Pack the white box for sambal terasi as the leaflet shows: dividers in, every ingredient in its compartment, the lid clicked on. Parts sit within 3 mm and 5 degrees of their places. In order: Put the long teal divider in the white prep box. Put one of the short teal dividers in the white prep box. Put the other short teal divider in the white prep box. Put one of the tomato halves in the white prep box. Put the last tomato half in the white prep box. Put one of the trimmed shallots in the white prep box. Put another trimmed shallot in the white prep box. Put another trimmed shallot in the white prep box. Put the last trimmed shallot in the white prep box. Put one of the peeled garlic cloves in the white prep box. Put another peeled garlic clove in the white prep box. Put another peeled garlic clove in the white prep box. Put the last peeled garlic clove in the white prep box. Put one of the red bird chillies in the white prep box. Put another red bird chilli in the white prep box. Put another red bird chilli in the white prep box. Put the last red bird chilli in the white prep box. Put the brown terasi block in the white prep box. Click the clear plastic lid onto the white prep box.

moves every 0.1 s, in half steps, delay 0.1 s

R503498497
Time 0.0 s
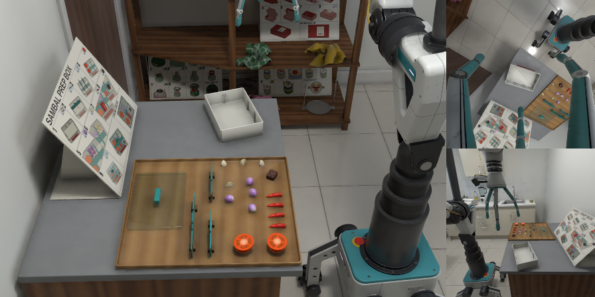C541 R522678611500600500511500401175t500404700i583548700m417548700e597612659

B500505500
B502518500
R503496494 B503535500
B504547500
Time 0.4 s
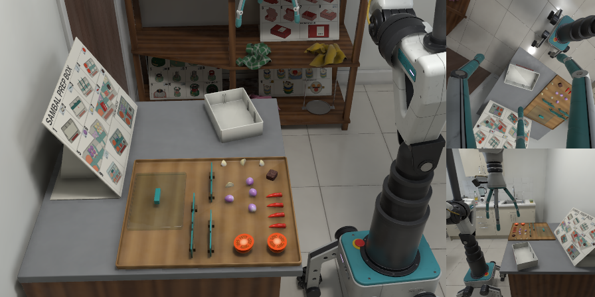C541 R522679604500600499511499401175t500404700i583548700m417548700e597611652

B504548501
B503540501
B502523500
hold
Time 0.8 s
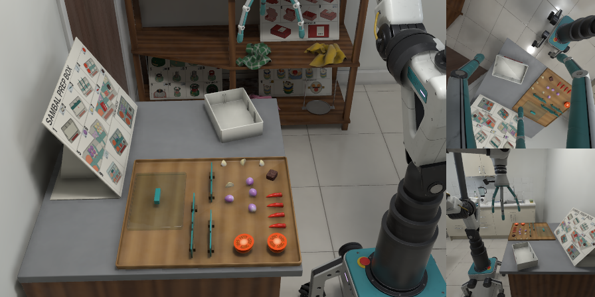C541 R523677583500600501511501401175t500404700i583548700m417548700e597611635

hold
hold
hold
hold
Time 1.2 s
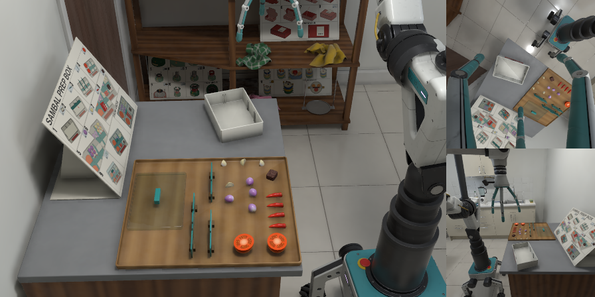C541 R522678590500600499511499401175t500404700i583548700m417548700e598613638

hold
hold
hold
hold
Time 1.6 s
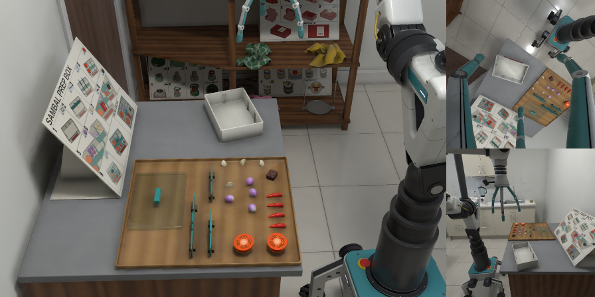C541 R523678587500600500511500401175t500404700i583548700m417548700e597612636

hold
R500500494t500503500i498499500m502499500 B500500500
R500502489t500508500i493496500m507496500
R498502487t500512500i490494500m510494500
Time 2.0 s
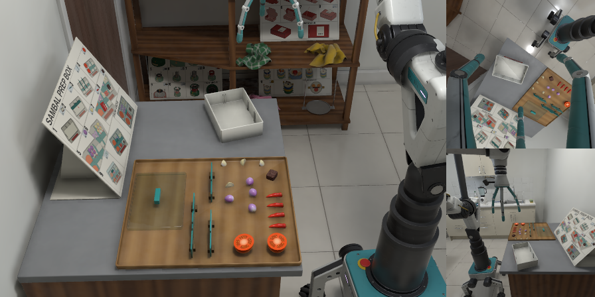C541 R522678587500600500511500401172t500408700i580546700m420546700e597612636

Rt500511500i490494500m510494500
R501498496t500511500i491495500m509495500
Rt500511500i490495500m510495500
Rt500511500i491495500m509495500
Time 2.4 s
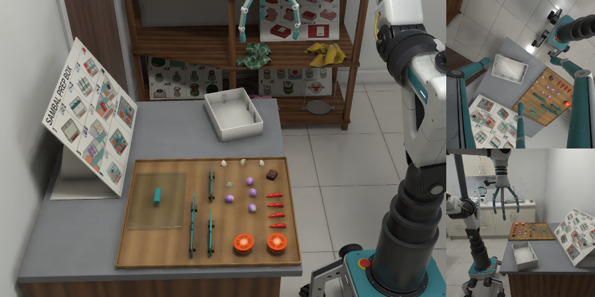C541 R522679586500600500511500401142t500423700i567539700m433539700e597611635

Rt500511500i491494500m509495500
Rt500511500i491494500m509494500
Rt500511500i490494500m509494500
R504496496t500511500i490495500m510494500
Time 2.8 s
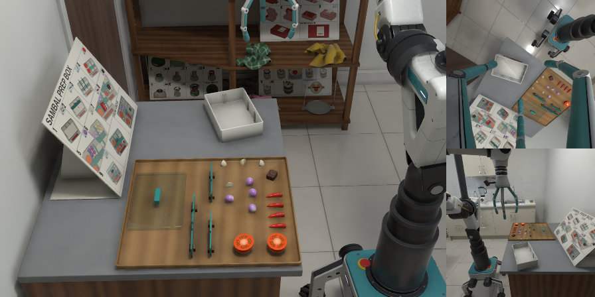C541 R522679586500600500511500401114t500438700i555532700m444532700e597611635

R504494496t500511500i490495500m510495500
Rt500511500i490494500m510495500
Rt500512500i490494500m510494500
Rt500512500i490494500m510494500
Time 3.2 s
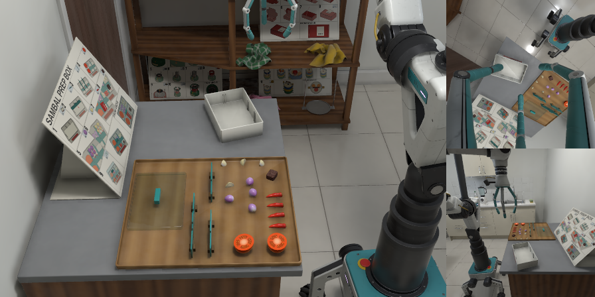C541 R522678586500600500511500401086t500452700i543525700m457525700e597611635

Rt500512500i490494500m510494500
Rt500512500i489494500m511494500
Rt500512500i489494500m511494500
R504498499t500513500i489494500m511494500
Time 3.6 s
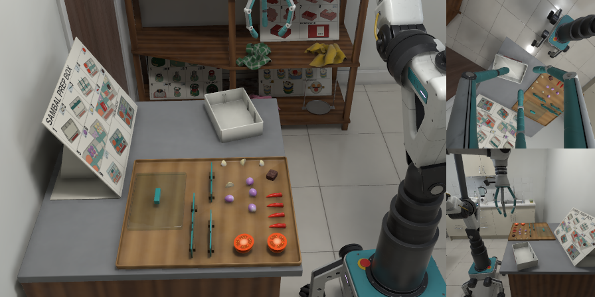C541 R522678586500600500511500401055t500468700i530517700m470518700e597611635

R503500503497500500500t500513500i489494500m511494500
R502502507494500500500t500506500i490494500m510494500
R499504513490500502500t500504500i495497500m505497500
R496506518487500502500t500503499i498499499m502499499e509530528
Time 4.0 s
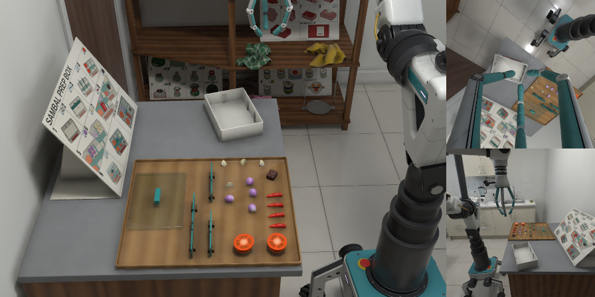C541 R522679587500600497511497401029t500479700i518510700m482511700e597613637

R495510523484500502500t500507498i494496498m506496498e512536534
R492514526480500503500t500501500i499499500m501499500e513544538
R492518528477500503500t500498501e513556546
R489524531473500505500m498501501e515566551
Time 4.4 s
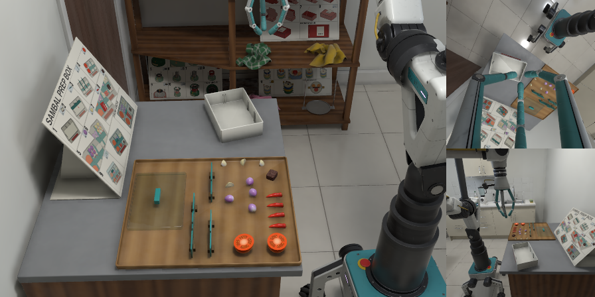C541 R520681591499599486511487402024t500482699i516509699m484509699e600619643

R488530533470498505500e514576552
R485538530468498505500e511586555
R482546527465496505500e507596554
R479552522463494506500e504606554
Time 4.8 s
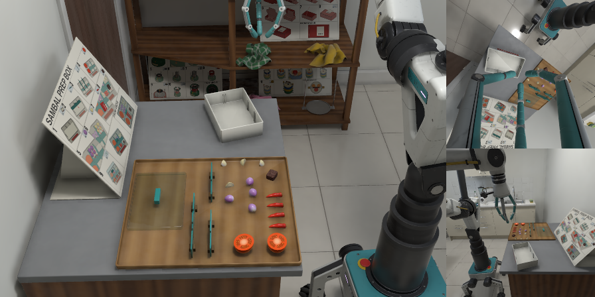C541 R517687595497595468513469406026t500481700i516509700m483510699e602632651

R478560515461492506500e497616550
R473568505459490508500e489624545
R469574492458488509500
R464580477458486509500
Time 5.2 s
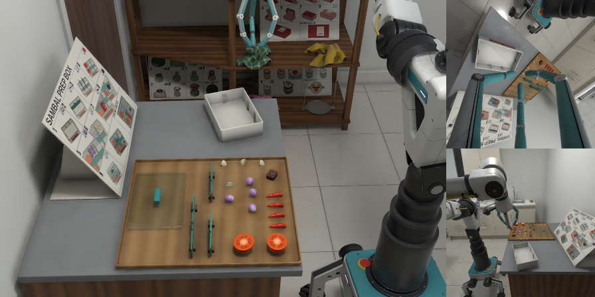C541 R513697595496584447519448417026t500481700i516509700m483510699e601652659

R461584460458484509500e462640522
R459586441458482509500e448644511
R458588423456478511500e439644500
R459584405456474511500e428638486
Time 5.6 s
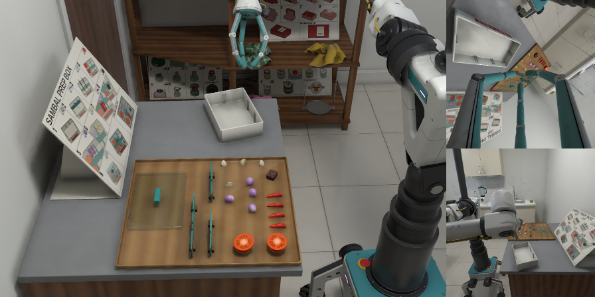C541 R506711586498568427530430435026t500481700i516509700m483510699e593676662

R463580386459470511500e416632472
R465572369463466512500e406620459
R471564358466462512500e396608447
R473554349473460513500e387594433
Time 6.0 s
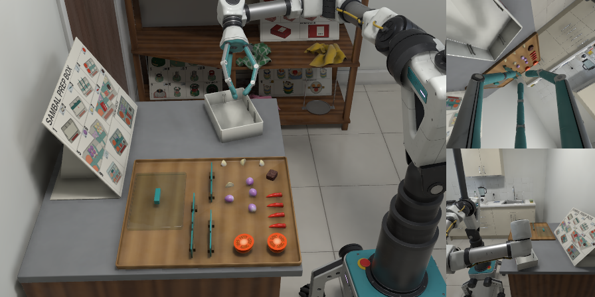C541 R500724562513548413546420462026t500481700i517509700m483510699e578697656

R476546343479458513500e378578421
R478538339489458514500e371558409
R476532338496458516500e367536399
R475524339505458518500e368514389
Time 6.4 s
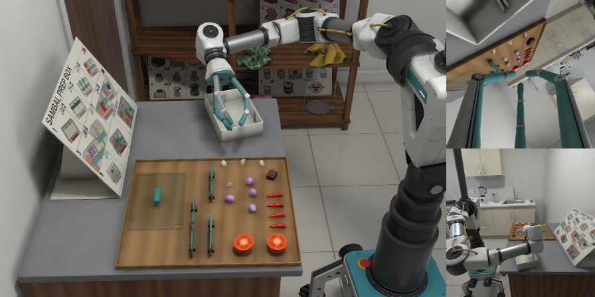C541 R498730539529543414558421480026t500481700i517509700m483510699e557708641

R473520341513460521500e369494382
R473516343519462524500e375476376
R475514350524464526500e383458373
R478508359529466528500e395442370
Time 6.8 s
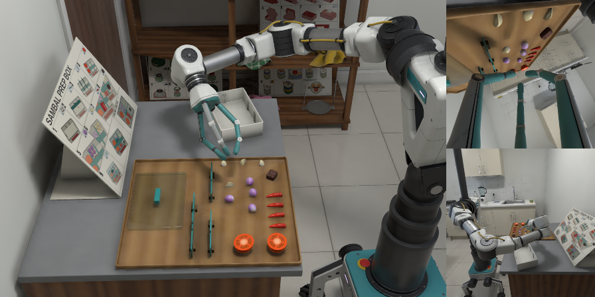C541 R494734514542554427571430489026t500481700i517509700m483510699e535705620

R479504369532468531500e409430370
R481500379533470532500e421420371
R480496391536472535500e434414372
R479492404537474536500e447410374
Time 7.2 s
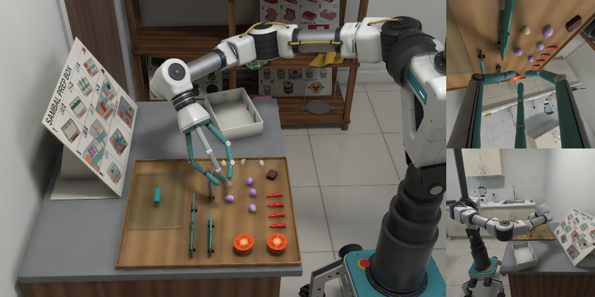C541 R490737494543573446583445492026t500481700i517509700m483510699e521693598

R477488417536476538500e461408382
R478484428536478538500e473408387
R475480440535482536500e483410397
R474476450533484535500e491416403
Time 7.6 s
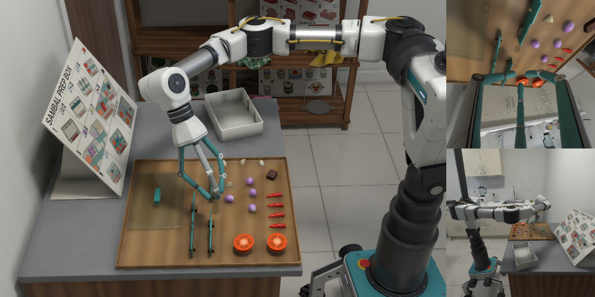C541 R485736483532589468594465495026t500481700i517509700m483510699e515677578

R472472457530486535500e497422408
R474470464529488533500e504428418
R474468469526490531500e507436424
R477470475523490528500e510446435
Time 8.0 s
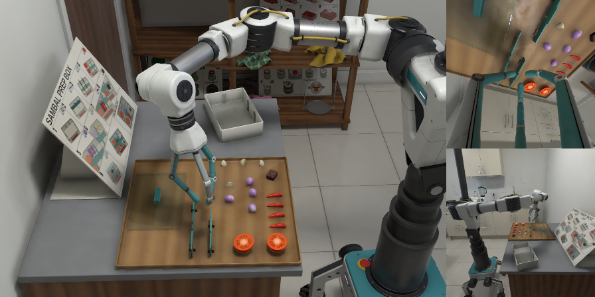C541 R480732478516598486599484498026t500481700i517509700m483510699e515665564

R478470479520492525500e512452442
R483472483517494522500
R486476489514496517500
R490482490510496513500
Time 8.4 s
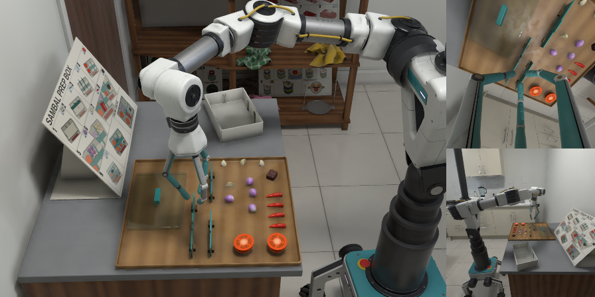C541 R475728476504600497600496501026t500481700i517509700m483510699e517657555

R494488494506498508500
hold
hold
R501496499501500501500
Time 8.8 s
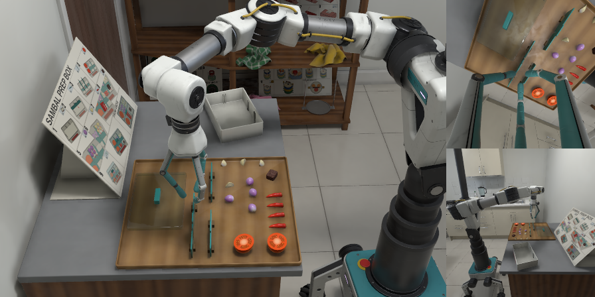C541 R474726475500600499600500502026t500481700i517509700m483510699e518655554

hold
hold
hold
R503514500
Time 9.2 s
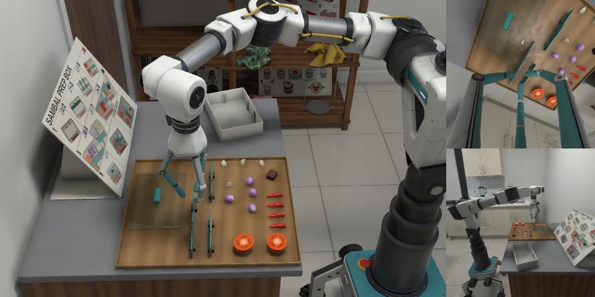C541 R474726475500600500600500502026t500481700i517509700m483510699e518655553

R503534500
R504562499
R503578497
R504586499
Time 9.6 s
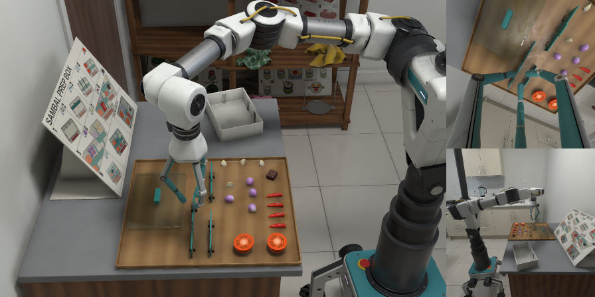C541 R474735475500600500600500502026t500481700i517509700m483510699e517659554

R503580500t500504500i497499500m502499500
R503566500t500506500i495498500m504498500
R501550499500500500500t500506500
R503530497t500501500i499499500m501500500
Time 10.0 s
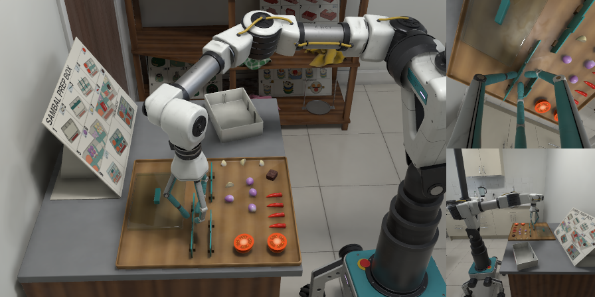C541 R474748475500600500600500502016t500487700i512507700m487508699e516666554

Rt500506498i494496498m507496498
Rt500501500i499499500m502499500
Rt500504499i496498499m504498499
Rt500508498i491495497m509495497
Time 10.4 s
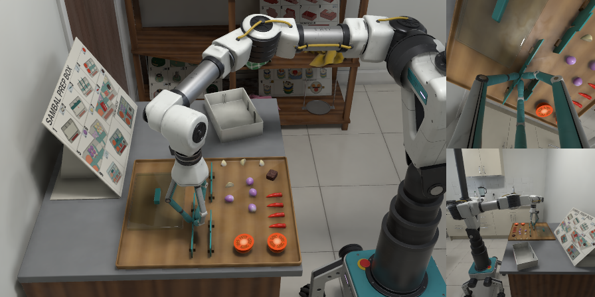C541 R474749475500600500600500502010t500489699i510506699m490506699e516667554

Rt500504501i497498501m503498501
Rt500498501m497501501
Ri499498501
Ri496497500
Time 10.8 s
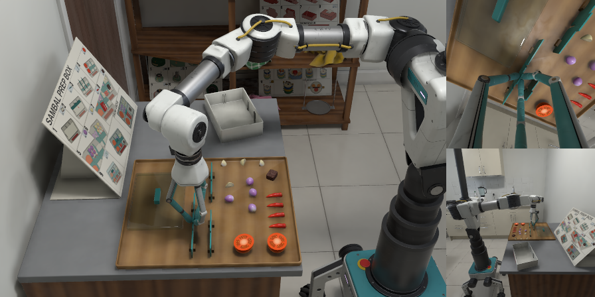C541 R474749475500600500600500502007t500489700i506504700m491506699e516667554

Rt500507498i495496497m506496498
Rt500514496i487492494m516491495
Rt500520492i481488489m523487490
Ri480487489
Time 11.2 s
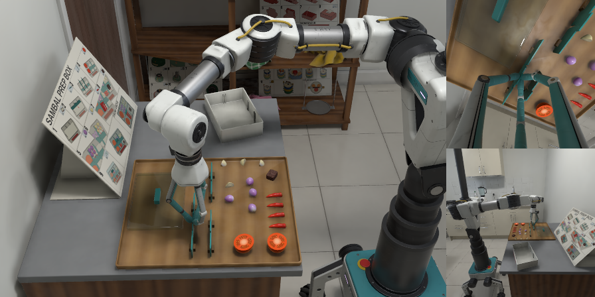C541 R474749475500600500600500502000t500492699i503503699m495504698e516667554

Rt500517493m520488490
Ri481487490
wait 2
R503480500
R504460501
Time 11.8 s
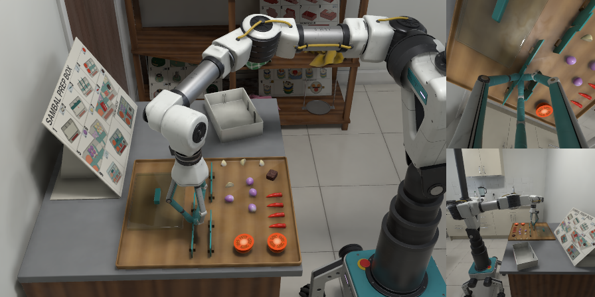C541 R474749475500600500600500502000t500493698i503504698m495504698e516667554

R506428511
R510410530500498500500
R518424570501494499500e504454576
R526454614501492499500e503464617
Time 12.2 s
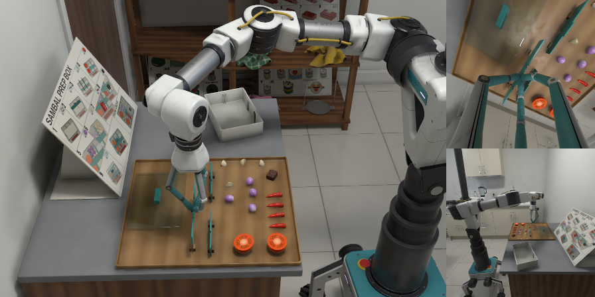C541 R475736480500600500600500503000t500493698i503504698m495504698e516660559

R534482647503490497500e508476644
R537494658503490497500
R539496661503488497500
R539498658503488497500
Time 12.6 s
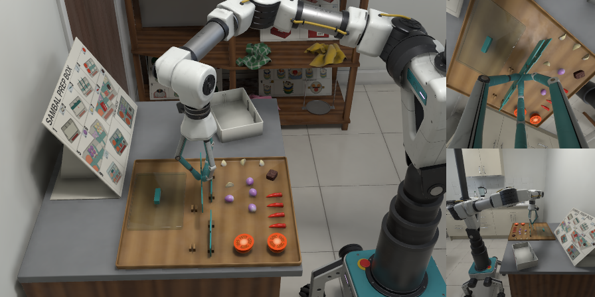C541 R480734505500600501600500509000t500493698i503504698m495504698e519656585

R538500659503488497500
R538500659503488497500
R538500659504490496500
R538498659504490496500e569508628
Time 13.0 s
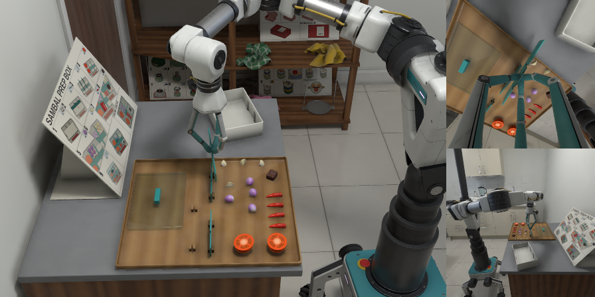C541 R486735532501600502599499516000t500493698i503504698m495504698e527657610

R538500659504490496500e577508622
R538500659503488497500
R539498658503488497500
R539500658503488497500
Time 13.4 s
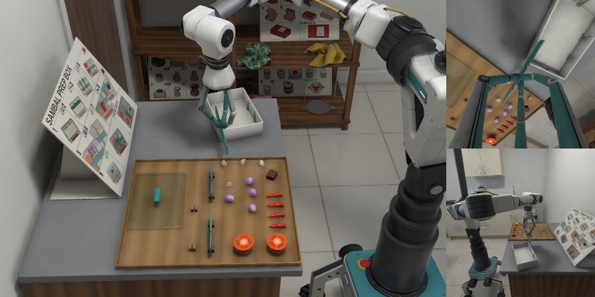C541 R492735560502600503597497522000t500493698i503504698m495504698e541659630

R536500652503488497500
R535498642504490499500
R527498613504492499500
R521498579
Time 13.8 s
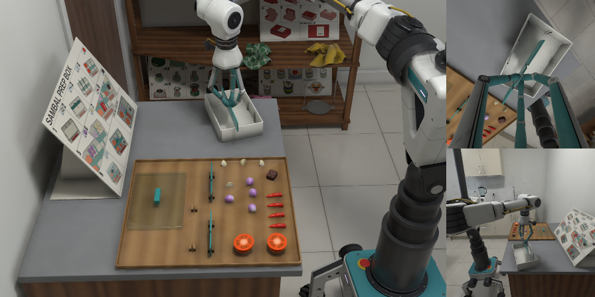C541 R497735584503600504596496528000t500493698i503504698m495504698e556663645

R512498542501496499500
hold
hold
R501496499
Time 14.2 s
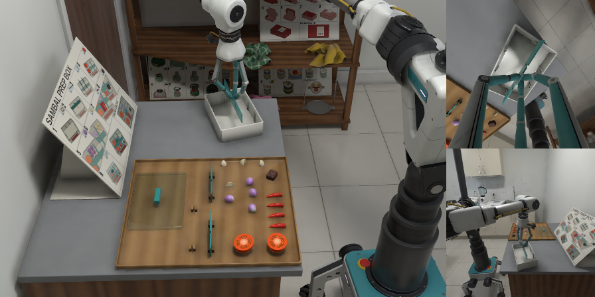C541 R498735590504600505595495530000t500493698i503504698m495504698e560665648

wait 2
R501500499501500501500
R501504499500500503500
R503508497500498506500
R503510497
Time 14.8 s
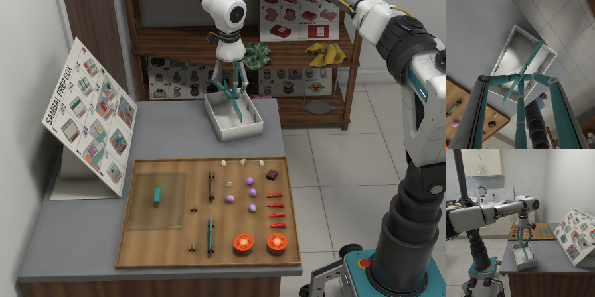C541 R498736590502600505595496530000t500493698i503504698m495504698e560665648

R503512497
R503510497
R504506496
hold
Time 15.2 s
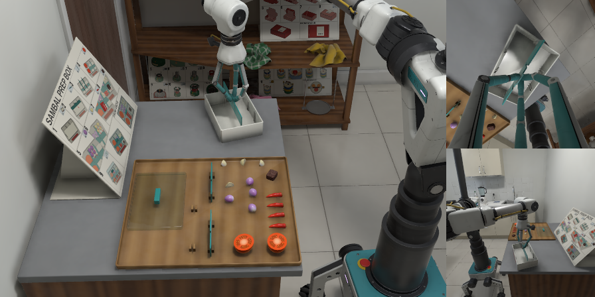C541 R498738590501600505595497531000t500493698i503504698m495504698e561666648

R504500493
R503500494
R501502496
R503504497
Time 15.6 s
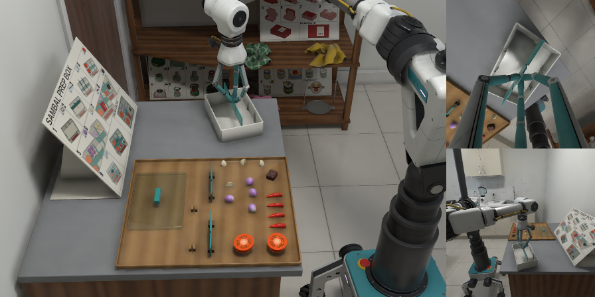C541 R498739589501600505595497531000t500493698i503504698m495504698e561666648

R501508499499500501500
R501512499
R503512500497500500500
R503512500e504502504
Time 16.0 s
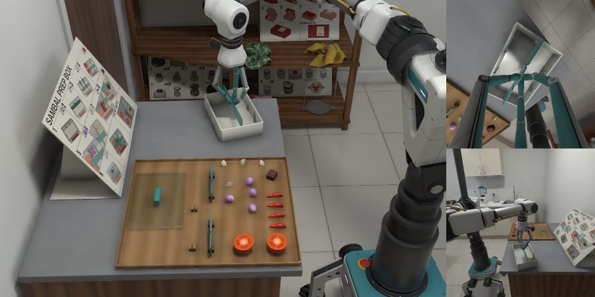C541 R498741589501600504595498531000t500493698i503504699m495504698e561667649

R503512500496500499500e507502504
R501512501
R501510501
R501512501497500500500
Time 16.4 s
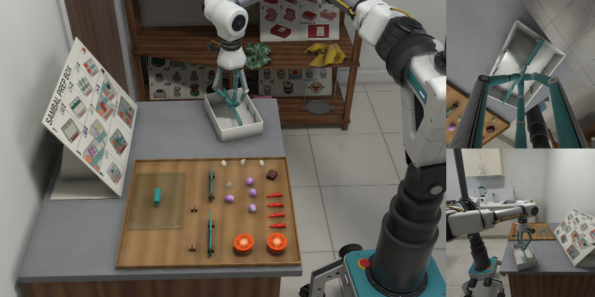C541 R498743590501600502595498531000t500493698i503504698m495504698e562667649

R500512500
R500512500497502500500
R503512500
R503512500
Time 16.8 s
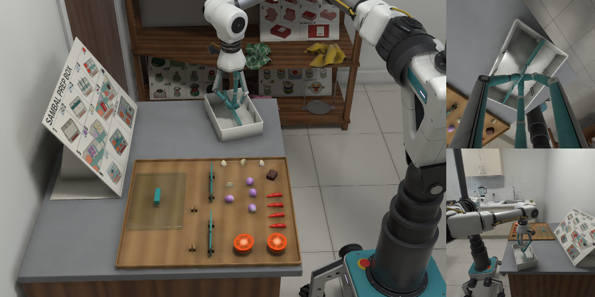C541 R498745590502600501595498530000t500493698i503504698m495504698e562668649

R503514500500500500500t501516494
R501512499t501517494
R501512499t501517494
R501512499t501517494
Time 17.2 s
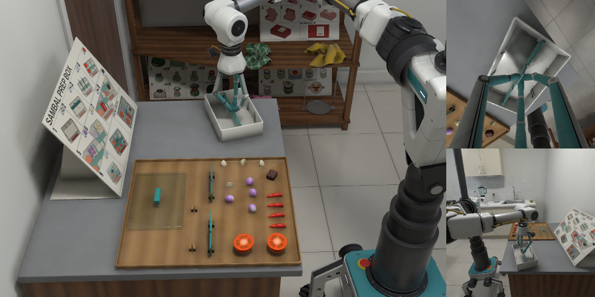C541 R498748590502600501595498530000t500493699i503504698m495504698e562669650

Rt501517494
Rt501516494
Rt501516494
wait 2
R501498499t500508497i490493495m510494496
R501496499t500501500i500500501m500500501
Rt500499500i501500500m499500500
Rt500498500i501501500m499500500
Ri502500499m499500499
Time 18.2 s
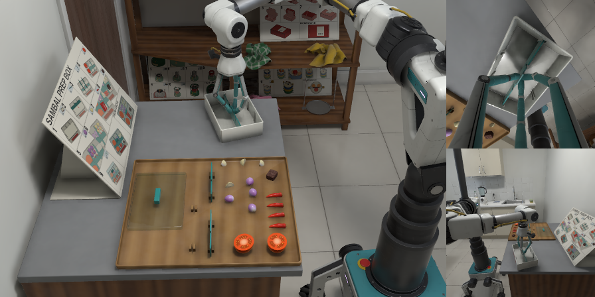C541 R498749590502600501595498530004t500491699i505505699m493505699e562669650

Rt500498499i502501499m498501499
Rt500492500i511504500m491504500
Rt500491501i513505501m489505501
Rt500493501i509503501m493503501
hold
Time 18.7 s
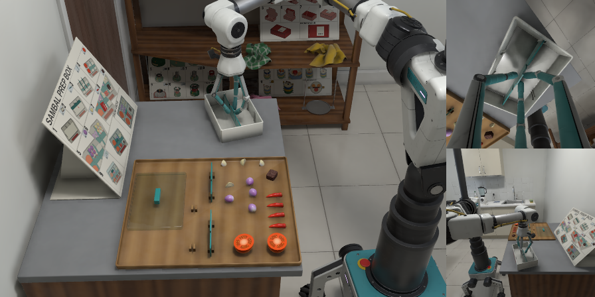C541 R498749590502600501595498530023t500483699i516509699m484509699e562669650

hold
R503494497
R503482497
R501466493
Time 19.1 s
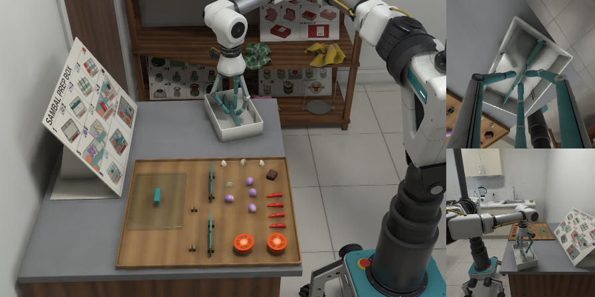C541 R498749590502600501595498530025t500481700i517510699m484510699e562669650

R498450473500502500500
R493442444500506500500
R487452404500508500500e440466456
R481472373500512500500
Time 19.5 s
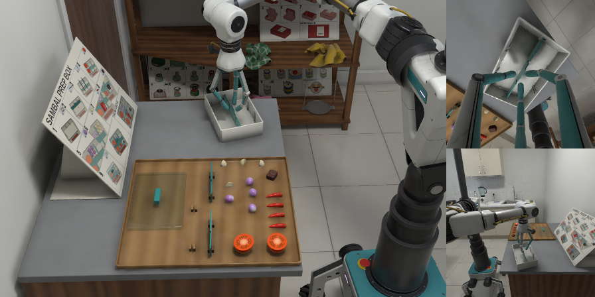C541 R497741585502600500596498528025t500481700i517510699m484510699e557665646

R478488353500514500500
R475494348501516501500
R476496346500514503500
R479496346500514503500e413484397
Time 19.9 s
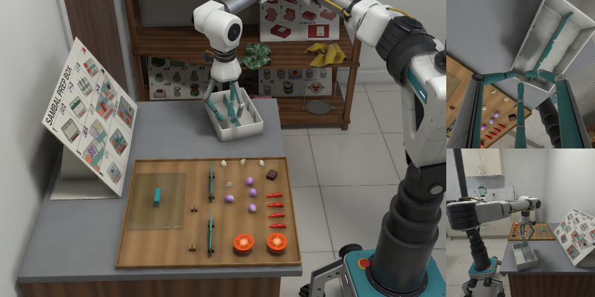C541 R493739561502600501598498521025t500481700i517510699m484510699e541661631

R479496346499514501500e422482394
R479496346499516501500
R476496346499516501500
R478496348499514501500
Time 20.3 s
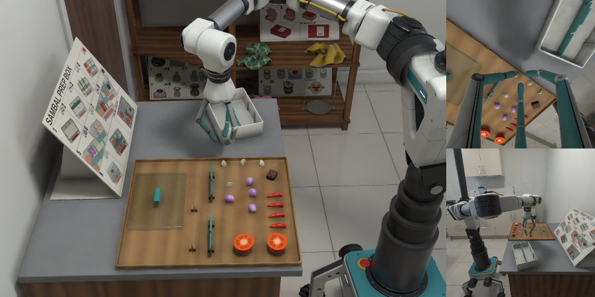C541 R489739536501600501599499512025t500481700i517510699m484510699e527657611

R478498353499514501500
R482502366497512503500
R486508397497510503500
R492514431
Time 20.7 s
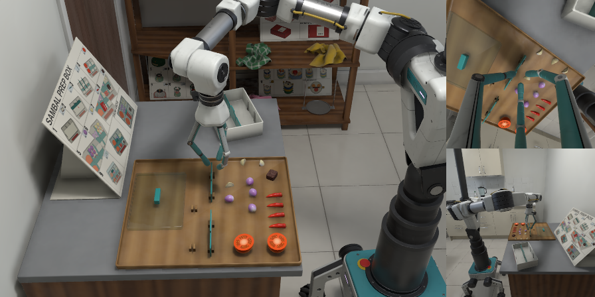C541 R485739512501600501600499505025t500481700i517510699m484510699e520658591

R497510466499504501500
R500506486
hold
hold
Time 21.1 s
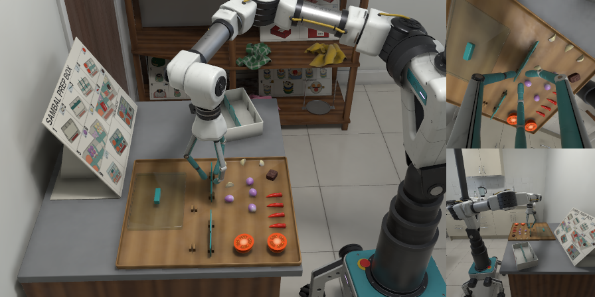C541 R484741506501600500600499502025t500481700i517510699m484510699e518659587

hold
R503506497501500501500
R503516497
R503528497
R501534499t500503500i498499500m501499500
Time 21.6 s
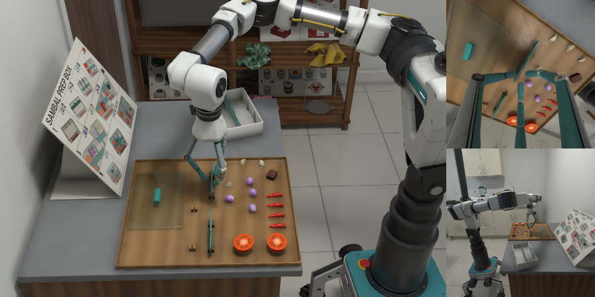C541 R484743505500600500600500502025t500481700i517510699m484510699e518660587

R501534499t500505500i496498500m503498500e499514501
R501528499t500505500i496498500
Rt500503500i496498500m503498500
Ri499499500m500500501
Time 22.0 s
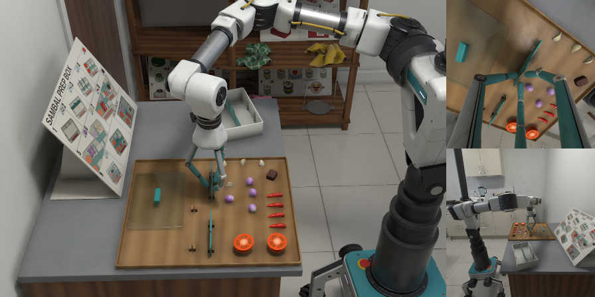C541 R484748505500600500600500502017t500486700i513508699m486508699e518662587

Rt500506498i494496498m506496498
Rt500502500i499499500m501499500
Rt500504500i497498500m504498500
Rt500502501i498499501m502499501
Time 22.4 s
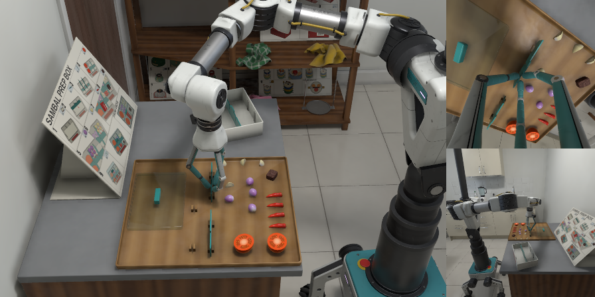C541 R484749505500600500600500502009t500490699i509505699m490506699e518662587

Rt500504500
Rt500499500i496498500m504498500
Rt500499500i501500500m504497500
Rm504497500
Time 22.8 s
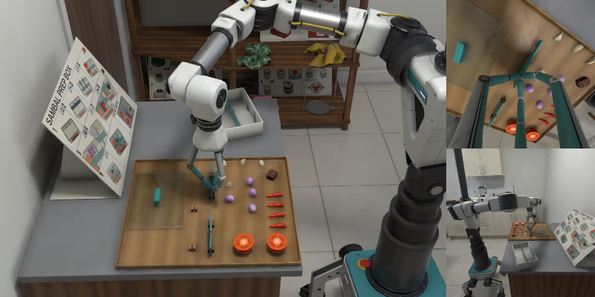C541 R484749505500600500600500502005t500490700i507505700m492505700e518662587

Rm504497500
Rt500504498i495497498m504497498
Rt500511495i486492494m512493494
Rt500518493i478488490m519488490
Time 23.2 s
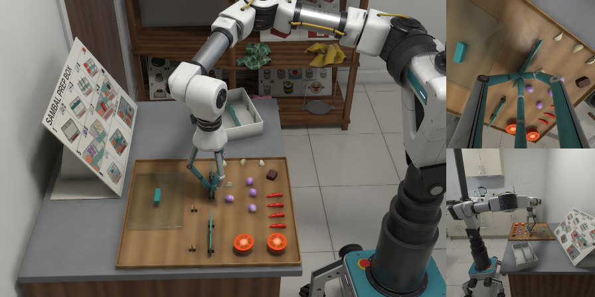C541 R484749505500600500600500502003t500490699i507504699m496503700e518662587

Rt500518493i479487490m520487489
Rt500516494i480488490
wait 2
R504482499
R503462500
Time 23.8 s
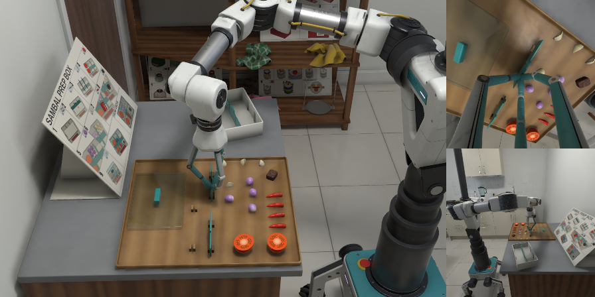C541 R484749505500600500600500502000t500492698i504503698m496503699e518662587

R504428510500506500500
R506410528500514500500
R511422569500536500500
R516452613501558499500
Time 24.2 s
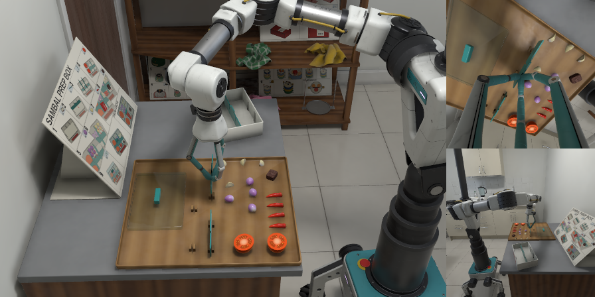C541 R485736510500600500600500494000t500492698i504503698m496503699e520656591

R519480647501574496500
R521492659501580496500
R522498661503582494500
R522498661504582496500e573502620
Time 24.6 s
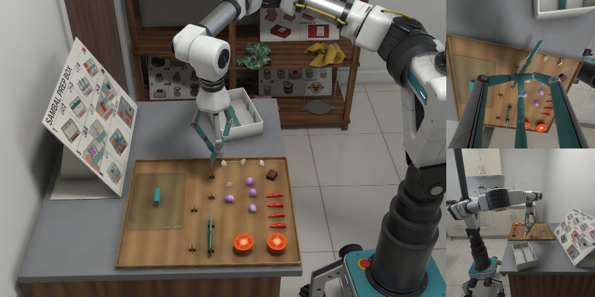C541 R487734532501600500591499458000t500492698i504503698m496503699e529655613

R522498661504584496500e581504615
R524498659504582496500e585508607
R524498654504580496500e584518598
R521500643504574496500e579522585
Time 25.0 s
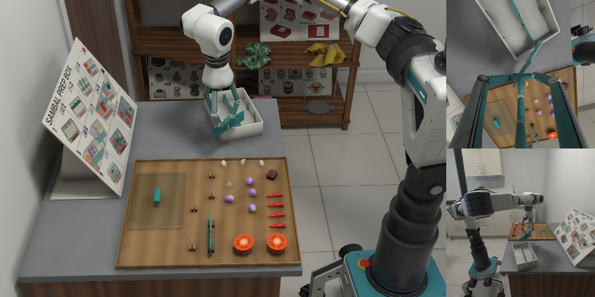C541 R491734559504600500561498421000t500492698i504503698m496503699e543656632

R515504611504558496500e562520563
R511506578506540497500e540516539
R506506539e520510519
R503502514503510500500e509506508
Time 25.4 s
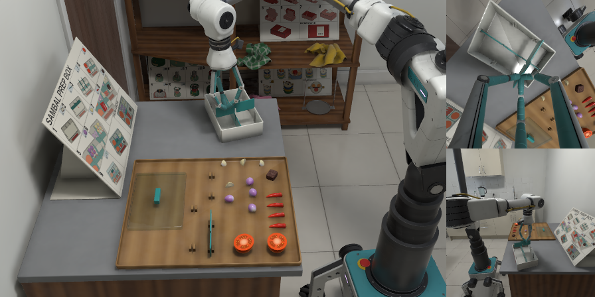C541 R493735578506600500532499405000t500492698i504503698m496503699e552659641

Re504502504
hold
hold
hold
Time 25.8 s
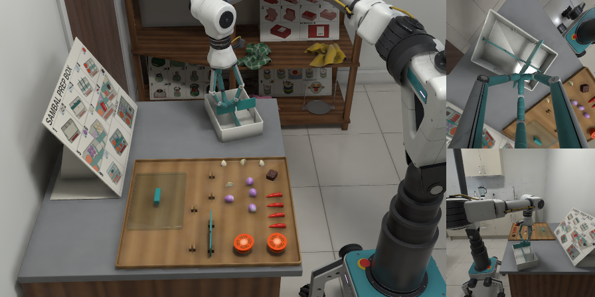C541 R493736579506600501529499404000t500492698i504503698m496503699e552659641

R503500497501498499500
R501504499
R501508499500498497500
R501512499
R501512499
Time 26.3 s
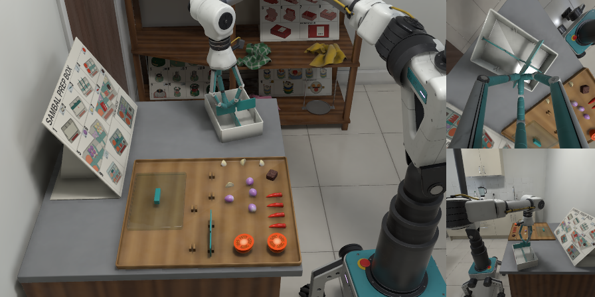C541 R493737579507600501530499405000t500492698i504503698m496503699e551659640

R501510499
R500506497
R499502496
R499500496
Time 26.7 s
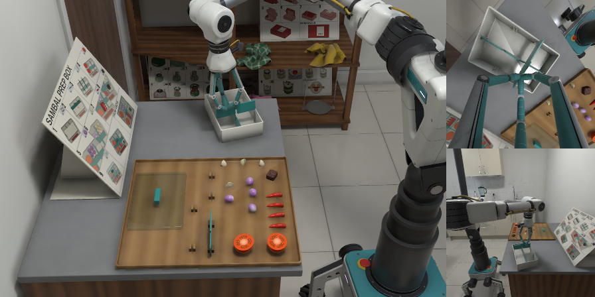C541 R493739579507600501531499405000t500492698i504503698m496503699e551660640

R499500496
R500502497
R501504499
R501506499
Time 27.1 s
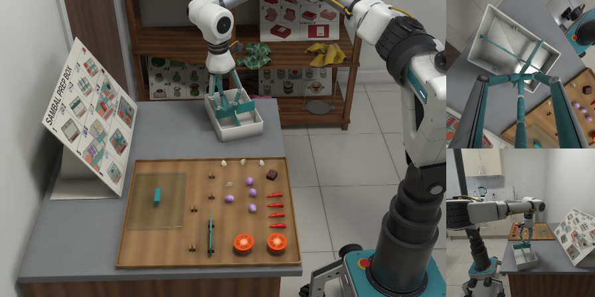C541 R492739579507600501530499405000t500492698i504503698m496503699e550660640

R503510500
R504512499500500503500
R506512500499500504500
R506512500497500506500
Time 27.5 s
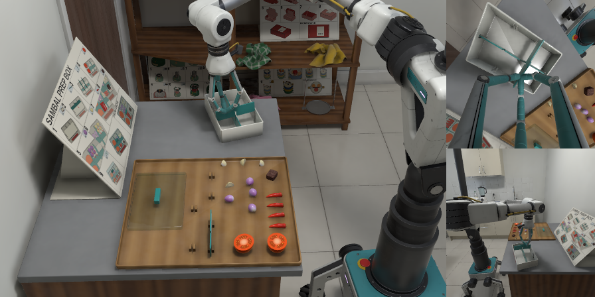C541 R492742579507600501531499405000t500492698i504503698m496503699e551661641

R506512500497500506500
R504512499
R506510497499500504500
R504510499
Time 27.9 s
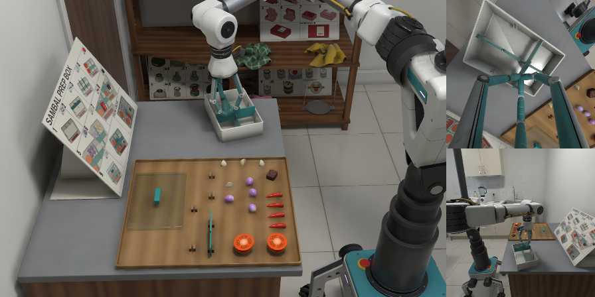C541 R493744579504600500531499405000t500492698i504503698m496503699e552662642

R504512499
R504512499500500503500
R504512499
R504512499
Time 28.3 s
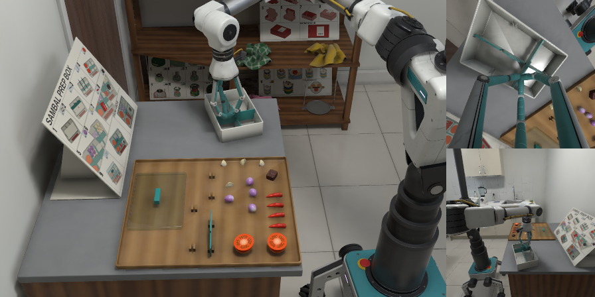C541 R493746579502600499531499405000t500492698i504503698m496503699e553663643

R503512497
R501514499
R501510499
R501506499
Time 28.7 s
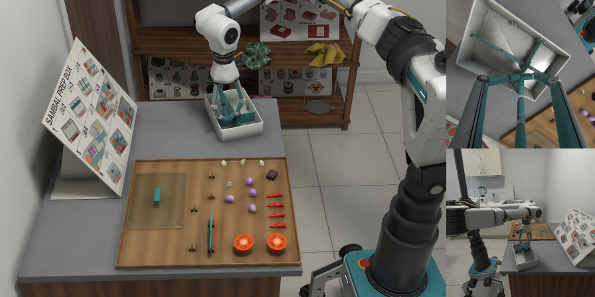C541 R493749579502600499531499405000t500492698i504503698m496503699e553664643

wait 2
R501498499t500510497i488493495m512492495
R501496499t500502499i498499499m502499499
Rt500499500i501500500m499500500
Rt500499500i501501500m499501500
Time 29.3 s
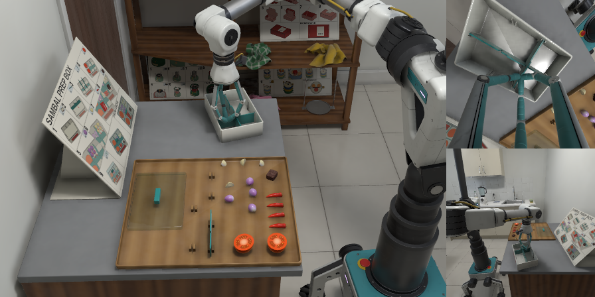C541 R493749579502600499531499405001t500492699i505504698m496504699e553664643

Rt500498500i501500500m498500500
Rt500498500i502501500m498501500
Rt500494500i505502500m492504500
Rt500494500i506503500m492504500
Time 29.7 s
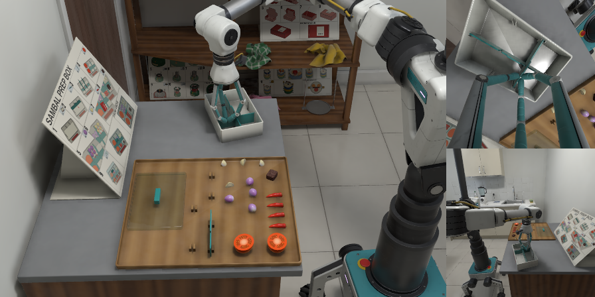C541 R493749579502600499531499405006t500489699i507505698m493505699e553664643

Rt500497501i505502501
R503494497t500499501i503501501
R503480497
R501464493500498500500t500497500i504502500m496501500
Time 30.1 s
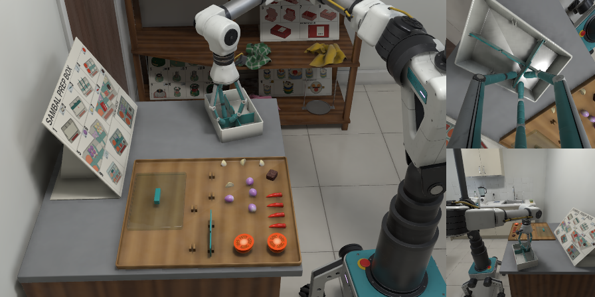C541 R493749579502600499531499405018t500484700i513508699m486508699e553664643

R499448469500490500500t500497500e486476486
R499442435500480500500
R495454393500468500500t500499500
R493474360500458500500
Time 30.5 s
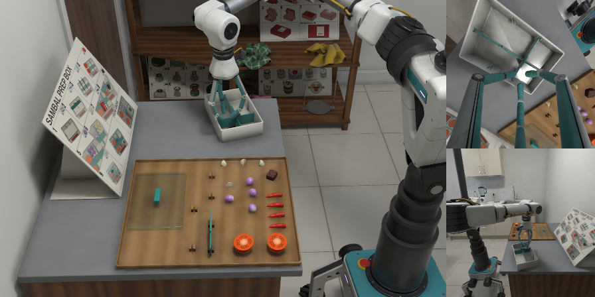C541 R492741573502600499537499407025t500481700i517509699m483509699e549659638

R492490342500452500500
R492496336499450501500e413480394
R492496336499450501500
R492496336499450501500
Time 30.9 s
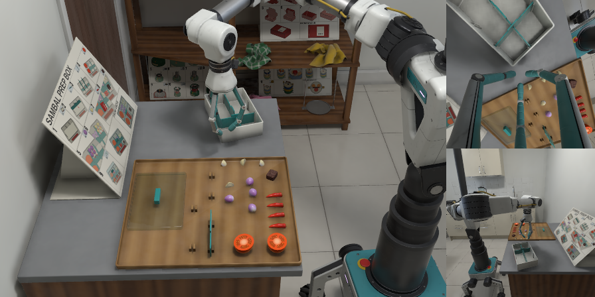C541 R491739548502600500560499420026t500481700i517510699m483509699e534656620

R492496336499448501500
R492498336499448501500
R492498336497448503500
R492496336497450503500
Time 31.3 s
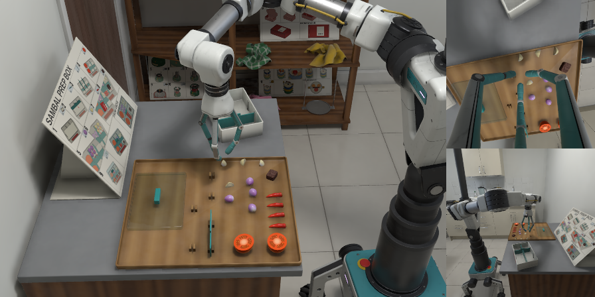C541 R489739520502600500581499442026t500481700i517510699m483509699e522655598

R492496336497450503500e462506358
R492496336500450503500
R492496336500450503500
R493498337500450503500
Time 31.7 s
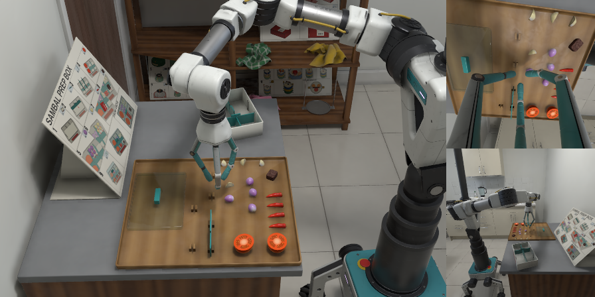C541 R487739493501600501595499468026t500481700i517510699m483509699e517656572

R493500343497452503500
R493502354497456503500
R495508387497466503500
R499512424500476503500
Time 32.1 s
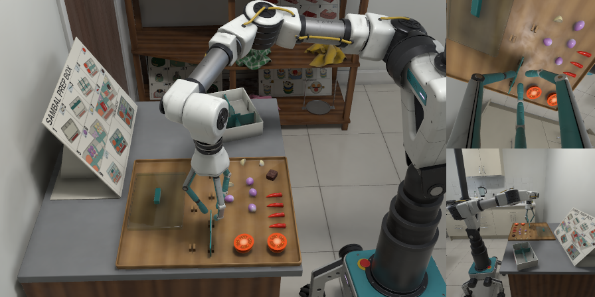C541 R486739468501600501600499495026t500481700i517510699m483509699e518660548

R499512460
R501506484499494501500
hold
hold
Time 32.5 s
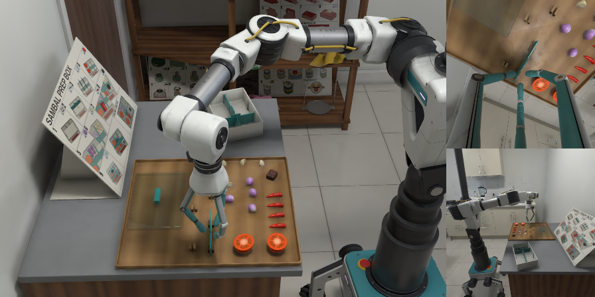C541 R485741460500600501600500503026t500481700i517510699m483509699e519662543

hold
R501508499
R500516500
R500528500
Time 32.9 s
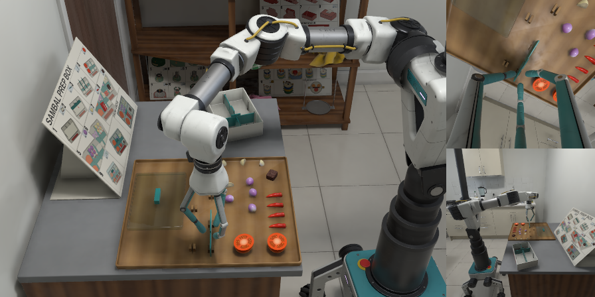C541 R485742460500600500600500503026t500481700i517510699m483509699e518663544

R501534499t500503500i498499500m502500500
R503534500t500505500i496498500m504498500
R504528499t500505500
R501518499t500504500i496498500m503498500
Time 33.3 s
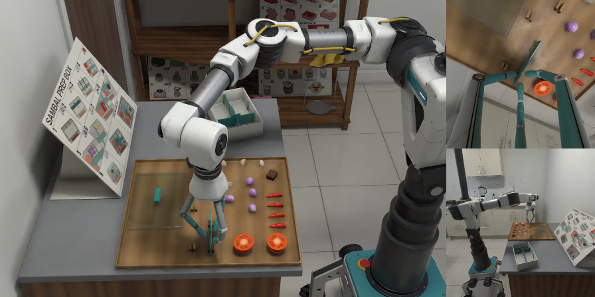C541 R485748461500600500600500503018t500485700i514508699m486508699e518666543

Rt500501500i499499500m501500500
Rt500506498i493496498m507496498
Rt500502500i499499500m501500500
Rt500504501i497498501m503498501
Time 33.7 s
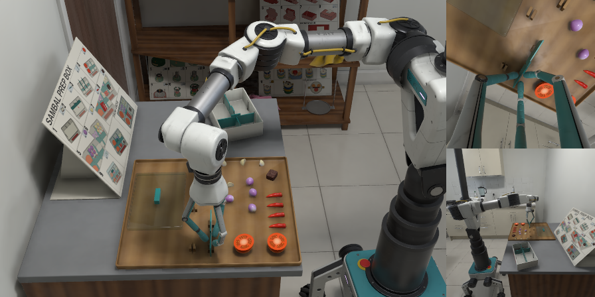C541 R485749461500600500600500503009t500489699i509505698m490506698e518666543

Rt500502501i498499501m501499501
Rt500505500m503498501
Rt500501500i495497500m504497500
Ri500499500m504497500
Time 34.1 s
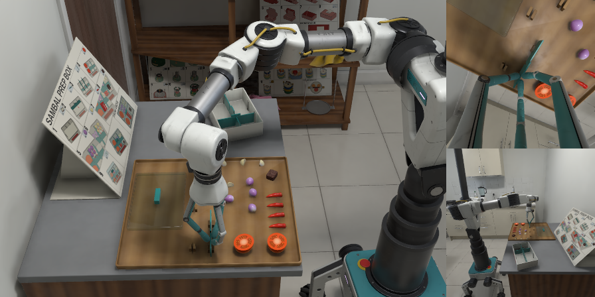C541 R485749461500600500600500503006t500492700i508505700m491505700e518666543

Rm505497500
Rt500503499i498498499m501499499
Rt500510496i489493495m508495496
Rt500516493i480488491m515490491
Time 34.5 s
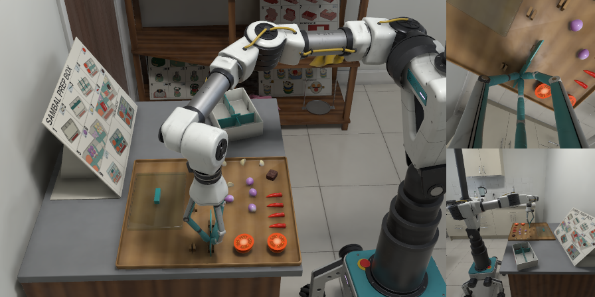C541 R485749461500600500600500503003t500491700i507504700m494504700e518666543

Rt500520492i477486489m521486489
Ri479486489
Rt500518493i480486490
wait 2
R504482499
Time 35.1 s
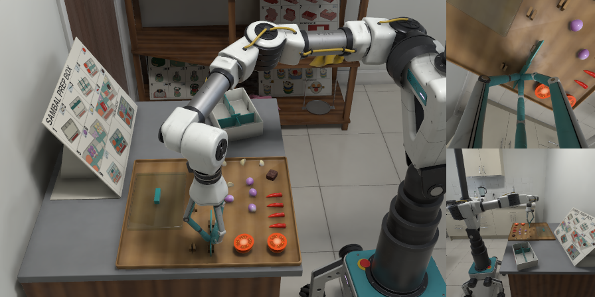C541 R485749461500600500600500503000t500493699i504504699m495504699e518666543

R504462501
R504428510499498501500
R506408525499490501500
R511422566500474503500
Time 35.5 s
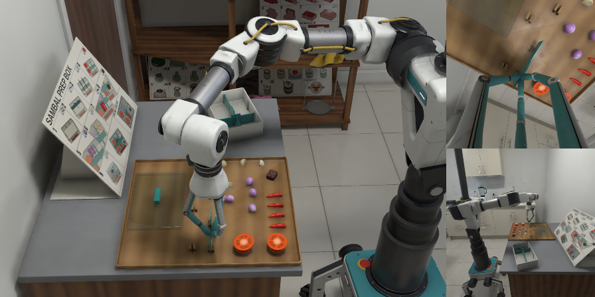C541 R485740462500600499600501504000t500493699i504504699m495504699e518661546

R517450609501458501500
R521480643501446501500
R524492657500440500500e500486658
R525496661501438501500i481485490m520486490e510494660
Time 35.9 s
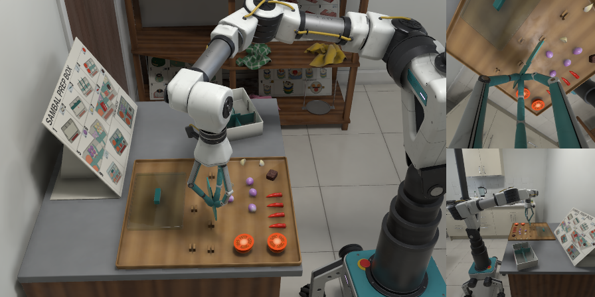C541 R488734483498600499595502531000t500493699i504504699m495504699e517656568

R525496661503438500500e521498657
R525498658503438500500e529510654
R522500658503438500500e541508651
R525500658503438500500e549516648
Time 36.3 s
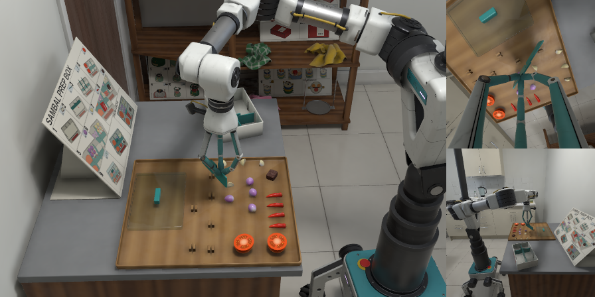C541 R491734510497600499578503563000t500493699i504503699m496503699e521656595

R524500659504438501500e560514645
R525498658504438501500
R525498658504438501500i481485490m519485490
R525498658503438500500
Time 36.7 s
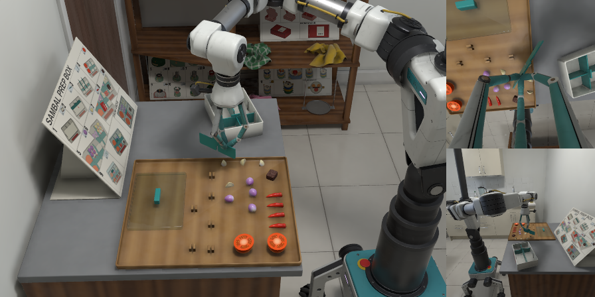C541 R495734540496600499547503588000t500493699i504503699m496503699e532659619

R524498659503438500500
R524498659503438503500e607530617
R524498659503438503500e612526606
R524498657503438503500
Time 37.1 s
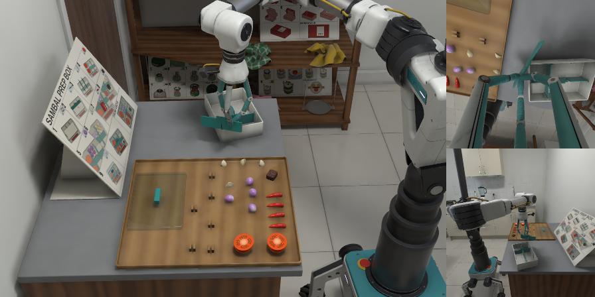C541 R498734564495600498518502598000t500493699i504503699m496503699e549664640

R524498657504438501500
R522500652504440501500
R522500641504446501500
R517502609504458501500
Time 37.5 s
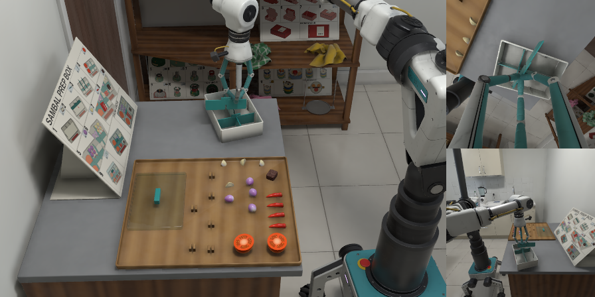C541 R501735590495600498483501599000t500493699i504503699m496503699e568669653

R513506573504470501500
R506506537i482484490
hold
R503498503
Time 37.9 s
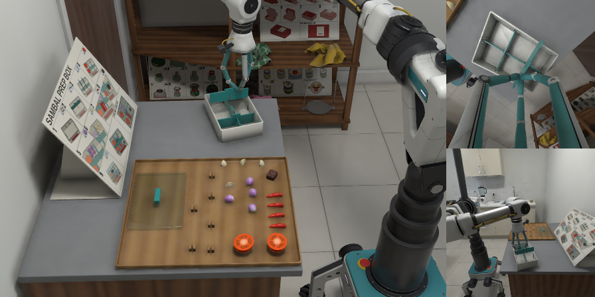C541 R502736600495600499470500596000t500493699i504503699m496503699e575671656

hold
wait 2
R503500497499500501500
R503504500497498503500m518484490
R504510501496498504500
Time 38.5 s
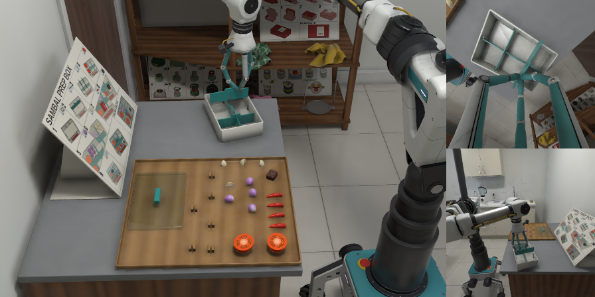C541 R502736600494600498470500595000t500493699i504503699m496503699e576672656

R504512501
R503512500
R503510497499500501500
R504506499
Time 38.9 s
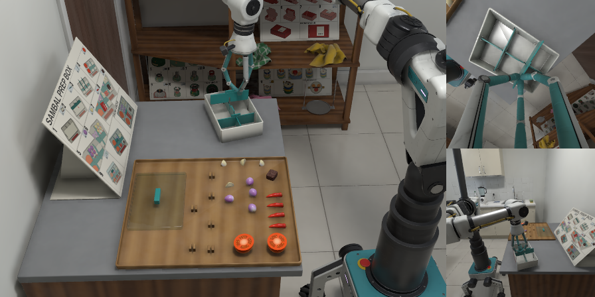C541 R502739600493600497470501595000t500493699i504503699m495503699e577673657

R506502500
R507500501
hold
R504502499
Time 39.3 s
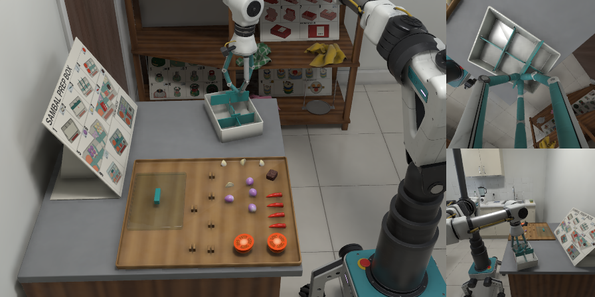C541 R503739600492600496470501595000t500493699i504503699m495503699e578673658

R503504497i483484490
R503508497
R503510497501500499500
R500512497501500496500
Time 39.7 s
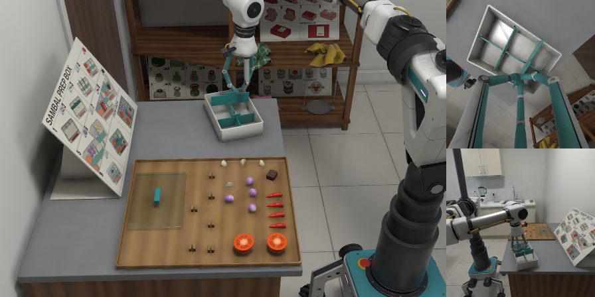C541 R503741600492600496470501595000t500492699i504503699m496503699e578673658

R500512497
R500512497503500494500
R500512497
R500512497501500496500
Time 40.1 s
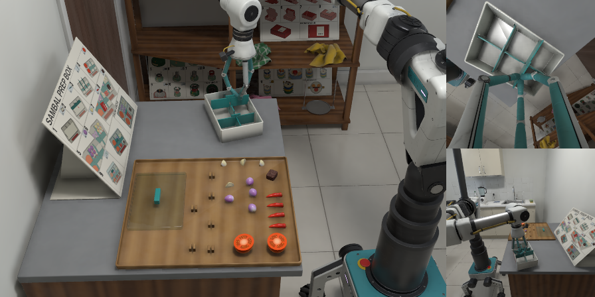C541 R503743600495600498470501595000t500492699i504503699m496503699e576673657

R500512497
R500512497500500497500
R500512497501500499500
R500512497501500499500
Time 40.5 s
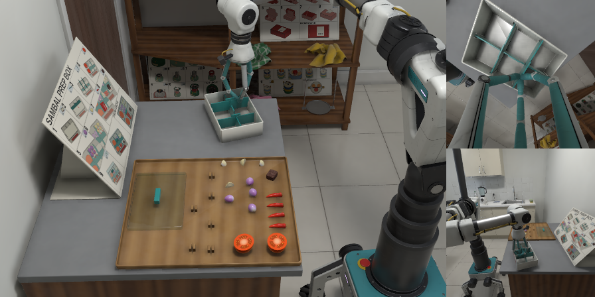C541 R502746600497600498470501595000t500492699i504503699m496502699e575673656

R501512499
R501510499
R501510499
R503510497m517484490
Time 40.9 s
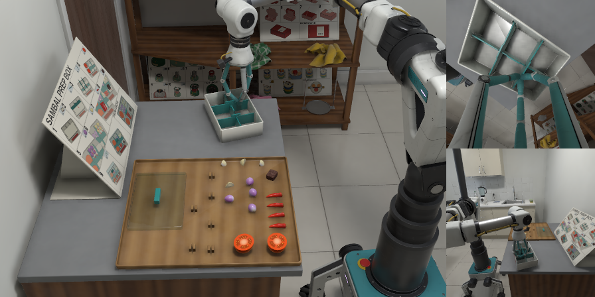C541 R502748600498600498470501595000t500492699i504503699m496502699e574674656

R503510497
hold
hold
Ri484484490
hold
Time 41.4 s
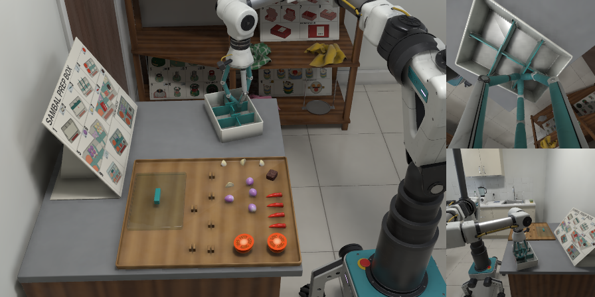C541 R502749600498600498470501595002t500490700i505504699m494504699e574674656

hold
Rt500511496i491491495m509491495
R501498499t500501500i499499500m501499500
Rt500499500i501500500m499500500
Rt500499500i501501500m499501500
R503498497t500498500i502501500m498501500
Rt500498500i502501500m498501500
Rt500493500i508504500m493504500
Rt500495500m493503500
hold
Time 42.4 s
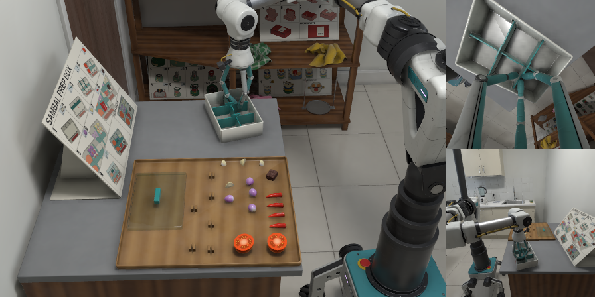C541 R502750600498600498470501595016t500484700i512507699m489507699e574674656

hold
Rm497501501
R503494500
R503482500m496501501
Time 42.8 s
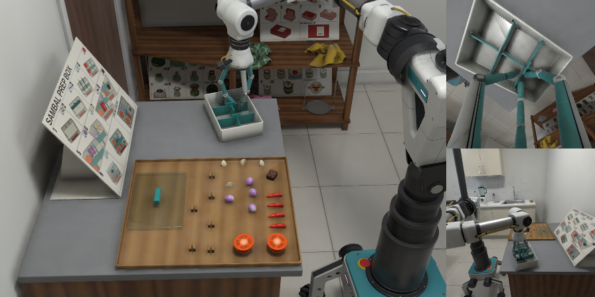C541 R502749600498600498470501595018t500484700i514508699m488507699e574674656

R503466494t500497500i503501501m494503501
R502448472t500492500i508504501m490506501
R502440441t500487500i512507500m489507500e464474485
R503454400t500484500i514508500m487508500
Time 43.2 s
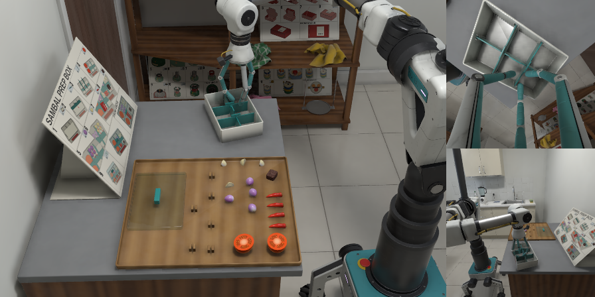C541 R502743596497600498470501595036t500476700i521512700m478513700e572672655

R502474368501502499500t500487500i511507500m490506500
R503490350i507504500m494503500
R503498342
R504500340500502500500
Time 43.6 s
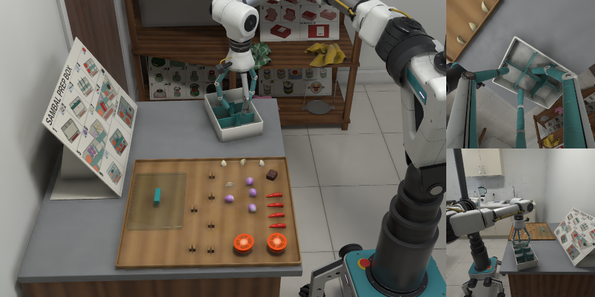C541 R503740574498600499471500596061t500463700i532518700m468518700e557667646

R504502340500502500500e395478410
R504500340500502500500e399480403
R504500340499502499500e403482393
R504502340499502499500e409488387
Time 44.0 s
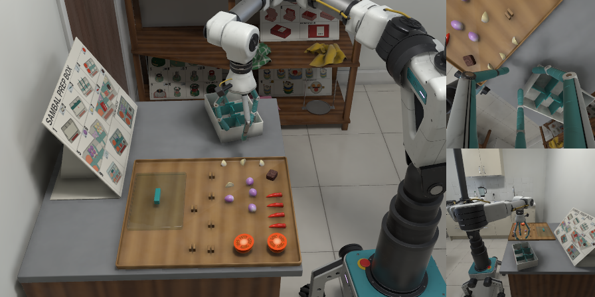C541 R503740547498600500472500596061t500463700i532519700m468518700e539663629

R504502340e416488380
R503502342500502500500e424488374
R504500340
R504500340500502500500
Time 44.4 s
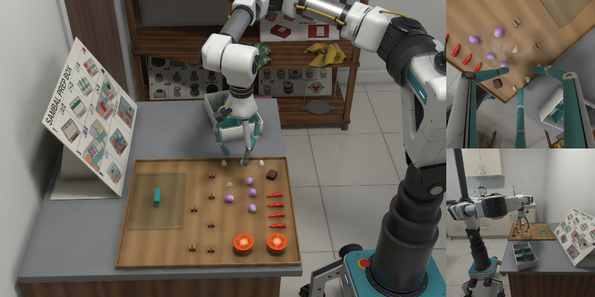C541 R503741521499600500473500596061t500463700i532519700m468518700e525660607

R504502340
R503502342499502501500
R503500342499504501500
R506500341e479506355
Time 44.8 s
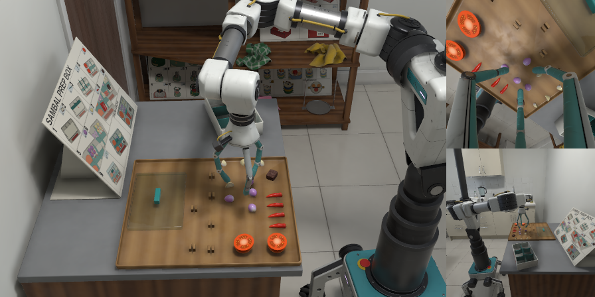C541 R504741494500600500474500597061t500463700i532519700m468518700e517661582

R506502341e489506350
R505504349e498510356
R505506360499502501500e506512367
R502512394
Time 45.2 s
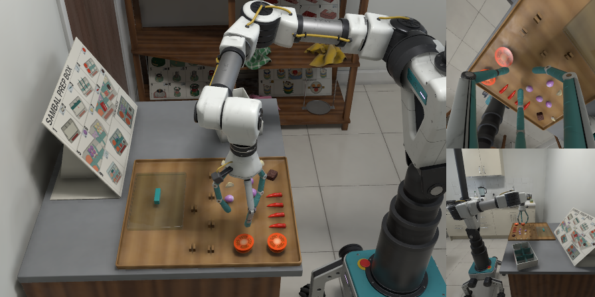C541 R504743466500600501475499597061t500463700i532519700m468518700e516662556

R503516428
R501514465499500501500
hold
hold
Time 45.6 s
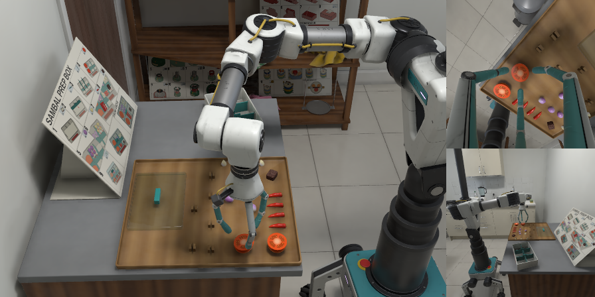C541 R504745460500600500476500597061t500463700i532519700m468518700e517664548

hold
R504506499500504500500
R504516499500508500500
R504528499500510500500
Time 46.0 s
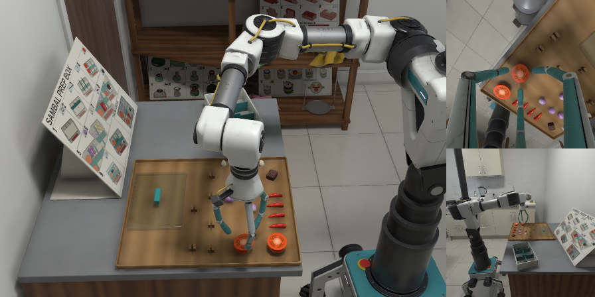C541 R505746460500600500477500597061t500463700i532519700m468518700e517664548

R503534497
R503534497
R503528497
R501518499
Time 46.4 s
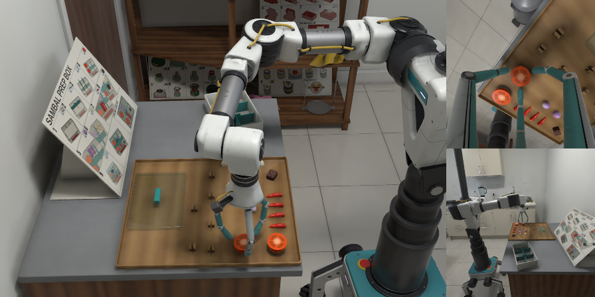C541 R505752460500600500480500598061t500463700i532519700m468518700e517667547

hold
hold
Rt500503500i498498500m503498500
Rt500505500i496497500m505497500
Rt500505500i496497500
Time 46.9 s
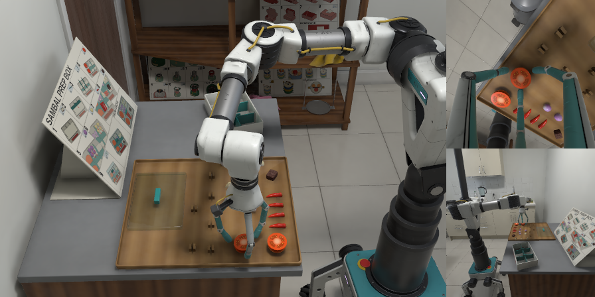C541 R505753460500600500480500598058t500465700i531518700m469517700e517668547

Rt500502499i498499499m503499499
Rt500506499i492496499m508496498
Rt500501500i498499500m501500500
Rt500504499i496498499m505497499
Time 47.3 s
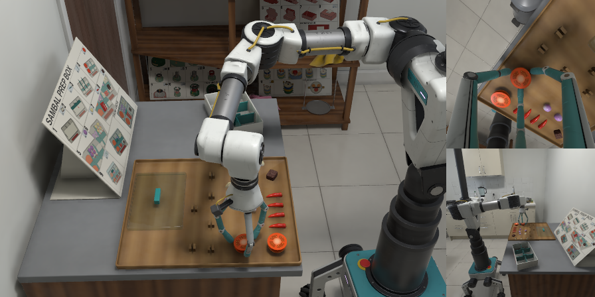C541 R505753460500600500480500598046t500470699i526515699m476514699e517668547

Rt500506499i493496498m508495498
Rm508495498
Rt500506499i492495498m508495498
hold
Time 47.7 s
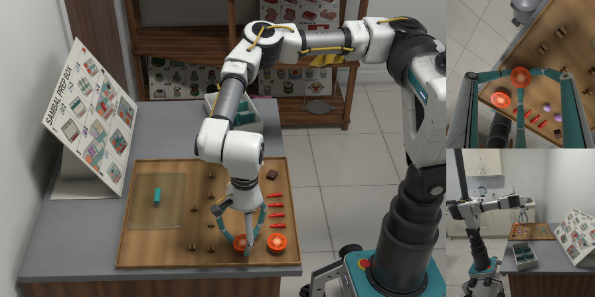C541 R505753460500600500480500598043t500471699i525514699m477513699e517668547

hold
R503482500
R503464503
R504434515500498500500
R506416537500492500500
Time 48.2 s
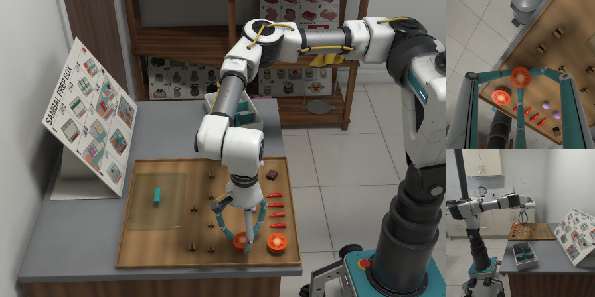C541 R505748461500600500480500598043t500472699i525514699m477513699e517666549

R507426576500482500500
R508450616500474500500
R508476644501468499500
R510488654501466499500e505494653
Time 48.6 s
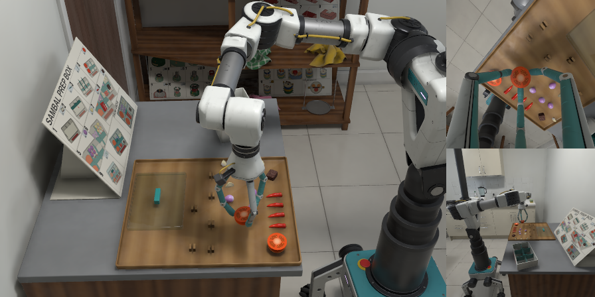C541 R505739477499600499468500595043t500472699i524514699m477513699e516660566

R512494657501466499500e515498654
R512496657501466499500e525502652
R511498655501466499500e535506651
R511496655501466499500
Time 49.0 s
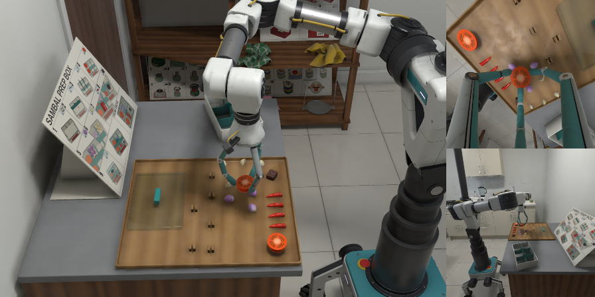C541 R506738503499600499450501586043t500472699i524514699m477513699e519660592

R511496655501466499500
R511496655503464500500
R511496655503464500500
R511496655503464500500e586518633
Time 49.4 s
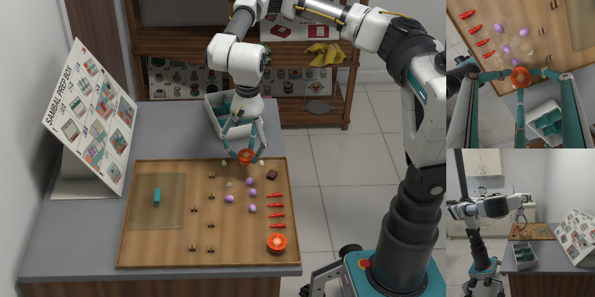C541 R508738530499600499433500574043t500472699i524514699m477513699e530662616

R511496655501466499500e597520630
R511496655501466499500e604520620
R511498655501466499500e611524613
R511500650503466500500e613524601
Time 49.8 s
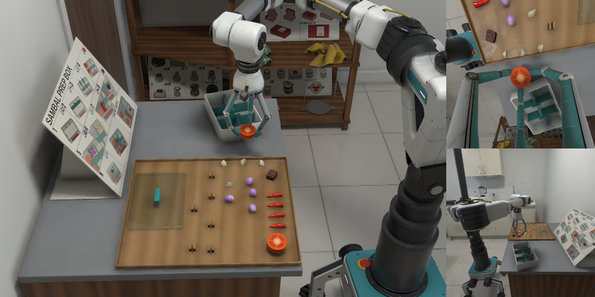C541 R509738556500600499420500560043t500472699i524514699m477513699e546666637

R509512631503470500500
R510524604503476500500
R508538564
R503540531
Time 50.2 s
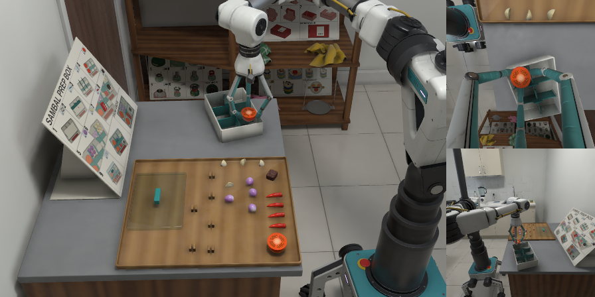C541 R510741576500600499412500547043t500472699i524514699m477513699e561670649

R502528507
hold
hold
hold
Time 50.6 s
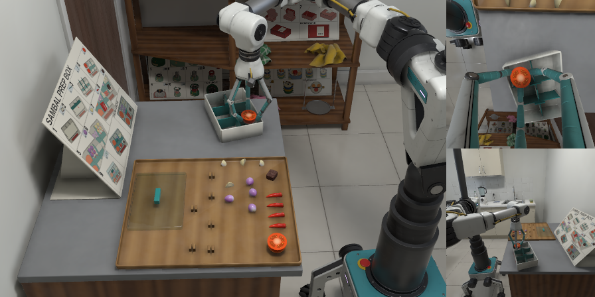C541 R510745577500600500411500547043t500472699i524514699m477513699e561671649

R503498497500498500500
hold
Rt500506499i493496499m508497498
hold
Rt500503499i497498499m504498499
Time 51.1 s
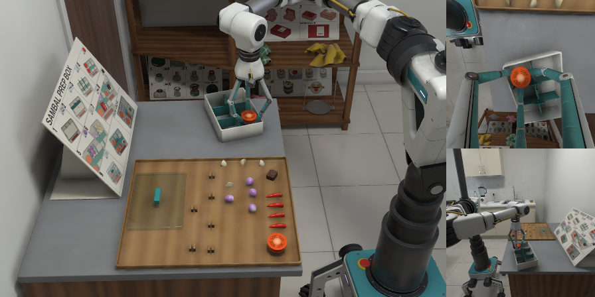C541 R510745577500600500411500546043t500472699i525514699m477514699e561671649

Rt500499500i500500499m500499500
Rt500498500m499500500
Rt500498500i501501500m498500500
Rt500498500i502501500m498501500
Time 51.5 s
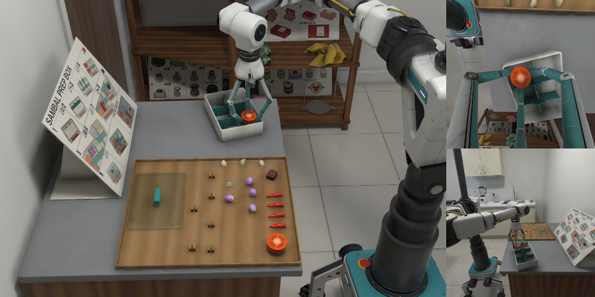C541 R510745577500600500411500546046t500470699i526514698m476514699e561671649

Rt500497500m497501500
Ri502501500
Rm497502500
R503490497t500499500i502501500
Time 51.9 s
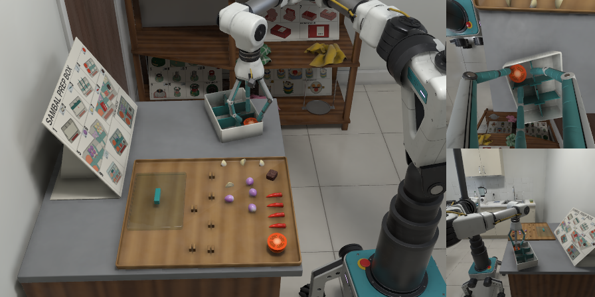C541 R510745577500600500411500546051t500467699i528516699m473515699e561671649

R503476494500502500500i502501501
R505466472500514500500t500496501i504502501m496502501
R510468432500532500500i503502501
R514478391500552500500m497501500e427476446
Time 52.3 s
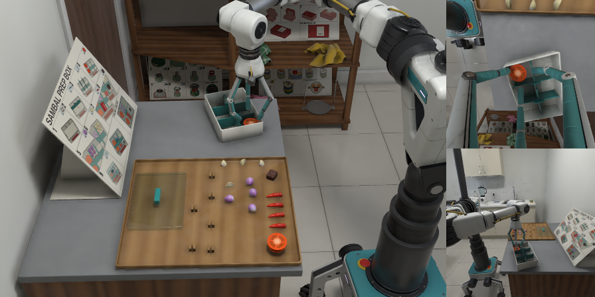C541 R510742575500600500413500549058t500465699i531517699m470518700e559670648

R518488361500564500500e408474428
R519496348500572500500e400474411
R521500343500574500500e399476400
R521502343500576500500e402480388
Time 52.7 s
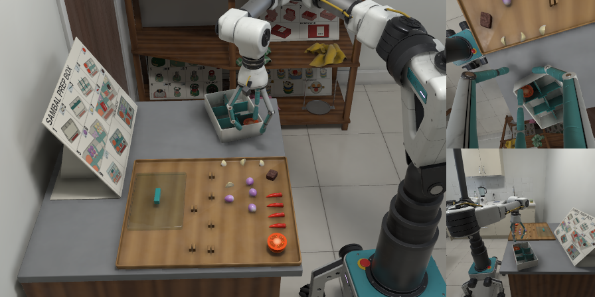C541 R513740553500600500436500577061t500463700i532518700m468518699e542665633

R521500343500576500500e409480381
R521502343499576501500e417480373
R521500343499576501500
R521502343499576501500
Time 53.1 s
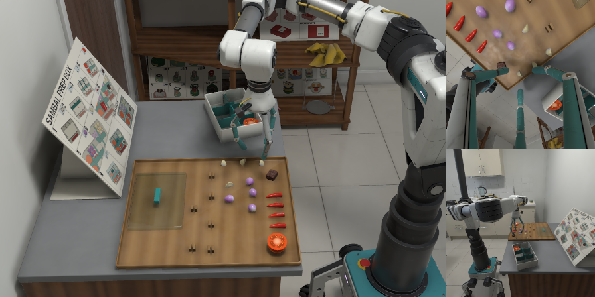C541 R516741527500600501474499597061t500463700i532518700m468518699e527661610

R521500343499576501500
R521502343499576501500
R521500343499576501500e466488353
R521502343499576501500e476490352
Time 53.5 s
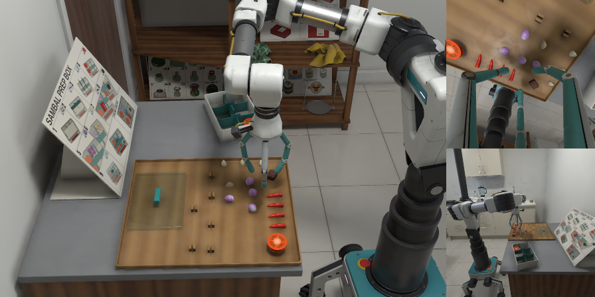C541 R519741501500600501518499598061t500463700i532518700m468518699e518659585

R521502343499576501500e488488352
R523504347499574501500
R520504355499570501500
R518508378499558501500
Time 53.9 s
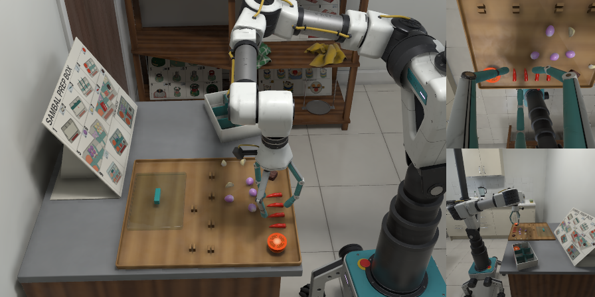C541 R523742475500600501558499582061t500463700i532518700m468518699e517657559

R513516412499542501500
R508516449497524500500
R505510477497512500500
hold
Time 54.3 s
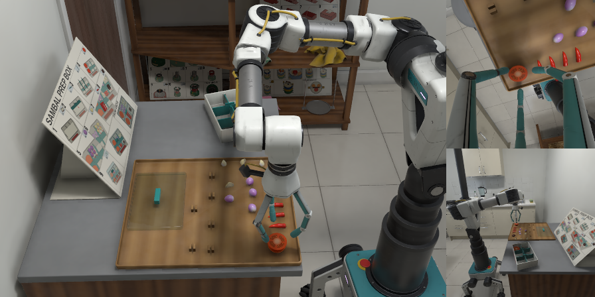C541 R525744461500600501575499566061t500463700i532518700m468518699e518659548

hold
hold
hold
R501508499500498503500
R500518500500496503500
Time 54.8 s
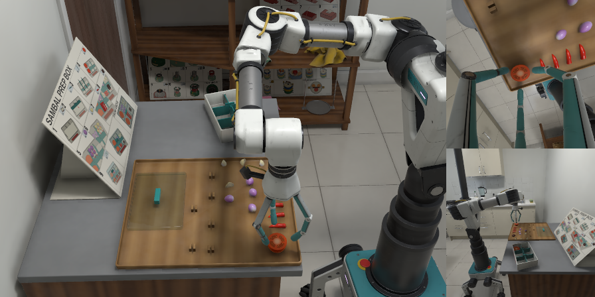C541 R525745460500600500576500565061t500463700i532518700m468518699e518659548

R501530499
R501536499
R501534499
R501528499
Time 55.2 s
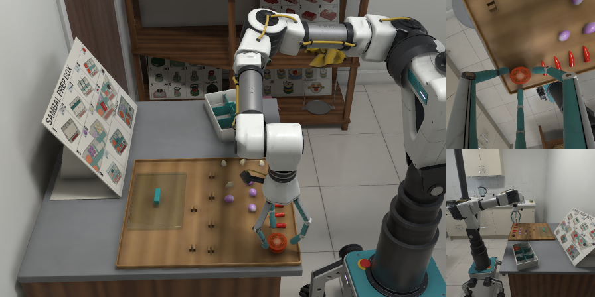C541 R524750460499600500575501566061t500463700i532518700m468518699e518662548

R501518499
hold
hold
Rt500504500i497499500m502499500
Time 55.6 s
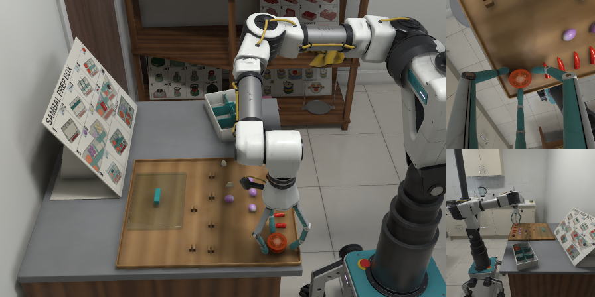C541 R524753460499600500575501566061t500463700i532518700m468518699e518663547

Rt500506500i495498500m504498500
Ri495497500m504498500
Rm504498500
Rt500505499i494496499m506497499
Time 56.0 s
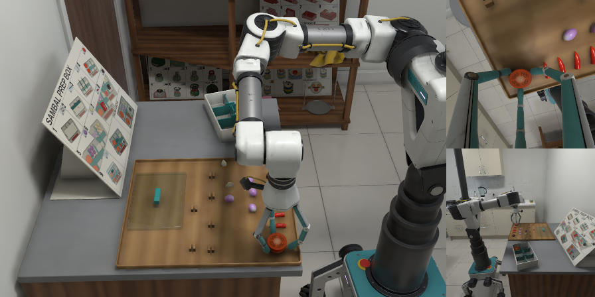C541 R524753460499600500575501566050t500469700i527516700m472516699e518663547

Rt500503500i498499500m502499500
Rt500506500i495497500m504498500
Rt500503499i496498499
Rt500506498i491494497m509495498
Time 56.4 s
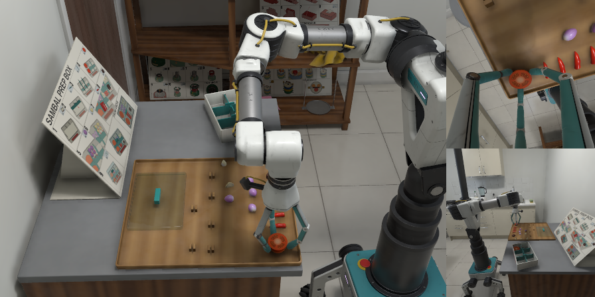C541 R524753460499600500575501566045t500472700i525514700m474515700e518663548

Ri491495497m510494497
Rt500507499i491495498m511494497
hold
hold
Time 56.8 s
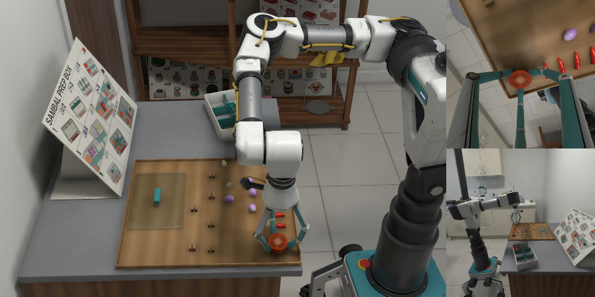C541 R524753460499600500575501566042t500473699i523513699m475514699e518663548

R501480499
R501460501
R496430518500498500500
R491414544500494500500
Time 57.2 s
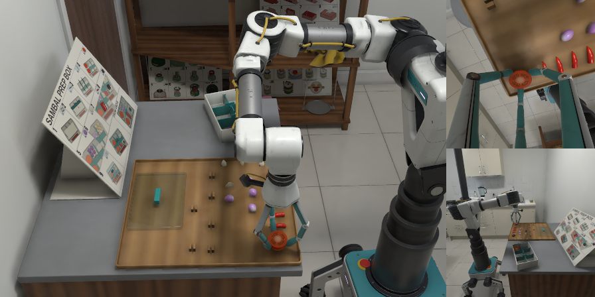C541 R524748461499600500575501566042t500473699i523514699m475514699e518660549

R480428587500492500500
R470456624501488499500
R464482649501486499500
R460494659501486499500e508498658
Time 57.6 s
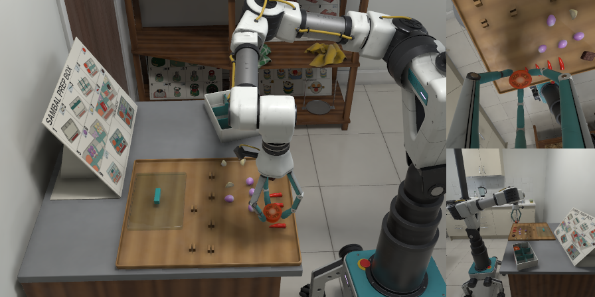C541 R519739478499600499571501571042t500473699i523513699m476514699e517656567

R462498660501486499500
R462498660503486500500
R462498658503484500500
R462500658503484500500
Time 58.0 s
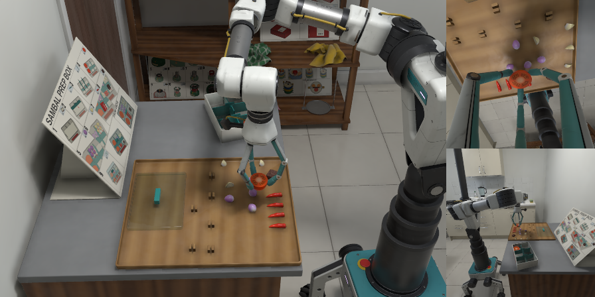C541 R512739506500600499564501576042t500473699i523513699m476514699e521657594

R462500658501484499500
R462500658501486499500e566518639
R462498660501486499500e573518629
R460498659501486501500i490496498e578520620
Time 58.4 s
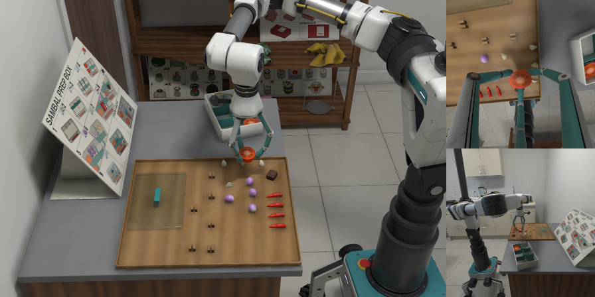C541 R505739532500600499557500582042t500473699i523513699m476514699e531660618

R462498658501486501500e581520609
R462500658501486501500
R464502652503486500500
R467510638503486500500
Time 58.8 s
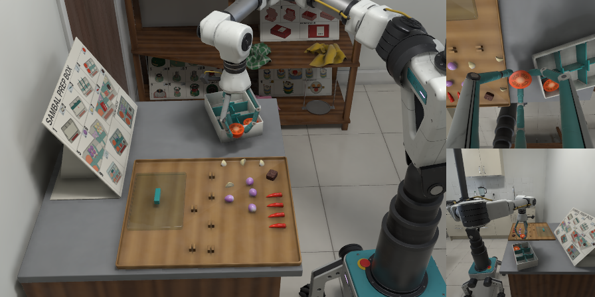C541 R498739559500600499551501586042t500473699i523514700m475514699e545663635

R476522597
R487532554
R496526518
R500514503
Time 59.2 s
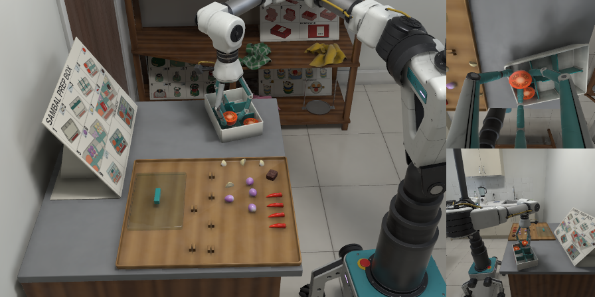C541 R495744572500600500547500588042t500473699i523514700m475514699e550667641

hold
hold
hold
Rt500503499i496498499m505498499
Rt500501500i500500501m500500501
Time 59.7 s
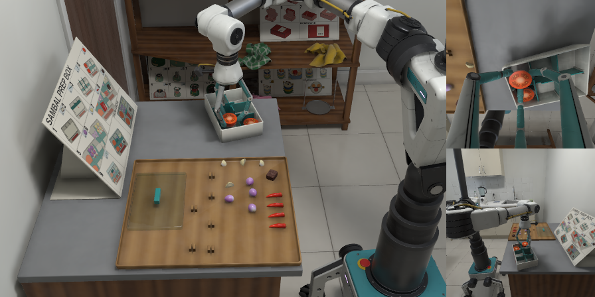C541 R495745572500600500547500588042t500473699i523514700m475514699e550667641

Rt500499500i501500500m499500500
Rt500498500i501501500m499500500
Rt500497500i502501499m499501499
Rt500497500m498501500
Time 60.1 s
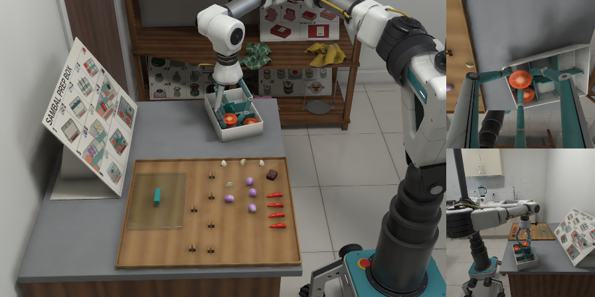C541 R495745572500600500547500588047t500471699i525515700m473515700e550667641

Ri502501500
Rt500498500i502501500
R503490497
R503478494
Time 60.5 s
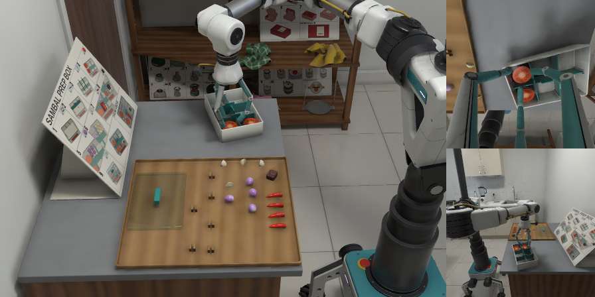C541 R495744572500600500547500588051t500468699i527516700m472516700e550667641

R508470474i501500500
R517472439500502500500e474480475
R527482403500506500500
R533492376500508500500
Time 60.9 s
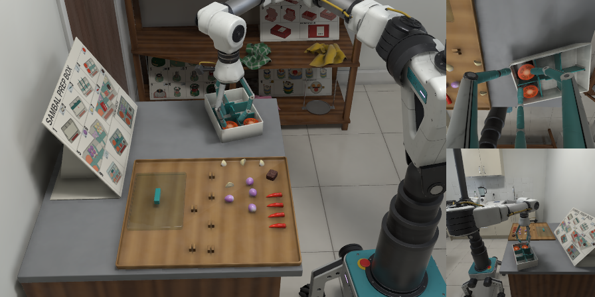C541 R497741564500600500548500588052t500468699i528516700m472516700e547664637

R536498362500510500500
R539502357500508500500
R540504355500510500500t500505500i496497500m505498500e431484411
R540506355499510499500
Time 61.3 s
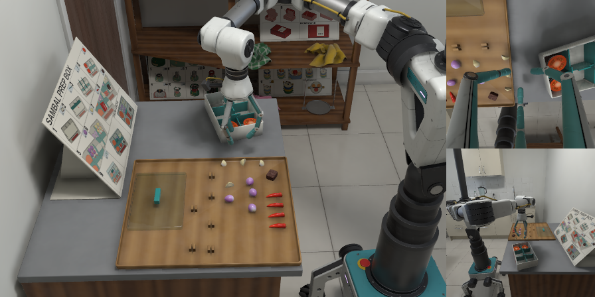C541 R502741541500600501553500585050t500469699i527516700m472516700e534662623

R537508361497510500500t500505500i496497500m505498500
R535514372497508500500t500505500i496498500m505497500
R528522399499506501500t500505500i496498500
R520528433t500503499i495498499m504497499
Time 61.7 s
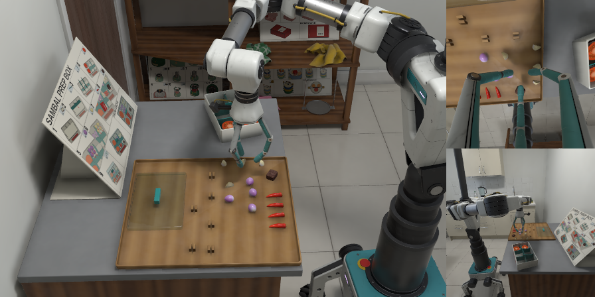C541 R508743520500600500557500582036t500476699i522512699m479512700e525660606

R512526464t500507498i490494497m510494497
Rt500500501i499499500m501500500
R501506496t500499501m498501501
R501500499500500500500
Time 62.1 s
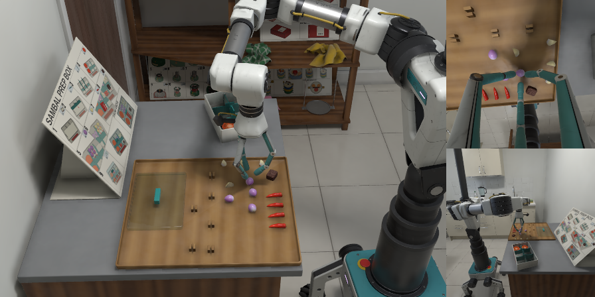C541 R509747516500600500557500582028t500478700i518510699m483510699e523662603

Ri502501501
hold
hold
R503506497
R503516497
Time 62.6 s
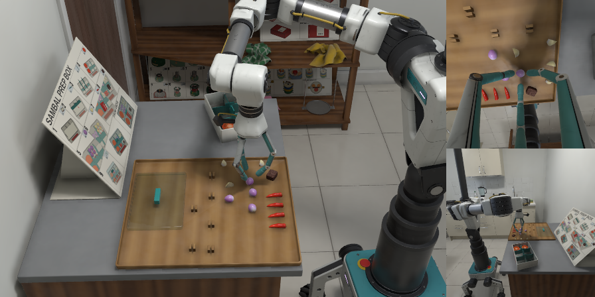C541 R509747516500600500557500582032t500478700i520511700m481511699e523662603

R504528499
R503536500t500502500i498499500m502499500e499514501
R503534500t500504499i494497498m505497498
R501528499t500502500i498499500m502499500
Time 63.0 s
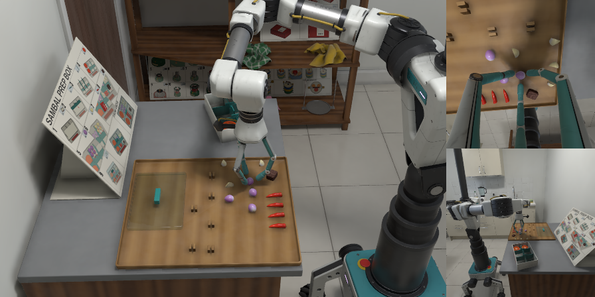C541 R509753516500600500557500582028t500480699i518510699m483510699e522664602

R503516497t500503499i495498499m504498499
Rt500499501i502501501m498501501
hold
Rt500500501i501500501m499500501
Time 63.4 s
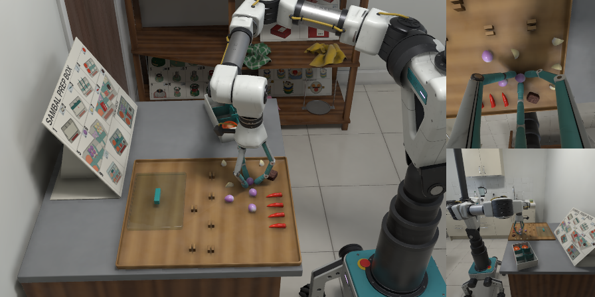C541 R509755516500600500557500582026t500480700i516509699m483509699e522665602

Rt500504499i494497499m505497499
Rt500503500i498499500m502499500
R501498499t500505500i495497500m504498500
Rt500501500i498499500m502499500
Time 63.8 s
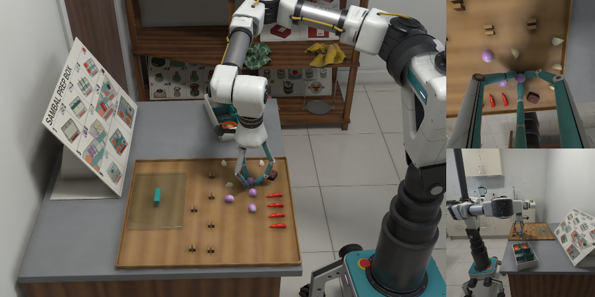C541 R509755516500600500557500582021t500483700i514508700m485508699e522665602

Rt500505498i492495497m508496497
Rt500506497i491495496m509495496
Rt500508498i491495497m510494497
Rt500507498i491496497
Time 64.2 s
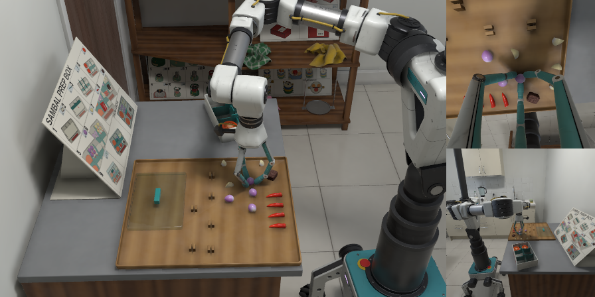C541 R509755516500600500557500582018t500484699i512507699m486508699e522665602

Rt500505499i494498498m507496498
Rt500504499
hold
hold
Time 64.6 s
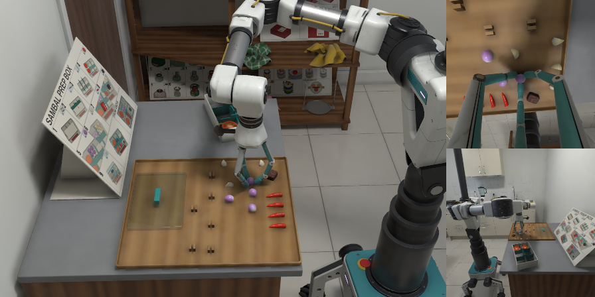C541 R509755516500600500557500582018t500484699i512507699m486508699e522665602

R501484499
R503468500
R499438510500498500500
R495420526500496500500
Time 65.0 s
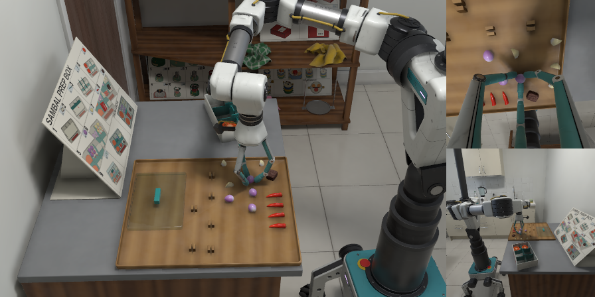C541 R509751516500600500557500582018t500484699i512507699m486508699e522664603

R483426561500490500500
R475448598500484500500
R467474626500480500500e560504605
R464488638500478500500e568512611
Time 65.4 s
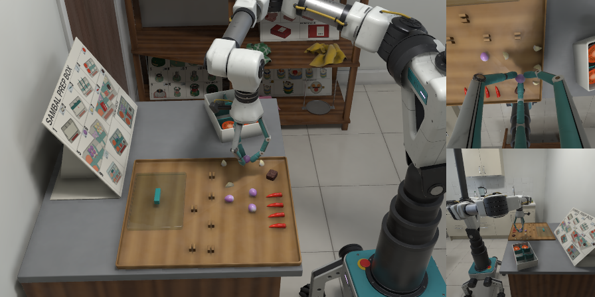C541 R505741530500600500551501586018t500484699i512507699m486508699e529661615

R463496642501478499500e570514601
R461498641501478499500
R461500641503478500500
R461500641501476501500i494498499m507495497
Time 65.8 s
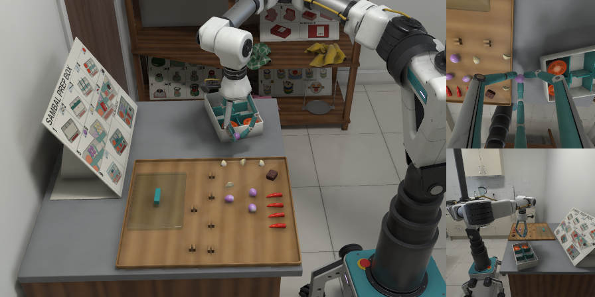C541 R498741554500600499539500592018t500484699i512507699m486508699e541663632

R463500642501476501500
R463500639501478501500
R467510624501480501500e555518547
R473520602501484501500e546512536
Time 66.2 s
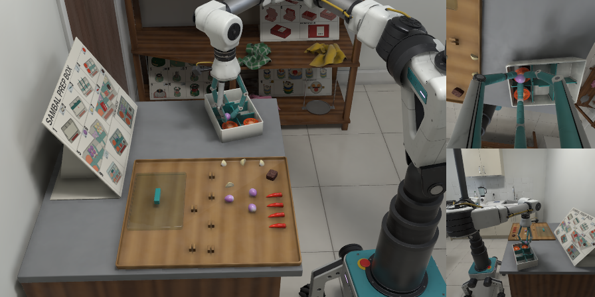C541 R492742577500600499527501596018t500484699i512508700m486508699e552667643

R483530564501488501500i494497498m509495497e527512521
R492532531t500505499
R502526507
R501514499i493497498
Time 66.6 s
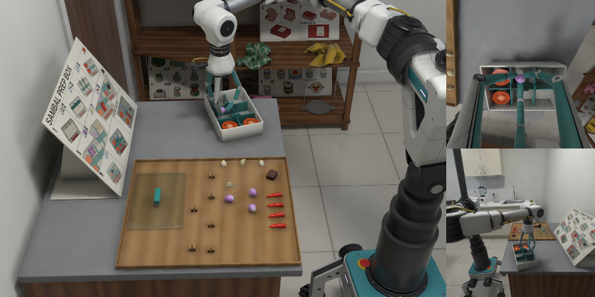C541 R489747585500600500522500598018t500484699i512508700m486508699e555669645

hold
hold
Rt500504499i495498498m507496498
Rt500501499i498499499m502499499
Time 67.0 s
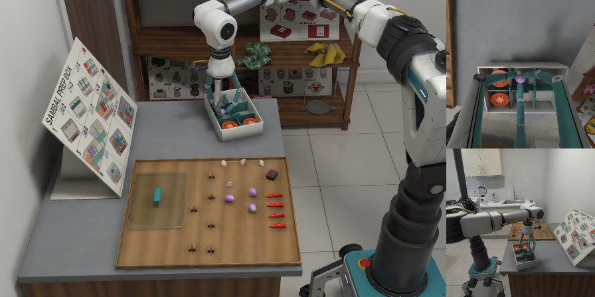C541 R489748585500600500522500598018t500484699i512508700m486508699e555669645

Rt500499500i501500500m499500500
Rt500499500i501501500m499501500
Rt500498500i502501500m499501500
Rt500498500i502501500m498501500
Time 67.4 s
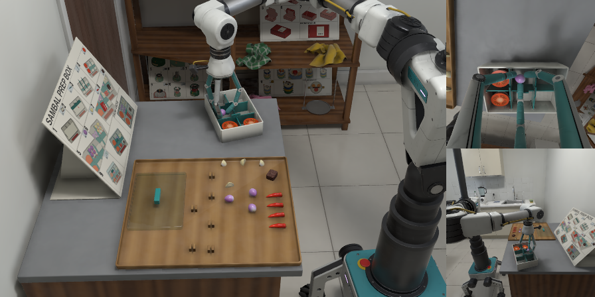C541 R489748585500600500522500598021t500483699i514508700m484509699e555669645

hold
Ri502501500m499500500
R501494499m501500500
R501482499m501500500
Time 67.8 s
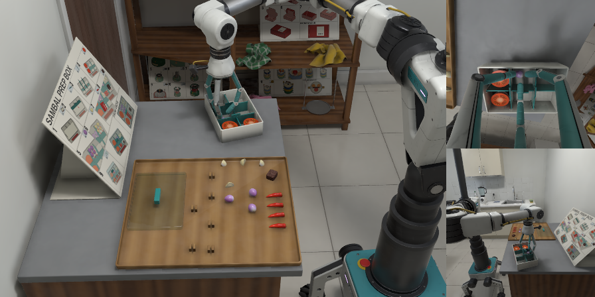C541 R489748585500600500522500598025t500481699i516510700m483509699e555669645

R504468493t500497500i503501500m498501500
R511456469500498500500t500496500i503502500m497502500
R519454435500494500500t500497500
R527466398500492500500
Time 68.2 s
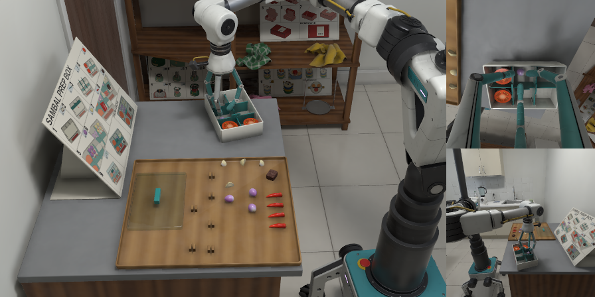C541 R490742582499600500521500598031t500478699i519511700m481511699e554667644

R535482372501490499500e443484453
R540496358501488499500e434480439
R541500354500486500500
R541500351499486499500
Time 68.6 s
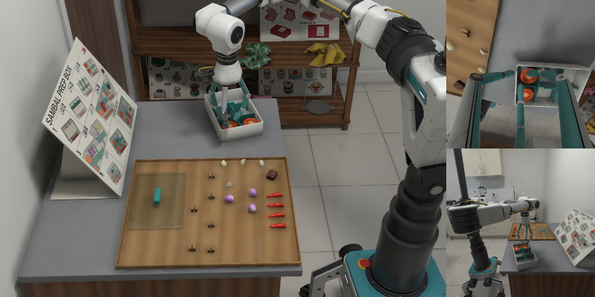C541 R496740560500600501514499599032t500478699i519512700m481511699e543664634

R544502351499486499500
R541504351499488499500e429492409
R541504351499488501500e433486402
R543502352499488501500
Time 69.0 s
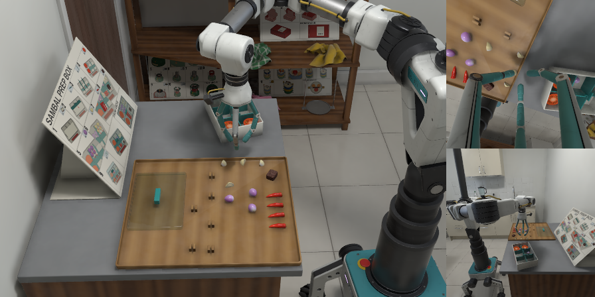C541 R503741535500600500507500600032t500478699i519512700m481511699e531662618

R543502355499488501500
R540508361499488499500
R536516376500488500500
R525526410
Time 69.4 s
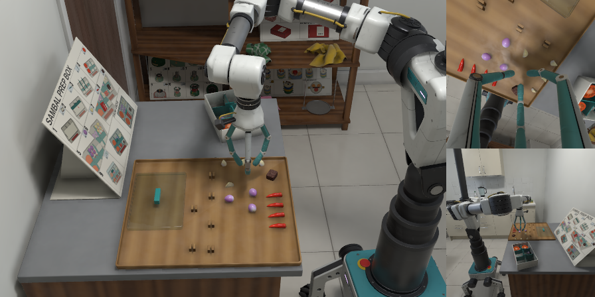C541 R509743512500600501500499600032t500478699i519512700m481511699e521661599

R516528446
R510522476497498500500
hold
hold
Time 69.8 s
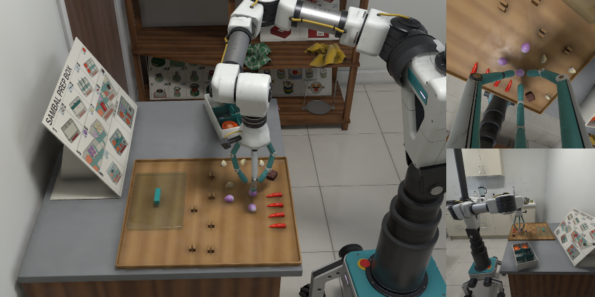C541 R511747505500600500498500600032t500478699i519512700m481511699e519663593

hold
R501506499
R500516500
R500530500501500501500
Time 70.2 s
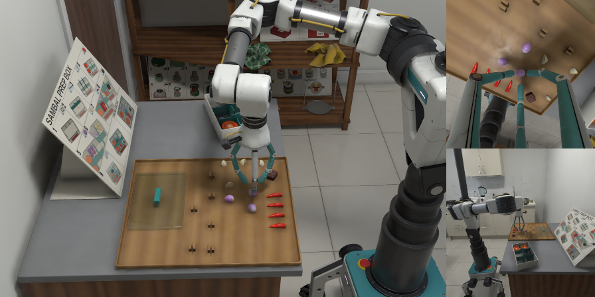C541 R511748505500600500498500600032t500478699i519512700m481511699e519664593

R501536499t500502500i498498500m502499500
R503534497t500504499i495496498m505497499e497514497
R501528499t500502500i498499500m502499500e499510499
R501516499t500503499i496498499m504498499
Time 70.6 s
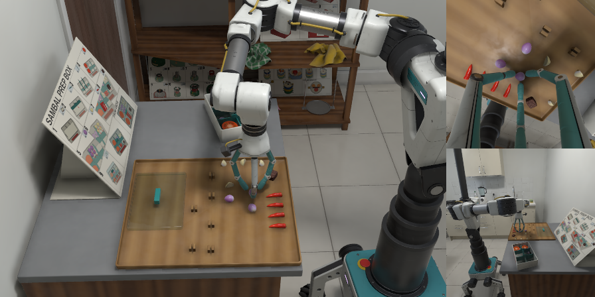C541 R511754505500600500498500600024t500481699i516509699m484509699e519666592

Rt500499501i502501501m499501501
hold
Rt500500501i501500501m499500501
hold
Rt500503500i497499500m503498500
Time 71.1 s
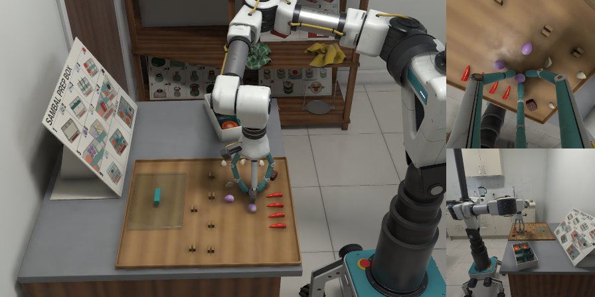C541 R511755505500600500498500600025t500481700i517509700m483509700e518666592

Rt500506500i495497500m505497500
Rt500506500i495497500m505497500
Rt500501500i499499500m501499500
Rt500504498i494496497m507496497
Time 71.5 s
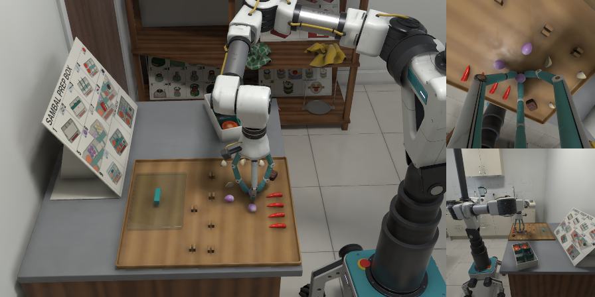C541 R511755505500600500498500600020t500484700i514508701m486508701e518666592

Rt500508496i490494495m511494495
Rt500508497i490495496m510494496
hold
hold
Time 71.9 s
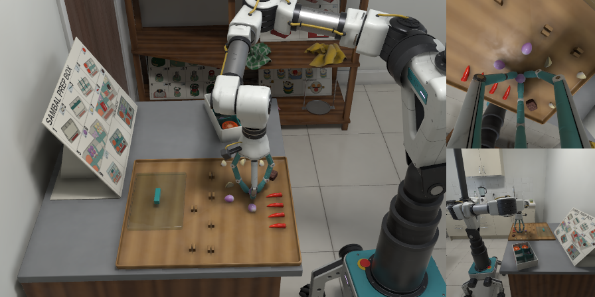C541 R511755505500600500498500600018t500485699i513507699m487508700e518666592

R503482500
R501462501i491496497
R500430508
R496410524503502500500
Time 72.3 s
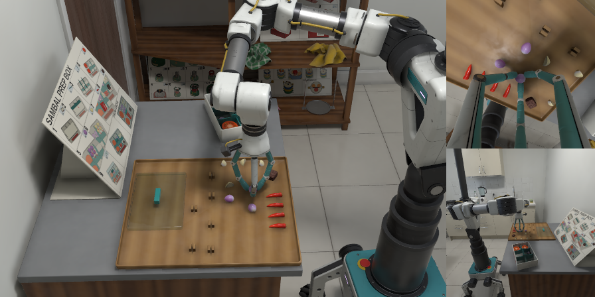C541 R511750506500600500498500600018t500485699i513507699m487508700e519664593

R485418561509506503500
R475442601513510504500
R467472632516512504500e540482588
R463488645517512505500e545486594
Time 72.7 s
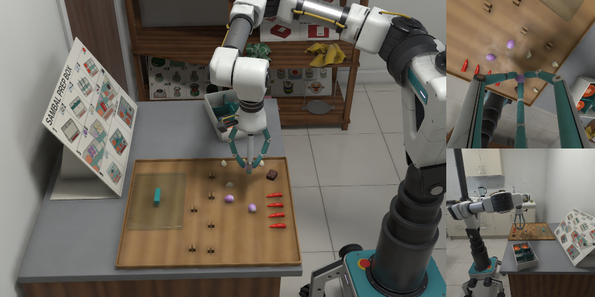C541 R507739520498600505502495600018t500485699i513508699m487508700e524658603

R461496649518512507500
R463498648518512507500
R463500648518512507500
R463500648518514507500
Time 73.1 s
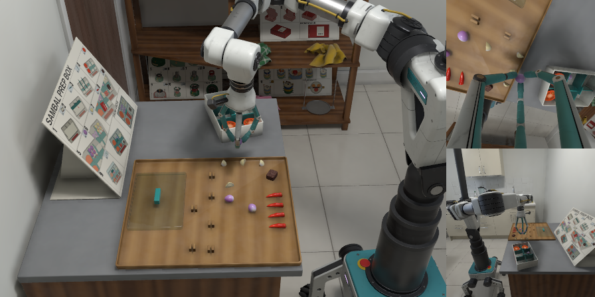C541 R500739546495599515509486599018t500485699i513508699m487508700e532657618

R461500649518514507500e556502577
R461498649519514510500
R461498649519512510500
R464502643519512510500
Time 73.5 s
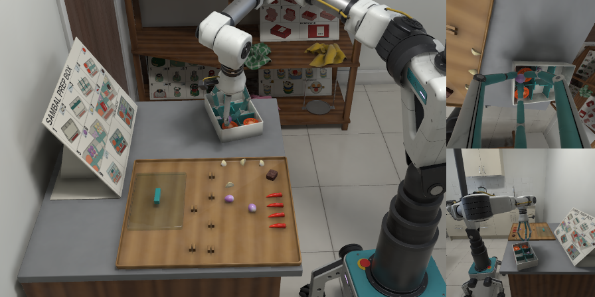C541 R493739572492597525518477596018t500485699i513508699m487508700e541658631

R471518619516510507500i490497497
R479532588511508505500
R488542550
R495542523e504512507
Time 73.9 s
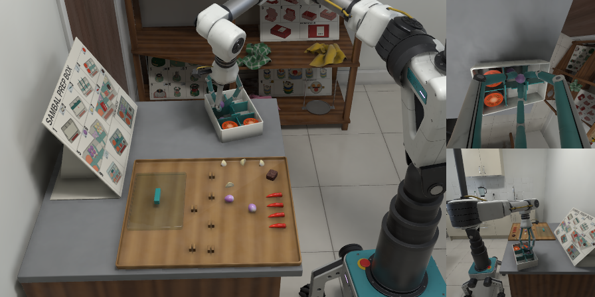C541 R488744589491594532524471593018t500485699i513508699m486508700e547661637

R500528506e499506499
R501514499
R503502497501500501500
R503500497
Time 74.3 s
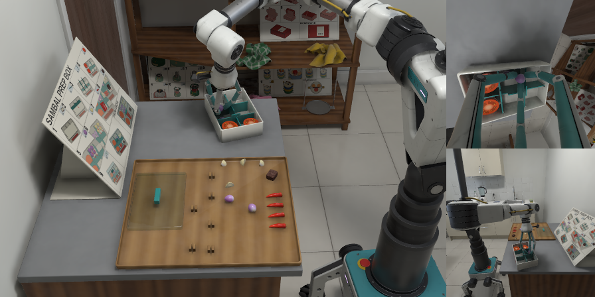C541 R488748590490594532524471593018t500485699i513508699m486508700e547662637

hold
hold
hold
Rt500503499i495497498m506496498
Rt500501500i499499500m501499500
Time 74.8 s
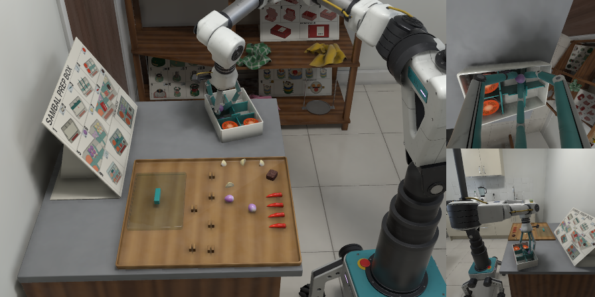C541 R487748590490594533524470592018t500485699i513509699m486508700e546662637

Rt500499500i501500500m499500500
Rt500499500i501501500m499501500
Rt500498500i502502500m499501500
Rt500498500m499501500
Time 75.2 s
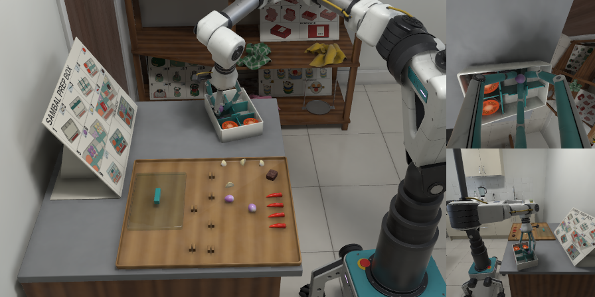C541 R488748590490594533524470592022t500483699i514509699m484509700e546662637

hold
Ri501500500
R501490499t500499500i501500500
R501476499m500500499
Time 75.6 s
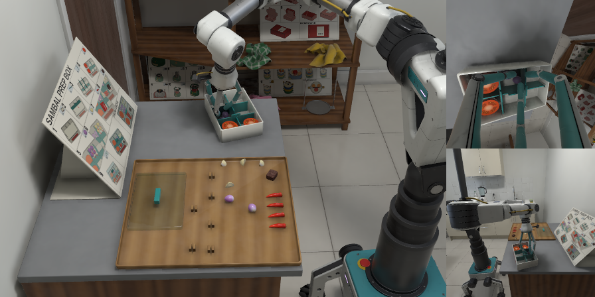C541 R488748590490594533524470592025t500481699i516510700m483509700e546662637

R504458487t500496500i504501500m497502499
R512446462496504501500
R519446426493510502500
R525462391487516502500
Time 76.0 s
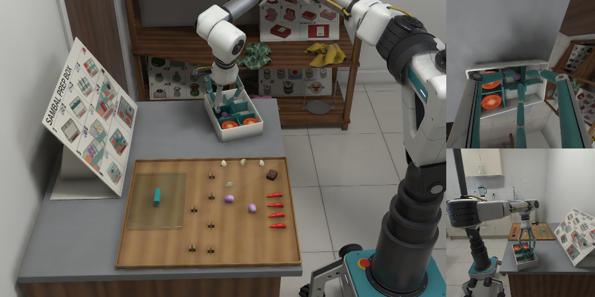C541 R489740585490595531526473593032t500478699i519511700m481511699e546659635

R530482365486518500500
R534498350483520500500e442492433
R537504344483522500500e441492426
R537504344483522500500e442496422
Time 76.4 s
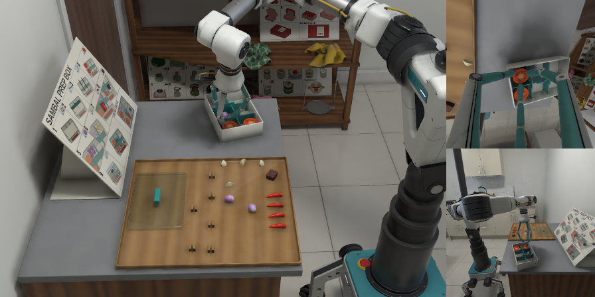C541 R494739562493597524536480591032t500478699i519511700m480511699e536657624

R537504344483522500500e443502417
R536504345482522499500e448504416
R538504345482522499500
R537504347482522499500
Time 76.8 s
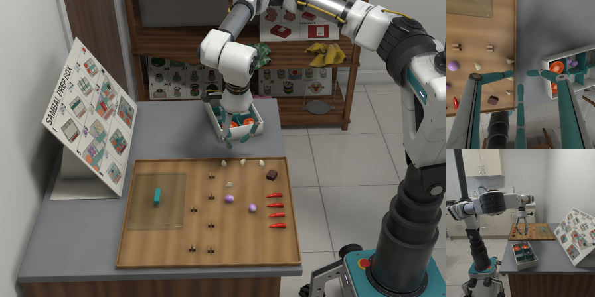C541 R500740535495599515548489587032t500478699i519511700m480511699e527657609

R538504345483522497500
R536504345483524497500
R536506348483522497500e467510402
R534512355483522497500
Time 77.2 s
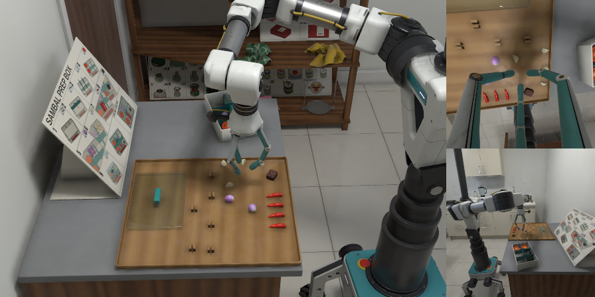C541 R506741509498600507559496581032t500478699i519511700m480511699e520659591

R532518375486518497500
R523528413490512499500
R512530450
R507520479497502500500
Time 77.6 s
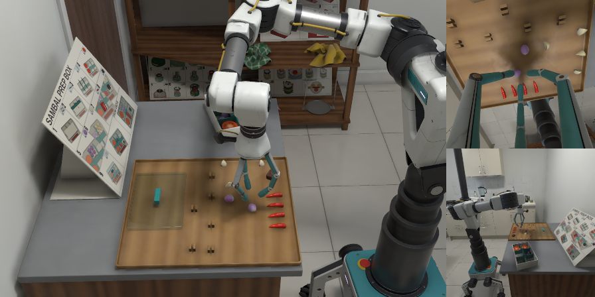C541 R510746492500600501565499576032t500478699i519511700m480511699e517661579

R504510493
hold
hold
R501498499
hold
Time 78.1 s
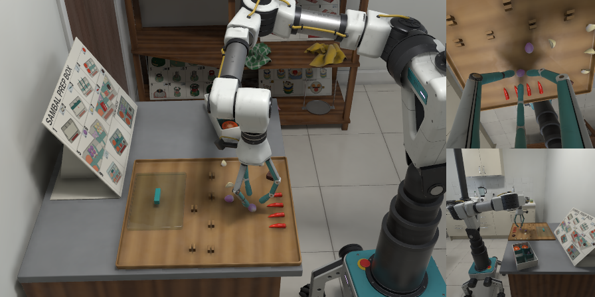C541 R510747491500600500565500576032t500478699i519511700m480511699e516662579

R501504499
R501514499500502500500
R501526499
R503534497t500501500i498499500m501499500
R503534497t500502499i497498499m503498499
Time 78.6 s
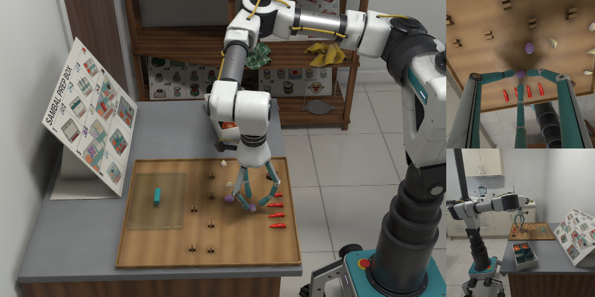C541 R510751491500600500566500575032t500478699i519511700m481511699e516664579

R503530497t500506498i491495497m508495497
R501518499t500499500i499500500m500501500
Rt500502500i496498499m503499500
Rt500497502i504502502m497502502
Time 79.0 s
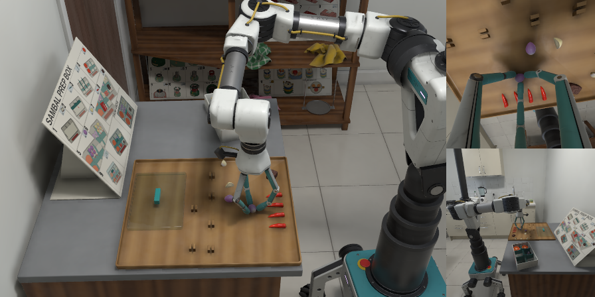C541 R510755491500600500566500575025t500480699i515509698m484510698e516666578

Rt500501500i499499500m501499500
Rt500505499i494496499m506496499
Rt500504500i499499500m501499500
Rt500503501i498499501m502499501
Rt500501500i498499500m502499500
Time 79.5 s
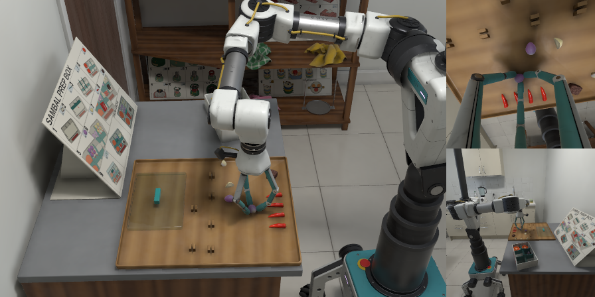C541 R510755491500600500566500575020t500482699i513507699m486508699e516666578

Rt500505498i492495497m508495497
hold
Rt500507498i491495497m509494497
Rm508495498
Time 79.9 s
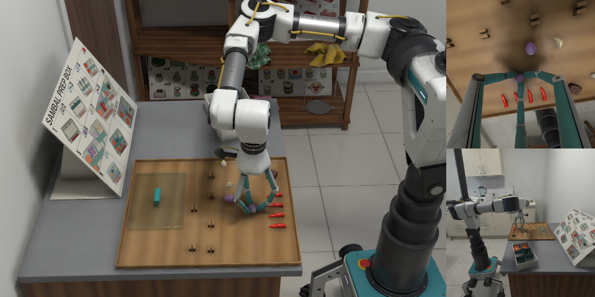C541 R510755491500600500566500575018t500483699i512507699m487508699e516666578

hold
hold
R503484497
R501466499
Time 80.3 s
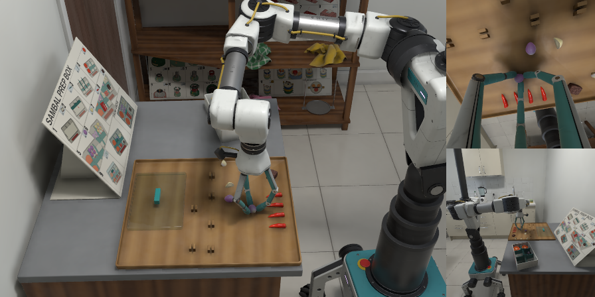C541 R510755491500600500566500575017t500483699i511507699m487508699e516666578

R500434506
R497412520499500499500
R491418558497500494500
R486440598496500490500
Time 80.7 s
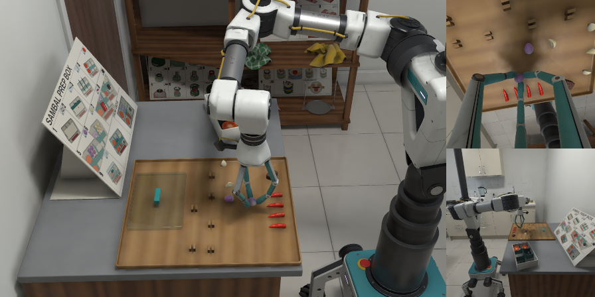C541 R510744493500600500566500575017t500483699i511507699m487508699e517661583

R478468632493502487500e536506635
R476486646493502487500e546518645
R474496650494502486500e555522642
R476498649494500486500e560526631
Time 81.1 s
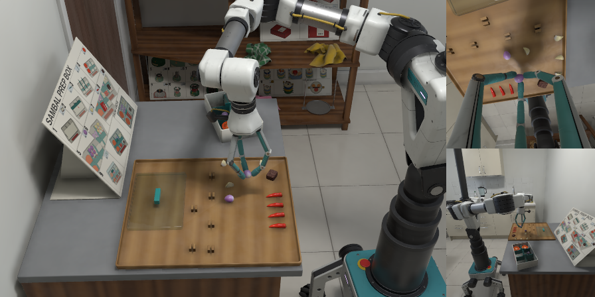C541 R506739514507600495567499575017t500483699i511507699m487508699e524663606

R476500649494500486500i493495497m508494497e563526616
R476500649493500485500e567528609
R474500650494500486500e568528599
R474500650494502486500e566524587
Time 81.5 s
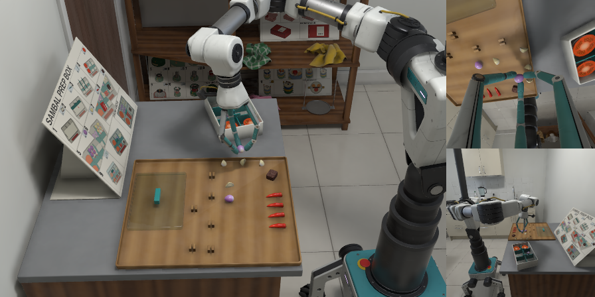C541 R502739539515598491567497575017t500483699i511507699m487508699e535667625

R474498650494502486500e563524575
R476498649494502486500e560516564
R476500649494500486500
R477502645494500486500
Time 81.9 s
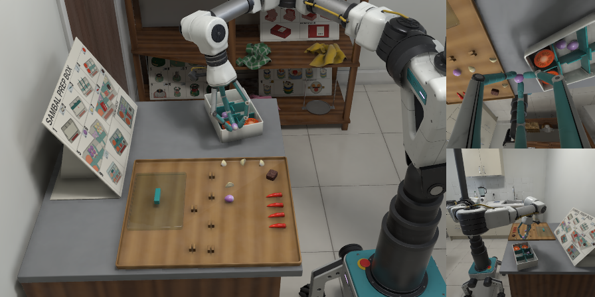C541 R498739564523596487567494574017t500483699i511507699m487508699e545670637

R482516622496500487500
R486530592497500492500
R491538552
R496538524501500499500
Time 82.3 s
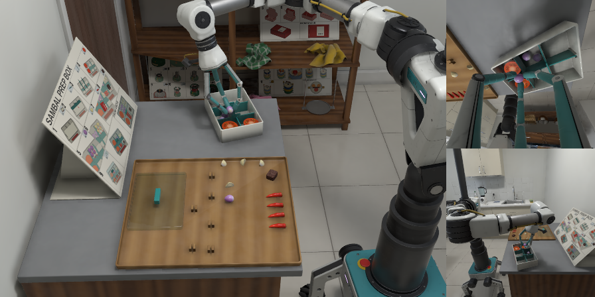C541 R495742584530594483567492574017t500483699i511507699m487508699e550673642

R500526506
hold
hold
hold
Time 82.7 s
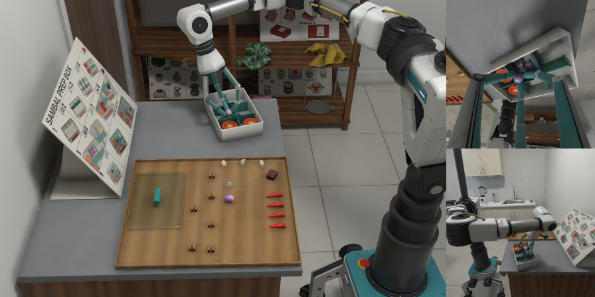C541 R494747586530594484566491574017t500483699i511507699m487507699e550674642

Rt500505499i495496499m506495498
Rt500502499i498499499m502498499
Rt500499500i501500500m499500500
Rt500499500i501501500m499501500
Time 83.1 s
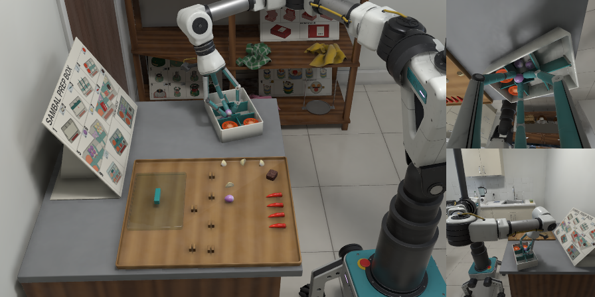C541 R494747585530594484566491574019t500482699i512507699m486508699e550674642

Rt500498500i502501500m498501500
Rt500498500i502501500m498501500
hold
Ri503502500m498501500
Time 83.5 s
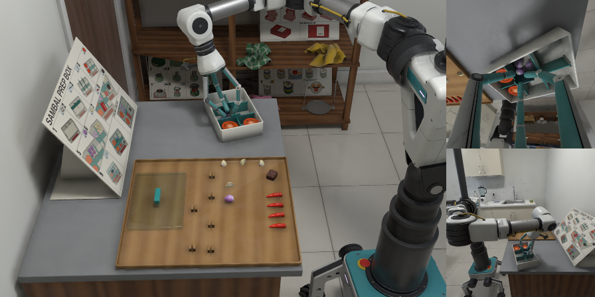C541 R494747585530594484566491574024t500479699i514508699m484509699e550674642

R503496497t500501500i503502500m498501500
R503482497
R501466493t500498500i503502500m497502500
R504450467501498504500
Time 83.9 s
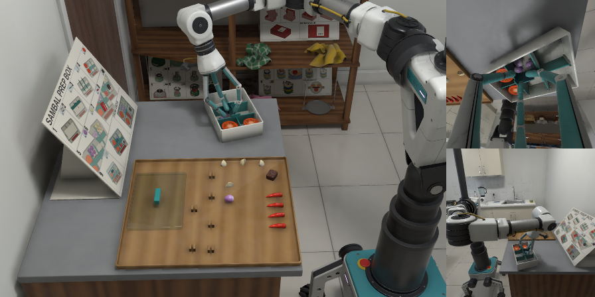C541 R494745585530594484567491574028t500480699i517510699m482510699e550674642

R505448435503496506500
R505460394504494513500e463480467
R506480364506492514500e454478456
R507496346506492517500
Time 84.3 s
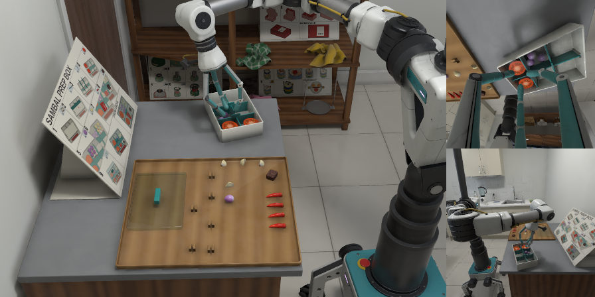C541 R494739571525596487565493576032t500478699i519511699m480511699e545670637

R507502340506492517500
R509504339506492517500
R509506339506492517500e431486411
R509504339506492517500e430482399
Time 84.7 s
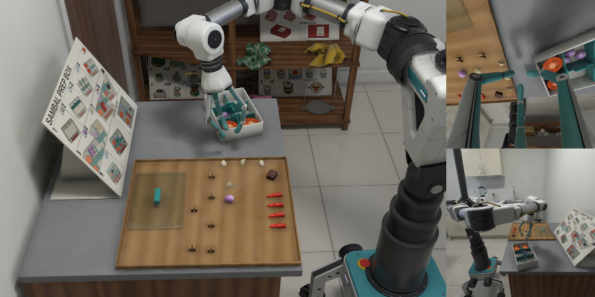C541 R495740545517598492561496579032t500478699i519511699m480511699e534668624

R509504339506492517500e435478392
R507504340506492517500e437484381
R507506343507490518500e443486372
R507510349506490517500e451490372
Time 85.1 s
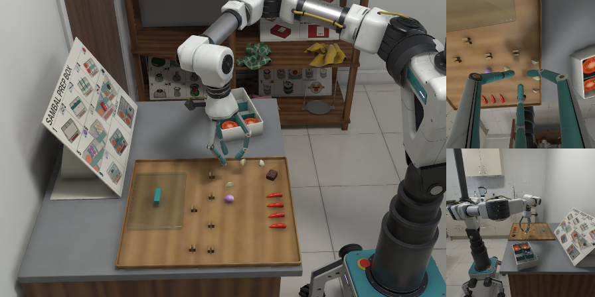C541 R495741519508600497558498582032t500478699i519511699m480511699e523664604

R508518363507492515500
R505526399503496511500
R505530438502498507500
R504524473
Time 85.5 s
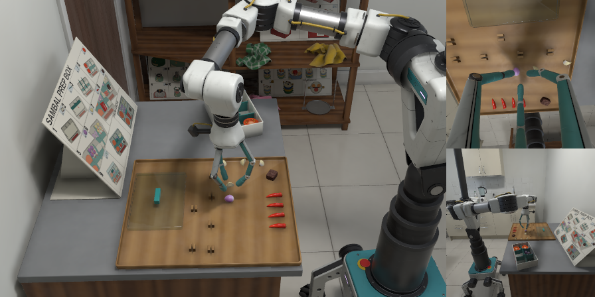C541 R495745500501600500555499584032t500478699i519511699m480511699e517664586

R503512491
hold
hold
hold
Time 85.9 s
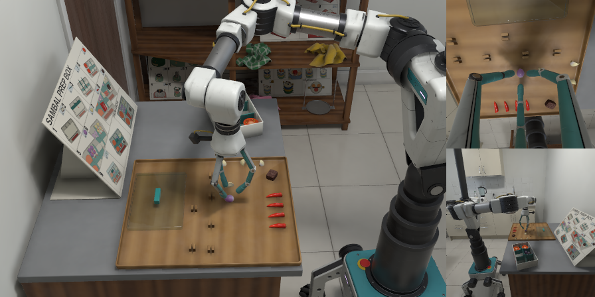C541 R496747499500600500555500584032t500478699i519511699m480511699e517664585

R501506499
R501516499499498501500
R501528499
R501534499t500502500i499499500m502499500
R503534500t500503499i497498499m504498499
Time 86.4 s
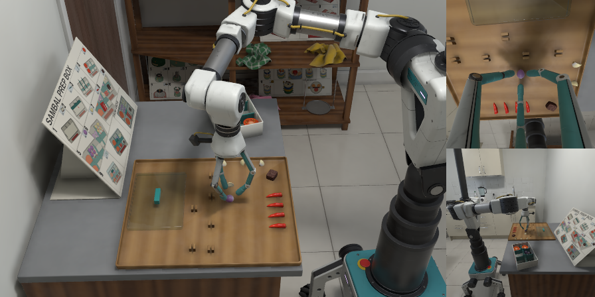C541 R495750499500600499554501584032t500478699i519511699m480511699e517667585

R504528499t500506499i492495498m509495498
R504518499t500500501i499500500m501499500
Rt500503499i496498499m504497499
Rt500498501i503502502m496502502
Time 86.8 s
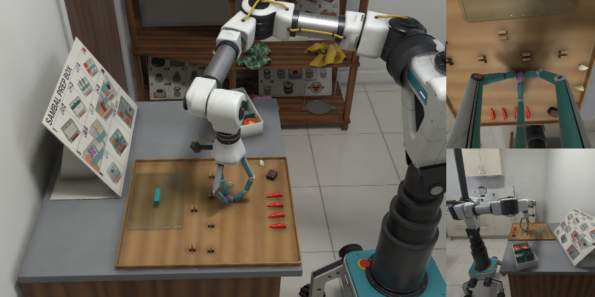C541 R496755499500600499554501584022t500481699i515509698m486508698e517669585

Ri502501501m499501501
Rt500503500i498498500m503498500
Rt500506499i494496498m507496498
Rt500502500i499499500m502499500
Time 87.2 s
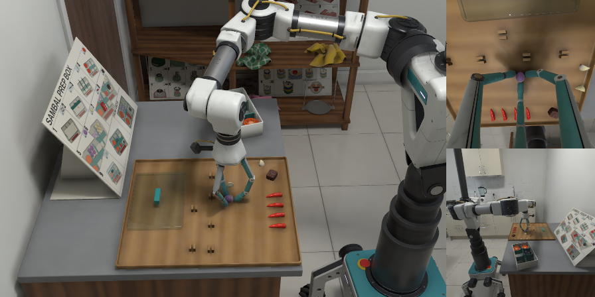C541 R496755499500600499554501584021t500483699i515508699m486508699e517669585

Ri499500500m501500500
Rt500504499i494497498m506497498
Rt500506498i492496497m508495497
Rt500507498i492495497m508495497
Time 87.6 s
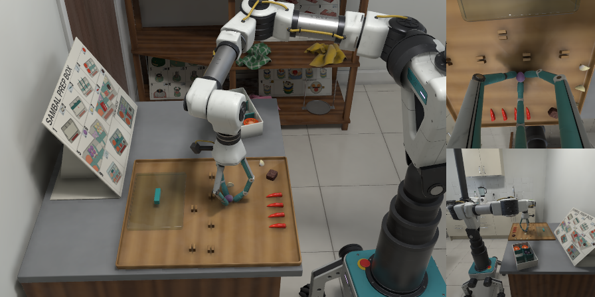C541 R496755499500600499554501584018t500484699i514508699m488507699e517669585

hold
R501498499t500505499m508496498
hold
hold
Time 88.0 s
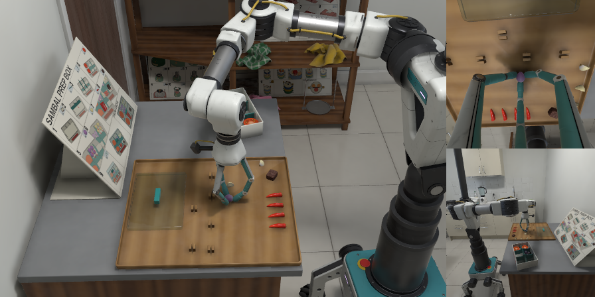C541 R496755499500600499554501584017t500485699i514508698m488506699e517669585

R501482499
R503464500
R502430507501504501500
R500410523503510503500
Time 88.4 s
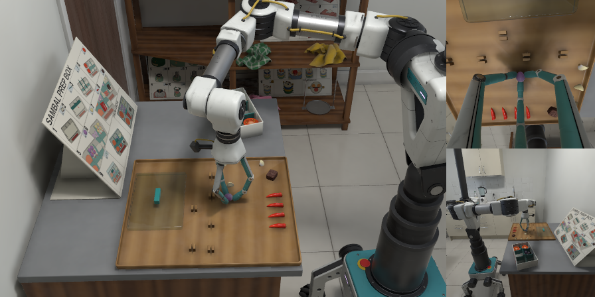C541 R495752500500600499554501584017t500484699i514507698m488506699e517666586

R498418559504526507500
R495442601504540510500e531458583
R494472633506552514500
R491488647504558515500
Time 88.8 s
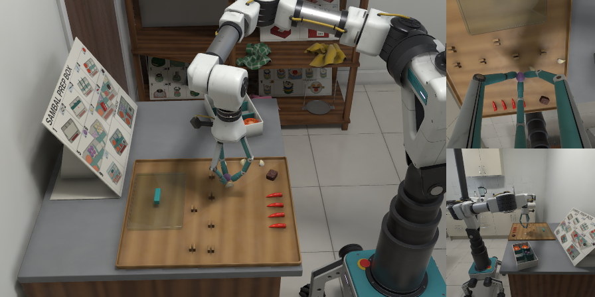C541 R494740511496600502566502575017t500484699i514507698m488506699e522659598

R493496651503560517500
R490498652503562517500
R493498651502562518500
R491500650500560520500e577502610
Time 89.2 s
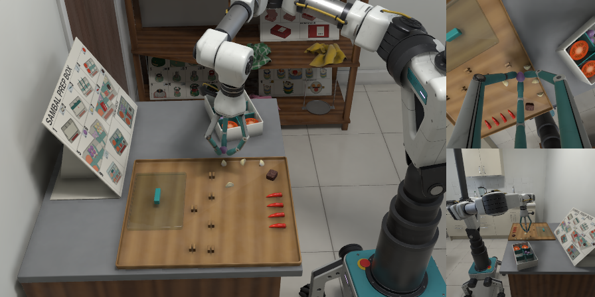C541 R492739537487599506587509548017t500484699i514507698m488506699e532658618

R491498650499560521500
R491500650499560521500
R493498651496560521500
R491500650496558521500
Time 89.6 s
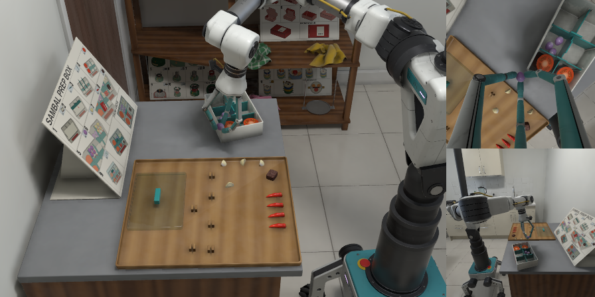C541 R489739562478597511597521515017t500484699i514507698m488506699e546660636

R492508640495554520500e592530578
R493518619496546518500e580528561
R497530578497530514500
R499532538499516507500
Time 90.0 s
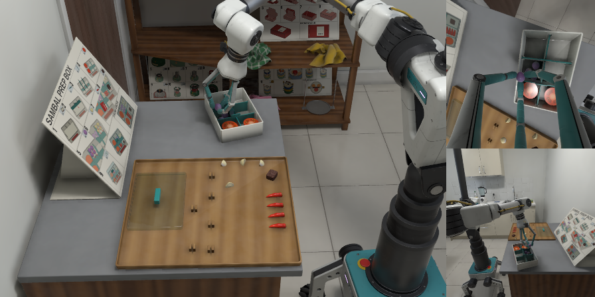C541 R486741585471595515594531485017t500484699i514507698m488506699e560665648

R500526511
hold
hold
R503498497501500501500
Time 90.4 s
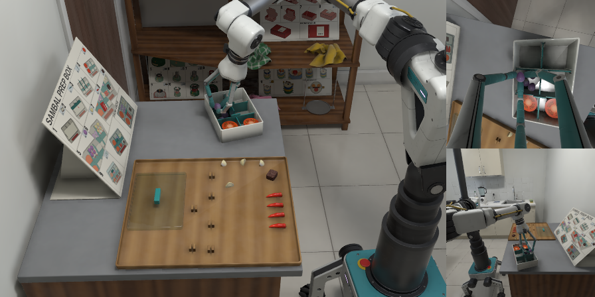C541 R486746589470594515592533481017t500484699i514507698m488506699e560666648

Ri492497498m508497497
hold
hold
Rt500502499i496498499m504498499
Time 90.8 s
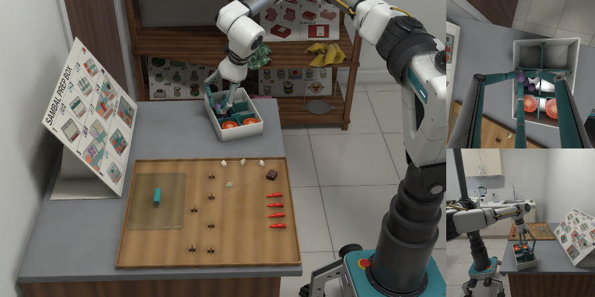C541 R486746589469594516592533481017t500485699i514508699m489507699e560666648

Rt500499500i500499500m500499500
Ri501500500m499500500
Rt500498500m498501500
Rt500498500i502501500m498501500
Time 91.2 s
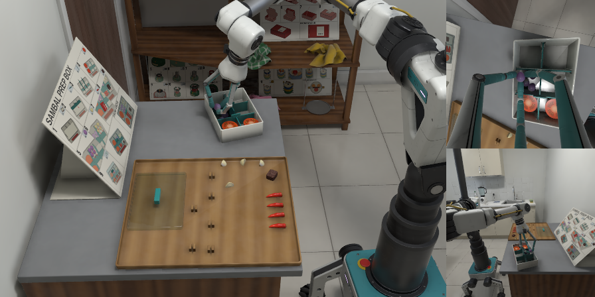C541 R486746589469594516592533481020t500483699i515508699m487507699e560666648

Rt500498500
Rm497502500
hold
R503488500t500499500i500501500
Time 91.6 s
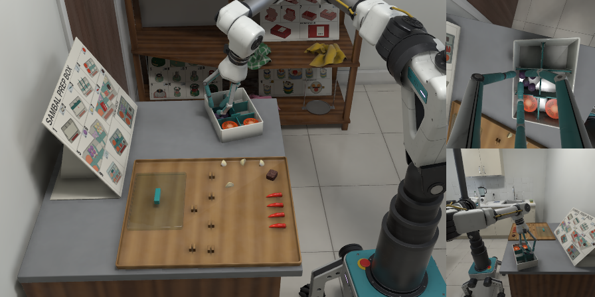C541 R486746589469594516592533481024t500481699i517509699m485509699e560666648

R503474500m499501500
R504460479499500499500t500498500i501501500m498501500
R506456442496500493500
R510464401494498489500
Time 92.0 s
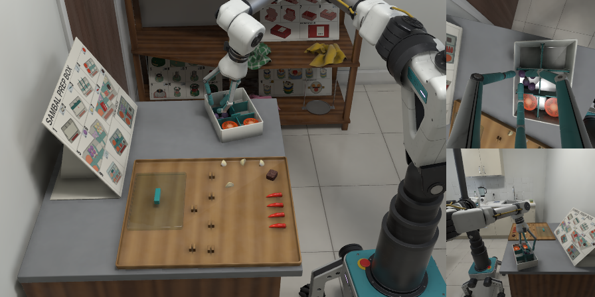C541 R486742587470594515592533481027t500480699i517510699m483510699e559665647

R512480370494498483500e414472431
R516496351493498482500e405476417
R516502343491498480500e405480408
R517506341490498482500e411486402
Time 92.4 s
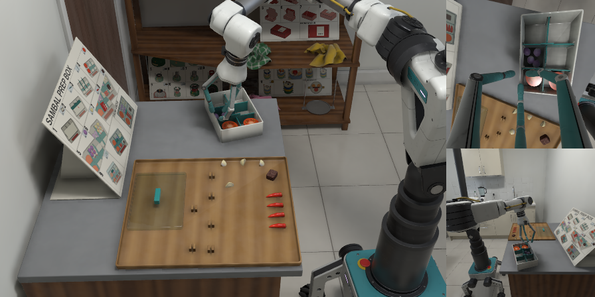C541 R489739566479597512595523480029t500479699i518510699m482511699e543660633

R516506343490498482500
R517506344490498482500
R517506344488498480500
R517510347488496480500
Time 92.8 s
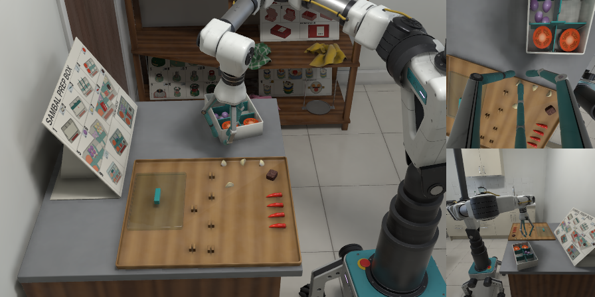C541 R492741540489599507597512481029t500479699i518510699m482511699e529659615

R516518357488496483500e446518400
R514528385490498487500
R510534426
R506532465497500497500
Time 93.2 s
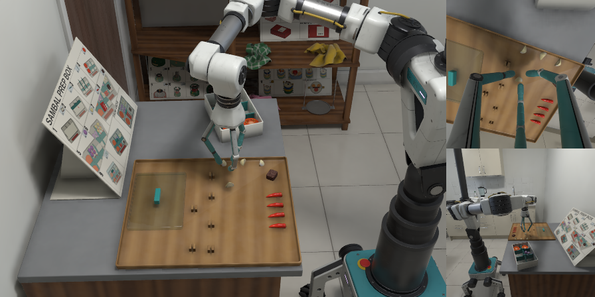C541 R495744517499600501598501482029t500479699i518510699m482511699e522662600

hold
R503508497
hold
hold
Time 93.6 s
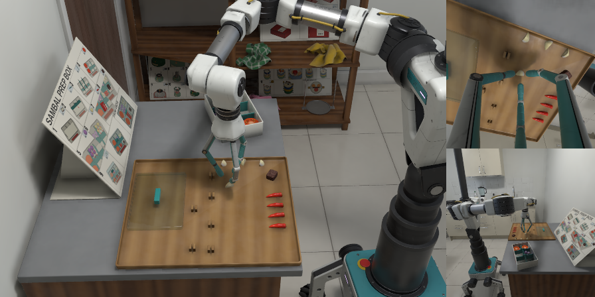C541 R495748514500600500598500482029t500479699i518510699m482511699e521663599

hold
R501508499
R501516499499502499500
R501528499
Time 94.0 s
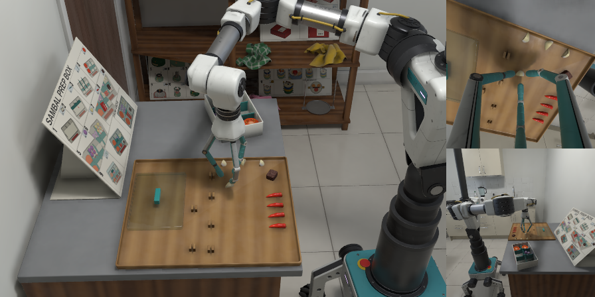C541 R495749515500600500598500482029t500479699i518510699m482511699e521664599

R501534499t500502500i498499500m502499500
R503534497i497498499m504498499
R503528497t500504499i494497498m506496498
R503516497t500500501i499500500m501500500
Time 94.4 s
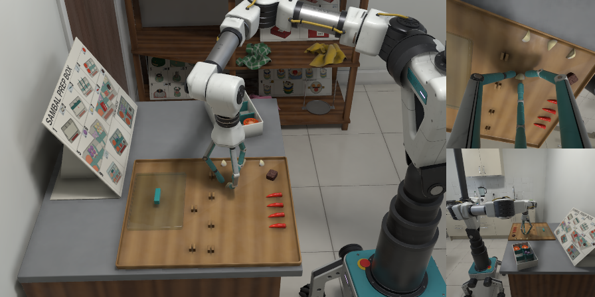C541 R495755514501600500598499481020t500482699i514508698m486508698e520667599

Rt500504499i496498499m504498499
Rt500500501i503501502m498501502
Rt500502500i500500501m500500501
Rt500499501
Rt500504499i494497498m505497498
Rm506497498
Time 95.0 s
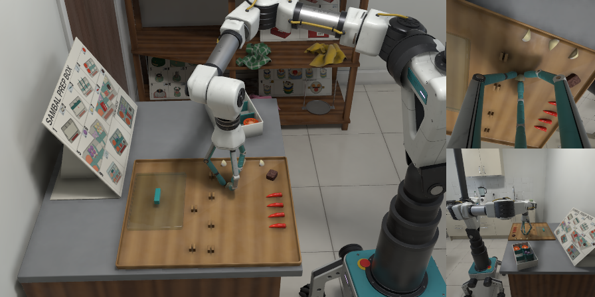C541 R495756514500600500598500481019t500484699i514508699m486508699e520668599

Rm505497498
Rt500503500i497498500m503498500
hold
hold
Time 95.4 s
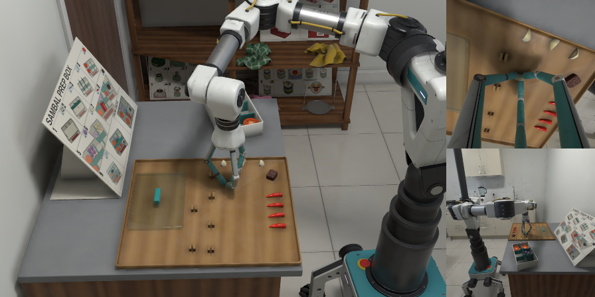C541 R495756514500600500598500481010t500487699i509505698m490506698e520668599

Rt500503499i497498499m504498499
hold
hold
R501482499
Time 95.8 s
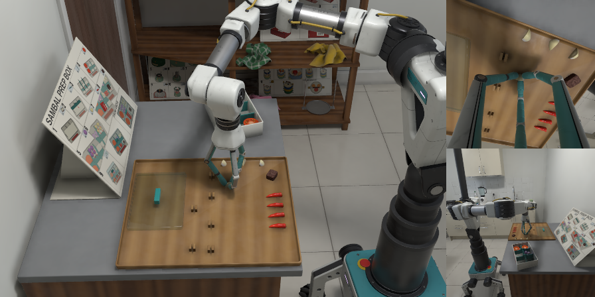C541 R495756514500600500598500481010t500488699i509505698m491505698e520668599

R501462501
R500428511501492501500
R500406528503482503500i496499499m504497499
R495416568504458507500
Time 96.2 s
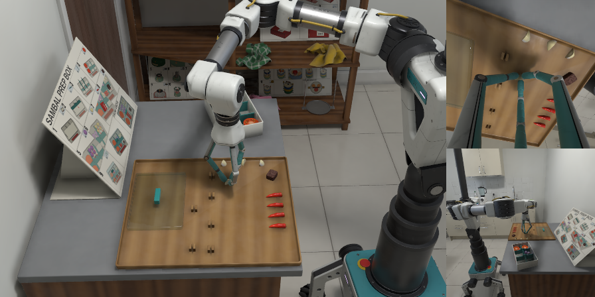C541 R495749515500600500599500483009t500488698i509504698m491506698e522664601

R491444610509434511500i496500499
R487474643513414513500e560488611
R486490656516406512500e570498618
R486498659519404510500e577504616
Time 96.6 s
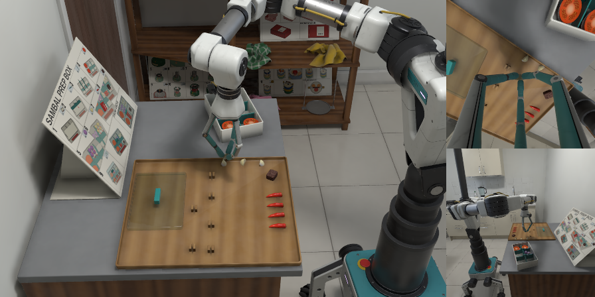C541 R493740534493600503598506520008t500488698i508505698m491505699e530660617

R486498659521404510500m505498498e582510610
R486500659523404508500e588516605
R486498659526404508500e594518599
R486500659527404507500e599518593
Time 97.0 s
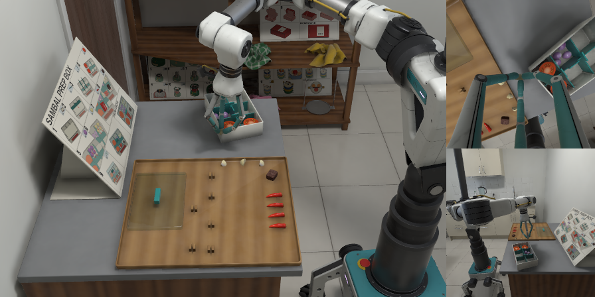C541 R489740561484598508572506569008t500488698i508505698m491505699e545662635

R486500659530404507500t500502500m504497498
R486500659533406504500
R487502652533410504500
R489516626528426502500
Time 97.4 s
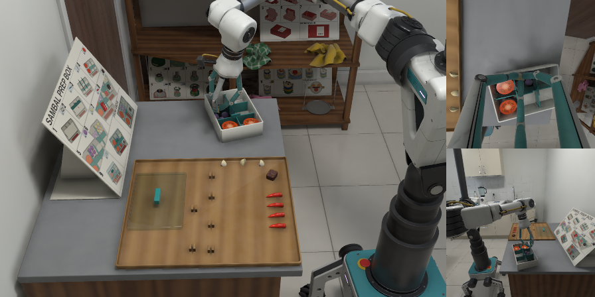C541 R485740588475596513525494597008t500488699i508505698m491505698e562666649

R492532592523444502500
R497544552516468501500
R499544521508484500500
R501530504m505498498
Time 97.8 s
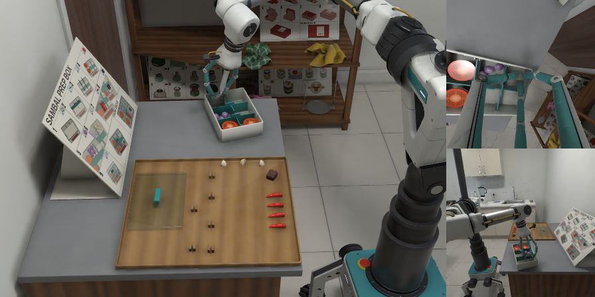C541 R483746604470594516495482598008t500488699i508505698m491505698e569671654

hold
hold
hold
Rm503498499
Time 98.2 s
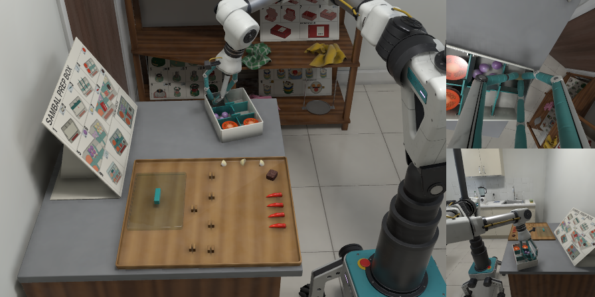C541 R483749604470594516494481598008t500488699i508505698m491505698e569671654

Rt500501500i499500500m501499500
Rt500499500i501500500m499500500
Rt500498500i501501500m499501500
Rt500497500i502501500m498501500
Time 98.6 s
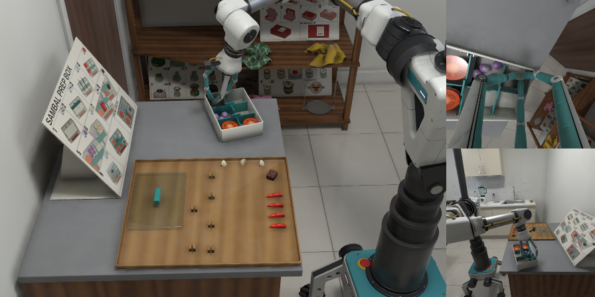C541 R483749604470594516494481598010t500487699i509505698m490506699e569671654

hold
Rt500498500i503502500m497502500
Ri503502500
R503496500t500499500i503502501m498501500
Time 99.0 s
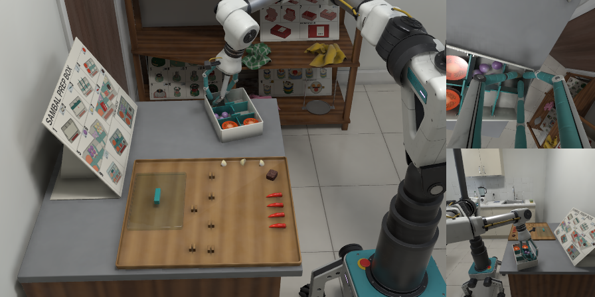C541 R483749604470594516494481598017t500485699i512507698m487508699e569671654

R503482500i502501501
R504464496499502501500t500498501i502501501m498501501
R511444477493518502500
R522436457487536502500t500499500e487478493
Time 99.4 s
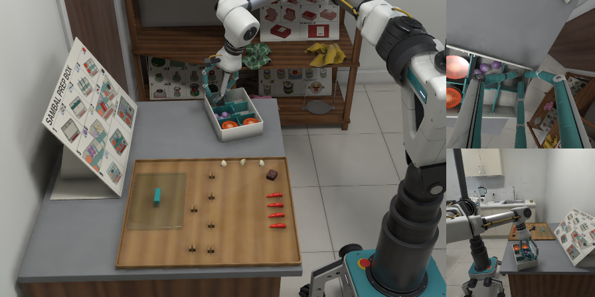C541 R484743603470594515499484599021t500483700i514509699m485509700e570670654

R534450430477560500500i501500500e473472485
R544472409473578499500e461478477
R551492396470590499500e453482474
R552500392470596499500
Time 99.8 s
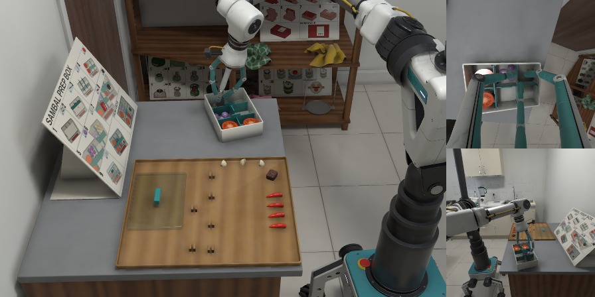C541 R490739590475596513535496594022t500483699i515509699m485509700e563666650

R555504392472598498500
R555504392473598496500
R555504392474598495500
R553504393476598493500
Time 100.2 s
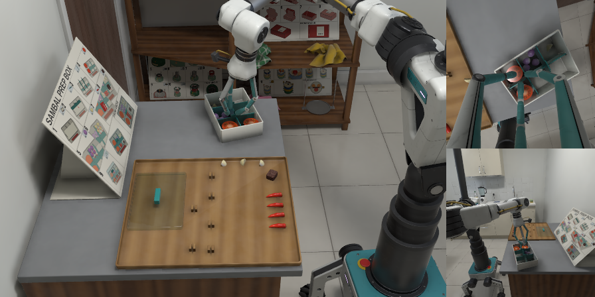C541 R499740572483598509579508560022t500483699i515509699m485509700e554664643

R555504392479600493500e446490456
R553504393480600492500e445488450
R553504393483600492500e445490447
R553506393484600490500e447494446
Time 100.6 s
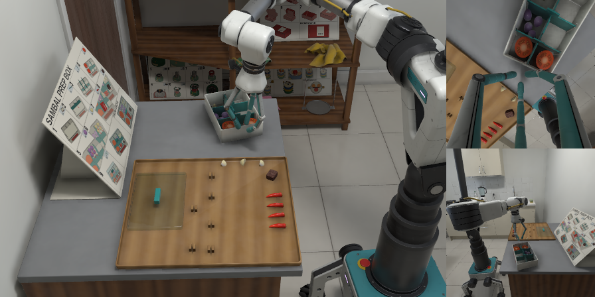C541 R509741554491599505599508507022t500483699i515509699m485509700e544662634

R553512393486600489500e445500439
R549520400489594489500e450506443
R538530426493570490500e463512458
R523536456494542494500
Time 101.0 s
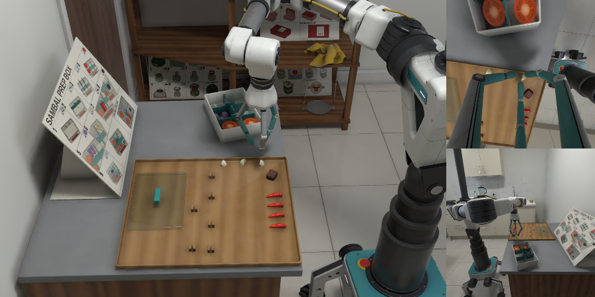C541 R517744538499600501589502455022t500483699i515509699m485509700e534662623

R512528481
hold
R503502497500502500500
hold
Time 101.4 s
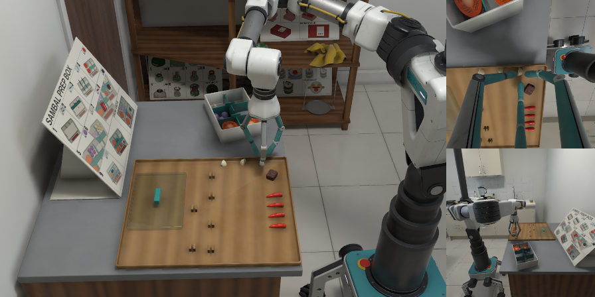C541 R519748536500600500586500448022t500483699i515509699m485509700e533663622

R501498499
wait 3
R501498499
hold
hold
R501508499
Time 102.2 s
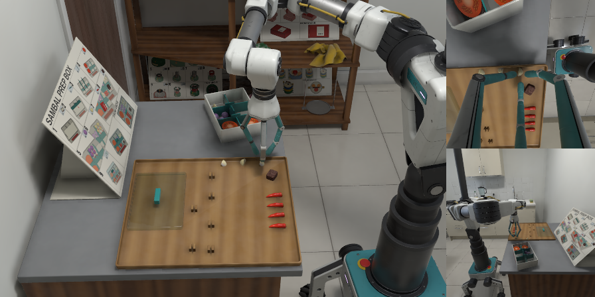C541 R519748536500600500585500448022t500483699i515509699m485509700e533663622

R501518499
R503528497
R503532497
R503530497
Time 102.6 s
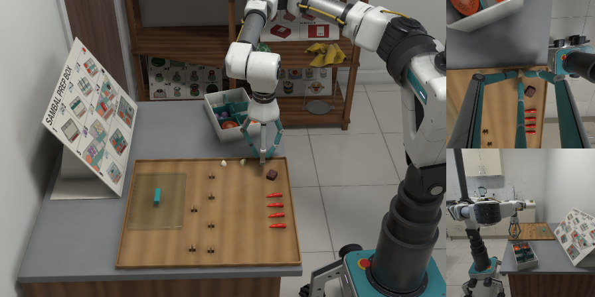C541 R519752535500600500585500448022t500483699i515509699m485509700e532665622

R501526499
R501516499
hold
hold
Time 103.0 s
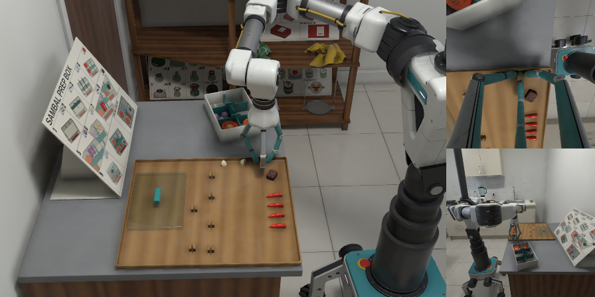C541 R519756535500600500585500448021t500483699i515508699m486509699e532667621

Rt500502500i498499500m502498500
Ri497499499m503498499
Rt500504499i494497498m506496498
Rt500504499i494497498m506496498
hold
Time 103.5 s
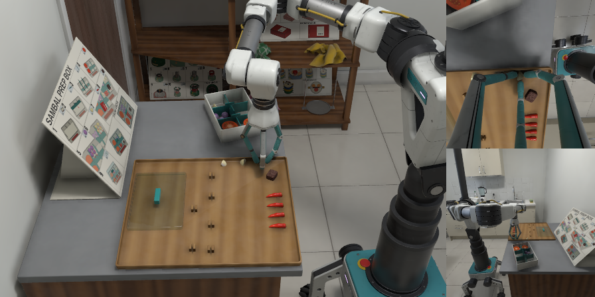C541 R518756536500600500585500448013t500486699i511506698m490506698e532667621

hold
Rt500503500i497498500m503499500
hold
Rt500503499
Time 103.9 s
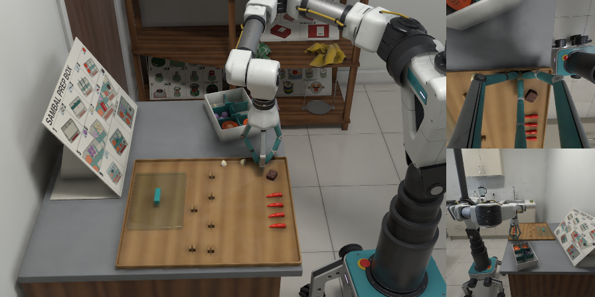C541 R518756536500600500585500448010t500487699i510506698m491505698e532667621

Rt500503499i496497499m503498499
hold
hold
R501486499
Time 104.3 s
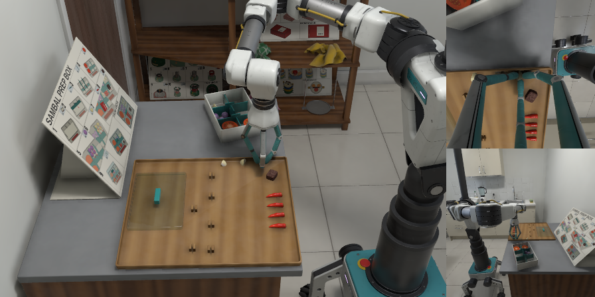C541 R518756536500600500585500448009t500488699i509506699m491505698e532667621

R501466499
R497434506499498501500
R493410518497496500500e530466532
R477418556491488497500e558482567
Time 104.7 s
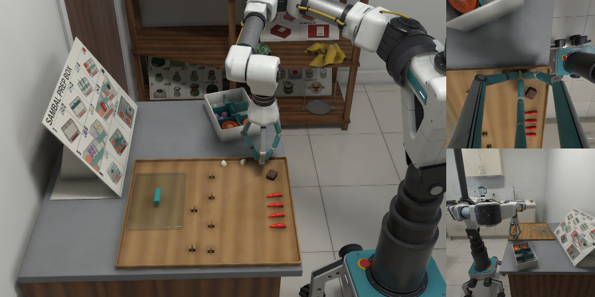C541 R518749536500600500586500448009t500487699i509506699m492505698e534664623

R458440593487480496500e581502592
R444470624482474496500
R437488637479472496500
R434496643480470497500
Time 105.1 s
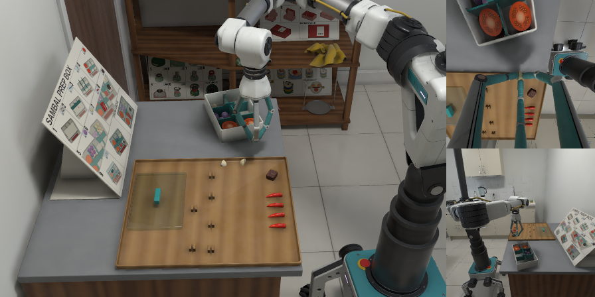C541 R511740551502600492591494458009t500487699i509506699m492505698e548666640

R433500641479470499500
R433500641480470500500
R434500640479470502500e561522540
R434500640479470502500
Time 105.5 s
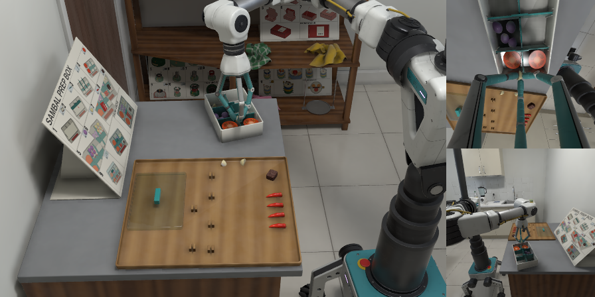C541 R499740574506598480596489475009t500487699i509506699m492505698e561672649

R436502635479472502500
R445516617483476503500
R458528590486482503500
R475538554493488504500
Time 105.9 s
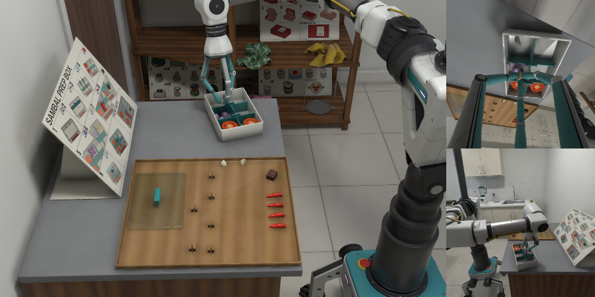C541 R489742595510595469599487492009t500487699i509506699m492505698e565675651

R490538524497494503500i497496498m503498499
R497526506
hold
R501502499
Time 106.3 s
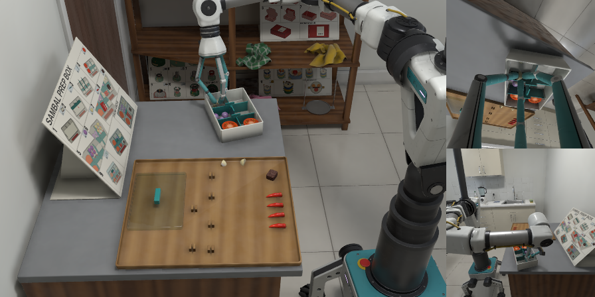C541 R487748600510594467599488496009t500487699i509505698m492505698e564676651

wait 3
R503496497
hold
R504494496
hold
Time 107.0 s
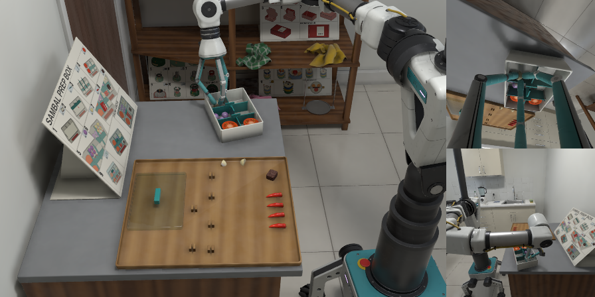C541 R487748600510594467599488496009t500487699i509505698m492505698e565676651

hold
hold
Rt500502499i498497499m501498499
Rt500501500i499499500m500499500
Rt500499500i501500500m500501500
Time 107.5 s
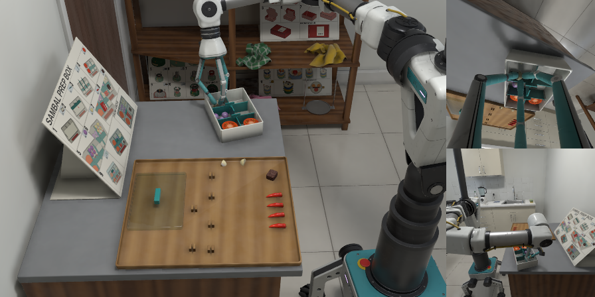C541 R487748599510594467599488496009t500487699i509505698m492504698e565676652

Rt500499500i501501500m499501500
Rt500498500i502501500m498501500
Rt500498500i502501500m498501500
Ri502501500m497502500
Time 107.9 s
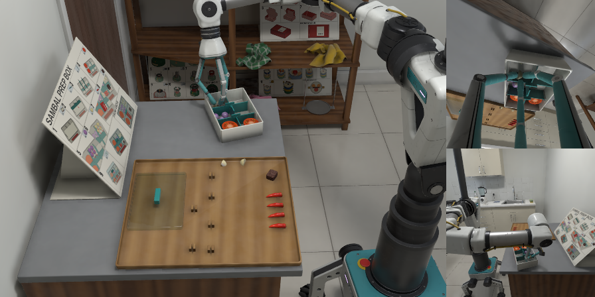C541 R487748599510594467599488496014t500485699i511506699m490506698e565676652

Ri503502500m496502500
R503494497i502502501m496502501
R503484497t500499500i502501501
R503468494
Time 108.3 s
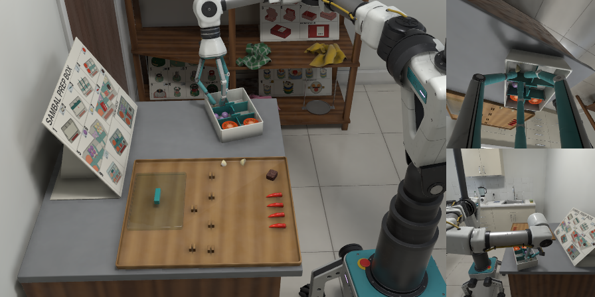C541 R487747599510594467599488496020t500484699i514508699m486508699e565676652

R504450476503504500500i501500500
R506442450508510500500
R510456409516518498500e470476482
R511476377520524497500e451474470
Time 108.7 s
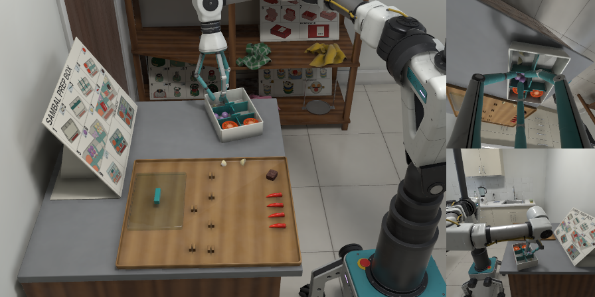C541 R487739593509595470599488491021t500483699i515508699m486508699e563674650

R512496356523528497500e436472457
R513502348523530500500
R516506346524530501500
R516506346523532502500
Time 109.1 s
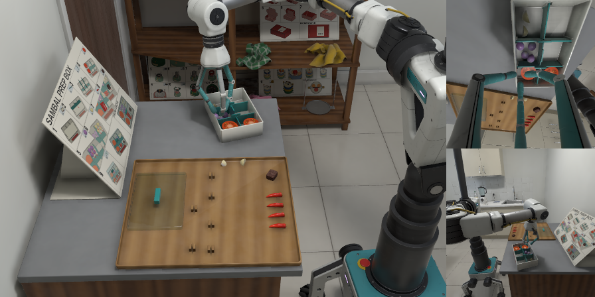C541 R489740570506598482596490473021t500483699i515508699m486508699e551669642

R516506346523532502500
R514508347521532504500e406470395
R515514358520530505500e413472391
R512524375517526505500e428480399
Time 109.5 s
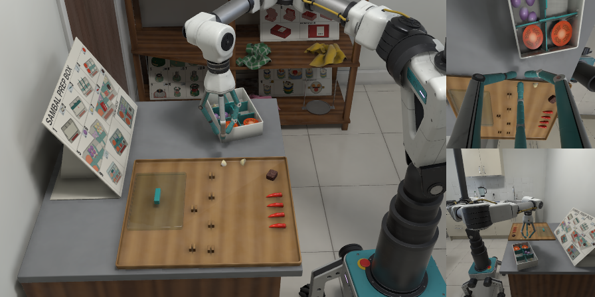C541 R491742545502600495590496456021t500483699i515508699m486508699e535663625

R510532415511518503500
R506534453
R504526482
hold
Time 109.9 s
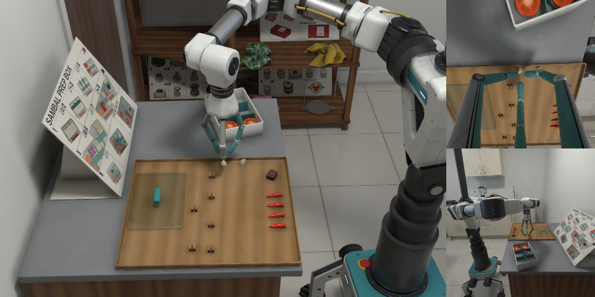C541 R492747535500600500586500449021t500483699i515508699m486508699e529663615

R501502499
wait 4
R503498500
hold
hold
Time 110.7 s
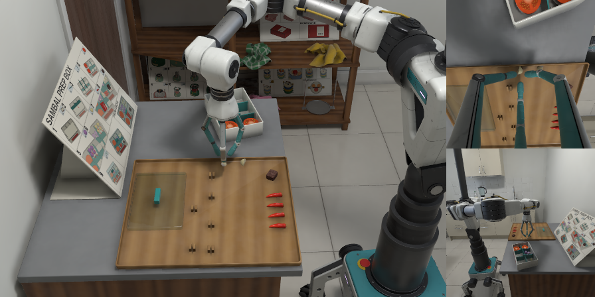C541 R492748535500600500586500449021t500483699i515508699m486508699e529664615

R501508499501502501500
R501518499
R501530499
R501534499
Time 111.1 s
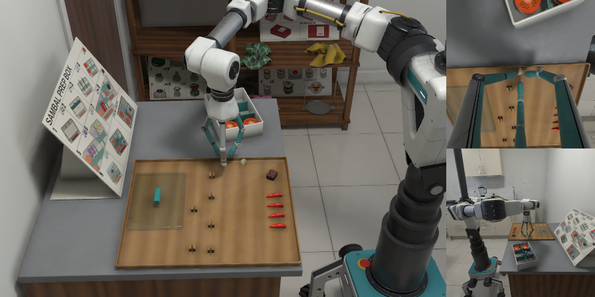C541 R492751535500600500585500448021t500483699i515508699m486508699e528665615

R501532499
R501526499
R501516499
hold
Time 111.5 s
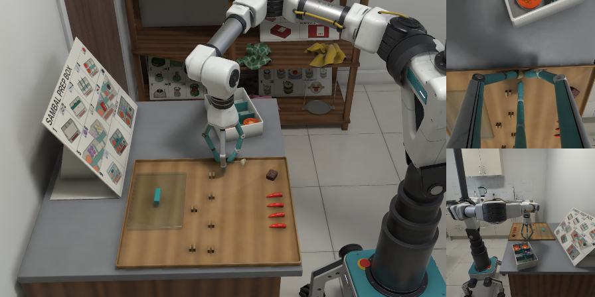C541 R492755535500600500585500448021t500483699i515508699m486508699e528667615

hold
Rt500502500i498499500m502499500
Rt500501500
Rt500504499i494497498m506497498
Rt500504499i494497498m506497498
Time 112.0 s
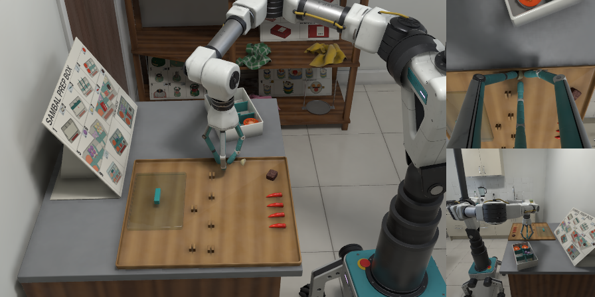C541 R492756535500600500585500448017t500485699i513507699m488507699e528667615

hold
hold
Rt500502500i498498500m502499500
hold
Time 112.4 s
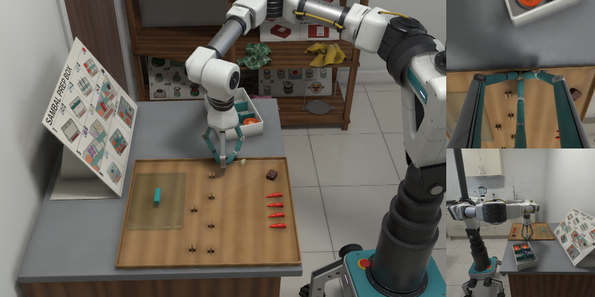C541 R491756535500600500585501448010t500487698i510506698m492505697e528667615

hold
Rt500503499i497498499
hold
Ri497497499
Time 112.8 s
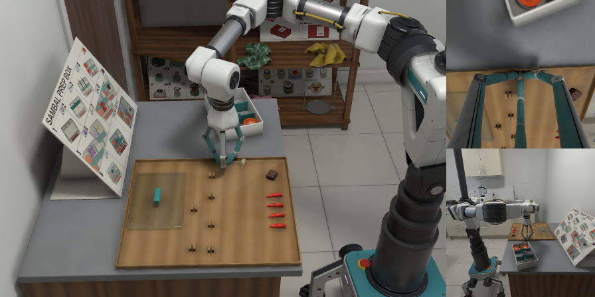C541 R491756535500600500585501448009t500487698i509506698m492505698e528667615

hold
hold
R501484499
R503466500
R501434504500498500500
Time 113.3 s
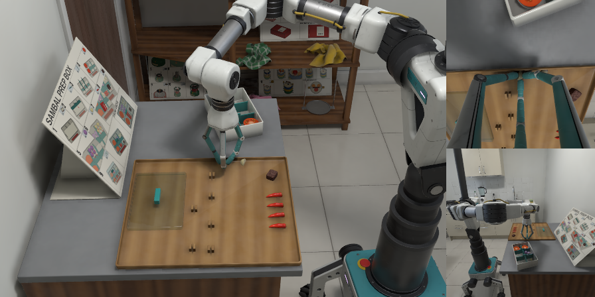C541 R492755535500600500585500448009t500487698i509506698m492505698e528666615

R502412518501496499500t500502500i498498500
R498416554503488491500
R494440595504482484500i498497499e536482549
R491468627504476482500t500503500m502498500
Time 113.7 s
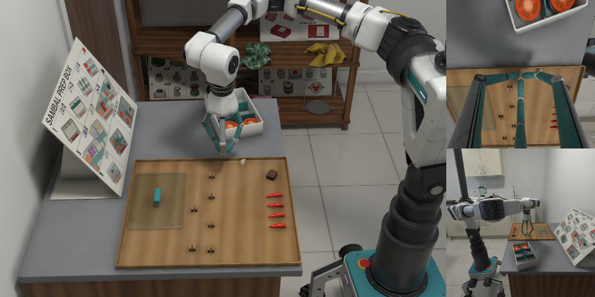C541 R491743540502600501587499451009t500487699i509506699m492505698e532662619

R491486642504472479500
R491494647504470479500
R491498647502470477500
R490500646502472477500t500505498i495496498m503498499
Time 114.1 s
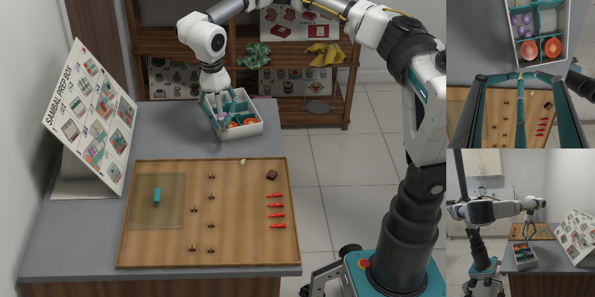C541 R490740564513599504593489465009t500487699i509505699m493504698e539664630

R493500646502472477500
R491500644502472477500
R491502642501472479500e517508520
R494514622500476480500e514508514
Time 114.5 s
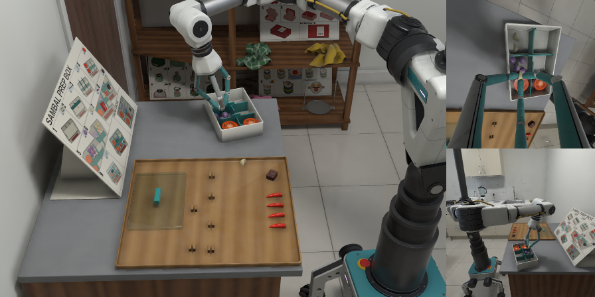C541 R489740589526596507595476481008t500488699i509506698m493504698e544666635

R496528593500482486500
R497538555500488492500
R500538525
R500526506
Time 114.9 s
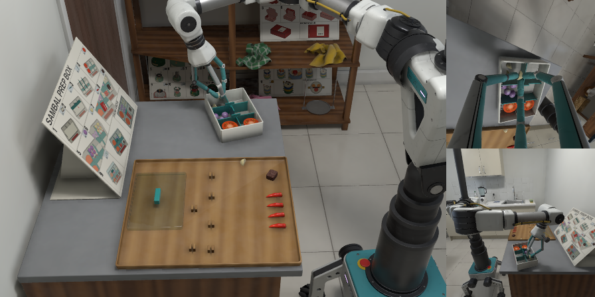C541 R488745604533594509594468490008t500488699i509506698m493504698e544668636

hold
R503502497501500501500
hold
hold
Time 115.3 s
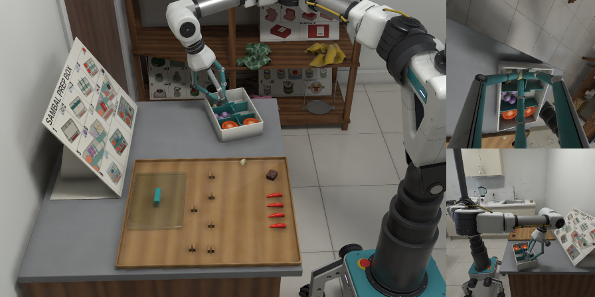C541 R488748605533594510594468491008t500488699i509506698m493504698e544669636

hold
Rt500502499i498498499m502499499
Rt500501500i500500501m500500501
Rt500499500i501501500m499501500
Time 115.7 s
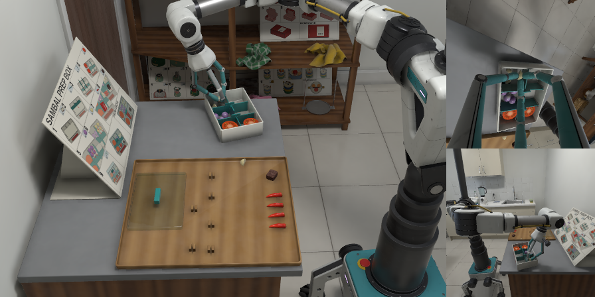C541 R488748605533594510594468491009t500487699i509506699m493505698e544669636

Rt500498500i501501500m498501500
Rt500497500i502501499m498501499
Rm498501500
Rt500499500i502501500m496502500
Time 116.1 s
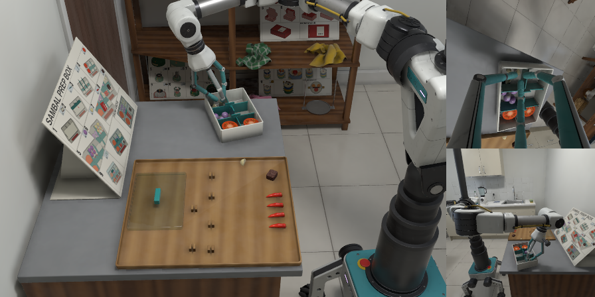C541 R488748605533594510594468491014t500484699i511507698m491506698e544669636

Ri502501501m496502501
R501488499
R501472499i502500501m498501501
R505454483499496501500t500495500i505502500m495503500
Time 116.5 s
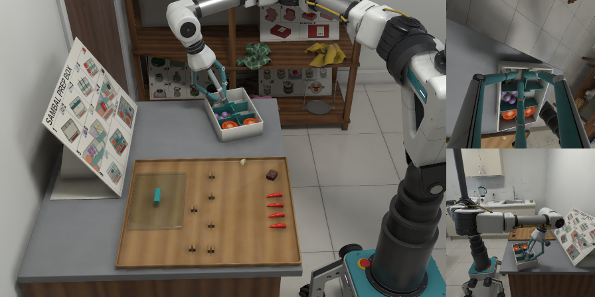C541 R488747605533594510594468491018t500484699i513508699m487508699e544668636

R513442457496490504500m495503500
R524448420492482509500m496502500
R533468385487472513500
R540490358485466516500e493496493
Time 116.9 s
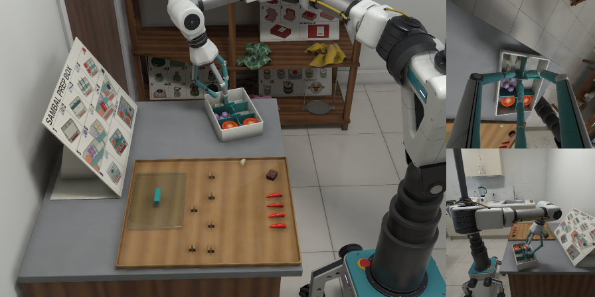C541 R490739594528596509596472500028t500479699i518510699m482510699e545666636

R543502347483462517500e486498486
R544504342485462519500e480498481
R546504344485462519500e473494471
R546506344488462519500
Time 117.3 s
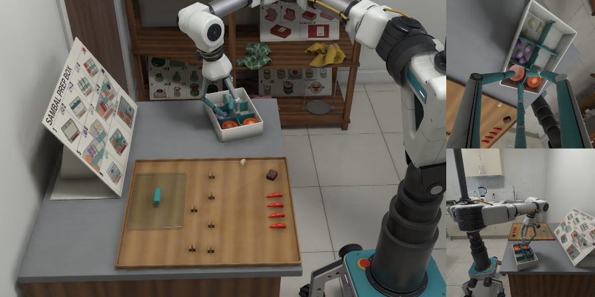C541 R496740569516599506596483524028t500479699i518510699m482510699e542665633

R544506345488462519500
R543512349488462519500
R542520359489464517500
R534530388492472514500
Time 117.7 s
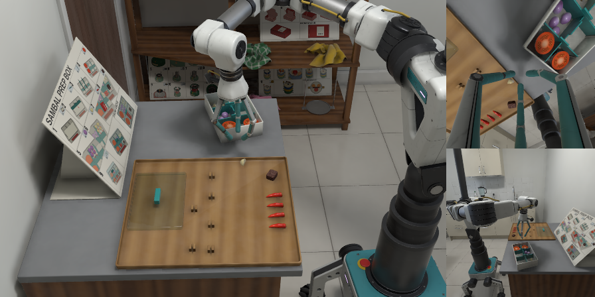C541 R502742543504600502589495545028t500479699i518510699m482510699e534664623

R521538429494482509500
R511534466e490508487
Re499504499
hold
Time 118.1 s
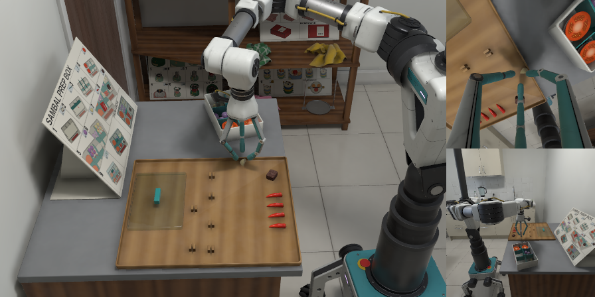C541 R505748534500600500585499552028t500479699i518510699m482510699e530665618

hold
hold
R503506500
R503514500500500503500
R501520501
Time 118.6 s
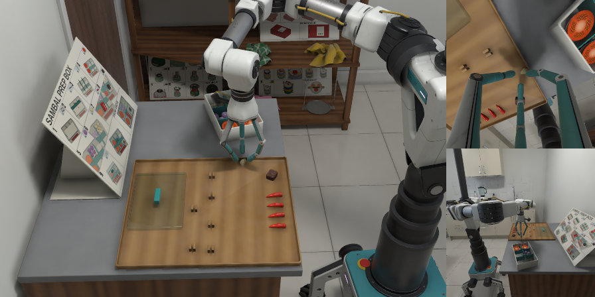C541 R505749534500600500585500552028t500479699i518510699m482510699e530665619

R501520501
R501516499
R503512497
R501506496
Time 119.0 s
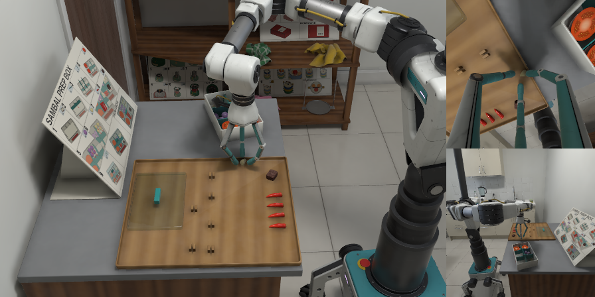C541 R505753535499600500585501552028t500479699i518510699m482510699e530667619

R503502494
R503500491
R503500486
R503500480
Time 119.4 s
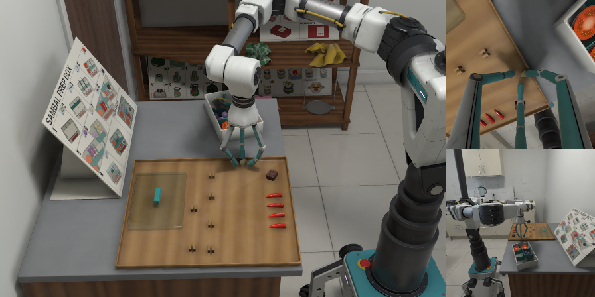C541 R505753534499600500586501552028t500479699i518510699m482510699e530667618

R501500476
R502500475
R502498475
R504498479
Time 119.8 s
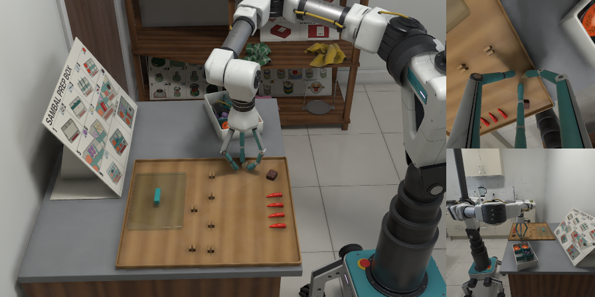C541 R505754530499600500585501552028t500479699i518510699m482510699e528667615

R503496486
R501494493
R501488499
R501478504
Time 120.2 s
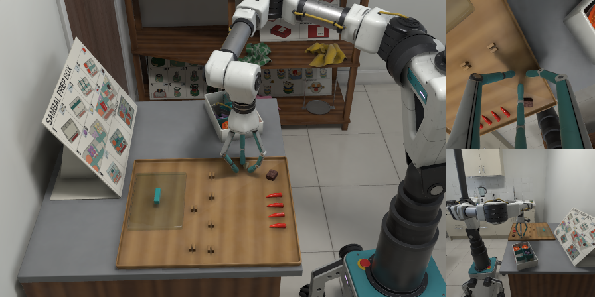C541 R505753528499600500585501552028t500479699i518510699m482510699e527667613

R502472510
R503472514
R503476514
R502484510
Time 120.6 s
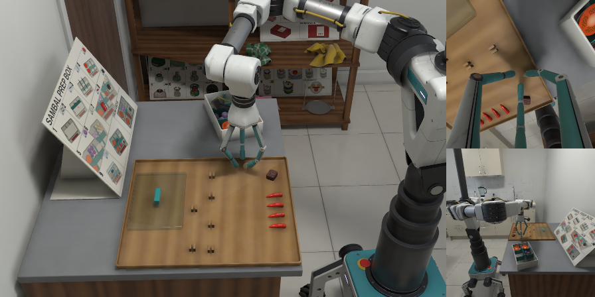C541 R505749530499600500585501552028t500479699i518510699m482510699e529665616

R501490504
hold
hold
hold
R503498500500522500500t500499500
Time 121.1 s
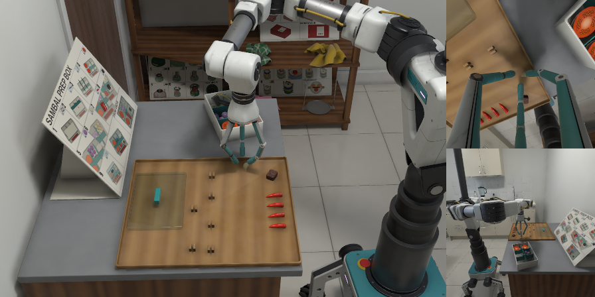C541 R505748531499600500585501552028t500479699i518510699m482510699e529665616

R504498501500546500500t500503499i495497498m505497498
R504500501500572500500t500501500i499499500m501499500
R506500503500586500500i499499500m501499500e504492504
R506500503500594500500t500504499i495497499m505497499
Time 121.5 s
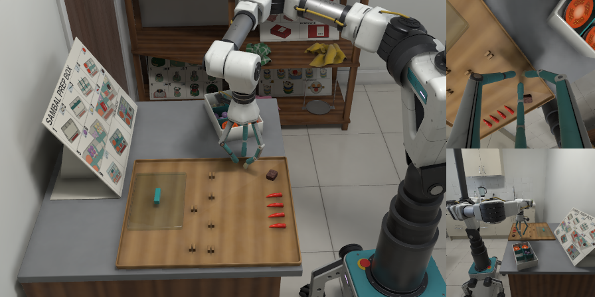C541 R505748532499600500596501527024t500481699i515509698m484509698e529665617

R506500503500596500500t500499501i501501501m499501501
R507502504500596500500t500503499i496498499m504498499
R506500503500596500500t500499501i502501501m498501501
R506500503500596500500t500502500i498499500m502499500
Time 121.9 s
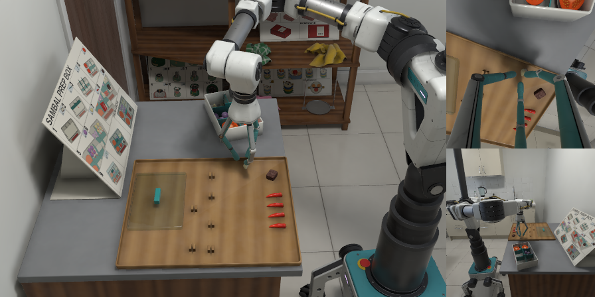C541 R506749532499600500596501473020t500482699i514508699m486508699e530664617

R506500503500596500500t500505499i493496498m507496498e504498507
R506500503500588500500t500501500i499500500m501500500
R506500503499578499500t500499501i503502501m497502501
R504498501500552500500
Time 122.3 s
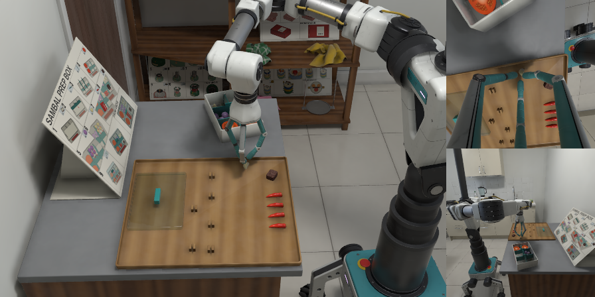C541 R506749533499600500569500428013t500485698i510506698m490506698e530663618

hold
hold
hold
hold
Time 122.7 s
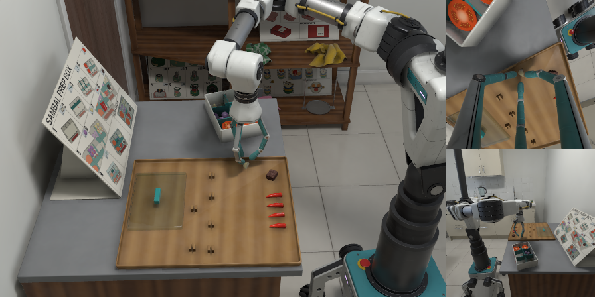C541 R506749533499600500555500417021t500483700i515509699m485509699e530663618

R503506497499506499500
R504514496500514497500
R506524497500514497500
R506528497500512500500
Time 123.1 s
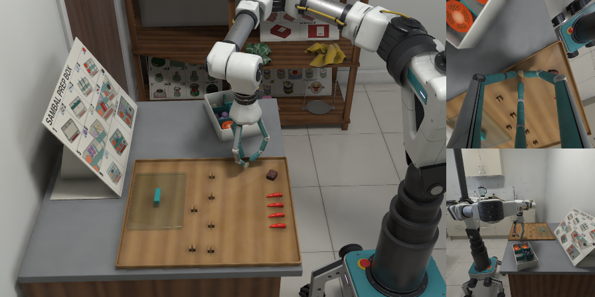C541 R507751533501600500551500414021t500483700i515509699m485509699e530664618

R504526499
R504522499
R501514499
hold
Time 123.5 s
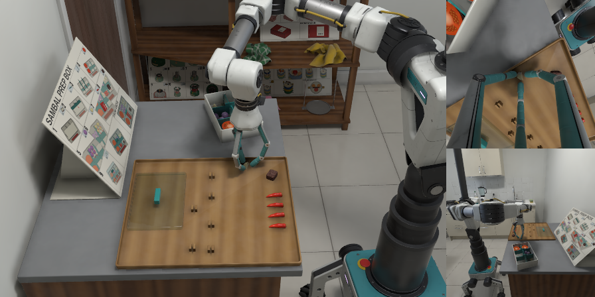C541 R507755533500600500549500413021t500483700i515509699m485509699e530666618

hold
Rt500501500i499499500m501499500
Rt500505498i494496498m506496498
hold
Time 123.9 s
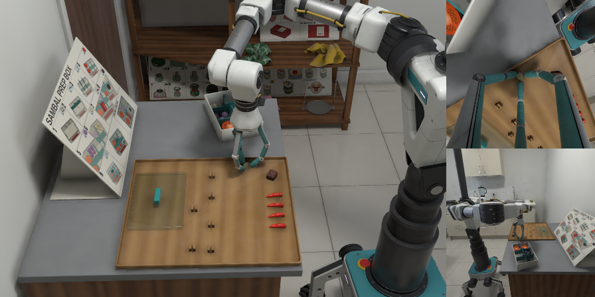C541 R507756533500600500548500413018t500484699i513508699m487508699e530666618

Ri495497498m505497498
Rt500502500
hold
Rm502499500
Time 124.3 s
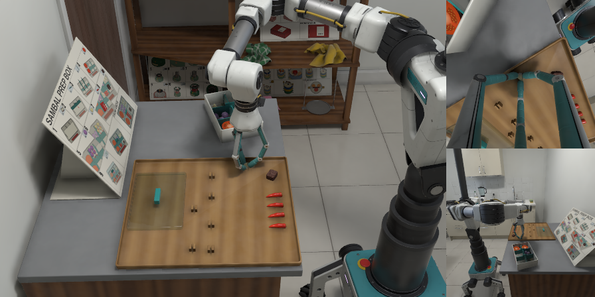C541 R507756533500600500549500413011t500487698i510506698m490506698e530667618

Rt500502500i497499500
hold
Rt500503499i497498499m503499499
R503496497
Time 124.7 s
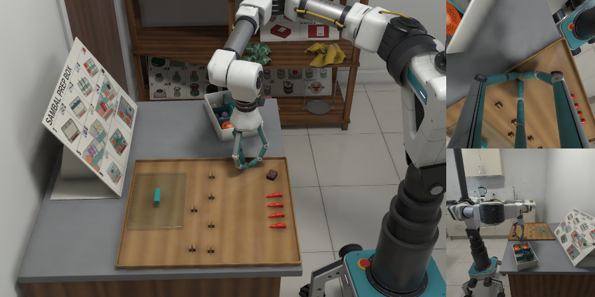C541 R507756533500600500549500413010t500488698i510506698m490506698e530667618

R503482497e503486500
R503462500i496497499m503498499
R499428510500496500500t500502500
R496408530496492499500
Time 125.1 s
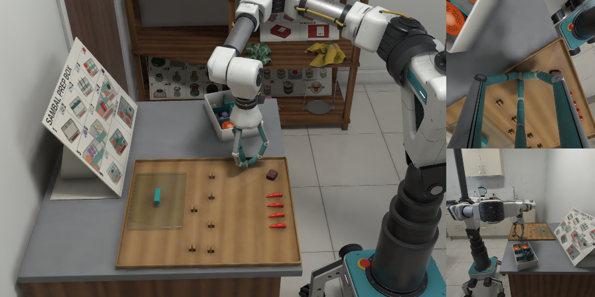C541 R507751534500600500549500413010t500488698i510505698m491505698e530663618

R486418572489480497500i496498499
R475446615484470496500
R470476649479462496500m502499500
R464490660477460498500
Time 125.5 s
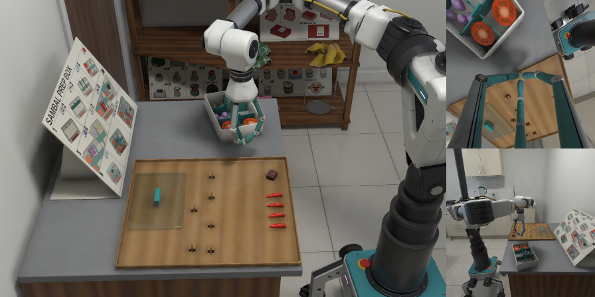C541 R503740549503600492561492421009t500488699i510506699m491505698e542664634

R465498663476458499500e611542599
R466498662477458500500m503499499e602536579
R466500662476458502500e590530562
R467500660476458505500
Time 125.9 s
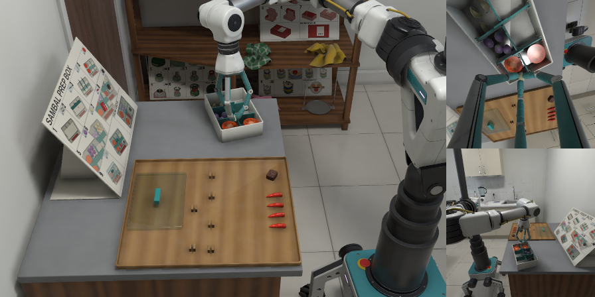C541 R497740576507597479577481440009t500488698i510506699m491505698e560671649

R469506653477460506500m503500499
R470514638480464506500
R480526595487474504500
R490534551492486503500
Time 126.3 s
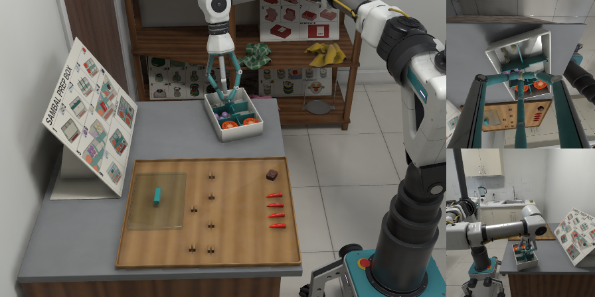C541 R492742598510594468588477460009t500489698i510506699m491506698e568675653

R497526517m502499499
hold
R501502499501500501500
hold
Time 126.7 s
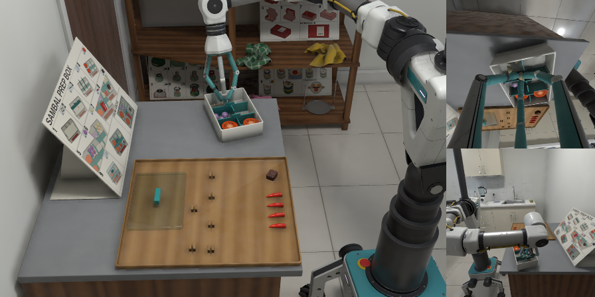C541 R491746601510594467590477462009t500489698i510506699m491505698e569676654

hold
hold
Rt500501500i498499499m501500500
Rt500501500i500500501m500500501
Rt500499500i501501500m499501500
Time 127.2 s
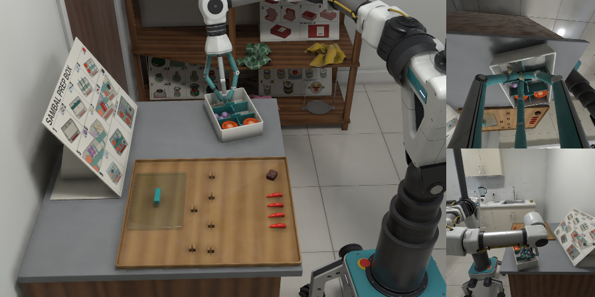C541 R491746601510594467590477462010t500488699i510506699m491506698e569676654

Rt500498500i501501500m499501500
Rt500497500i502501499m498501499
Rt500497500i503501500m497501500
Rt500497500i503502500m497502500
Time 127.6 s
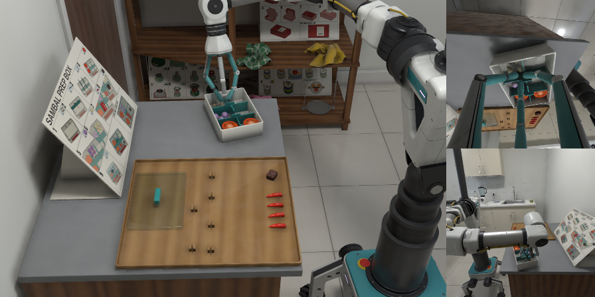C541 R491746601510594467590477462014t500486699i512507699m489507698e569676654

Rt500498501i502501501m497502501
R503488497t500498501
R503474497
R510460479501488504500t500497500i503502500m497501501
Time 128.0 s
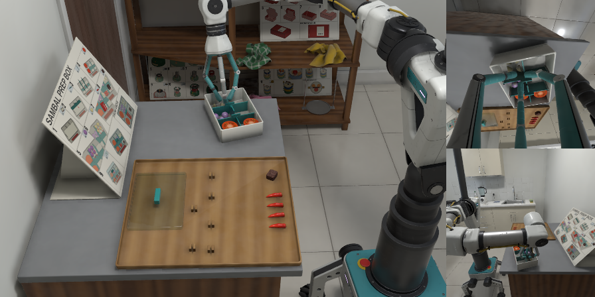C541 R491745601510594467590477462020t500483700i514508700m486509699e569676654

R520452445502470513500
R534460405505446521500m497501500e487484493
R546478372505426527500e474484486
R553492353506414528500
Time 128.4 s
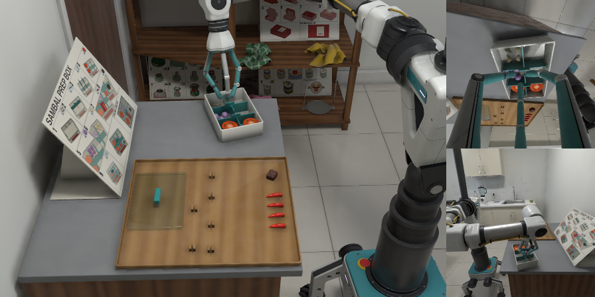C541 R494739591509595470597485480026t500480700i517510699m483509699e567673653

R558502345508410527500
R557502343508408527500
R558502342507406524500
R557502343507406524500e414480436
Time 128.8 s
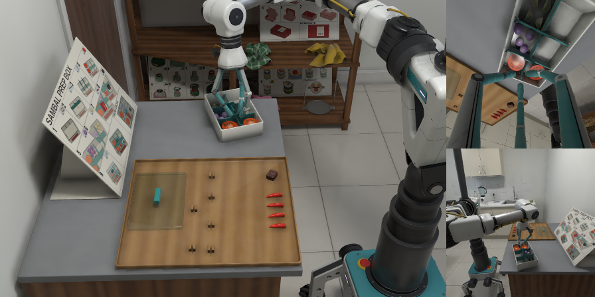C541 R504740564506598480593501537027t500480700i517510699m483510699e556671646

R557504343509406520500e404476421
R558504345509406520500e401476407
R560504343510404515500e395478387
R560504343510404515500e397480373
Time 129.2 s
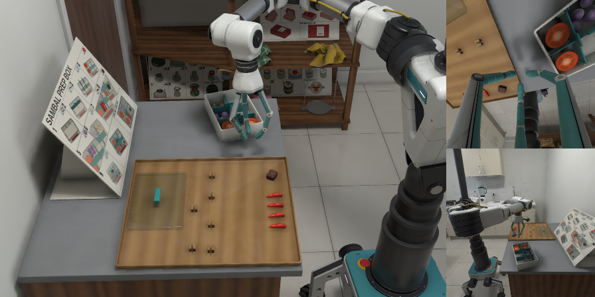C541 R512740542504599488565507576027t500480700i517510699m483510699e539666630

R558504342511404511500e400480356
R555508348511408511500e411486347
R553514356511414508500e425490344
R543524386509430506500
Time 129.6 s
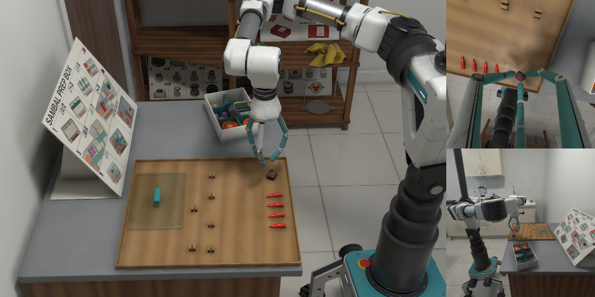C541 R522742516501600497515503599027t500480700i517510699m483510699e523663603

R530534426506454503500
R515532464501476501500
R507520487
hold
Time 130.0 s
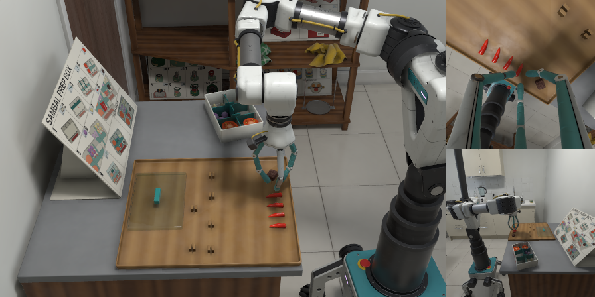C541 R526747504500600501488499599027t500480700i517510699m483510699e519665592

hold
hold
R501508499
R501516499
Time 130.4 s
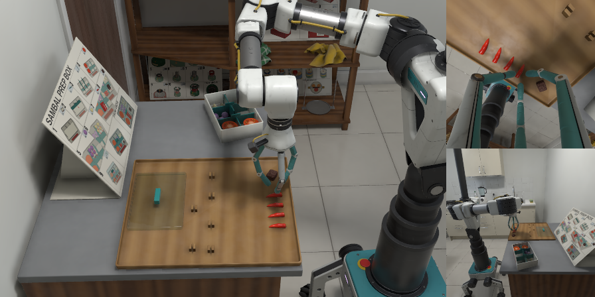C541 R526748504500600500487500599027t500480700i517510699m483510699e519665592

R501528499
R501534499500498500500t500502500i498499500m502499500
R504534499t500504499i496497499m504498499
R503530500t500504499i494497499m505497499
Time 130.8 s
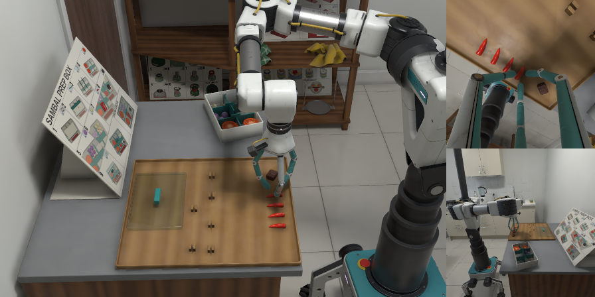C541 R526752504500600500487500599025t500481699i517510699m484509699e518668592

Rt500501500i499499500m501500500
R501508499t500499501i501501501m499501501
hold
Rt500502500i499499500m501499500
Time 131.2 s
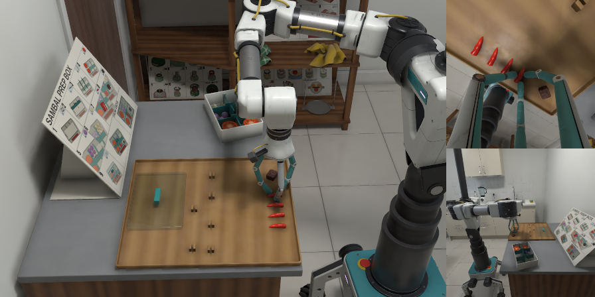C541 R526756504500600500487500599020t500483699i514508699m485509699e518669592

Rt500504499i496497499m504497499
Ri495497499m505497499
Rt500504499i495497499m505497499
hold
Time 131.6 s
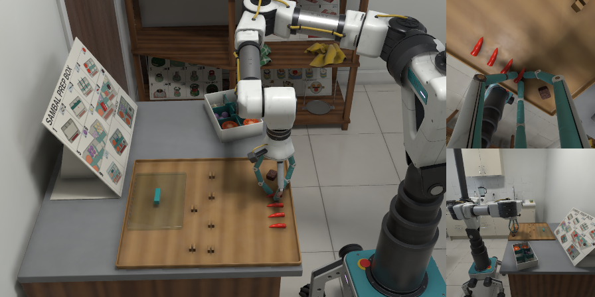C541 R526756504500600500487500599013t500486699i510506699m489507699e518670592

Rt500504499m502498499
Ri498497499
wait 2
R503484497
R503466500
R500432506500504500500
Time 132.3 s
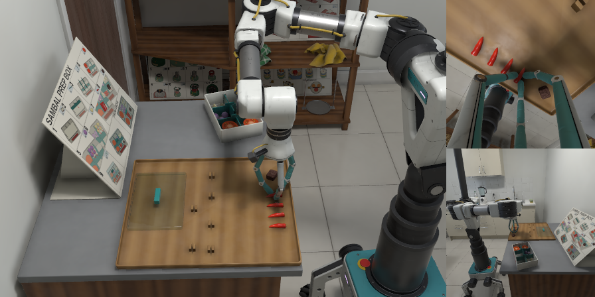C541 R526754504500600500487500599012t500486699i510506699m490506698e518669592

R497412520501510499500m501497500
R490416557503526494500e526458559
R483442595505542489500
R477468628508556486500
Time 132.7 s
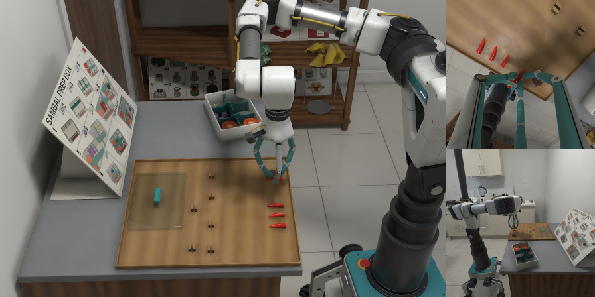C541 R525741512502600501499499600012t500486699i510506699m489506699e522662600

R475486643510562484500
R474496648511564486500
R474500648514566486500e568514611
R474500648515566487500e571508599
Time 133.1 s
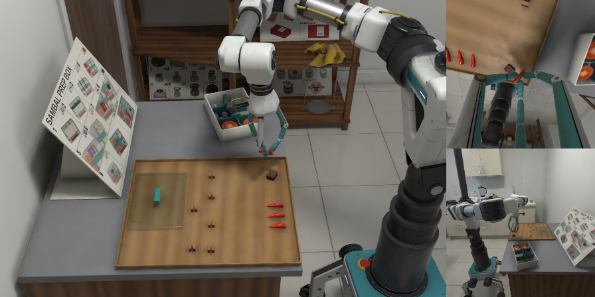C541 R520740537512599503534493594012t500486699i510506699m489506699e532664621

R474498648517564486500
R473498646518564487500
R474500648520564488500t500504499i499496499m501497499
R473500646522564488500
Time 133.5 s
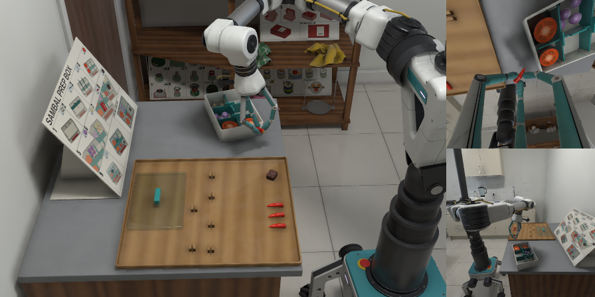C541 R516740562522597506565481573012t500486699i510506699m489506699e544666635

R474500648524562490500e556510551
R475504638524558490500e547506540
R477508625522552491500e537506530
R484518588517538494500
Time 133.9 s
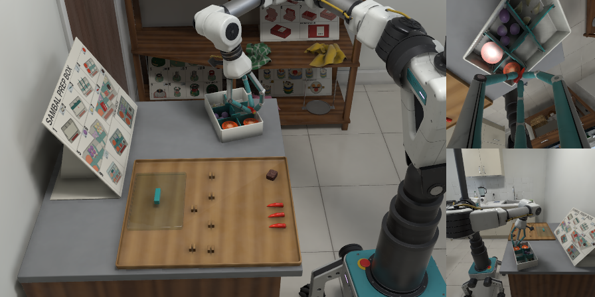C541 R512741586530595509584469544012t500486699i511505699m490506699e552667643

R494526552511522497500
R497522520
hold
R501502499
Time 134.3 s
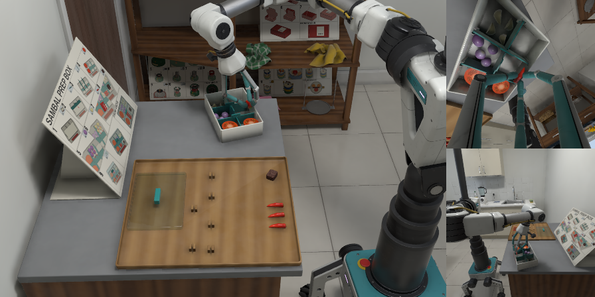C541 R511744593533594510588466534012t500486699i511505699m490506699e554669644

hold
hold
hold
Rt500502500i499499500m500499500
Rt500501500i500500501m500500501
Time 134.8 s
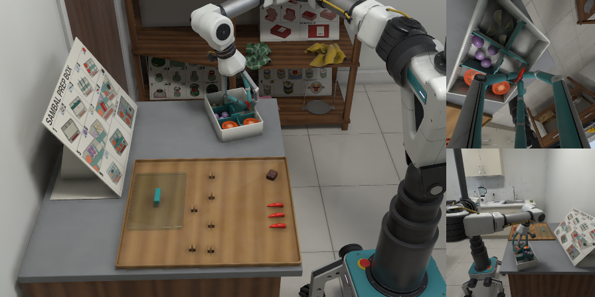C541 R511745593533594510588466534013t500486699i511505699m490506699e554669644

Rt500499500i501500500m499501500
Rt500498500i502501500m498501500
Rt500497499i503501499
Rt500498500m498501500
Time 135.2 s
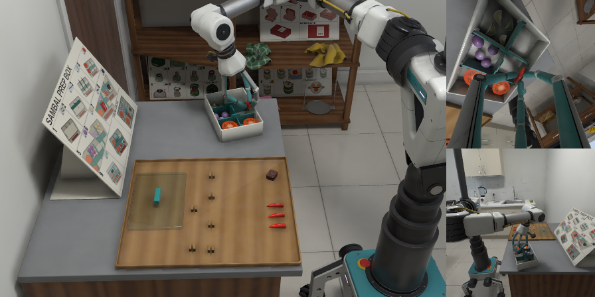C541 R510745593532594510588466534017t500484699i512507699m488507699e554669644

Rt500499500i502501500m498501500
Ri502502500m498501500
R503488497i502502501m498501500
R503474497
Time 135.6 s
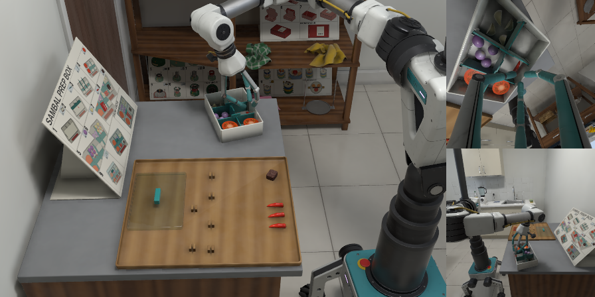C541 R511744593533594510588466534021t500482699i515508699m486508699e554669644

R507462476497494500500t500498500i502501500m497502500
R512460436492482503500i502501500
R518470395489470506500
R522484362485462507500t500499500e453488460
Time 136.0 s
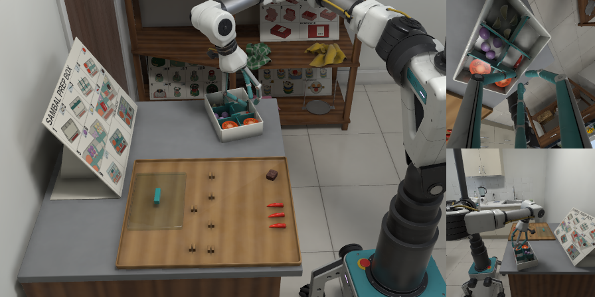C541 R512739585530595510585469542026t500481699i517510699m483510699e551667642

R526496347483456509500e441486446
R527502343483454509500
R528504341483454509500
R528502341485454510500
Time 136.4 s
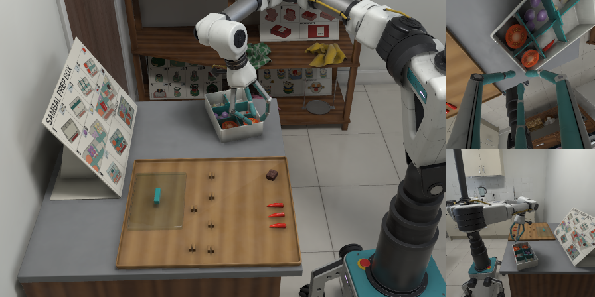C541 R515739559523597508572477565027t500480699i517510699m483510699e540665631

R527502340485454510500e432494415
R527502340485452510500e433490405
R526504341486452509500
R527504343487452510500
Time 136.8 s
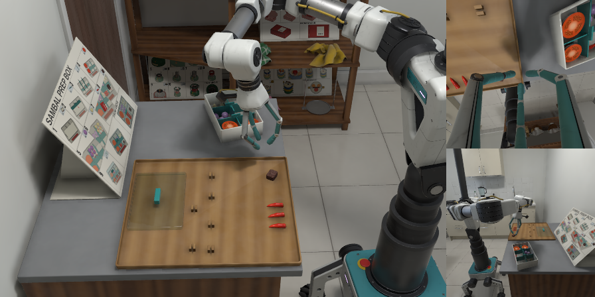C541 R519740533516599506552487584027t500480699i517510699m483510699e528663614

R527504343489454511500
R528502341489452511500
R528504341489452511500e458498368
R526504341490452513500e467496362
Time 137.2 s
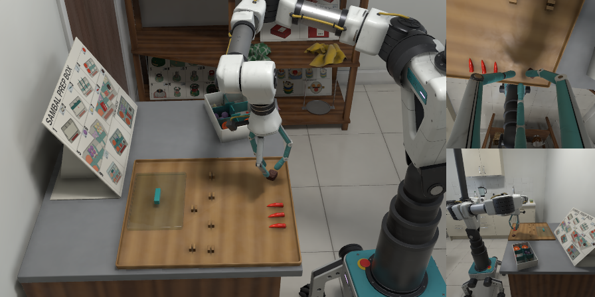C541 R523741506509600504528494596027t500480699i517510699m483510699e519663592

R526508347490454513500e475500365
R526514355493456513500e484502370
R521524384493464510500
R513532423496478507500
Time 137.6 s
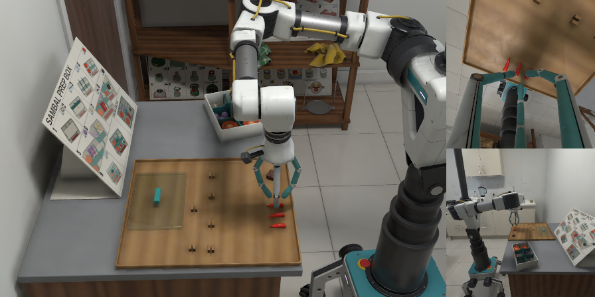C541 R526743482502600501503499600027t500480699i517510699m483510699e516662569

R508532463
R504520487499496501500
hold
hold
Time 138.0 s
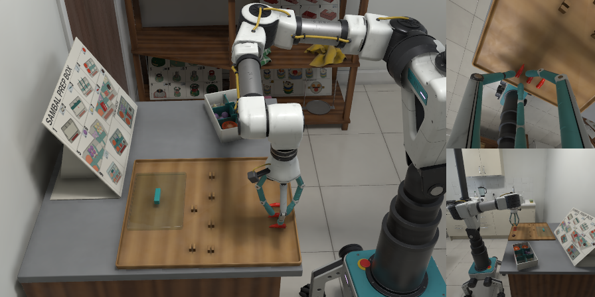C541 R527748477500600500498500600027t500480699i517510699m483510699e515664564

hold
R501508499
R501518499499500501500
R501530499
R503534497t500502500i498499500m502499500
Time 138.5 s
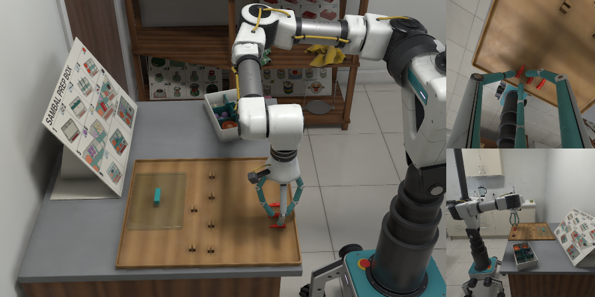C541 R527750477500600500498500600027t500480699i517510699m483510699e515666565

R504534499t500503499i496498499m504498499
R503528497t500504499i495497499m505497499
R503518500t500500501i500500501m500500501
Rt500503499i497498499m503498499
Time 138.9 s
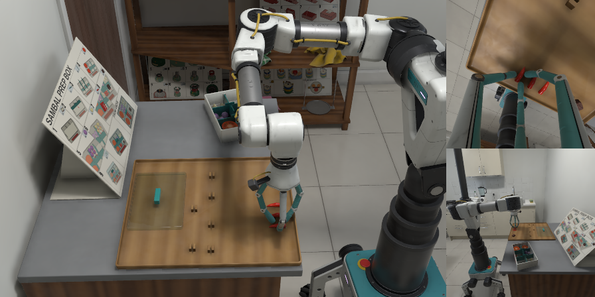C541 R527755477500600499498501600019t500483698i513508698m487508698e515669564

Rt500499501i502501501m498501501
Rt500502500i499500500m501499500
Rt500502500i497499500m502498500
Rt500503499i496498499m504497499
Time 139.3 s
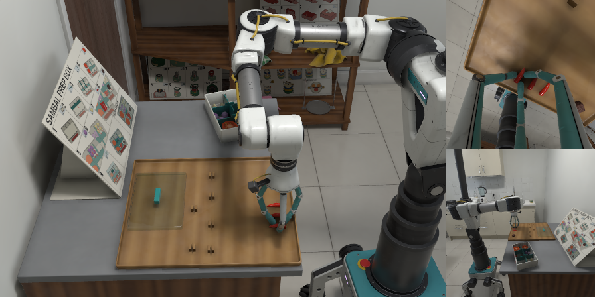C541 R527756477500600499498501600018t500484699i513508699m487508699e515669564

Rt500503499i495497499
Rm504498499
Rt500503499
Ri498498499
Rm501498500
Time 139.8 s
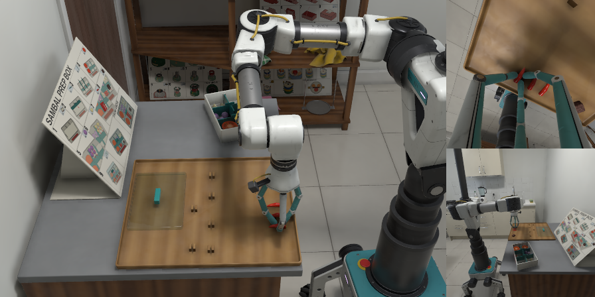C541 R527756477500600499498501600012t500486698i510506698m490506698e515669564

hold
hold
R503484497
R501466499
R500432506500502500500
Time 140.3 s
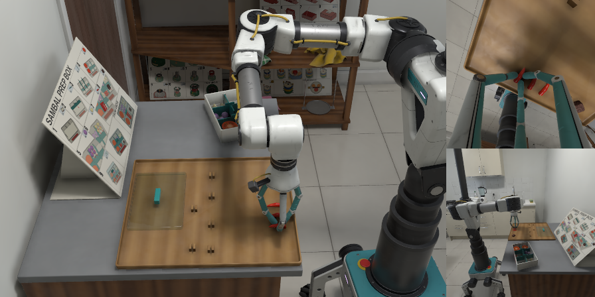C541 R527754477500600499498501600012t500486698i510506698m490506699e515668564

R498410523500506503500
R490416560497518506500
R483442601497530509500t500503499i499497499m500497499
R478470632496542510500
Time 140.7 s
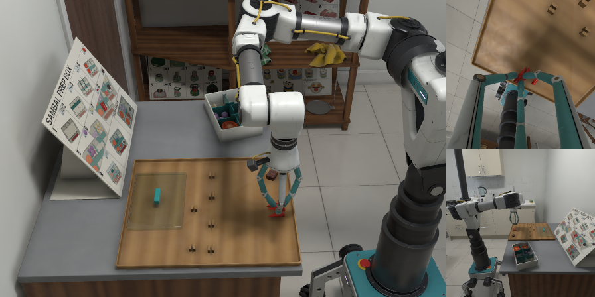C541 R525741485497600498506502600012t500486698i510506698m490506699e516661574

R476488646496546510500e532486654
R474496650495548511500e545490660
R474498650493548510500e558498662
R474498650493548510500e569508662
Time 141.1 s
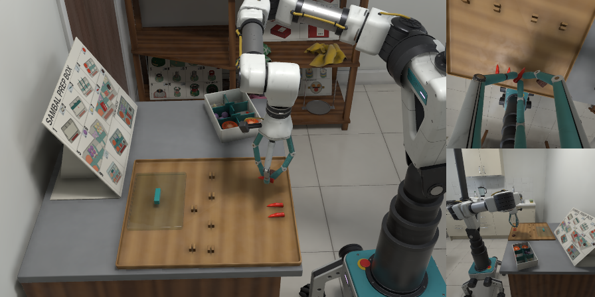C541 R519740510490599496532507594012t500486698i510506698m490505698e523658601

R476500649493546510500e582512660
R476500649492546511500t500504499i500497500
R474498650490546510500
R474498650489548509500
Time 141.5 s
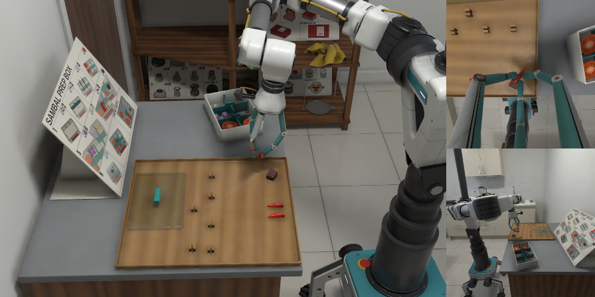C541 R514740535482598494556515582012t500486699i510506698m490505698e538661627

R474498650489546509500
R473500649487546510500
R476500649487546510500
R474500650486546509500
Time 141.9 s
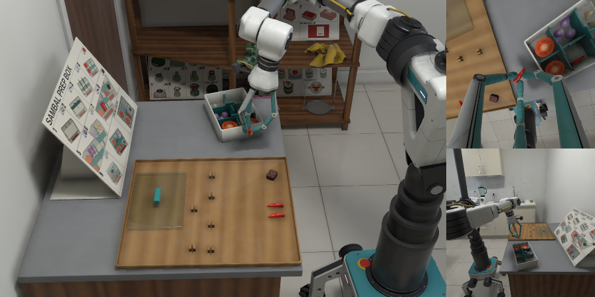C541 R509740561475597491574524563012t500486699i510505698m490505698e560669648

R474500648486546509500
R474506639486542509500
R479516622487538507500
R487526582492526506500
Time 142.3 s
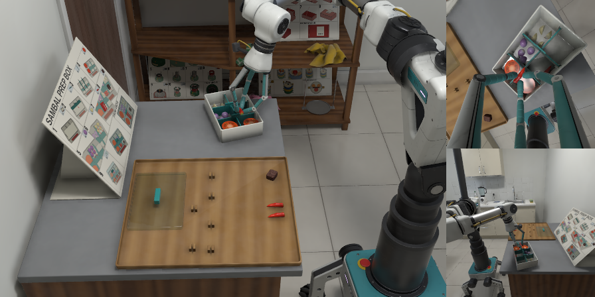C541 R504741584469595490586532540012t500486699i510505698m490505698e583675659

R494532544
R499524513
hold
R503502497
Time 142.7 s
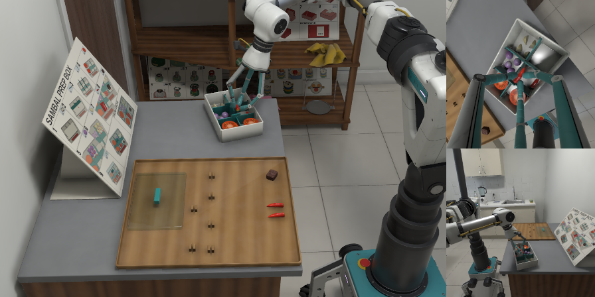C541 R502746590467594490588534534012t500486699i510505698m490505698e588677661

hold
hold
hold
Rt500502500i500499500m500499500
Rt500501500i500500501m500500501
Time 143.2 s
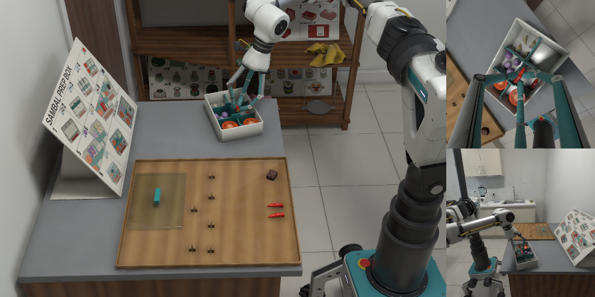C541 R502746590467594490588534534012t500485699i510506699m490505698e588677661

Rt500499500i501500500m499501500
Rt500498500i502501500m498501500
Rt500497499i503501499m497501499
Rt500498500m497501500
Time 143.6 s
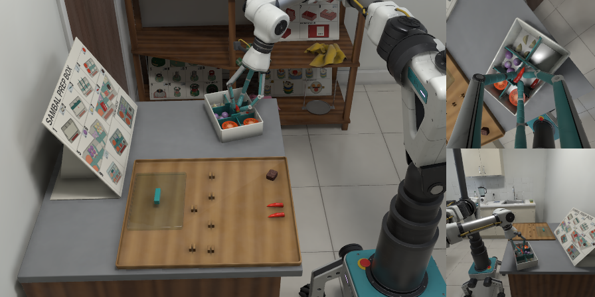C541 R502746590467594490587534534017t500483699i512507699m488507698e588677661

Ri503502500m497502500
Ri503502501m497502501
R501488499t500499501
R501472499
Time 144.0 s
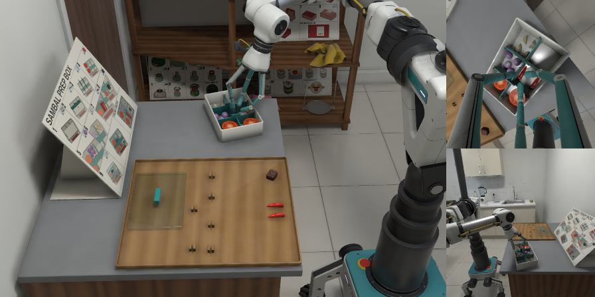C541 R502746590467594490587534534023t500482699i515509699m485509699e588677661

R505458477501492499500t500498500i502501500m498501500
R515454439507480496500t500499500
R521462395514464494500e408468472
R529480361518454493500e373456450
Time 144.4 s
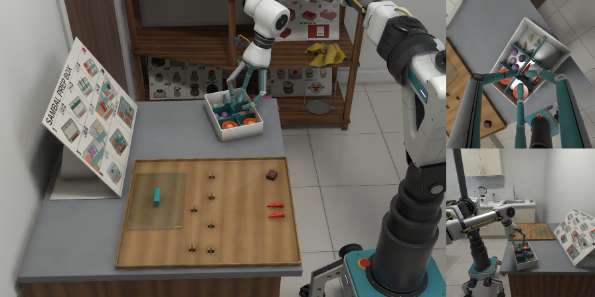C541 R504739582470595490584532543027t500480699i517510699m483510699e581675659

R533492345520448491500e357452434
R536500340521444490500e347450413
R535502337520442488500e348456401
R535504337517442488500e354460381
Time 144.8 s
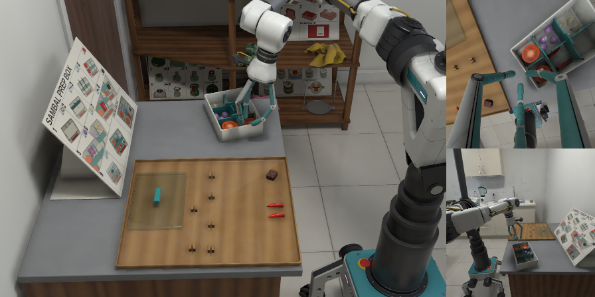C541 R510739557477597494568520571027t500480700i517510699m483510699e555666645

R537504335514442488500e365468369
R537506335514442488500e375476359
R537504335513440487500e387484349
R537504335511440489500e401492343
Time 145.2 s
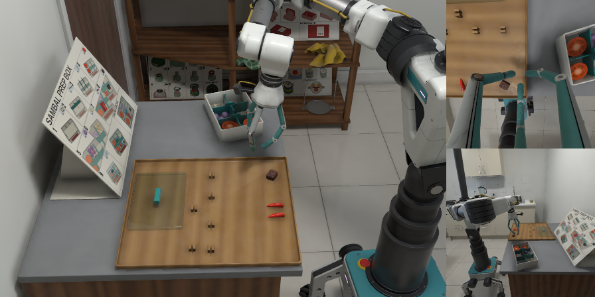C541 R516740530486599496541509591027t500480700i517510699m483510699e532660620

R535504337510440487500e417498342
R535504337507440487500e432500340
R534508341507442487500
R534516350504446487500
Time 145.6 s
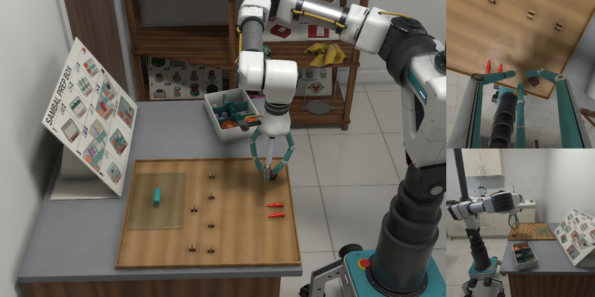C541 R522742503495600499508501600027t500480700i517510699m483510699e519659591

R528524376504456490500
R520532419501472493500
R512532459500484497500
hold
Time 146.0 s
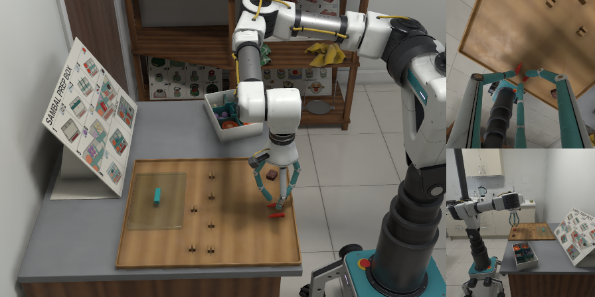C541 R526746487500600501488499599027t500480700i517510699m483510699e516663574

hold
hold
hold
R501508499
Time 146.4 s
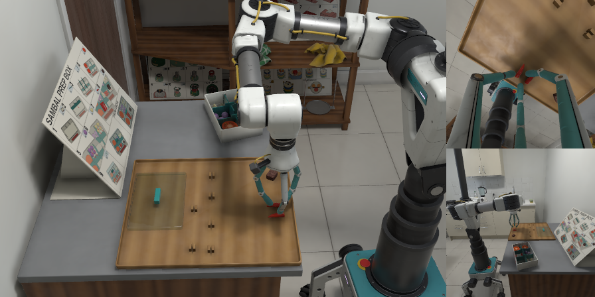C541 R527748486500600500487500599027t500480700i517510699m483510699e516664574

R501518499
R501530499
R500534497497500500500t500503500i498499500m501500500
R501534499t500503499i497499499m503499499
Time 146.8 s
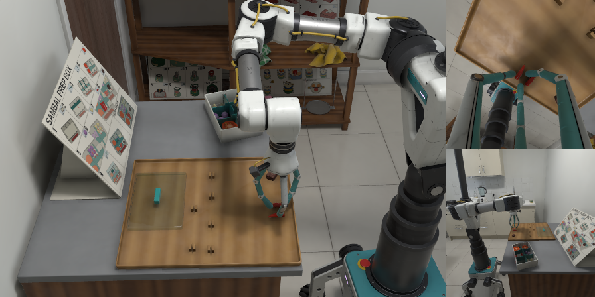C541 R526752486500600500487500599026t500481700i517509699m483510699e515667573

R501528499t500504499i495497499m505497499
Rt500501500i500501500m499500500
R503506497t500503499i497498499m502498499
R503502497t500499501i501501501m499501501
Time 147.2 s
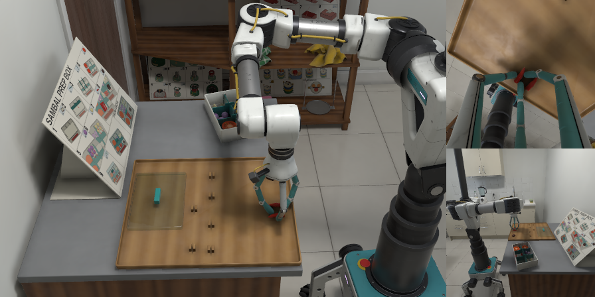C541 R526756486500600499487501599020t500484699i514508699m485508698e515669574

Rt500501501i500500501
Rt500498501i502501501m498502501
Rt500503499i496497499m504498499
Rt500504499i495497499m505497499
hold
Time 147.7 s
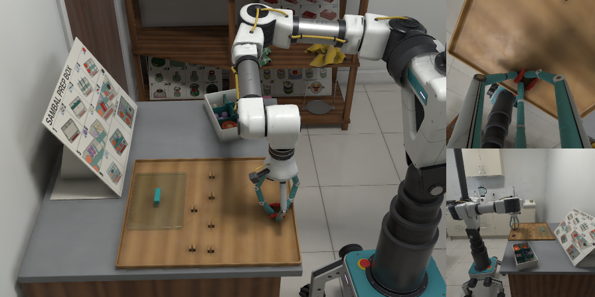C541 R526756486500600499487501599017t500486699i512507698m487508698e515669574

hold
Rt500503499
Rt500504499i498497499
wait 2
R501482499
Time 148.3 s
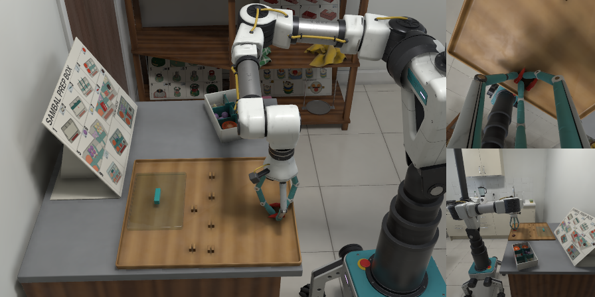C541 R526756486500600499487501599013t500487699i511506698m489507698e515669574

R501464501
R499430513500506500500m501497499
R496412535501514499500
R490422574500528497500e518462587
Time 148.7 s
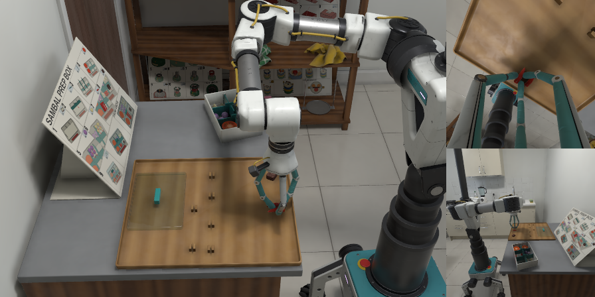C541 R526747488500600499490501599013t500487699i510506698m489507698e516665577

R482450613500542494500e529476625
R477478642498552493500
R473490655500556492500
R474498659500558492500
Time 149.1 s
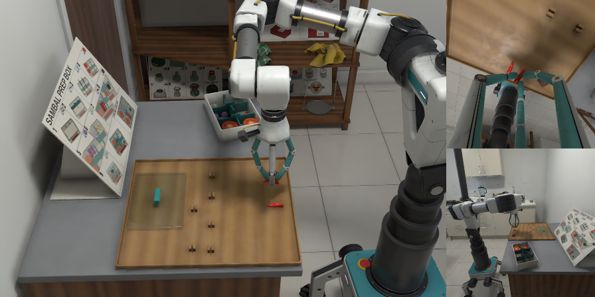C541 R522741509503600497516502599013t500487699i510506698m489507698e522662600

R474500656501558490500
R476500657501560490500e586518647
R474498656503558491500e593514634
R474498656503558491500e598518623
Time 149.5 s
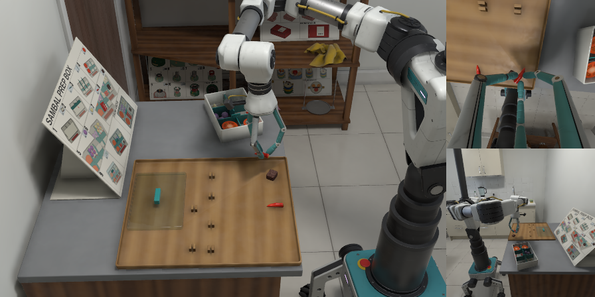C541 R517741536507600495549501587013t500487699i510506698m489507698e535665625

R474498656504558490500e601522611
R474498656504558490500e602520599
R474498656504558490500e600520586
R474498656505558489500t500504499i499496499m501498500e597516575
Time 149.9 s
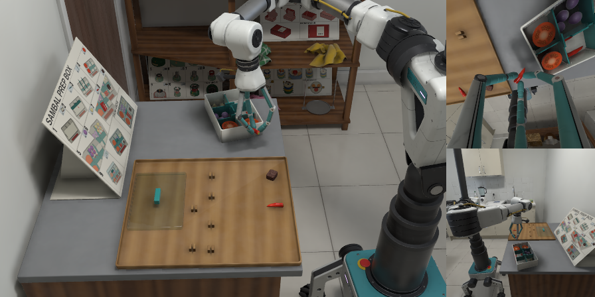C541 R513741562511599493575496566013t500487699i510506698m489507698e552668642

R476500655505558489500
R477508642507552490500
R481520623506544491500
R489532581506530494500
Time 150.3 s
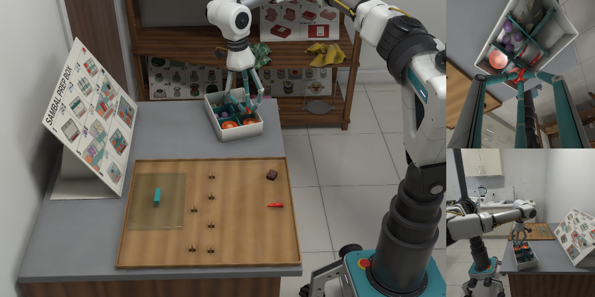C541 R509742586515599492591490540013t500487699i511506698m489507699e565671651

R494536541
R499526510
hold
R503502497
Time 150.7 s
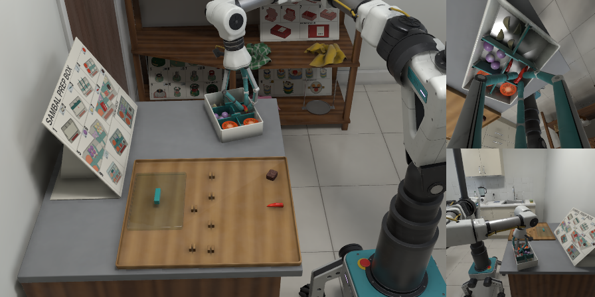C541 R508748592516598492593488534013t500487699i511506698m489507699e567673652

hold
hold
hold
Rt500502500i499499500m500499500
Rt500501500i500500501m500500501
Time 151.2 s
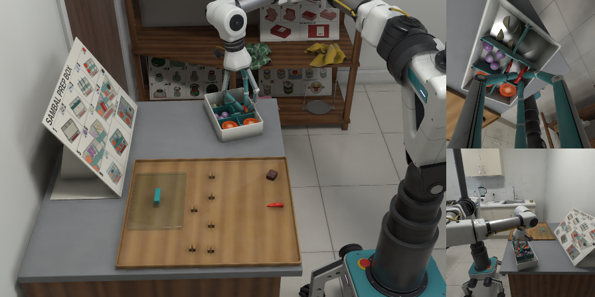C541 R508748592516598492593488534013t500487699i511506698m489507699e567673652

Rt500499500i501500500m499501500
Rt500498500i502501500m498501500
Rt500497499i503501499
Rt500498500m498501500
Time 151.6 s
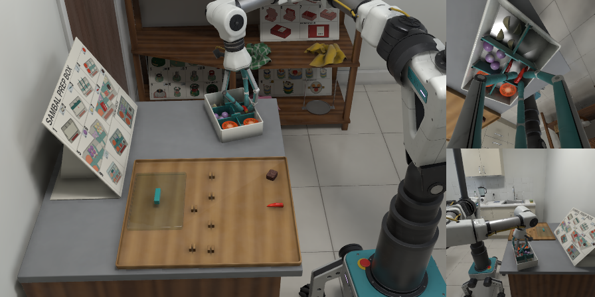C541 R508748592516598492593488534017t500485699i512507699m487508699e567673652

Rt500498500i502501500
Ri502501501m498501500
R501490499t500499500
R501474499
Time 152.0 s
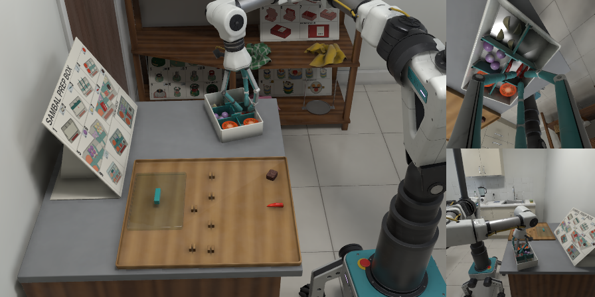C541 R508748592516598492593488534022t500482699i515508699m485509699e567673652

R504458482499494501500t500498500i502502500m498501500
R511448452499484504500
R520456413499470507500
R525472379497456509500e447478468
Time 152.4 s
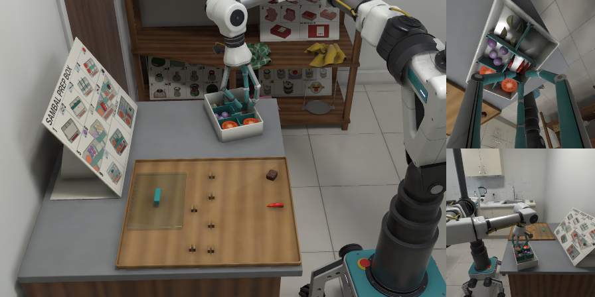C541 R508741588515599492592489538026t500481699i517510699m483510699e564671651

R530490357496448510500
R531498347496444510500
R533502342496444510500
R533502342499444510500e407484421
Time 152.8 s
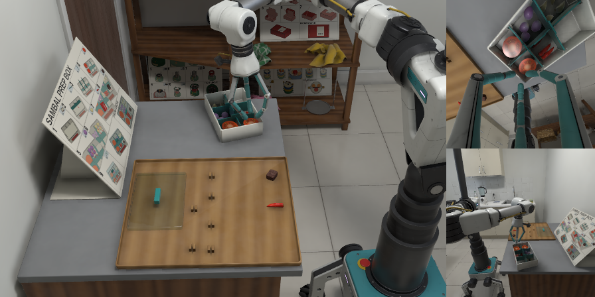C541 R513740565511599495577495563027t500480699i517510699m483510699e551667642

R534504344499444510500e407480410
R533502342499442510500
R534502344497442509500
R533504342497444509500
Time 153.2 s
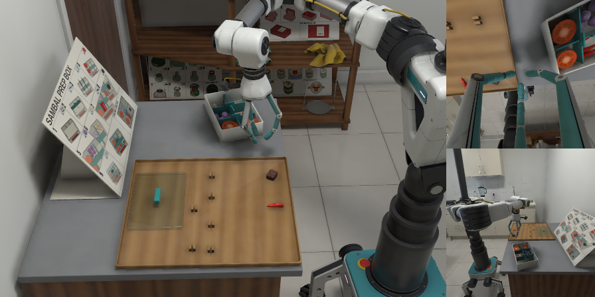C541 R518741539507600497552499585027t500480699i517510699m483510699e534664624

R534504344499444507500e421488366
R534504344500444508500
R533506348500444508500
R532514358502448507500
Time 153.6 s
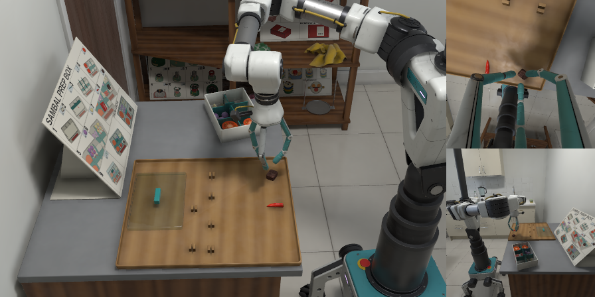C541 R523742514503600499522500598027t500480699i517510699m483510699e521662599

R524524386500458506500
R517534428500474503500
R509530464
R505520489499496501500
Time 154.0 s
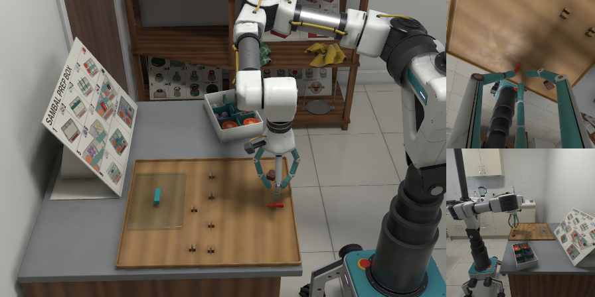C541 R526746496501600501500499600027t500480699i517510699m483510699e517664583

R504508496499498501500
hold
R501498499
hold
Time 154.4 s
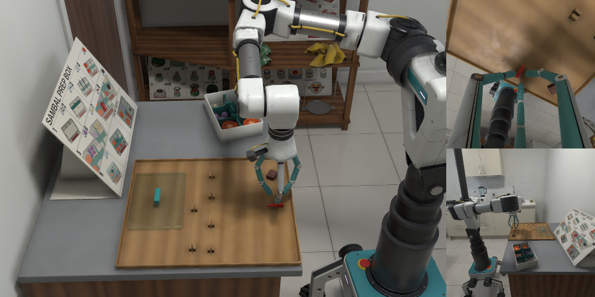C541 R526748495500600500498500600027t500480699i517510699m483510699e517665582

R501498499
R501506499
R501516499500498500500
R501528499
R501534499t500502500i498499500m501499500
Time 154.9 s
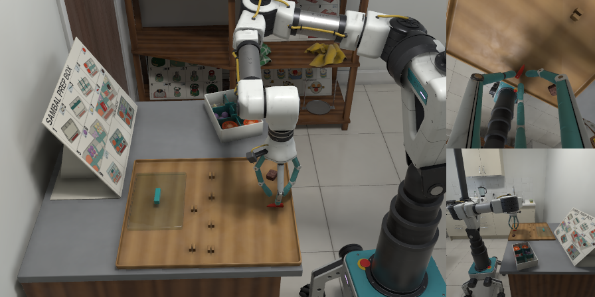C541 R526750495500600500498500600027t500480699i517510699m483510699e516666582

R501532499t500503499i496498499m503498499
R501528499t500504499i495497499m505497499
R501516499t500500501i500500501m500500501
Rt500503499i497498499m503498499e500500503
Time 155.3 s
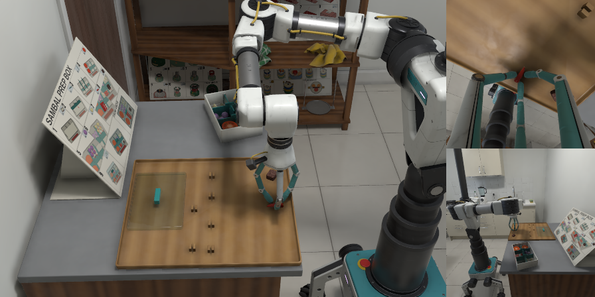C541 R526755495500600500497500600019t500484699i513508699m486508699e516669582

Rt500498501i501501501m498501501
Rt500502500i499499500m501499500
Rt500502500i498498500m503498500
Rt500501500i499499500m501499500
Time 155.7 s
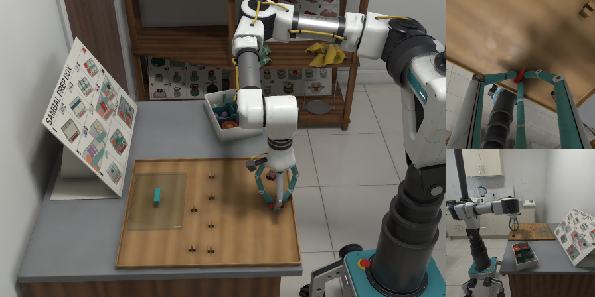C541 R526755495500600500497500600017t500485699i513507699m487508699e516668582

Rt500502499i496498499m503498499
Rt500503499i496498499m503498499
hold
hold
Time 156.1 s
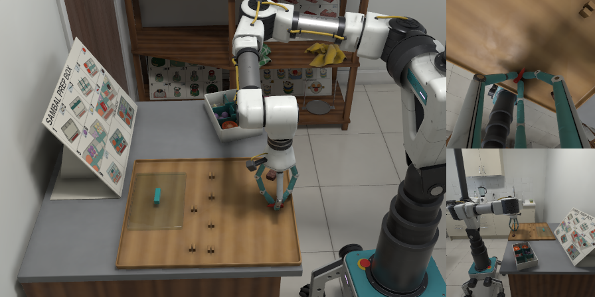C541 R526755495500600500497500600012t500486699i510506699m489506698e516668582

Rt500503499i498498499
hold
hold
R501484499t500503500
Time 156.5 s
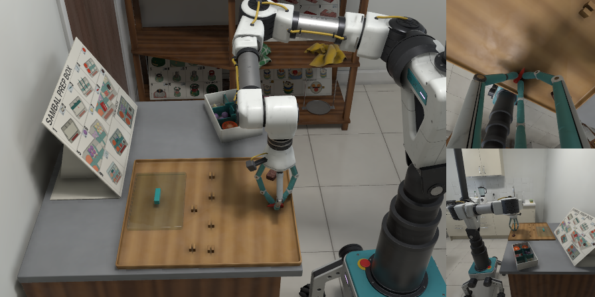C541 R526755495500600500497500600012t500486698i509506698m490506698e516668582

R503466500
R500436508499504501500
R499416524500510503500t500503499i498497499m502497499
R490422562499524504500
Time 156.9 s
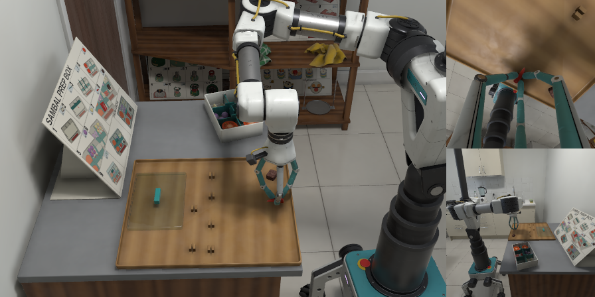C541 R526747497500600499499501600011t500487699i509506698m490506698e517664585

R480446601499536504500
R475472632497548506500e550488643
R473488646497552506500e563496650
R474496648497554506500e575502650
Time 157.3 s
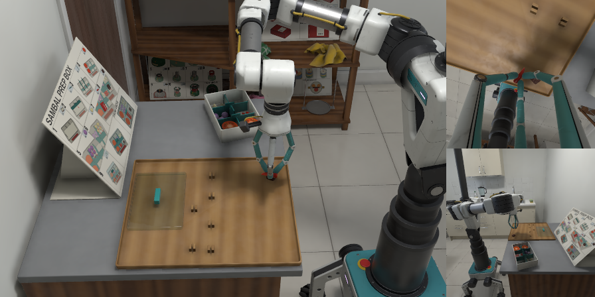C541 R521741516496600498523503597011t500487699i509505698m490506698e524660606

R474498648497556506500e584512646
R473500646496556507500e596520643
R473500646494556506500e607526637
R474498648494554506500e615526625
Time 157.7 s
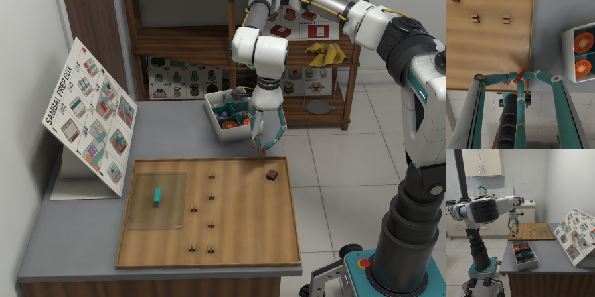C541 R516741541492600497552507585011t500487699i509505698m490506698e539663630

R473498649494554506500e624528617
R474498648494554506500
R474500648493554504500
R471500648493554504500t500504499i499498500
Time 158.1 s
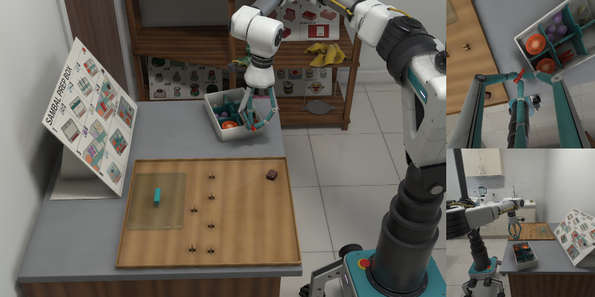C541 R511741566488599495576512564011t500487699i509505698m490506698e560668648

R473502643493554504500
R477512625493546504500
R483526598496536504500
R490536560497522503500
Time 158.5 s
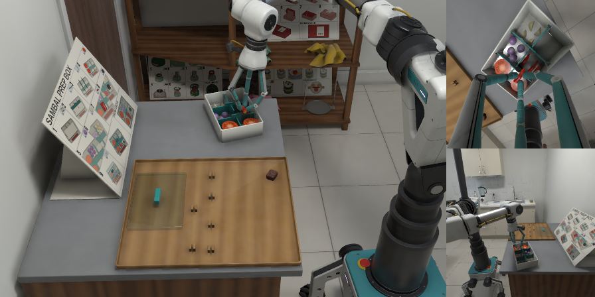C541 R506743588484599494590517540011t500487699i509506699m490506698e577673657

R496538527
R500526506
R501512499
hold
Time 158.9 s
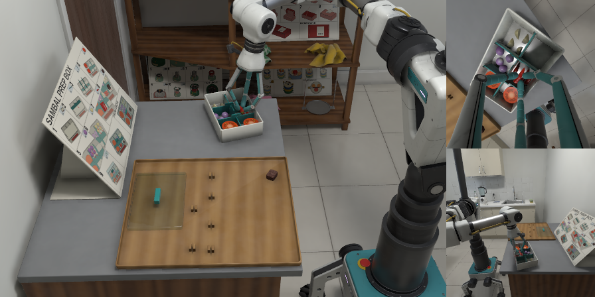C541 R505748591484598495592517536011t500487699i509506699m490506698e580675658

hold
hold
Rt500502500i499499500m501499500
Rt500501500i500500501m500500501
Rt500499500i501500500m499500500
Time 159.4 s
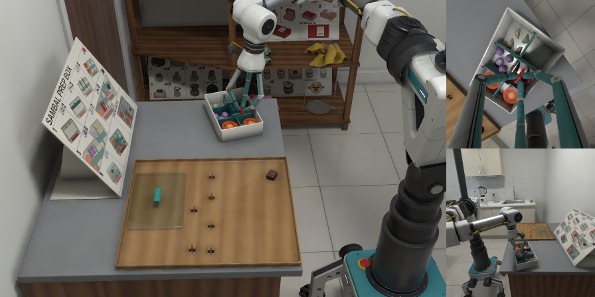C541 R505748591483598495592517536012t500487699i510506699m490506699e580675658

Rt500498500i502501500m498501500
Rt500497499i503501499m498501499
Rt500498500m498501500
Ri503502500m498501500
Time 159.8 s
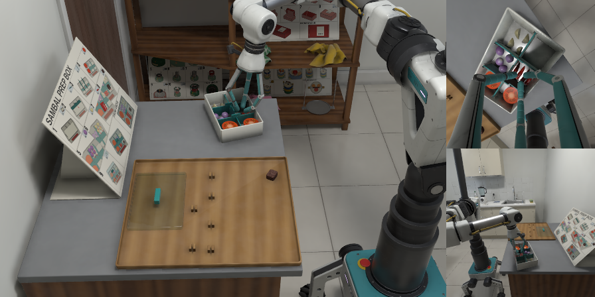C541 R505748591483598495592517536017t500484699i512507699m488507698e580675658

Rt500499501i503502501m498501501
R503490497m498501501
R503474497t500499500m498501501
R505458483500506500500t500494500i505503500m494503500
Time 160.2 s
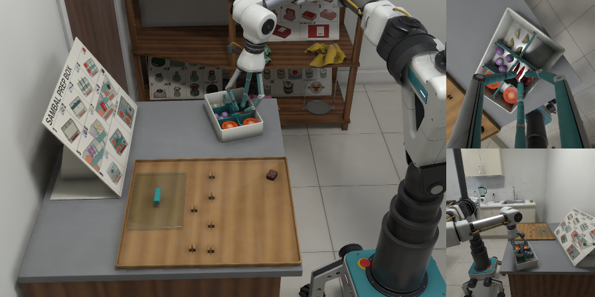C541 R505747591483598495592517536021t500483700i515509699m486508699e580675658

R512444459499516496500t500489500i510505500m490506500
R523452422498528493500e445470480
R531470385497540492500
R539488362497548489500
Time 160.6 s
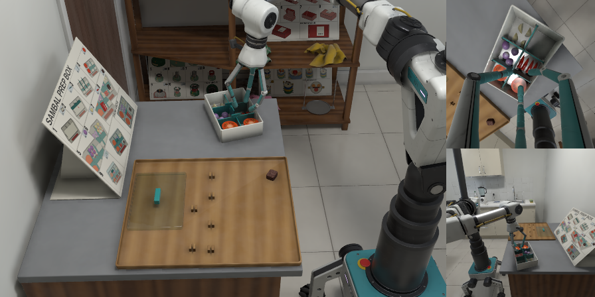C541 R508740581486599496596515523043t500472700i524514700m476514699e572671655

R541500351496552487500
R543504349497554486500
R541506348498554487500
R543506347498554487500e381470393
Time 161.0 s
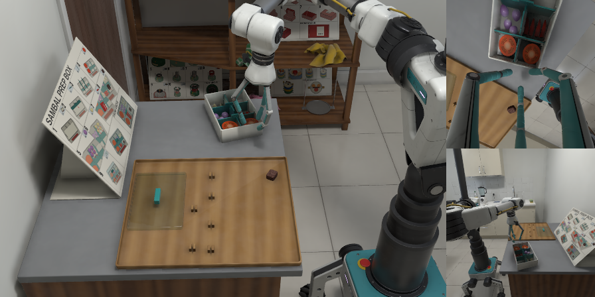C541 R515741557492600498599508493044t500472700i525514700m476514699e551665641

R543504347500556489500
R543508352498554490500
R542514362500550492500
R532522389500542492500
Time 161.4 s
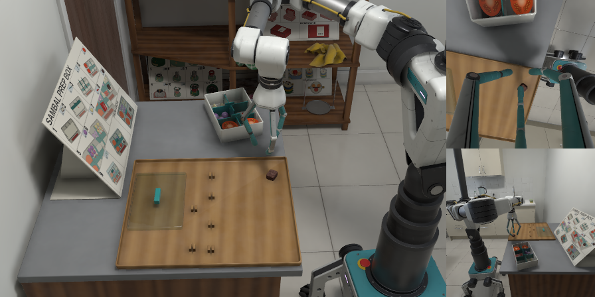C541 R522742532497600500593503463044t500472700i525514700m476514699e532661620

R523530425500528494500
R513528460
R507518484499506499500
R504506496
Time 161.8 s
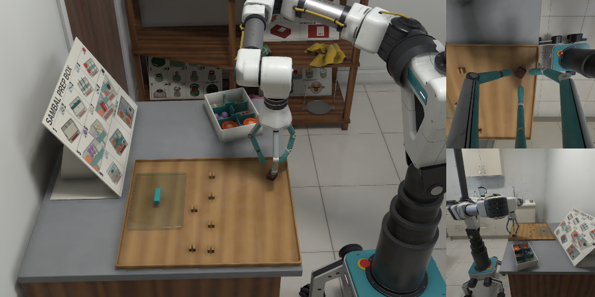C541 R525747522500600500588500452044t500472700i525514700m476514699e526663610

hold
hold
R503506500e503500506
R504516499
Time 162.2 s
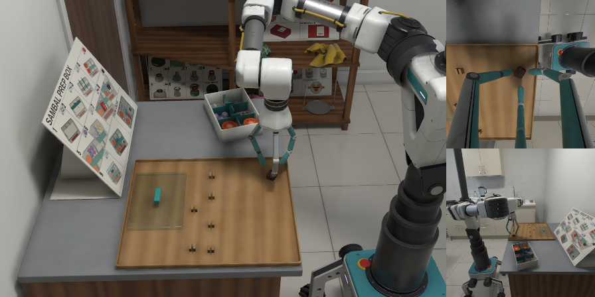C541 R525748523500600500587500452044t500472700i525514700m476514699e526663610

R504528499
R503534497499500501500t500502500i498499500m502499500
R503534497t500504499i495497499m504497499
R501528499t500502500i498499500m501499500
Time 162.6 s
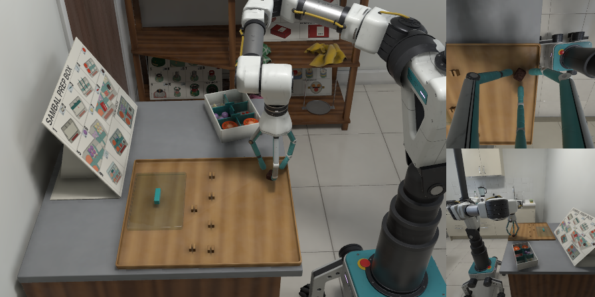C541 R525753522500600500587500452040t500474699i523513699m477513699e525665610

R501516499t500503499i496498499m503498499
Rt500499501i501501501m499501501
Rt500499500i501501500
Rt500501501i499499501m501500501
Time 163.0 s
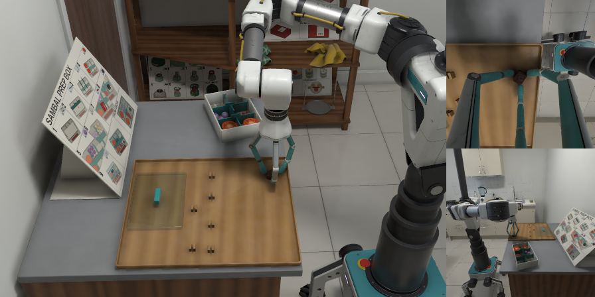C541 R525755522500600499587500452039t500474700i522513699m478513700e525666610

Rt500503499i496498499m503498499
Rt500505499i493496498m506496498
Rt500501500i499500500m501499500
Rt500504499i496498499m504497499
Ri496498499m504498499
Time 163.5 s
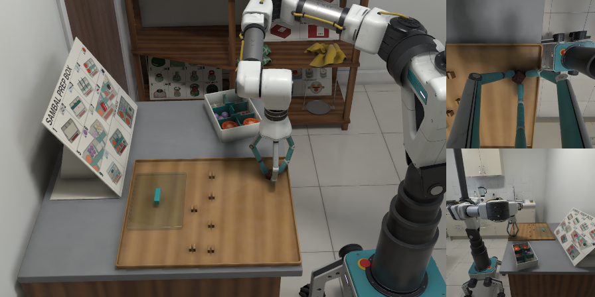C541 R525755522500600499587500452030t500478699i518510699m481511699e525666610

Rt500504499i495497499m505497499
hold
hold
Rt500503499i497498499
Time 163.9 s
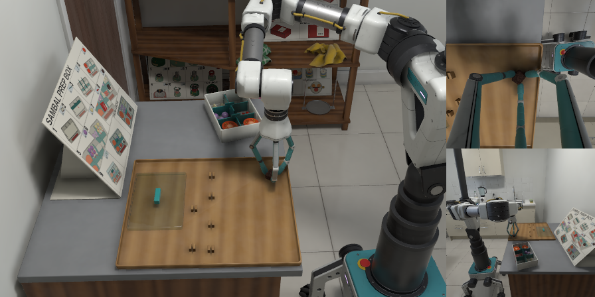C541 R525755522500600499587500452026t500479699i516509699m483510699e525666610

hold
hold
R503482497
R501462501
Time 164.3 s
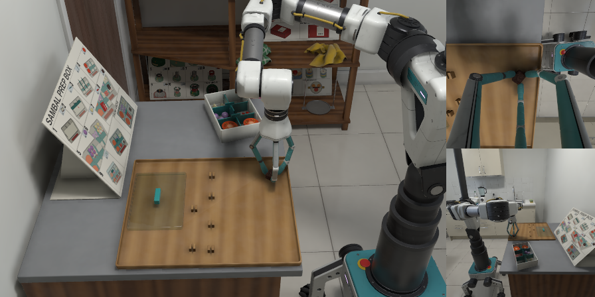C541 R525755522500600499587500452026t500480698i516509699m483510699e525666610

R496432518501496501500
R491414544501490501500
R479426585500478500500t500504500i498497499m502497499e561476590
R469454621500470500500
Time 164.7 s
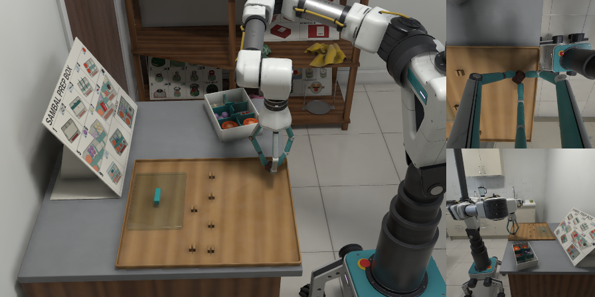C541 R524744527499600500589501454025t500480698i515509698m484510699e530661617

R463482648501464499500
R460494656501462499500
R459498658501462499500
R459500658503462500500e609526597
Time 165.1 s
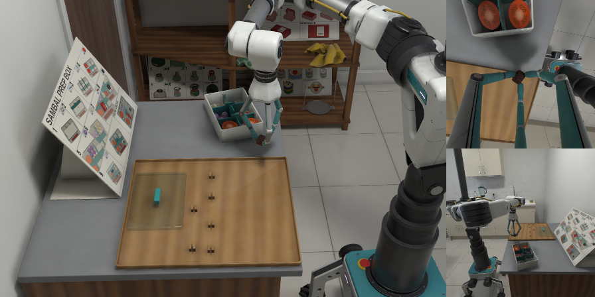C541 R517741551500600499596500473025t500480699i515509698m484509698e547665638

R459500658501462501500
R460498656501460501500
R459498658501460501500
R459498658503462500500
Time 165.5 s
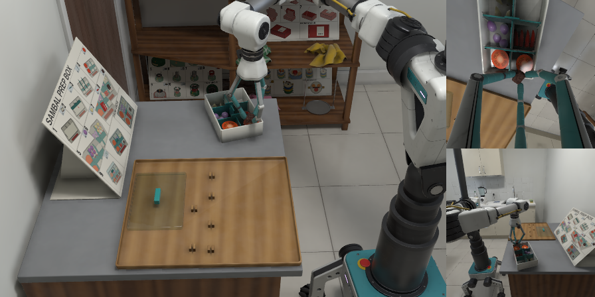C541 R510741577500600499600500495025t500480699i515509698m484509698e564670651

R461502652503464500500
R466508639503466500500
R475520601501474501500
R485530558
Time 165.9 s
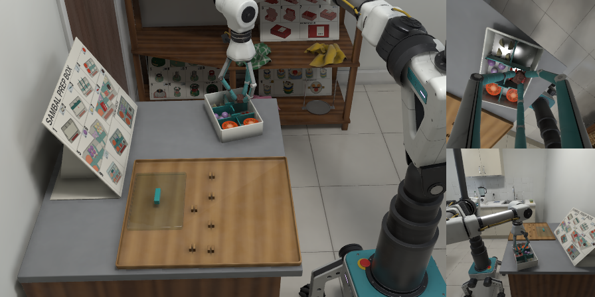C541 R503742602501600499599499516025t500480699i515509698m484509698e575673656

R495524523
Ri498496500
R501502499
R503498497501500501500
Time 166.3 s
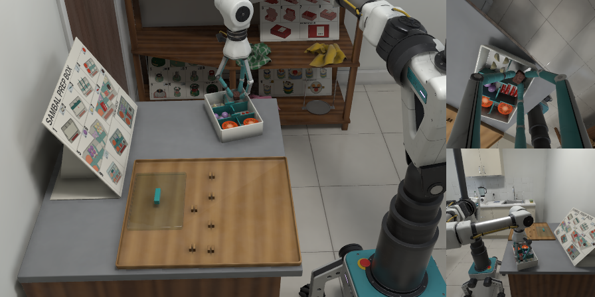C541 R502746607500600500598500520025t500480699i515509699m484509698e576674657

hold
Rt500503499i499498499m502499500
Rt500501500i499500500m501499500
Rt500499500i500501500m501500500
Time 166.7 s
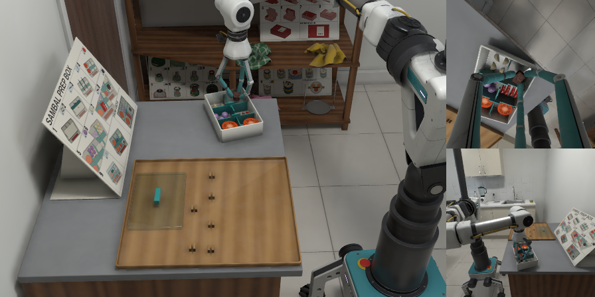C541 R502746607500600500598500520024t500481699i516507699m483509699e576674657

Ri501501500m499500500
Rt500498500i502501500m498501500
Rt500498500i502501500
Rt500497500i503502500m498501500
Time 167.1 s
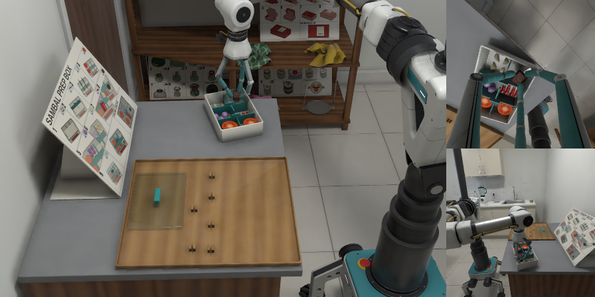C541 R502746607500600500598500520028t500479699i517509699m482510699e576674657

Ri503502500m498501500
Ri503502500
R501490499i502502500
R501474499m499501500
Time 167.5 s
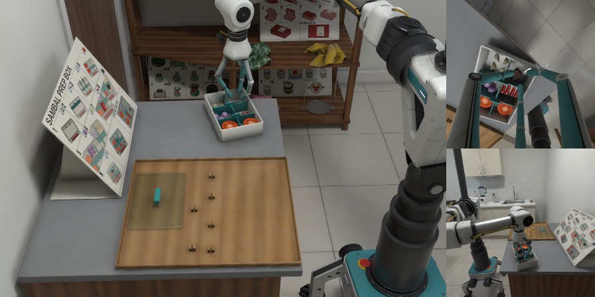C541 R502746607500600500598500520034t500476699i521511699m480511699e576674657

R491462478t500499500i501501500m498501500e480484492
R474460441500502500500i501501500e446476475
R455472400500504500500t500499500e412468456
R440486372500506500500
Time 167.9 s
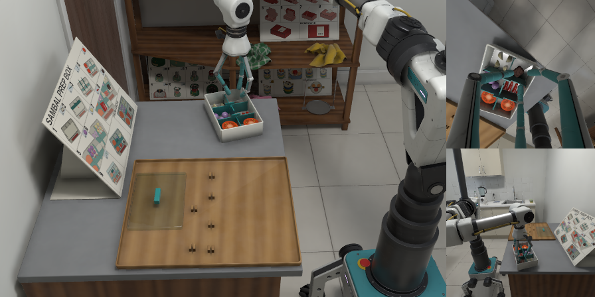C541 R499741602500600500598500519037t500475699i522512699m478512699e569671653

R433494360500506500500
R434498355500506500500
R433500354500508500500
R433502354
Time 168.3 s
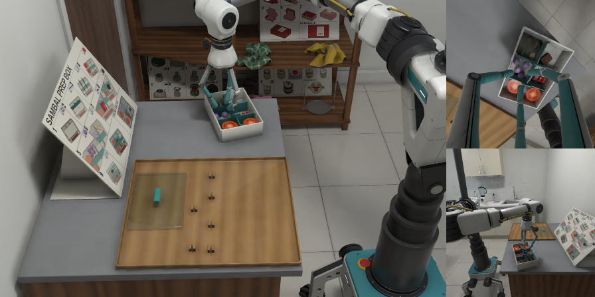C541 R488740580501600500599499516037t500475699i522513699m478512699e549667640

R433500354500508503500e398486393
R433502354500506503500
R431500355500508503500
R431500355499508501500
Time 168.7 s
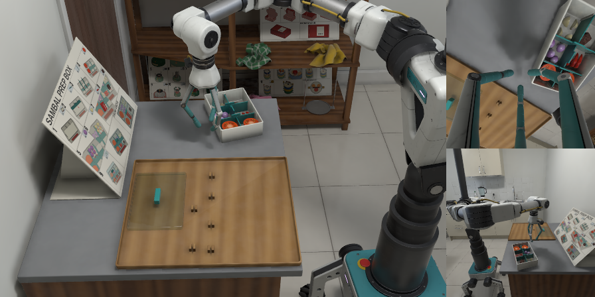C541 R476741556501600501599499512037t500475699i522513699m478512699e532664620

R431500355499508501500
R431500355499506501500
R433500354500506503500
R433502354500506503500
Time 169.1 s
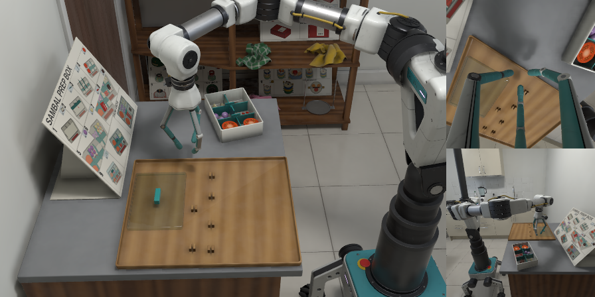C541 R463741529501600500600499507037t500475699i522513699m478512699e520665596

R434502358500506503500
R437502364499506504500
R449508386499506504500
R463514417
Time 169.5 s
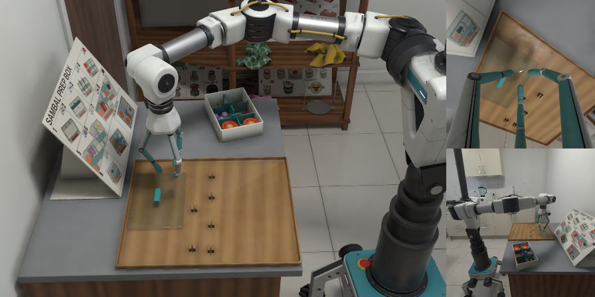C541 R453742508501600500600499504037t500475699i522513699m478512699e515668569

R478514454
R490510479
hold
hold
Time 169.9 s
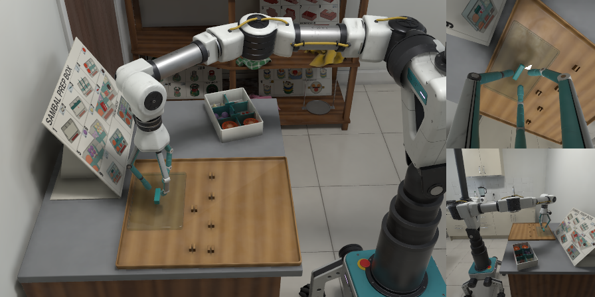C541 R449745500500600500600500503037t500475699i522513699m478512699e515670561

R503496500500500500500
hold
hold
hold
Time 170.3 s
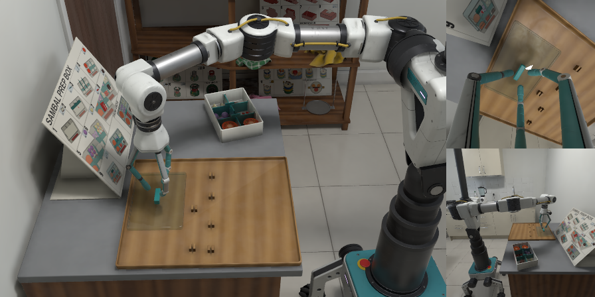C541 R449744500500600500600500503037t500475699i522513699m478512699e515670561

R504506499
R504516499500502500500
R503530500
R503536500
R503534500
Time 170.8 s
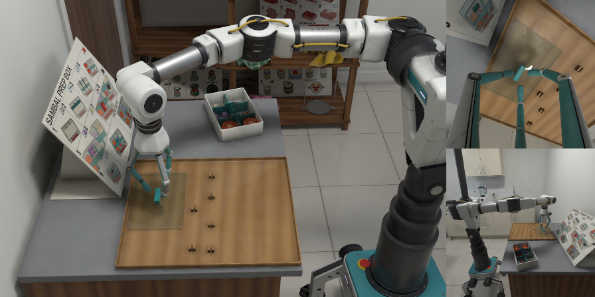C541 R449748500500600500600500502037t500475699i522513699m478512699e515672561

R503528497
R503516497
hold
hold
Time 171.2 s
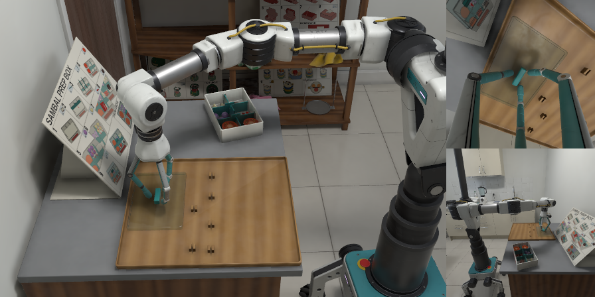C541 R449752500500600500600500502037t500475699i522513699m478512699e515674561

Rt500502500i498499500m502499500
Rt500504500i496498500m503498500
Rt500504500m503498500
Rt500504500i496498500m503498500
Rt500504500i496498500m503498500
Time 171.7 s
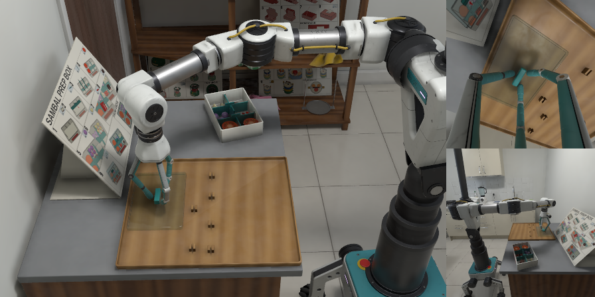C541 R449753500500600500600500502030t500479699i518511699m481511699e515674561

Rt500504500i496498500m503498500
Rt500504500i496498500m503499500
Rt500504500i496498500m503499500
Rt500499500i496498500m503499500
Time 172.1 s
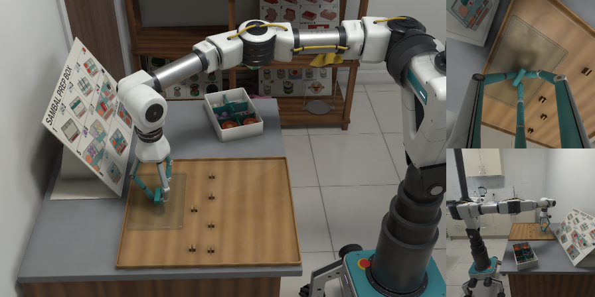C541 R449753500500600500600500502020t500484700i513508699m485509699e515674561

Ri496497500m503498500
Ri501500500m503498501
Rm503498500
Rm504497500
Rm505497500
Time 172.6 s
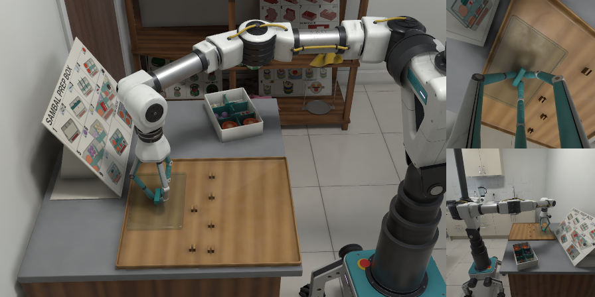C541 R449753500500600500600500502019t500482699i513508700m488507700e515674561

hold
Rm505497500
Rm506496499
hold
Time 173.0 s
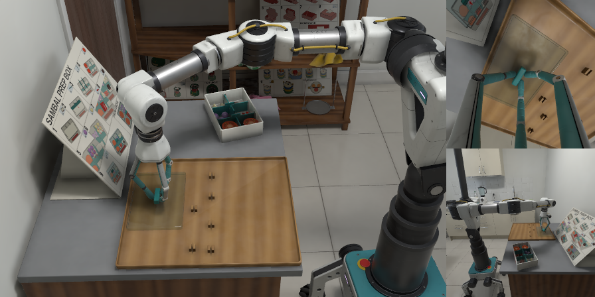C541 R449752500500600500600500502017t500481700i514508700m492506701e515674561

Ri499499500m503497499
R503498500t500508497i490494496m510493495
Rt500516494i481489492m519488490
Rt500520493i477487490m524484487
Ri483489492
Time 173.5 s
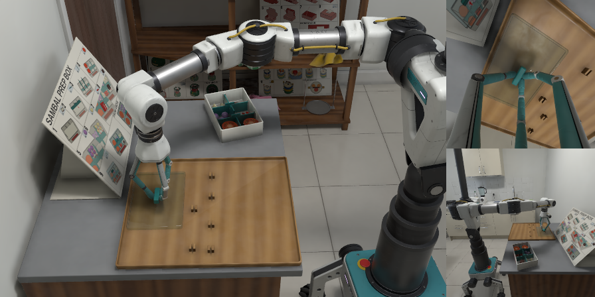C541 R449753500500600500600500502008t500483698i507505697m497505699e515674561

Rm520484489
Ri485489493m519484489
Rm519483489
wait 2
R501480499
R504458501
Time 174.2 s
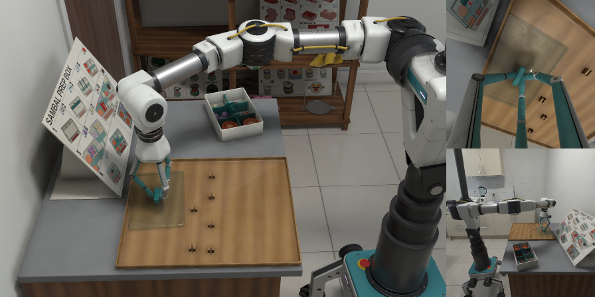C541 R449752500500600500600500502007t500483698i506504697m498505698e515674561

R510426510t500519494m518482489
R520406528501498501500
R541420564501494501500
R561448601500492500500e515462640
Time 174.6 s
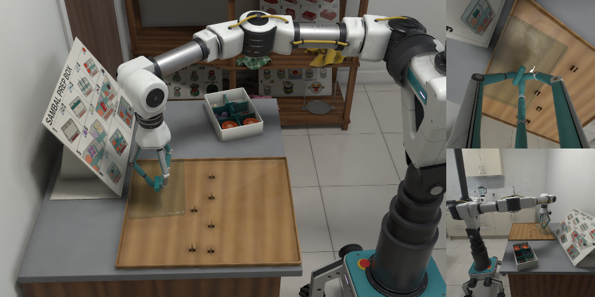C541 R451740504499600500600501503007t500483698i506504697m498505698e515667568

R577476630500492500500e525474669
R584490643499490499500i485489493m517481489e537484672
R587496643500490497500
R587498643500490497500
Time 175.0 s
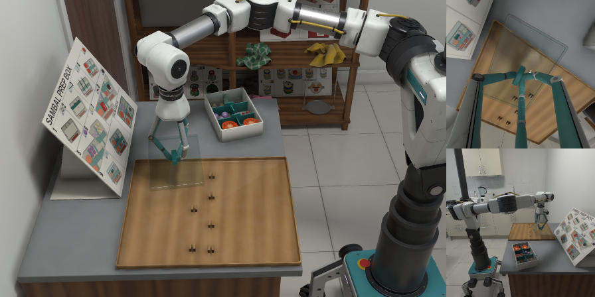C541 R464737527499600500600501508007t500483699i506504697m498504698e520663597

R586498641500490497500
R586500641501490499500
R586498641501490499500i486489493m516480489
R586498641501490499500
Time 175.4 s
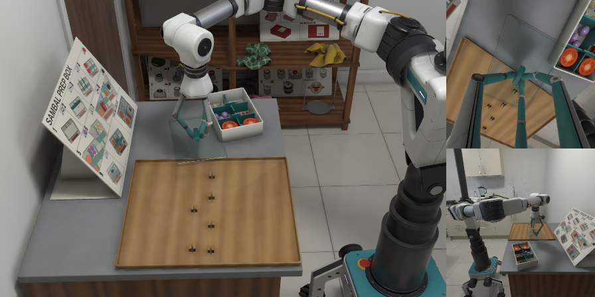C541 R478737551499600499599501514007t500483699i506504697m498504698e533664622

R586498641500490497500e604514620
R586498641500490497500e612512611
R583498636501490496500e616516601
R577500627501492499500e610524587
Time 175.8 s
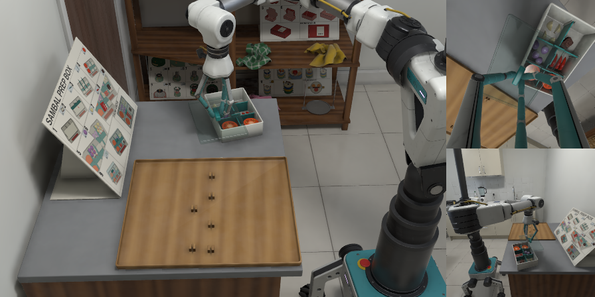C541 R491737575499600499598501519007t500483699i506504697m497504698e551666642

R561506598501494499500e587526562
R541512564501496499500m515479489e563520541
R520506531e533510521
R511502511
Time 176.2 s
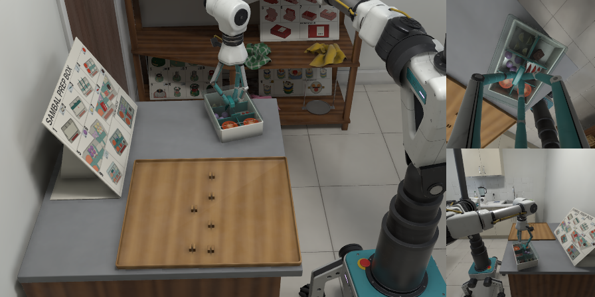C541 R499739589500600499597500522007t500482699i506503697m497504698e563669650

Rt500520493i487490494
hold
hold
hold
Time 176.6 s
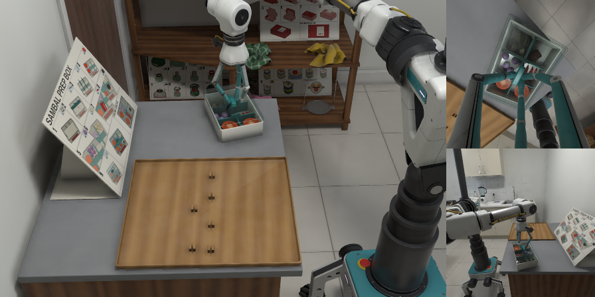C541 R499739589500600500597500522007t500482699i506503697m497504698e564669651

R504500499501498501500
R504504499501496504500
R507508498500496506500i488490495
R506510500
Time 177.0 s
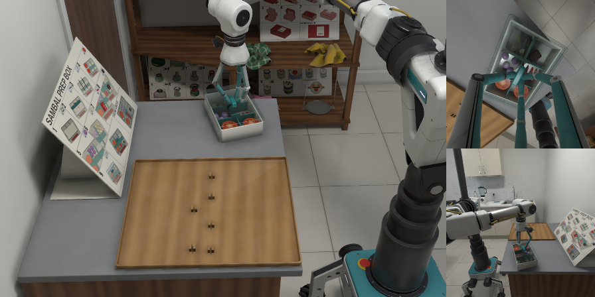C541 R500740589499600500597501524007t500482699i506503697m497504698e564669651

R503512500500498503500m514478490
R501512499
R503512497
R503512497
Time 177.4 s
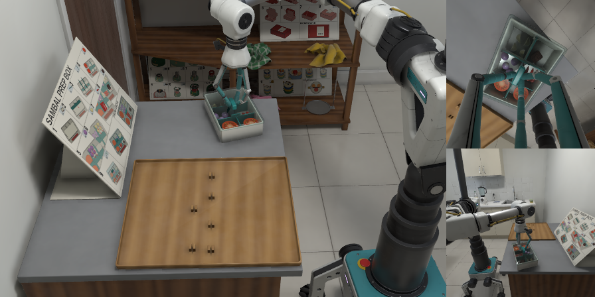C541 R500743589498600500597502525007t500482699i506503697m497503699e565670651

R501512499
R501516499i489491494
R501520499
hold
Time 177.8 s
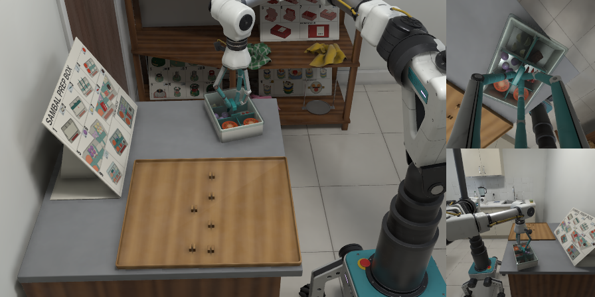C541 R500743589497600500597503525007t500482699i506503697m497503698e565670651

Rt500519494i483491492m520486489
R500498500
hold
hold
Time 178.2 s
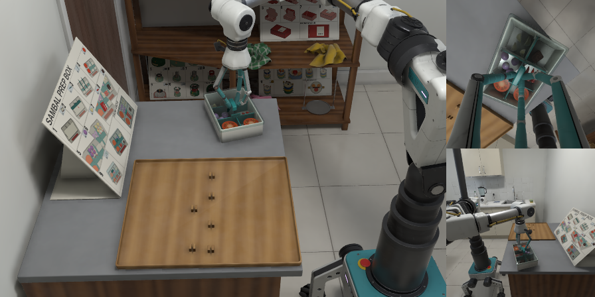C541 R500743589497600500597503525006t500483698i506504697m498504698e565670651

hold
hold
hold
R501496499
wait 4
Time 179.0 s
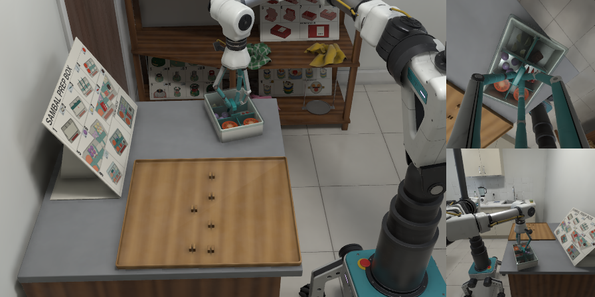C541 R500743589498600500597502525007t500483698i506504697m497505698e565670651

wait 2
Ri484490492m519485489
Rt500515495i488492494m516488491
R504498499t500506498i496497498m505495497
Rt500499500i502500500m498500500
Rt500499500i503500500m497500500
Rt500499500i503501500m497501500
R501500499t500499500i503501500
Rt500498500m497501500
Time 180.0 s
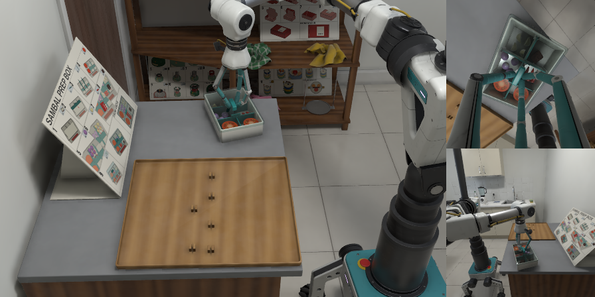C541 R500743589497600500597502525013t500480699i509506697m495506698e565670651

Rt500497500i502501500
Rm498501500
Rt500500499
R503496497t500501500i499500500
R503486497i499500500m499501501
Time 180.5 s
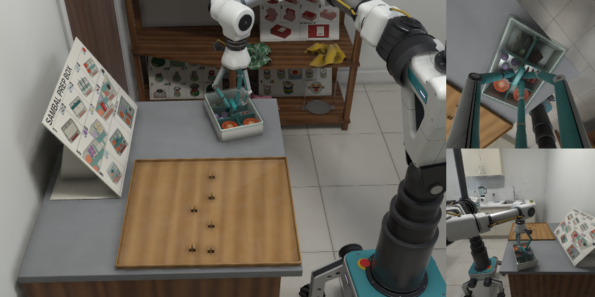C541 R500743589498600500597502525016t500478698i511507697m493506698e565670651

R503472497t500502500
R506446497t500502500i504502501m496502501
R511422497t500500501i507503502m490504501
R523402494t500493501i512506502m485506501
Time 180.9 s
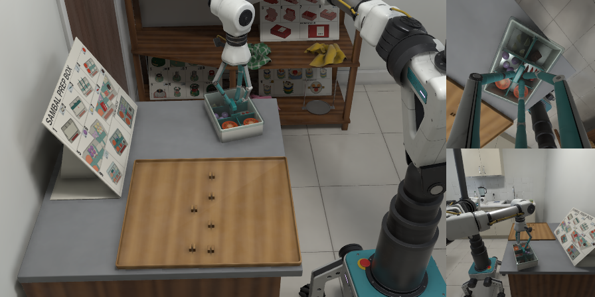C541 R500736589497600500597502525021t500480699i513508698m489509699e565669651

R539392491t500487501i515508502m483508501
R554392488t500488500i513507501m487506500
R558400486
R549420489
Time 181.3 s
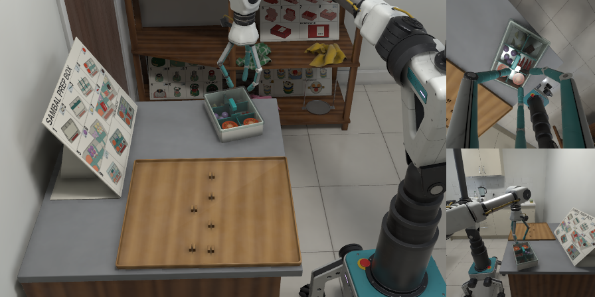C541 R507719588497600500597503525054t500466699i529516700m471517700e567666652

R537444491i501501500e513486504
R523468494
hold
hold
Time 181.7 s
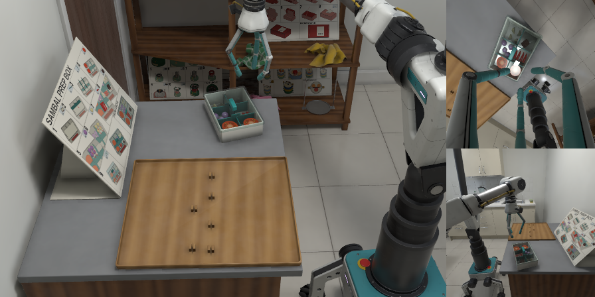C541 R512712587497600500597503525055t500466699i529517700m470517700e568663652

hold
hold
hold
hold
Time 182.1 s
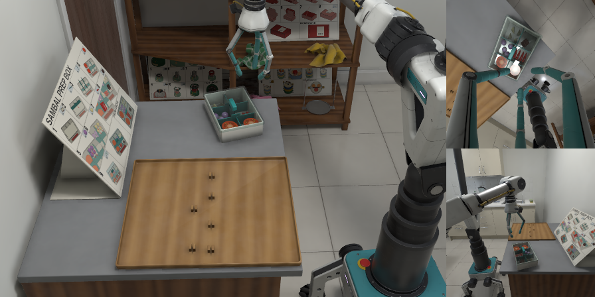C541 R512712587498600500597502525055t500466699i529517700m470517700e568663652

hold
hold
hold
hold
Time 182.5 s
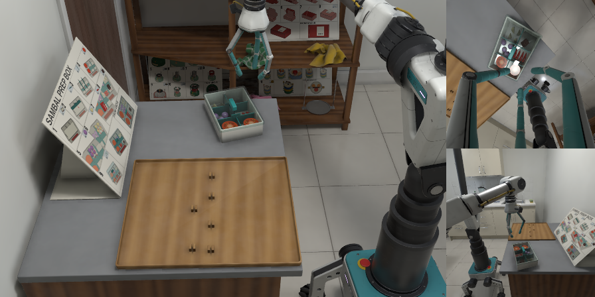C541 R512712587498600500597502525055t500466699i529517700m470517700e568663652

done
